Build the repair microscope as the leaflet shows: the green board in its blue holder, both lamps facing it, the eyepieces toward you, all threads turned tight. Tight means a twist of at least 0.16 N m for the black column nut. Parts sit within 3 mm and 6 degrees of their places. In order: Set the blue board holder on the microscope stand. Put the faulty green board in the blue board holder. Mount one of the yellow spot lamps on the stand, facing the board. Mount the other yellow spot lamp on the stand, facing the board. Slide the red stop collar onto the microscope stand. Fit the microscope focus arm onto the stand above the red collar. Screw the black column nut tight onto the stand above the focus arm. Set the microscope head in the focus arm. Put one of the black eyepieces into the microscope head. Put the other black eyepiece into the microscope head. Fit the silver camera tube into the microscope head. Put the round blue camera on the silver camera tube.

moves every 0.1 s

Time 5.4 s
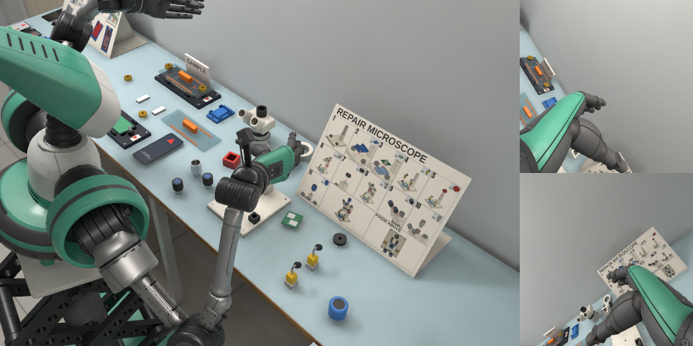C544 R502676459476528593597511522096t515488623i521606624m504606625r487607622l472604602e466735374 L460644555598520494501464407096t515512623i521394624m504394625r487393622l472396602e367678580

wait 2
Li501500500r500511501l500502501
Li502500500m501500500r500542494l502524507
Li502500500m502500500r502563467l506554496
Lm502500500r503550448l507561468
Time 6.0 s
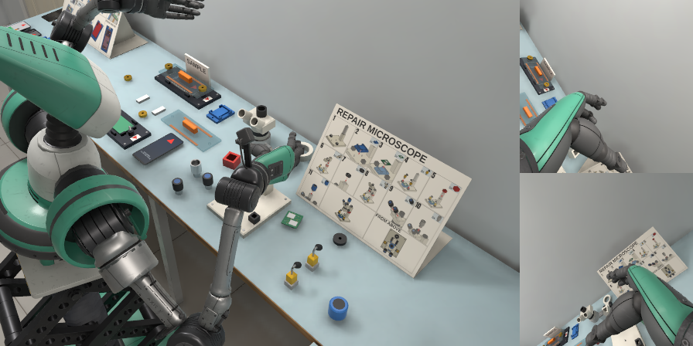C544 R502676459476528593597511522096t515488623i521606624m504606625r487607622l472604602e466735374 L460644555598520494501464407096t515512623i523395624m505394625r488438613l474424609e367678580

Lr502523457l505538455
Ll501510466
Ll500499484
Lr500500498
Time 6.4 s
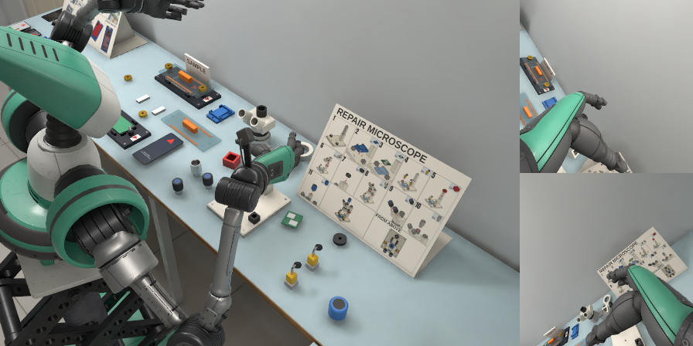C544 R502676459476528593597511522096t515488623i521606624m504606625r487607622l472604602e466735374 L460644555598520494501464407096t515512623i523394624m506394625r490461570l478461563e367678580

Lr500499496l501500496
Ri501500500r500489501l500498501 Lr500500498
Ri502500500m501500500r500458494l502476507 Lr500500498
Ri502500500m502500500r502437467l506446496 Lr500500499
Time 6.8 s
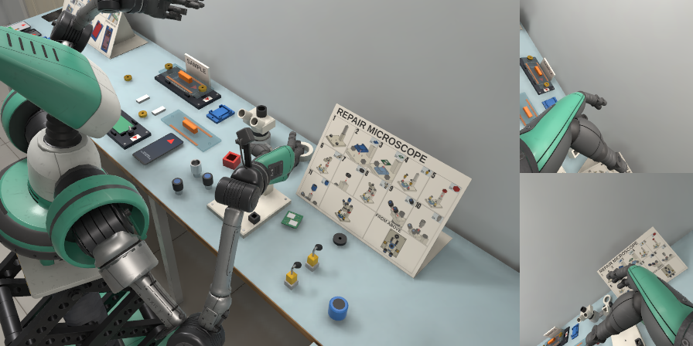C544 R502676459476528593597511522096t515488623i522605624m504606625r487590622l472597606e466735374 L460644555598520494501464407096t515512623i523394624m506394625r490461568l479461559e367678580

Rm502500500r503450448l507439468
Rl505462455 Lr500499499
Rl501489465
Rl500500486
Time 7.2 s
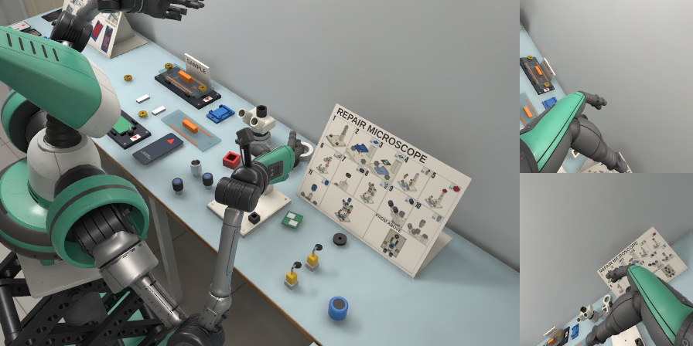C544 R502676459476528593597511522096t515488623i523606624m506606625r490540571l479538566e466735374 L460644555598520494501464407096t515512623i523394624m506394625r490460566l479461559e367678580

Rr500500495l501500495
Rl501501496 B501496503
Rr500501497l500501497 B503485512
B505470523
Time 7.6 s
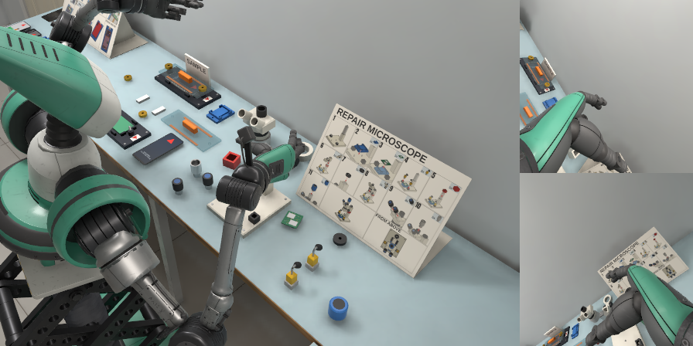C544 R503676460475528593597510523096t515488623i523606624m506606625r490540567l479539560e469735373 L459644555598520495503464407096t515512623i523394624m506394625r490460566l479461559e367678578

B508457532
B510449537
R503501497 B511446540
B510448540
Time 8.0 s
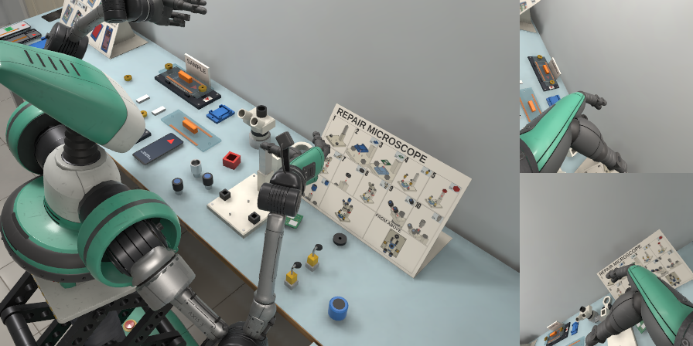C544 R517676457465528590594511533096t515488623i523606624m506606625r490541566l479539560e492735368 L464644547598520506513465407096t515512623i523394624m506394625r490460566l479461559e368678561

B509455535
B507465527
B504478517
hold
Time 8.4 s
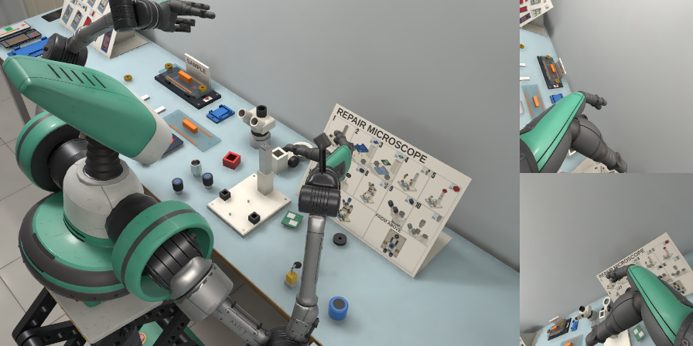C544 R528677457457528586590511541096t515488623i523606624m506606625r490541566l479539560e509735366 L467644542597520514521465409096t515512623i523394624m506394625r490460566l479461559e370678548

hold
hold
hold
hold
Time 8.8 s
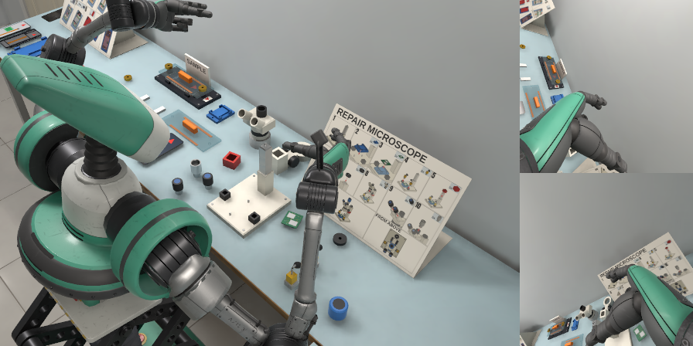C544 R526676458457528586590511541096t515488623i523606624m506606625r490541566l479539560e509735367 L465644543597520514520464409096t515512623i523394624m506394625r490460566l479461559e369678548

hold
hold
hold
hold
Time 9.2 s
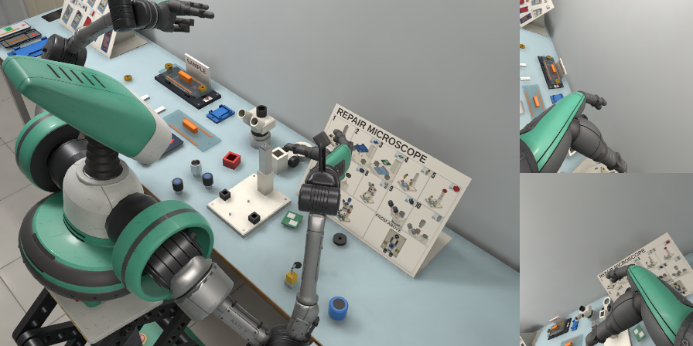C544 R527676458457528586590511541096t515488623i523606624m506606625r490541566l479539560e509735366 L466644543597520514521464409096t515512623i523394624m506394625r490460566l479461559e370678548

hold
R501502500 L501501500e503503501
R501508501e499501489 L502508501e510514505
R501514501e500504484 L502515502e517525508
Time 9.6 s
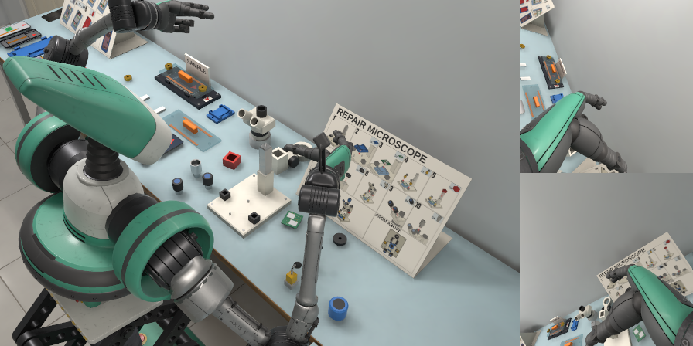C544 R527678458457528586590511541096t515488623i523606624m506606625r490541566l479539560e509735365 L467646543597520514520464409096t515512623i523394624m506394625r490460566l479461559e371681549

R500515501e501507488 L501516501e518527508
R499508500e502505493 L499508499e514518505
R498500498e501499495 L497499498e507506502
L497497497
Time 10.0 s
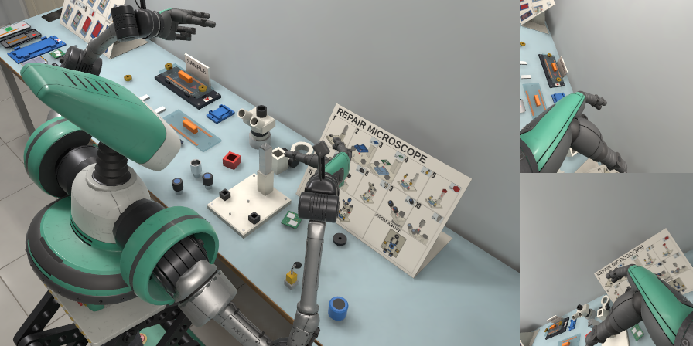C544 R527682458458528586590511541096t515488623i523606624m506606625r490541566l479539560e510737361 L467650543597520514521464409096t515512623i523394624m506394625r490460566l479461559e377689551

hold
hold
hold
hold
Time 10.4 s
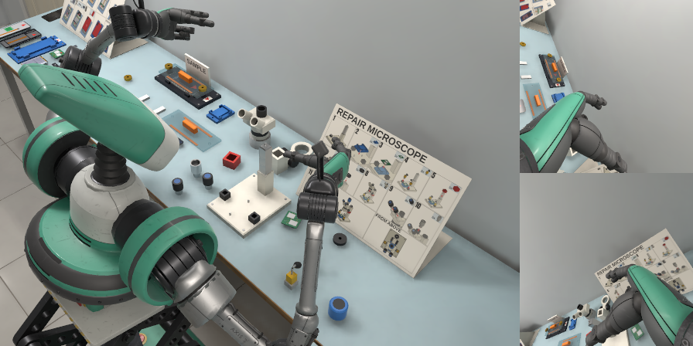C544 R527682458458528586591511541096t515488623i523606624m506606625r490541566l479539560e509737361 L466650543597520514521464409096t515512623i523394624m506394625r490460566l479461559e377688551

R498499501501499501500
R494497504503497504500
R489495507505495508500e499501500
R484494510507493511500e498501499
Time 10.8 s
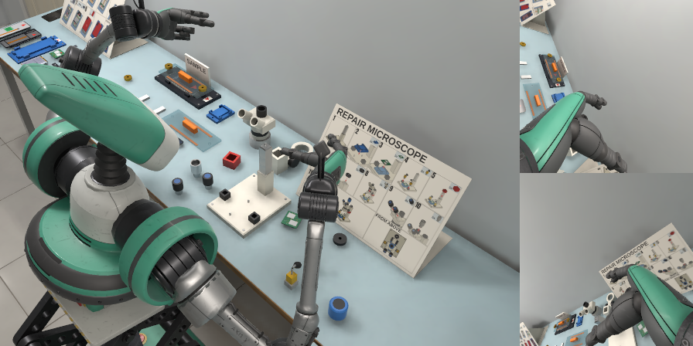C544 R524680459452521585588514545096t515488623i523606624m506606625r490541566l479539560e509737361 L466650543597520514521464409096t515512623i523394624m506394625r490460566l479461559e377688551

R480491511509491514500e498502500
R477488511512489519500e498504501
R476485511513488524500e498505501
R476482510513486529500e498505502
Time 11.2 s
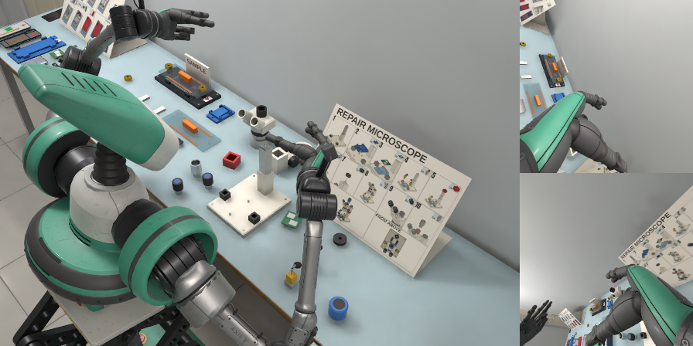C544 R514674464438492578574528561096t515488623i523606624m506606625r490541566l479539560e509739361 L466650543597520514521464409096t515512623i523394624m506394625r490460566l479461559e377689551

R477479508514484533500e498505502
R481477505514484538500e497506502
R488476503513483544500e496507502
R498476501513482550500e496507502 L500499500
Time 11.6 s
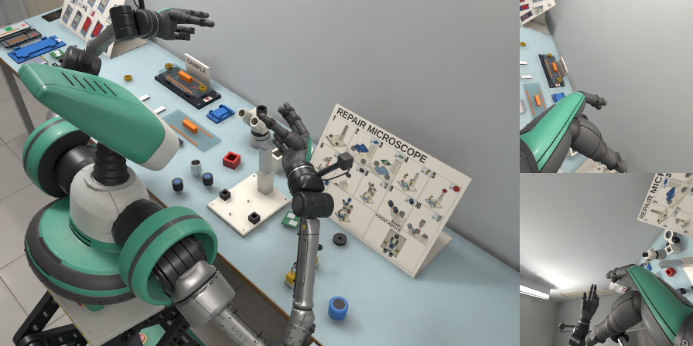C544 R506662466441442556534544583096t515488623i523606624m506606625r490541566l479539560e508740362 L466650543597520514521464409096t515512623i523394624m506394625r490460566l479461559e377688551

R509480501511482555500e495508502
R520488503509481559500e495508502
R530499507507481564500e495508502
R539515512504481568500e494509502
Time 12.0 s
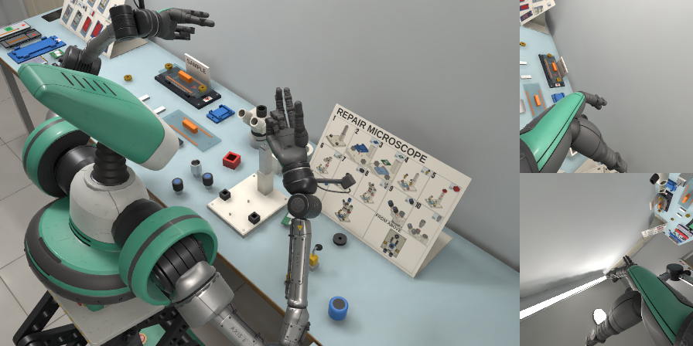C544 R517655467501406535471533590096t515488623i523606624m506606625r490541566l479539560e506743363 L466650543597520514521464409096t515512623i523394624m506394625r490460566l479461559e377688551

R543533518502482571500
R541553524499483573500
R532573528496485575500e494508501
R518590529492487576500e494507501
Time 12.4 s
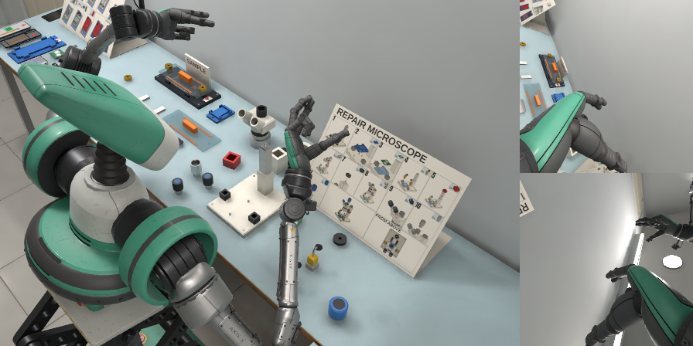C544 R537679477576454545441478578096t515488623i523606624m506606625r490541566l479539560e503747364 L466650543597520514521464409096t515512623i523394624m506394625r490460566l479461559e377688551

R507596523489492572500e495506500
R503587512486499562500e499502502
R499572510481500547500e508498508
R492558514477495532500e517493515
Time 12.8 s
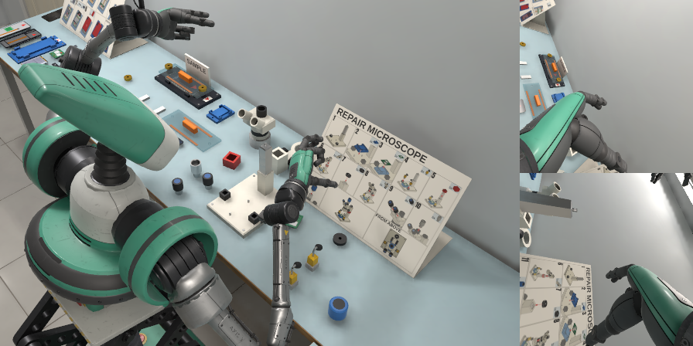C544 R538720485577540550472451583096t515488623i523606624m506606625r490541566l479539560e503749366 L466650542597520514520464409096t515512623i523394624m506394625r490460566l479461559e377688551

R485548516475490523500e521490518
R480540513475486517500e522487519
R476533508476483514500e521485518
R474528503477482513500e520485517
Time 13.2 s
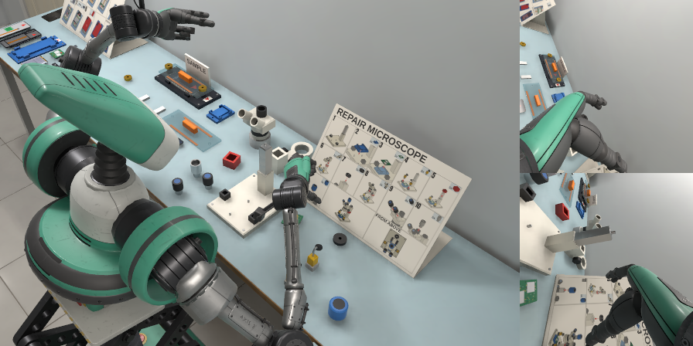C544 R529740490552575540466475591096t515488623i523606624m506606625r490541566l479539560e512744373 L466650543597520514521464409096t515512623i523394624m506394625r490460566l479461559e377688551

R474522497478481512500e518484516
R474517492479480511500e516483514
R476511489481480510500e515483513
R478506486483481510500e513484511
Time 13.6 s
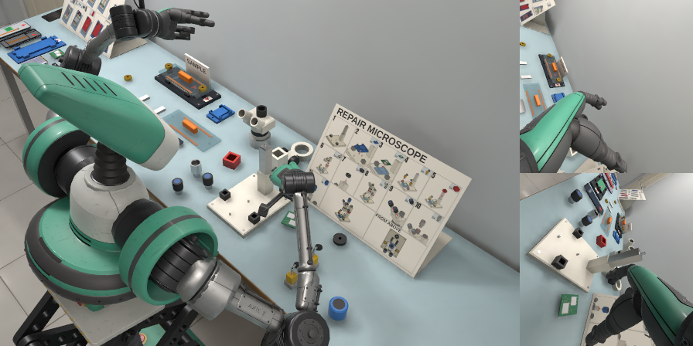C544 R517749487529592525443496582096t515488623i523606624m506606625r490541566l479539560e519737380 L466650543597520514521464409096t515512623i523394624m506394625r490460566l479461559e377688551

R480501485485482510500e511485510
R483497484488483509500e509485508
R486495484489484508500e508486507
R488494485491486507500e507487507
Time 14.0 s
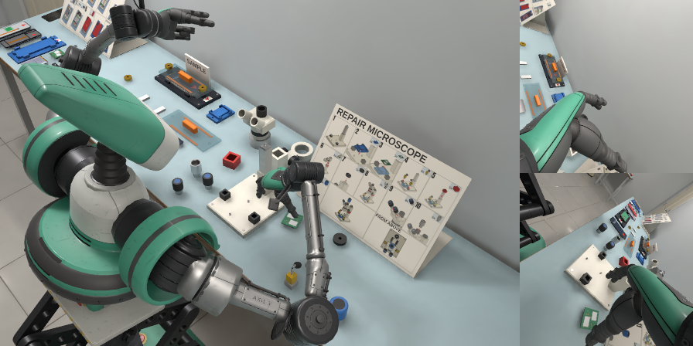C544 R508749479511599511423502564096t515488623i523606624m506606625r490541566l479539560e523731383 L466650543597520514521464409096t515512623i523394624m506394625r490460566l479461559e377688551

R490492487493487507500e506489505
R493492488494489506500e505490505
R495493490495491505500e504492504
R496494492496493504500e503494503
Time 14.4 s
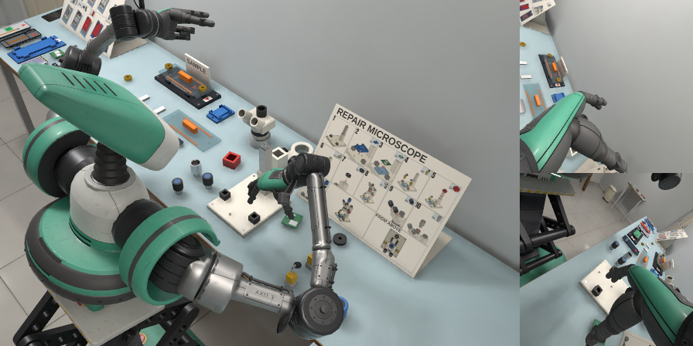C544 R505746473502600503413500550096t515488623i523606624m506606625r490541566l479539560e525726385 L466650543597520514521464409096t515512623i523394624m506394625r490460566l479461559e377688551

R497496494497495503500e502496502
R498497497
hold
hold
hold
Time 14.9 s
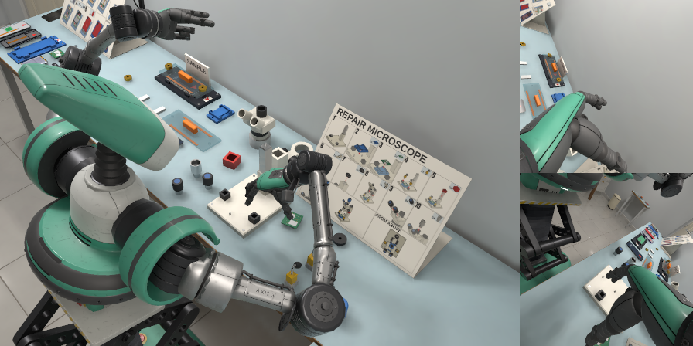C544 R504745472499600501411499546096t515488623i523606624m506606625r490541566l479539560e526725385 L466650543597520514521464409096t515512623i523394624m506394625r490460566l479461559e377688551

L501500499
L503502497498503500500
L507504494496506499500
L511507491493508499500
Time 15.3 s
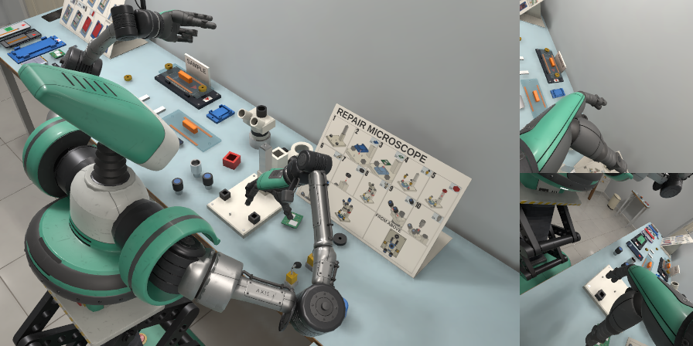C544 R504745472499600501411499546096t515488623i523606624m506606625r490541566l479539560e526725385 L469651541598520508515460409096t515512623i523394624m506394625r490460566l479461559e377689551

L514509487490511499500e501505501
L517510483487514498500e499506501
L518511478484516496500e500509501
L518510473481518495500e502511501
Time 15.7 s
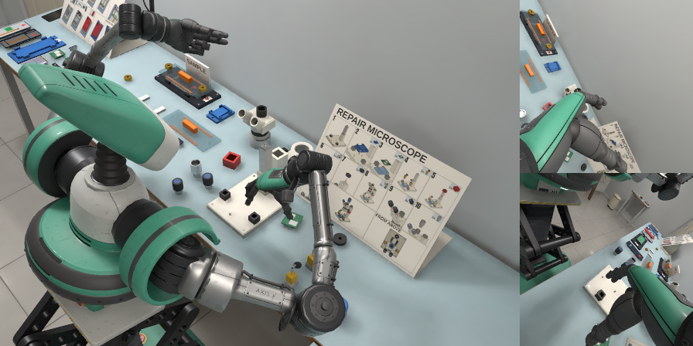C544 R504745472499600501411499546096t515488623i523606624m506606625r490541566l479539560e526725385 L476656531597515483494442419096t515512623i523394624m506394625r490460566l479461559e378692551

L517508470477520495500e501512501
L515504467473521494500e501513501
L512498465468521492500e501515501
L508490467463521491500e501517501
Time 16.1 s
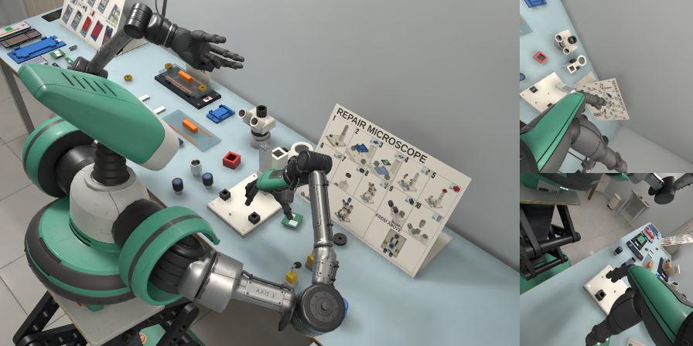C544 R504745472499600501411499546096t515488623i523606624m506606625r490541566l479539560e526725385 L482656516588491453468416457096t515512623i523394624m506394625r490460566l479461559e379698552

L503482471459521491500e501517500
L498473479455520490500e500518499
L495466490450518490500e499521499
L493461506446516491500e499522499
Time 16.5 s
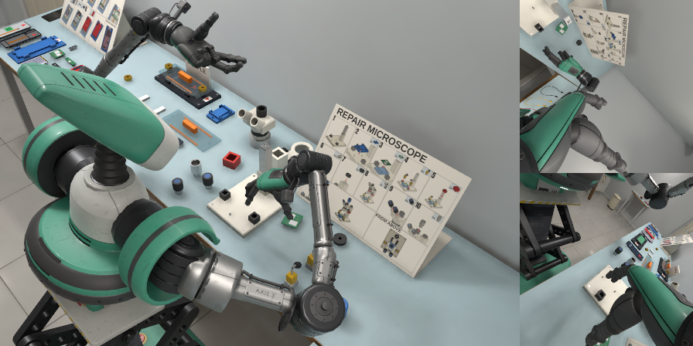C544 R504745472499600501411499546096t515488623i523606624m506606625r490541566l479539560e526725385 L480641509569445454453417530096t515512623i523394624m506394625r490460566l479461559e379706552

L492459524443514492500e499522498
L492461543440511492500e498523497
L493470561438509494500e497524496
L496484578436507496500e496524495
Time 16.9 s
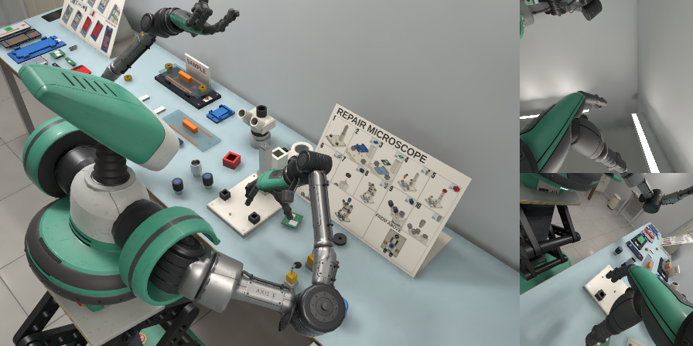C544 R504745472499600501411499546096t515488623i523606624m506606625r490541566l479539560e526725385 L477626532560421509458478588096t515512623i523394624m506394625r490460566l479461559e377715551

L499500590435505498500e496523494
L501520597434503500500e495524493
L502541597434501502500e495524493
L503561591435500504500e494523492
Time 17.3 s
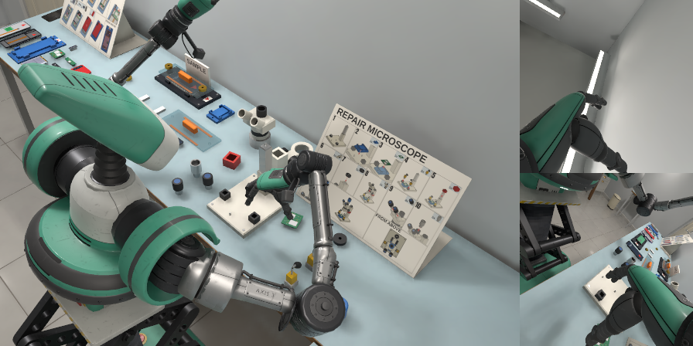C544 R504745472499600501411499546096t515488623i523606624m506606625r490541566l479539560e526725385 L478639575563463568461561569096t515512623i523394624m506394625r490460566l479461559e375724548

L504580581436500506500
L501591567438499507500e493520491
L499600550441499509500e493519491
L497602531444500510500e493517491
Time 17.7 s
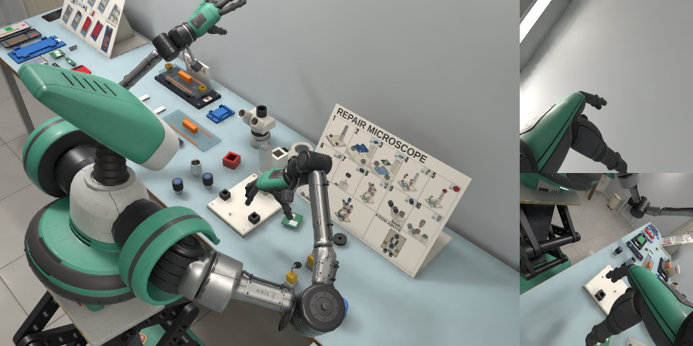C544 R504745472499600501411499546096t515488623i523606624m506606625r490541566l479539560e526725385 L479682601563537568452587497096t515512623i523394624m506394625r490460566l479461559e371732545

L492600517448499512500e492514491
L483594510459495517500e489510493
L473586507470493522500e488506494
L468578504476493524500e488503495
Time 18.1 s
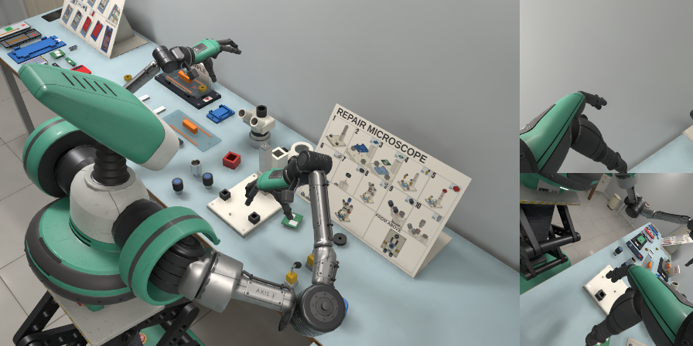C544 R504745472499600501411499546096t515488623i523606624m506606625r490541566l479539560e526725385 L470724604543583537435556450096t515512623i523394624m506394625r490460566l479461559e367737541

L467567499479494522500e489501496
L467559494481496520500e490502497
L469549491483497518500e492501497
L473539490486497515500e494501498
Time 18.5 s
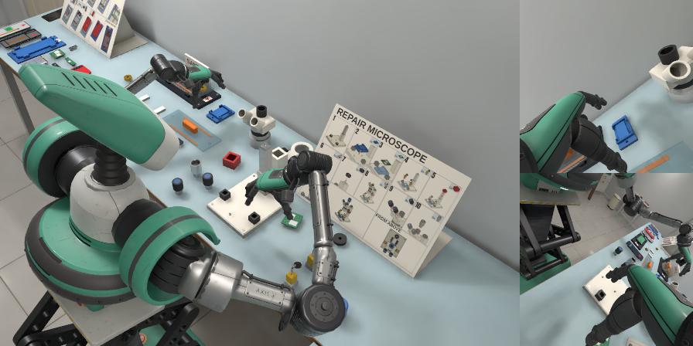C544 R504745472499600501411499546096t515488623i523606624m506606625r490541566l479539560e526725385 L455749601515598514427520435096t515512623i523394624m506394625r490460566l479461559e362738539

L476529491489498512500e495500498
L481522492491498510500e497500499
L486514494493499507500e498499499
L492509496496500504500
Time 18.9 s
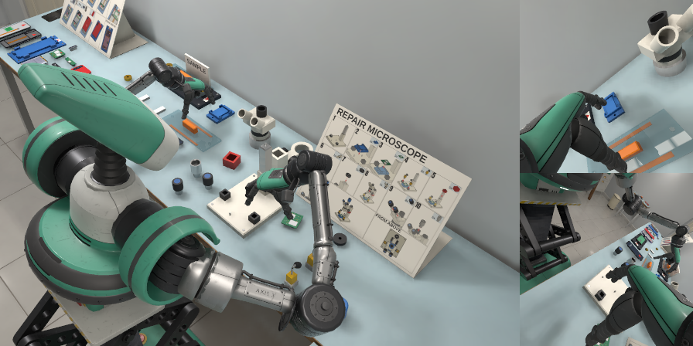C544 R504745472499600501411499546096t515488623i523606624m506606625r490541566l479539560e526725385 L447758597502600502427503432096t515512623i523394624m506394625r490460566l479461559e360738539

L497503499498500502500
hold
hold
hold
hold
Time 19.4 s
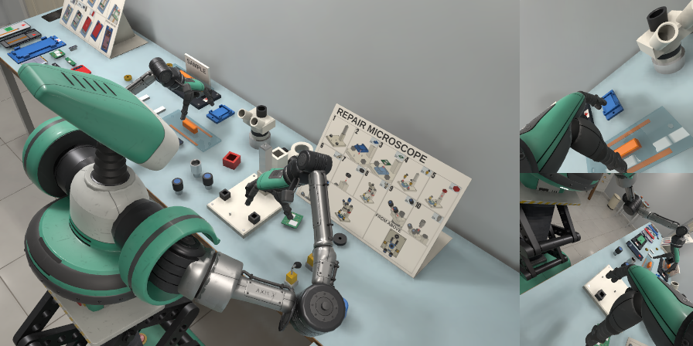C544 R504745472499600501411499546096t515488623i523606624m506606625r490541566l479539560e526725385 L447759597501600501427501432096t515512623i523394624m506394625r490460566l479461559e360738539

L504500504
L509502509
L517505518
L525508525501499500500
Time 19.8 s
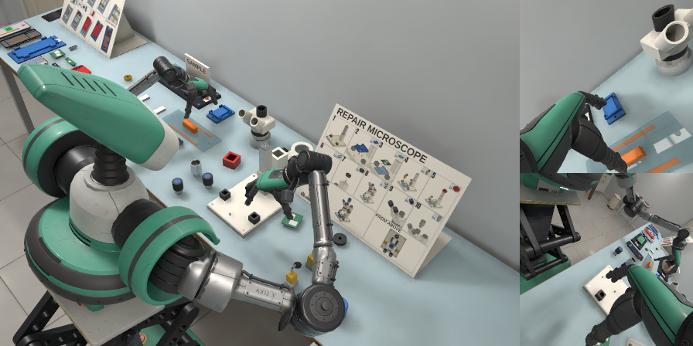C544 R504745472499600501411499546096t515488623i523606624m506606625r490541566l479539560e526725385 L451760602501600500427501432096t515512623i523394624m506394625r490460566l479461559e366738540

L528511527
L526514527
L521515523
L516515516
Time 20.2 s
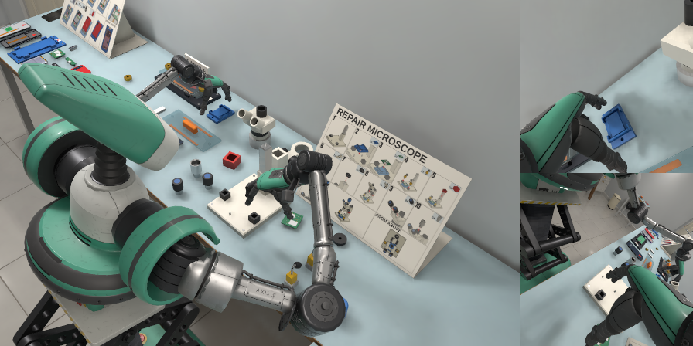C544 R504745472499600501411499546096t515488623i523606624m506606625r490541566l479539560e526725385 L462766612501600500427501431096t515512623i523394624m506394625r490460566l479461559e381738543

L509513510501499499500
L504510505
L501506501
hold
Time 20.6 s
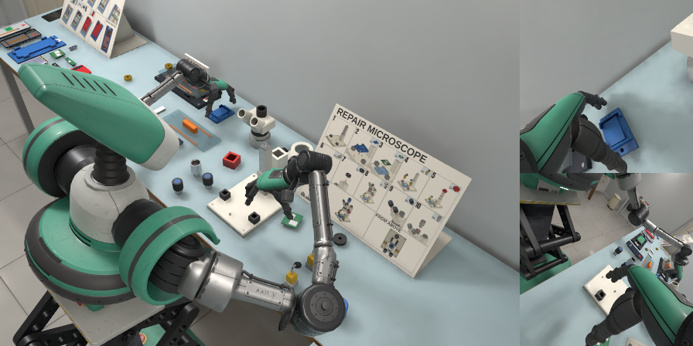C544 R504745472499600501411499546096t515488623i523606624m506606625r490541566l479539560e526725385 L465770615502600501428502431096t515512623i523394624m506394625r490460566l479461559e385738542

hold
hold
R503502503t500503501i500494501m500497500 L499505501t500497501i500506501m500503500
R506507506499501499500t500508501i500489501m500492500 L499510501t500495501i500508501m500505500
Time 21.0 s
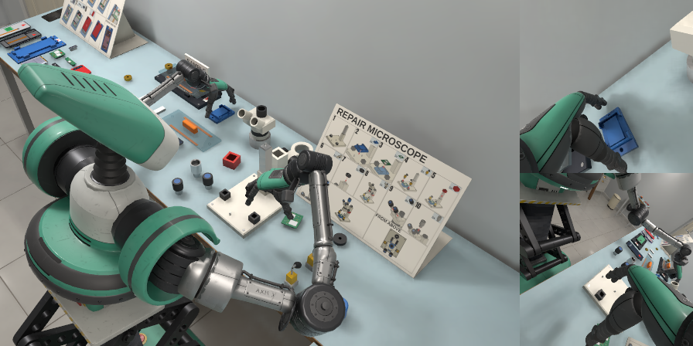C544 R504745472499600501411499546096t515488623i523604625m506606625r490541566l479539560e526725386 L464771615502600501428502431096t515512623i523396625m506394625r490460566l479461559e385738542

R510514512498503498500t500512501i500486501m500488500 L500512501500501500500i501507501m500505500
R515521517497504498500t500512500i501495500m500488500 L500511500t500495501i501505500m500505500
R520526522498503498500t500504500i501496500m500495500 L500508500t500494500i500505500m500505500
R523529524t500504500i500498500m500496500 L500505500i500504500m500505500
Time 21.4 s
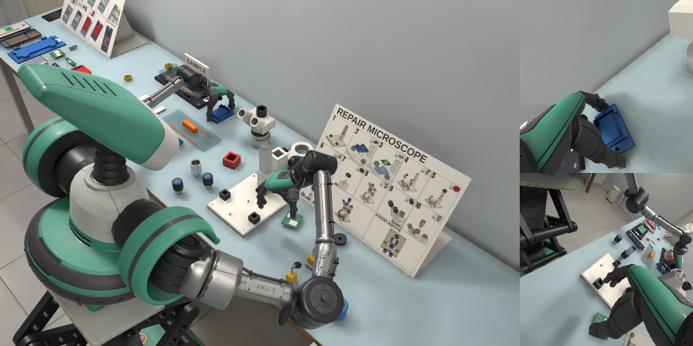C544 R511754479501600497414502550076t515501624i524592626m506593625r490541566l479539560e526728392 L464776616502600501427502431087t515505625i524405625m506401625r490460566l479461559e385740541

R522527522501499501500t500508501i500496500m500497500r500500499 Lt500496500i500499500m500505500
R520524519502497502500t500503500i500499500m500498500 Lt500501500m500505500
R516522515503496502500t500506500i500497500m500497500 Lm500505500
R511519511503497501500t500498500i500501500m500499500 Lt500492501i500504500m500502500
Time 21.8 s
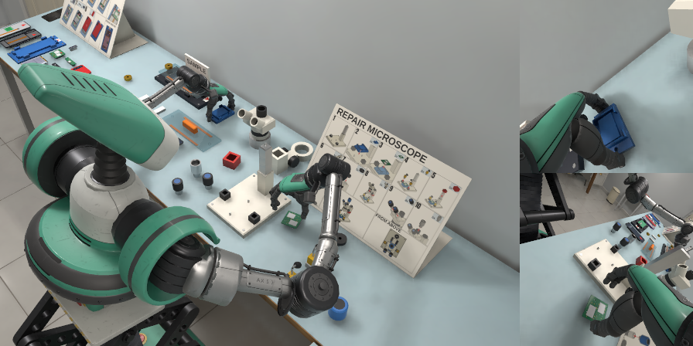C544 R519765488498600499412499547068t515506625i524589626m506590625r490541566l479539559e524732401 L464776616502600501427502431085t515505624i524404625m506405625r490460566l479461559e385740541

R506514506502498501500i500501500 Lt500480501i499509501m500508500r500500497l500500498
R503509503m500501500 L500499499t501469500i499514501m500513499
L500498500t501467499i499515501m500515499r500500497l501500497
R500501500 Li499516501m500516499r500500497
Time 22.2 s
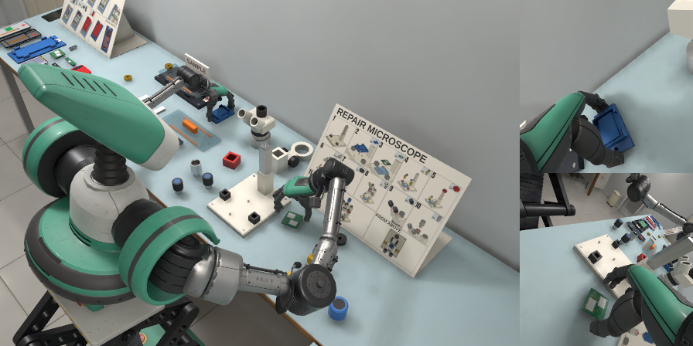C544 R521769490497600501411497546070t515505625i524590626m506590625r490541566l479539559e524733403 L464776615501600501427502431080t515501624i524406625m506406625r490460563l479461557e385740541

L500497500r500500497l501499498
L500496500r500500497l500500498
L500492499t502469499r500500497l500500498
L499487497
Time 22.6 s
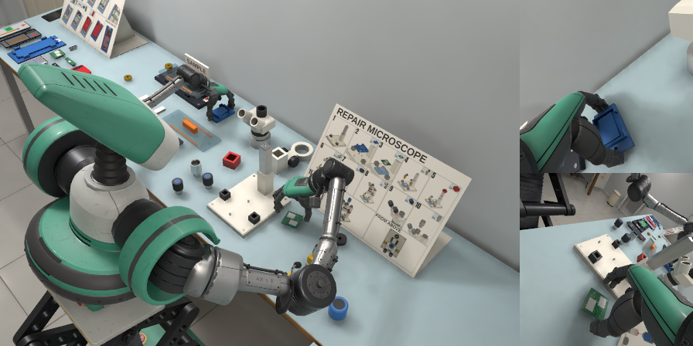C544 R521770490497600501411497546070t515505625i524590626m506590625r490541566l479539559e524733402 L464775615502600501427502431080t515501624i524406626m506406625r490460560l479461554e385739541

L497482488r500499497l500499498
L496479477500499500500
L495476466500497500500
L494475457500497500500r500499499l500499499
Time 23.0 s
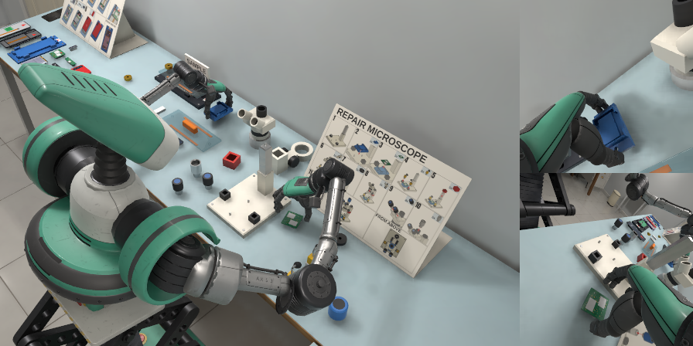C544 R521770490497600501411497546070t515505625i524590626m506590625r490541566l479539559e524733402 L463766606502600502429502430080t515501624i524406626m506406625r490459557l479460552e378740541

L495477451500497500500
L496479449499496500500
L498481448499496500500r499499499l500499499
L499483448499497501500
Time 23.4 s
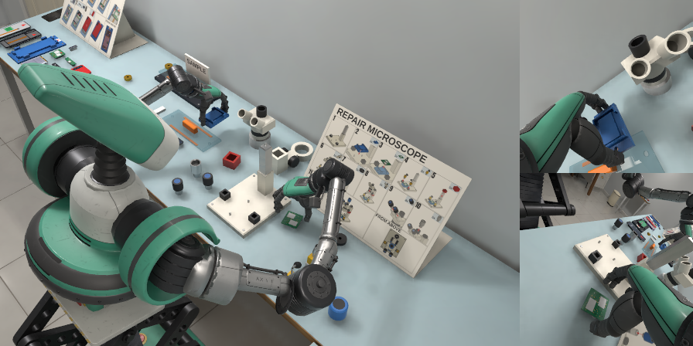C544 R521769489497600501411497546070t515505625i524590626m506590625r490541566l479539559e524733402 L461757585502600502433503426080t515501624i524406626m506406625r490458557l478459551e370743538

L501484448499498501500
L502486447
L504488446499499500500e505504499
L506490446e511504499
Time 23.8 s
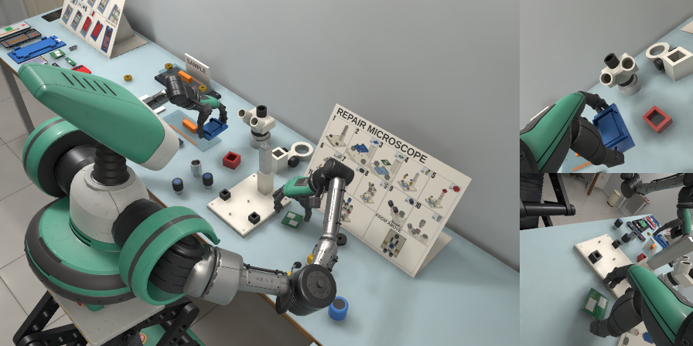C544 R521770489497600501411497546070t515505625i524590626m506590625r490541566l479539559e524733402 L462751562502600502434503425080t515501624i524406626m506406625r490458556l478458551e370744537

L508492446
L510494446
L512498446499501500500
L514500447500502500500
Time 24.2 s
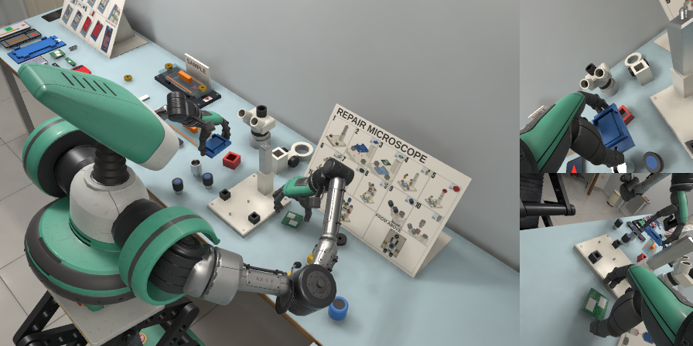C544 R521769489497600501411497546070t515505625i524590626m506590625r490541566l479539559e524733402 L466749539502600502434503425080t515501624i524406626m506406625r490458556l478458551e378748535

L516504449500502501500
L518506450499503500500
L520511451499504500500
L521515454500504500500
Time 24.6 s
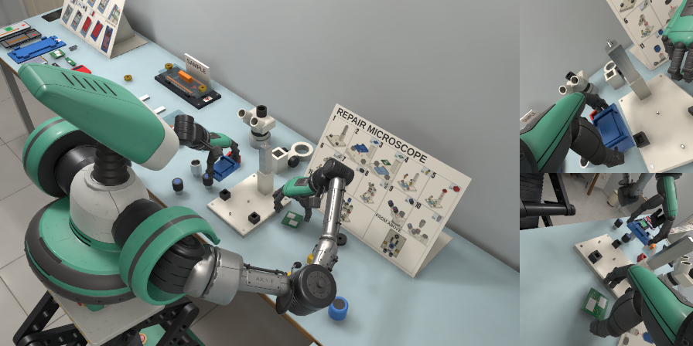C544 R521770489497600501411497546070t515505625i524590626m506590625r490541566l479539559e524733402 L473753517502600502431502427080t515501624i524406626m506406625r490458556l478458551e392752530

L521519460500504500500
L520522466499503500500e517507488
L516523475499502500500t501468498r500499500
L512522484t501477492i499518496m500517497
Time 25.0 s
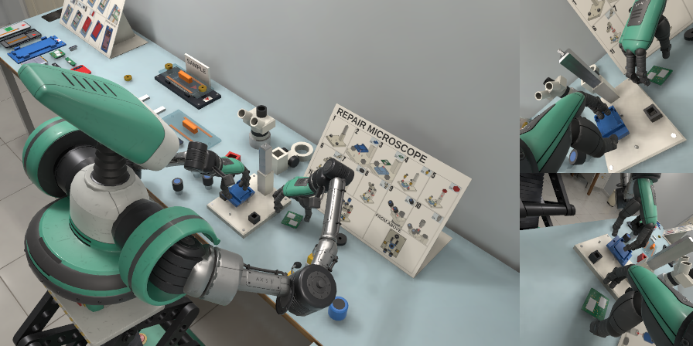C544 R521770489497600501411497546070t515505625i524590626m506590625r490541566l479539559e524733402 L482762502501600502428502430035t517472624i523421626m506421624r490458556l478458551e400756525

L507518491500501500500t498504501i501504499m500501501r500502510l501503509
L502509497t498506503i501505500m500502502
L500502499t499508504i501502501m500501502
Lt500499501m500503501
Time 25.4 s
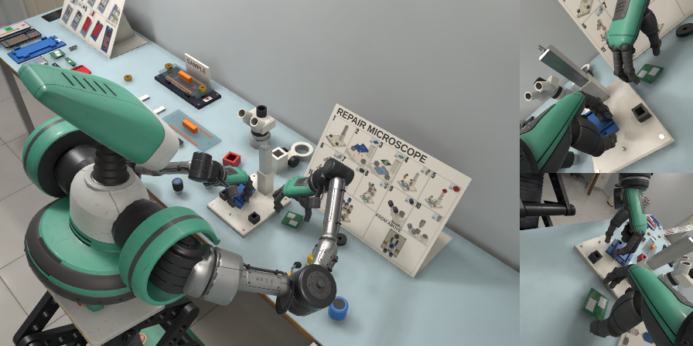C544 R521769489497600501411497546070t515505625i524590626m506590625r490541566l479539559e524733402 L484766500501600502428502431028t515472625i523430626m506427625r490460566l479461559e400757523

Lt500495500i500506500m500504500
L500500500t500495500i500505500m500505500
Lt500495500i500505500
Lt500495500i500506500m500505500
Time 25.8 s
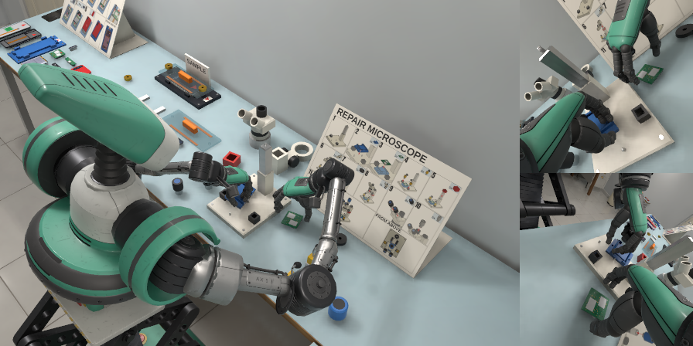C544 R521770489497600501411497546070t515505625i524590626m506590625r490541566l479539559e524733402 L484766500501600502428502431017t515466625i523437625m506431625r490460566l479461560e401757523

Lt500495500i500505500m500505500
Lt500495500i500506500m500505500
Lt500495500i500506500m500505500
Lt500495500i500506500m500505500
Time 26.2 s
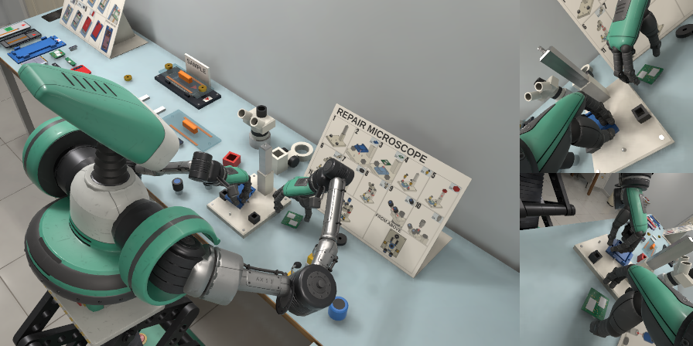C544 R521770489497600501411497546070t515505625i524590626m506590625r490541566l479539559e524733402 L484766500501600502428502431005t515460625i524444626m507436625r490460566l479461560e401757523

L499500500t500503500i500499500m500506500
L499496501500499500500t500512500i500490500m500499500
L498492502501498501500t500518500i500487500m499491500
L499490504502497502500t500520500i500484500m500484500e510490507
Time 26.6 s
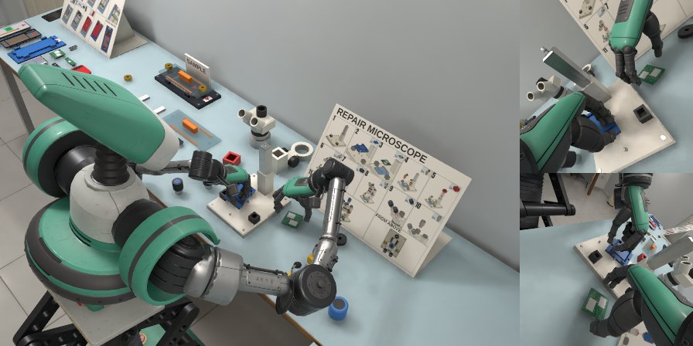C544 R521770489497600501411497546070t515505625i524590626m506590625r490541566l479539559e524733402 L483765500501600502429502430017t515469625i524437626m506436625r490460566l479461560e402756523

L499490506502495503500t500519500i500481500m500483500e513481515
L500491506503495504500t500518500i500480500m500483500e516460532
L498494510503494505500t500518500i500481500m500483500e515438544
L496497516503492505500t500518500i500482500m500483500e510447533
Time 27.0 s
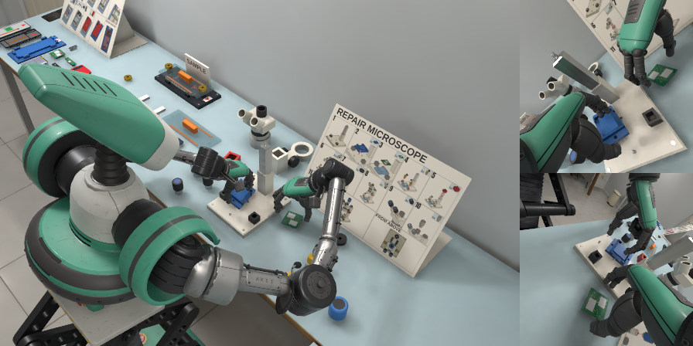C544 R521769489497600501411497546070t515505625i524590626m506590625r490541566l479539559e524733402 L483761503495600507434502425063t515492625i524414626m506414626r490460566l479461560e408740535

L496499516502491505500t500518499i500485500m500483500e506470515
L498501512502493505500t500514498i500490499m500486500e507480507
L500501510503494504500i500492498e508479506
L501502509503494504500e509479505
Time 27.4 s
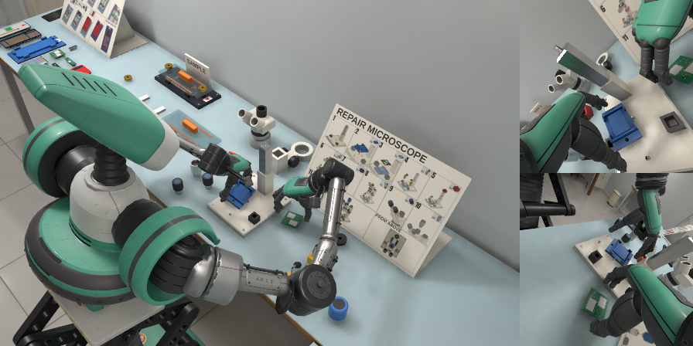C544 R521769489497600501411497546070t515505625i524590626m506590625r490541566l479539559e524733402 L482762509488599510443501418096t515511623i524397625m506395626r490460566l479461560e411728540

L502503507503494503500i500497499e509481503
L503503505502495503500e508486501
L503503503501497502500e507490500
L501502502501498501500
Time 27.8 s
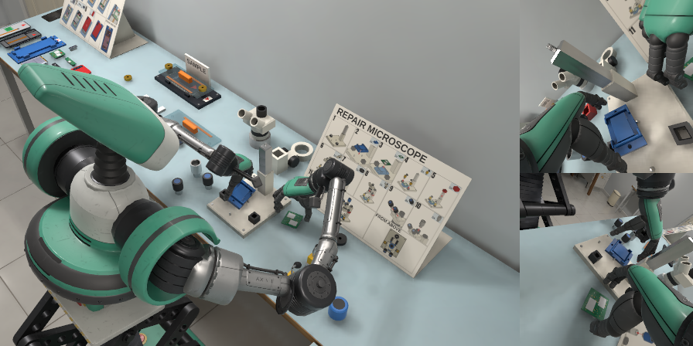C544 R521769489497600501411497546070t515505625i524590626m506590625r490541566l479539559e524733402 L483763512483598512449501414096t515512623i524394624m506394626r490460566l479461560e414722541

hold
L500499500
hold
hold
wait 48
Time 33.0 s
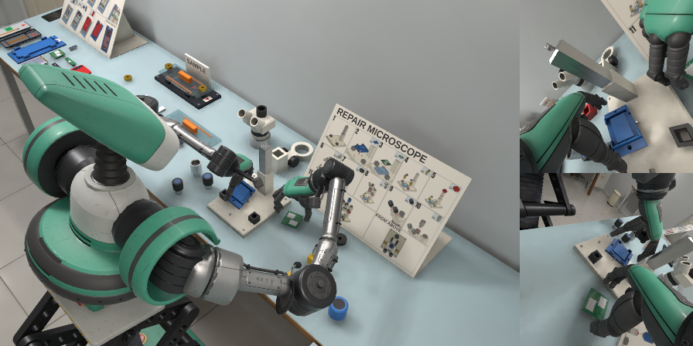C544 R521769489497600501411497546070t515505625i524590626m506590625r490541566l479539559e524733402 L483763512482598512450502414096t515512623i524394624m506394626r490460566l479461560e415722541

L500507498500502500500t500492501i500507501m500503499e500495501
L500513497499503500500t500491501i500508501m500504499e499492502
L500513498t500492501i500507501m500504500e500493502
L500509500t500494500i500505500m500506500e501494502
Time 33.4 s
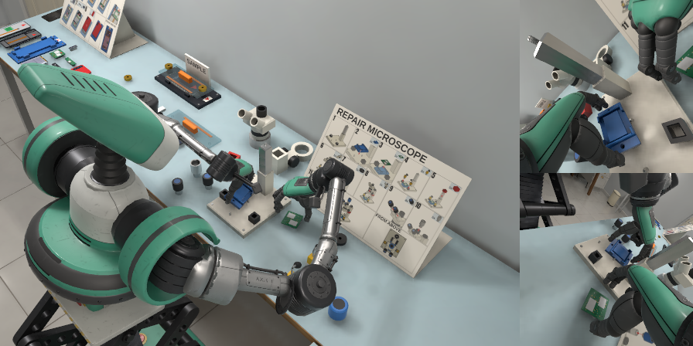C544 R521770489497600501411497546070t515505625i524590626m506590625r490541566l479539559e524733402 L483768511483598512448501415087t515503624i524403625m506399625r490460566l479461560e415719542

L500505500t500495500i500505500m500506500e501494501
Lt499500500i500502500m500505500e501493501
L499500500t500501500i500499500m500506500
Lt500497500i500501500m500501500
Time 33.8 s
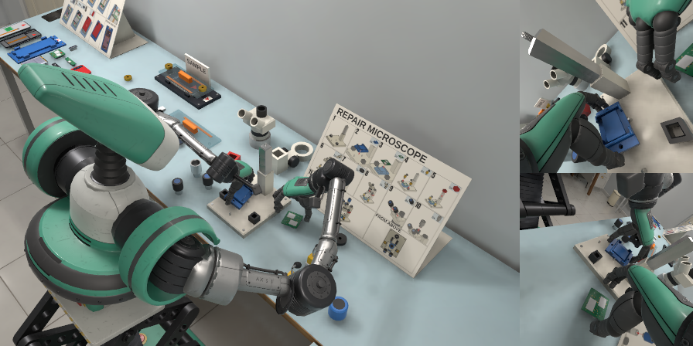C544 R521770489497600501411497546070t515505625i524590626m506590625r490541566l479539559e524733402 L483769511483598512448501415084t515504624i524404625m506405625r490460566l479461560e415717542

Lt501485501i500507501m500504500r500500499l500500499
Lt501473500i499513501m500509500r500500497l501500497
Lt501466499i499517501m500515500
L500499500r500500497l501499497
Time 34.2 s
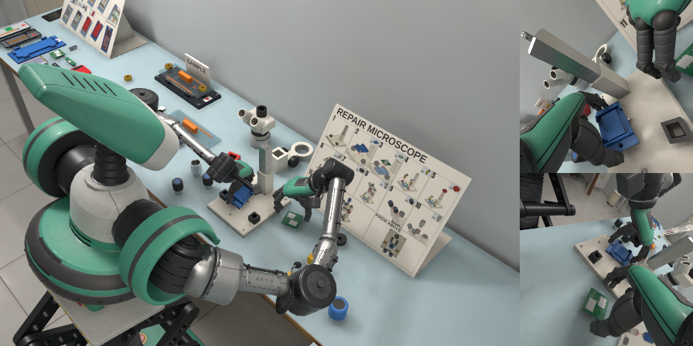C544 R521769489497600501411497546070t515505625i524590626m506590625r490540566l479539559e524733402 L483769511483598512447501415080t515500624i524405625m507404625r490460563l479461557e415717542

L500494500t501467498i499518501m500516499r500500497l501500497e501494501
L500489499l500500498e502488502
L498488497499502499500r500500497l500500498e499487503
L496490495498503497500e494490505
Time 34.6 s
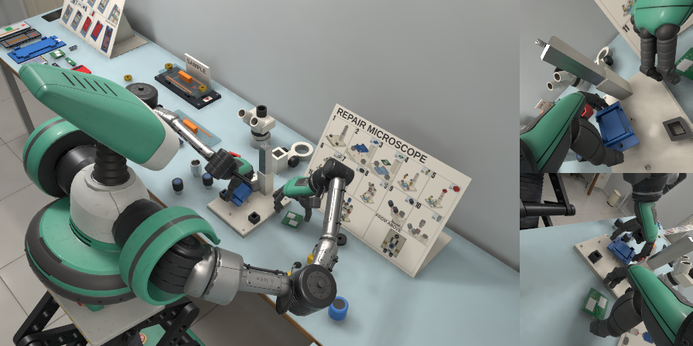C544 R521769489497600501411497546070t515505625i524590626m506590625r490541566l479539559e524733402 L483765510484598511446501416080t515500624i524405625m507404625r490460560l479460554e415713543

L494493493496506494500m499516499r500499497l500499498e487494507
L494495490494508492500
L495497488492509491500
L496499486491510490500r500499498l500499498
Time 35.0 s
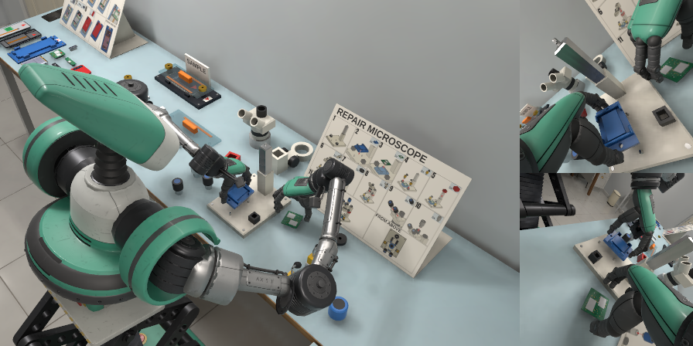C544 R521769489497600501411497546070t515505625i524590626m506590625r490541566l479539559e524733402 L481763506497600503436500423080t515500625i524405625m506404625r490459558l478460552e408713546

L499502488491509490500
L501505491492507490500
L502506494493505492500r500498499l500499500e480513502
L502507496494504494500e483512501
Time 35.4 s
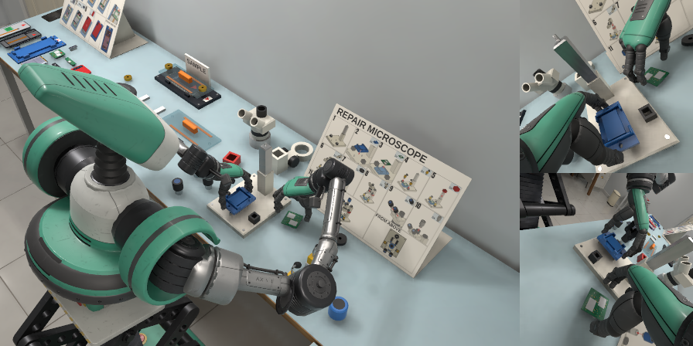C544 R521769489497600501411497546070t515505625i524590626m506590625r490541566l479539559e524733402 L482766502509599491429500430080t515500625i524405625m506404625r490457556l478458551e399717548

L501507498496502495500e488507501
L500506499498501497500
L500503499
hold
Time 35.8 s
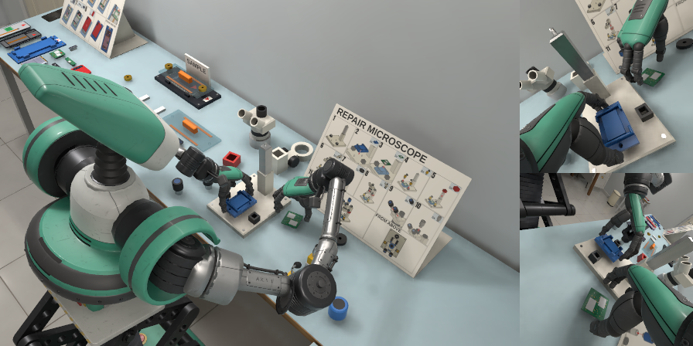C544 R521770490497600501411497546070t515505625i524590626m506590625r490541566l479539559e524733402 L482768501513598488428501431080t515500624i524405625m506404625r490457556l478458551e395719549

L500499500
hold
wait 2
L500501500498500499500
L499504500497499498500
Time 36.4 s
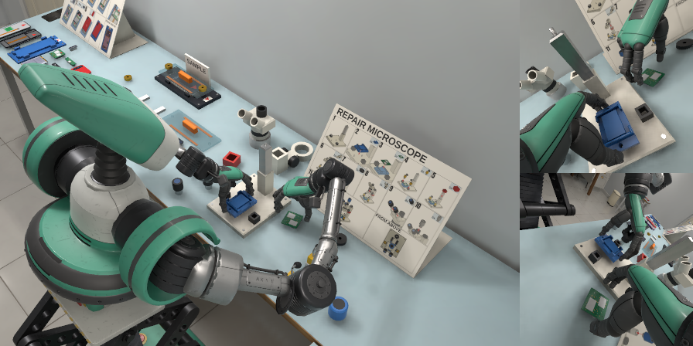C544 R521770489497600501411497546070t515505625i524590626m506590625r490541566l479539559e524733402 L482768501513598487428501431080t515500625i524405625m506404625r490457556l478458551e395719549

L499505500
L499506500
L500505500
L500505500
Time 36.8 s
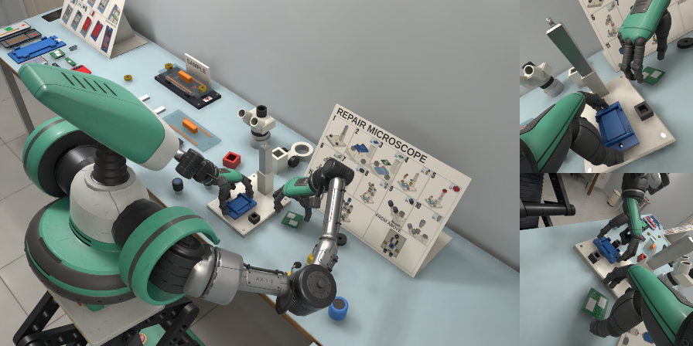C544 R521770489497600501411497546070t515505625i524590626m506590625r490541566l479539559e524733402 L482771501515598486428501430080t515500624i524405625m506404625r490457556l478458551e394721549

L500504500
L499504499
hold
L500504500
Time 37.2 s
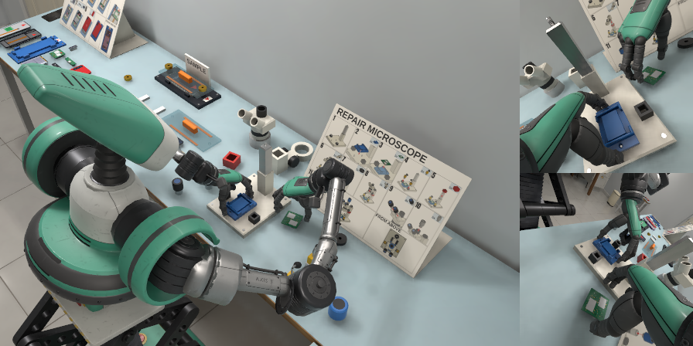C544 R521769489497600501411497546070t515505625i524590626m506590625r490541566l479539559e524733402 L482771501516598487428502430080t515500624i524405625m506405625r490457556l478458551e394721548

hold
hold
L499495500499500500500
L500488500500500500500
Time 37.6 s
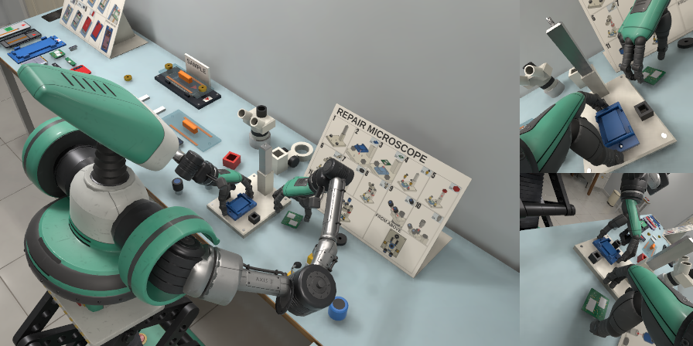C544 R521770489497600501411497546070t515505625i524590626m506590625r490541566l479539559e524733402 L482771501516598487428502430080t515500624i524405625m506405625r490457556l478458551e393721549

L500488500
L500494499
hold
hold
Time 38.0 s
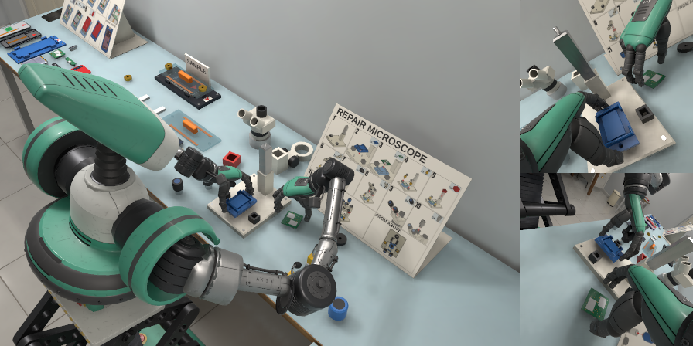C544 R521769489497600501411497546070t515505625i524590626m506590625r490541566l479539559e524733402 L482768501516598487428502430080t515500624i524405625m506405625r490457556l478458551e394720549

L500502500498500500500
L499504500497500500500
L499505500
L500506500e499500500
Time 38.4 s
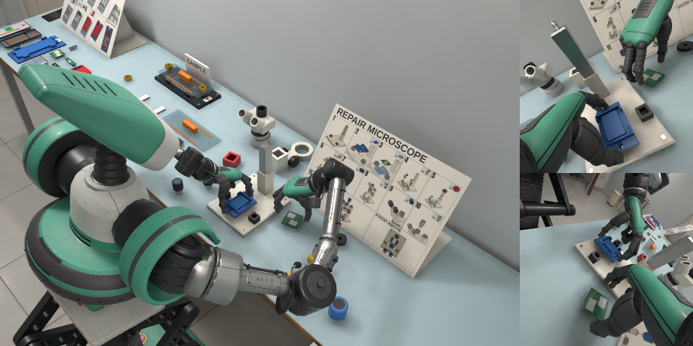C544 R521769489497600501411497546070t515505625i524590626m506590625r490541566l479539559e524733402 L482770501516598484428500430080t515500624i524405625m506405625r490457556l478458551e393721549

L500506500
L500504500
L499504499
L499505500499500500500
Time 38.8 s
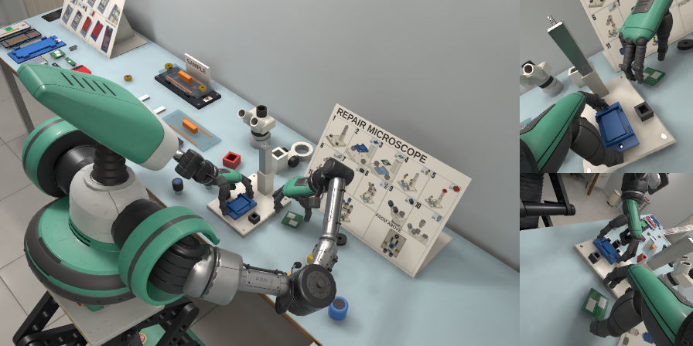C544 R521769489497600501411497546070t515505625i524590626m506590625r490541566l479539559e523733402 L482771501516597485429501430080t514500624i524405625m506405625r490457556l478458551e393721549

Lt503467498
hold
L500504499
hold
L500503500
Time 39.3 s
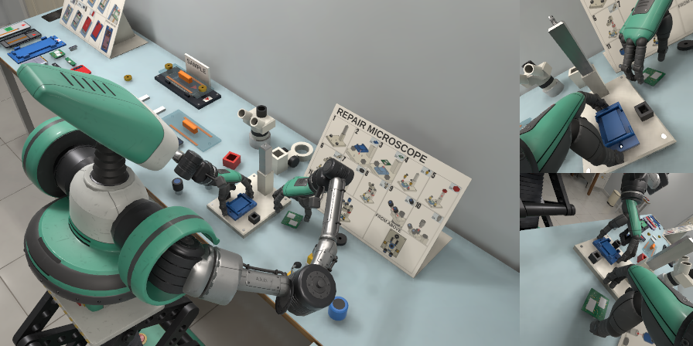C544 R521769489497600501411497546070t515505625i524590626m506590625r490541566l479539559e523733402 L482771501517597485429502430080t515500624i524405625m506405625r490457556l478458551e392721549

L500496500499500500500
L500488500
L500488500
L499494500500500500500
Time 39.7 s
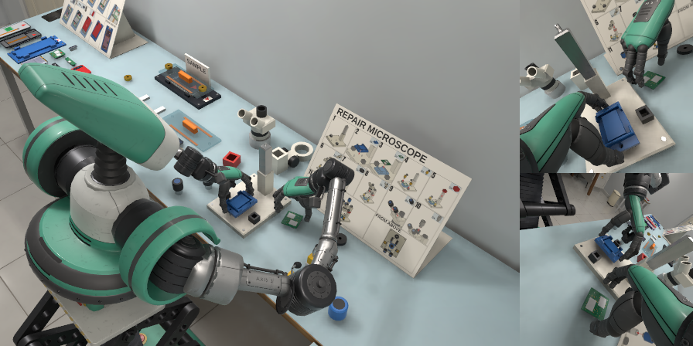C544 R521770490497600501411497546070t515505625i524590626m506590625r490541566l479539559e524733402 L483768501517597485429502430080t515500624i524405625m506405625r490457556l478458551e392720549

hold
hold
L500502500500501501500
L500504500500501502500
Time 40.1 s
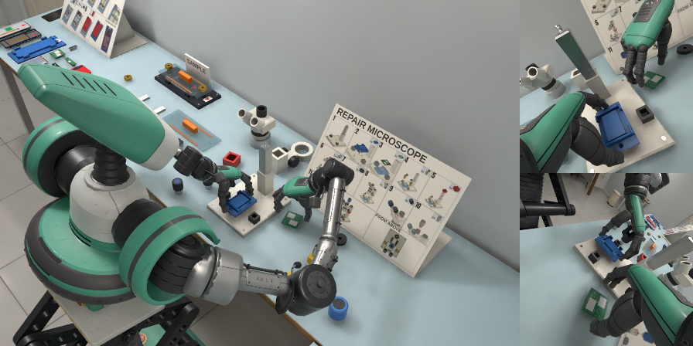C544 R521769489497600501411497546070t515505625i524590626m506590625r490541566l479539559e523733402 L482768501517597485428502430080t515500624i524405625m506405625r490457556l478458551e392720549

L500505499
L500505499
L500505500
L500505500
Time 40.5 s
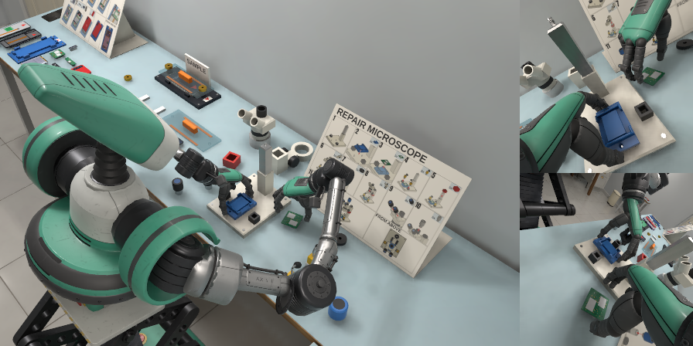C544 R521769489497600501411497546070t515505625i524590626m506590625r490541566l479539559e523733402 L482771501516598485428501431080t515500624i524405625m506405625r490457556l478458551e392721548

L500504500
L499505500
Le500498501
hold
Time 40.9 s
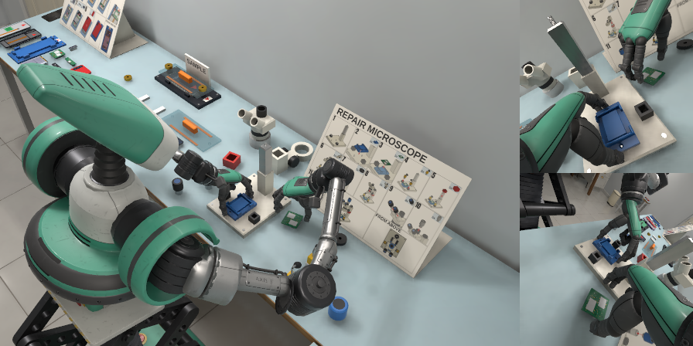C544 R521769489497600501411497546070t515505625i524590626m506590625r490541566l479539559e523733402 L482771501517598486428502431080t515500624i524405625m506405625r490457556l478458551e392721549

hold
hold
R500507501t500503500i500496500m500495500 L500502500499500500500t500483501i499509501m500508501
R500513501 L500500500500501500500t500501500i500501500m500501500
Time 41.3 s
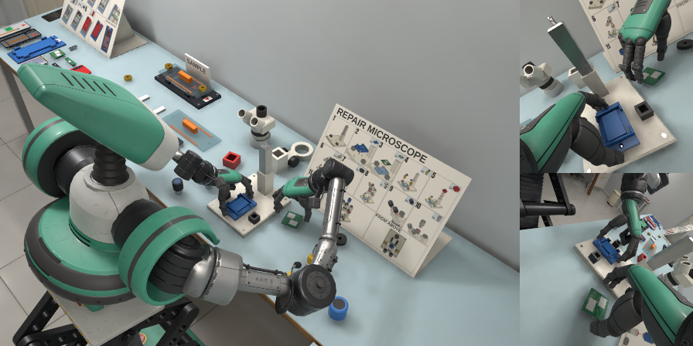C544 R521770490497600501411497546069t515505625i524589626m506589625r490541566l479539559e523733402 L482771501517597486428503431080t515500624i524405625m506405625r490457556l478458551e392721549

R500514501i500496500m500495500 Li500499500m500499500
R500510500t500503500i500496500m500495500 L500499500t500501500i500498500m500498500
R500506500500500499500i500496500m500495500 L500493500t500501500i500497500m500497500
Ri500495500m500495500 L499487500t500501500i500497500m500497500
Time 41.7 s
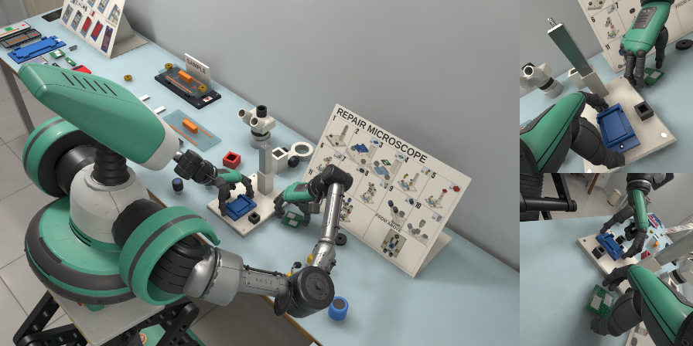C544 R521775490498600501411498546059t515509625i524583626m506582625r490541566l479539559e523735402 L482770501517598486427503431085t515504624i524403625m506403625r490457556l478458551e392720549

Rt500503500i500495500m500495500 L497487502500499500500t500507499i500495500m500493500r500502504l501502502
Ri500495500m500495500 L494490505499498500500i500497500r500501503l500501503
Rt500503500i500495500m500495500 L489493514498496502500i500497500r500502507l501502505
Rt500503500i500495500m500495500 L485493525497494503500t500501500r500500504l500501503
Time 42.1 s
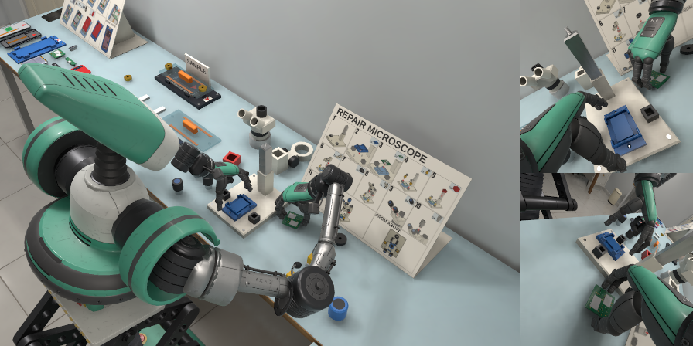C544 R521775490498600501411498546050t515511625i524577626m506576625r490541566l479539559e523735402 L480766504516598485430501429096t515510623i524398625m507396625r490458560l478460554e389718550

Rt500504500i500495500m500495500 L486490537496491502500r500500504e470487504
Rt500505500i500494500m500495500 L489487545497489500500r500500502l500500502e468485503
R500500500t500500499i500494500m501500500 L493485549498489497500r500500502e469487500
Rt500504499i500498499m500498499 L496485549499490494500
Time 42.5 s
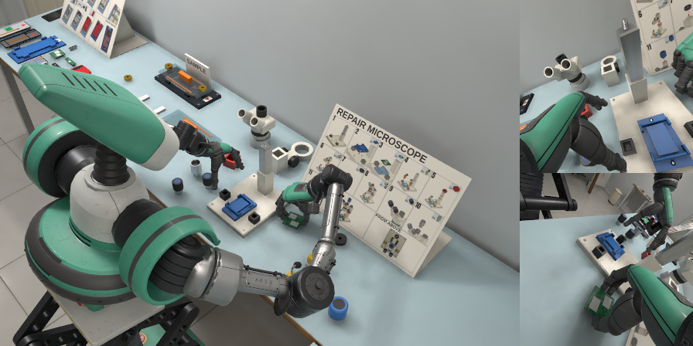C544 R521775490498600501411498546045t515512625i524572626m506572626r490541566l479539559e523735402 L475761523519597483441497419096t515510623i524397625m507396625r490459564l478460557e375713551

Rt500509499i499498499m500497499r500500498l500501498 L498487546501491492500r500501501l501500502
R499499500t501511499m500496499r500500497l501500497 L499490540502492490500r500501501
R499494500t501511499i499496499m500495499l501501497 L501492533502494491500
R498487500i500495499r500500497l501501498 L501495526501497493500r500500501
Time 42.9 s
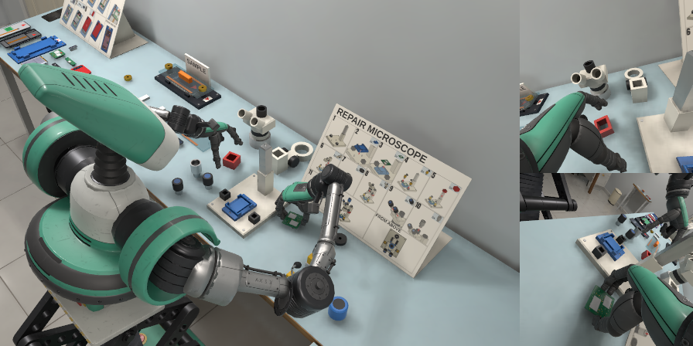C544 R521775490498600501411498546044t515514624i523573625m506572625r490540563l479539557e523735402 L475756541533593487451506413096t515510623i524397625m507396625r490459565l479460559e365711550

R492481500500502500500r500500497l501500498 L501497518501498496500r500500501l500501501
R483478501500505500500l500500498 L501498511501499498500
R471477502500509500500r500500497l500500498
R461478503500512501500 L500499501
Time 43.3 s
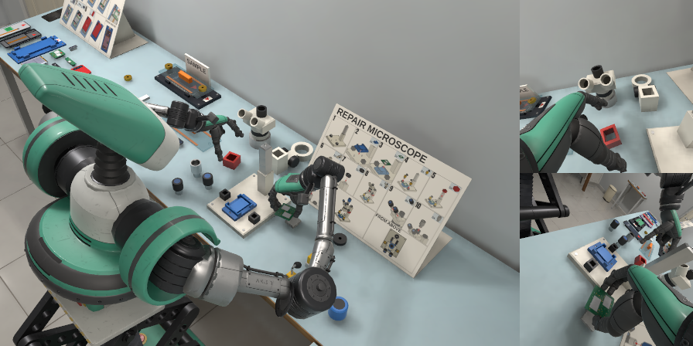C544 R514766490499600501415498552044t515514624i524573625m506572626r490540560l479540554e523734400 L476755547537592489452508412096t515510623i524397625m507396625r490460566l479461560e362711549

R453484504500512501500r500501497l500501498
R451492505500512500500
R455499509500511500500e498504501
R461503512501510501500r499501499l500501498
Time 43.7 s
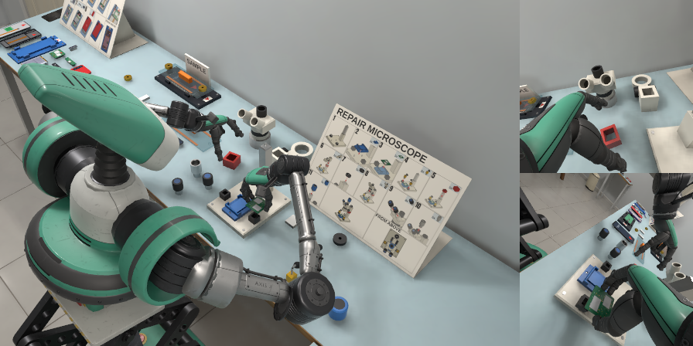C544 R494762493499600501425499566044t515514624i524573625m506572626r491541557l479541552e523735399 L476755547537592489452509412096t515510623i524397625m507396625r490460566l479461560e362711549

R469506514500507501500
R477508513500505501500
R487507510m500494498r500501499
R494507505
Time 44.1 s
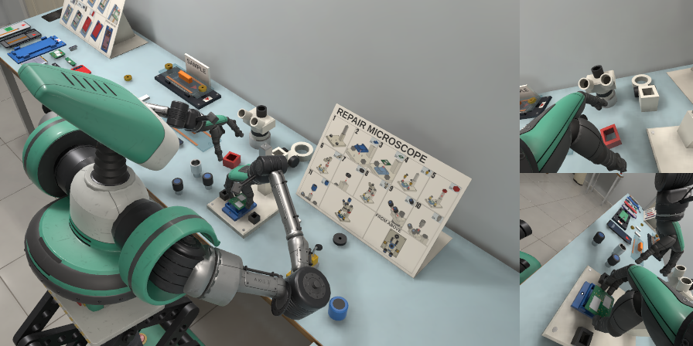C544 R483765499498600501431498572044t515513624i524573625m506572625r490542556l478542551e521738404 L476755547537592489452508412096t515510623i524397625m507396625r490460566l479461560e362711549

R498504501
R500502500
hold
hold
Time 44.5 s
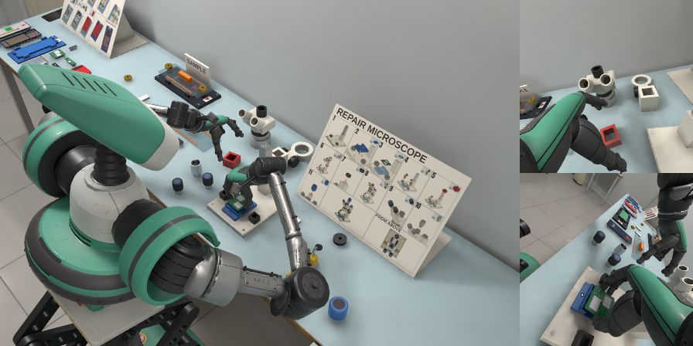C544 R483766499498600501431498572044t515513624i524573625m507572625r490543556l478542551e520739404 L476755546537592489452509412096t515510623i524397625m507396625r490460566l479461560e362711549

R499502501502499498500
R498504502503497497500
R498505501
R500506500
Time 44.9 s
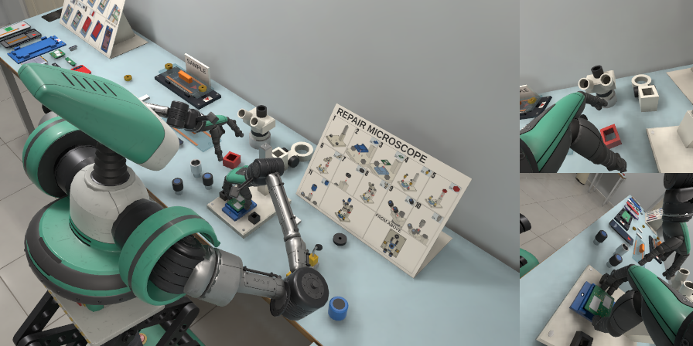C544 R482767500500600504429498570044t515513624i524573625m507572625r490543556l478542551e520739404 L476755546537592489452509412096t515510623i524397625m507396625r490460566l479461560e362711549

R500506500
R500505500
R500503500500500499500
hold
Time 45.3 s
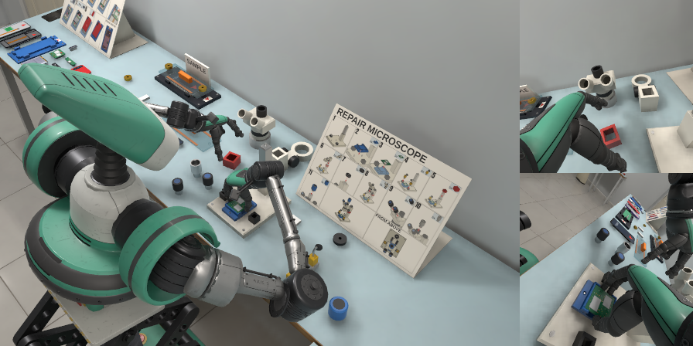C544 R482770500501600504429498570044t516513624i524573625m507572625r490543556l478542551e520740404 L476755546537592489452508412096t515510623i524397625m507396625r490460566l479461560e362711549

hold
R500499499t500507500i499496500m500496499 L501494503499499499500t500494501i500502500m500504500
R500498499t500502500i500499500m500499500 L501488507499498499500t500488501i500507500m500510500
R500498500t500499500i500501500m500501500 L501479512499494497500t500485501i500511500m500513501
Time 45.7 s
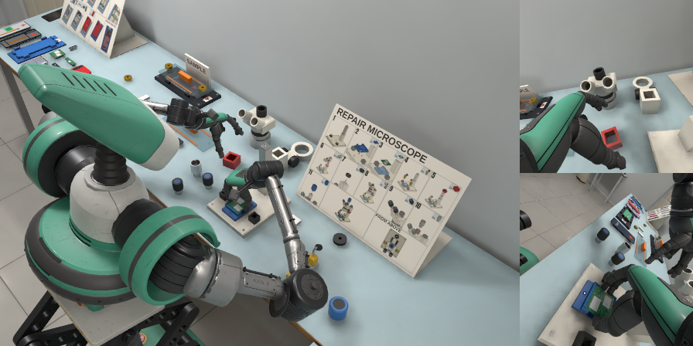C544 R482769500501600503429498570045t515513624i524573625m507572625r490543556l478542551e520740404 L476752548538592488454508412089t515504624i524401626m506401625r490460566l479461560e362710549

R500497500t500499500i500501500m500501500 L502471516499490494500t500489500i500511500m500513501
R500492500t500498500i500502500m500502500 L502465521498487493500t500496500i500504500m500505500
R500487500t500498500i500503500m500502500 L501461525497485492500t500498500i500504500m500504500e501489501
R500482499500501501500t500495500i500507500m500507500r500499501l500499501 L500459527497484491500t500495500i500501500m500501500r500500499l500500499
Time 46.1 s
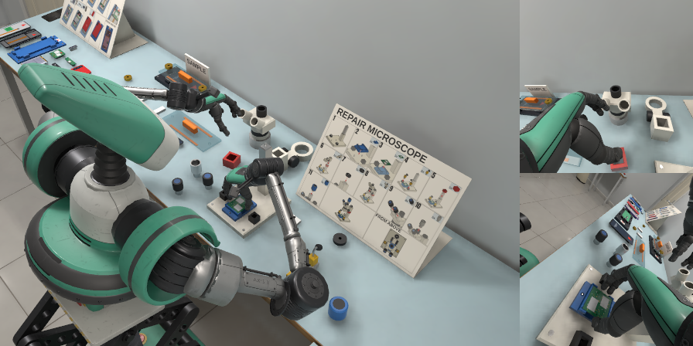C544 R483766500501600504429498570049t515511624i524575625m507574626r490543556l478542551e520739404 L478738557549587493472509405069t515495625i524410626m506411625r490460566l479461560e362707549

R501479497500503503500t500495500i500509500m500510500r500497503l501497503 L499460527497484491500t500490500i500503500m500503500r500500497l501500498
R504481492499506506500t500498500m500509500r500498506l500499504 L498464525497485492500t500501500i500499500m500501500r499500500l500499500
R508483489499508508500t500501500i500504500l500499503 L498468523498487493500t500503500i500502500r500500501
R512485485499510511500r500500503l500500505 L498473520499490494500l500500501
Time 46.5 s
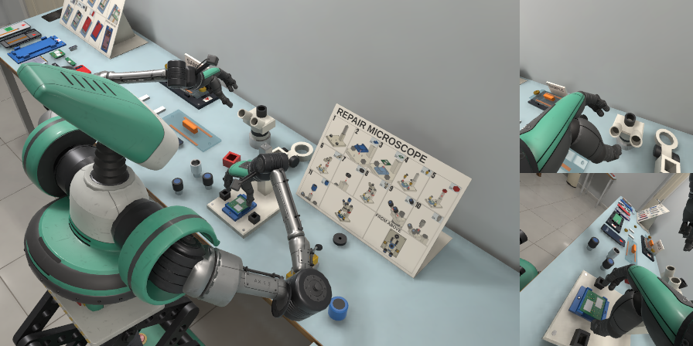C544 R484758497494600503435494576062t515507624i524584625m507585626r490540561l478540554e522737401 L477722568560580502494506400064t515491625i524411626m506414625r490460566l479461559e364704550

R517486484498512512500r500500502 L498479516499492496500
R523488486498512513500r500500502l501500504 L498486511499495498500t500501500
R527489491498512513500r500500502 L499490507
R530489497497512513500r500500502
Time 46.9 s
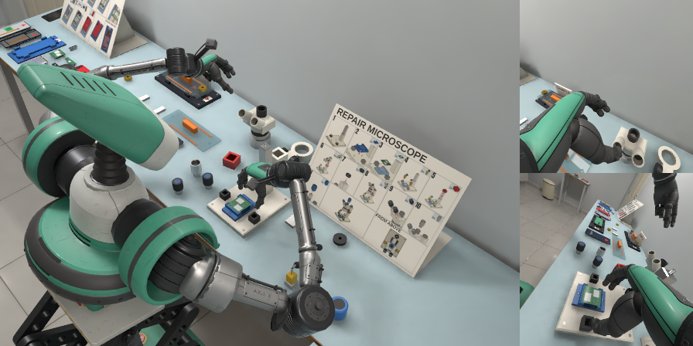C544 R493752491475597504452485586061t515508624i524584625m507585626r490540564l479539559e522735390 L477715574563578505502505400064t515493625i524413626m506414625r490460566l479461560e365703550

R531489502497512513500r500500502
R531491507497512514500 L500500500500500499500
R531491511497512513500
R531491515496512513500
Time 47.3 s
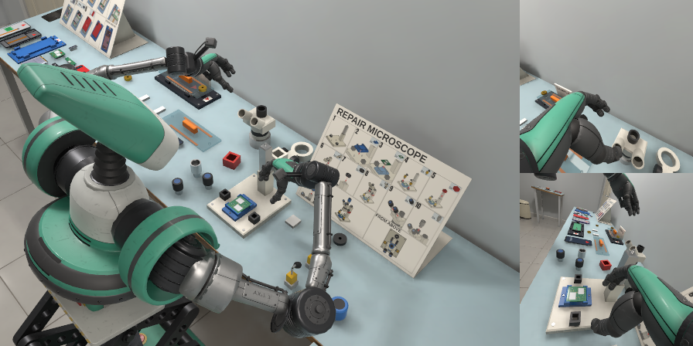C544 R506748494457590505472481594061t515508624i524584625m507585626r490540566l479540559e522735391 L477714574563577505502505400064t515493625i524413626m506414625r490460566l479461560e365703550

R530491517496512513500
R526493518496511511500
R523494518497509510500e504495517
R520495518497507508500 Le500497500
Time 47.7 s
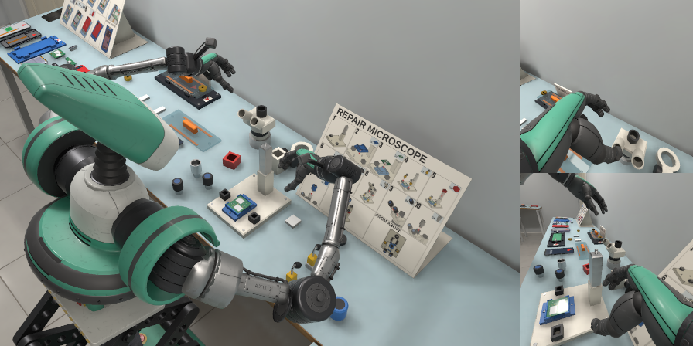C544 R517744502442581508491483598061t515508624i524584625m507585626r490540566l479540559e523734398 L477714574563577505502505400064t515493625i524413626m506414625r490460566l479461560e365703550

R517495516498506505500
R512496512499503502500
R507497508
R503498504500501500500
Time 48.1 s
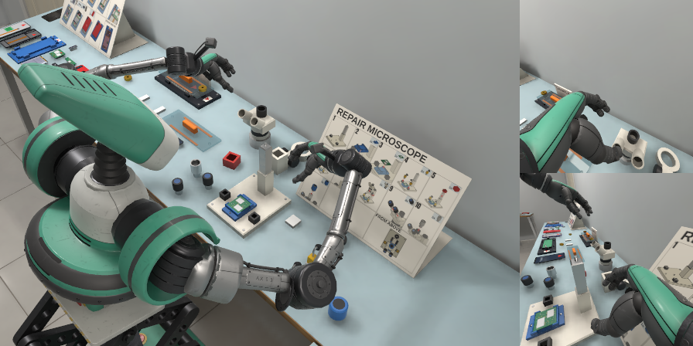C544 R523743507438578509496485599061t515508624i524584625m507585626r490540566l479540559e524732405 L477714574563577505502505400064t515493625i524413626m506414625r490460566l479461560e364702550

hold
hold
hold
B499501496
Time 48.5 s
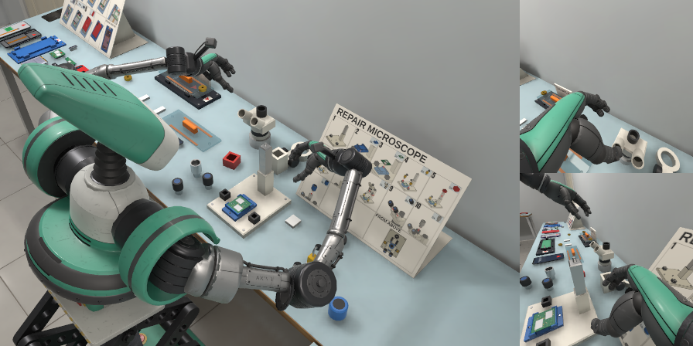C544 R523743507439578510497485599061t515508624i524584625m507585626r490540566l479540559e524732405 L477714574563577505502505400064t515493625i524413626m506414625r490460566l479461560e364702550

B494504485
B488508470
B482512455
B478516443
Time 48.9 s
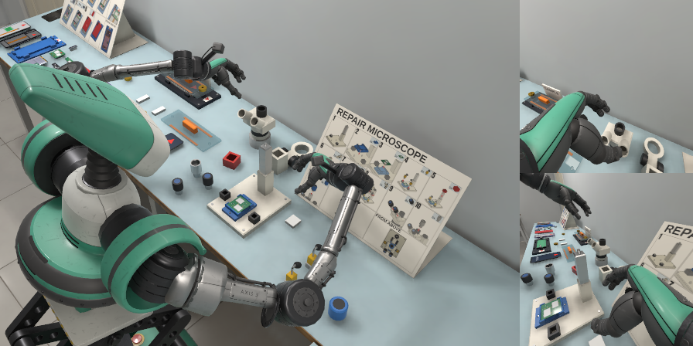C544 R524743494440578516508485599061t515508624i524584625m507585626r490540566l479540559e516732394 L485714565563577498492505400064t515493625i524413626m506414625r490460566l479461560e370702552

B475518435
B474520431
B474520431
B475518434
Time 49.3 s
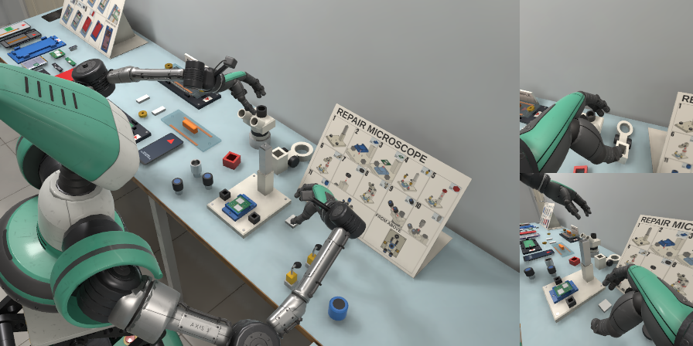C544 R521743467445578528528485595061t515508624i524584625m507585626r490540566l479540559e494732371 L498714544562577486471505404064t515493625i524413626m506414625r490460566l479461560e382702556

B478516442
B482513453
B488509467
B494504483
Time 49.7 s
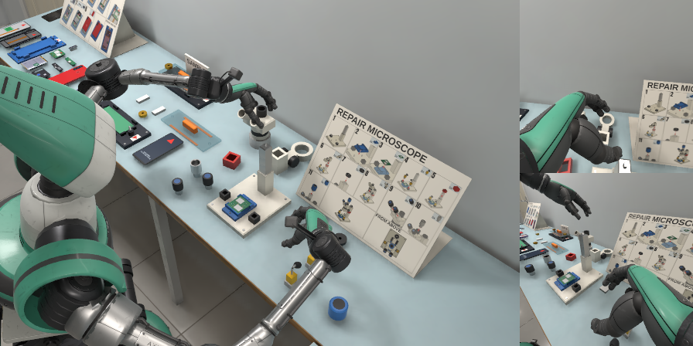C544 R517742451449578535540485591061t515508624i524584625m507585626r490540566l479540559e475732358 L504714531560577478460505409064t515493625i524413626m506414625r490460566l479461560e392702557

hold
hold
hold
hold
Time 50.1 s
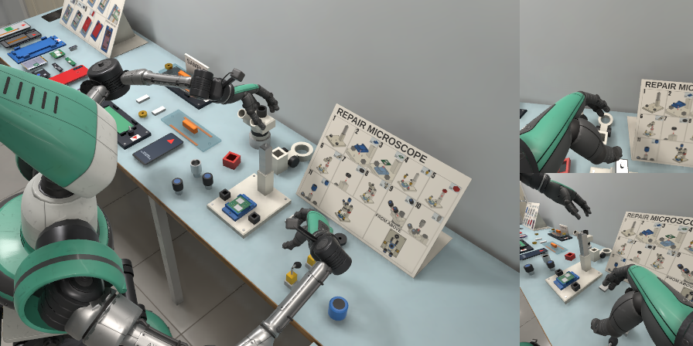C544 R518743450449578535540485591061t515508624i524584625m507585626r490540566l479540559e474732357 L504714530559577478459505409064t515493625i524413626m506414625r490460566l479461560e392702557

R500499500t500501500m500499500
R504502499500501500500t500505500i500495500m500495500
R510506497501502501500
R516508495502505504500t500505500i500495500m500495500
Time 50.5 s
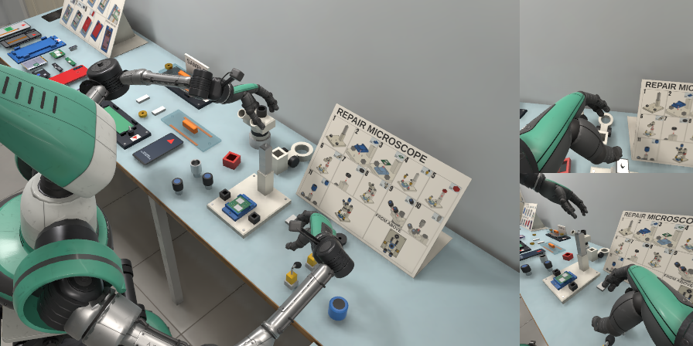C544 R520744450449577537542485589053t515513624i524580625m507581626r490540566l479540559e474732357 L504714530559577478459505409064t515493625i524413626m506414625r490460566l479461560e392702557

R522510494502508506500t500504500i500495500m500495500
R527514492502510508500t500504500
R530517490503511510500t500501500i500499500m500499500
R528521489503511512500t500505499i500497499m500497499r500500499l500500499
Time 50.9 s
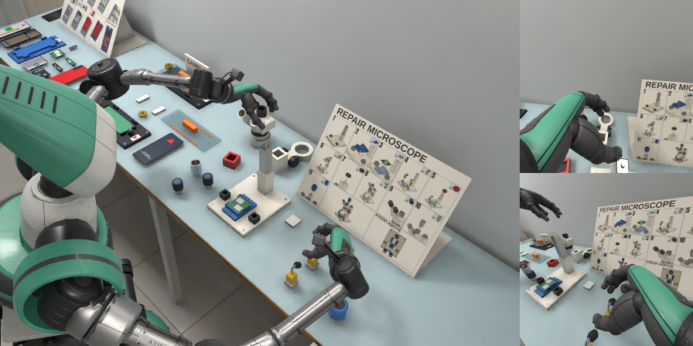C544 R532750446445568548557488581045t515516624i524576625m507577626r490540566l479540559e475733360 L504714530559577478459505409064t515493625i524413626m506414625r490460566l479461560e392702557

R524524490503511512500t500501500i500499500m500499500r500500501l500499500
R517525493502510512500t500502500i500498500m500498500r500501500
R511524495502509511500t500499500i500501500m500501500r500500501
R505522499502507509500i500501500
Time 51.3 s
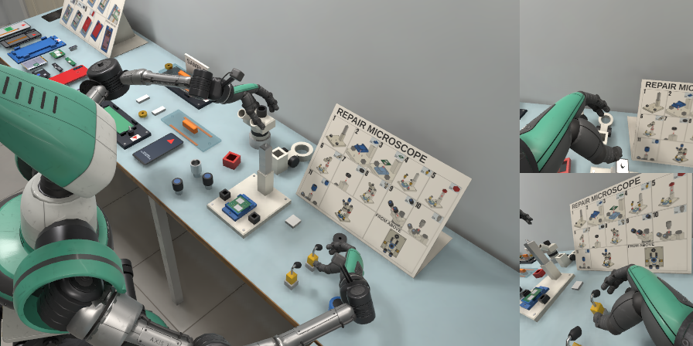C544 R539761444441556559569497572042t515518624i524575625m507575625r490540566l479539559e474736364 L504714530559577478459505409064t515493625i524413626m506414625r490460566l479461560e392702557

R501519501501505506500
R498513503500503503500
R497509503500501502500
R497504502
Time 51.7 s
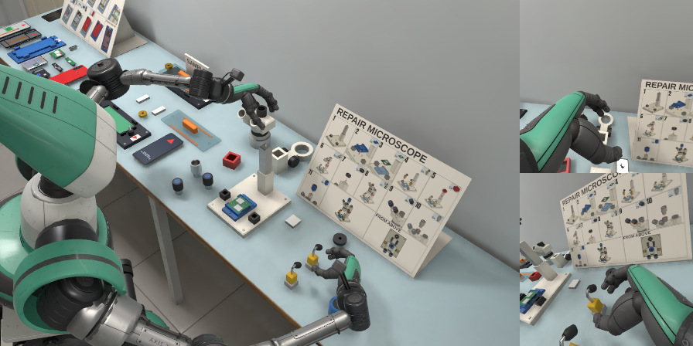C544 R538766445440552561572500570044t515517624i524576625m507576625r490540566l479539559e473739366 L504714530559577478459505409064t515493625i524413626m506414625r490460566l479461560e392702557

hold
hold
R500500500
R499501501t500503500i500497500m500497500
R495504505t500505500i500495500m500495500
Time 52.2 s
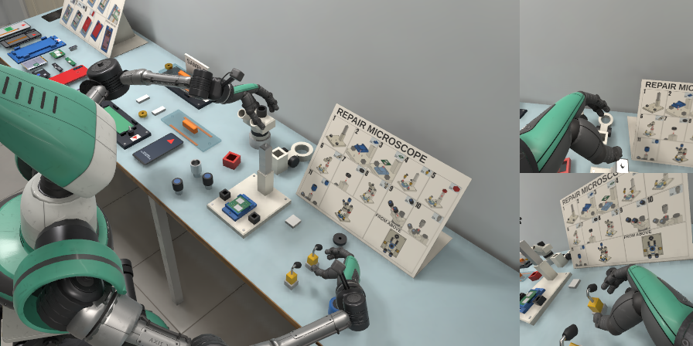C544 R538767446441552561572500570041t515519624i524574625m507575625r490540566l479539559e473739366 L504714530559577478459505409064t515493625i524413626m506414625r490460566l479461560e392702557

R491508510499501500500
R490510511t500504500i500495500m500495500
R491508509t500503500i500495500m500495500
R494506506t500503500i500495500m500495500
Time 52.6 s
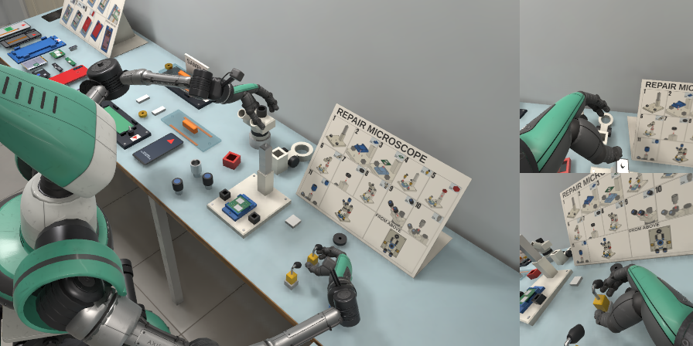C544 R534770450441553561572501569029t516523624i524568625m507568625r490540566l479539559e471742365 L504714530559577478459505409064t515493625i524413626m506414625r490460566l479461560e392702557

R496504504t500503500i500495500m500495500e499501497
Rt499503500i500495500m500495500e500499497
Rt499504500i500495500m500495500
Rt500504500i500495500m500495500
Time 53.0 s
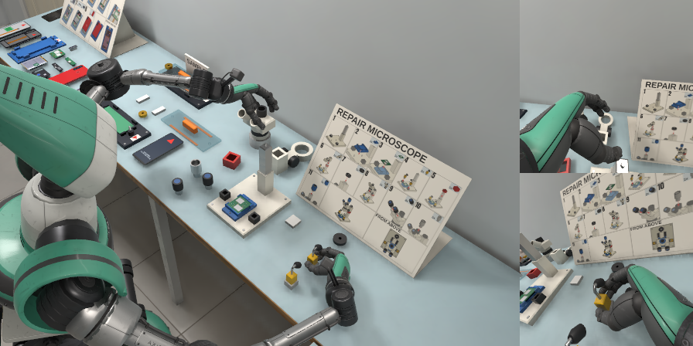C544 R533771451441553561572501569020t515527624i524562625m507562625r490540566l479539559e471742364 L504714530559577478459505409064t515493625i524413626m506414625r490460566l479461560e392702557

Rt500504500i500495500m500495500
Rt500501500m499500500
Rt501511497i499495498m499495497r500500499l500501499
R499500500t502522493i498490496m499490495r500500497l501500498
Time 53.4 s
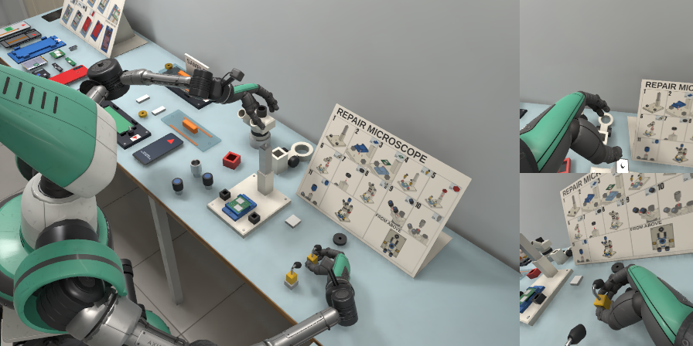C544 R533771451441553561572501569016t515529624i524559625m506560625r490540566l479539559e471742365 L504714530559577478459505409064t515493625i524413626m506414625r490460566l479461560e392702557

Rt504531488i497486494m499486493l501500497
Rt503529488r500500497l501500497
R500498500t503529488i497485494m500485493r500500497
R500493500i497484494r500500497l500500498
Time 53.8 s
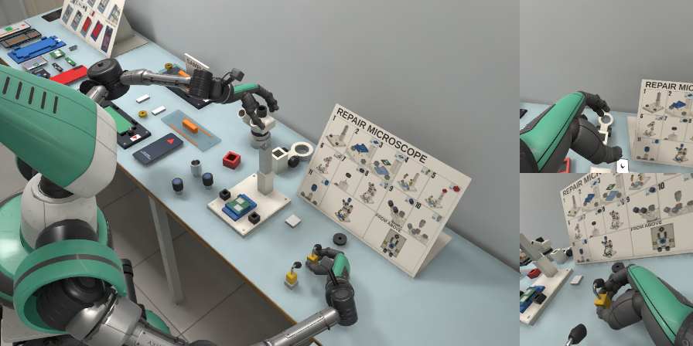C544 R533771451441553561572501569014t515531624i524559625m507560625r490540562l479539556e471742364 L504714530559577478459505409064t515493625i524413626m506414625r490460566l479461560e392702557

R499486500r500500497l500500498
R498480502500501499500
R496476505500502499500r500501497l500501498
R491472511500506500500
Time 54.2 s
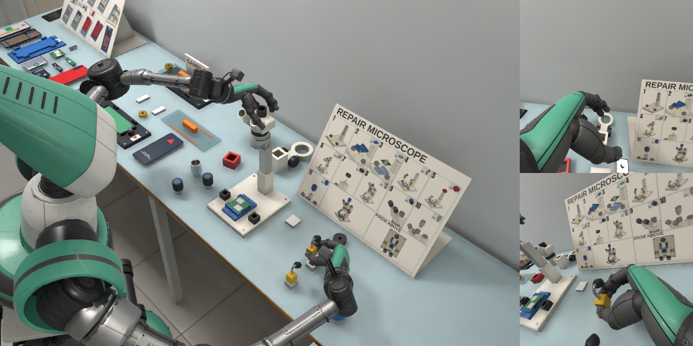C544 R532762452443553563574500567014t515531624i524559625m508560625r491540559l479540553e471741362 L504714530559577478459505409064t515493625i524413626m506414625r490460566l479461560e392702557

R485470517500511500500
R481471520501515500500r499501498l500501498
R480473520501517500500
R478475521500519500500
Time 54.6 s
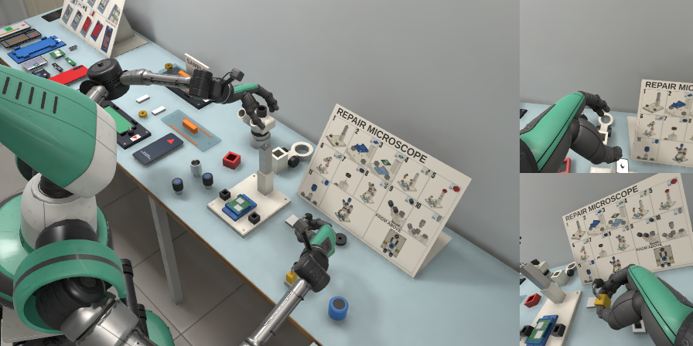C544 R525750461459554574588500548014t515531624i524559625m508560625r490541556l478541551e468740352 L504714530559577478459505409064t515493625i524413626m506414625r490460566l479461560e392702557

R476478522500519501500t504529489r500502499l500501499
R474480523501518501500
R474483524501518500500
R473487525501519500500
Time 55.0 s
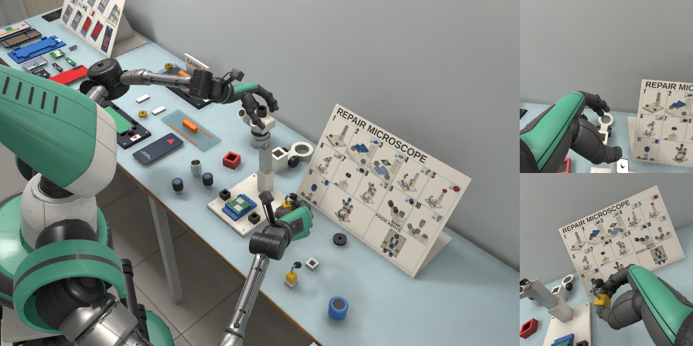C544 R514742472481554582597500523014t515531624i524559625m508560625r490543556l478542550e467739350 L504714530559577478459505409064t515493625i524413626m506414625r490460566l479461560e392702557

R473490525501520500500
R472493524501520500500e495524534
R472497524500520500500e494522540
R471501524500520500500e491522545
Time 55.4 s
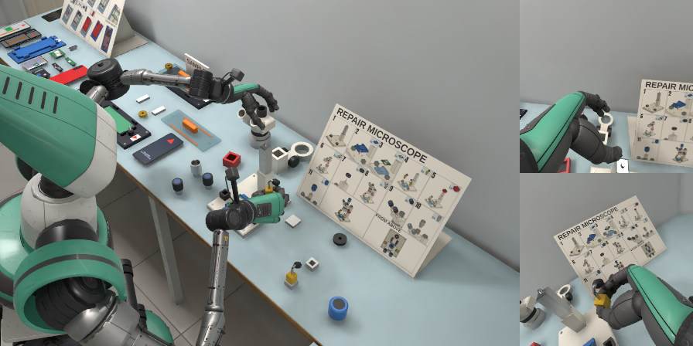C544 R503740483505553585600500493014t515530624i524559625m508560625r490543556l478542550e465750364 L504714530559577478459505409064t515493625i524413626m506414625r490460566l479461560e392702557

R471504524500519500500e489519548
R471508524500519500500e487516550
R471510524500519500500e485512551
R471511524500519500500e483509551
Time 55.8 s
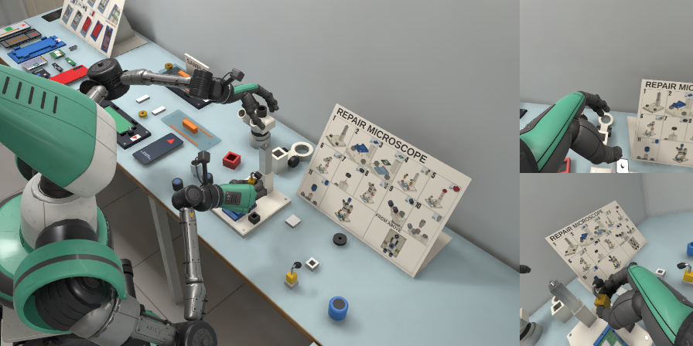C544 R491743493529553580594501466014t515530624i524559625m508560625r490543556l478542550e459757385 L504714530559577478459505409064t515493625i524413626m506414625r490460566l479461560e392702557

R472513524500519500500e480505550
R472514523500519500500e481499549
R473515522499519500500e488491547
R474516522499518500500e492485544
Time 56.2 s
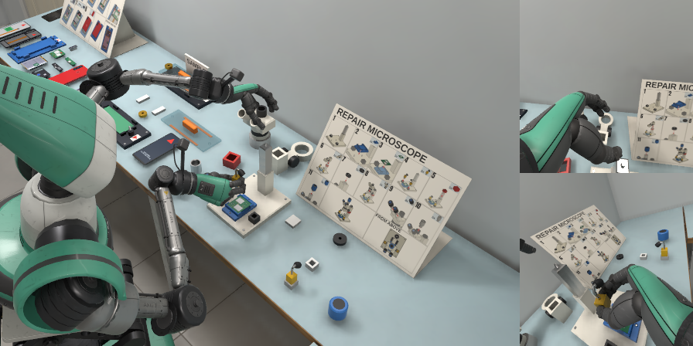C544 R480750502551553568580500440014t515530624i524559625m508560625r490543556l478542550e452757406 L504714530559577478459505409064t515493625i524413626m506414625r490460566l479461560e392702557

R476517521500516501500e492482540
R479517518500512501500e490485532
R483517514500507500500e487492523
R488515510500504500500
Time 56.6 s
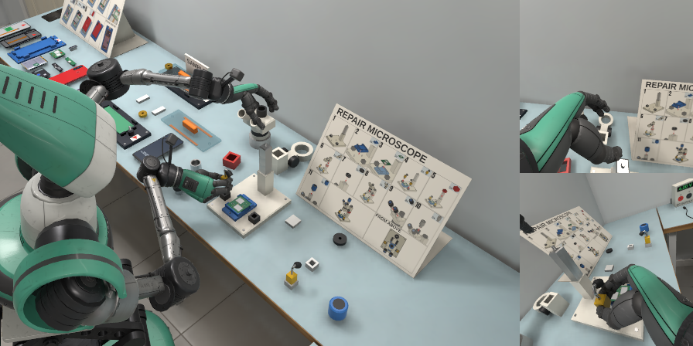C544 R472757509561553559569500428014t515530624i524559625m508560625r490543556l478542550e448751420 L504714530559577478459505409064t515493625i524413626m506414625r490460566l479461560e392702557

R494511505
R498506501
hold
R500500500
hold
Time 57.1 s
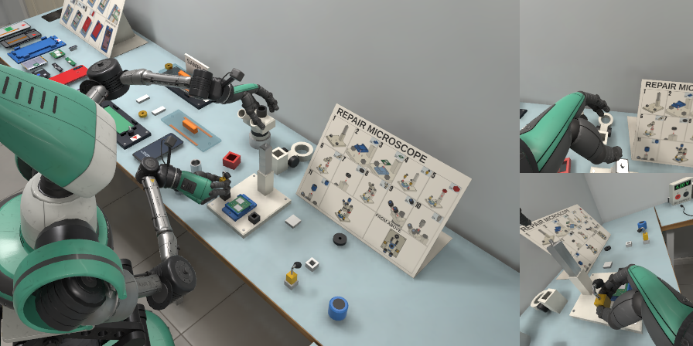C544 R471759510561553559569500427014t515530624i524559625m508560625r490543556l478542550e445751421 L504714530559577478459505409064t515493625i524413626m506414625r490460566l479461560e392702557

Rt505529488i497485494m497485493
R500502498502501502500
R500505497503502504500
R500506498502501503500m500487494
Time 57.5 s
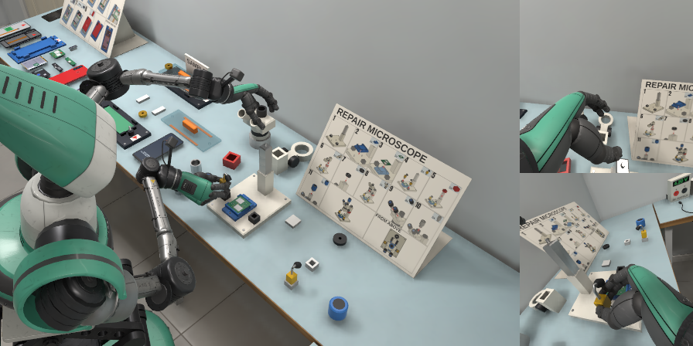C544 R471761510561553559568504427014t516530624i523559625m505559625r490543556l478542550e445752421 L504714530559577478459505409064t515493625i524413626m506414625r490460566l479461560e392702557

R500507499501500501500
R500508499
R500509500t502529488
R500511500
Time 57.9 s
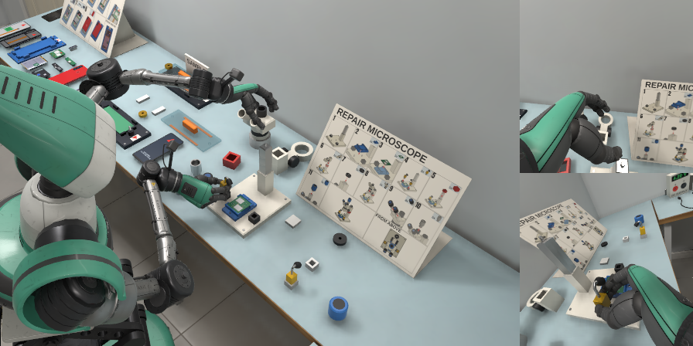C544 R471763509561552560568505426013t520531624i523561626m507559625r490543556l478542550e444753420 L504714530559577478459505409064t515493625i524413626m506414625r490460566l479461560e392702557

R500512501t498527489i498482493
R499512502
R499512503t497526489m498486493
hold
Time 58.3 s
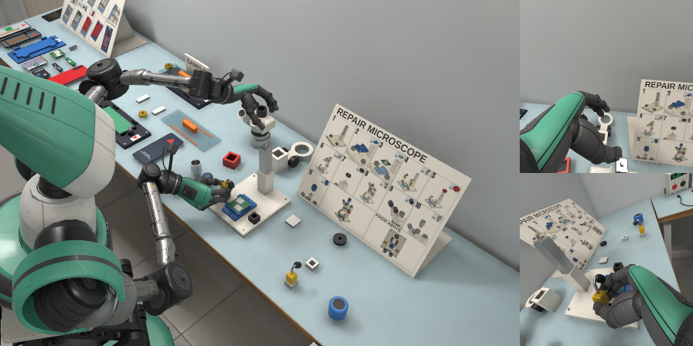C544 R472764509561552560567506426013t524534623i526564626m507559625r490543556l478542550e444754419 L504714530559577478459505409064t515493625i524413626m506414625r490460566l479461560e392702557

hold
hold
hold
R500498501499500501500
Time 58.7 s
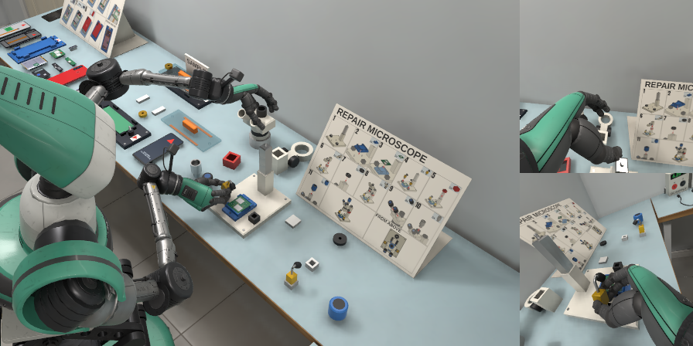C544 R472765509561552560567506426012t526535622i526565627m505559625r490543556l478542550e444754419 L504714530559577478459505409064t515493625i524413626m506414625r490460566l479461560e392702557

R500490500e505496501
R500490500500500500500
Rt498526489i495482493
hold
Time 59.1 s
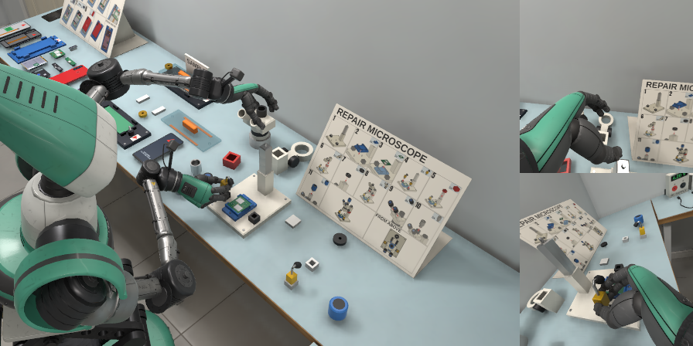C544 R471762509561552560567506426013t522533623i525562626m505559625r490543556l478542550e445753420 L504714531559577478459505409064t515493625i524413626m506414625r490460566l479461560e392702557

hold
Rt499528488i497483494
hold
R500500500499499498500
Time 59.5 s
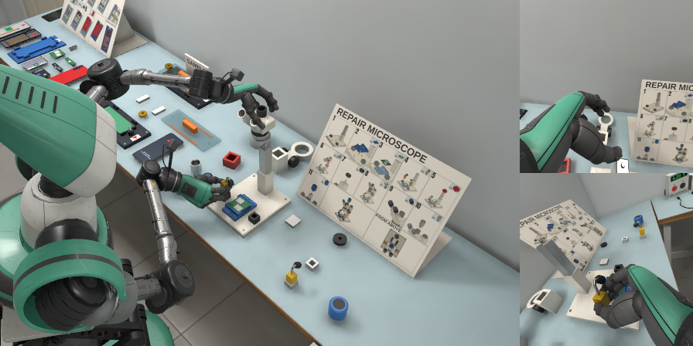C544 R472762509561552560567506426013t522533623i524563626m505559625r490543556l478542550e445753420 L504714530559577478459505409064t515493625i524413626m506414625r490460566l479461560e392702557

R499499501496498496500
R499498501494498494500
R499498501494498493500
R499499501495497494500t500528488m501487494
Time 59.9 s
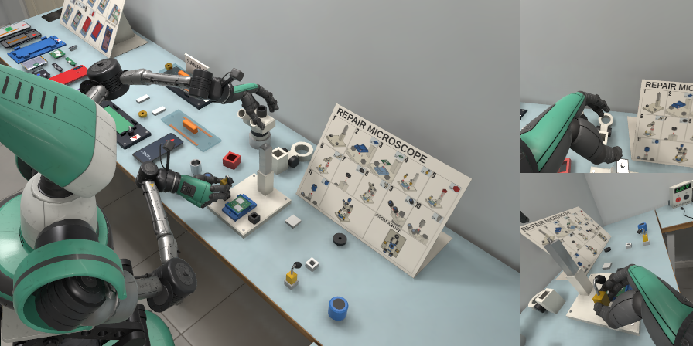C544 R471761509563552558569495428013t522533623i524563626m505559625r490543556l478542550e446752420 L504714530559577478459505409064t515493625i524413626m506414625r490460566l479461560e392702557

R499499501495497494500
R499499501494497494500
R498499501494497494500
R498499501496498495500
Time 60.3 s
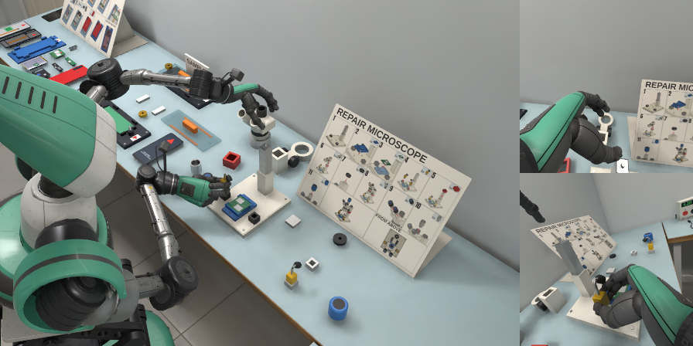C544 R471761509565551556572483432013t523533623i524563626m506558625r490543556l478542550e447751420 L504714530559577478459505409064t515493625i524413626m506414625r490460566l479461560e392702557

hold
R500499500
R500499499500500500500t500528487i498483494m499487493
hold
hold
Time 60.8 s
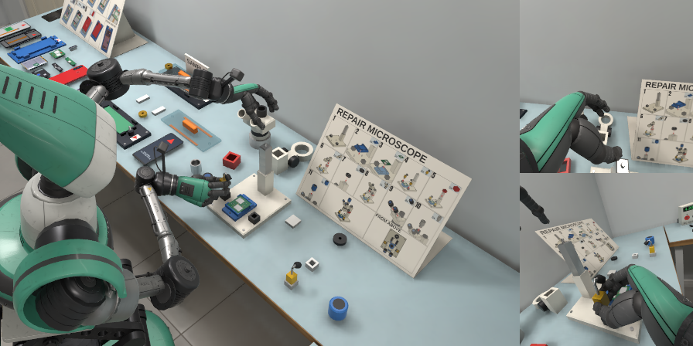C544 R471761509566550556572480433013t524533623i525563626m506558625r490543556l478542550e448751420 L504714530559577478459505409064t515493625i524413626m506414625r490460566l479461560e392702557

hold
R500502500498498498500e497505497
R500505499497497497500
R500506499t500528488i497484494m500488494e496507495
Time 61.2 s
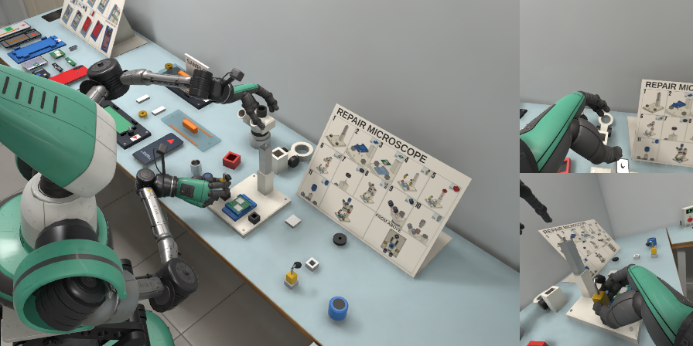C544 R471762509566550556573477435013t524533623i525563626m505558625r490543556l478542550e447752419 L504714530559577478459505409064t515493625i524413626m506414625r490460566l479461560e392702557

R500507499e494507496
R500508500e495505497
R500509500
R500509500t501529487
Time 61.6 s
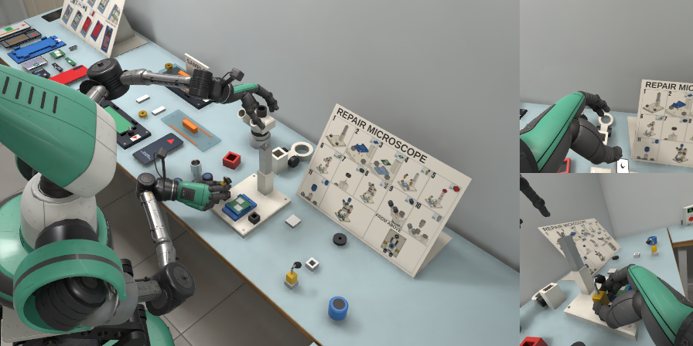C544 R471765509566550556573477436013t524533623i525563626m506558625r490543556l478542550e445754418 L504714530559577478459505409064t515493625i524413626m506414625r490460566l479461560e392702557

R500507500
R500505500
R499504500
hold
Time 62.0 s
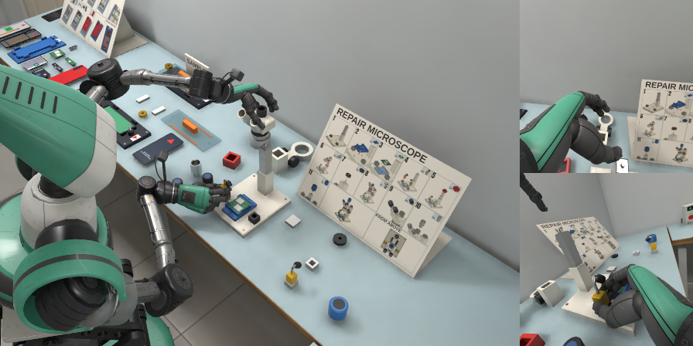C544 R471768509566550556573477436012t525533623i525563626m506558625r490543556l478542550e444755418 L504714530559577478459505409064t515493625i524413626m506414625r490460566l479461560e392702557

hold
R500500499t500522491i497487496m499490495
R499499499t500508498i499496499m500496499
Rt500499500i500501500m500501500
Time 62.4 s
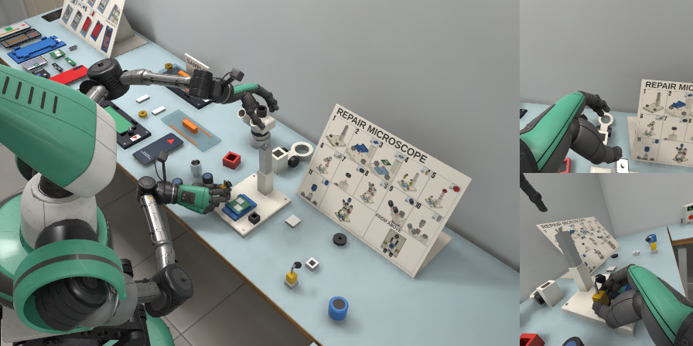C544 R471768509566550556573476436013t525533623i525564626m506558625r490543556l478542550e444755418 L504714530559577478459505409064t515493625i524413626m506414625r490460566l479461560e392702557

R498499499500500499500t500499500i500501500m500501500
R495496495t500499500i500502500m500502500e497504496
R492492491500500500500t500498500i500502500m500502500e494508493
R490489486t498495500i500506499m500507499r500499501l500499501e497508490
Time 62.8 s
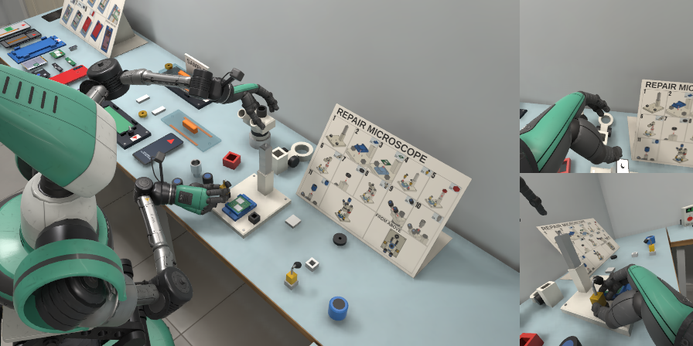C544 R469766507566550556573476436018t525530623i525566627m506561625r490543556l478542550e443757416 L504714530559577478459505409064t515493625i524413626m506414625r490460566l479461560e392702557

R492488481t494489501i499509499m500512500r500499502l501497503
R501488471t493490501m500512500r500498506l500499504
R512489462499501501500t493493501r500499504l500499503
R520489457498503502500l501500506
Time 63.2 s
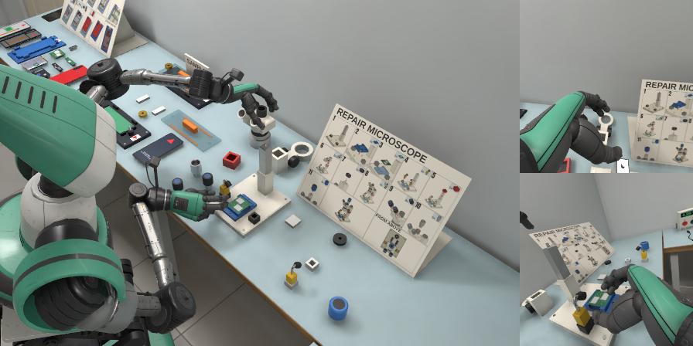C544 R469761495566551556573476436039t518520625i524575626m506574625r490541561l478540554e447760407 L504714530559577478459505409064t515493625i524413626m506414625r490460566l479461560e392702557

R525490455497505503500t497499500r500498503l501499504e503512463
R527490454497505504500i500499500r500498503l501500504e490518461
R528491454498504504500r500499503e483519462
R530491453499504505500r500500502l500500501e487513464
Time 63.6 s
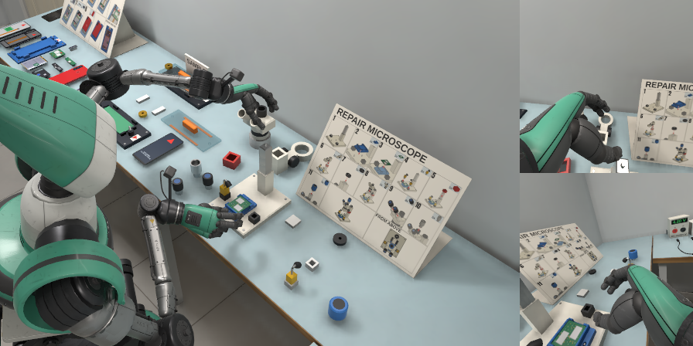C544 R480757475565557550571478433041t515519625i524575626m506575625r490539564l479539559e445766390 L504714530559577478459505409064t515493625i524413626m506414625r490460566l479461560e392702557

R531492453499504506500e494506466
R530492455499504506500r500501501e490505469
R530493455500503507500r500501501e478508474
R531496455501503508500e473509478
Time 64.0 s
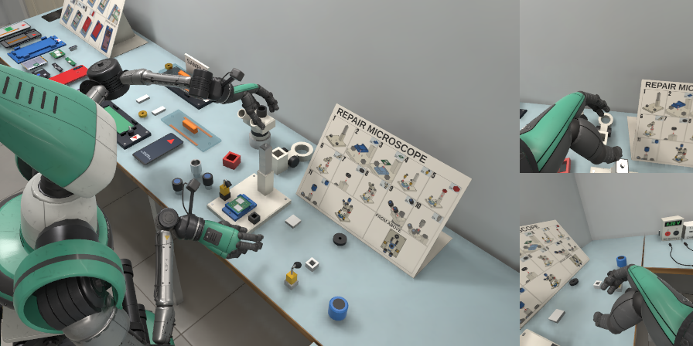C544 R493754455561564547570485430040t515519625i524574626m506575625r490540565l479539559e439769376 L504714530559577478459505409064t515493625i524413626m506414625r490460566l479461560e392702557

R532499455502502508500e482505478
R532504458502501508500e493500476
R530509464502501508500e498497477
R525514474502501507500e499497483
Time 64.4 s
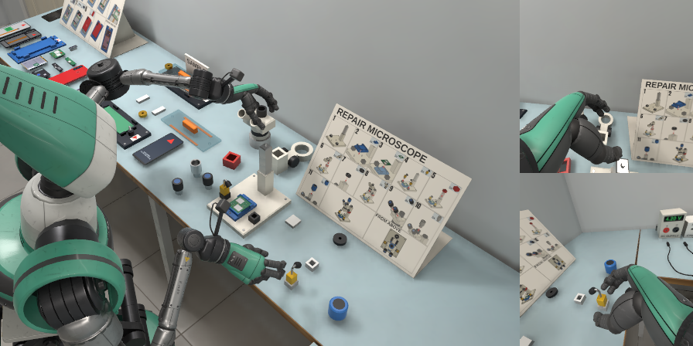C544 R507756437553570548570497428040t515519625i524574626m506575625r490540566l479539559e434770366 L504714530559577478459505409064t515493625i524413626m506414625r490460566l479461560e392702557

R520517485501501504500e498498488
R513515494
R508511500500500501500
R503506502
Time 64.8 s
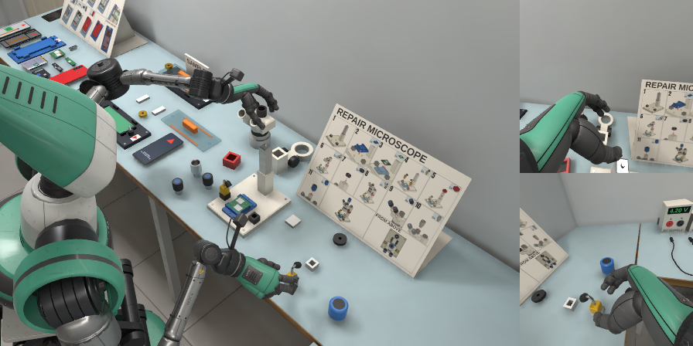C544 R513762433550571549570500428040t515519625i524574626m506575625r490540566l479539559e433769363 L504714530559577478459505409064t515493625i524413626m506414625r490460566l479461560e392702557

hold
hold
hold
hold
R504507503t500503500i500497500m500498500
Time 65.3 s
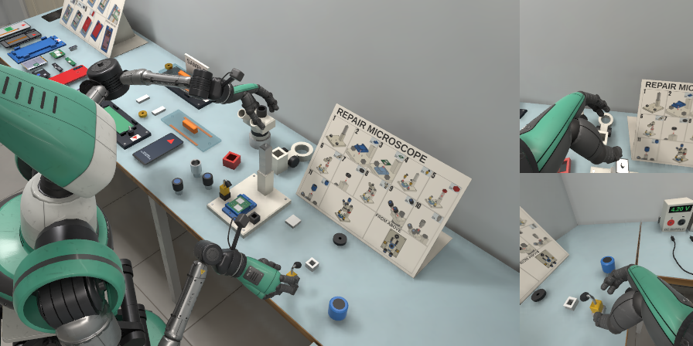C544 R513763433550571549570501428040t515519625i524574626m506575625r490540566l479539559e433769363 L504714530559577478459505409064t515493625i524413626m506414625r490460566l479461560e392702557

R507514507501501500500t500505500i500494500m500495500
R507516508t500505500
R506513506t500505500i500494500m500495500
R505509504t500504500i500494500m500495500
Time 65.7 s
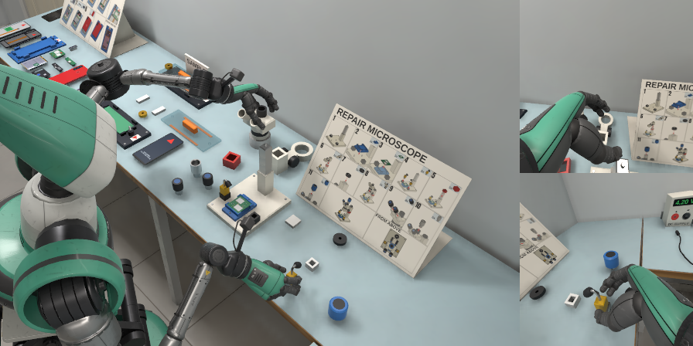C544 R516769436551571549569501428029t516524625i524568626m506570625r490540566l479539559e432770365 L504714530559577478459505409064t515493625i524413626m506414625r490460566l479461560e392702557

R503506503t499504500i500494500m500495500
Rt499505500i500494500m500495500
Rt500505500i500494500m500495500
R500500500t500505500i499494500m500495500
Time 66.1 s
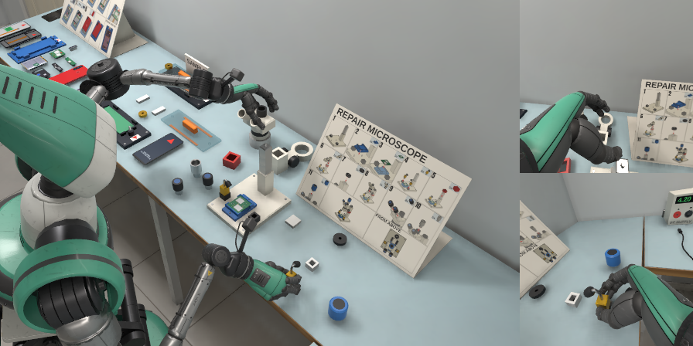C544 R517771437551571549569501427018t515529625i524561626m506563625r490540566l479539559e432770366 L504714530559577478459505409064t515493625i524413626m506414625r490460566l479461560e392702557

Rt500500499i499499499m500495500
Rt501508498i499495498m500498499
Rt502520493i498490496m500493496r500500498l500500498
Rt503531488i497485494m499489494r500500497l501500497
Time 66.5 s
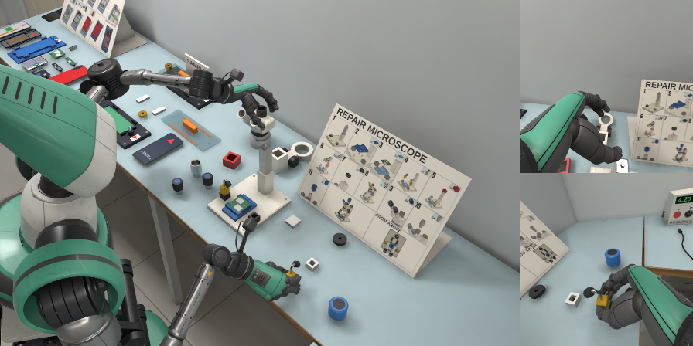C544 R517771437551571549569501427015t515530624i524560626m506562625r490540565l479539559e432770365 L504714530559577478459505409064t515493625i524413626m506414625r490460566l479461560e392702557

R500498500t504531487i497483494m499487494
R500493500m499487494r500500497l501501497
R499487500r500500497e506498500
R499484501500499499500i497483493l500500498
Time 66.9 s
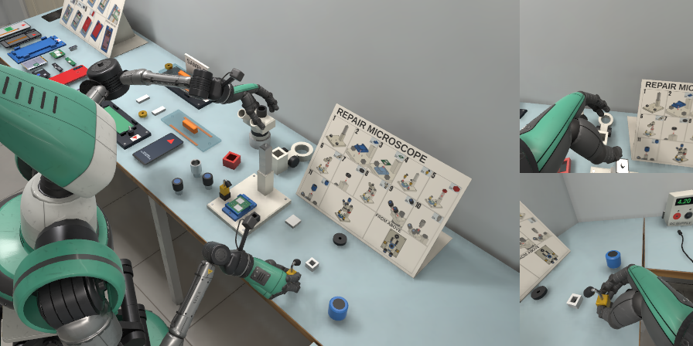C544 R517768437551571549569501428014t514532624i524560626m506561625r490540561l479540555e434770366 L504714530559577478459505409064t515493625i524413626m506414625r490460566l479461560e392702557

R498484504500498500500r500500497l500500498
R497486510500495500500
R496490515500490500500r500501497l500501498
R495493518500486500500
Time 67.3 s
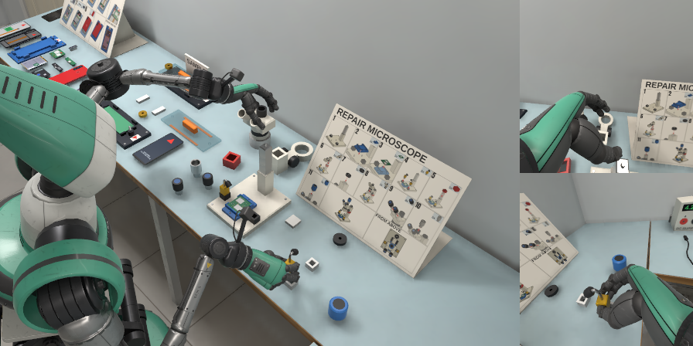C544 R516762441546571553575501434014t514531624i525559626m506561625r491540558l479540553e436769367 L504714530559577478459505409064t515493625i524413626m506414625r490460566l479461560e392702557

R495495518500483500500
R495496518500482500500r499501499l500501499
R495497519500481500500e508495489
R495497519501481500500e510494489
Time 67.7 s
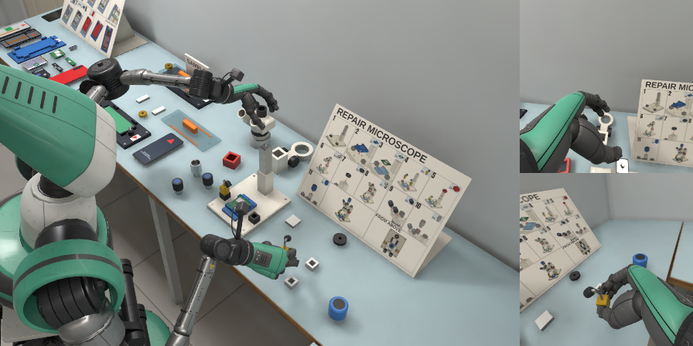C544 R513761450531571563590501456014t514531624i525559626m506561625r490541557l478541552e439767364 L504714530559577478459505409064t515493625i524413626m506414625r490460566l479461560e392702557

R495497518501481500500r500501499
R494496518500481500500
R493496519500481500500
R493496519500482500500
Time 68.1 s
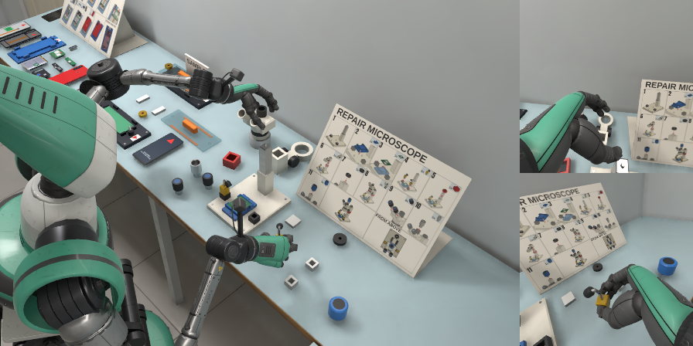C544 R510759459512571570598501483014t514531624i525559626m506561625r490542556l478542551e444765362 L504714530559577478459505409064t515493625i524413626m506414625r490460566l479461560e392702557

R494496518500482500500
R493496518500481500500
R493496518500481500500
R493496518501481500500e516489500
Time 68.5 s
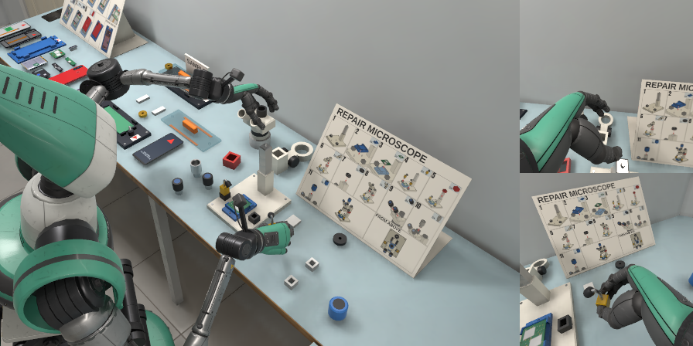C544 R506758467492571570599501511014t514531624i525559626m506561625r490542556l478542551e449762362 L504714530559577478459505409064t515493625i524413626m506414625r490460566l479461560e392702557

R492495519501481500500
R492495519500482500500
R492496519500482500500
R491497519500481500500
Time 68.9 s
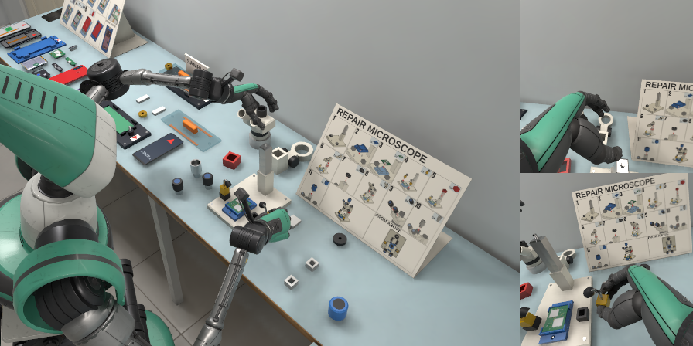C544 R502756475473570566593500538014t514531624i525559626m506561625r490542556l478542551e456757364 L504714530559577478459505409064t515493625i524413626m506414625r490460566l479461560e392702557

R491497518500481500500
R491498517500483500500
R492499517500485500500
R492501516500487500500
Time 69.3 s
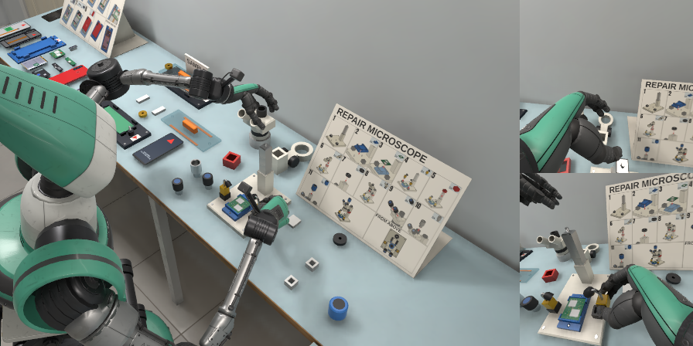C544 R497755483457570556579500561014t514531624i525559626m506561625r490542556l478542551e462754370 L504714530559577478459505409064t515493625i524413626m506414625r490460566l479461560e392702557

R492504515500490500500
R494507510500494500500
R496508506500497500500
R498505502
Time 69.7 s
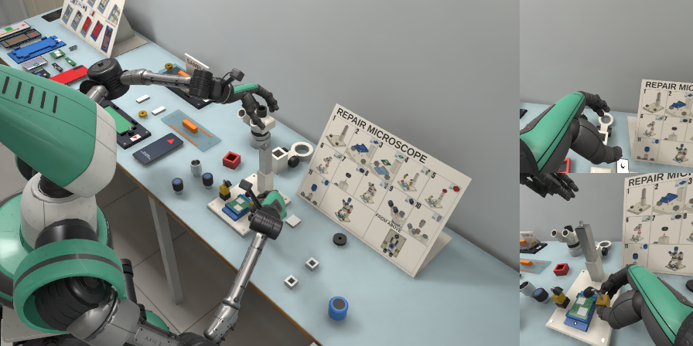C544 R495758487451571551572500569014t514531624i525559626m506561625r490542556l478542551e463753375 L504714530559577478459505409064t515493625i524413626m506414625r490460566l479461560e392702557

hold
hold
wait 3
R501499500
hold
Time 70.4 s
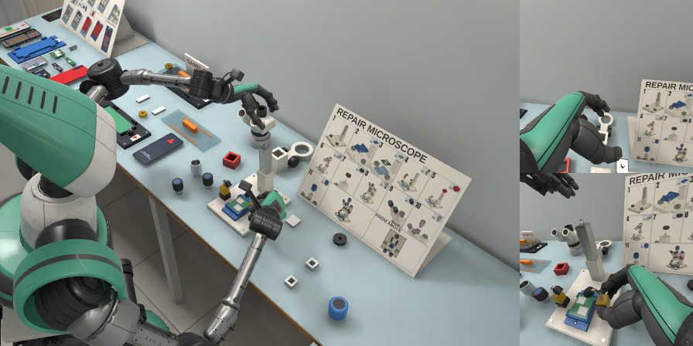C544 R495759487451570551572500569014t514531624i525559626m506561625r490542556l478542551e463753375 L504714530559577478459505409064t515493625i524413626m506414625r490460566l479461560e392702557

hold
hold
R499500500500502501500
R499501500499504503500
R499501499498505503500
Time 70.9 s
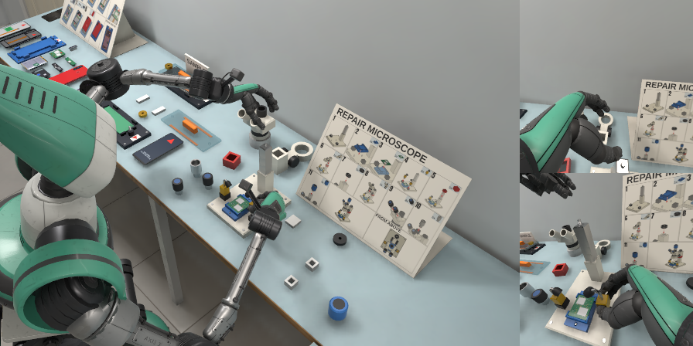C544 R495759487451570552574502567014t514531624i525559626m506561625r490542556l478542551e463754375 L504714530559577478459505409064t515493625i524413626m506414625r490460566l479461560e392702557

R499501500499504503500
R500503500499502502500
R500504500
R500504500
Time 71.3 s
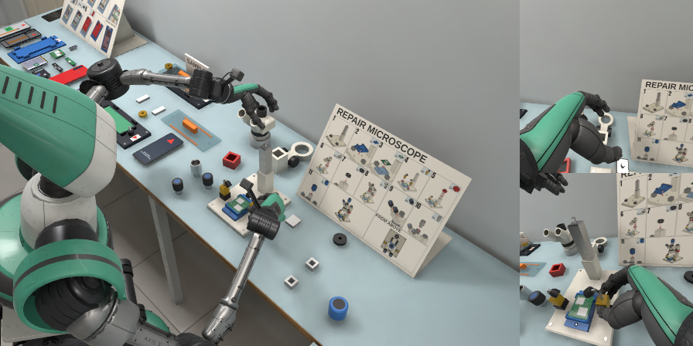C544 R495760487451569553577506564014t514531624i525559626m506561625r490542556l478542551e462754375 L504714530559577478459505409064t515493625i524413626m506414625r490460566l479461560e392702557

R499506500
R499508500
R500509500
R500508500
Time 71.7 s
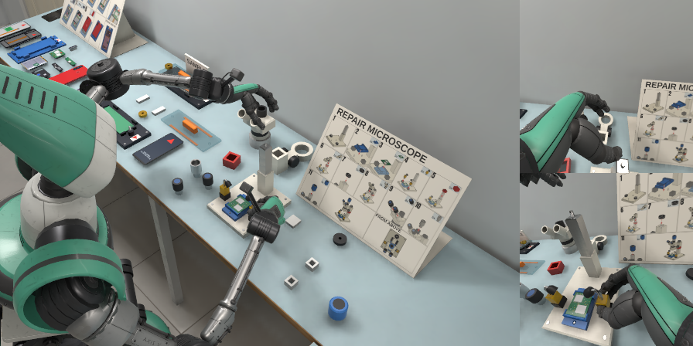C544 R494763488451569553577506564014t514531624i525559626m506561625r490542556l478542551e461755374 L504714530559577478459505409064t515493625i524413626m506414625r490460566l479461560e392702557

R500507499
R500505499
R500503500
hold
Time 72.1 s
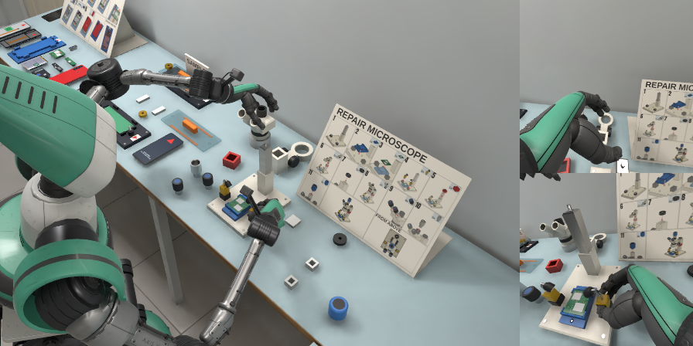C544 R495766487451569553577505564014t515531624i525559626m506561625r490542556l478542551e460756374 L504714530559577478459505409064t515493625i524413626m506414625r490460566l479461560e392702557

hold
R500501500 Le503505499
Le504513499
Rt505529488m499486493r500501500 Le505520498
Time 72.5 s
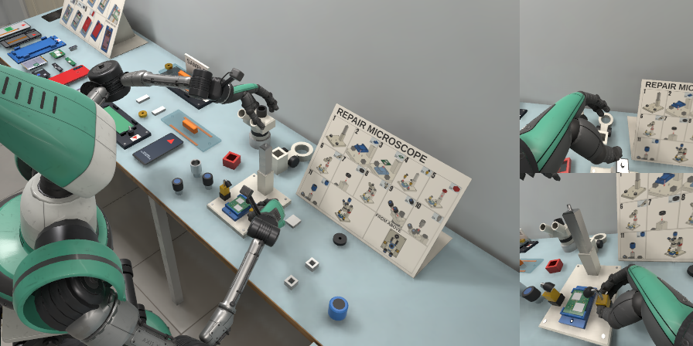C544 R495766487451569553577505564014t515531624i525559626m506561625r490542556l478542551e460756374 L504714530559577478459505409064t515493625i524413626m506414625r490460566l479461560e393705556

Le507523496
Le508524495
L500500499e510525494
Le511527492
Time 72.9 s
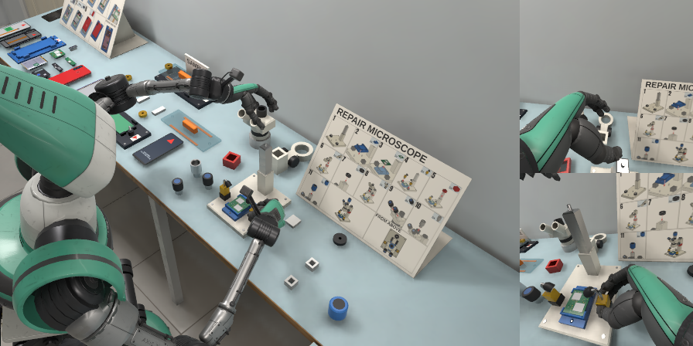C544 R495766487451569553577505564014t515531624i525559626m505561625r490543556l478542551e460756374 L504714530559577478459505409064t515493625i524413626m506414625r490460566l479461560e396715554

L501499499e512529489
Le513530486
Le514530484
Le514530482
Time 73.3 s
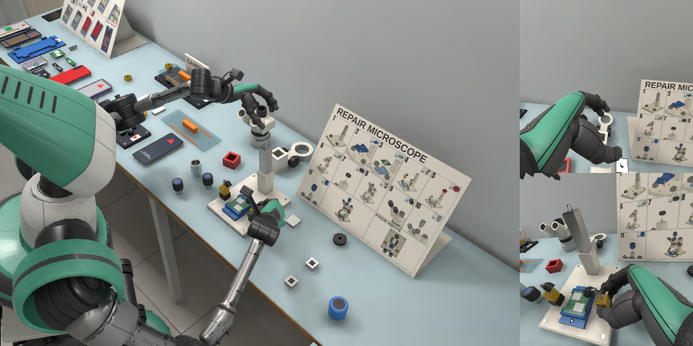C544 R495766487451569553577505564014t515531624i525559626m505561625r490543556l478542551e460756374 L504714530559577477459505409064t515493625i524413626m506414625r490460566l479461560e402728549

Le510520487
Ri496482493m500487494 L500500500
hold
hold
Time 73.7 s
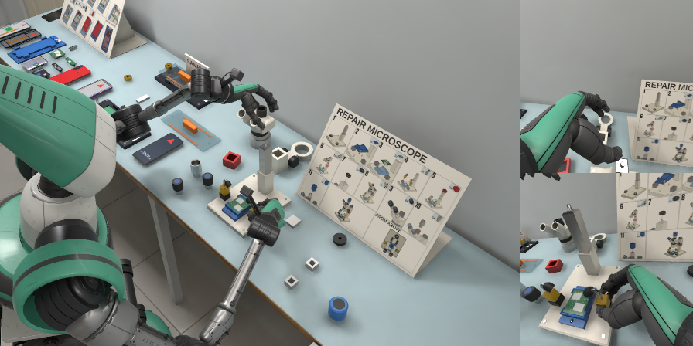C544 R495766487451569553577505564014t515531624i525559626m506561625r490543556l478542551e460756374 L504714530559577478459505409064t515493625i524413626m506414625r490460566l479461560e404733545

Rt504528489i496483493m499488494 L500500500
R500499499t502514496i498492497m500494497 L497504503
R500498499t500499500i501500500m500500501 L492510506
R501498499i501501500m500501500 L486520511499501499500
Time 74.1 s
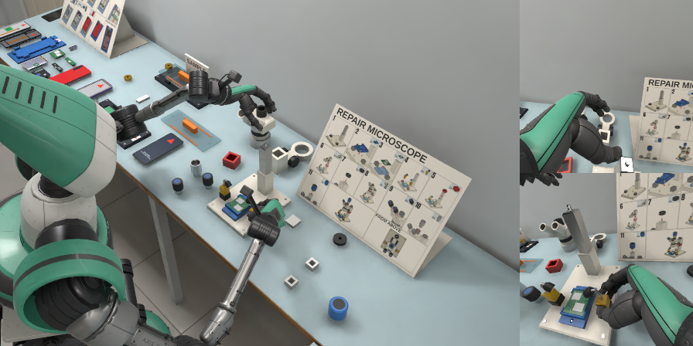C544 R495765487451569553577506564017t515529624i525560626m506562625r490543556l478542551e460756374 L502718532559577478459505409064t515493625i524413626m506414625r490460566l479461560e401733546

R501497498t500499500i500501500m500501500 L480529515498502499500
R503493496t500499500i500502500m500502499 L475537517498503498500
R506486494t500497500i500503500m500503500 L473541518498503498500
R507479493t500492500i499510500m500509500r500498504l500499503 L473542518498503498500
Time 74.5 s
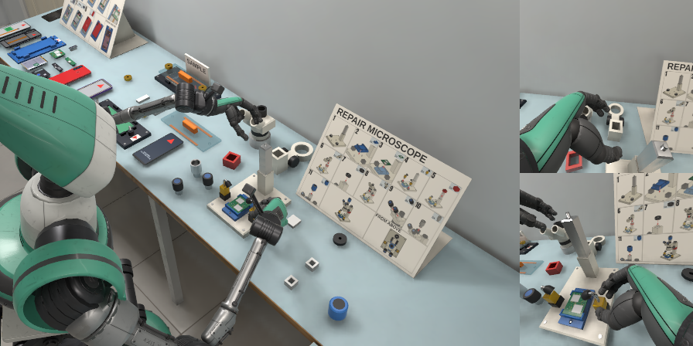C544 R497761485451569553577506564022t515527624i525564626m506565625r490543556l478542551e461755373 L491734540561575473456503410064t515493625i524413626m506414625r490460566l479461560e379737549

R508475493t500488500i499515500m500514501r500499503 L473542518497503498500
R505472495t500485500i499517499m500517500r500497504l501497504 L472542518497503499500
R502472498501500500500t500487500i500514499m500514500r500499505l501498503 L472542519498502499500
R500479499m500507500l501499503 L473539520498502499500
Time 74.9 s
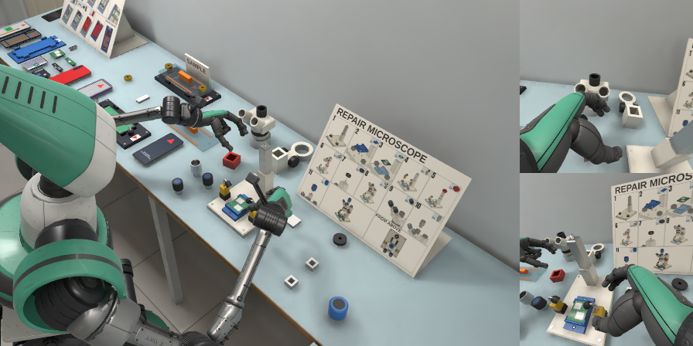C544 R499750484451569554577505564058t515511625i524583625m506584625r490540562l479539556e465751374 L480751548561572468452502412064t515493625i524413626m506414625r490460566l479461560e357739545

R500487499r500501503 L476536519498502499500
R500494500r500500502l500500502 L482531516499501499500
Rr500500502 L487526511499501499500
Rl500500502 L494518505
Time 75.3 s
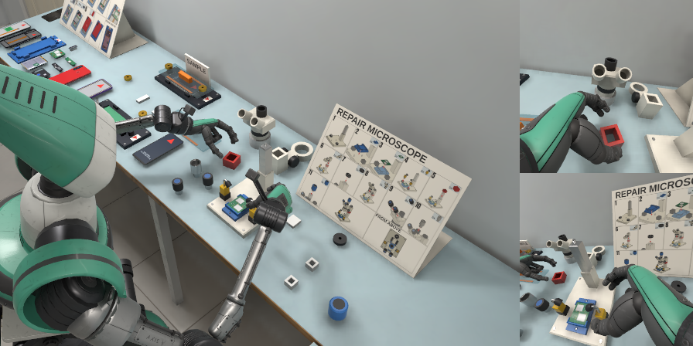C544 R498748483451569553577505564061t515508624i524585625m506585625r490540565l479539559e466750374 L473764554562570465450501413064t515493625i524413626m506414625r490460566l479461560e347743537

L499512501
L501506500
hold
L500500500
hold
L500501500t500498500i500502500m500503500
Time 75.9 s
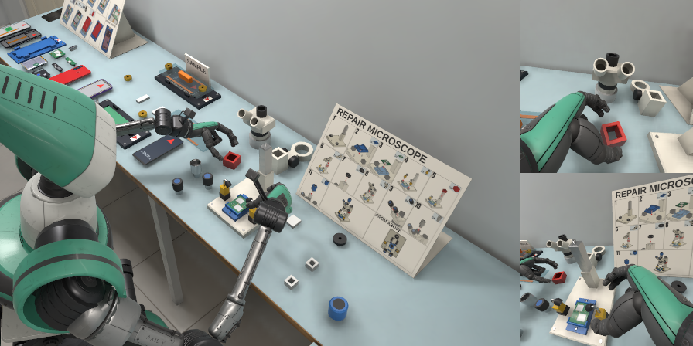C544 R498748484451569553577505564061t515508624i524585625m506585625r490540566l479539560e466750374 L473766554562570465450501413064t515493625i524413626m506414625r490460566l479461560e347743537

L502507498500500501500t500496500i500504500m500505500
L505514496i500504500m500505500
L505515496t500496500i500505500m500505500
L505513496t500496500i500505500m500505500
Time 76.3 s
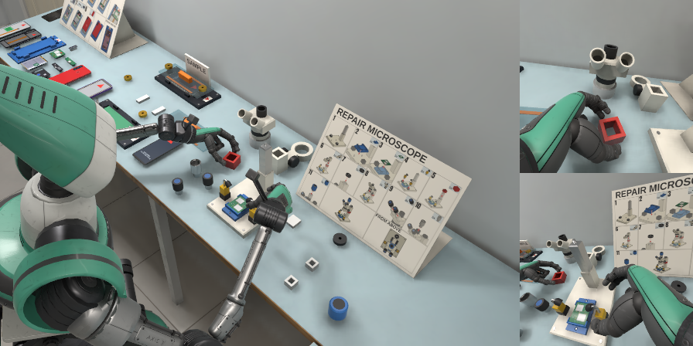C544 R499748484451569553577505564061t515508624i524585625m506585625r490540566l479539560e466750374 L475772553561571465450500413054t515489625i524419626m506420626r490460566l479461560e348745536

L503509498t500496500i500505500m500505500
L502505499t500496500i500505500m500505500
L501503499t500496500i500505500m500505500
Lt500496500i500505500m500505500
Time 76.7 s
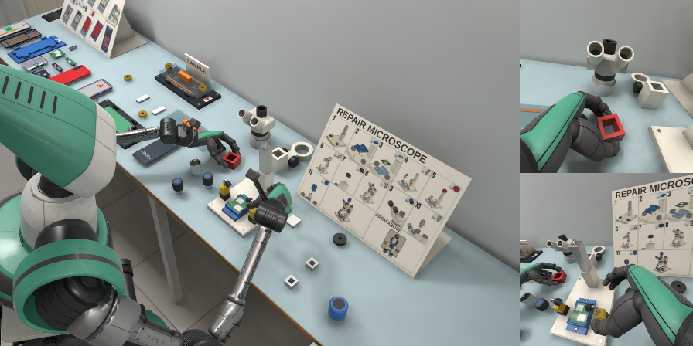C544 R498748484451569553577505564061t515508624i524585625m506585625r490540566l479539560e466750374 L476774552561571465450500413043t515484625i524425626m506426626r490460566l479461560e349747535

Lt500496500i500506500m500506500
Lt500495500i500506500m500506500
Lt499500500i500506500m500500499
Lt500489498i499504499m500505498r500500499l500500499
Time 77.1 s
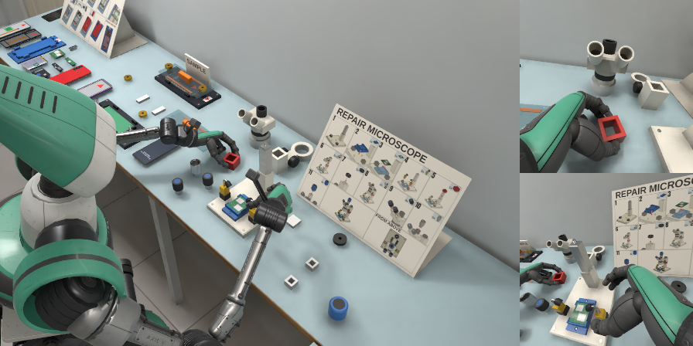C544 R498748484451569553577505564061t515508624i524585625m506585625r490540566l479539560e466750374 L476774552561571465450500413039t515484625i524430626m506429625r490460566l479461560e349747535

Lt501477495i499508497m500509496r500500497l501500497
Lt503468491i498513496m499514495
Lt503471492r500500497l501499497
L500498500t503470491i498515496m499515495r500500497l501500497
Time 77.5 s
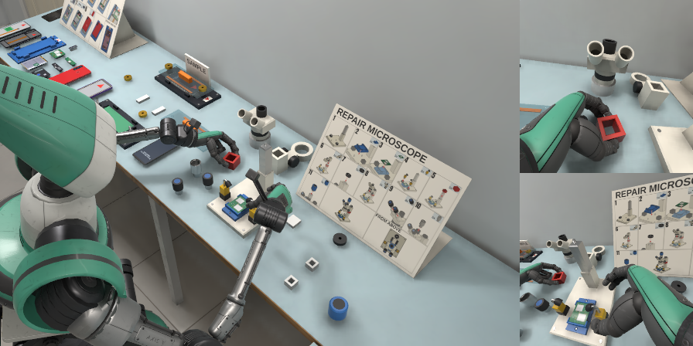C544 R498748483451569553577505564061t515508624i524585625m506585625r490540566l479539560e466750374 L476774552561571465450500413036t515481624i523429625m506429625r490460562l479461556e349747535

L500493500t503471492
L502484498r500500497l500500498
L506472493500501500500
L511461488500503500500r500500497l500500498e511487516
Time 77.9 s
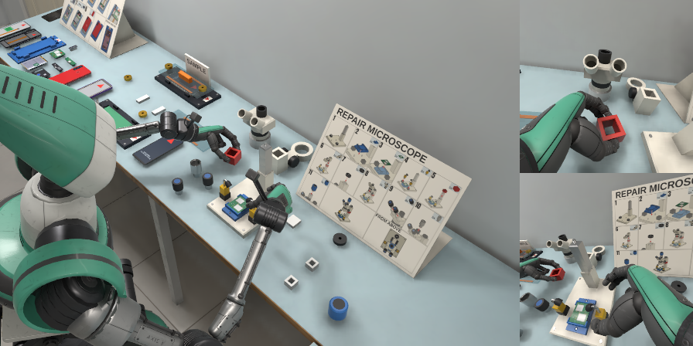C544 R498748484451569553577505564061t515508624i524585625m506585625r490540566l479539560e466750374 L477765550561571464449500414036t515481624i523429625m506430625r491460559l479461554e350746537

L514455484500505500500e516482521
L516453481500506500500r499499498l500499498e520481522
L517452479500507500500
L517451480500507500500
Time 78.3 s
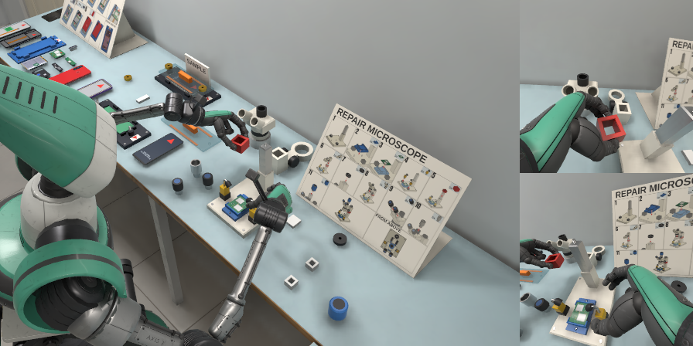C544 R499748484451569553577505564061t515508624i524585625m506585625r490540566l479539560e466750374 L484745542557571459441500419036t515481624i523429625m506430625r490459557l479460552e359738546

L517452480499507500500r500499499l500499499
L517452479499507500500
L518454477500507500500
L520457475500507499500t502471491r500498499l500499500
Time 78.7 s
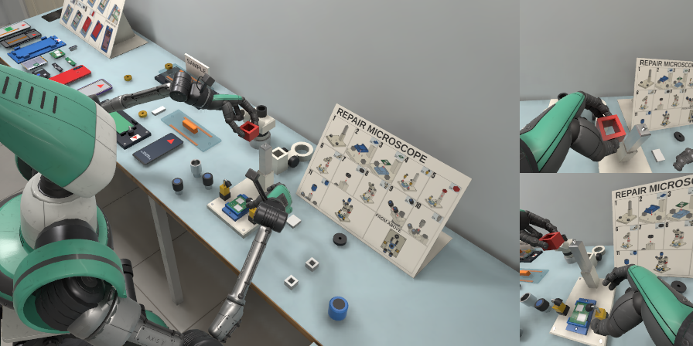C544 R498748484451569553577505564061t515508624i524585625m506585625r490540566l479539560e466750374 L492725532552571453433499425036t515481624i523429625m506430625r490458556l478459551e372729553

L523467473500506499500
L523478472500506499500
L520493475500504499500
L515505481500502500500
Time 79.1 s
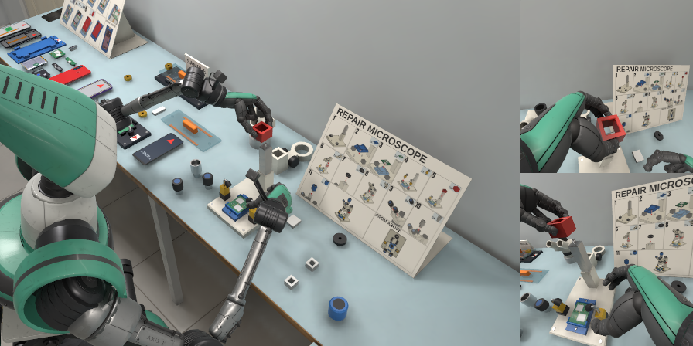C544 R499748483451569553577505564061t515508624i524585625m506585625r490540566l479539560e466750374 L501719520549571449428500430036t515481624i523429625m506430625r490457556l478458551e390731551

L509510489
L504509495500501499500
L501506499
hold
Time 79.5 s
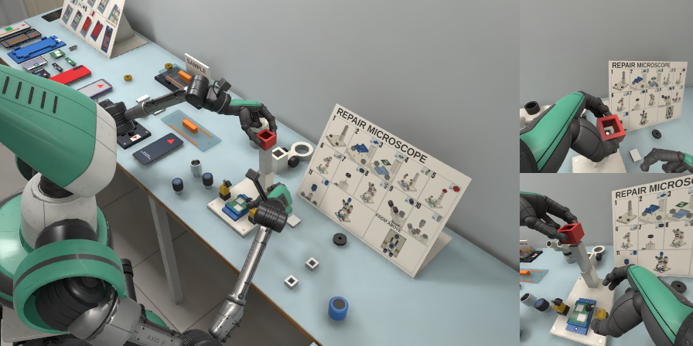C544 R498748484451569553577505564061t515508624i524585625m506585625r490540566l479539560e466750374 L503722518549571449427500431036t515481624i523429625m506430625r490457556l478458551e392733549

L499499500
hold
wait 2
L500503501501500500500
L500506501
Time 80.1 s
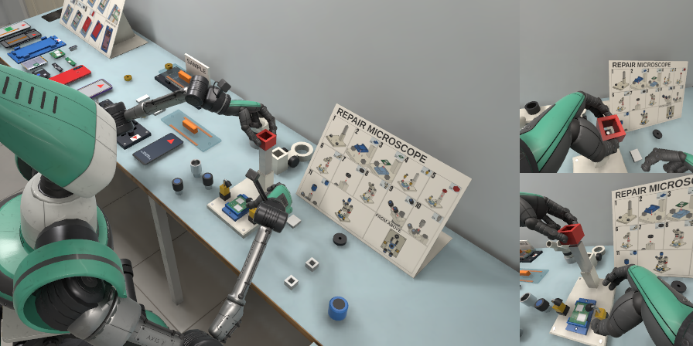C544 R499748484451569553577505564061t515508624i524585625m506585625r490540566l479539560e466750374 L503723518549571449427500431036t515481624i523429625m506430625r490457556l478458551e391733549

L500507501501501499500
L500506500
L500507500
L500509500
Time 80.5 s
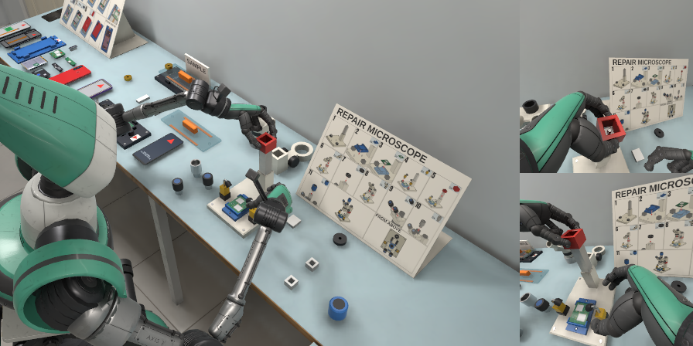C544 R499748484451569553577505564061t515508624i524585625m506585625r490540566l479539560e466750374 L503727519549571449427502432036t515481624i523429625m506430625r490457556l478458551e389734549

L499513500
L499516500t501471492i499515496
L500521499
L500525499
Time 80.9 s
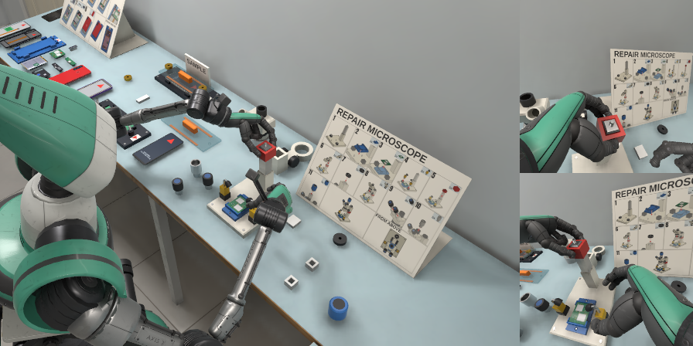C544 R499748484451569553577505564061t515508624i524585625m506585625r490540566l479539560e466750374 L503735519549571449427502432036t515481624i524430625m506430625r490457556l478458551e386736549

L500528500
L499528500
L499523500e492503499
L500517500
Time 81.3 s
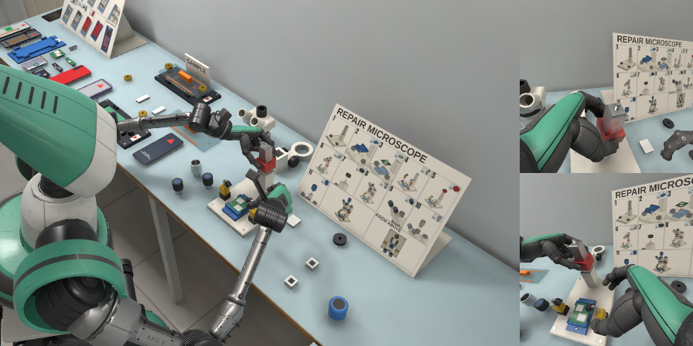C544 R499748484451569553577505564061t515508624i524585625m506585625r490540566l479539560e466750374 L503746519549571449427502432036t514481624i524430625m506430625r490457556l478458551e382739548

L499512500
L499507500
L500504500
L500503500
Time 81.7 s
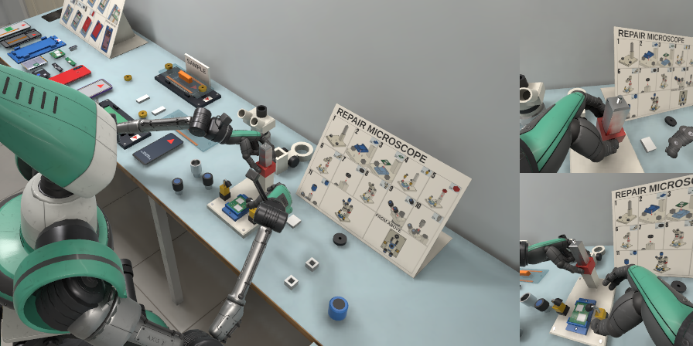C544 R499748483451569553577505564061t515508624i524585625m506585625r490540566l479539560e466750374 L503749519549571449427502432036t515481624i524430625m506430625r490457556l478458551e381740547

hold
hold
L499499500t501485497i499508498m500507498
L499498500t499500500i500501500m500501500
L499498501t500501500i500499500m500499500
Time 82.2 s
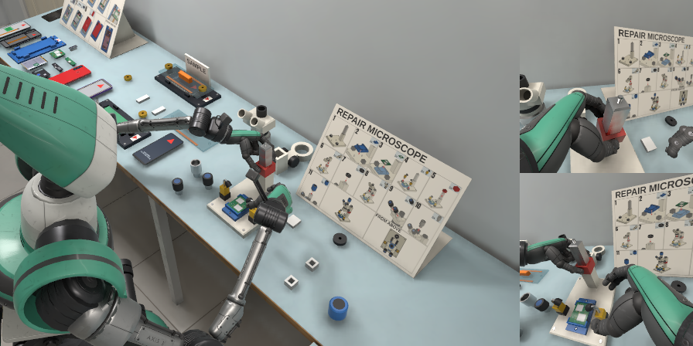C544 R499748484451569553577505564061t515508624i524585625m506585625r490540566l479539560e466750374 L503749519549571449427501432039t515482624i524429625m506429625r490457556l478458551e381740547

L499497501t500501500i500498500m500498500
L498493502t500501500i500498500m500498500
L496488503t500502500i500497500m500497500
L495484505t500507500i500492500m500492500r500502504l501502502
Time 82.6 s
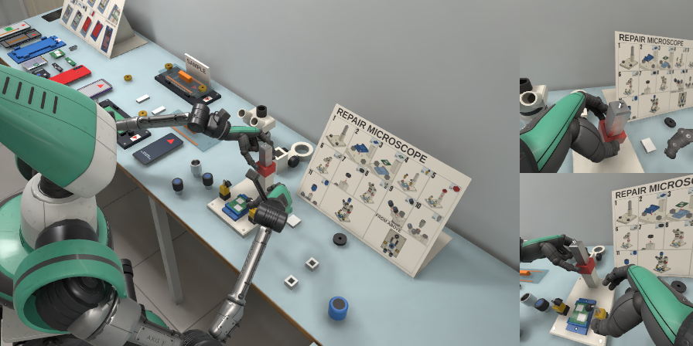C544 R498748484451569553577505564061t515508624i524585625m506585625r490540566l479539560e466750374 L501745520549571449427502432044t515484624i524425625m506426625r490457556l478458551e381739548

L495482506500501500500t500511500i500487500m500487500l500501503
L496482505501505500500t500514500i500484500m500484500r500502507l501502506
L499483505503508500500t500515500i500483500m500483500l500501504
L502481506505511500500t500512500i500487500m500487500
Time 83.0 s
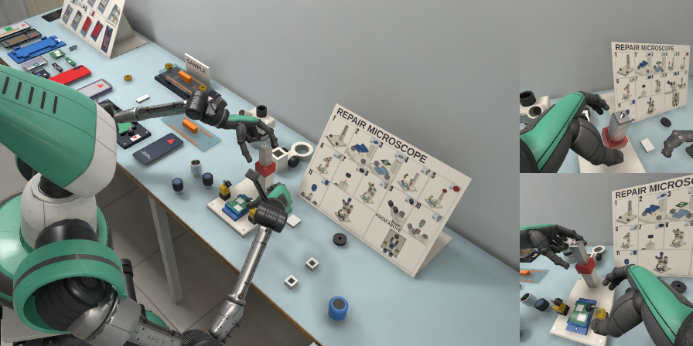C544 R498748484451569553577505564061t515508624i524585625m506585625r490540566l479539560e466750374 L500738522544573448421504438081t515502625i524405626m506406626r490459563l478460557e381735550

L503478507506514500500r500500502l500500502
L504476507506516500500r500500502
L504477506506516500500m500499500r500500502
L504479505506514499500l500500501
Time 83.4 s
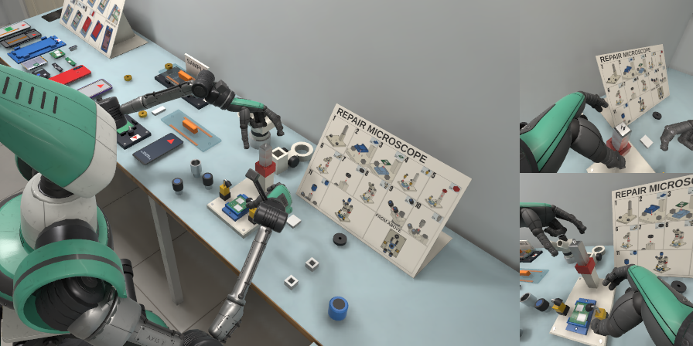C544 R498748484451569553577505564061t515508624i524585625m506585625r490540566l479539560e466750374 L502728525532577446409508458090t515506624i524401626m506401626r490459565l478460558e386730552

L504481505505512499500
L503485504504510500500
L503488503503508500500
L502490502502505500500l501501501
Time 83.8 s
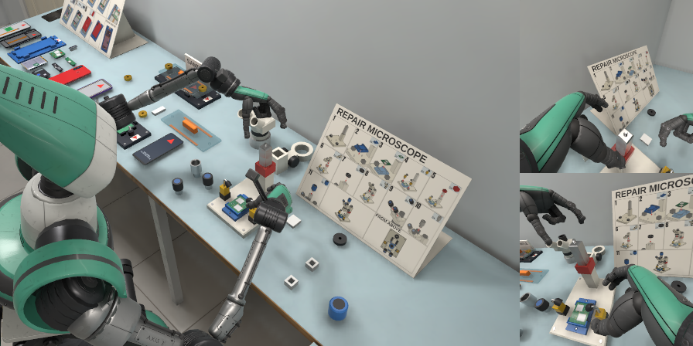C544 R499748484451569553577505564061t515508624i524585625m506585625r490540566l479539560e466750374 L503722527525580446405511472090t515506624i524401626m506401626r490459566l478460559e393728551

L501492501501503500500
hold
L500499500
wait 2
B501500500
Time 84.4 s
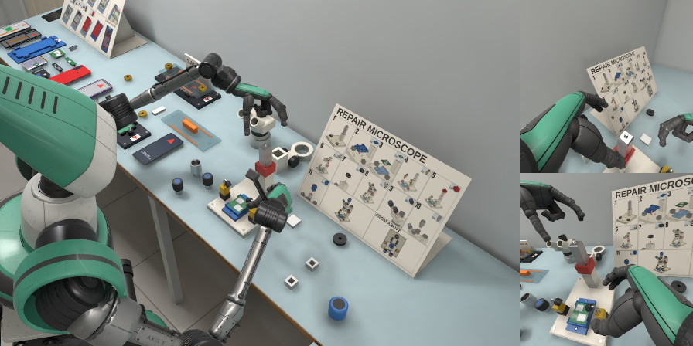C544 R499748484451569553577505564061t515508624i524585625m506585625r490540566l479539560e466750374 L503721527524581446404511474090t515506624i524401626m506401626r490459566l479461560e394728551

B505502500
B513506500
B521511501
L503503503500500500500 B527513501
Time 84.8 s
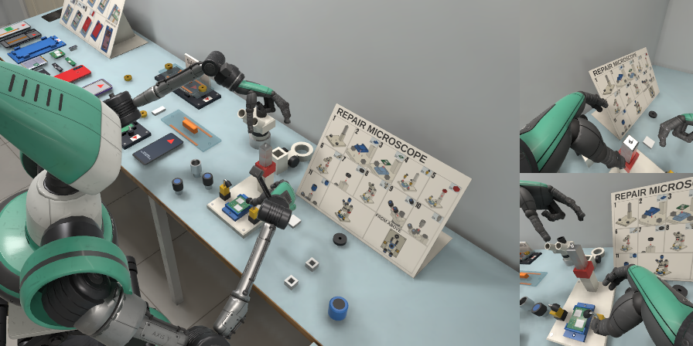C544 R502747487451569554577505564061t515508624i524585625m506585625r490540566l479539560e470750378 L506720530524581446404511474090t515506624i524401626m506401626r490459566l479461560e398727555

L502502502 B529514501
B527513501
B521511500
B514507500
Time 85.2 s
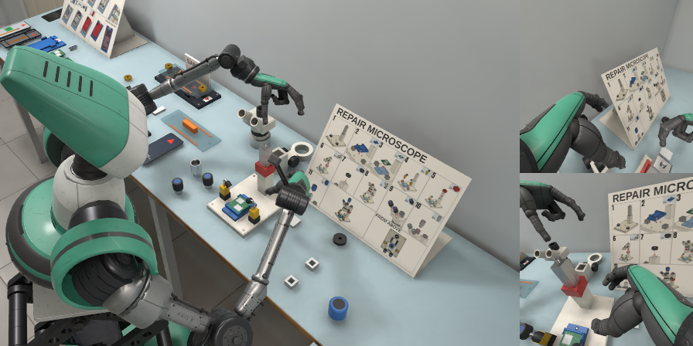C544 R512748497451569553577505564061t515508624i524585625m506585625r490540566l479539560e480750387 L516721540524581446404511474090t515506624i524401626m506401626r490459566l479461560e407728564

hold
hold
L498498498
hold
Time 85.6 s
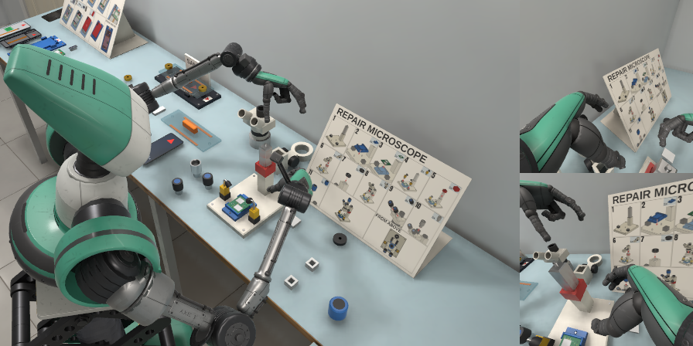C544 R512748498451569553577505564061t515508624i524585625m506585625r490540566l479539560e481750388 L517720541525581446404511474090t515506624i524401626m506401626r490459566l479461560e408728565

hold
hold
hold
hold
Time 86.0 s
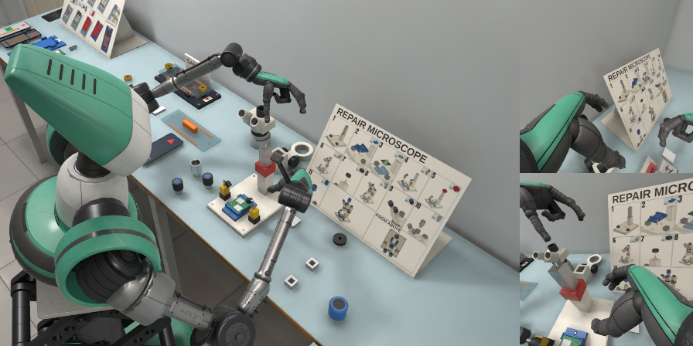C544 R513748498451569553577505564061t515508624i524585625m506585625r490540566l479539560e481750388 L517721541524581446404511473090t515506624i524401626m506401626r490459566l479461560e408728565

R500501500 L500501500
R500508500e499510502 L501508500e503512499
R500518500500500501500e500524504 L501518500500500501500e507525498
R501526500e501533505 L502526500e508534499
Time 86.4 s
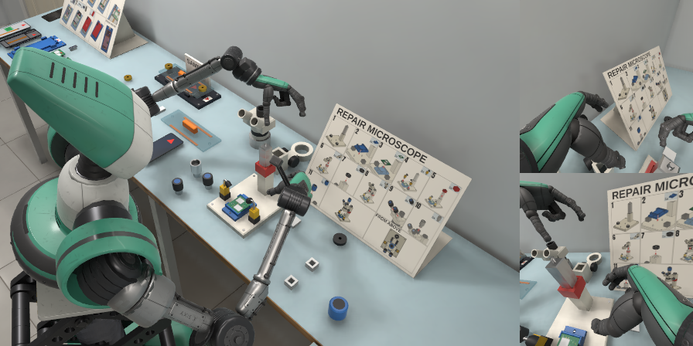C544 R512752498450569553577505564061t515508624i524585625m506585625r490540566l479539560e480755389 L517725541524581446404511473090t515506624i524401626m506401626r490459566l479461560e409733565

R501527501e502534505 L502527501e506534500
R500524500500500500500e503532504 L500524500e505533501
R499518500e505530504 L498518499e506530502
R499509500500500499500e508527506 L498509499e509526503
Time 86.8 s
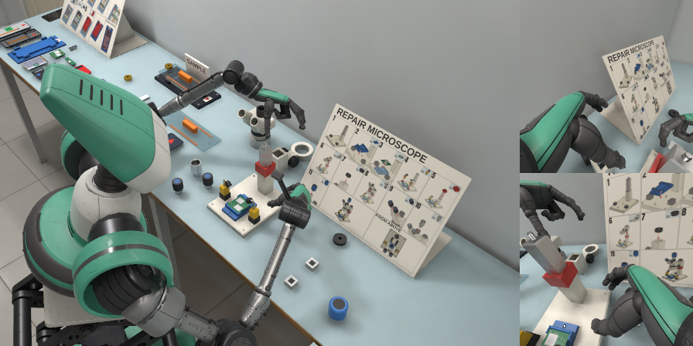C544 R513763498450568553577506564061t515508624i524585625m506585625r490540566l479539560e481769391 L517736541524581446404510473090t515506624i524401626m506401626r490459566l479461560e412747565

R499500500e506516505 L498499500500500499500e508516502
hold
L498495499
R498500499
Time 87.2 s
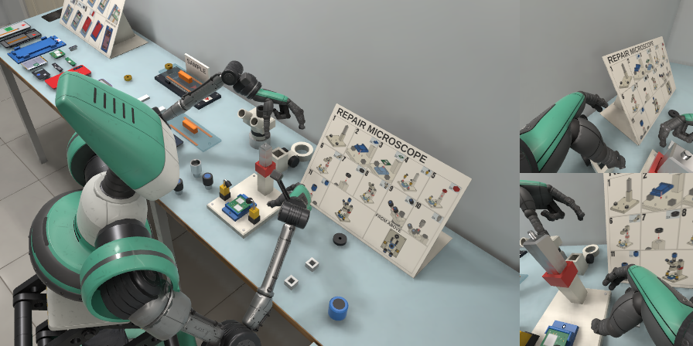C544 R513763498451569553577505564061t515508624i524585625m506585625r490540566l479539560e483773392 L517735541525581446404512473090t515506624i524401626m506401626r490459566l479461560e414751565

hold
R501502500500500500500 L501502501
L502496503501502500500
L503490505502504500500
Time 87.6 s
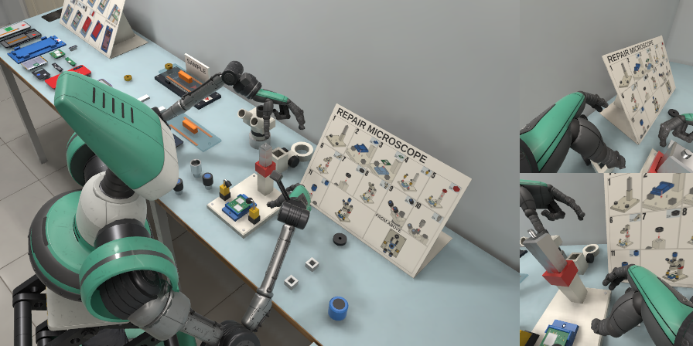C544 R513763498451569553577505564061t515508624i524585625m506585625r490540566l479539560e483773392 L517735542524581446404511474090t515506624i524401626m506401626r490459566l479461560e415751565

L505488508504507501500
L507489510506511502500
L508495510508514502500
L508502510508515502500
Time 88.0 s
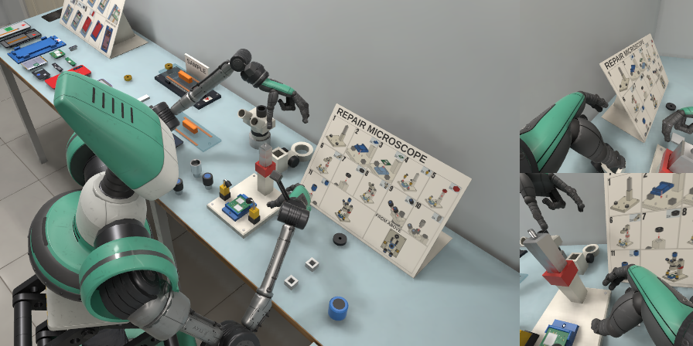C544 R513763498451569553577505564061t515508624i524585625m506585625r490540566l479539560e483773392 L520731546514586451401511491090t515506624i524401626m506401626r490459566l479461560e423746565

L507510509508516502500
L505515506507517502500
L504518504507517501500
L503520503507518501500
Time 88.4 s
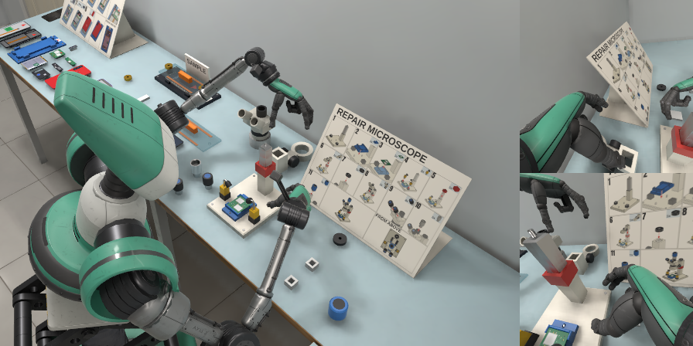C544 R513763498451569553577505564061t515508624i524585625m506585625r490540566l479539560e483773392 L522738549500591458402508517090t515506624i524401626m506401626r490459566l479461560e430743563

L502521503507518501500
L502521503506517501500
L502520503506517500500
L502520503506518499500
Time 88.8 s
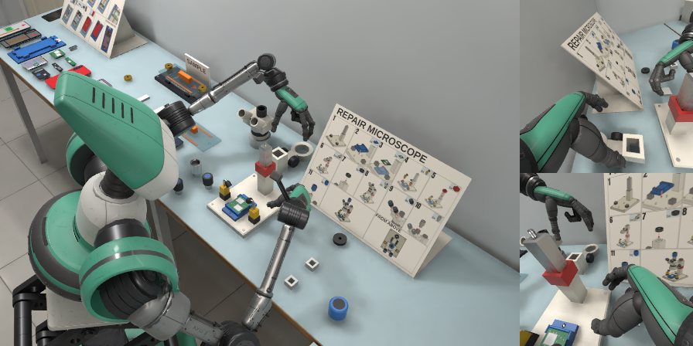C544 R513763498451569553577505564061t515508624i524585625m506585625r490540566l479539560e483773392 L522747551490594469410504543090t515506624i524401626m506401626r490459566l479461560e435742560

L502521503505518499500
L502521503505518499500
L502520503505517498500
L502518503504516498500
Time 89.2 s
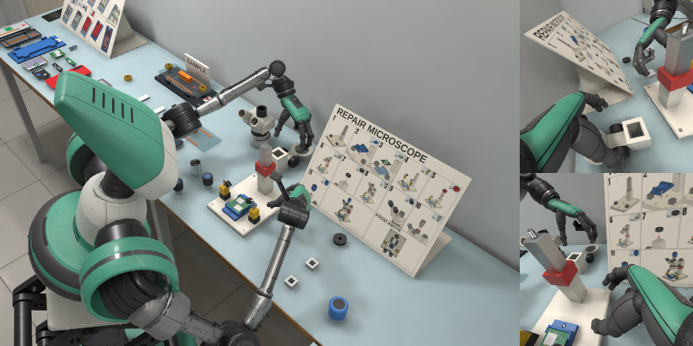C544 R513763498451569553577505564061t515508624i524585625m506585625r490540566l479539560e483773392 L523756552484597480424502565090t515506624i524401626m506401626r490459566l479461560e441740557

L501517503503513498500
L500515503503510498500
L500513502502506499500
L500511501501503500500
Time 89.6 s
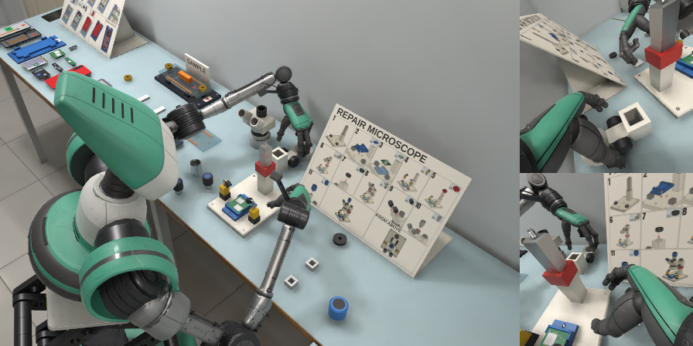C544 R513763498451569553577505564061t515508624i524585625m506585625r490540566l479539560e483773392 L524763554484598486436501577090t515506624i524401626m506401626r490459566l479461560e443740555

hold
L499502500
hold
hold
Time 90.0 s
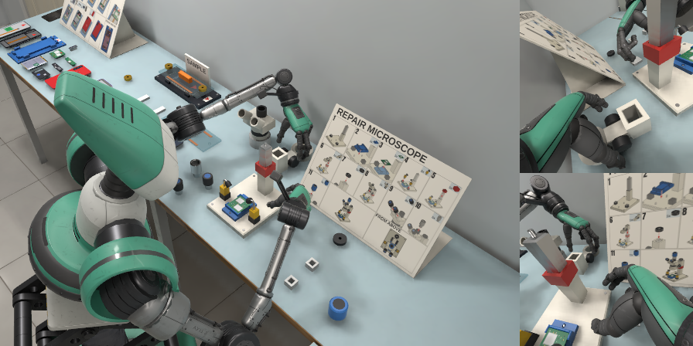C544 R513763498451569553577505564061t515508624i524585625m506585625r490540566l479539560e483773392 L523765554484598486436500577090t515506624i524401626m506401626r490459566l479461560e443740555

L499506499500500499500t500498500i500502500m500502500
L498512498t500495500i500504500m500504500
L497514498i500504500
L498512498t500496500i500504500m500504500
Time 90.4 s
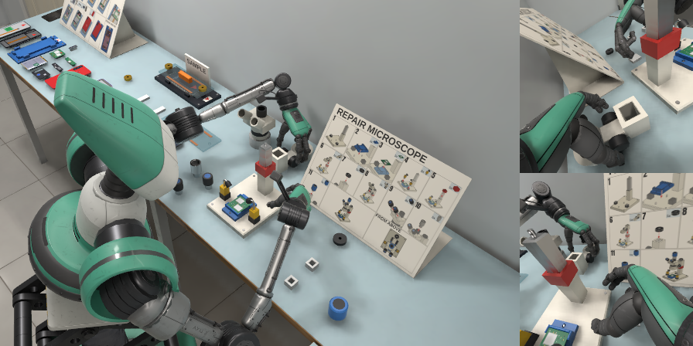C544 R513763498451569553577505564061t515508624i524585625m506585625r490540566l479539560e483773392 L523769553485598486436501577082t515502625i524405626m506404626r490459566l479461560e442743555

L498510499t500496500i500504500m500504500
L499506499t500496500i500504500m500504500
Lt500496500i500504500m500505500
Lt500496500i500504500m500505500
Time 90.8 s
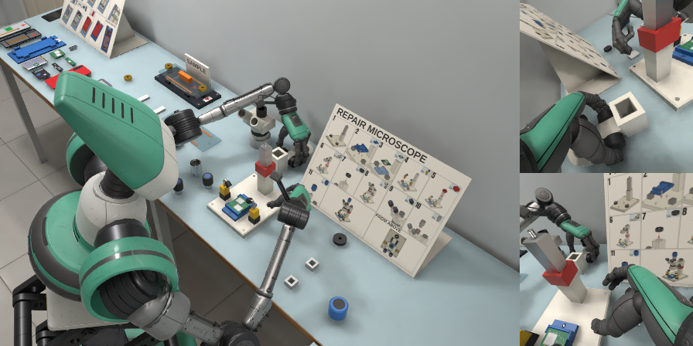C544 R513763498451569553577505564061t515508624i524585625m506585625r490540566l479539560e483773392 L522772553485598486436501577073t515497625i524410626m506409626r490459566l479461560e441745555

Lt500496500i500504500m500505500
Lt500496500i500504500m500505500
Lt500496500i500504500m500505500
Lt500501500i500499500m500500499
Lt501486500i499506500m500506499r500500499l500499499
Lt502471496i499513499m500513497r500500497l500500497
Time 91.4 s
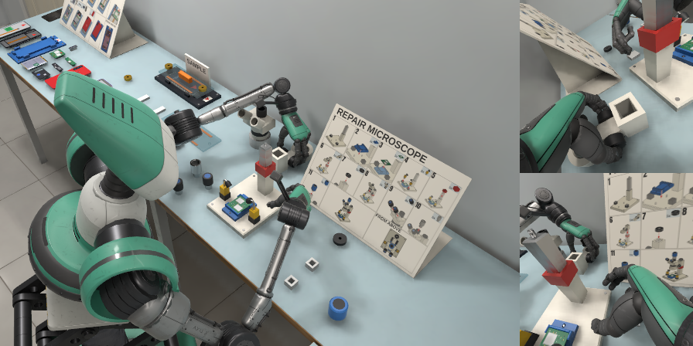C544 R513763498451569553577505564061t515508624i524585625m506585625r490540566l479539560e483773392 L522772553484598486436501577064t515493625i523414626m506414625r490459565l479461559e441745555

Lt503461493i499519498m500519496l501500497
Lt502463493r500500497l501500497
Lt502462492i499520498m499521496r500500497l501499497
hold
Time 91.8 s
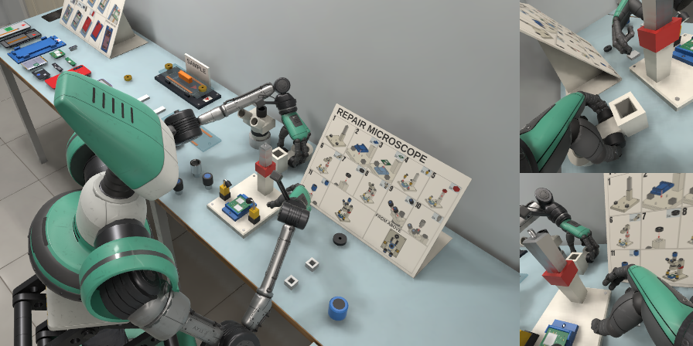C544 R513763498451569553577505564061t515508624i524585625m506585625r490540566l479539560e483773392 L522772553484598486436501577062t515491625i524415625m506415625r490460561l479460555e441745555

L500495500r500500497l500500498
L500489500500499500500l500500498
L499483499500497499500r500499497l500500498
L498480499500494499500
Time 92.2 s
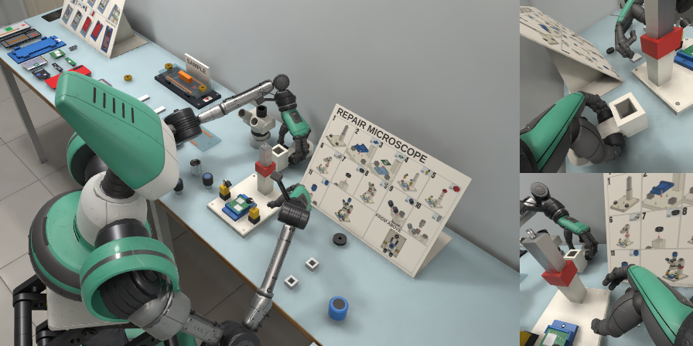C544 R513763498451569553577505564061t515508624i524585625m506585625r490540566l479539560e483773392 L522768553485598486434501575062t514491625i524415626m506415625r491459558l479460553e440744556

L498478499500491500500
L498477500500487500500r499499498l500499499
L498476499500484500500e486499510
L497473499499482500500
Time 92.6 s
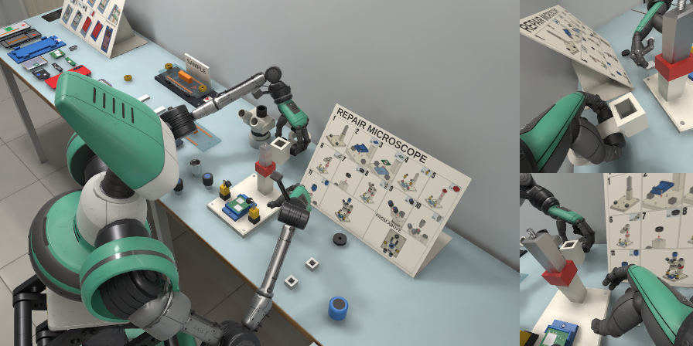C544 R513763498451569553577505564061t515508624i524585625m506585625r490540566l479539560e483773392 L522759553488598483420501560062t514491625i524415626m506415625r490458556l479459552e436744559

L496471498499481500500r500499499l500499499
L495471498500481500500
L494472497500481500500
L494473497500481500500
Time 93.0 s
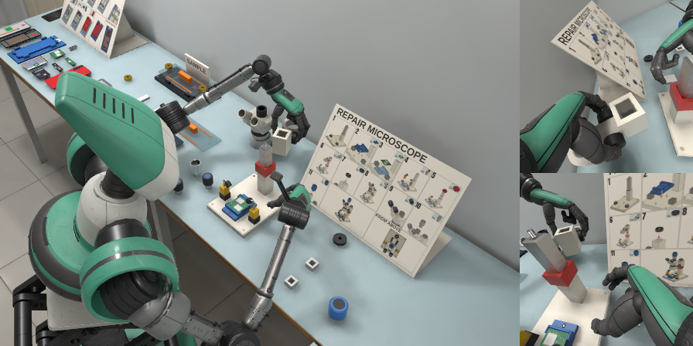C544 R513763498451569553577505564061t515508624i524585625m506585625r490540566l479539560e483773392 L520747552494598480406501534062t514491625i524415626m506415625r490457556l478458551e431743563

L494475497500483500500
L493478497500485500500
L493482496499487500500
L494485497499489500500
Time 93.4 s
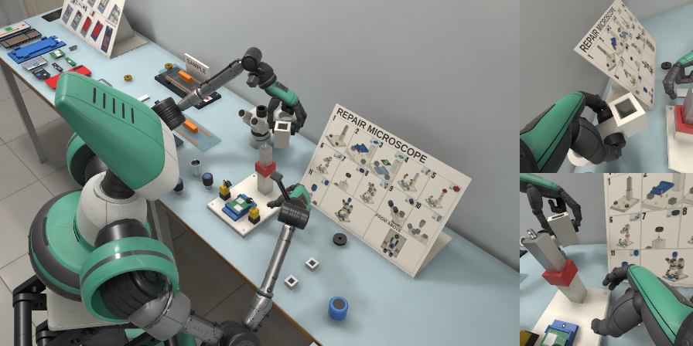C544 R513763498451569553577505564061t515508624i524585625m506585625r490540566l479539560e483773392 L517739550498598478401501513062t514491625i524415626m506415625r490457556l478458551e427742565

L495486497500492500500
L495487497500494500500
L495489498500496500500
L496492499500498500500t504462492i498520498
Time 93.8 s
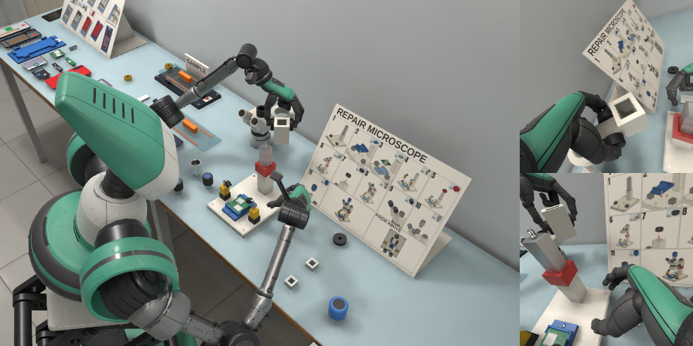C544 R513763498451569553577505564061t515508624i524585625m506585625r490540566l479539560e483773392 L516735549500598478400501505062t514491625i524415626m506415625r490457556l478458551e426740566

L498495499
hold
L500498499
hold
hold
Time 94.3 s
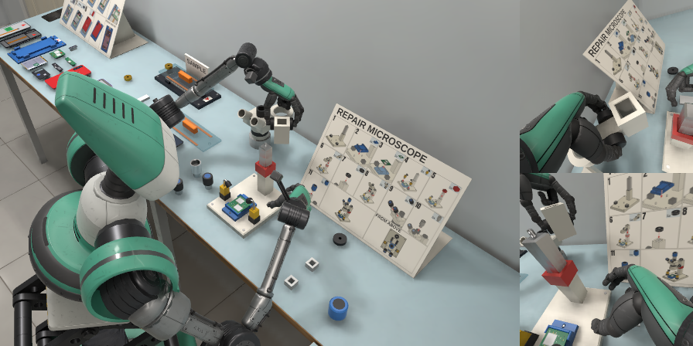C544 R513763498451569553577505564061t515508624i524585625m506585625r490540566l479539560e483773392 L516734549500598478400501505062t515492625i523415626m506415625r490457556l478458551e426740566

hold
L499497500
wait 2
L499498499
hold
Lt502462492m500520496
R499497499 L499496500
R499493499e498494500 L498491500e499493499
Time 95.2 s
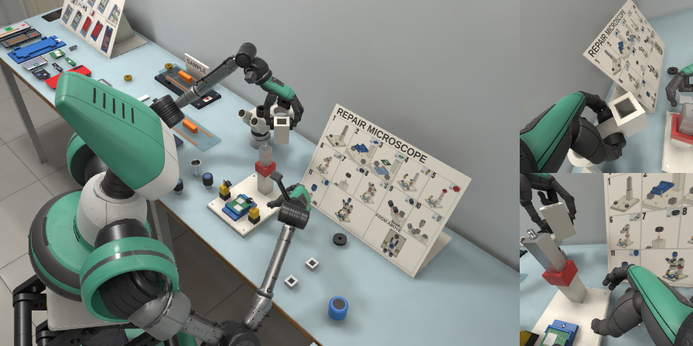C544 R513763498451569553577505564061t515508624i524585625m506585625r490540566l479539560e483773392 L515734549500598478400501505062t515492625i523415626m506415625r490457556l478458551e426740566

R499487500e496486500 L498485499e498487497
R498481500501500499500e494479500 L498479499501500499500e498481495
R498479499e493475499 L498477499e497478494
R499476499e493472500 L499474499e498475494
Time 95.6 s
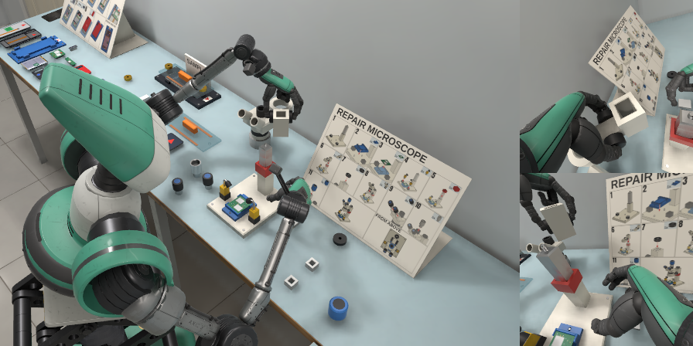C544 R512755498451569554577504564061t515508624i524585625m506585625r490540566l479539560e481765392 L515726549501598479400502505062t515492625i523415626m506415625r490457556l478458551e425732564

R499473499e495471501 L499472499e499473493
R500475499e495472501 L499473499500500499500e499474494
R500478500e494473500 L500476500e498476494
R499480500500500499500e493474500 L500478500e498476494
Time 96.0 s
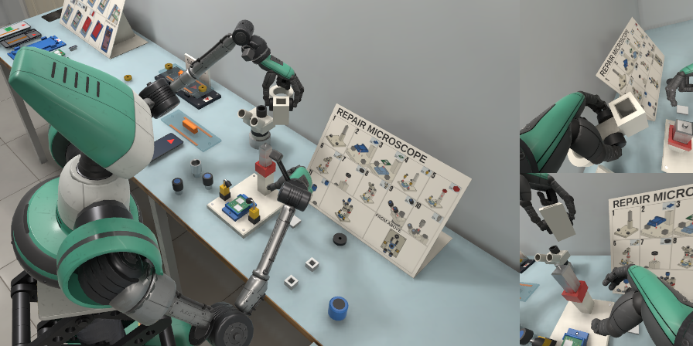C544 R512744498451569554577504564061t515508624i524585625m506585625r490540566l479539560e479753392 L515715549502598479400503505062t515492625i523415626m506415625r490457556l478458551e425721561

R499480500e494474500 L499478500e498475494
R500479499e494474500 L499478499t501462492i499520498e498475495
R500480499e494475500 L499478499e498475495
R500480499e494475501 L499478500e499476494
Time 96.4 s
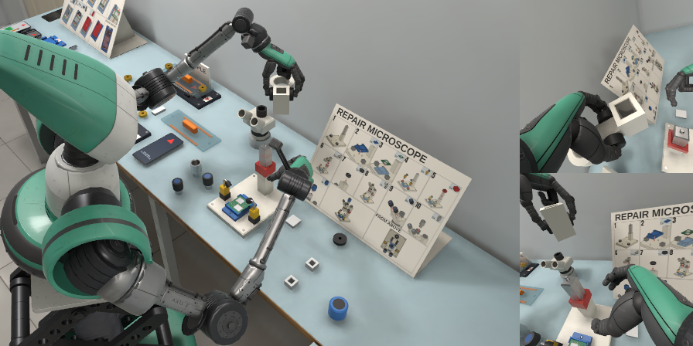C544 R512735498452569554577504564061t515508624i524585625m506585625r490540566l479539560e476741392 L515706549501598479400503505062t514492625i523415626m506415626r490457556l478458551e423711559

R499481500e494475501 L500479500e498476494
R499479500e495474501 L500478500e499475495
R499479500e495475501 L500477500e499475495
R499480499e495476501 L499479499e499476495
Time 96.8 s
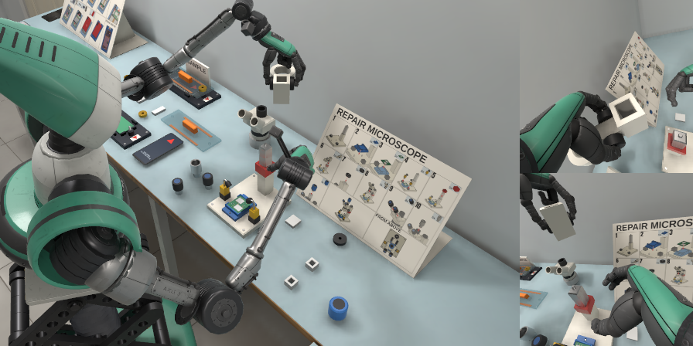C544 R512727498452569554577504564061t515508624i524585625m506585625r490540566l479539560e474730393 L515697549501598479400503505062t513491625i523415626m506415626r490457556l478458551e423700556

R500480499e495476501 L499479499e499476495
R500479499e496475501 L500479500t504462492e500476495
R500480500500500501500e496475501 L500478500e500476495
R499480500e496476502 L499478500500500501500e500476495
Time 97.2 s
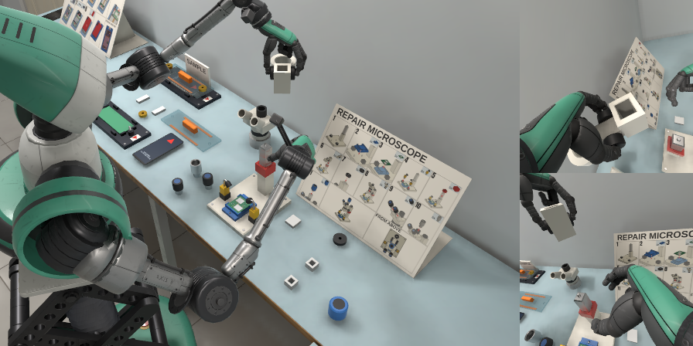C544 R513718498451569554577504564061t515508624i524585625m506585625r490540566l479539560e472720393 L515689549501598479400502505062t514491625i523415626m506415626r490457556l478458551e422690554

R499481499e495477502 L499479500e500477495
R500480499e496477502 L500478499e500477495
R500480500e496477502 L500478499e500478495
R500480500e496477502 L500479500e500478495
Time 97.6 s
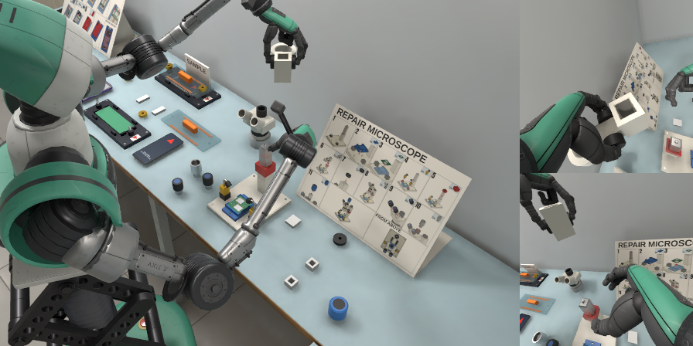C544 R513709498451569554576504564061t515508624i524585625m506585625r490540566l479539560e470710394 L515680549500598479400502505062t514492625i523415626m506415626r490457556l478458551e422680552

R500482499e496478502 L500481500e499479495
R500485499e495479501 L500484500e499481496
R499490499e495484501 L500489500e499486496
R499495500e497492502 L500493500e500494497
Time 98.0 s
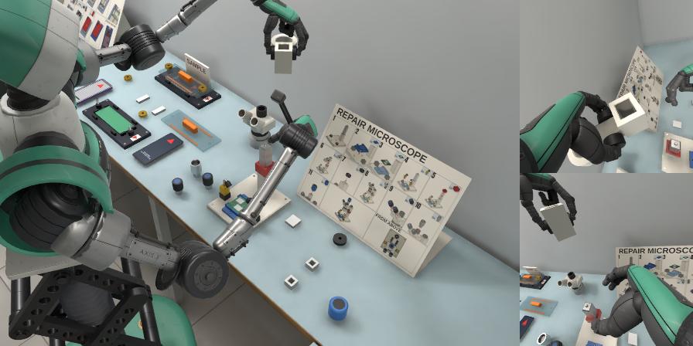C544 R513703498451569554576504564061t515508624i524585625m506585625r490540566l479539560e468701395 L515674549500598479400501505062t514492625i523415626m506415626r490457556l478458551e422672550

R500499500499500501500e499499502
hold
hold
L499496499500500500500
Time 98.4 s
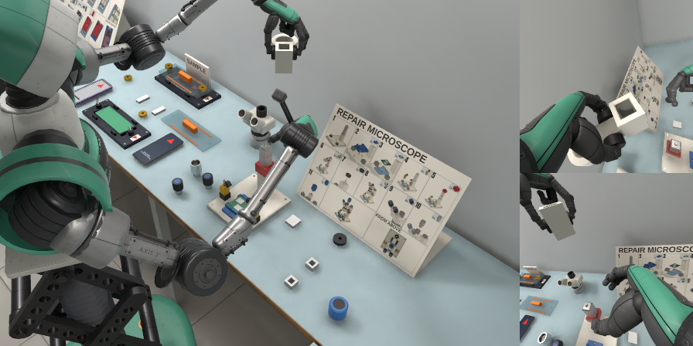C544 R513703498450569553576506564061t515508624i524585625m506585625r490540566l479539560e468701395 L516674549500598479400501505062t514492625i523415626m506415626r490457556l478458551e422672550

hold
B500499503
B498495514
B496488529
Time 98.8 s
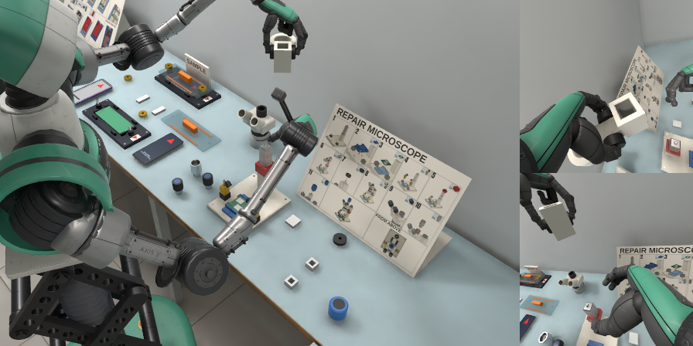C544 R512703499449569552575506565061t515508624i524585625m506585625r490540566l479539560e469701396 L514674551500598479400501503062t514491625i523415626m506415626r490457556l478458551e420672549

B495482544
R498497496501500499500 B495477556
B494474565
B493472569
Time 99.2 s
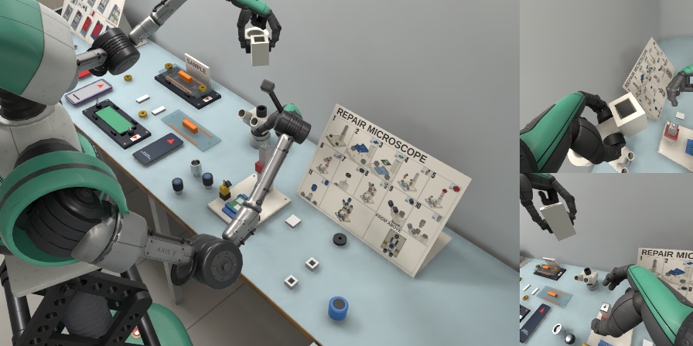C544 R502703508442569544564505577061t515508624i524585625m506585625r490540566l479539560e476701399 L495674559504598479401501487062t514492625i523415626m506415626r490457556l478458551e403672543

B493473569
Lt504462492 B494474565
B495477558
B495482546
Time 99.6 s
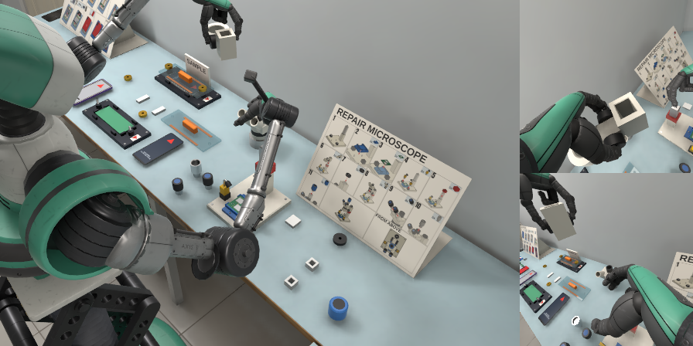C544 R487703517435569532548505588061t515508624i524585625m506585625r490540566l479539560e483701405 L471674566508598480405501468062t515492625i523415626m506415626r490457556l478458551e384672532

B496488532
B498494515
hold
hold
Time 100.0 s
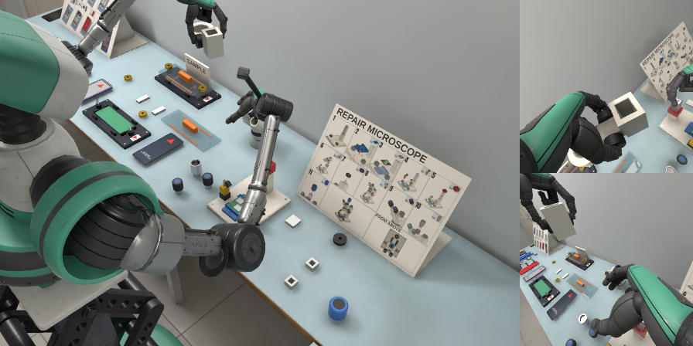C544 R483703519433569528542505590061t515508624i524585625m506585625r490540566l479539560e485701407 L464674567509598481407501462062t515492625i523415626m506415626r490457556l478458551e379672528

B500500500
Le490492504
Le482484507
Le481481507
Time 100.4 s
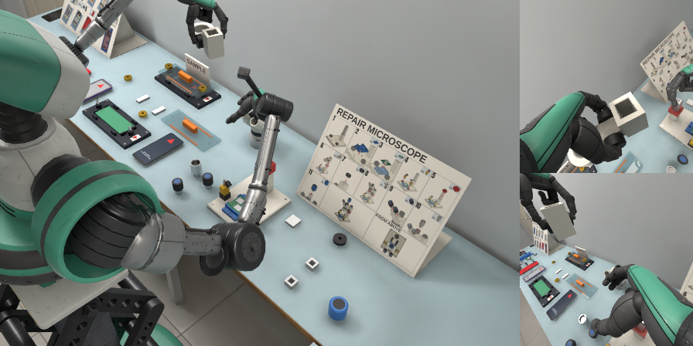C544 R483703519433569528542505590061t515508624i524585625m506585625r490540566l479539560e485701407 L464674567509598481407501462062t515492625i523415626m506415626r490457556l478458551e375669530

L499498500e483482505
L499499500e484480505
Le486480504
Le488480503
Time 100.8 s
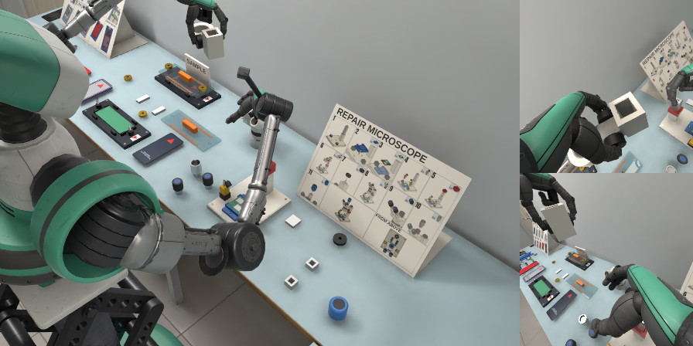C544 R483703519433569528542505590061t515508624i524585625m506585625r490540566l479539560e485701407 L464674567509598481407501462062t515492625i523415626m506415626r490457556l478458551e369661532

Le489480502
Le490480501
L499498500e493479501
Le493479500
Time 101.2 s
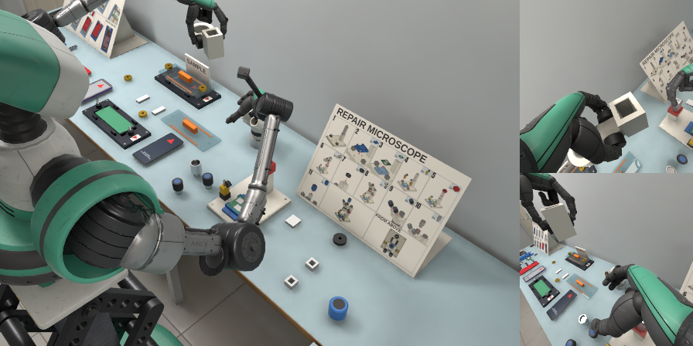C544 R483703519433569528542505590061t515508624i524585625m506585625r490540566l479539560e485701407 L464674567509598481407501462062t515492625i523415626m506415626r490457556l478458551e365652533

Le493480499
Le495481499
hold
hold
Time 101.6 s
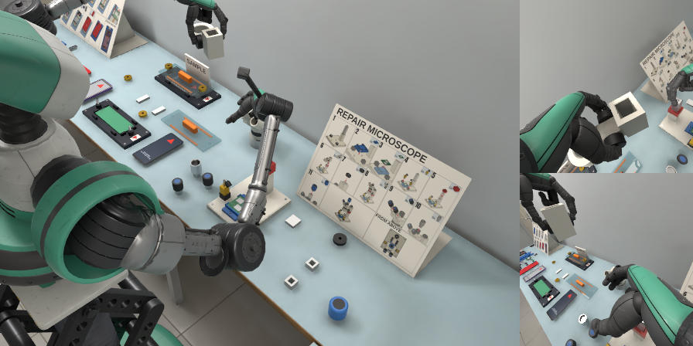C544 R483703519433569528542505590061t515508624i524585625m506585625r490540566l479539560e486701407 L464674567509598481407501462062t515492625i523415626m506415626r490457556l478458551e363645532

hold
L499498500
hold
R501501498 L500498499
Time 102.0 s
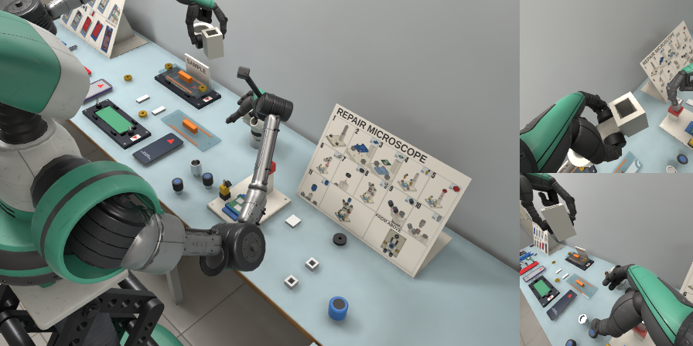C544 R483703519433569528542505590061t515508624i524585625m506585625r490540566l479539560e486701407 L464674567509598481407501462062t515492625i523415626m506415626r490457556l478458551e363645532

R505504496 L504497497
R511508492500500499500 L509497495500499500500
R521516485499499496500 L515498492500496500500
R530523479498498493500 L520498490500493500500
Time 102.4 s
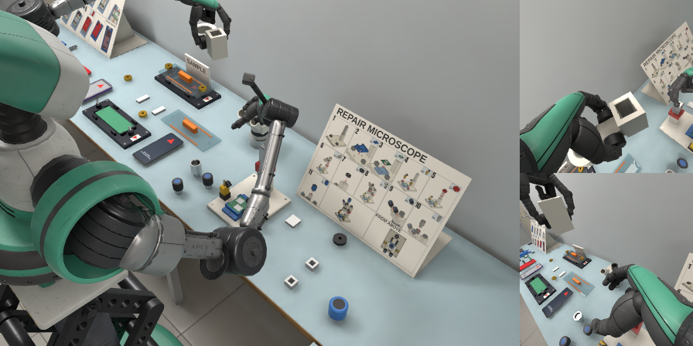C544 R488707516435571527542504591061t515508624i524585625m506585625r490540566l479539560e487702404 L467674566510598481408501460062t515492625i523415626m506415626r490457556l478458551e365645532

R534527476497498490500 L521498487500490500500
R537530475496498488500 L520499487500486500500e509492499
R537531475496497487500 L520502486500484500500e510490498
R536531475496497486500 L520502485500482500500
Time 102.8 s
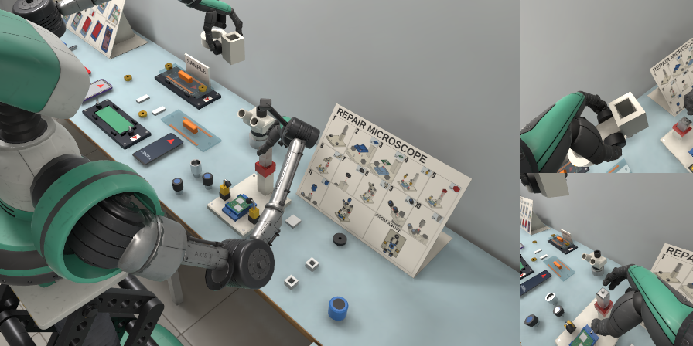C544 R504720505447582521539502592061t515508624i524585625m506585625r490540566l479539560e490701397 L477675560513598483418501443062t515492625i523415626m506415626r490457556l478458551e370642532

R536532475495497486500 L519504483500481500500
R536532476495497487500 L518505482500481500500
R536531476496497487500 L516506481500481500500t502462491
R536531475496497486500 L514508480500481500500
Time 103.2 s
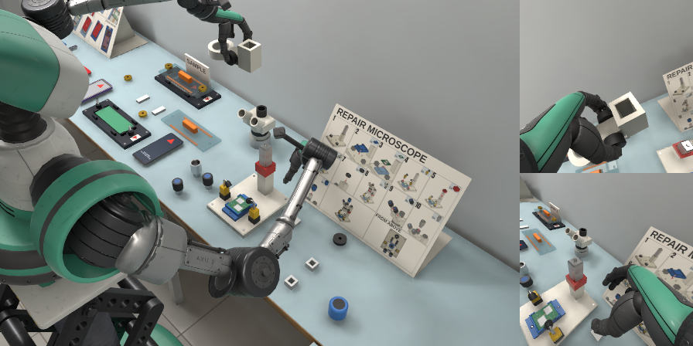C544 R521735494463592513535501594061t515508624i524585625m506585625r490540566l479539560e492700391 L485678553517598487437500422062t515492625i523415626m506415626r490457556l478458551e376640530

R535531475496498486500 L512508479500482500500
R535532475496498487500 L511509478500482500500
R535533475496497487500 L509510478500481500500e519494493
R534533475496497487500 L508512479500481500500e521495492
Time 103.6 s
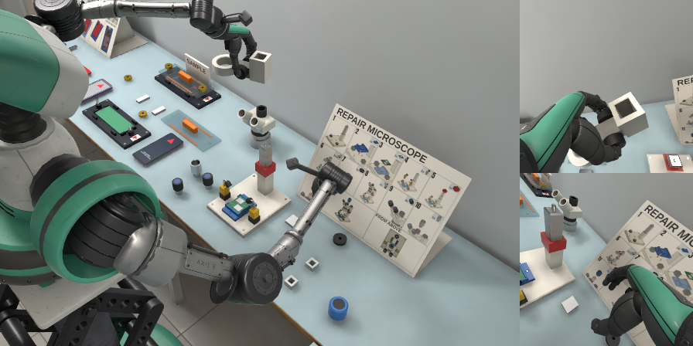C544 R537750483482598506531500595061t515508624i524585625m506585625r490540566l479539560e493700387 L490683544520598492461500408062t514492624i523415626m506415626r490457556l478458551e384638528

R531532477496498487500 L507512478500481500500e521499492
R528530479497498489500 L505512478500481500500e522500491
R523526483498498492500 L504512478500481500500e522501490
R516524487499499495500 L503515479500482500500e524503489
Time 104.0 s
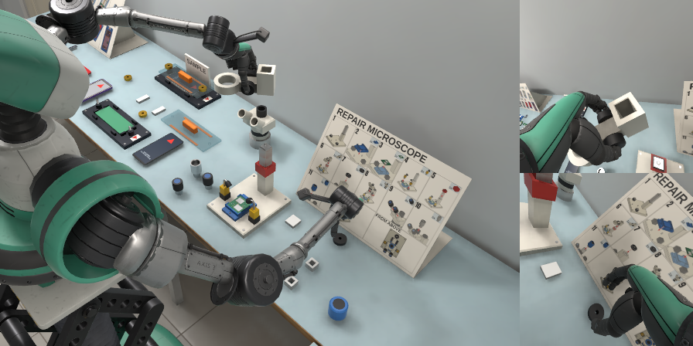C544 R550764474497600500528500596061t515508624i524585625m506585625r490540566l479539560e493700387 L493690535521598498488500401062t514492624i523415626m506415626r490457556l478458551e394638524

R510516494 L503513479500482500500
R504512497 L502513480500481500500
R500506499 L501515480500481500500
L501515480499482500500
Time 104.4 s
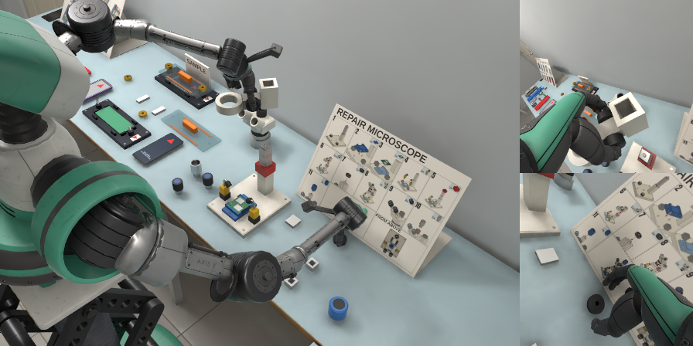C544 R553769472499600500528500596061t515508624i524585625m506585625r490540566l479539560e493701389 L494697526521598503517500401062t514492624i523415626m506415626r490457556l478458551e405641518

L501515480499482500500
L501515480500482500500
L501515481500482500500
L501515483500482500500e521511481
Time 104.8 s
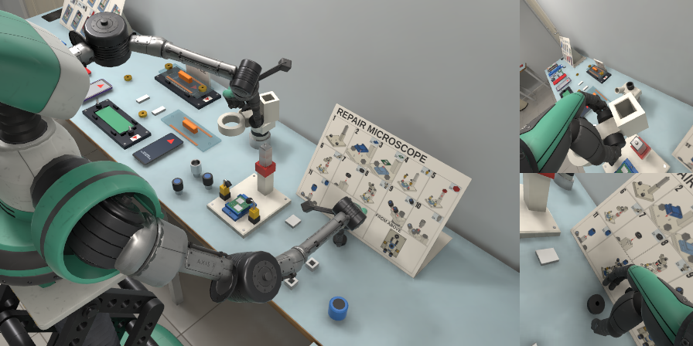C544 R553769472499600500528500596061t515508624i524585625m506585625r490540566l479539560e493701389 L494704518520598508543499410062t514492624i523415626m506415626r490457556l478458551e414646511

L500515485500484500500e518508482
L500514487500486500500
L499514488500488500500
L500515489500490500500e510518488
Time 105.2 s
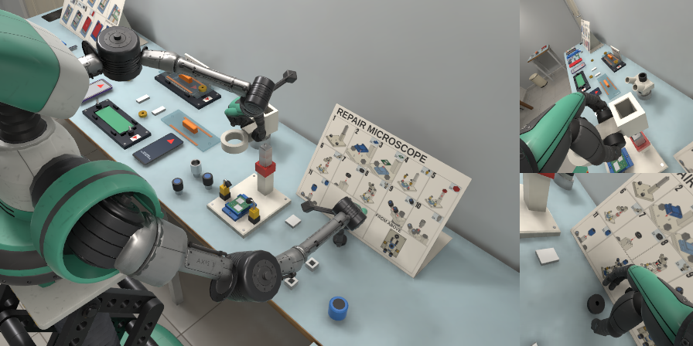C544 R553769472499600500528500596061t515508624i524585625m506585625r490540566l479539560e493700389 L494711512517598512562499421062t514492624i523415626m506415626r490457556l478458551e421651504

L500515491500493500500e507521491
L500515493500495500500e504520493
L500512495e502514495
L499508497500499500500e501510497
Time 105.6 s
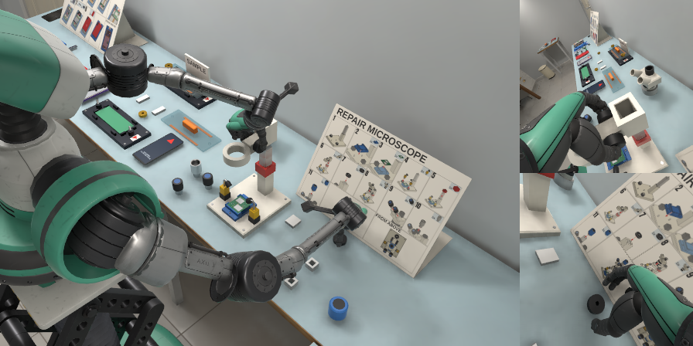C544 R553769472499600500528500596061t515508624i524585625m506585625r490540566l479539560e493700389 L495719509516598514568499427062t514492624i523415626m506415626r490457556l478458551e423659500

L499502499e499504500
hold
hold
hold
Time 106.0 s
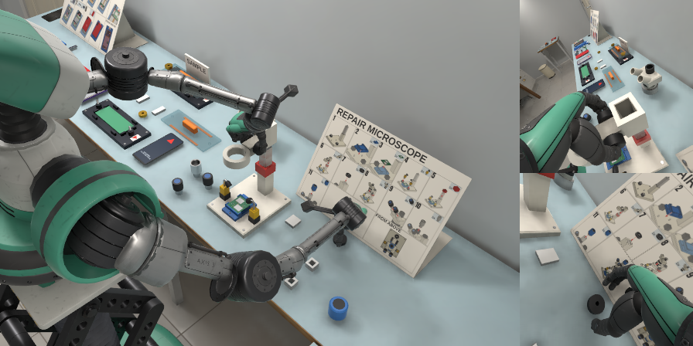C544 R553769472499600500528500596061t515508624i524585625m506585625r490540566l479539560e493700389 L495720509516598514569499427062t514492624i523415626m506415626r490457556l478458551e423660500

L500503500
L501507500500499500500
L500508499
L500506500
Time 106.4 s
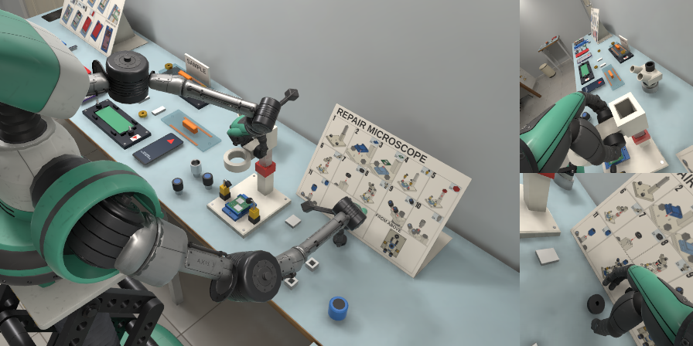C544 R553769472499600500528500596061t515508624i524585625m506585625r490540566l479539560e493700389 L495723509516598514569499428062t514492624i523415626m506415626r490457556l478458551e423662499

L500506500
L499508500
L499511499
L500516500t505462492e500514496
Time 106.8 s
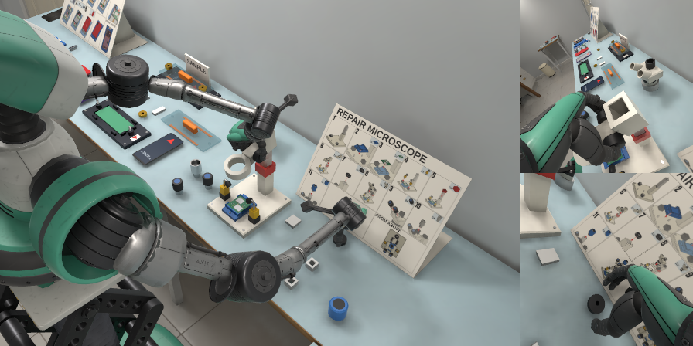C544 R552769472499600501528500596061t515508624i524585625m506585625r490540566l479539560e493700389 L494727509516598514569499428062t513491624i523415625m506415626r490457556l478458551e423664498

L501523501
L502527502
L502522502
L501519502t505462492m500520495
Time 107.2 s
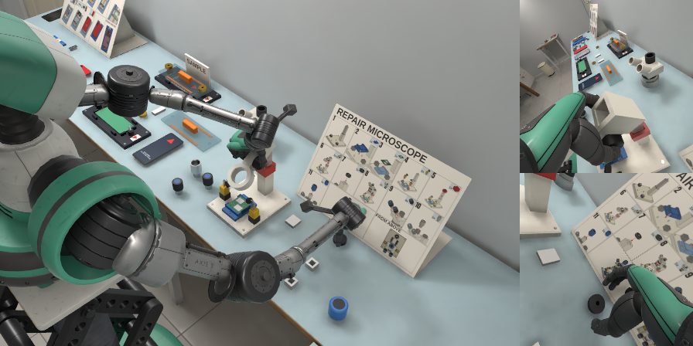C544 R552769471500600501528500596061t515508624i524585625m506585625r490540566l479539560e493700389 L494734509516598515569499428061t514492624i523415626m506415625r490457556l478458551e424669496

L502522502
L502519501
L501514501
hold
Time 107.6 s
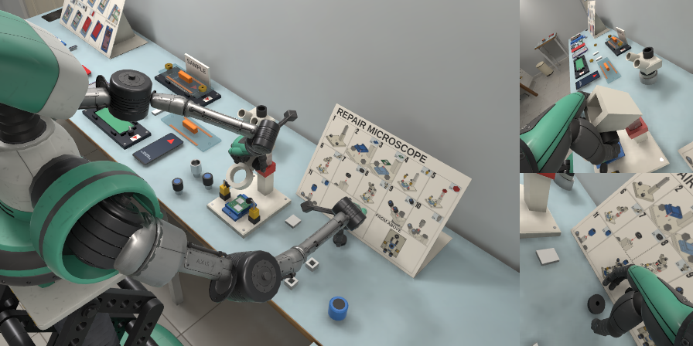C544 R552769472499600500528500596061t515508624i524585625m506585625r490540566l479539560e493700389 L495738509516598514569499427054t515487624i525416625m505419625r490457556l478458551e424672495

L499505501
Li498520498m501515497
L499506501t502474496i498515499m501511498
L500504501t501491499i499505500m500504499
L500502500500500500500t500501500i499500500m499500500
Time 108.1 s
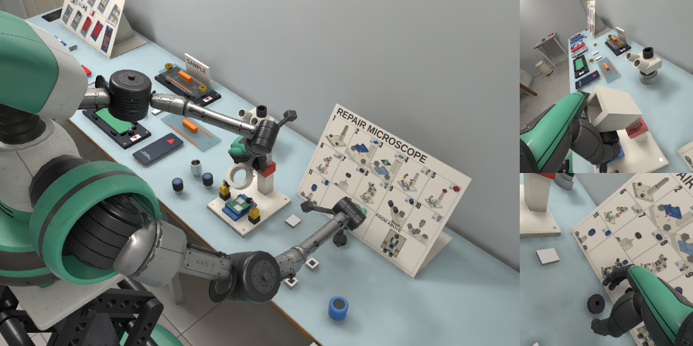C544 R552769472499600501528500596061t515508624i524585625m506585625r490540566l479539560e493700389 L495738509517598514569499427056t515488624i525415625m505418625r490457556l478458551e424672495

L499500500t500501500i500499500m500499500
L499499500t500502500i500499500m500499500
L499499501t500502500i500499500m500498500
Lt500506500i499496500m500495500r500501502l500501501
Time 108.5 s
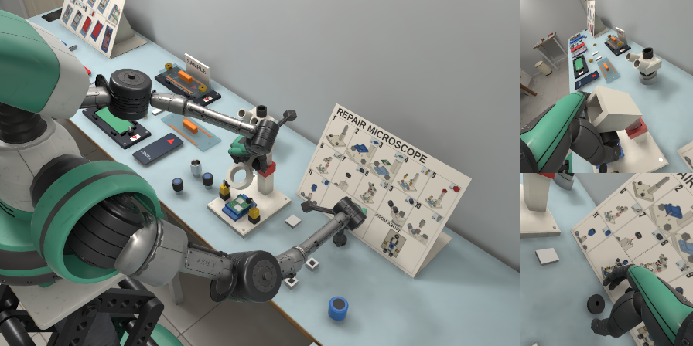C544 R553769472499600500528500596061t515508624i524585625m506585625r490540566l479539560e493700389 L495738509517597514569498427062t514491624i525412625m505416625r490457556l478458551e423672495

L499498500t501512500i499489500m501488500r500503503
L499496500t501518500i499486500m501484500r500502506l500501504
R500500500 L498490499t501518499m501485500r500501504
L497485498t501514497m501493500r500500503l501501506
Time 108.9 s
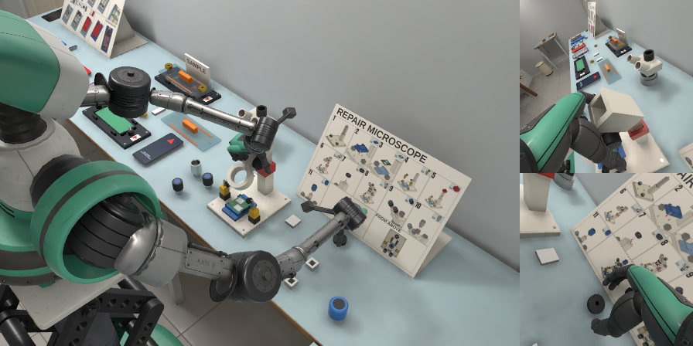C544 R553769472499600500528500596061t515508624i524585625m506585625r490540566l479539560e493700389 L494735509517598514569499427096t515511623i524398625m506398625r490460561l478460555e423671496

L497482498500502500500t500503499i500499500r500499504
L497483498502505500500t500497501r500500504l501501504
L497484499504509499500t500495502r500500502l500500502
L497485499505513499500i500501500r500500502l500500501
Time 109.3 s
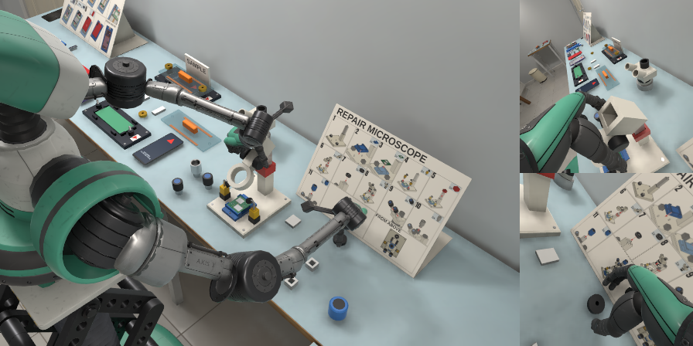C544 R553769472499600500528500596061t515508624i524585625m506585625r490540566l479539560e493700389 L493728508520597516561501421096t515510624i524397625m506398625r490460565l479461559e420667501

L496487499506515499500t500498501
L496488499506517499500
L497488499507518498500
L497489499507518498500
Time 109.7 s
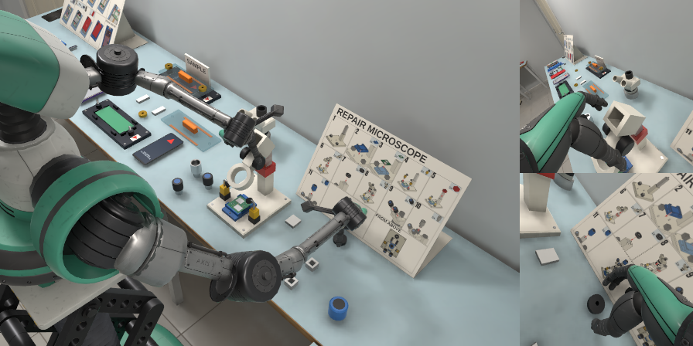C544 R553769472499600500528500596061t515508624i524585625m506585625r490540566l479539560e493700389 L492722508527594520539508408096t515509624i524398625m507398625r490460566l479461559e415664509

L497490500507517498500
L498491501507517498500
L498492501507518499500e487487513
L498492501507518499500e487486512
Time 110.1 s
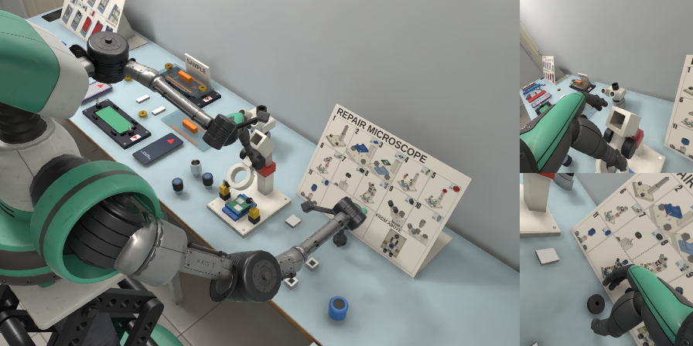C544 R553769472499600500528500596061t515508624i524585625m506585625r490540566l479539560e493700389 L492718508535591522513518403096t515509624i524398625m507398625r490460566l479461559e409659515

L498492501507517498500e486488512
L499494501507517498500e486490511
L499495501507518498500
L499495501507518498500
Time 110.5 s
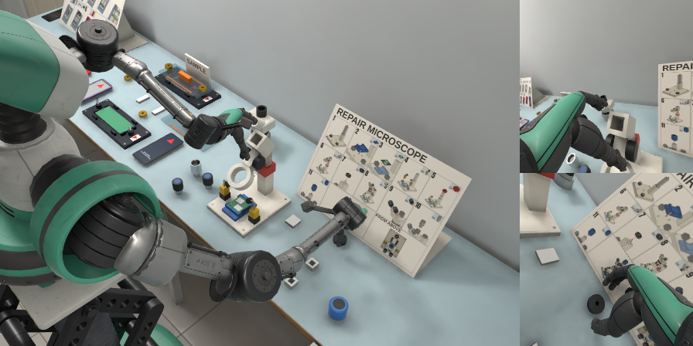C544 R553769472499600500528500596061t515508624i524585625m506585625r490540566l479539560e493700389 L492715509543588521488529405096t515509624i524398625m507398625r490460566l479461559e403654520

L499496501507517498500
L499496501507517498500
L499497501507518499500e483490509
L500497502507518499500
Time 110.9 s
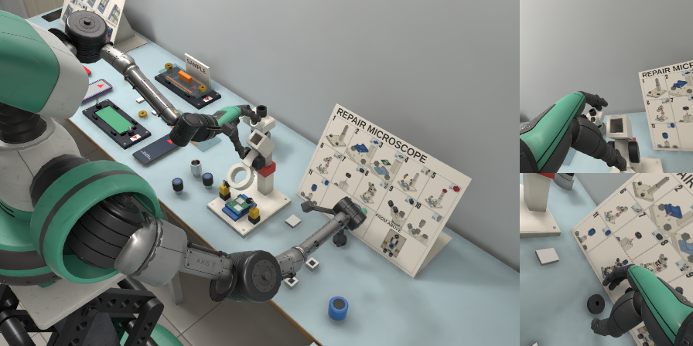C544 R553769472499600500528500596061t515508624i524585625m506585625r490540566l479539560e493700389 L492714509550584518464539415096t515509624i524398625m507398625r490460566l479461559e396651524

L500498502506518498500
L500498501506518498500
L500499501507517498500e484494506
L500499502507517498500
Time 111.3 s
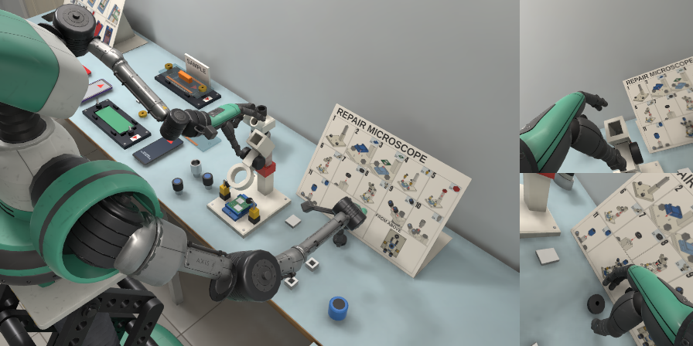C544 R553769472499600500528500596061t515508624i524585625m506585625r490540566l479539560e493700389 L492713509557581513445549432096t515509624i524398625m507398625r490460566l479461559e388648528

L501499501506515498500
L501500501504512499500
L501500501503509499500
L501500501502505499500
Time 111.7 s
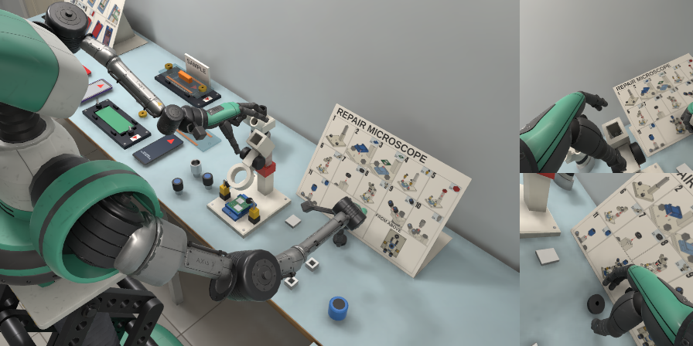C544 R553769472499600500528500596061t515508624i524585625m506585625r490540566l479539560e493700389 L493713510560580508436554445096t515509624i524398625m507398625r490460566l479461559e383648529

hold
hold
hold
L501502503498500498500t500495500i500506500m500505500
L502506505496500497500e498506501
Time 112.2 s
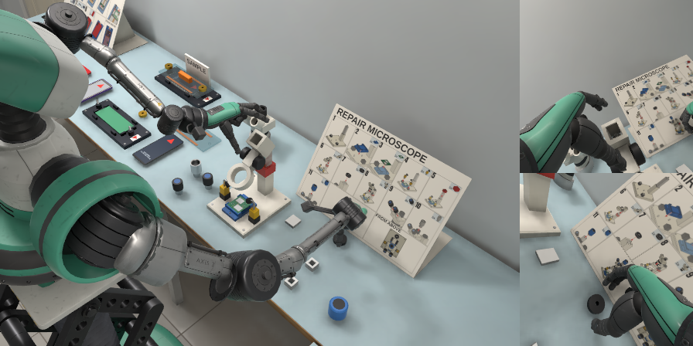C544 R553769472499600500528500596061t515508624i524585625m506585625r490540566l479539560e493700389 L493713510561579507436554445094t515508624i524400625m507399625r490460566l479461559e383649530

L503509506496500497500i500505500m500505500e501507500
L505510504497500498500i500505500m500505500
L506509503498499499500i500505500m500505500
L506508502498499499500t499499499i500505500m500505500e503513499
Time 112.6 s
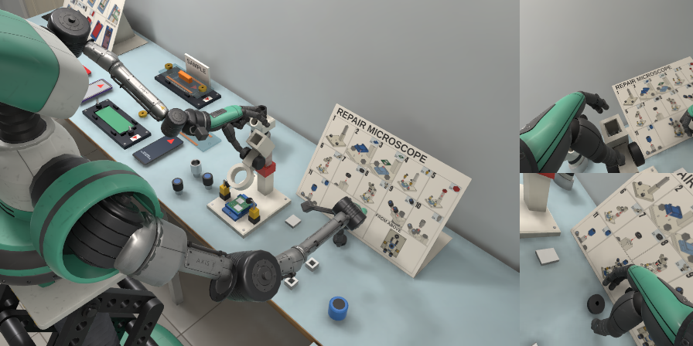C544 R553769472499600500528500596061t515508624i524585625m506585625r490540566l479539560e493700389 L495718512563577503438553442081t516503625i524408625m506406625r490460566l479461559e384652530

L505507501t499496500i500505500m500505500e500514500
L504506501t500495500i500505500m500505500e499512500
L503503501t500495500i500505500m500505500
L502501500t500495500i500505500m500505500
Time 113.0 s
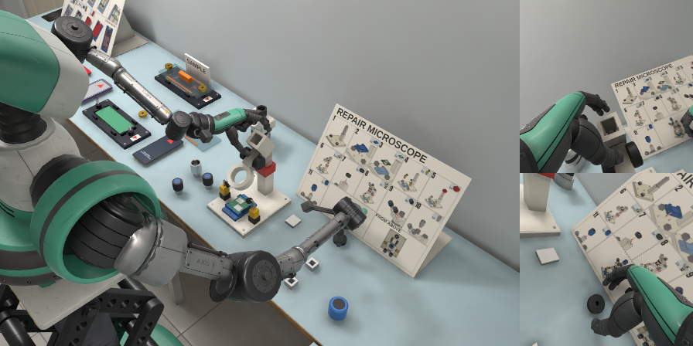C544 R553769472499600500528500596061t515508624i524585625m506585625r490540566l479539560e493700389 L497720513564577503439553442070t515498624i524414625m506412625r490460566l479461559e384657529

Lt500495500i500505500m500505500
Lt500495500i500505500m500505500
Lt500495500i500505500m500505500
Lt500495500i500505500m500505500
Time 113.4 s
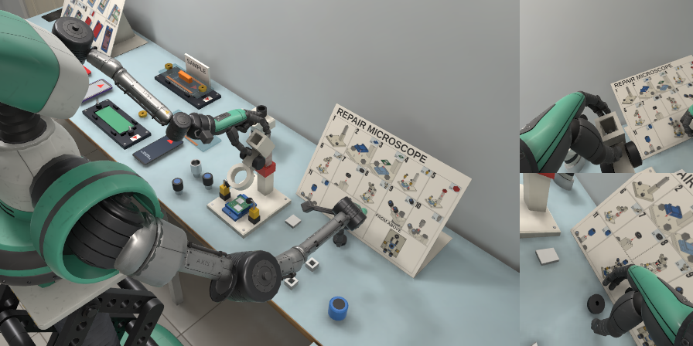C544 R553769472499600500528500596061t515508624i524585625m506585625r490540566l479539560e493700389 L497720512564577503439553442058t515492624i524420625m506418625r490460566l479461559e384657529

Lt500495500i500505500m500505500
Lt500495500i500505500m500505500
Lt500495500i500505500m500505500
Lt500495500i500505500m500505500
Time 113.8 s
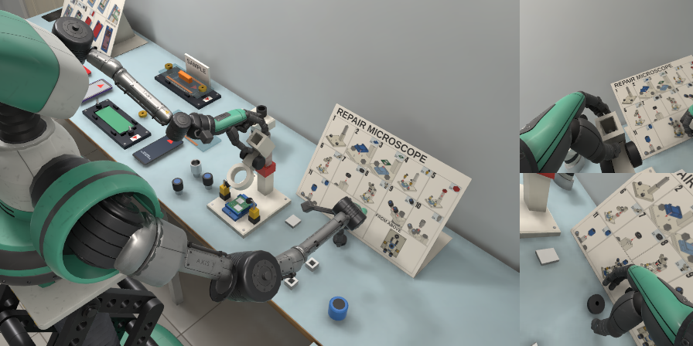C544 R553769472499600500528500596061t515508624i524585625m506585625r490540566l479539560e493700389 L497720512564577503439553442046t515486624i524425626m506425625r490460566l479461559e384657529

Lt500495500i500501500m500505500
Lt500495500i500499500m500500499
Lt500499500m500499500
Lt501488498i499509498m500508498r500500499l500500499
Lt502475494i498517497m499516496r500500497l500500497
L500500500t503465489i498521495m499520493l501500497
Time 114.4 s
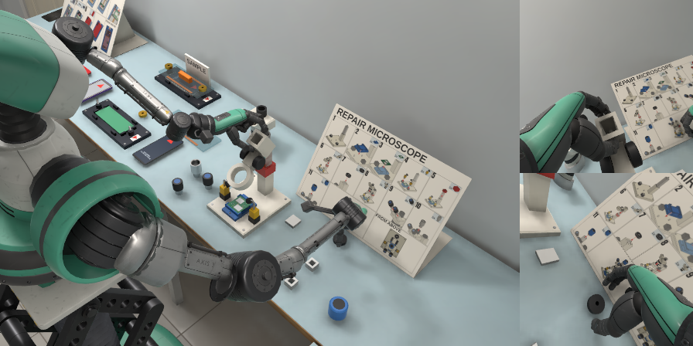C544 R553769472499600500528500596061t515508624i524585625m506585625r490540566l479539560e493700389 L498720513564577503439553442039t515481624i523427625m506427625r490460565l478461558e384657529

Lr500500497
Lt504464488i498521494m500520493r500500497l501499498
Ll501499498
Lr500500497l500500498
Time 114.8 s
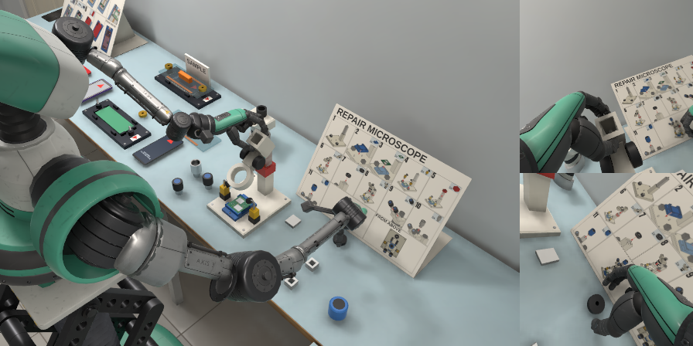C544 R553769472499600500528500596061t515508624i524585625m506585625r490540566l479539560e493700389 L498720513564577503439553442037t515480624i524428626m507428625r490460561l479460555e384657529

L499498499t503464488r500500497l500500498
L500496500499500502500
L502493502495500505500r500499497l500499498
L503489504492500508500
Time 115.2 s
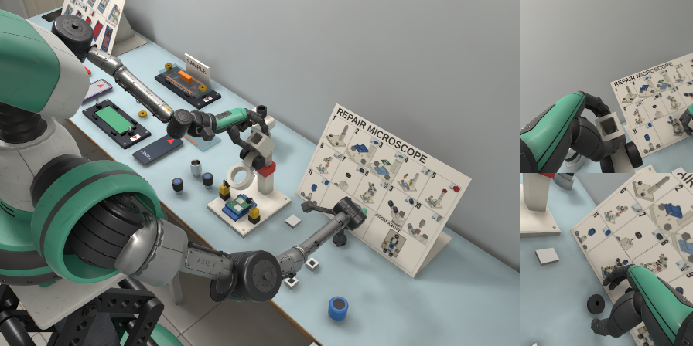C544 R553769472499600500528500596061t515508624i524585625m506585625r490540566l479539560e493700389 L498720513561579500437549440037t514481625i524429625m507428625r490459558l479460553e384655529

L505487506490500510500
L507487507489500511500t505462487i498518495m498518493r499499499l500499499e508469496
L506487507488500512500
L506488508488500512500
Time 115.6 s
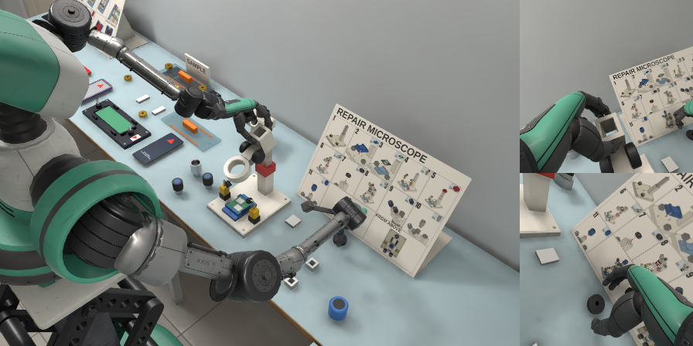C544 R553769472499600500528500596061t515508624i524585625m506585625r490540566l479539560e493700389 L500716515547587487430528434037t514482624i524429625m506429625r490458557l478458551e387644528

L506491508488500512500r500498499
L506493507488500512500e514477489
L505494506490500510500e513486491
L504496504492500507500e512490492
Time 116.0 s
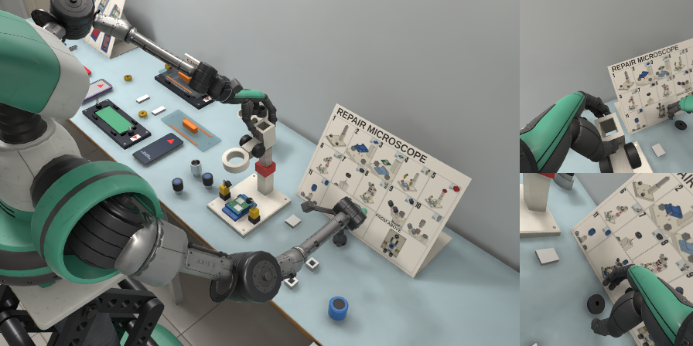C544 R553770472499600500528500596061t515508624i524585625m506585625r490540566l479539560e493701389 L502714517533590472427505432037t513481624i523429625m506428625r490457556l478458551e392635524

hold
Lt507462487
L499498499499499501500
hold
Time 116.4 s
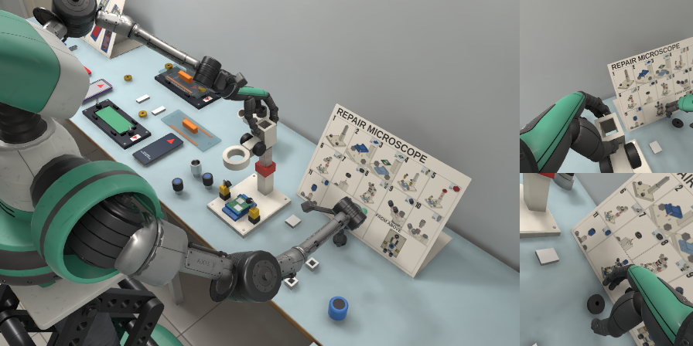C544 R553769472499600500528500596061t515508624i524585625m506585625r490540566l479539560e493700389 L503713518530590469427501431037t514481625i523429625m506429625r490457556l478458551e394633522

hold
L500502499499500502500
L500505499498499503500e504508501
L500506499498499503500e500511503
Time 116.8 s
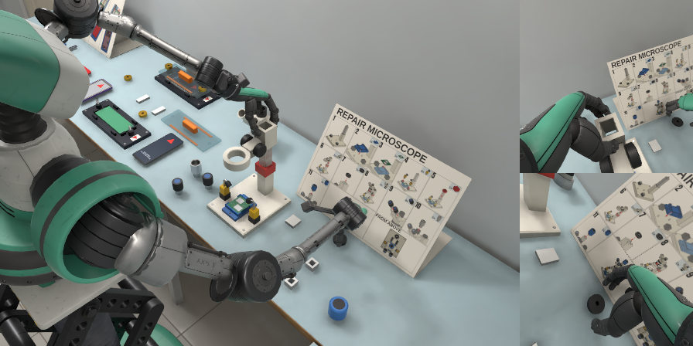C544 R553769472499600500528500596061t515508624i524585625m506585625r490540566l479539560e493700389 L503714518528590468428498431038t514482625i523429625m506429625r490457556l478458551e395634522

L499506500e499510503
L499506499e499510503
L499505499
hold
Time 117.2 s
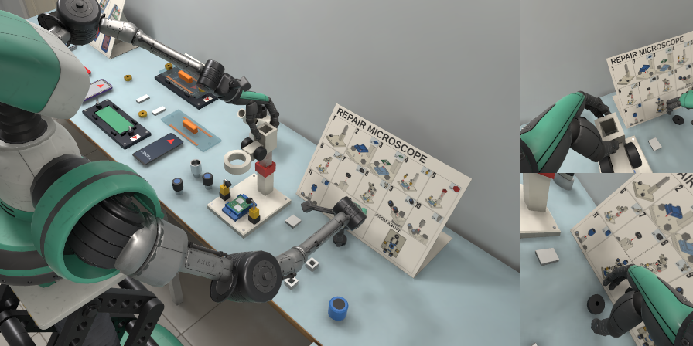C544 R553769472499600500528500596061t515508624i524585625m506585625r490540566l479539560e493700389 L504717518528590467428497431038t514482625i523429625m506429625r490457556l478458551e395639524

hold
hold
L499500499e499505502
L499502500e498509502
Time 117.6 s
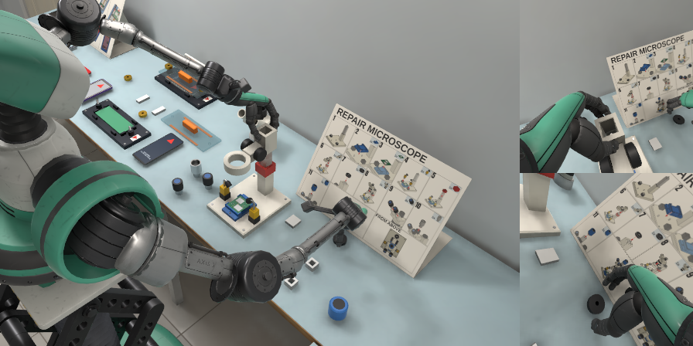C544 R553769472499600500528500596061t515508624i524585625m506585625r490540566l479539560e493700389 L503718518528590468428497430038t514481625i523429625m506429625r490457556l478458551e395640524

L499507500e499513503
L499513499
L499520499
L500523499
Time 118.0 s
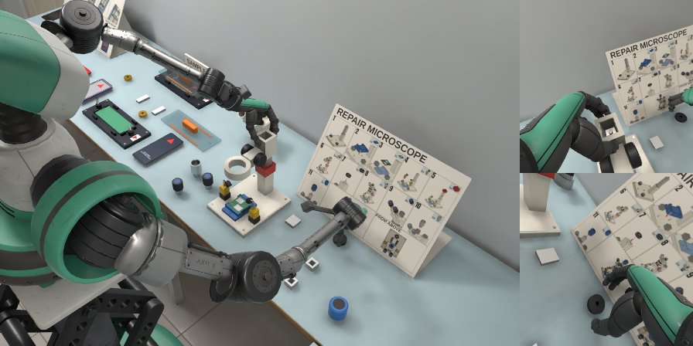C544 R553769472499600500528500596061t515508624i524585625m506585625r490540566l479539560e493701389 L503724518528590468428497430038t514482625i523429625m506429625r490457556l478458551e395645525

L499520499
L499514499t507462487
L499509499
L499505500
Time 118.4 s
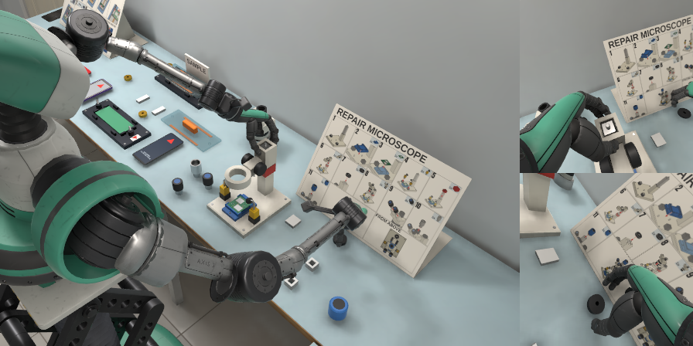C544 R553769472499600500528500596061t515508624i524585625m506585625r490540566l479539560e493701389 L504732518528590467428497430038t514482625i523429625m506429625r490457556l478458551e396650524

L499502500
hold
L499499499
hold
R500501500t500503500i500497500m500497500 L499500499t505471492i498514497m500513496
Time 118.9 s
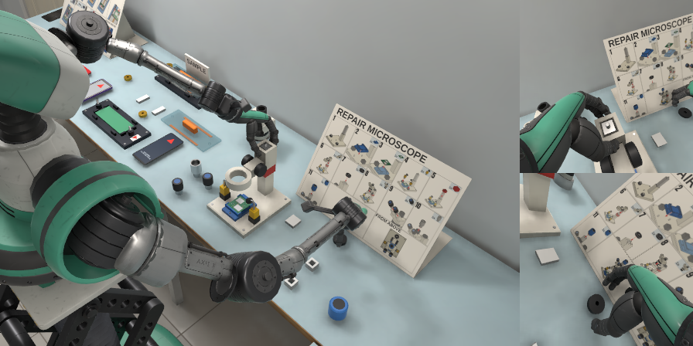C544 R553769472499600500528500596061t515508624i524585625m506585625r490540566l479539560e493701389 L504732518528590468428497430038t515482625i523429625m506429625r490457556l478458551e396651524

R500506500t500505500i500494500m500495500 L499499499t502490498i499505499m500505499
R500511500m500495500 L498498500500500500500t500501500i500499500m500499500
R500513500499500500500t500504500i500495500m500495500 Lt500501500i500499500
R499511500t500504500i500495500m500495500 Lt500502500i500499500m500499500
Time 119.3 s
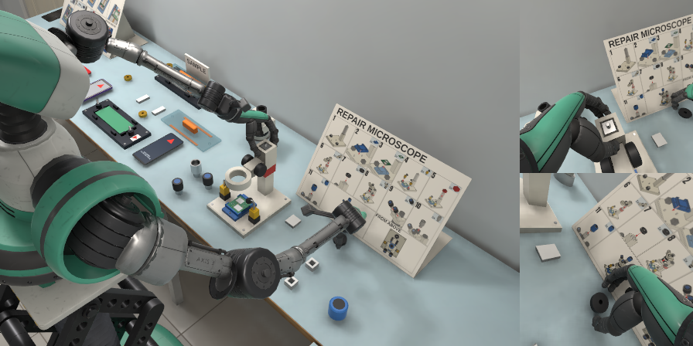C544 R553774472499600500528500596051t515513624i524579625m506579626r490540566l479539560e492701392 L503732518528590468428497430042t515484625i523427626m506427626r490457556l478458551e396651525

R499507500t500504500i500495500m500495500 Lt500502500i500498500m500499500
R500505500t500504500i500495500m500495500 L499498500t500505500i500495500m500495500r500501501l500501501e501495499
Rt500504500i500495500m500495500 L498492501t500508500i500489500m500488500r500501502l500500503
Rt500504500i500495500m500494500 L496486503t501511500i500486500m500485500r500502506l500501503
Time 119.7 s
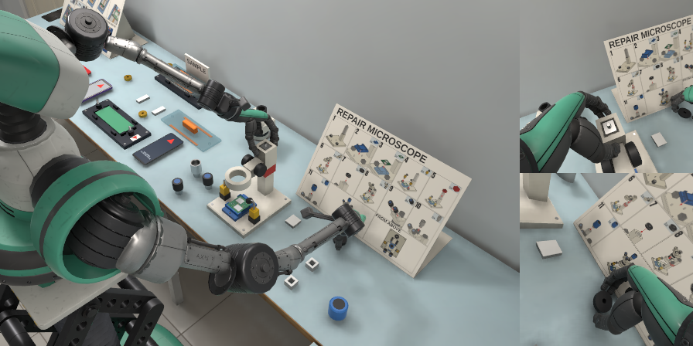C544 R553776472499600500528501596040t515518625i524572625m506573626r490540566l479539560e492700394 L503731518528590468428497430052t514488625i523421626m506421626r490458557l478459552e396649525

Rt500505500i500496500m500494500 L494483507t501513500i500484500m500484500r500501504l501503504
Rt500505500i500496500m500494500 L493482511500500501500t500515500i500484500m500484500r500502506l501502505
Rt500500499i500496500m500499500 L490487523499500503500m500490499r500501505l500500503
Ri499498500 L487494535498500505500r500501503l500499503
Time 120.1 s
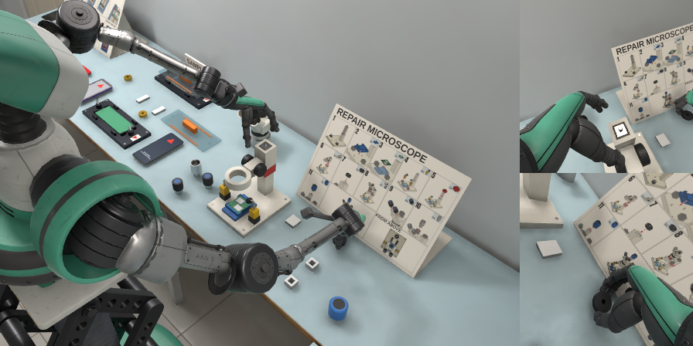C544 R553776472499600500528501596033t515520625i524568625m506568626r490540566l479539560e492700394 L500724524526591467428495430090t515506625i524400626m506401626r490460564l479461558e391645526

Rt501512498i499496499m500494498r500500499l500500499 L485497546498500504500r500500502l500500502
R500498500t502524495i498492498m500489496r500500497l501500497 L484499551e485510506
R499492500t502524495m500489496 L483501550e486514506
R497484502t501521495i499491498r500500497l501501497 L485500544501501498500e486515505
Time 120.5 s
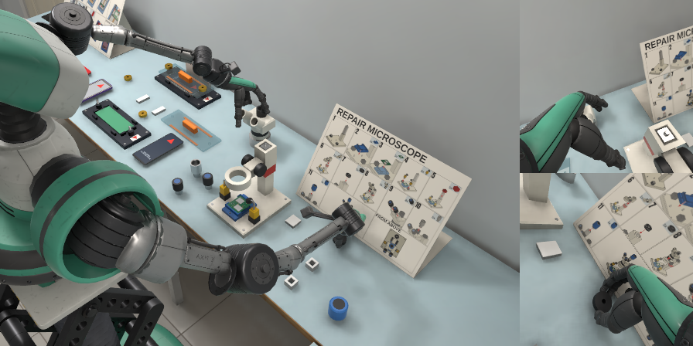C544 R553775472499600500528501596030t515522624i523568625m507568626r490540563l479539557e492700393 L493724545523591466429492430092t515507625i523400626m506400625r490460566l478461559e386649529

R491474507500499500500i499491497r500500497l501501497 L487500536502501496500e488511504
R485464515500496500500i499490497m499488496 L489499529502500496500e490508503
R478460520500493500500t502523494m499488495r500500497l500500498 L492500520
R474458523500491500500t502525493i498489497m499486495l500500498 L495500512501500499500
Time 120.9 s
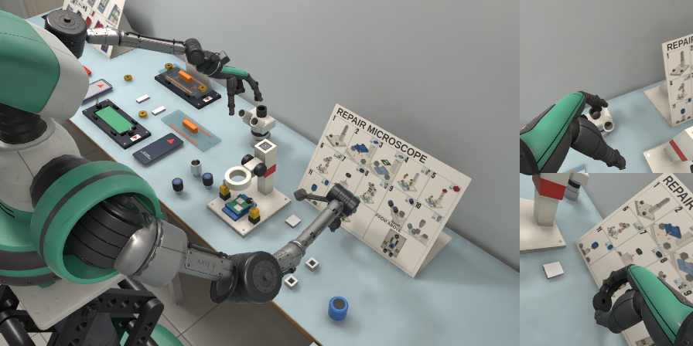C544 R546761478500600500522500597030t515522624i524567625m506568626r490540560l479540554e493700388 L488724558527591467428496431092t515507625i523400626m506400625r490460566l478461560e382653530

R472458525500490500500t503528491i498487496m500485494r500501497l500500498
R471459526500489501500l500501498 L499500501
R471460527500489501500 L500500500
R470461527500490501500r499501499
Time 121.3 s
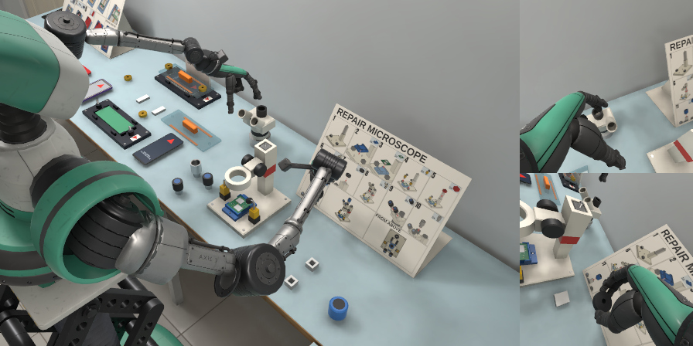C544 R534743489500600499507501600029t515523624i524567625m506567625r491541557l479540552e495697392 L488724559527591468428497431092t515507625i523400626m506400625r490460566l478461560e381654530

R468462528500490501500
R467463528500490500500t502528491r499501499l500501499
R466466529500489500500
R465470530500489500500e499486526
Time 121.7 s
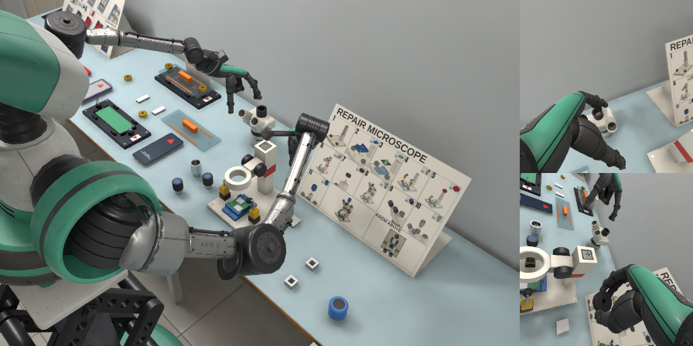C544 R520727501500600499491501600029t515523624i524567625m506567625r490542556l478541551e495693401 L488724560527591468428497431092t515507625i523400626m506400625r490460566l478461560e381654530

R465476531500490501500
R466482529500491501500
R471491525500494500500
R477499520501497500500
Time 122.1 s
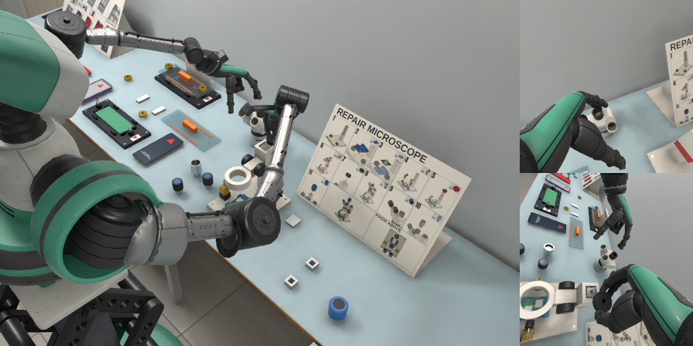C544 R506720514500600499478501598029t515523624i524567625m506567625r490542556l478542551e492688412 L488724560527591468428497431092t515507625i523400626m506400625r490460566l478461560e381654530

R486506513501498500500
R494509506
R498506501
hold
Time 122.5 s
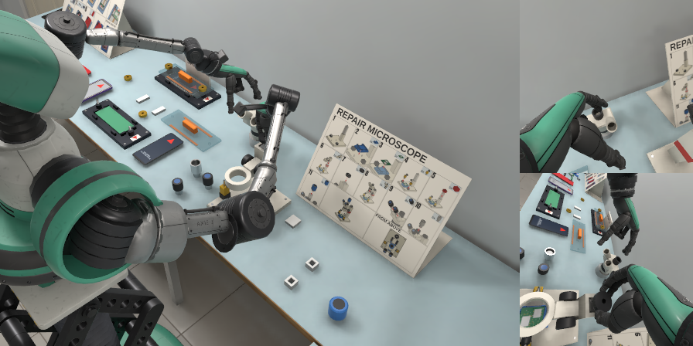C544 R502723518500600499476500597029t515523624i524567625m506567625r490542556l478542551e490689415 L488724560527591468428497431092t515507625i523400626m506400625r490460566l478461560e381654530

hold
R500499500
hold
R500501500
R500503500
R500505500
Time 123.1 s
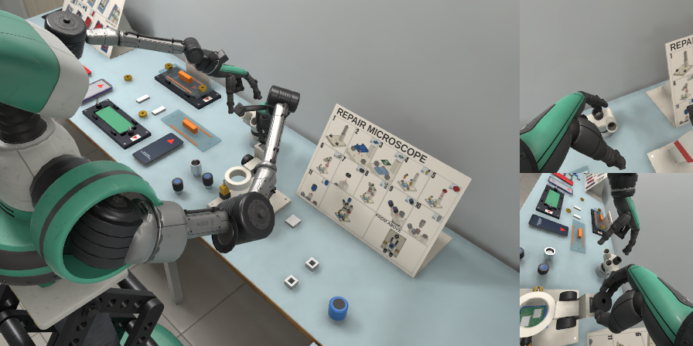C544 R502723518500600500477500597029t515523624i524567625m506567625r490542556l478542551e490689415 L488724560527591468428497431092t515507625i523400626m506400625r490460566l478461560e381654530

R500506500
R500506500
R500506500500504500500
R500504500500523500500
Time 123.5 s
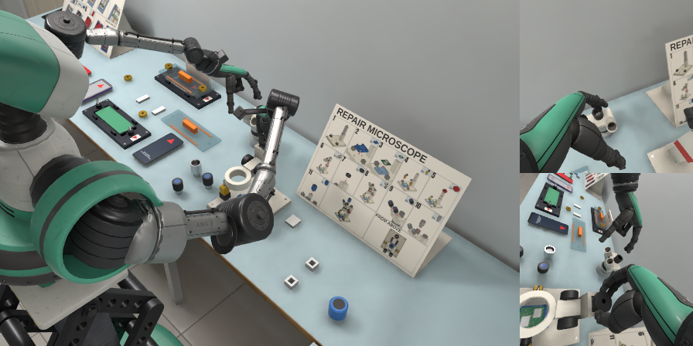C544 R502726518500600499479500598029t515522624i524567625m506567625r490542556l478542551e490690415 L488724560527591468428497431092t515507625i523400626m506400625r490460566l478461560e381654530

R500501500500543500500
R500501500500553500500
R499501500500555500500
R499501500500555499500
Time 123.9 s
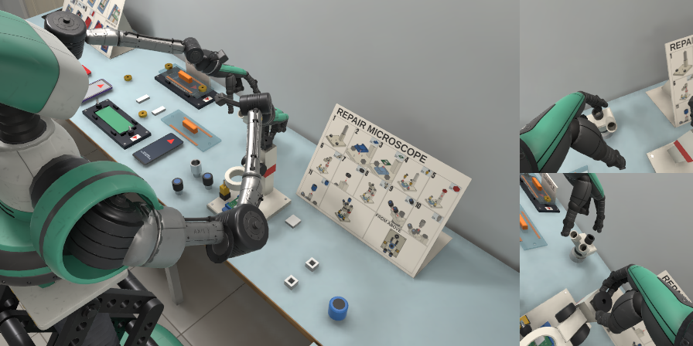C544 R502726518499600499548501588029t513523624i524567625m506567625r490542556l478542551e486696413 L488724559527591468428497431092t515507625i523400626m506400625r490460566l478461560e381654530

R499501501500555499500t505528491r500501499
R499501501500556500500
R499501501500552500500e480481536
R498500501499533499500
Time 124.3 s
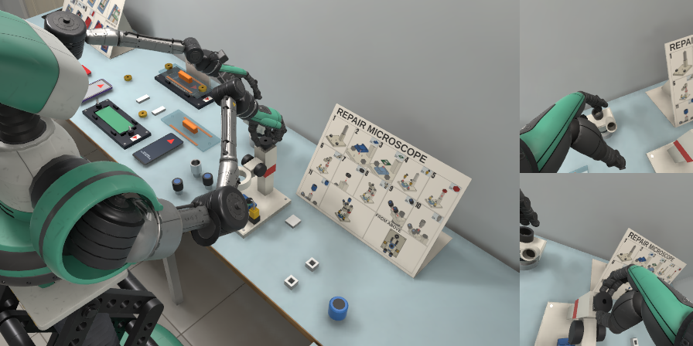C544 R502726517499600500596501527029t512523624i524567625m506568625r490543556l478542551e477693426 L488724559527591468428497431092t515507625i523400626m506400625r490460566l478461560e381654530

Rt507528491
hold
hold
R503501501t503515497i499494499m500492498e504496500
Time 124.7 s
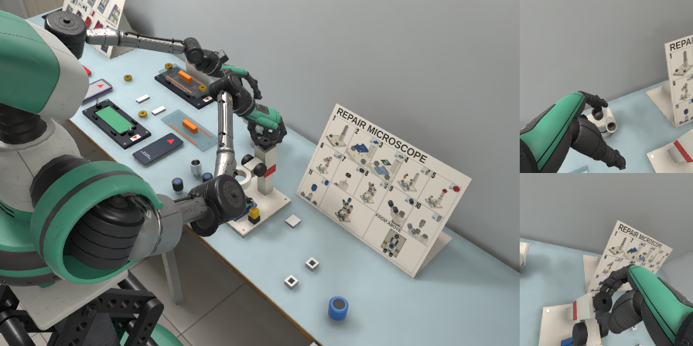C544 R502726517500600499599500517029t514523624i524567625m506567625r490543556l478542551e476691428 L488724559527591468428497431092t515507625i523400626m506400625r490460566l478461560e381654530

R508501503t499500500i500499500m500499500e507491501
R516501514500498500500t499500500i500501500m500501500e506481509
R524501523500495500500t500501499i500504500m500504500e503471516
R531501517500494500500t502507499i500504500m500504500e508473510
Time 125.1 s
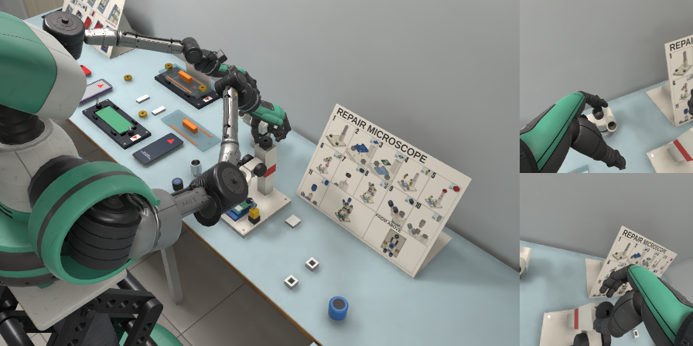C544 R506726523499600499598501521044t513508625i524567625m506568625r490543556l478542551e478683432 L487723559528591468428497430092t515507625i523400626m506400625r490460566l478461560e381654530

R534500503500494499500t499511499i500504500m500504500e516482497
R526500486500494499500t496504499i500509500m500509500r500499504l500499503e525496482
R511499476501494500500t496493500i500514501m500514500e527508471
R491499477501493500500t501491501i500513501m500513500r500498507l501498506e520513472
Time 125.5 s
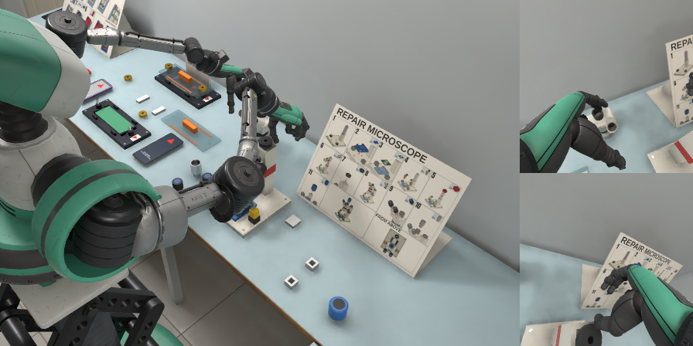C544 R516727519500600499596500529047t513515624i524577625m506578625r490542559l478541553e487681426 L489724560527591468428497431092t515507625i523400626m506400625r490460566l478461560e381654530

R477499487500493500500t502493501l500499504e510512481
R472500504500493501500t503494500r500501503l500500503e499505498
R475501519500494501500t504493500r500500502l500500502
R489500528500494500500t508495500r500500502
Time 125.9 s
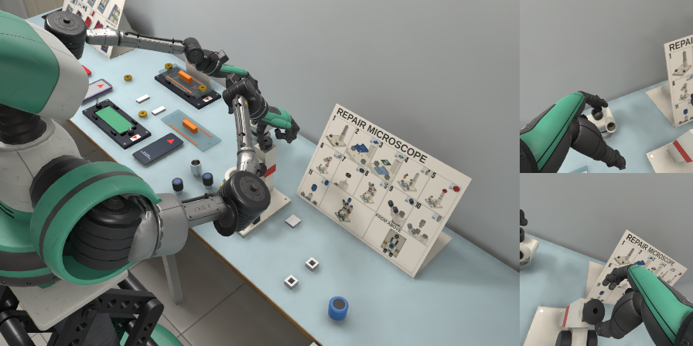C544 R507727518499600499592501539066t508504623i524585626m506586625r490542563l478540557e487683423 L488723559527591468428497431092t515507625i523400626m506400625r490460566l478461560e381654530

R506500529500494500500t510501501r500499503
R521499518500494500500t508506501r500499501l501500501
R528500504500494500500t503508501r500499501
R522500488501494500500t498508500
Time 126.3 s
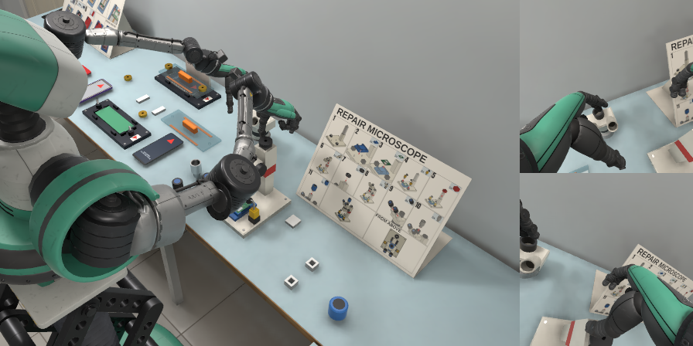C544 R512727527499600499588501548066t524504624i524585626m506586625r490540566l479539559e484679429 L488724560527591468428497430092t515507625i523400626m506400625r490460566l478461560e381654530

R510500476501494499500t495507500
R493501475500493499500 L500499498
R477502483499493500500t490491501
R469502500499493501500t490484501
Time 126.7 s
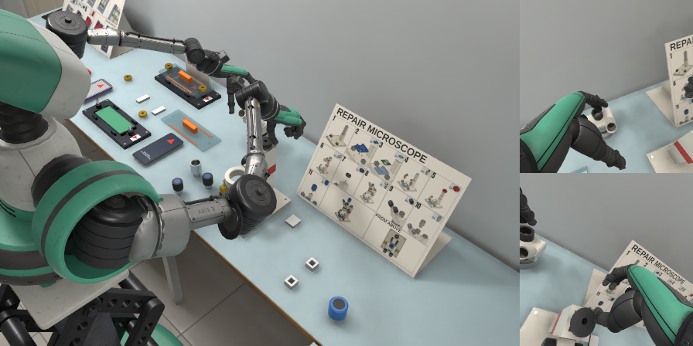C544 R513726518500600499584500555046t515525623i524585626m506586625r490540566l479540559e491684419 L489724559527591468428497431092t515507625i523400626m506400625r490460566l478461560e382654530

R470502517500492500500t496479501
R485500529500493500500t505484500
R503499531500494500500t510494500
R519499520501494500500t510503501
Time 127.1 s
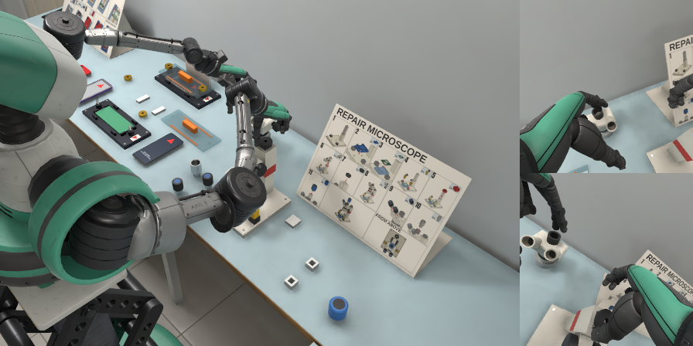C544 R505727527499600499577501564073t513497624i524585626m506586625r490540566l479540559e486682425 L487724559528591468428497430092t515507625i523400626m506400625r490460566l478461560e381654530

R529500505501494500500t504507500e505491501
R524501487500494500500t499509500e515499485
R512501475500493499500t494509501
R496501473500493499500t485504501
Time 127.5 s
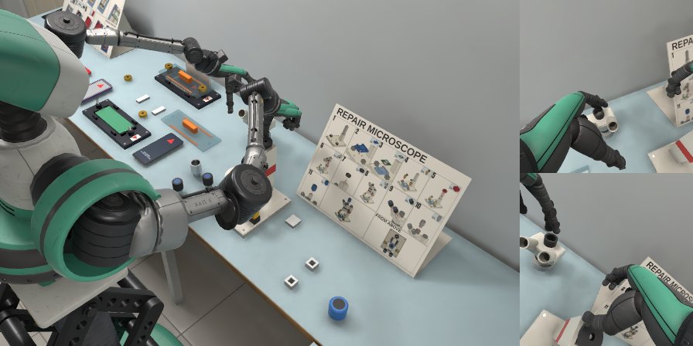C544 R512726526500600500571500570053t533518623i524585626m506586625r490540566l479540559e490681422 L488724560527591468428497430092t515507625i523400626m506400625r490460566l478461560e381654530

R481502478499493500500t482491501
R472504495499492500500t482479501
R472503511499492500500t487466503
R481503523499492501500t496460503
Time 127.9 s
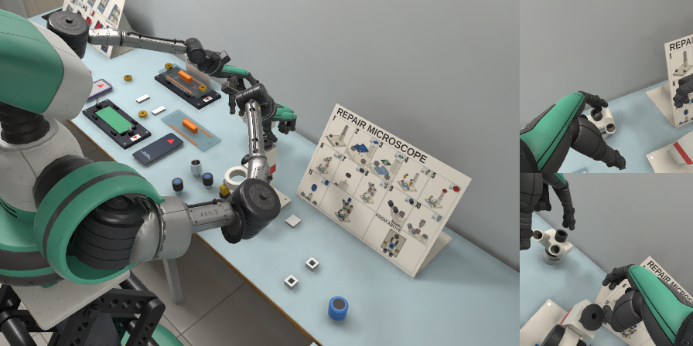C544 R508726522501600500565499576037t502533619i524585626m506586625r490540566l479540559e492684418 L489724559527591468428497431092t515507625i523400626m506400625r490460566l478461560e382654530

R493504527499492501500t502458502
R506504518500493501500t512460501
R513503505501494501500t519469500
R511502488501495501500t523478500
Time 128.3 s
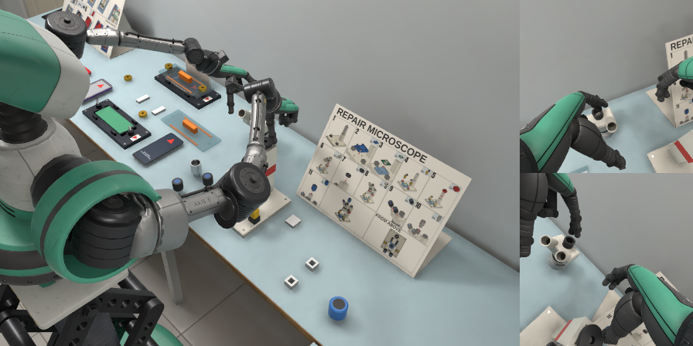C544 R511727530500600499555501584071t496499621i524585626m506586625r490540566l479540559e488680424 L488724560527591468428497431092t515507625i523400626m506400625r490460566l478461560e381654530

R502502477501495500500t523487500
R488500478501495500500t524495500e514509474
R477499485501495500500t516505501e509506482
R474500501500494500500t500517503
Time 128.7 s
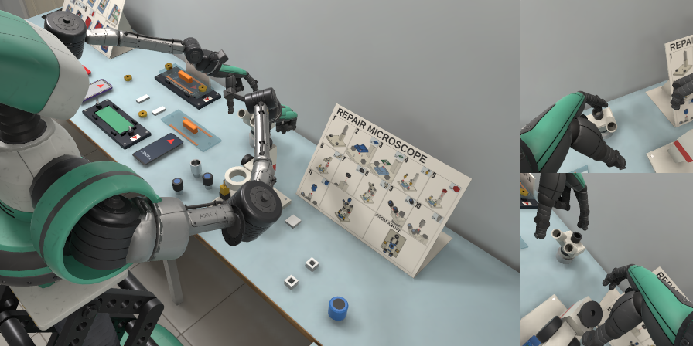C544 R507727521500600500547500588081t524489622i524585626m506586625r490540566l479540559e494684414 L488724559527591468428497431092t515507625i523400626m506400625r490460566l478461560e381654530

R478501516500494500500t492518503
R492500526500494500500t492514502
R506500526499494500500t496507500
R519499517500494500500t496508500
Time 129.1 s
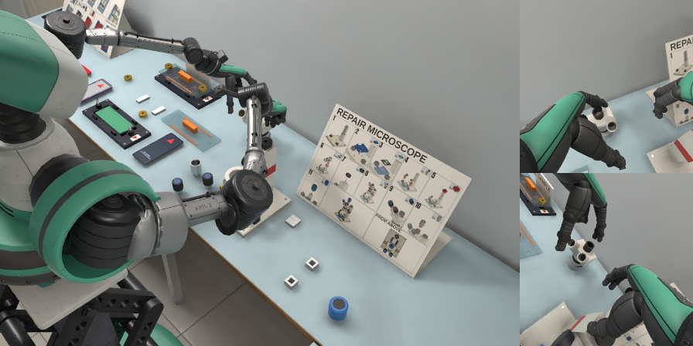C544 R502728530500600499539501592067t520503624i524585626m506586625r490540566l479540559e489682423 L488724560527591468428497431092t515507625i523400626m506400625r490460566l478461560e381654530

R526499504501494500500t494508500
R523500487500493500500t492504500
R513501475500493500500t491499500
R496501472500493500500t495495500
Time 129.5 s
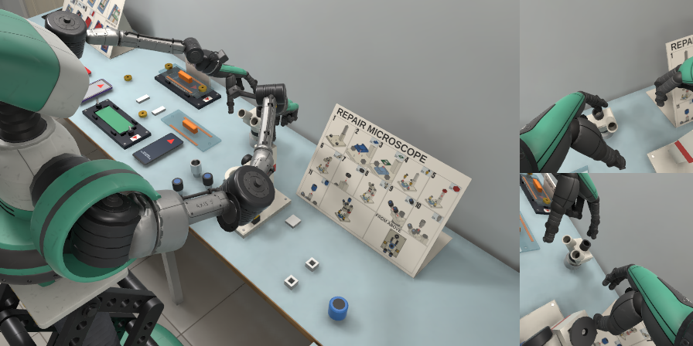C544 R510727528500600499530501595054t513517624i524585626m506586625r490540566l479540559e491681420 L488724560527591468428497431092t515507625i523400626m506400625r490460566l478461560e381654530

R482501476500494500500t498492500
R473499491500494500500t501493500
R471500507500493501500t505494500
R480500521500493501500t507498500
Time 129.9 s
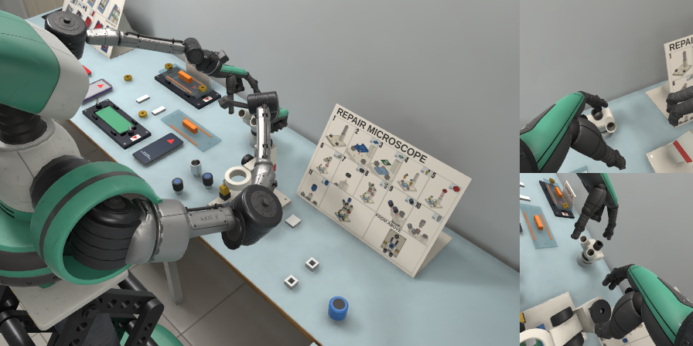C544 R501728522500600500520500598067t507503623i524585626m506586625r490540566l479540559e493685415 L488724559527591468428497431092t515507625i523400626m506400625r490460566l478461560e381654530

R492500529500494500500t509503501
R508499527500494500500t505508501
R521499518500494500500t500509500
R526499501501494500500t496508500
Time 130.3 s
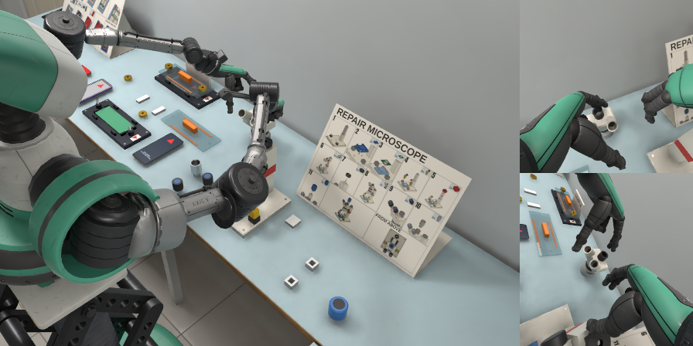C544 R501727533499600499511501599062t522508624i524585626m506586625r490540566l479540559e487680426 L488724560527591468428497430092t515507625i523400626m506400625r490460566l478461560e381654530

R523500485501493499500t493504500
R512501474500493499500t493499500e517507476
R498501470500494500500t494492500e519510470
R482502477500494501500t499487500
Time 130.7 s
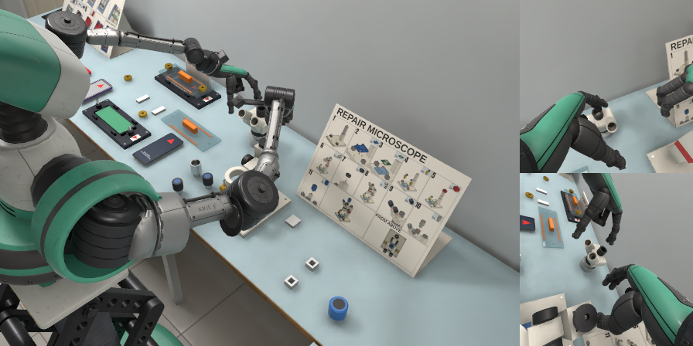C544 R507727525500600500502500600052t510518624i524585626m506586625r490540566l479540559e493682418 L488724560527591468428497431092t515507625i523400626m506400625r490460566l478461560e381654530

R472501490500493501500t503488501
R471499508500493500500t507492501
R478499522500494500500t508498501
R492499528500494500500t508505501
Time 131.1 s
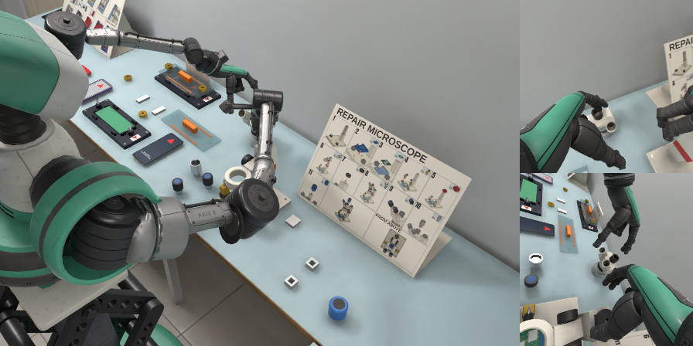C544 R496728525500600500492500600073t515497624i524585626m506586625r490540566l479540559e491683418 L488724559527591468428497431092t515507625i523400626m506400625r490460566l478461560e381654530

R508499527500494500500t503510501
R520499514500494500500t498511500
R526500499500493500500t494508500
R522501483500493500500t492502499
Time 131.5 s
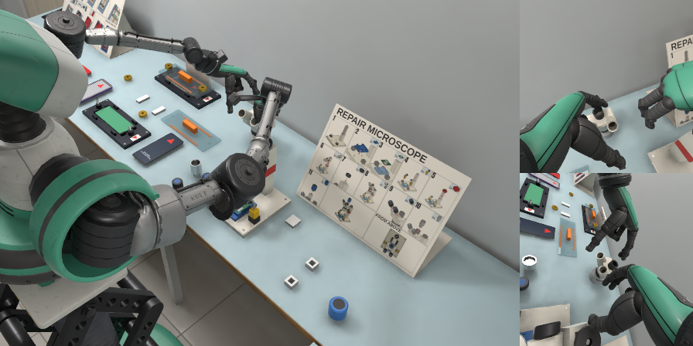C544 R501727533499600499482500598056t521514624i524585626m506586625r490540566l479540559e486677429 L488724560527591468428497430092t515507625i523400626m506400625r490460566l478461560e381654530

R514500471501494500500t492496500
R502500463t494489500
R492500462t500484501
R491500473499500500500t505479502
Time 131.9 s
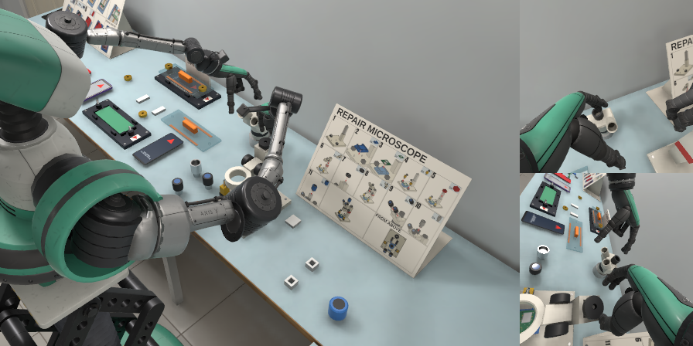C544 R503727520500600500477500597056t509514623i524585626m506586625r490540566l479540559e494683415 L488724560527591468428497431092t515507625i523400626m506400625r490460566l478461560e381654530

Rt506490501
Rt504499500
Rt503503500
hold
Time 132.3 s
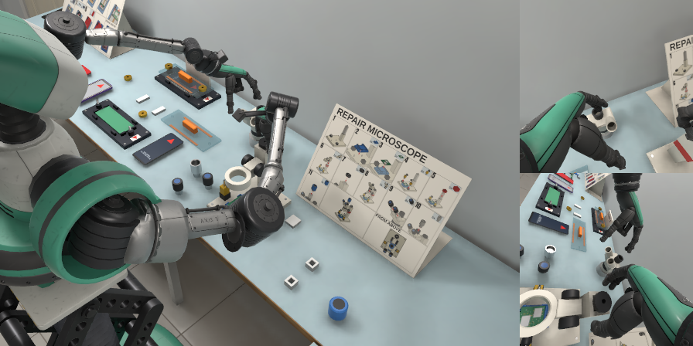C544 R502726517500600500477500597064t515506624i524585626m506586625r490540566l479540559e495684412 L488724560527591468428497431092t515507625i523400626m506400625r490460566l478461560e381654530

Rt500502500
R500500499t500506500i500495500m500494500
R499501499t500511500i500490500m500489500
R499502499t500512500i500489500m500488500
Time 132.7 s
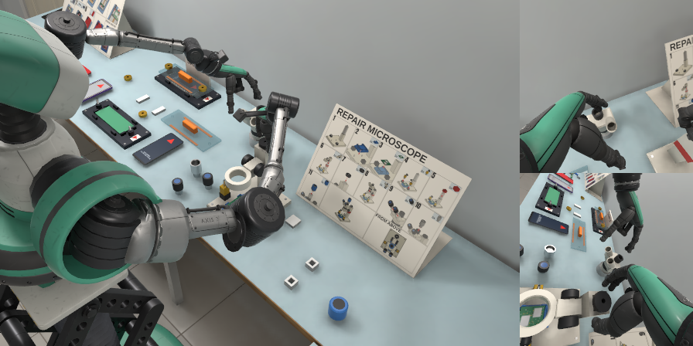C544 R502727517500600500477500597052t515513624i524580626m506580625r490540566l479540559e495685412 L488724559527591468428497431092t515507625i523400626m506400625r490460566l478461560e381654530

Rt500511500i499488500m500488500
Rt500510500i499488499m500488500
Rt500509500i500493499m500495500
R500500500500511500500t500502499i500497499m500498499e498507497
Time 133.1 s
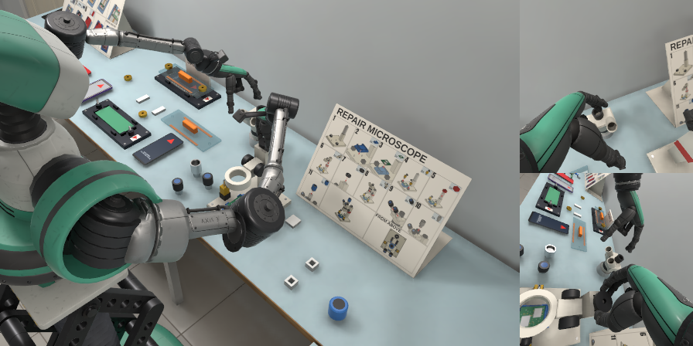C544 R502727517500600500477500597032t515522625i524569626m506569626r490540566l479540559e495685412 L488724560527591468428497431092t515507625i523400626m506400625r490460566l478461560e381654530

R500500500500531500500t501512497i499492498m500494497r500501498l500500499
R500500499500545500500t503522493i498488496m499489495r500500497l500500497
R500499499500552500500t505526492i498487496m499488495r500500497
R499499500500555500500t509526492i498485496m499485495r500500497
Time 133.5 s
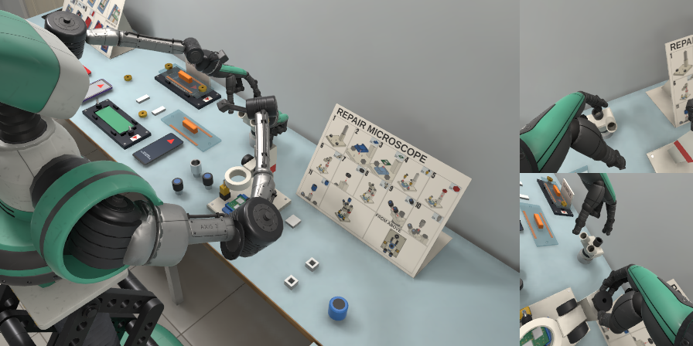C544 R502727517499600499535501594029t510524623i525568625m506569625r490540563l479540557e493689410 L488724559527591468428497431092t515507625i523400626m506400625r490460566l478461560e381654530

R501499500500555499500t510525493r500500497l501501498
R501499500501547499500t512525493r500500497l501501498
R502499499500527499500t514525493m499483494r500500497l501501498
R499499499500509500500t516526492i496487496m499486494r500501497l500500498
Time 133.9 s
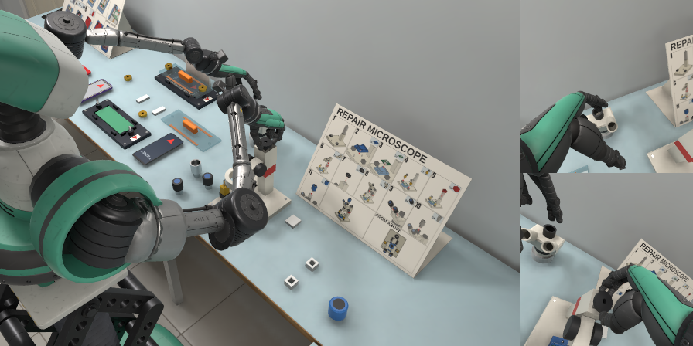C544 R502727517500600500583500556027t507524623i526566625m506567625r490540560l479541554e487691418 L488724560527591468428497431092t515507625i523400626m506400625r490460566l478461560e381654530

R499499500
R499499500t518526492i495486496m500488495r500501498l500500498
R499499500500507500500
R499499500500523500500t519526491i496485495r500501498
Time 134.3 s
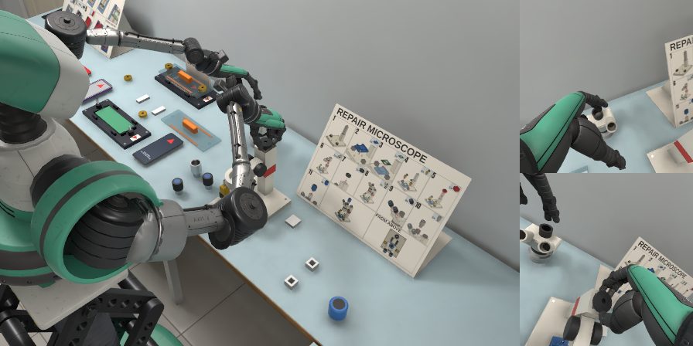C544 R502727517500600500585500552028t508524623i525567626m506567625r490541557l479541552e486691419 L488724559527591468428497431092t515507625i523400626m506400625r490460566l478461560e381654530

R499500500500530500500
R500500499499520500500t512527491r499501499l500501499
Rt504524493m499484494r499501499
Rt497518495m500483494
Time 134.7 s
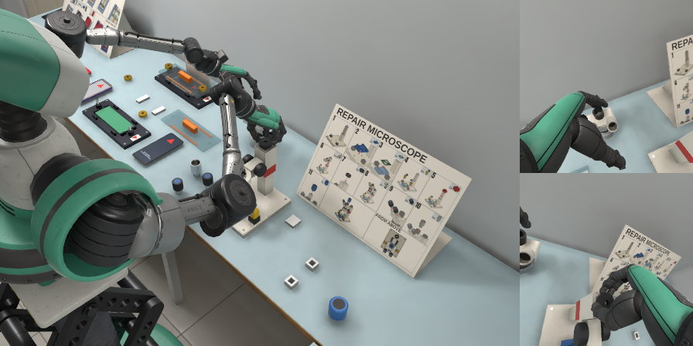C544 R502727519500600500596500527021t526530622i524565625m506569625r490542556l478542551e481689426 L488724560527591468428497431092t515507625i523400626m506400625r490460566l478461560e381654530

Rt494516495m500483493
R500499496t496510497i498492498m500490496
R500498498t499503500i500499500m499498500
R500498499500500500500t501500500i500501500m499501500
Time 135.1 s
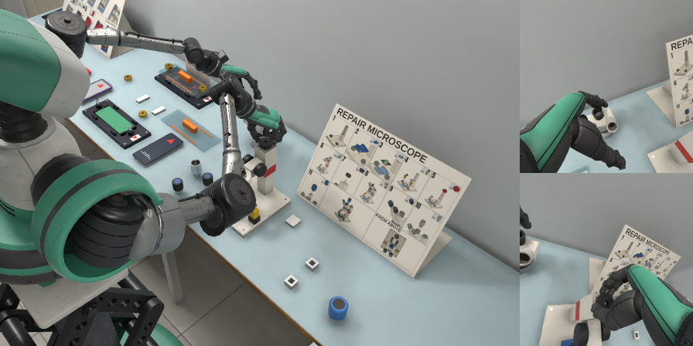C544 R502727519499600500596501526023t526528623i524565625m505569625r490542556l478542551e481689426 L488724560527591468428497431092t515507625i523400626m506400625r490460566l478461560e381654530

R500498499t501500500i500502500m500502500
R500496499t500499499m500502499
R500491500t500498500i500502500m500502500
R499486499500499501500t496492500i500509500m500507500r500498502l500499502
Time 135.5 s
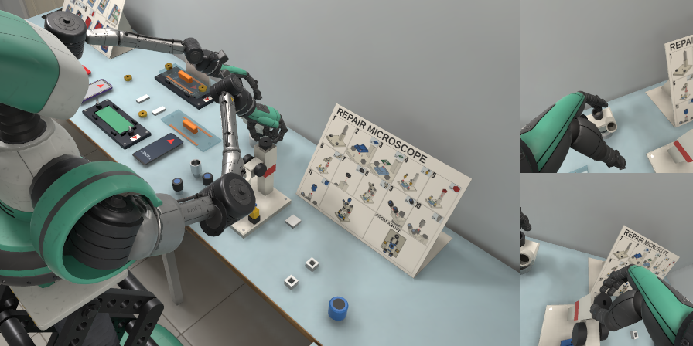C544 R502725518500600500596500526028t527527623i524568625m505572625r490542556l478542551e481688426 L488724559527591468428497431092t515507625i523400626m506400625r490460566l478461560e381654530

R496483498t493487501i500514500m501510500r500499503l500499503
R492483494501498501500t491488501i500511500m501508500r500499507l501497504
R485486490504496502500t493492501r500499506l501499505e510505487
R479491485506493504500t495497500
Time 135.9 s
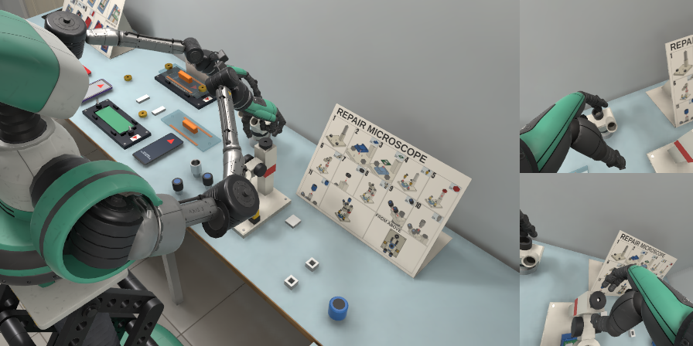C544 R498718516497600503595502530052t518514624i524581625m506581625r490540562l479539555e484689424 L488724560527591468428497431092t515507625i523400626m506400625r490460566l478461560e381654530

R474496481508490507500r500500502l500500503
R471500478510488508500r500500502
R471505477510488508500t499499500r500500502l500500502
R471510477510487508500r500500502
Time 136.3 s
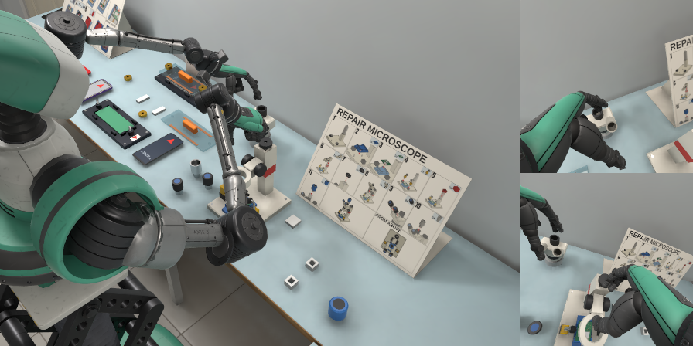C544 R486718508486598515589506545053t515513624i524581625m506581625r490540565l478539559e487698410 L488724559527591468428497431092t515507625i523400626m506400625r490460566l478461560e381654530

R472513477511487508500l501500501
R473516477511487508500
R474518478510487508500e499514455
R474520479510488508500e498510456
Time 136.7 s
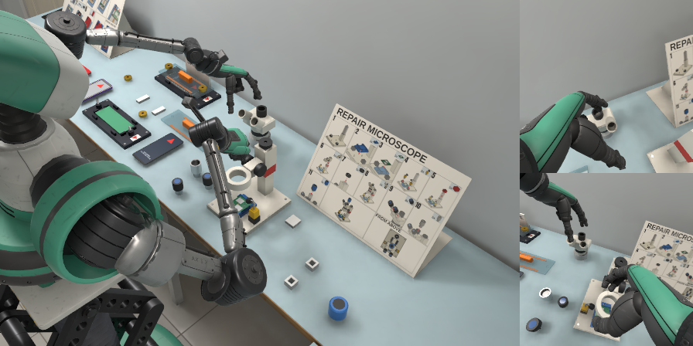C544 R473724499471592527578506563054t515512624i524581625m506581625r490540566l479539560e486707391 L488724559527591468428497431092t515507625i523400626m506400625r490460566l478461560e381654530

R474521480510488508500
R476522480510488508500
R478520482510489507500
R480518484508490506500
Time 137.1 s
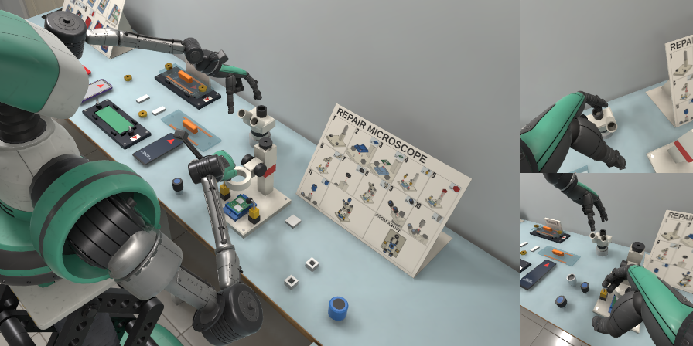C544 R462733491456583534565503576054t515512624i524581625m506581625r490540566l479539560e484710373 L488724559527591468428497431092t515507625i523400626m506400625r490460566l478461560e381654530

R482516487506493505500
R486514489504496503500
R489510492502498502500
R494506496
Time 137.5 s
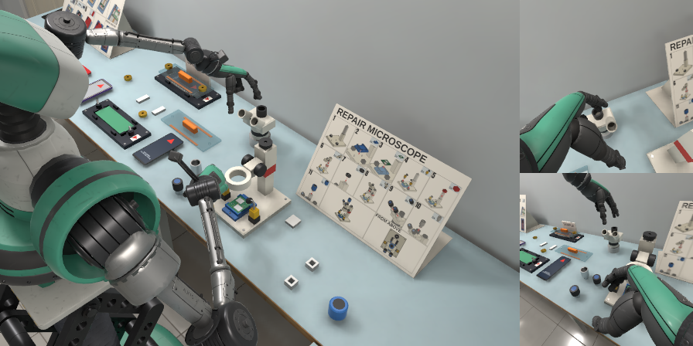C544 R455739486449578536559501581054t515512624i524581625m506581625r490540566l479539560e481710365 L488724559527591468428497431092t515507625i523400626m506400625r490460566l478461560e381654530

R497502499500499500500
hold
hold
hold
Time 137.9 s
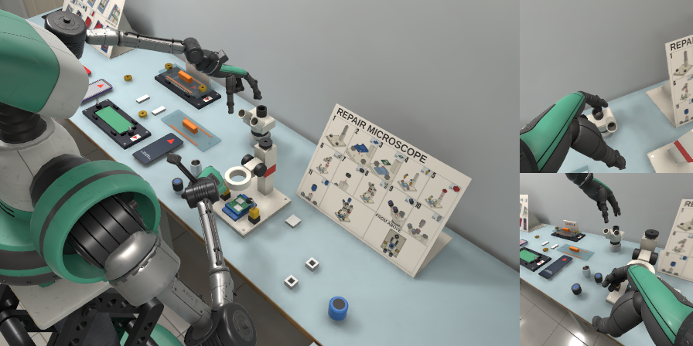C544 R454739486449578536558501581054t515512624i524581625m506581625r490540566l479539560e481710364 L488724560527591468428497431092t515507625i523400626m506400625r490460566l478461560e381654530

B500503497
B500511491
B499520482
R498500502 B499529474
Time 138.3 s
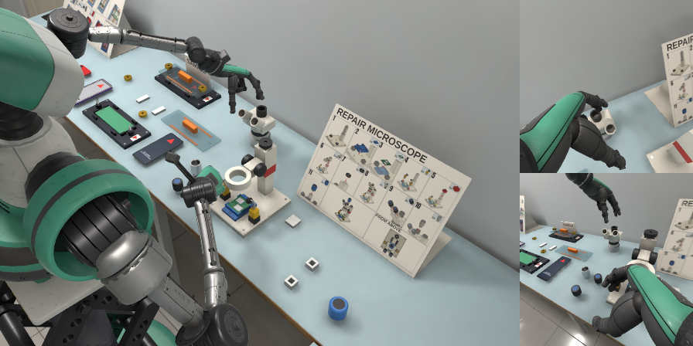C544 R453739487450578538561501579054t515512624i524581625m506581625r490540566l479539560e477710365 L490724559526591467426497433092t515507625i523400626m506400625r490460566l478461560e381654534

B500536467
B500543461
B500548456
B500551453
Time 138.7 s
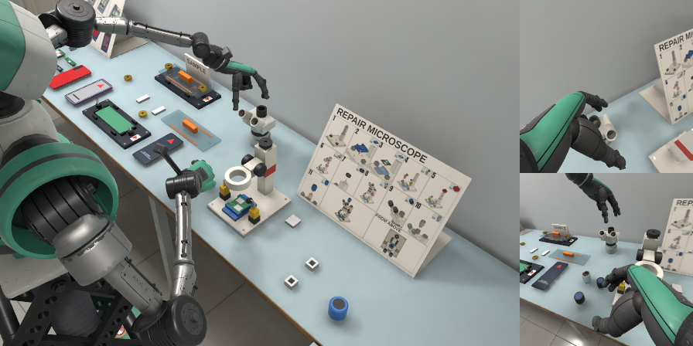C544 R448739494455578543571501571054t515512624i524581625m506581625r490540566l479539560e458710370 L493724562522591464418497443092t515507625i523400626m506400625r490460566l478461560e383654548

B501553451
B501554451
B500553452
B500551454
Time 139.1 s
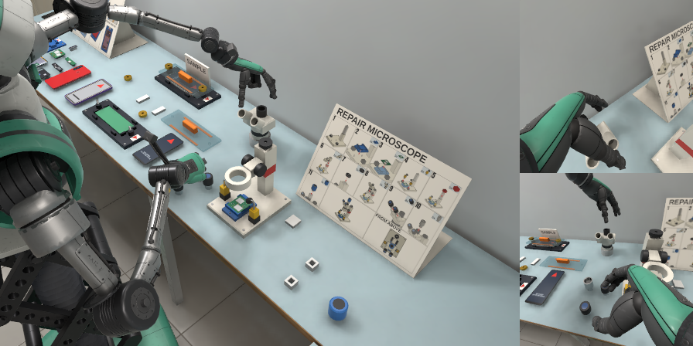C544 R444739503462578549580501560054t515512624i524581625m506581625r490540566l479539560e435710378 L498724564516591461410497456092t515507625i523400626m506400625r490460566l478461560e387654566

B500547457
B500541462
B500534468
B500527475
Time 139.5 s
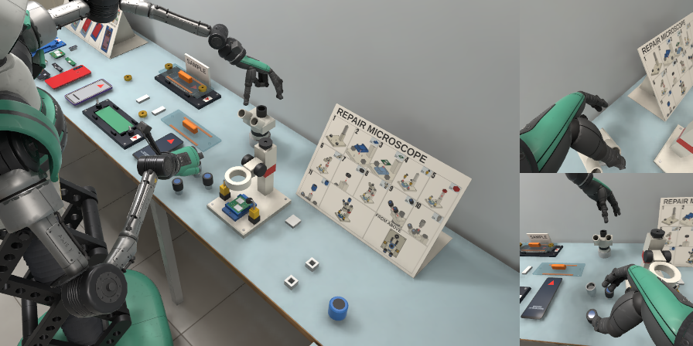C544 R442739511468578553586501550054t515512624i524581625m506581625r490540566l479539560e419710388 L503724565512591459406497466092t515507625i523400626m506400625r490460566l478461560e393654580

B499518483
B499509492
hold
hold
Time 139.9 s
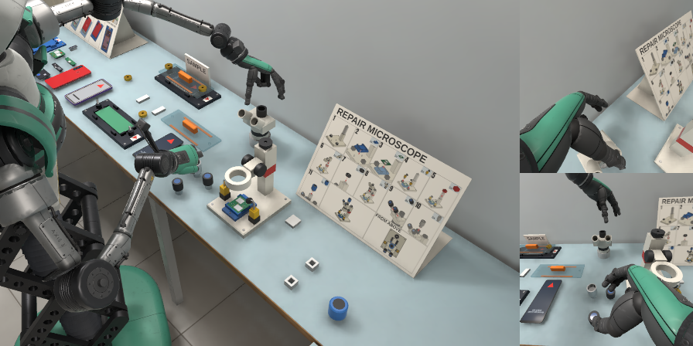C544 R441739512469578554587501549054t515512624i524581625m506581625r490540566l479539560e414710391 L503724564511591459405497468092t515507625i523400626m506400625r490460566l478461560e394654583

hold
hold
hold
hold
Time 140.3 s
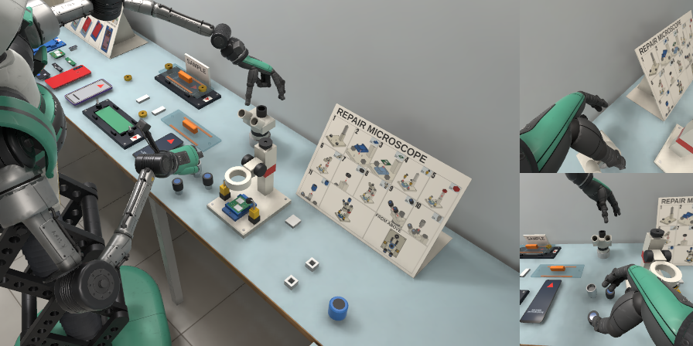C544 R441739512469578554587501549054t515512624i524581625m506581625r490540566l479539560e414710390 L503724564511591459405497468092t515507625i523400626m506400625r490460566l478461560e394654583

hold
hold
L497502501501499500500
L493505503503497500500
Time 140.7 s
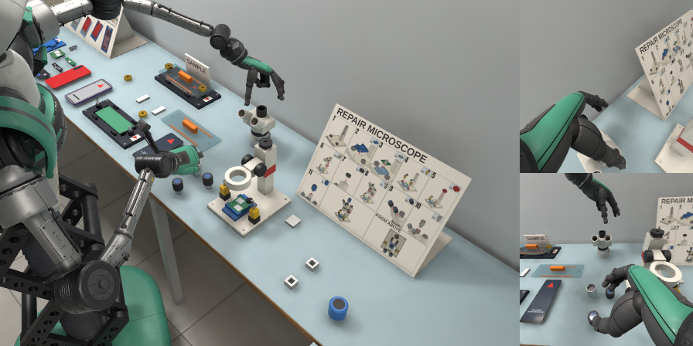C544 R441739511469578554587501549054t515512624i524581625m506581625r490540566l479539560e414710391 L503725565511591461406497467092t515507625i523400626m506400625r490460566l478461560e394653583

L491506504506494501500
L490507504509491502500e500483499
L490509505511489503500e501488498
L492511507511487504500e503497497
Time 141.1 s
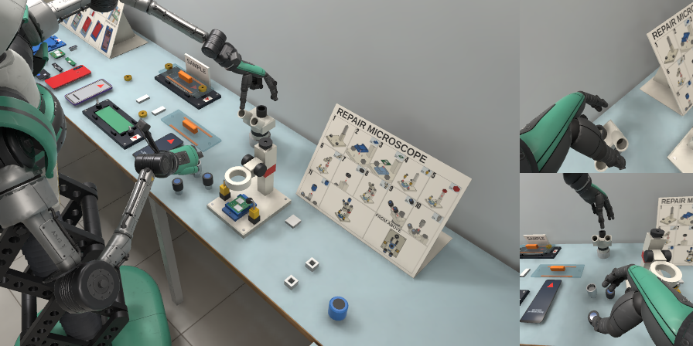C544 R441739512469578554587501549054t515512624i524581625m506581625r490540566l479539560e414710391 L498729567513596475411500454092t515507625i523400626m506400625r490460566l478461560e394648583

L496511510511487505500e508504494
L499511512511487506500e509508492
L502508512510488506500e512511490
L504507511509490507500
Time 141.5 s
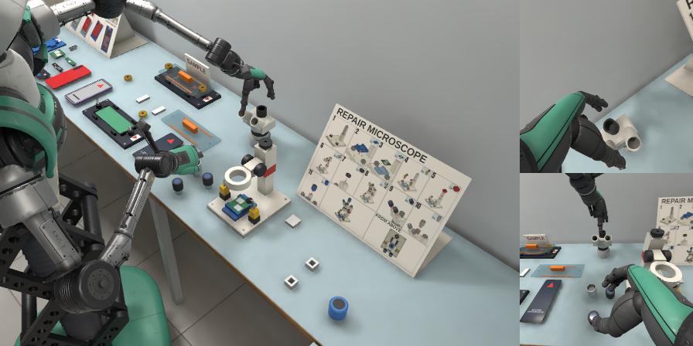C544 R441740512469578554587501549054t515512624i524581625m506581625r490540566l479539560e414710391 L498733573507599492422501438092t515507625i523400626m506400625r490460566l478461560e398651580

L504506510507492506500
L504504508505494505500
L502505505503496504500
L501506503502498502500
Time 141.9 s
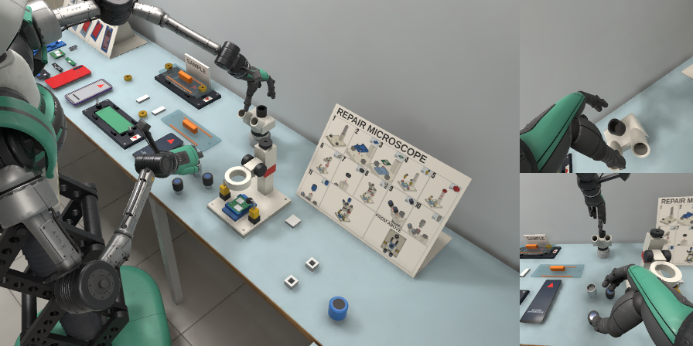C544 R441739512469578554587501549054t515512624i524581625m506581625r490540566l479539560e414710391 L499736576501600498427499432092t515507625i523400626m506400625r490460566l478461560e403653575

hold
hold
hold
R503500494 L500507500500499500500t500498500i500501500m500504501
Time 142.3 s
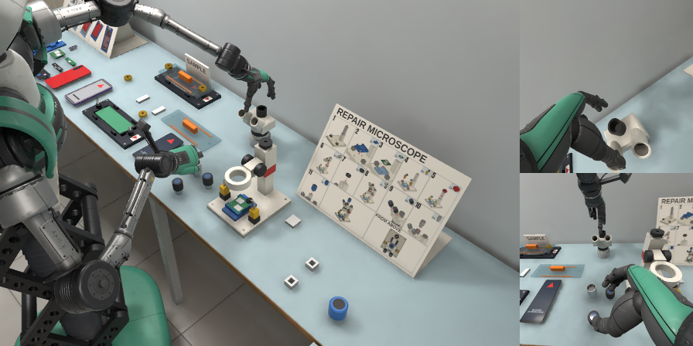C544 R441739511469578554587501549054t515512624i524581625m506581625r490540566l479539560e414710391 L499737577501600499427500431092t515507625i523400626m506400625r490460566l478461560e403654574

R507500487499500501500 L500515500t500496500i500504500m500506501
R514501477497501502500 L500520500
R521502468495502504500 L500520500t500496500i500503500m500504500
R526504461494501504500 L500520499t500496500i500503500m500504500
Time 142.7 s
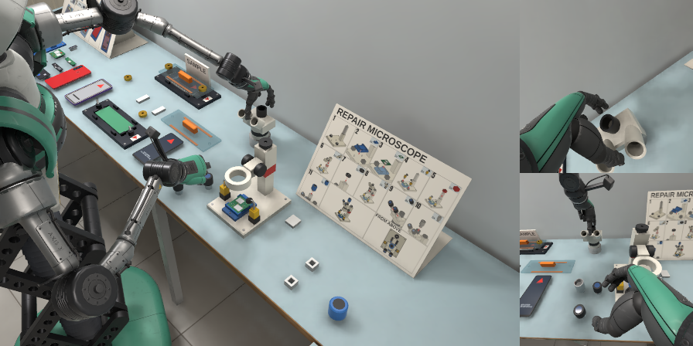C544 R448740500467580550588507547054t515512624i524581625m506581625r490540566l479539560e416705384 L499745577500600499428500431081t515502625i523404626m506407626r490460566l478461560e405659572

R530506457495501504500 L500519500m500504500
R531508457497501503500 L500516500t500497500i500503500m500504500
R532508458 L500512499t500497500m500505500
R532509457500500499500 L500508500t500497500i500502500m500505500
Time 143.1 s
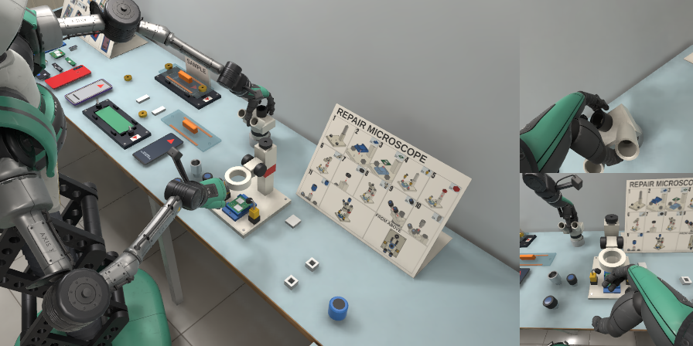C544 R462744481465580548588512546054t515512624i524581625m506581625r490540566l479539560e417694373 L499752577500600499428500431072t515497625i523408626m506412626r490460566l478461560e406663570

R531510457502499497500 L499506501t500497500i500503500m500505500e503501496
R527511460505499496500 Lt500497500m500505500
R524509463506499496500 Lt500497500i500502500m500505500
R518508469504499497500 Lt500497500i500502500m500505500
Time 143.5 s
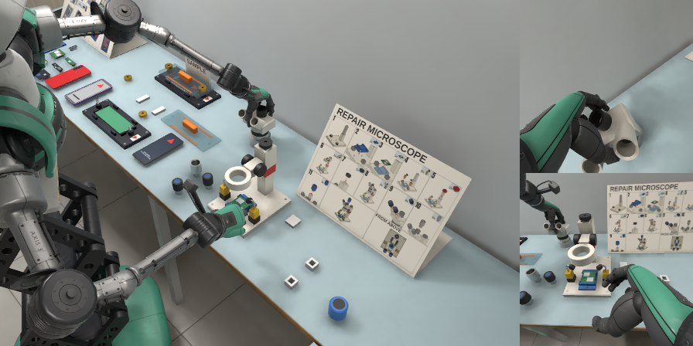C544 R473748464469579553588504547054t515512624i524581625m506581625r490540566l479539560e415685366 L499753577501600499428500431065t515494625i523410626m506418626r490460566l478461560e406663569

R514505476503500497500 Lt500497500i500502500m500506500
R509503484502500498500 Lt500497500i501503500m500501500
R505502490 Lt500497499
R502501495 Lt500497499i500503499
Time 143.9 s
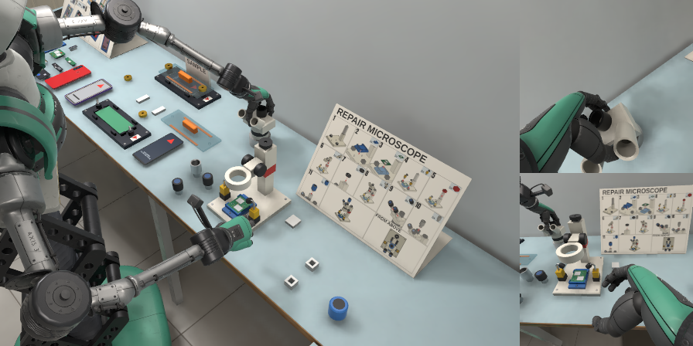C544 R477750458470578554588501547054t515512624i524581625m506581625r490540566l479539560e414683364 L499753577501600499428500431059t515490624i524413626m506418626r490460566l478461560e406663569

Lt500496500i500503499
Lt500495500i500504499
Lt500499500i500505500
Li500506500
L500499500t500499500i500500501m500501499
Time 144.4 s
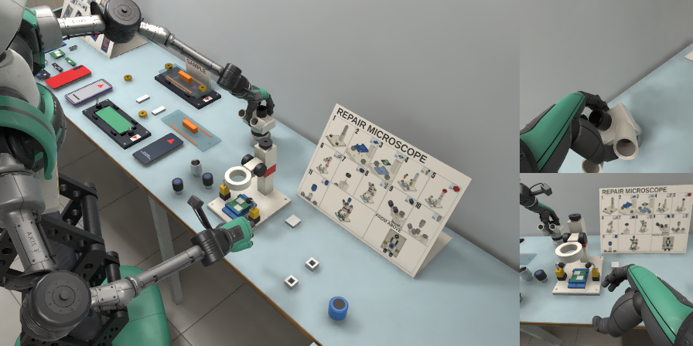C544 R477750458470578554588501547054t515512624i524581625m506581625r490540566l479539560e414683364 L499753577501600499428500431056t515489624i524419625m506418626r490460566l478461560e406663569

L500494499t501484499i499505500m500508498r500500499l501500499
L500488499t502470495i499513499m500514497r500500497l501500497
L500483500t503462490i498519497m500519495
L500477500m500520495r500500497l501500497
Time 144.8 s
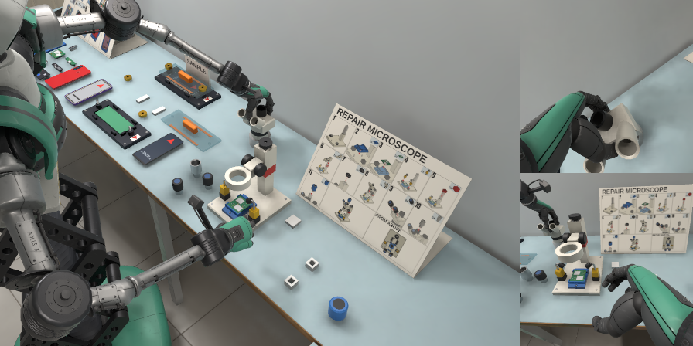C544 R477750458470578554588501547054t515512624i524581625m506581625r490540566l479539560e414683364 L499750577500600499428499431052t515486624i524419626m506419626r490460563l479461557e406661570

L500474500t503462489i498521496m500521494r500500497l501500498
L499473498l501500498
L497473493r500500497l500500498
L495474485
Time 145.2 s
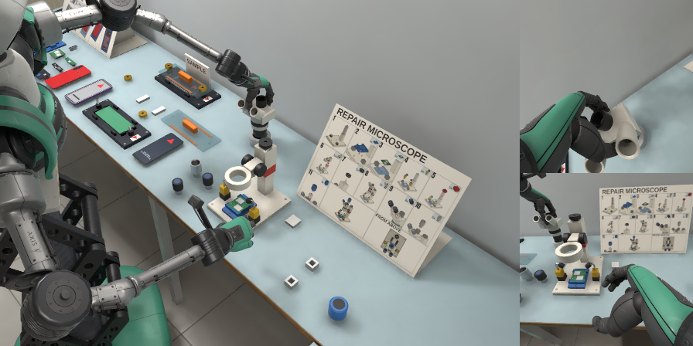C544 R477750458470578554588501547054t515512624i524581625m506581625r490540566l479539560e414683364 L499740576501600499428500431052t515486625i524419625m507419626r490460560l479461555e404656573

L491475475m499521494r500499497l500500498e498481504
L488472468e498478503
L485470461e499478501
L483470457r499499498l500499499e499478499
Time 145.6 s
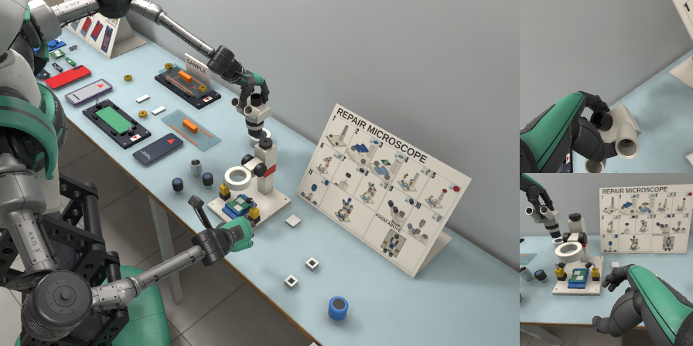C544 R477750458470578554588501547054t515512624i524581625m506581625r490540566l479539560e414683364 L494730562501600499428500431052t515486625i523419625m506419626r491459558l479461553e402647575

L483470454
L482471454
L483472454500500500500r500498499l500499499
L483473453
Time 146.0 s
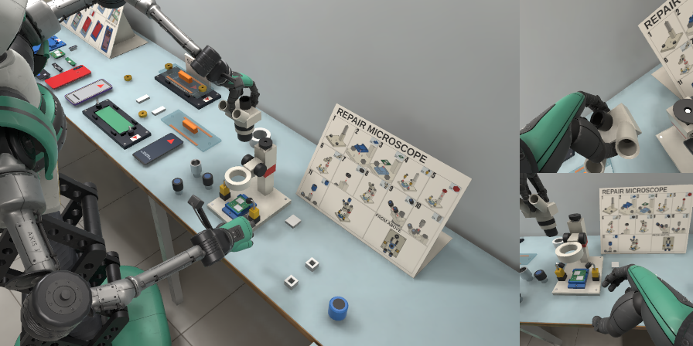C544 R477750458470578554588501547054t515512624i524581625m506581625r490540566l479539560e414683364 L486718543501600499428500431052t515486625i523419625m506419626r490458556l478459552e402640573

L484473452e509485484
L486475452e511485480
L489477451e513489477
L492480451500500500500e514491474
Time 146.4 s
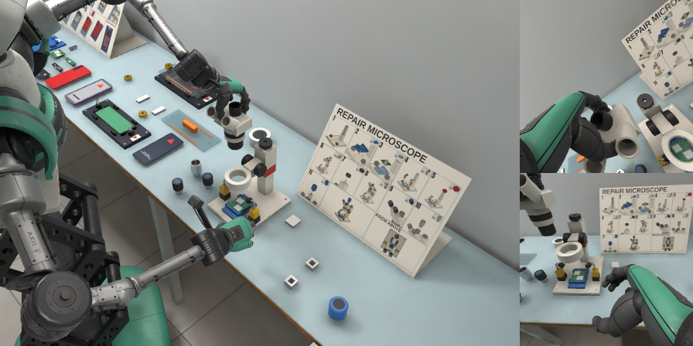C544 R477750458470578554588501547054t515512624i524581625m506581625r490540566l479539560e414683364 L481709522501600500428501431052t515486625i523419625m506419626r490457556l478459551e407634566

L497486455e515495472
L503492459e515500471
L506499466500500500500e514505473
L508505472e512507475
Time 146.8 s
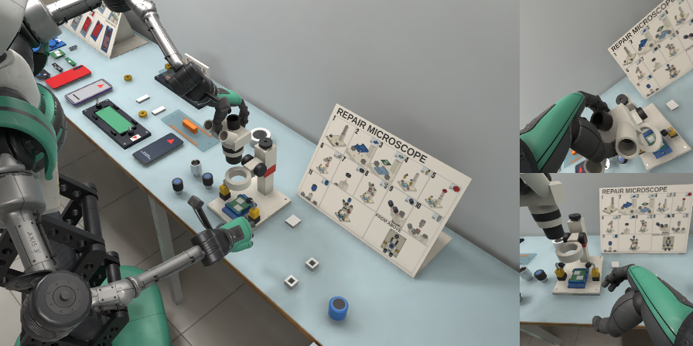C544 R477750458470578554588501547054t515512624i524581625m506581625r490540566l479539560e414684364 L481707504501600500428501431052t515486625i523419625m506419626r490457556l478459551e413634553

L508507480e509506480
L505510487t502462489l500499500e507507485
L503507494
L501505498
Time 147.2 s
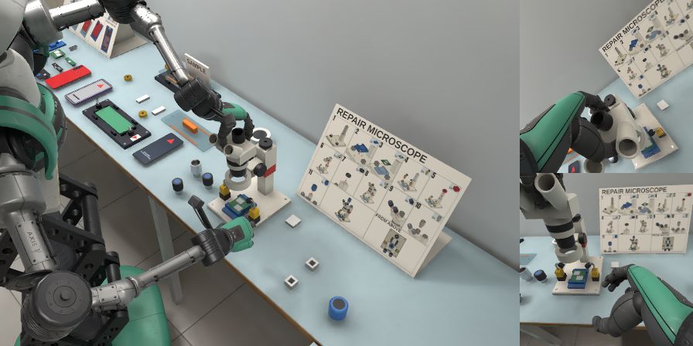C544 R477750458470578554588501547054t515512624i524581625m506581625r490540566l479539560e414683364 L484711498501600500428501431052t515486625i523419625m506419626r490457556l478458551e416637546

L500501500
L499498500
hold
hold
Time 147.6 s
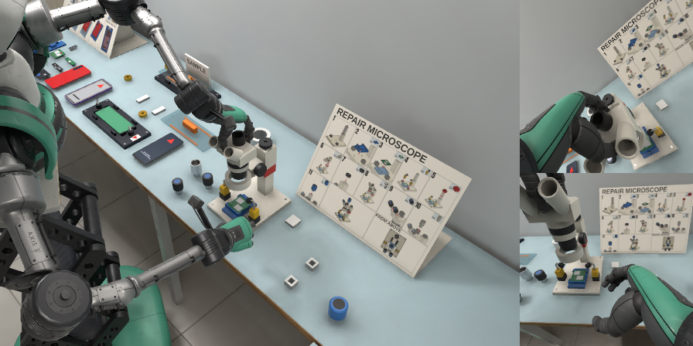C544 R477750458470578554588501547054t515512624i524581625m506581625r490540566l479539560e414683364 L484713498501600500428501431052t515486625i523419625m506419626r490457556l478458551e416638546

hold
hold
hold
R498500501
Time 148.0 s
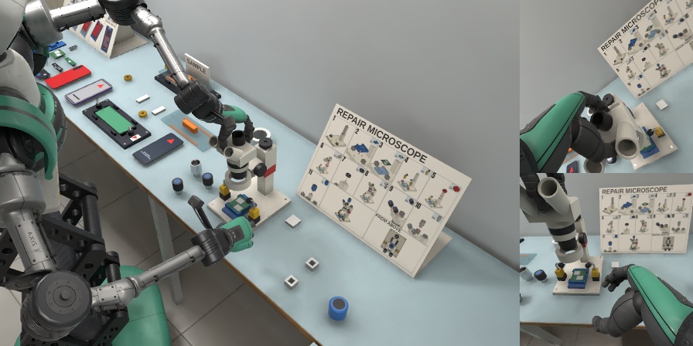C544 R477750458470578554588501547054t515512624i524581625m506581625r490540566l479539560e414683364 L484712498501600500428501431052t515486625i523419625m506419626r490457556l478458551e416638546

hold
hold
hold
hold
L498497500499501500500
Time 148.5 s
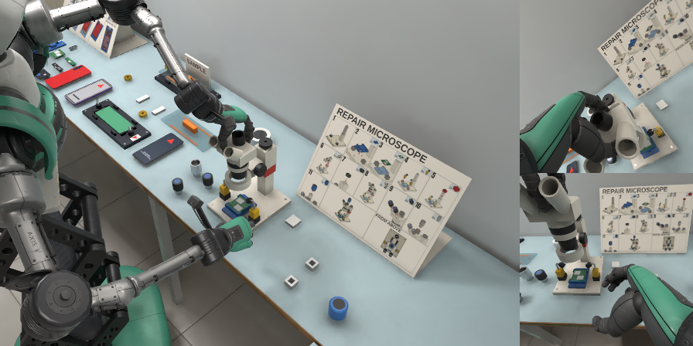C544 R477750458470578554588501547054t515512624i524581625m506581625r490540566l479539560e414683364 L484712498501600500428501431052t515486625i523419625m506419626r490457556l478458551e416638546

L498499500t501462489i499520497m500520495
L498502500
L499505500
L499507500
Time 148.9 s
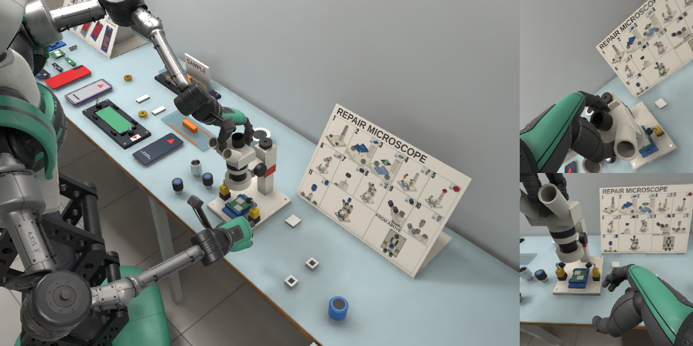C544 R477750458470578554588501547054t515512624i524581625m506581625r490540566l479539560e414683364 L483715498501600499427500431051t513486625i524419626m507419626r490457556l478458551e416639547

L499510500
L499512500
L499510500t505463489
L499506500
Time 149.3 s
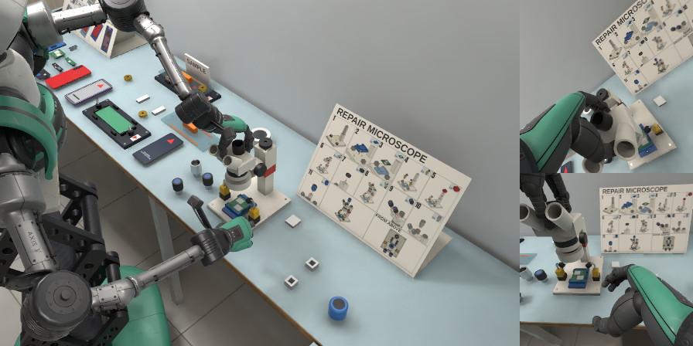C544 R477750458470578554588501547054t515512624i524581625m506581625r490540566l479539560e414683364 L483721498501600499427500431052t513486625i524419626m507419626r490457556l478458551e417642546

L500502500
L500500500
hold
hold
L499497500500498500500
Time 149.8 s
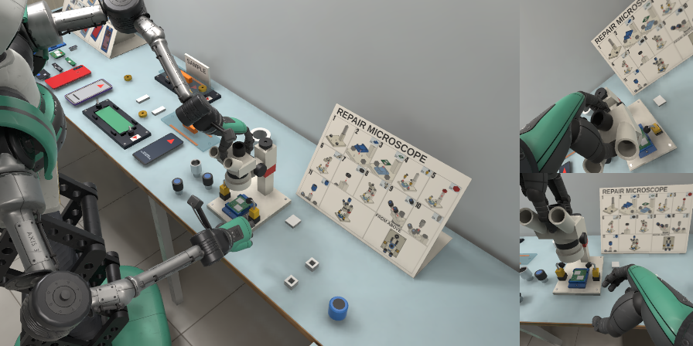C544 R477750458470578554588501547054t515512624i524581625m506581625r490540566l479539560e414683364 L484722498501600499427500431052t514486624i524420626m507419626r490457556l478458551e417643546

L500497500500497500500
L500497500500498500500
hold
hold
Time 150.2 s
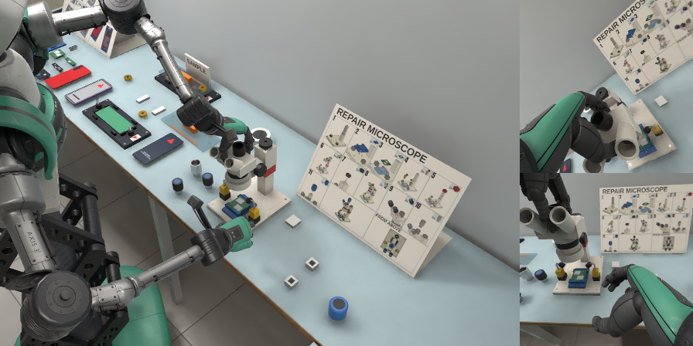C544 R477750458470578554588501547054t515512624i524581625m506581625r490540566l479539560e414683364 L484722498501600499429500429052t514486624i524420626m507419626r490457556l478458551e417644545

L499496500t504466492i498517497m498518496
L499497500t502484498i499508499m499508499
Lt499500500i501500500m501500500
Lt499501500i501499500m501499500
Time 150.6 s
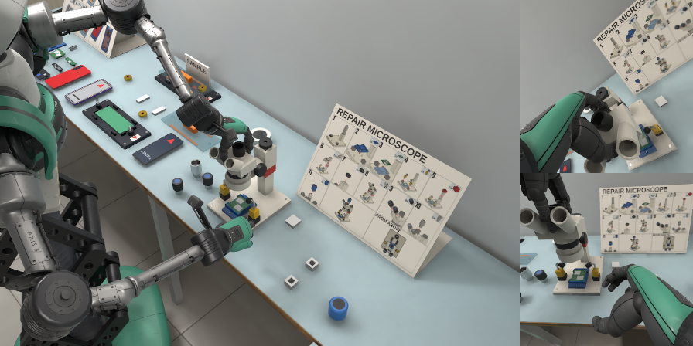C544 R477750458470578554588501547054t515512624i524581625m506581625r490540566l479539560e414683364 L484722498501600499429500429055t515488625i525419626m507418626r490457556l478458551e417644545

L499497500t499501500i500498500m501498500
L499497500t500501500i500498500m500498500
L500492500t500503500i500496500m500496500
L500485500t500508499i500492500m500492499r500502504l501502502e498488501
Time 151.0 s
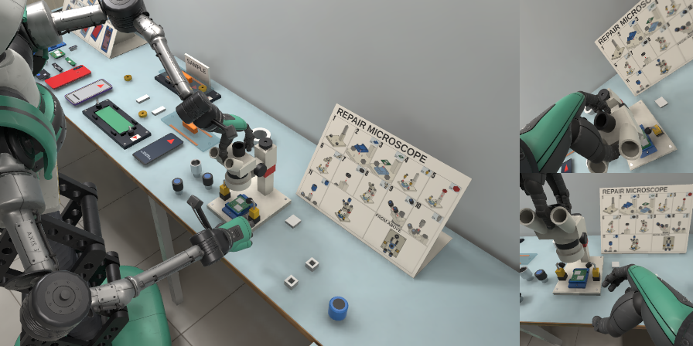C544 R477750458470578554588501547054t515512624i524581625m506581625r490540566l479539560e414683364 L484719498501600499429500429061t514491625i525415626m507415626r490457556l478458551e417643546

L499476500t501508499i499492500m500492499r500501504l500501503
L499470501t501505500i499496500m499496499r500502507l501502505
L499473506i499500500m499500500l500501503
L498483514499501500500r500500503l501502503
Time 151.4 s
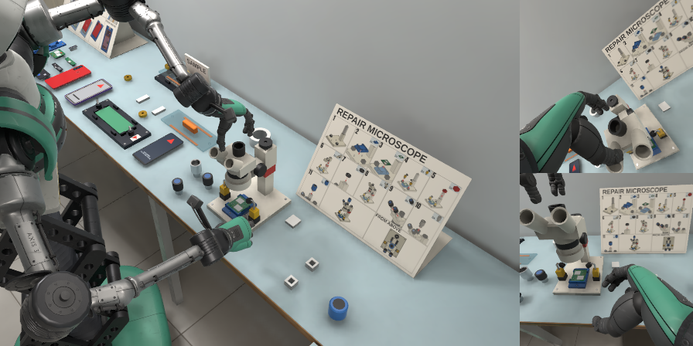C544 R477750458470578554588501547054t515512624i524581625m506581625r490540566l479539560e414684364 L483708500501600499429500430073t515497624i524409626m506409625r490460563l478460556e415636548

L497493525497504499500t500499500m500501500r500500502l501501503
L496502535494507498500r500500502e482497540
L493515541492509497500r500500502e476502547
L490526542491511497500r500500502l500500501
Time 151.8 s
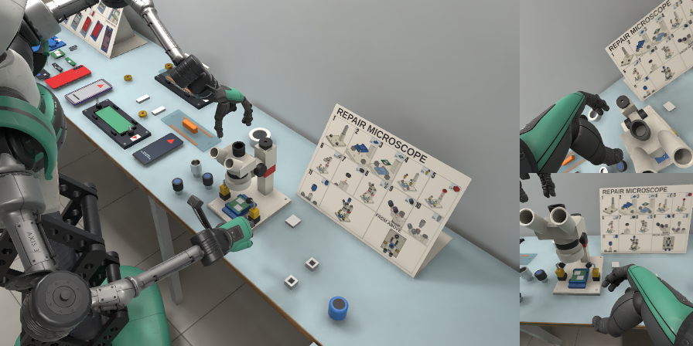C544 R477750458470578554588501547054t515512624i524581625m506581625r490540566l479539560e414683364 L481711515504599490422497438071t515496624i523410626m506410625r490459565l479461559e408635564

L486536535490512496500
L483542528490512495500
L480546521491512495500
R500499499 L478547516492512495500e474526526
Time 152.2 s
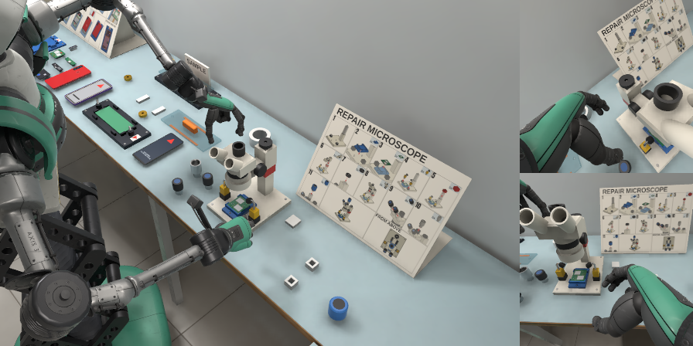C544 R477750458470578554588501547054t515512624i524581625m506581625r490540566l479539560e414683364 L474729526508596475411495454071t515496624i523410626m506410625r490459566l479461559e395646582

L476547512492512495500e474526522
L475546509491512494500e473529519
L475542507492511494500
L477540506494509495500
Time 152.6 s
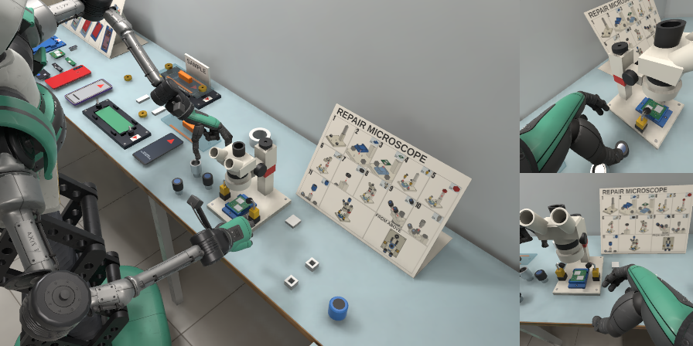C544 R477750458470579554588501547054t515512624i524581625m506581625r490540566l479539560e414683364 L464749529510592462404498471071t515496624i523410626m506410625r490459566l479461559e384658590

L483534504496507496500
L488527501497504498500
L493519499498502499500
L497512498
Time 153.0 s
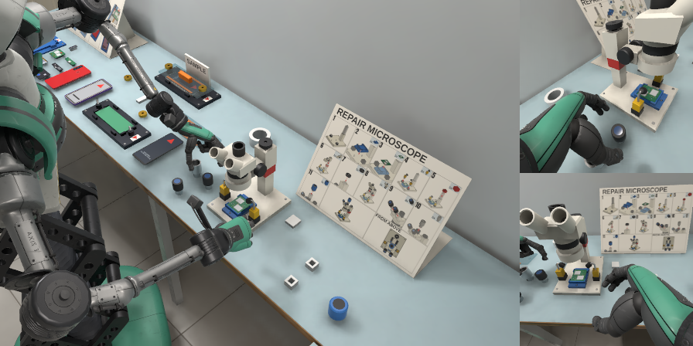C544 R477750458470578554588501547054t515512624i524581625m506581625r490540566l479539560e414683364 L459760530510590458403500477071t515496624i523410626m506410625r490459566l479461559e379668591

L499506499
hold
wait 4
L501500500
hold
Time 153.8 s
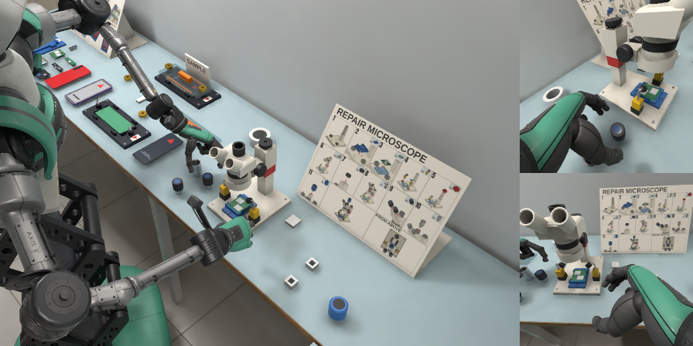C544 R477750458470578554588501547054t515512624i524581625m506581625r490540566l479539560e414683364 L459761529510590458403500476071t515496624i523410626m506410625r490459566l479461559e379669591

hold
hold
L500507496t500495500i500503500m500505500
L501514493
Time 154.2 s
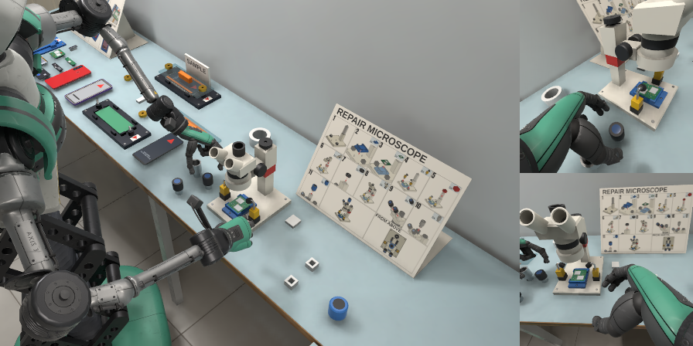C544 R477750458470578554588501547054t515512624i524581625m506581625r490540566l479539560e414683364 L459763528510590458403500477067t515494624i523411626m506413625r490459566l479461559e379670590

L502516492t500495500i500503500m500505500e507512493
L502513494t500496500i500503500m500505500e506509494
L501510496t500496500i500503500m500505500e503507496
L500506498501500499500t500496500i500504500m500505500e502505497
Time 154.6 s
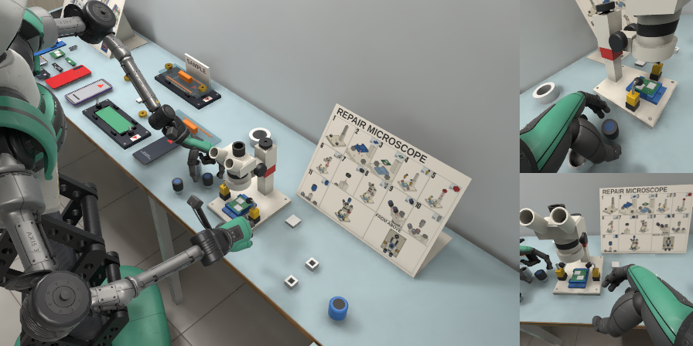C544 R477750458470578554588501547054t515512624i524581625m506581625r490540566l479539560e414683364 L460768526510590458403500476057t515489624i523415626m506419625r490459566l479461559e382675588

Lt500496500i500504500m500505500e501503499
L500501499500500500500t500496500i500504500m500505500
Lt500496500i500504500m500505500
L500499500t500496500i500505500m500505500
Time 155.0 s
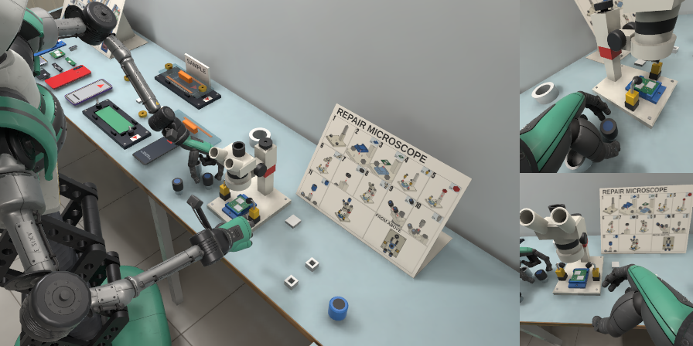C544 R477750458470578554588501547054t515512624i524581625m506581625r490540566l479539560e414683364 L460769526510591459403501477046t516484624i523420626m506425625r490459566l479461559e382675587

Lt499496500i500505500m500505500
Lt499496500i500505500m500505500
Lt500496500i500506500m500505500
Lt500496500i500506500m500505500
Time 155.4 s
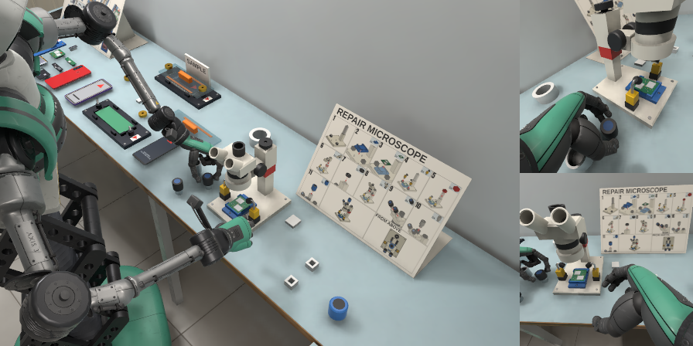C544 R477750458470578554588501547054t515512624i524581625m506581625r490540566l479539560e414683364 L460769526510591459403501477035t515480624i523427626m506431625r490459566l479461559e382675588

Lt500496500i500506500m500505500
Lt500496500i500506500m500505500
Lt500495500i500506500m500503500
Lt500500499i500506500m500500499
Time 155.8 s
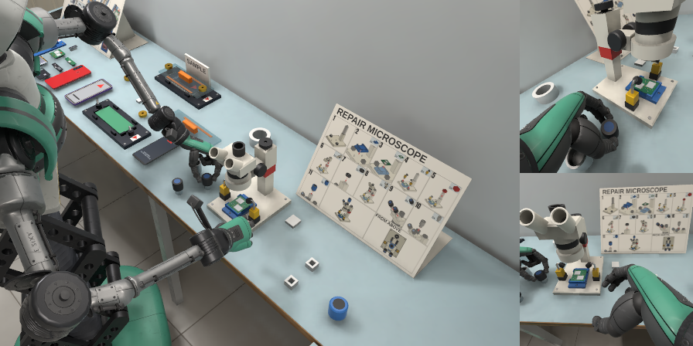C544 R477750458470578554588501547054t515512624i524581625m506581625r490540566l479539560e414683364 L460769526510591459403501477028t515477625i523434626m506434626r490459566l479461559e382675588

Li500507499m500500499
Lt501489498i500505498m500506498r500500499
Lt502478495i499507497m500510497r500500497l500499498
L500498500t502481496i499505498m500507498l501500497
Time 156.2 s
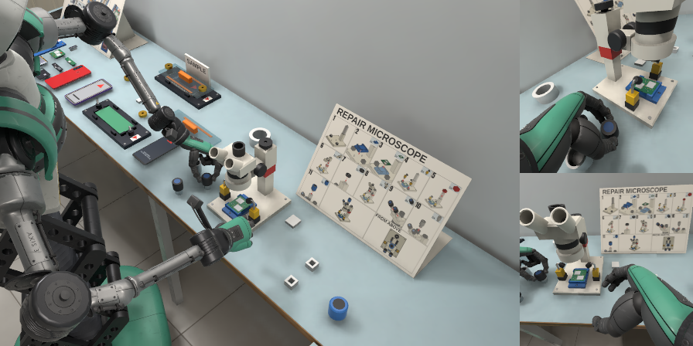C544 R477750458470578554588501547054t515512624i524581625m506581625r490540566l479539560e414683364 L460769526510591459403500476025t515476624i524436625m506436625r490459564l479461558e382675588

L500492499t502481496i499508498m500509497r500500497l501499497
L499484497500500499500t502481495r500500497l501499497
L495475489503500497500i498509497m499510496r500500497
L491467479506500495500t502479495i498510497m499511496r500500497l500500498
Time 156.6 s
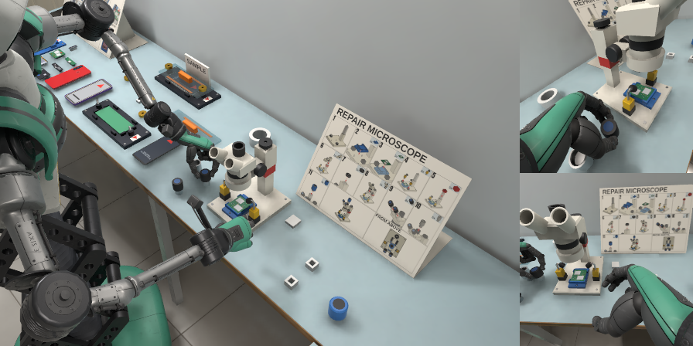C544 R477750458470578554588501547054t515512624i524581625m506581625r490540566l479539560e414683364 L458761523513591462403504476025t515475624i524436625m506436625r490459561l479460555e381673589

L488463469509500491500t502477493i498511496m499512495r500500497l500500498e503495500
L487461463511500488500t502474492i498512496m500513494l500500498e510499494
R500500500 L488460460512500487500r500499497l500499498e517503489
L489460459513500487500i498512496e524505483
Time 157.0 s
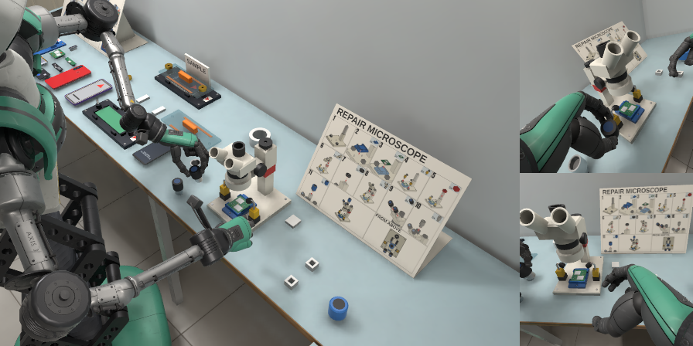C544 R477750458470578554588501547054t515512624i524581625m506581625r490540566l479539560e414683364 L454744507530593477406525479024t515475624i524436625m507436625r490459558l479460552e385672587

L492460460513500487500e530505477
L495458462513500487500r499499499l500499499e534502472
L500456465513500487500e534500469
L505454469513500487500e532495468
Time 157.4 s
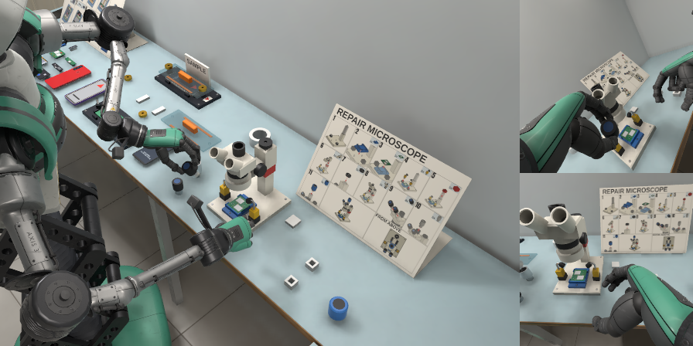C544 R477750458470578554588501547054t515512624i524581625m506581625r490540566l479539560e414683364 L453725492548588495413547486024t515475624i524436625m507436625r490458556l478458551e398673575

L509456478512499487500e527490472
L513459486511499488500e521486478
L516467495508500492500e512485489
L517477501505500495500e505487499
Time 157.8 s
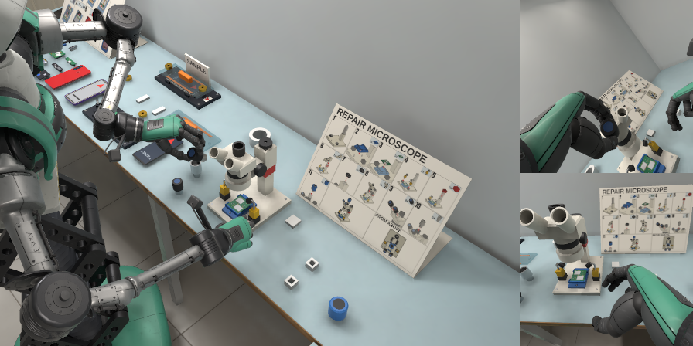C544 R477750458470578554588501547054t515512624i524581625m506581625r490540566l479539560e414683364 L459708487560580507421560493024t515475624i524436625m507436625r490458556l478458551e407668566

L514490505e501492502
L509498506501500499500
L505501504
L502500502500500499500
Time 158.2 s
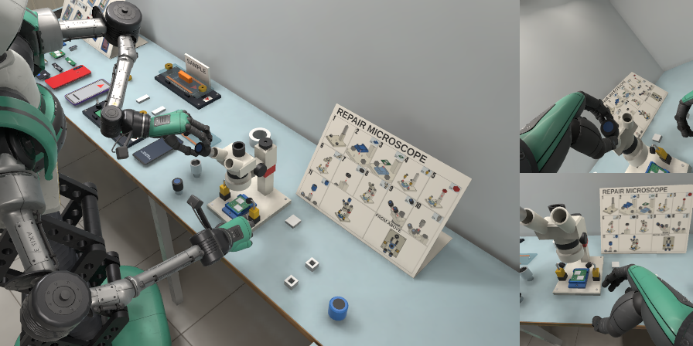C544 R477750458470578554588501547054t515512624i524581625m506581625r490540566l479539560e414683364 L463707489561579508422562494024t515475624i524436625m507436625r490458556l478458551e407665567

hold
L499500500
hold
hold
L502501500501499501500
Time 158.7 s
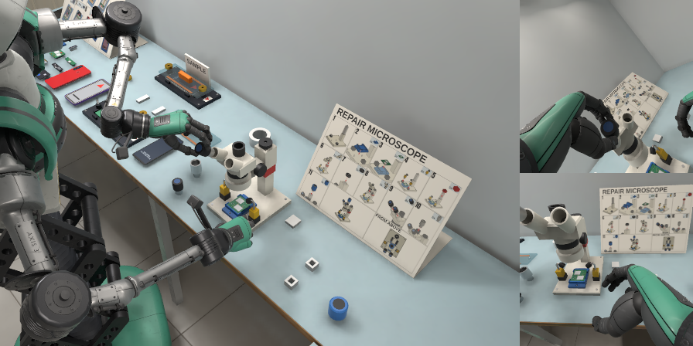C544 R477750458470578554588501547054t515512624i524581625m506581625r490540566l479539560e414683364 L463707489562578508422562493024t515475624i524436625m507436625r490458556l478458551e407666567

L504502501502497502500
L504503502
L504504503
L504505505501500500500
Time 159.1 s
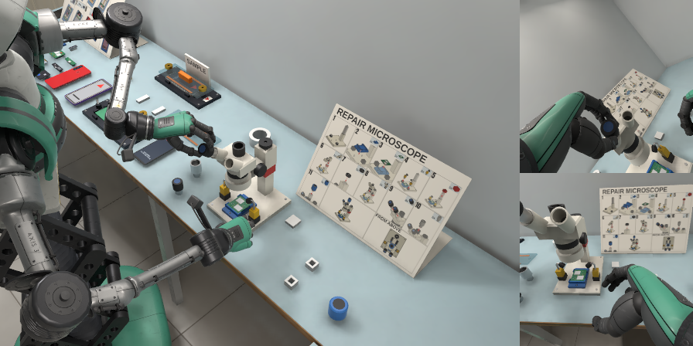C544 R477750458470578554588501547054t515512624i524581625m506581625r490540566l479539560e414683364 L465709490560579511421561493024t515475624i524436625m507436625r490458556l478458551e408666566

L504506505
L505507505
L505507505
L504505504
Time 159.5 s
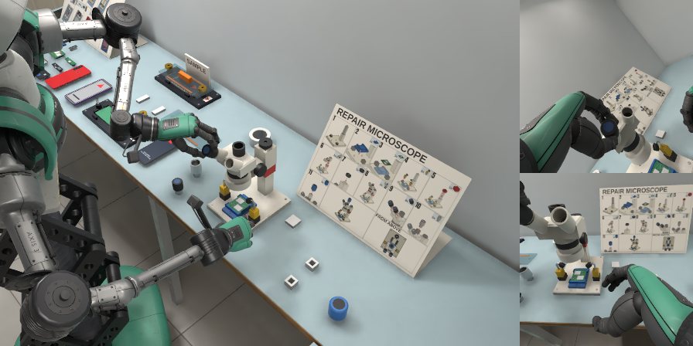C544 R477750458470578554588501547054t515512624i524581625m506581625r490540566l479539560e414683364 L467712493560579512421561493024t515475624i524436625m507436625r490458556l478458551e407667567

L502503502
L501502501
Lt503474491m499514494r500499499
hold
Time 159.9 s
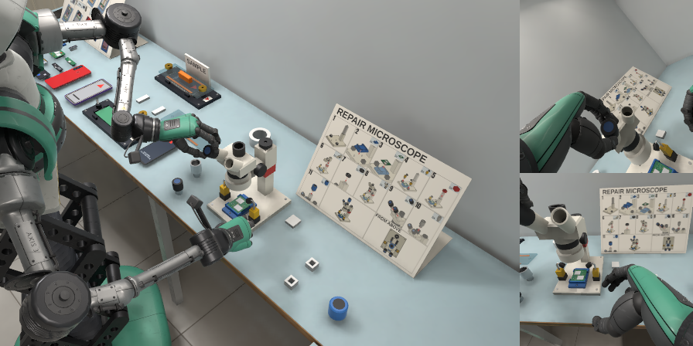C544 R477750458470578554588501547054t515512624i524581625m506581625r490540566l479539560e414683364 L467713493560579512421561493024t516475624i524436625m507436625r490457556l478458551e406667568

hold
R497501505 L499499500t501486497i499506498m499507497
R492502511500499501500 Lt500500501i500501500m501500500r500501500
R485504519500498501500 L499499499t500501500i500499500m500499500
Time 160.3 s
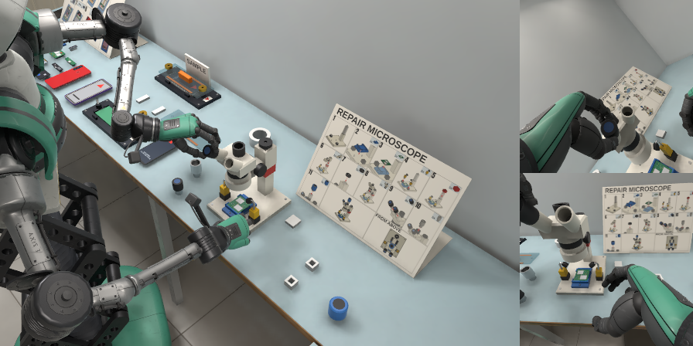C544 R474751461469578554588501548054t515512624i524581625m506581625r490540566l479539560e414684364 L467712493560579512421561493027t515478625i524436625m507435625r490458556l478458551e406667568

R479506527499496501500 L498498499t500501500i500498500m500498500
R473507534498495501500 L495493499t500501499i500498500m500498500e501494501
R470507538499494501500 L491488499t500502500i500497500m500497500
R470507539499493501500e505518517 L490484501t500507500i500491500m500491500r500501502l500501503
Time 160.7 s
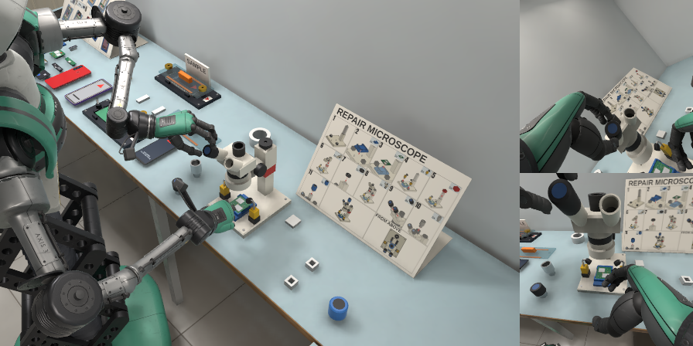C544 R462754476463579550583504555054t515512624i524581625m506581625r490540566l479539560e415690369 L464709493560579512421561493032t515479624i524432625m507432625r490458556l478458551e407666568

R470506540499493501500e505519520 L492481504499499500500t500511500i500486500m500486500r500501506
R472504542500494501500e504522522 L500477513495497500500i500487500m500487500r500501505l501502506
R473504543501494500500 L509478523492494500500l500501504
R475503544501494499500 L517483534490491499500r500500502l500500503
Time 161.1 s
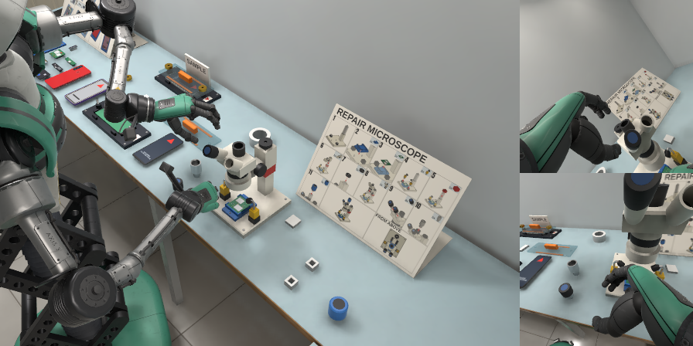C544 R450756494458578546577504563054t515512624i524581625m506581625r490540566l479539560e417700379 L466700500560580509422560483056t515489624i524418625m507418625r490459562l478460557e403662573

R477503544501495499500 L522489541488489498500r500500502l500500502e479496524
R479505541501495499500 L524499543487489499500r500500502e479500520
R483505536502496499500 L524506539488490499500r500500502e482504516
R486506529502497499500 L520510532491492499500r500500502l501500501e487506510
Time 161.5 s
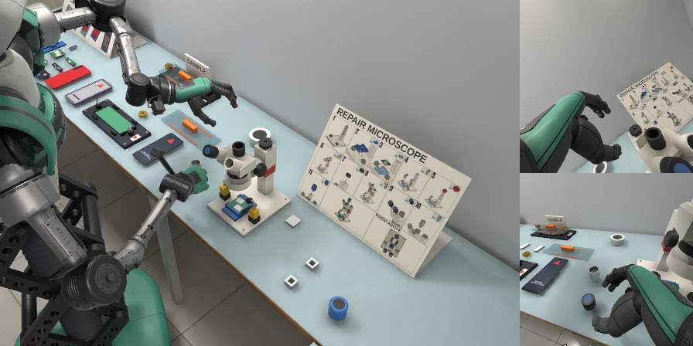C544 R442758511456578545573502569054t515512624i524581625m506581625r490540566l479539560e418708392 L476700517560580503427556460057t515490624i524418625m507418625r490459564l478460558e395662582

R489508522 L516510524493494499500t500499500r500500502e491505506
R493508514 L512506516
R495507507500500499500 L507503509499499499500l500501501
R497504503 L503501504
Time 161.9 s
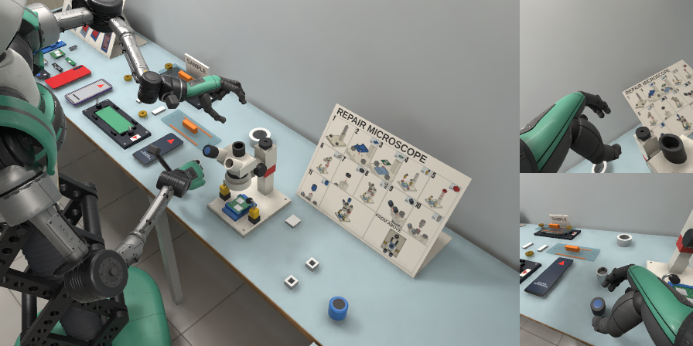C544 R439761517456578545572501569054t515512624i524581625m506581625r490540566l479539560e417712398 L481703523560580502430555455057t515489624i524418625m507418625r490460566l479461559e392664584

L501500501
hold
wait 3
R501500500
hold
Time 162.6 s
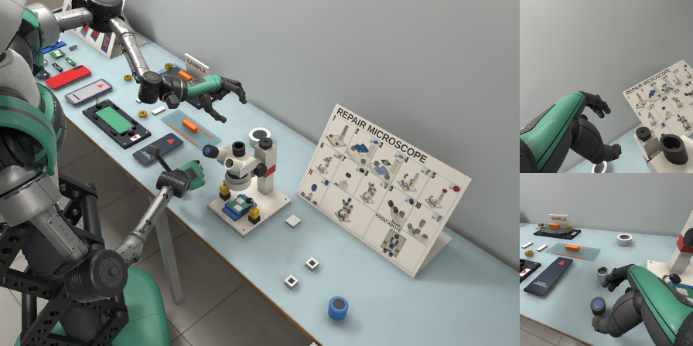C544 R439761517457578545572501569054t515512624i524581625m506581625r490540566l479539560e416712398 L481703523560580502430555455057t515489624i524418625m507418625r490460566l479461560e392664584

hold
hold
R498507502t500505500i500495500m500495500 L499501502
R495514504 L499504504499500500500
R494516505t500505500i500495500m500495500 L500509507499499501500
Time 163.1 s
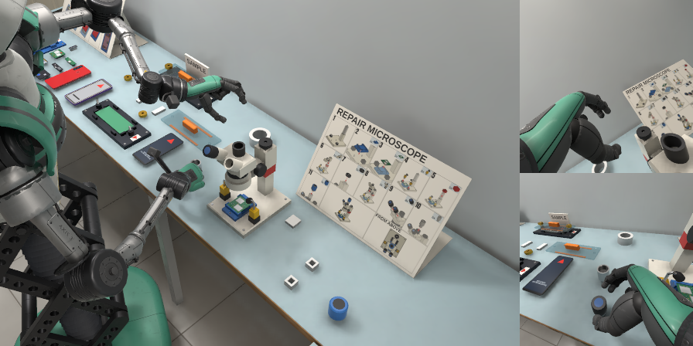C544 R438764518456578545572501569047t515516624i524577625m506578625r490540566l479539560e416713400 L481704524560580502430554455057t515489624i524418625m507418625r490460566l479461560e391664585

R495514504t500504500i500495500m500495500 L500512511498499501500
R497510503t500503500i500495500m500495500 L499516515496500501500
R498506502t500503500i500495500m500495500 L498520518494500502500
Rt500503500i500495500m500495500 L497523520492499503500e485503509
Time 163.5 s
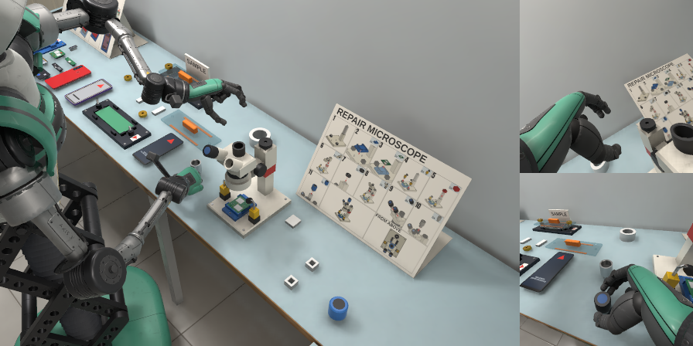C544 R437769519456578545572501569037t515520624i524571625m506572625r490540566l479539560e415714402 L481711530559581498429550451057t515489624i524418625m507418625r490460566l479461560e386667587

Rt500504500i500495500m500495500 L495525521491499503500
Rt500504500i500495500m500495500 L492525520491499503500
Rt500504500i500495500m500495500 L490526518491498504500
R500500500t500499500i500495500m500498500 L487526516491498504500
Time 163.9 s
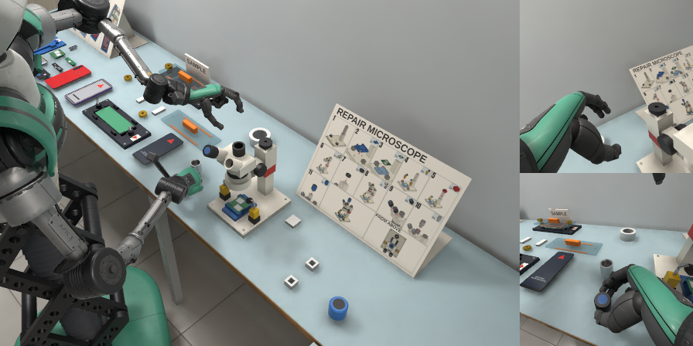C544 R437769519457578545572501569028t515523624i524566625m506567626r490540566l479539560e414715402 L477722538554583488427539444057t515489624i524418625m507418625r490460566l479461560e378669591

Rt500505499i499498499m500498499 L485526515491499503500
Rt501515497i498495498m500494497r500500497l500500498 L482525512491499503500e481502507
R500499500t502525493i498491497m500490496 L480525509491499504500e483501506
R500493499t502525492i498489496m500489495r500500497l501500497 L479524506491499504500e483502505
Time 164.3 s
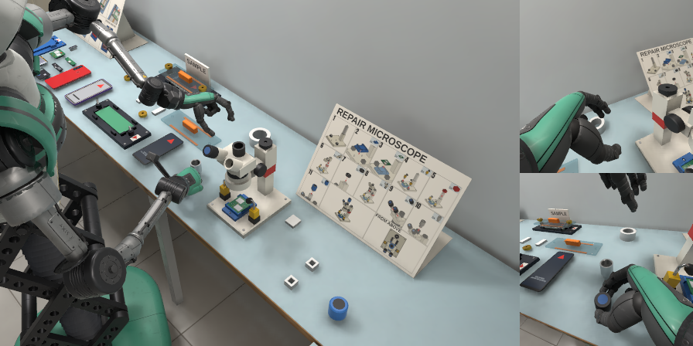C544 R437769519457578545572501569026t516524624i523565625m506565625r490540564l479539558e414715402 L470733543550583477427527438057t515489624i524418625m507418625r490460566l479461560e370670594

R500485497t502525492i499487496m499488495r500500497 L477524505491499504500
R501475487503499499500r500500497l501501498 L476523503491499503500
R501469476506496498500r500500497l500500498 L476523501490499503500
R503465466510494497500r500500497l500500498 L477521499491499503500
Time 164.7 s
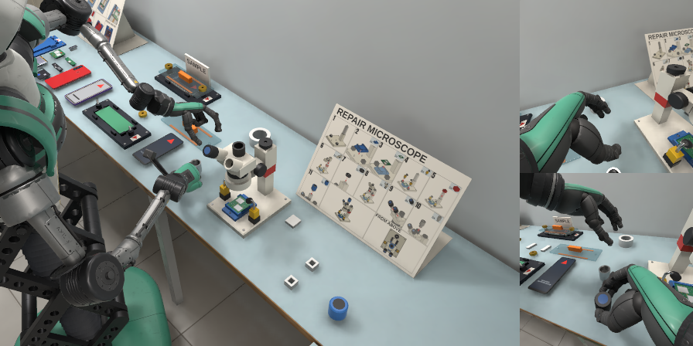C544 R437760514457577547571496571025t516525624i524565625m505565625r490540561l479540555e415711394 L460744545546582466427514434057t515489624i524418625m507418625r490460566l479461560e362672596

R505463461513494496500 L478520498492499503500
R507464460513495495500t501524492r500501497l500501498 L480519497493499503500
R508466461513496495500e495468461 L483517497493499503500
R512465463513498493500e482478466 L486515497495499502500
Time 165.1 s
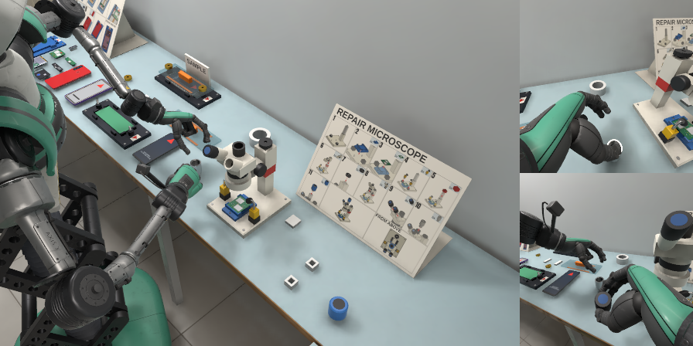C544 R440744497459571558564478573025t515525624i524565625m505565625r490541558l478540553e417696375 L451752543543580458427503431057t515489624i524418625m507418625r490460566l479461560e357674596

R515462464513500492500r500501499l500501498e473486471 L488514497497499501500
R519461466513501490500e471491477 L491513496498500501500
R523460469513502489500 L494511496
R528460475512504488500r499501499 L498509497499500500500
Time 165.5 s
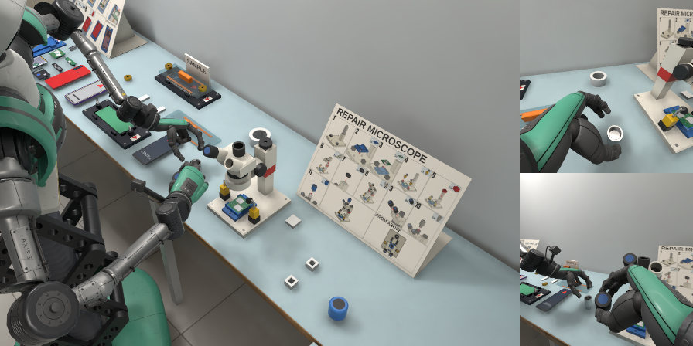C544 R448727483470564571560455566025t515525624i524565625m505565625r490541557l478541551e405691364 L447758542543579455428500431057t515489624i524418625m507418625r490460566l479461560e356677596

R532462480511505486500 L500506499
R533465486510506486500 L500503500
R533470491509507487500 L500501500
R530477497506506489500
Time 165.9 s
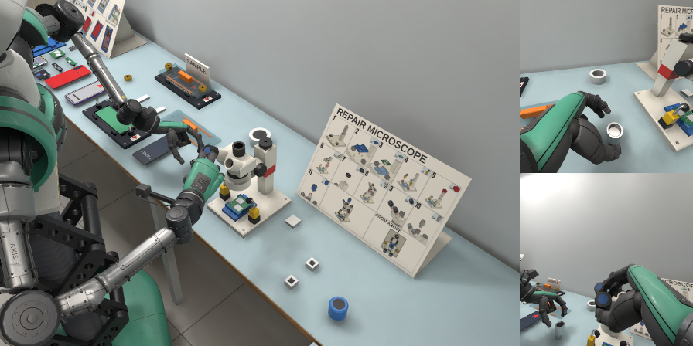C544 R463712477489557581554435553025t515525624i524565625m505565625r490542556l478541551e398696365 L447760541543578455428500431057t515489624i524418625m507418625r490460566l479461560e357678595

R527484501504504493500
R521492504502502496500
R514499505e511504507
R507501504e507501504 Le503498500
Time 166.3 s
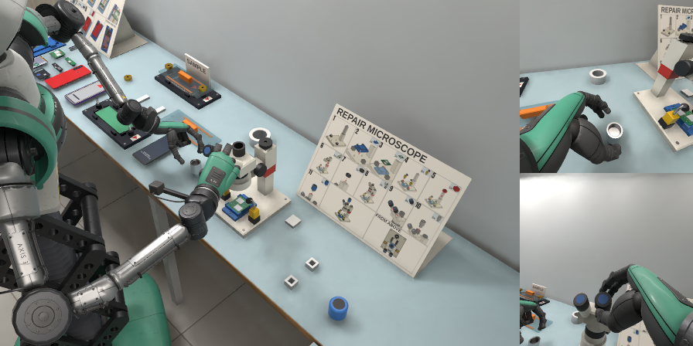C544 R472708478496555583551429549025t515525624i524565625m505565625r490542556l478541551e402699369 L447760541543578455428500431057t515489624i524418625m507418625r490460566l479461560e357678595

R502501501e502500501
hold
hold
R500500501499502499500
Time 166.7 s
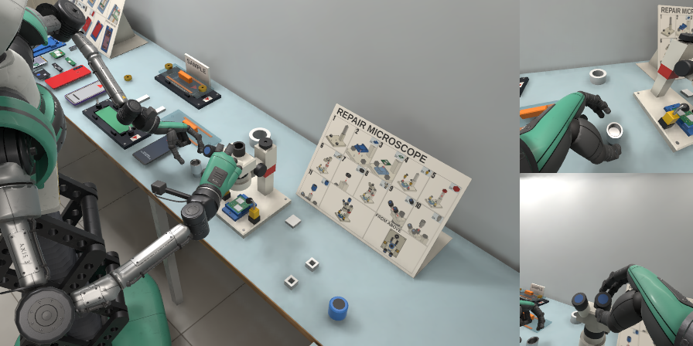C544 R473708478497555583551429549025t515525624i524565625m505565625r490542556l478541551e403699370 L447760541543578455428500431057t515489624i524418625m507418625r490460566l479461560e357677596

R501502502498503498500
R502504503
R503504503
R504505504
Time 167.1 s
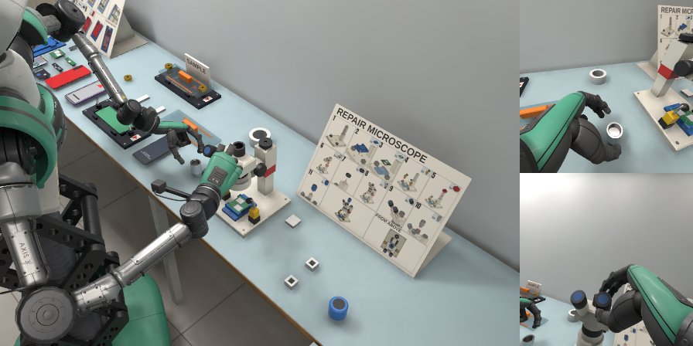C544 R474710479500557582551429549025t515525624i524565625m505565625r490542556l478541551e403700370 L447760541543578455428500431057t515489624i524418625m507418625r490460566l479461560e357677596

R505506505
R505507505
R505506504
R504505503
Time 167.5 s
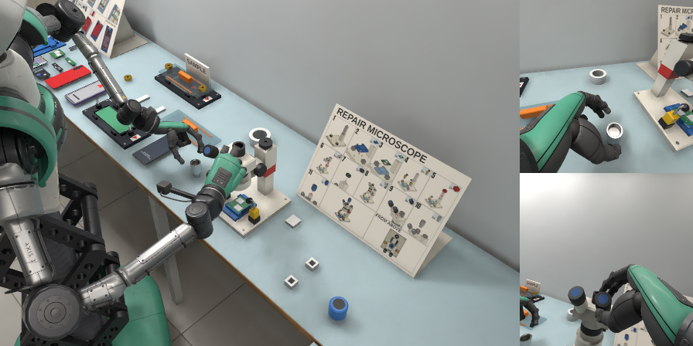C544 R476712482500556583551429549025t515525624i524565625m505565625r490542556l478541551e405702373 L447760541543578455428500431057t515489624i524418625m507418625r490460566l479461560e357677596

R503503502
R501501501
hold
hold
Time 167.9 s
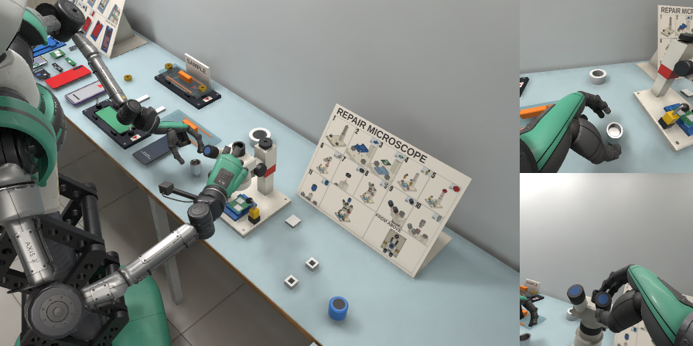C544 R477713482500556583551429549025t515525624i524565625m505565625r490542556l478541551e405703374 L447760541543578455428500431057t515489624i524418625m507418625r490460566l479461560e357677596

R500499499t501519495i498490497m500491497r500501500 L503508498t500497500i499503500m500503500
R500498498t500506499i499497499m500497499 L506515496t500495500i499505500m500505500
Rt500499500i500501500m500501500r500499500 L506517496501500500500t500495500i500505500
R500498498t500499500i500501500m500501500r500499500 L504514497t500495500i500505500m500505500
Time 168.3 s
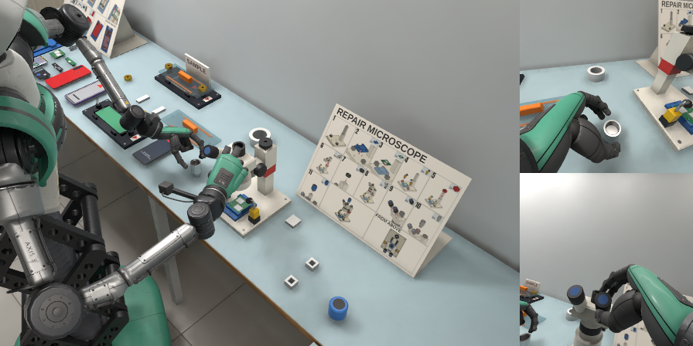C544 R477713482500557582551429549027t515524624i524565625m505566625r490542556l478541551e405702374 L449765540543579455428500431048t515485624i523422625m507422625r490460566l479461560e360681594

R498495494t500499500i500502500m500502500 L503510497t500496500i500505500m500505500
R497491490t500499500i500502500m500502500 L501506498t500496500i500505500m500505500
R499487485t500495500i500507500m500506500r500500501l500499501 Lt499496500i500505500m500505500
R502483481500501500500t500490500i500512500m500512500r500498503l501498503 L500500499t499496500i500505500m500505500
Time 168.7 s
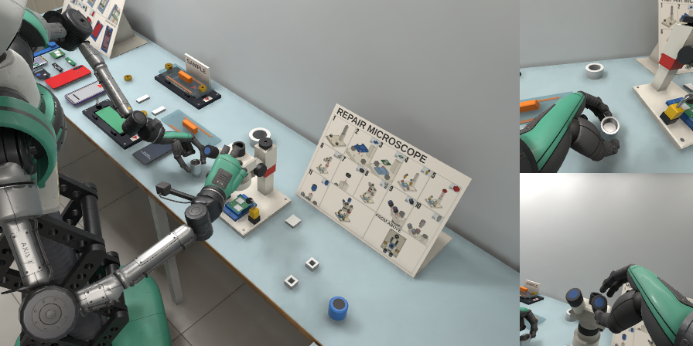C544 R476709477500557583551429549033t515521624i524569625m505569625r490542556l478541551e403700370 L449768539543579456428500431037t515481624i524428625m507428625r490460566l479461560e362683592

R511480479500505502500t500486500i500516500m500516500r500499506l501498505e500481484 L500500500t500496500i500505500m500505500
R521478478500509504500t500487500i500515500m501515500 Lt500496500i500505500m500505500
R529479476500512506500r500500503 Lt500495500i500505500m500505500
R533481475501515507500r500500502l500501503 L500500500t500499500i500501500m500501500
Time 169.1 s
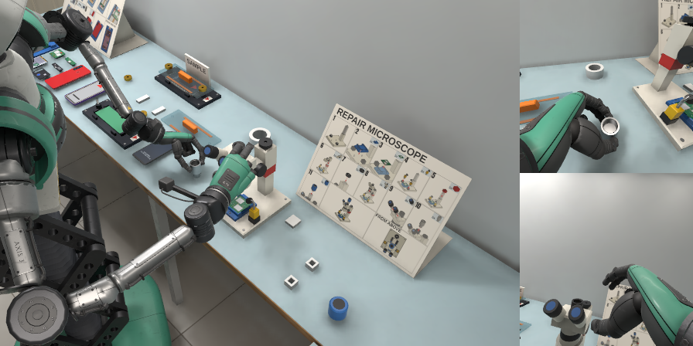C544 R485701467507557582560432542066t515506624i524587625m506587625r490541562l479539556e404691364 L449768539543579456428500431030t515478625i524433626m507433626r490460566l479461560e362683592

R535485475502517507500m500502500r500500502 Lt501489497i499504498m499504498r500500499l500499499
R535489475502517507500r500500502l500500502 L500499500t502479494i499509497m499508496r500500497l501500497
R535493475502517507500r500500502l500500501 L500493500t502473492i498512496m499511495l501499497
R534497476503517506500r500500502 L502484498t502476493m500512496r500500497
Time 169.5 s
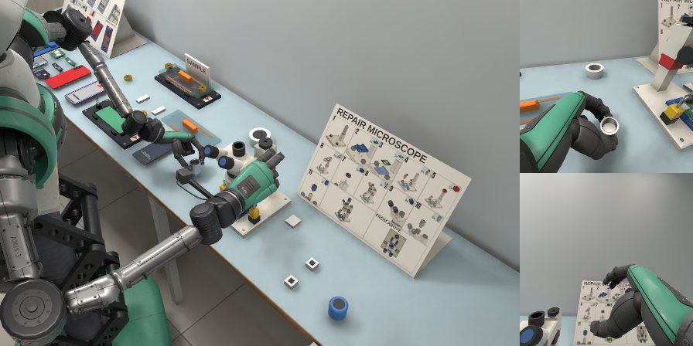C544 R500696456521556580576439523068t515505624i524588625m506589625r490540565l478539558e407681360 L449767539543579456428500431027t515475624i524433625m506433625r490460563l479461557e361682593

R532501475504517506500l501500501 L507471493500499500500t502476493i498513497r500500497l501500497e504488504
R530503475504517507500 L512461487500498500500l500500498e509486504
R529506475505516507500 L515455483500496500500r500500497l500500498e513488502
R528509475505516507500 L518453480500495500500t503475492r500499497l500500498e517491499
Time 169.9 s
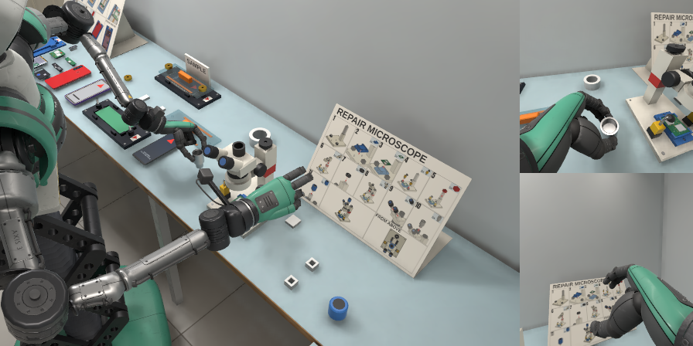C544 R514697445535554577585447499069t515505624i524588625m506589625r490540566l479539559e411674358 L454752534544579457430500428027t514475624i523434626m506433625r490460560l479460555e364677594

R526512475505516507500 L519452480500495500500e521491497
R525512475506516507500 L519452480500495500500i499512496r500499498l500499498e523491495
R522515477506516508500 L518452479500495500500e525492493
R521514478506516508500 L518451479500495500500m499512495r499499498e528490491
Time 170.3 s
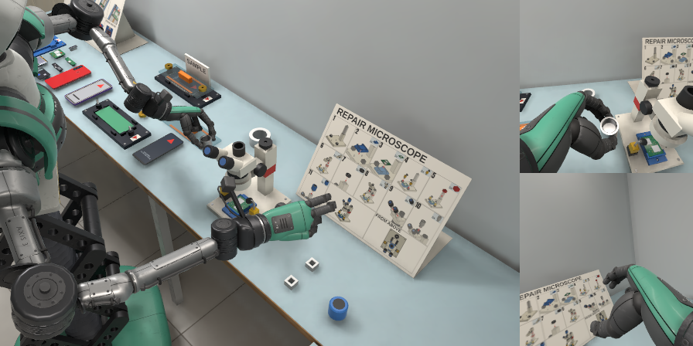C544 R526703434546552572587458474069t515505624i524588625m506589625r490540566l479539559e414672360 L462731526548579461436500423026t515475624i524434625m506433625r490459557l479460552e374674592

R519515479506514507500e508501505 L518452480500495500500e530490489
R517515481506512506500e508503505 L519452479500495500500r500499499l500499499e532489486
R516514482504510504500 L521454477500495499500e535489481
R514514484502507503500 L523457475500494499500e537488477
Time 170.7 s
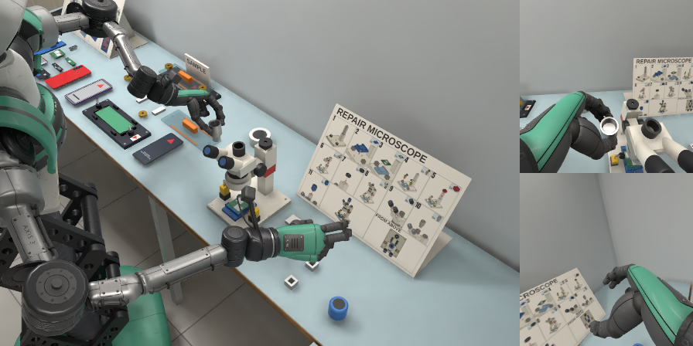C544 R534709426555550567584469455069t515505624i524588625m506589625r490540566l479539559e417674362 L470710516551579465442500418026t515475624i524434625m506433625r490458556l478459551e388669586

R510510488501503502500 L526465473500495500500e538490471
R505507492501501501500 L527474472500496500500e535492469
R502503496 L524487474500497499500e528497471
L519497479500498499500e521499475
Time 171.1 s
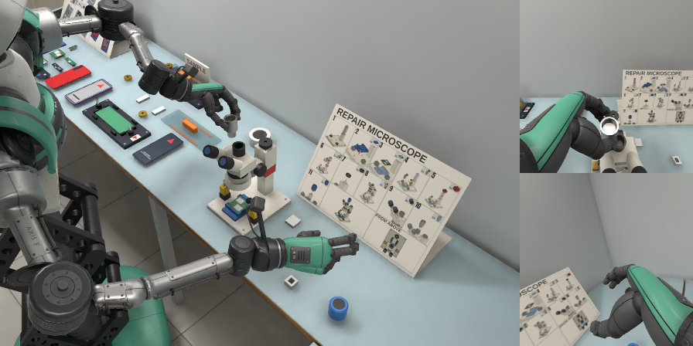C544 R537713422555550566583471452069t515505624i524588625m506589625r490540566l479539559e418676363 L481699504553579468448500415026t515475624i524434625m506433625r490458556l478459551e403666573

L512506487e512503484
L505508494
L501506499
hold
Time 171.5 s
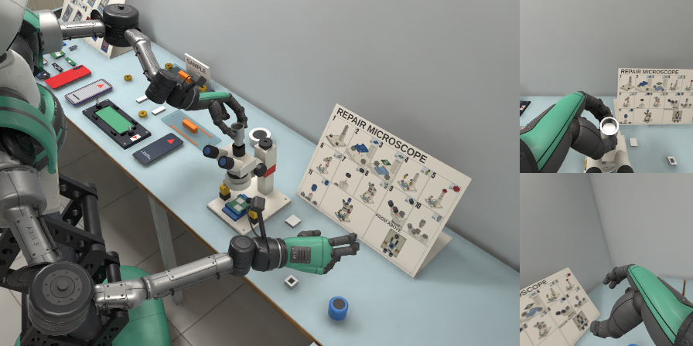C544 R537713422556550566583471452069t515505624i524588625m506589625r490540566l479539559e418676363 L485702501553578468448500414026t515475624i524434625m506433625r490458556l478459551e406667569

hold
hold
L500501500501499502500
L500503500502499504500
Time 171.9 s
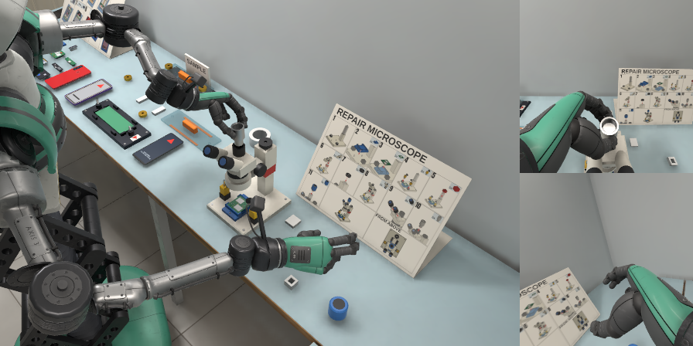C544 R537713422556550566583471452069t515505624i524588625m506589625r490540566l479539559e418676363 L485702501553579469449500414026t515475624i524434625m506433625r490458556l478459551e406667568

L501504499
L500505499
L499508500
L499509501
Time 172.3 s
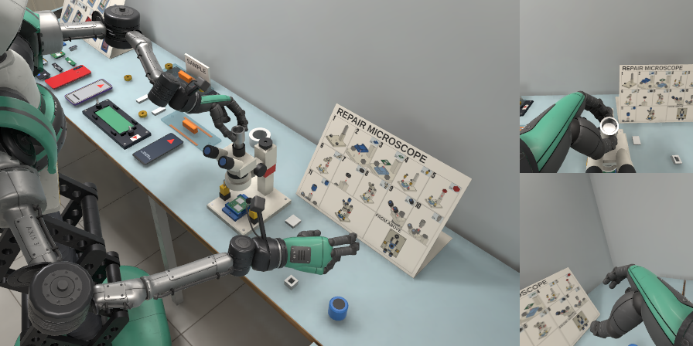C544 R537713422556550566583471452069t515505624i524588625m506589625r490540566l479539559e418676363 L485705501551581470449500414026t515475624i524434625m506433625r490458556l478459551e406668567

L500510500
R500500500 L500510500
L500508500
L500504500
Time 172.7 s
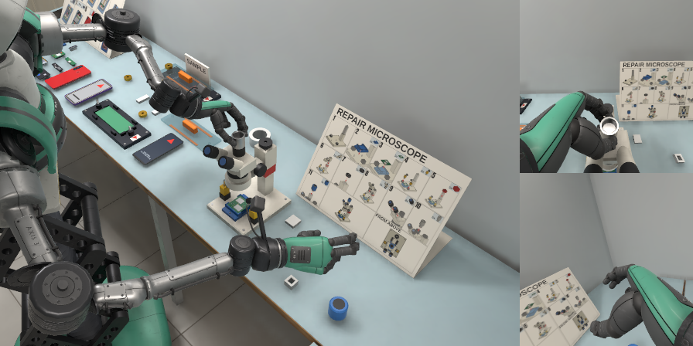C544 R537713422556550566583471452069t515505624i524588625m506589625r490540566l479539559e418676363 L485709501551581470449500414026t515475624i524434625m506433625r490458556l478459551e406670567

L500501500
hold
hold
hold
R500499502 Li498513496r499499499
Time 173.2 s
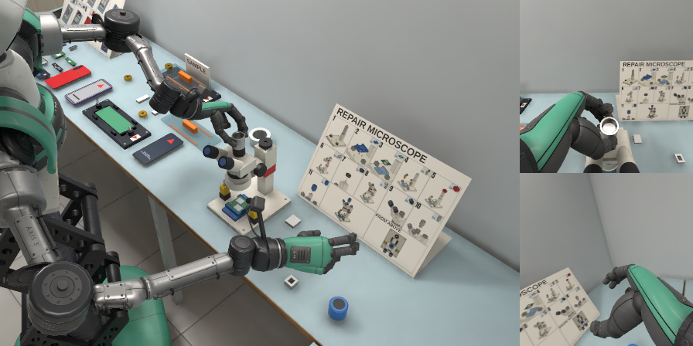C544 R537713422556550566583471452069t515505624i524588625m506589625r490540566l479539559e418676363 L485709501551581470449500414026t515475624i524434625m506433625r490458556l478459551e406670567

R500497505501499499500e502499501
R501495508502497498500e502501502
R501493511502496497500e502505503
R501491514503496496500e502507504 L500501500
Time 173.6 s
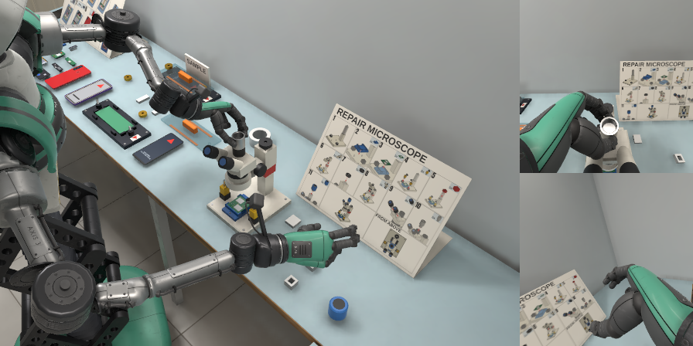C544 R537710426554547570584469455069t515505624i524588625m506589625r490540566l479539559e419677364 L485709501551581470449500414026t515475624i524434625m506433625r489457556l478458551e406670567

R501491517504495496500e502509506
R501489518504494495500e503510507
R500491520504493495500e502512507
R499492521504493496500e502514508
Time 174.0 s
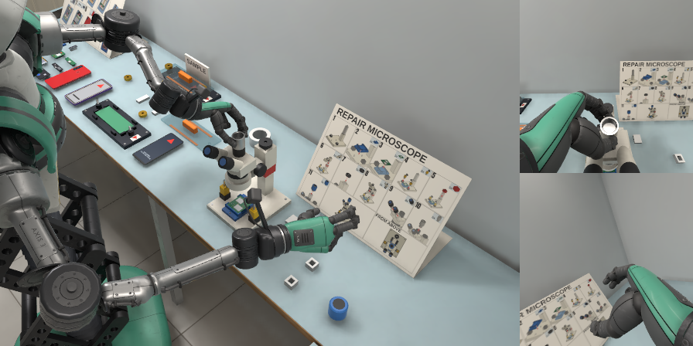C544 R537706434551539577585466461069t515505624i524588625m506589625r490540566l479539559e420681367 L485709501551581470449500414026t515475624i524434625m506433625r489457556l478458551e406670567

R498492521503492497500e501515509
R498494521503492497500e501515511
R498497520503493498500e501516512
R498500518502494500500
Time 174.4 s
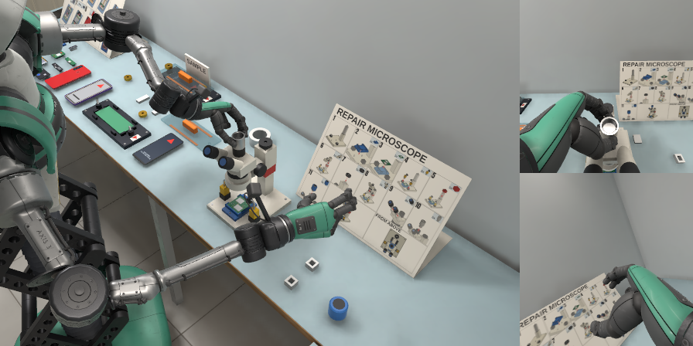C544 R536703444543534584588464469069t515505624i524588625m506589625r490540566l479539559e421687371 L485709501551581470449500414026t515475624i524434625m506434625r489457556l478458551e406670567

R499504516501495502500
R500507513500496503500e500517514
R502510510499498504500e499519516
R503515505499501505500e498519516
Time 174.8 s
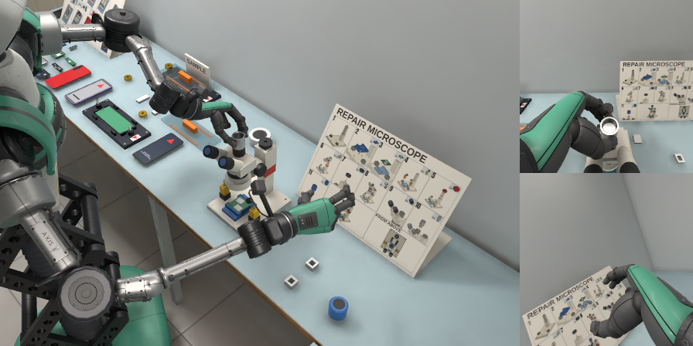C544 R536707449537536586591469474069t515505624i524588625m506589625r490540566l479539559e421695377 L485709501551581470449500414026t515475624i524434625m506434625r489457556l478458551e406670567

R505518501499503506500e498518515
R507521497498505508500e497517516
R508523493497507509500e497517517
R509525488497510509500e495516518
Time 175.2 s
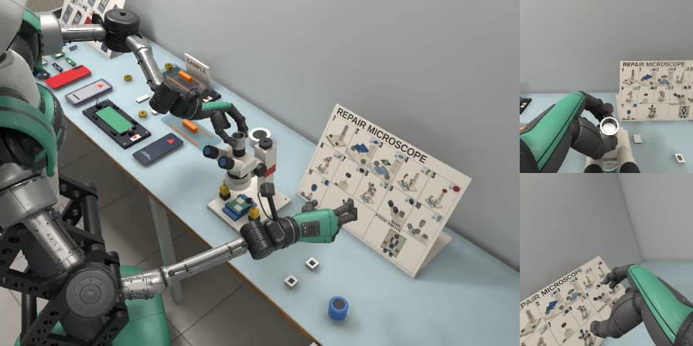C544 R539717447539543582592479467069t515505624i524588625m506589625r490540566l479539559e420702384 L485709501551581470449500414026t515475624i524434625m506434625r489457556l478458551e406670567

R508528484498512510500e495516518
R508527481498514509500e494515518
R507527478498515509500e494514518
R506527475499516509500e494513517
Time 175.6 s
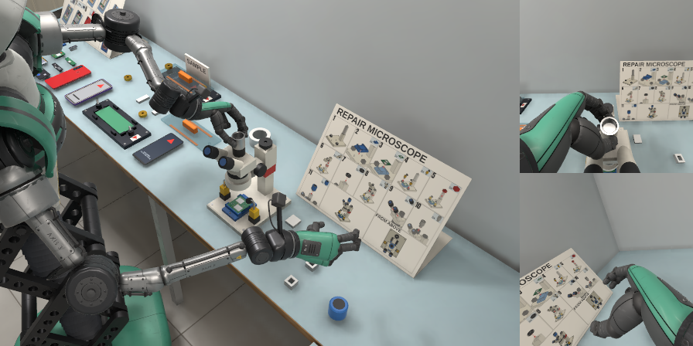C544 R543729437548551571585491448069t515505624i524588625m506589625r490540566l479539559e417708391 L485709501551581470449500414026t515475624i524434625m506434625r489457556l478458551e406670567

R504526474499517508500e494512516
R502524474498518507500e494511516
R501522474498517506500e494510515
R499520475499516504500e494509514
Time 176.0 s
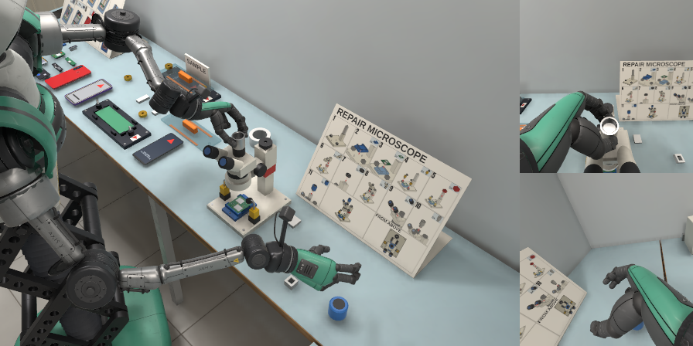C544 R544740425559557557570498429069t515505624i524588625m506589625r490540566l479539559e415713398 L485709501551581470449500414026t515475624i524434625m506434625r489457556l478458551e406670567

R497518476499515504500e494508512
R496515478499514503500e495506511
R496513481499512502500e496505510
R496511484499510502500e497504508
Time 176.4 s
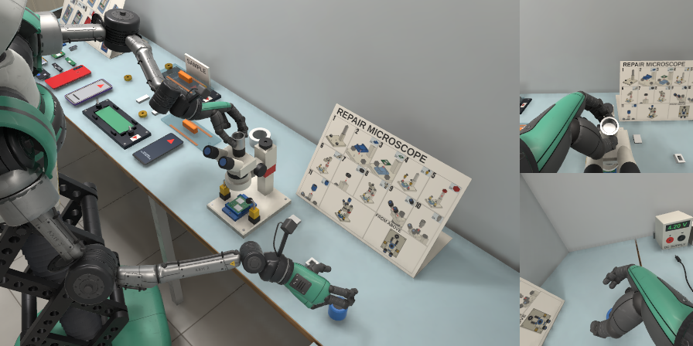C544 R542747416567560544555500416069t515505624i524588625m506589625r490540566l479539559e413716402 L485709501551581470449500414026t515475624i524434625m506434625r489457556l478458551e406670567

R496509487499509502500e498504506
R497506491499506501500
R499503495499504500500
R500501498
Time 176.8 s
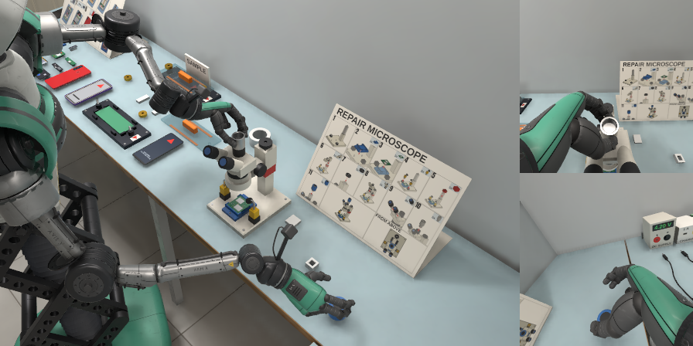C544 R541749412569561537547500412069t515505624i524588625m506589625r490540566l479539559e412717404 L485709501551581470449500414026t515475624i524434625m506434625r489457556l478458551e406670567

hold
hold
R499507500499500502500 L500499500t501482495i498510497m501508497
R499515501498500504500 L499498500t500495499i499503499m500502499
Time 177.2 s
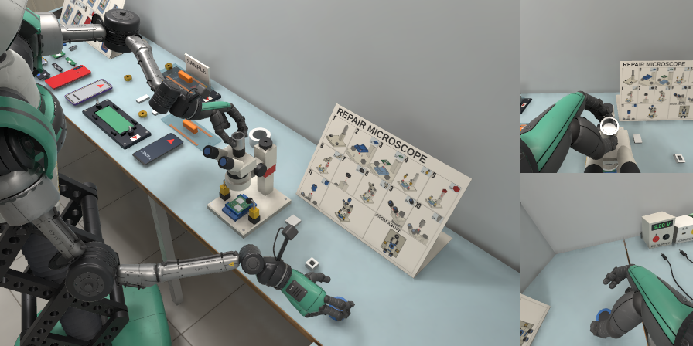C544 R541751412568563537547500412069t515505624i524588625m506589625r490540566l479539559e412717405 L485709501551581470449500414027t515476624i524434625m506433625r489457556l478458551e406670567

R499522503497499506500 L499498500500499500500t500501500i500499500m500499500
R499525504497499507500 L500497500t500501500i500499500m499499500
R500522504498500506500 L498492501t501501500i500498500m500499500
R501514503499500504500 L495486503t501502500i500498500m500498500e498491506
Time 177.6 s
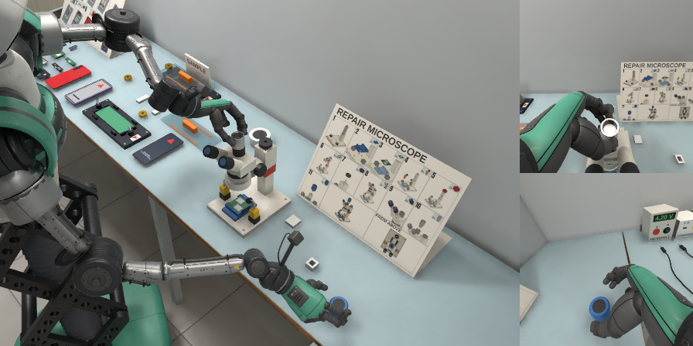C544 R541761413562570535548501412069t515505624i524588625m506589625r490540566l479539559e415716407 L484707501551581471450500413031t515478624i524431625m506431625r489457556l478458551e406670567

R501506501 L492484505t501505500i500493500m500494500r500501502l500501501
L491484509t500508500i500490500m500491500r500502504l501502503
L489489519500498499500t500505500i500492500r501503505l501502505
L486494530499496498500r500501506
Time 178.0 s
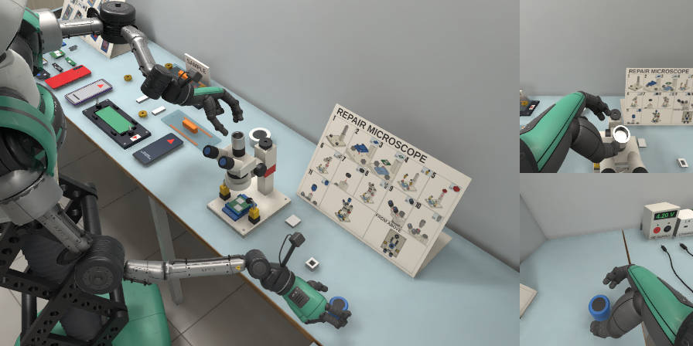C544 R541762413561571535548501412069t515505624i524588625m506589625r490540566l479539559e416716408 L480701507553580471452501413047t515485624i524422625m506423625r490460560l479461555e403667572

L484499541499494498500e474498529
L483501547499493497500r500500504l500500502e468497531
L484501545499494497500r500500502e467498528
L486500541499494497500r500500502l500500502e468498524
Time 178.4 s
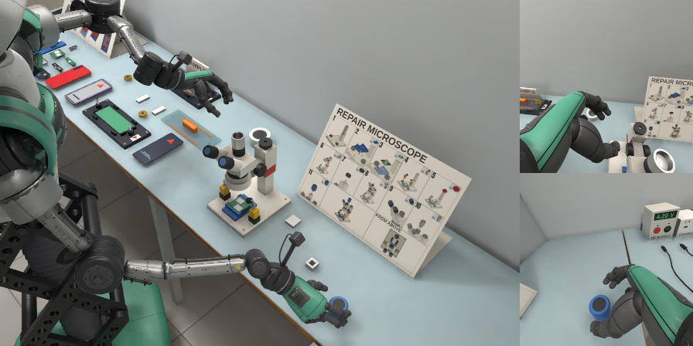C544 R541762413561571535548501412069t515505624i524588625m506589625r490540566l479539559e416716408 L473701527559577475460501408048t515485624i524422625m506422625r490460565l478461557e390666585

L488500534499495498500e473498518
L491498526499496499500r500500501l501500502e478497513
L494499517
L497500510
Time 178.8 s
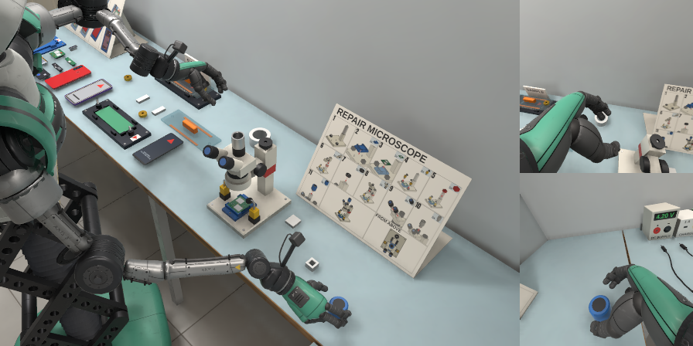C544 R541762413561571535548501412069t515505624i524588625m506589625r490540566l479539559e416715408 L470701537561576477464501407048t515485624i524422625m506422625r490460566l479461559e380665591

L498501505
hold
hold
hold
R503507502t500506500i499494500m500495500
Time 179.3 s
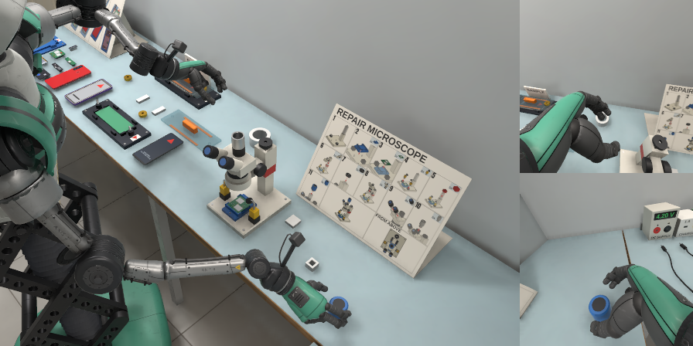C544 R541762413561571535548501412069t515505624i524588625m506589625r490540566l479539559e416715408 L470701538561576477464501407048t515485624i524422625m506422625r490460566l479461560e379665592

R505515503
R505517504i500494500m500495500
R504514503t500505500i500495500m500495500
R503510502t500504500i500495500m500495500
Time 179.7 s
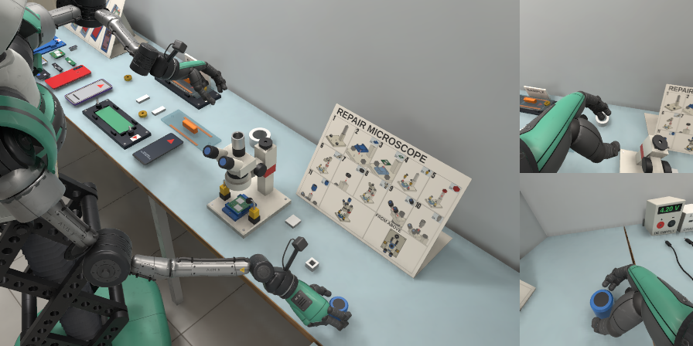C544 R543769415561571535548501412056t515511624i524581625m506583625r490540566l479539559e419714412 L470701538561576477464501407048t515485624i524422625m506422625r490460566l479461560e379665592

R502506501t500504500i500495500m500495500
R501503500t500504500i500495500m500495500
Rt500504500i500495500m500495500
Rt500504500i500495500m500495500
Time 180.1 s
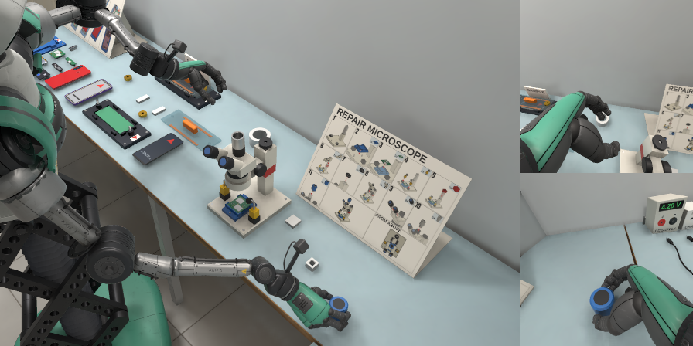C544 R544771415562571535548501412044t515516624i524575625m506576625r490540566l479539559e421713413 L470701538561576477464501407048t515485624i524422625m506422625r490460566l479461560e379665592

Rt500504500i500501500m500495500
Rt500499500i500501500m500495500
Rt500506499i500497499m500498499
Rt501517497i499491499m500493498r500500498l500500498
R500499500t502528493i499486497m500489496r500500497
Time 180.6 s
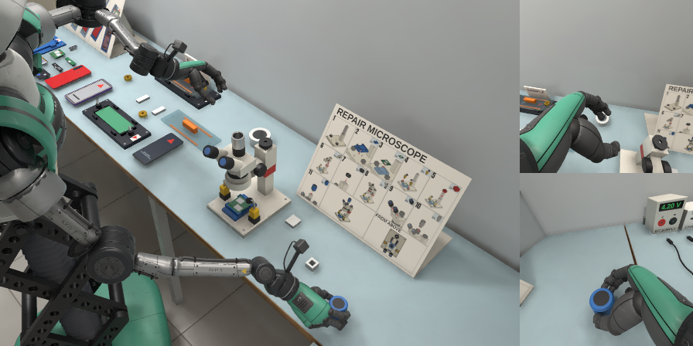C544 R544771415561571535548501412041t515517624i524573625m506573625r490540566l479540559e421713413 L470701538561576477464501407048t515485624i524422625m506422625r490460566l479461560e379665592

R500493501t503529492i499486497m500487495l501500497
R498486502499500499500t503529492i498485496m499485495r500500497
R494477507r500500497l501500498e488507491
R488471515500498500500l500500498
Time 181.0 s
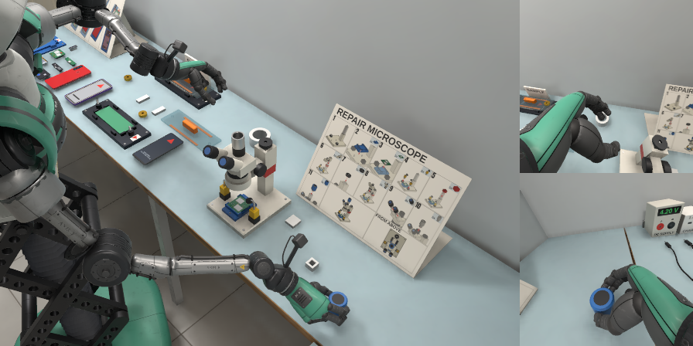C544 R543765416562571534548500412039t515519624i523573625m506573625r490540562l479540556e418715411 L470701538561576477464501407048t515485624i524422625m506422625r490460566l479461560e379665592

R483465523500494500500i499485497r500500497l500500498
R480462527500492500500
R478461530500490500500r500501497l500501498
R478462531500489500500
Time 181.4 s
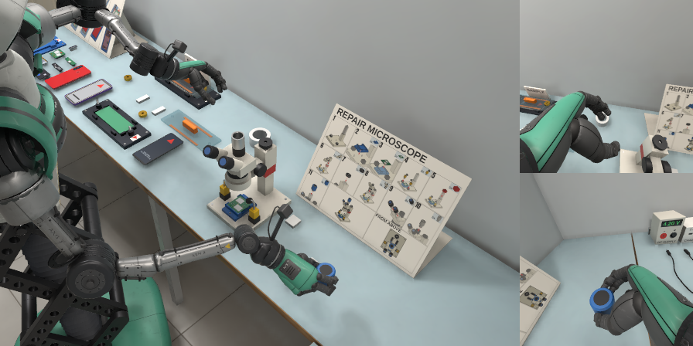C544 R534749428558571540557500418039t515519624i524573625m505573625r490540559l479540553e410719407 L470701538561576477464501407048t515485624i524422625m506422625r490460566l479461560e379665592

R478463531501488500500e490500487
R478464532501488500500r500501498l500501498e492499487
R477465533500489500500e495499490
R476465533500489500500 L500500500
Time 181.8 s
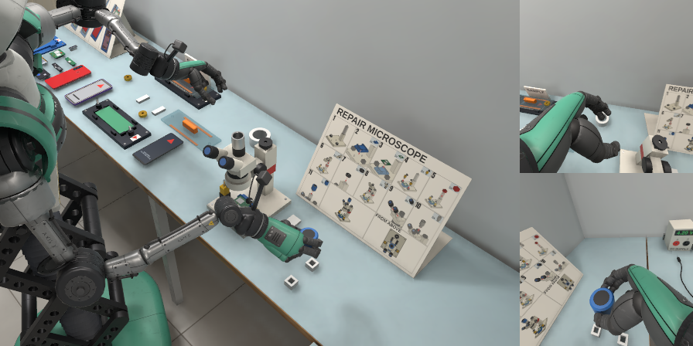C544 R524734442551571549570500428039t515519624i524573625m506573625r490542557l478541551e406719402 L470701538561576477464501407048t515485624i524422625m506422625r490460566l479461560e379665592

R476466533500488500500r499502499
R476467534500488500500
R476467535501489500500
R476467535501489500500
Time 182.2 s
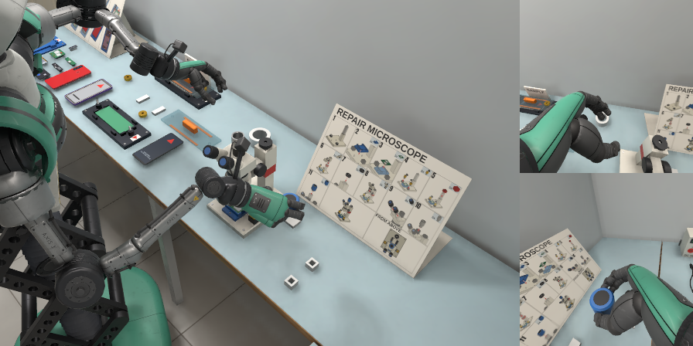C544 R514720457542570557581500441039t515519624i524573625m506573625r490543556l478542551e406719402 L470701538561576477464501407048t515485624i524422625m506422625r490460566l479461560e379665592

R476469535500489500500e508497502
R476470536500488500500e510497504
R475471536501489500500e511498508
R475472537501489500500
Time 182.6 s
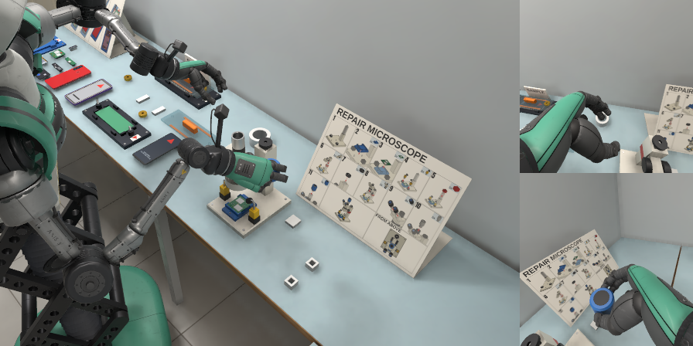C544 R503707472532570564589500455039t515519624i524573625m506573625r490543556l478542551e410718404 L470701538561576477464501407048t515485624i524422625m506422625r490460566l479461560e379665592

R474473538500489500500
R474475538500489500500
R475479536500490500500
R477483534501492500500
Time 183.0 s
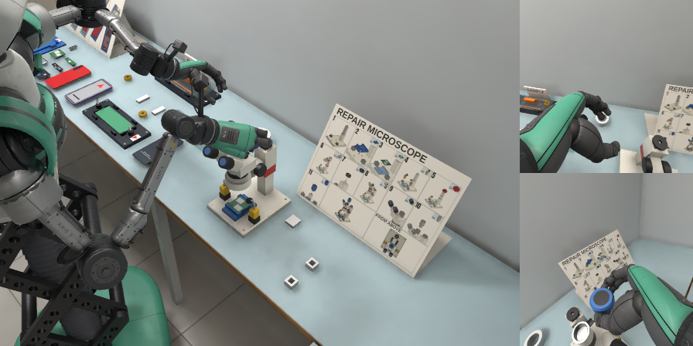C544 R491696489522570568595500469039t515519624i524573625m506573625r490543556l478542551e415717412 L470701538561576477464501407048t515485624i524422625m506422625r490460566l479461560e379665592

R481490529501495500500
R484497523500497500500e503499510
R490503514500498500500
R495506507
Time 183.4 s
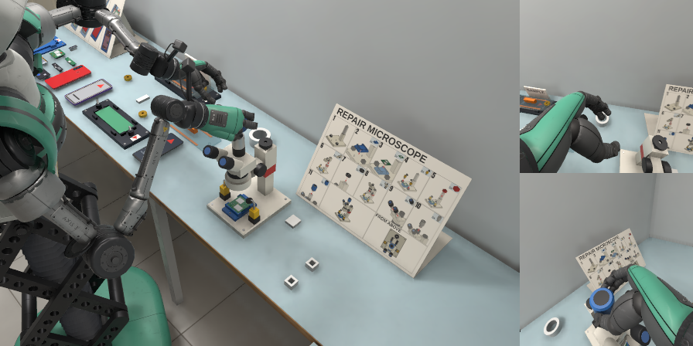C544 R484694499518570569597500474039t515519624i524573625m506573625r490543556l478542551e417716417 L470701538561576477464501407048t515485624i524422625m506422625r490460566l479461560e379665592

R498505502
hold
hold
hold
R501501499501500500500
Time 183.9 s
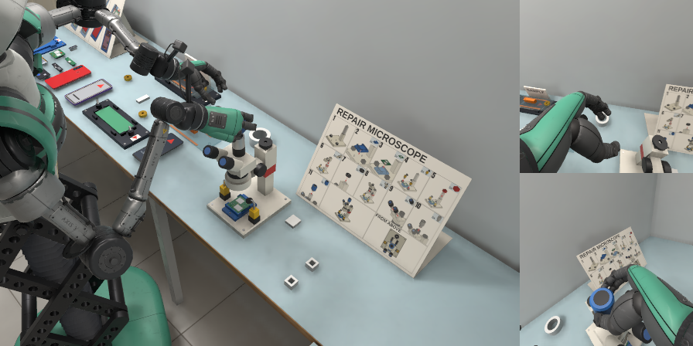C544 R484695500518570569597500475039t515519624i524573625m506573625r490543556l478542551e416717417 L470701538561576477464501407048t515485624i524422625m506422625r490460566l479461560e379665592

R501503498502500500500
R501505498
R500506499
R500508500
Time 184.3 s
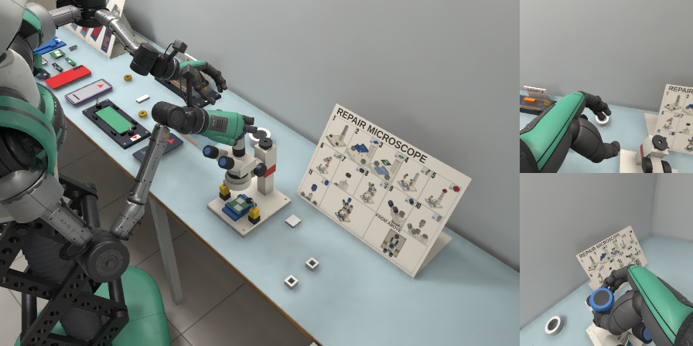C544 R484698499518569571597501475039t515519624i524573625m506573625r490543556l478542551e414718415 L470701538561576477464501407048t515485624i524422625m506422625r490460566l479461560e379665592

R500509500
R500508500
R500505500
R500502500
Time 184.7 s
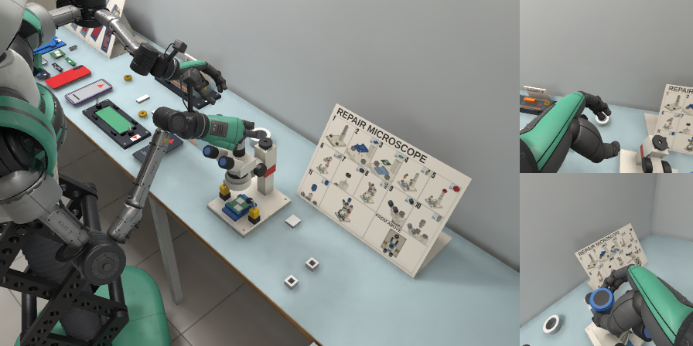C544 R484701500518569571597501475039t515519624i524573625m506573625r490543556l478542551e412719414 L470701538561576477464501407048t515485624i524422625m506422625r490460566l479461560e379665592

hold
hold
R500499500t501515497i499492498m500493498 L499500505
R500498499t499500500i500499500m500499500 L498500512500499499500
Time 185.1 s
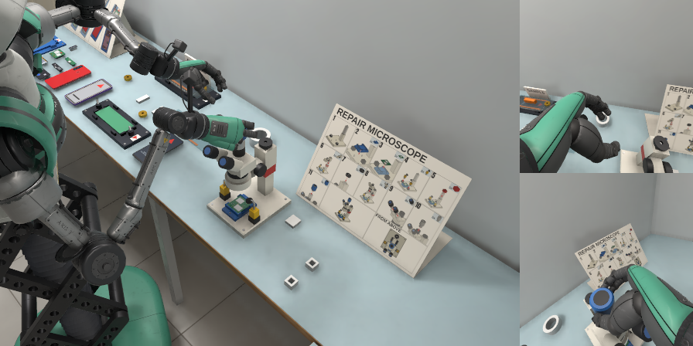C544 R484701499518569570597501475040t515518624i524573625m506573625r490543556l478542551e412719414 L470701540561576477464501407048t515485624i524422625m506422625r490460566l479461560e378665592

Rt500499500i500501500m500501500 L496500522500497498500
R500498500t500499500i500502500m500502500 L494500531499496498500
Rt501499500i500503500m500502500 L493500535499495498500e473494511
R499497499t500498500i500503500m500503500 L493500534499495497500e474493509
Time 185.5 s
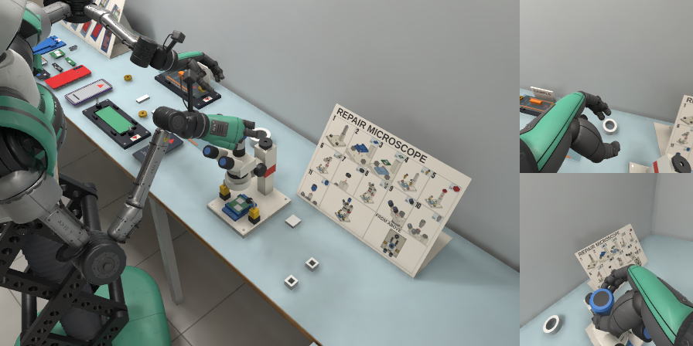C544 R484700499518569570597501475045t515515624i524575625m506575625r490543556l478542551e412718414 L467701553565574480470501404048t515485624i524422625m506422625r490460566l479461560e369664596

R499493497t501493500i500508500m500508500r500498504l500499503 L495500529499496498500
R499488495t500492500i500509500m500510500r500499503 L496500523499497499500
R500484492t500495500r500498507l501498506 L497500516500498499500
R501482488500501500500r500500504 L498500510
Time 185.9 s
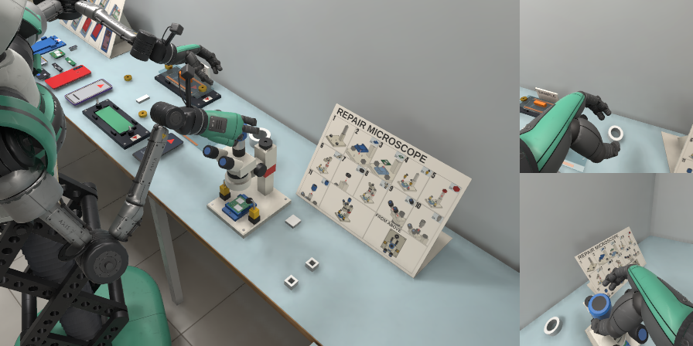C544 R484695497518569571597501475061t515508624i524584625m506585625r490541561l478540556e414718414 L466701562567572482474501403048t515485624i524422625m506422625r490460566l479461560e361662598

R508487479500503500500r500500504l500500503 L499500504
R515493470500505501500r500500502l500500502 L500500501
R520500461500507502500r500500502e500498482
R523505456500509501500m501500500e497498478
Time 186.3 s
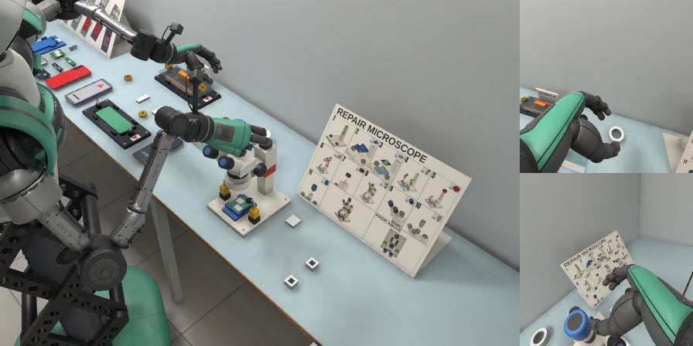C544 R491693482523569569594502466062t515508624i524585625m506585625r490541564l478539558e415716410 L466701563567572482474501403048t515485624i524422625m506422625r490460566l479461560e360662599

R523509453499510501500r500500501l501500501
R519511453499510500500r500499501
R515510456499510499500
R511508460499509499500r500499501
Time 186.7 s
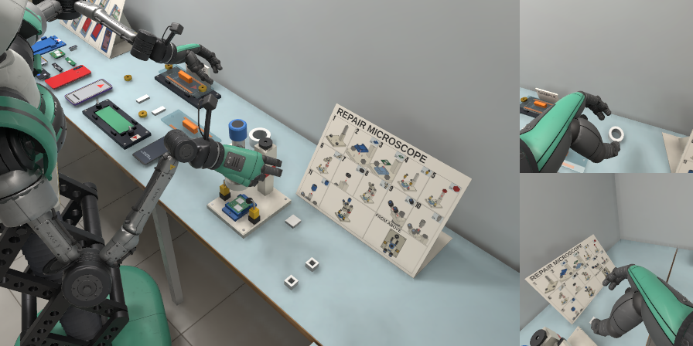C544 R499697462533570564588502453062t515508624i524585625m507585625r490540566l479539559e410717401 L466701563567572483474501403048t515485624i524422625m506422625r490460566l479461560e360662599

R509505467499508499500
R507503474499506499500
R504502482
R502501489
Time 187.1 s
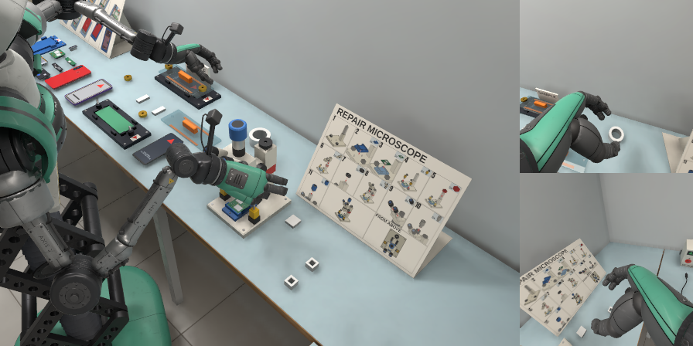C544 R502699452538570561585501447062t515508624i524585625m507585625r490540566l479539559e406717397 L466701563567572483474501403048t515485624i524422625m506422625r490460566l479461560e360662599

R501500495
hold
R500500500
hold
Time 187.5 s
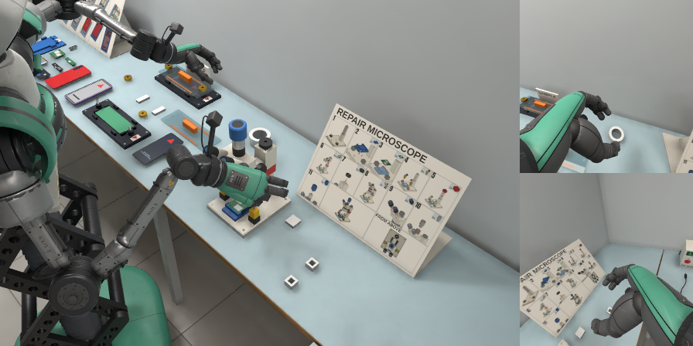C544 R502699451538570561585500447062t515508624i524585625m507585625r490540566l479539559e406717396 L466701563567572483474501403048t515485624i524422625m506422625r490460566l479461560e360662599

hold
hold
hold
hold
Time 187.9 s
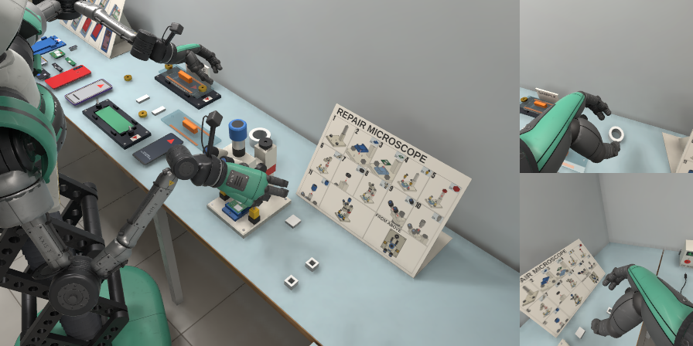C544 R502699451538570561585500447062t515508624i524585625m507585625r490540566l479539559e406717396 L466701563567572483474501403048t515485624i524422625m506422625r490460566l479461560e360662599

done
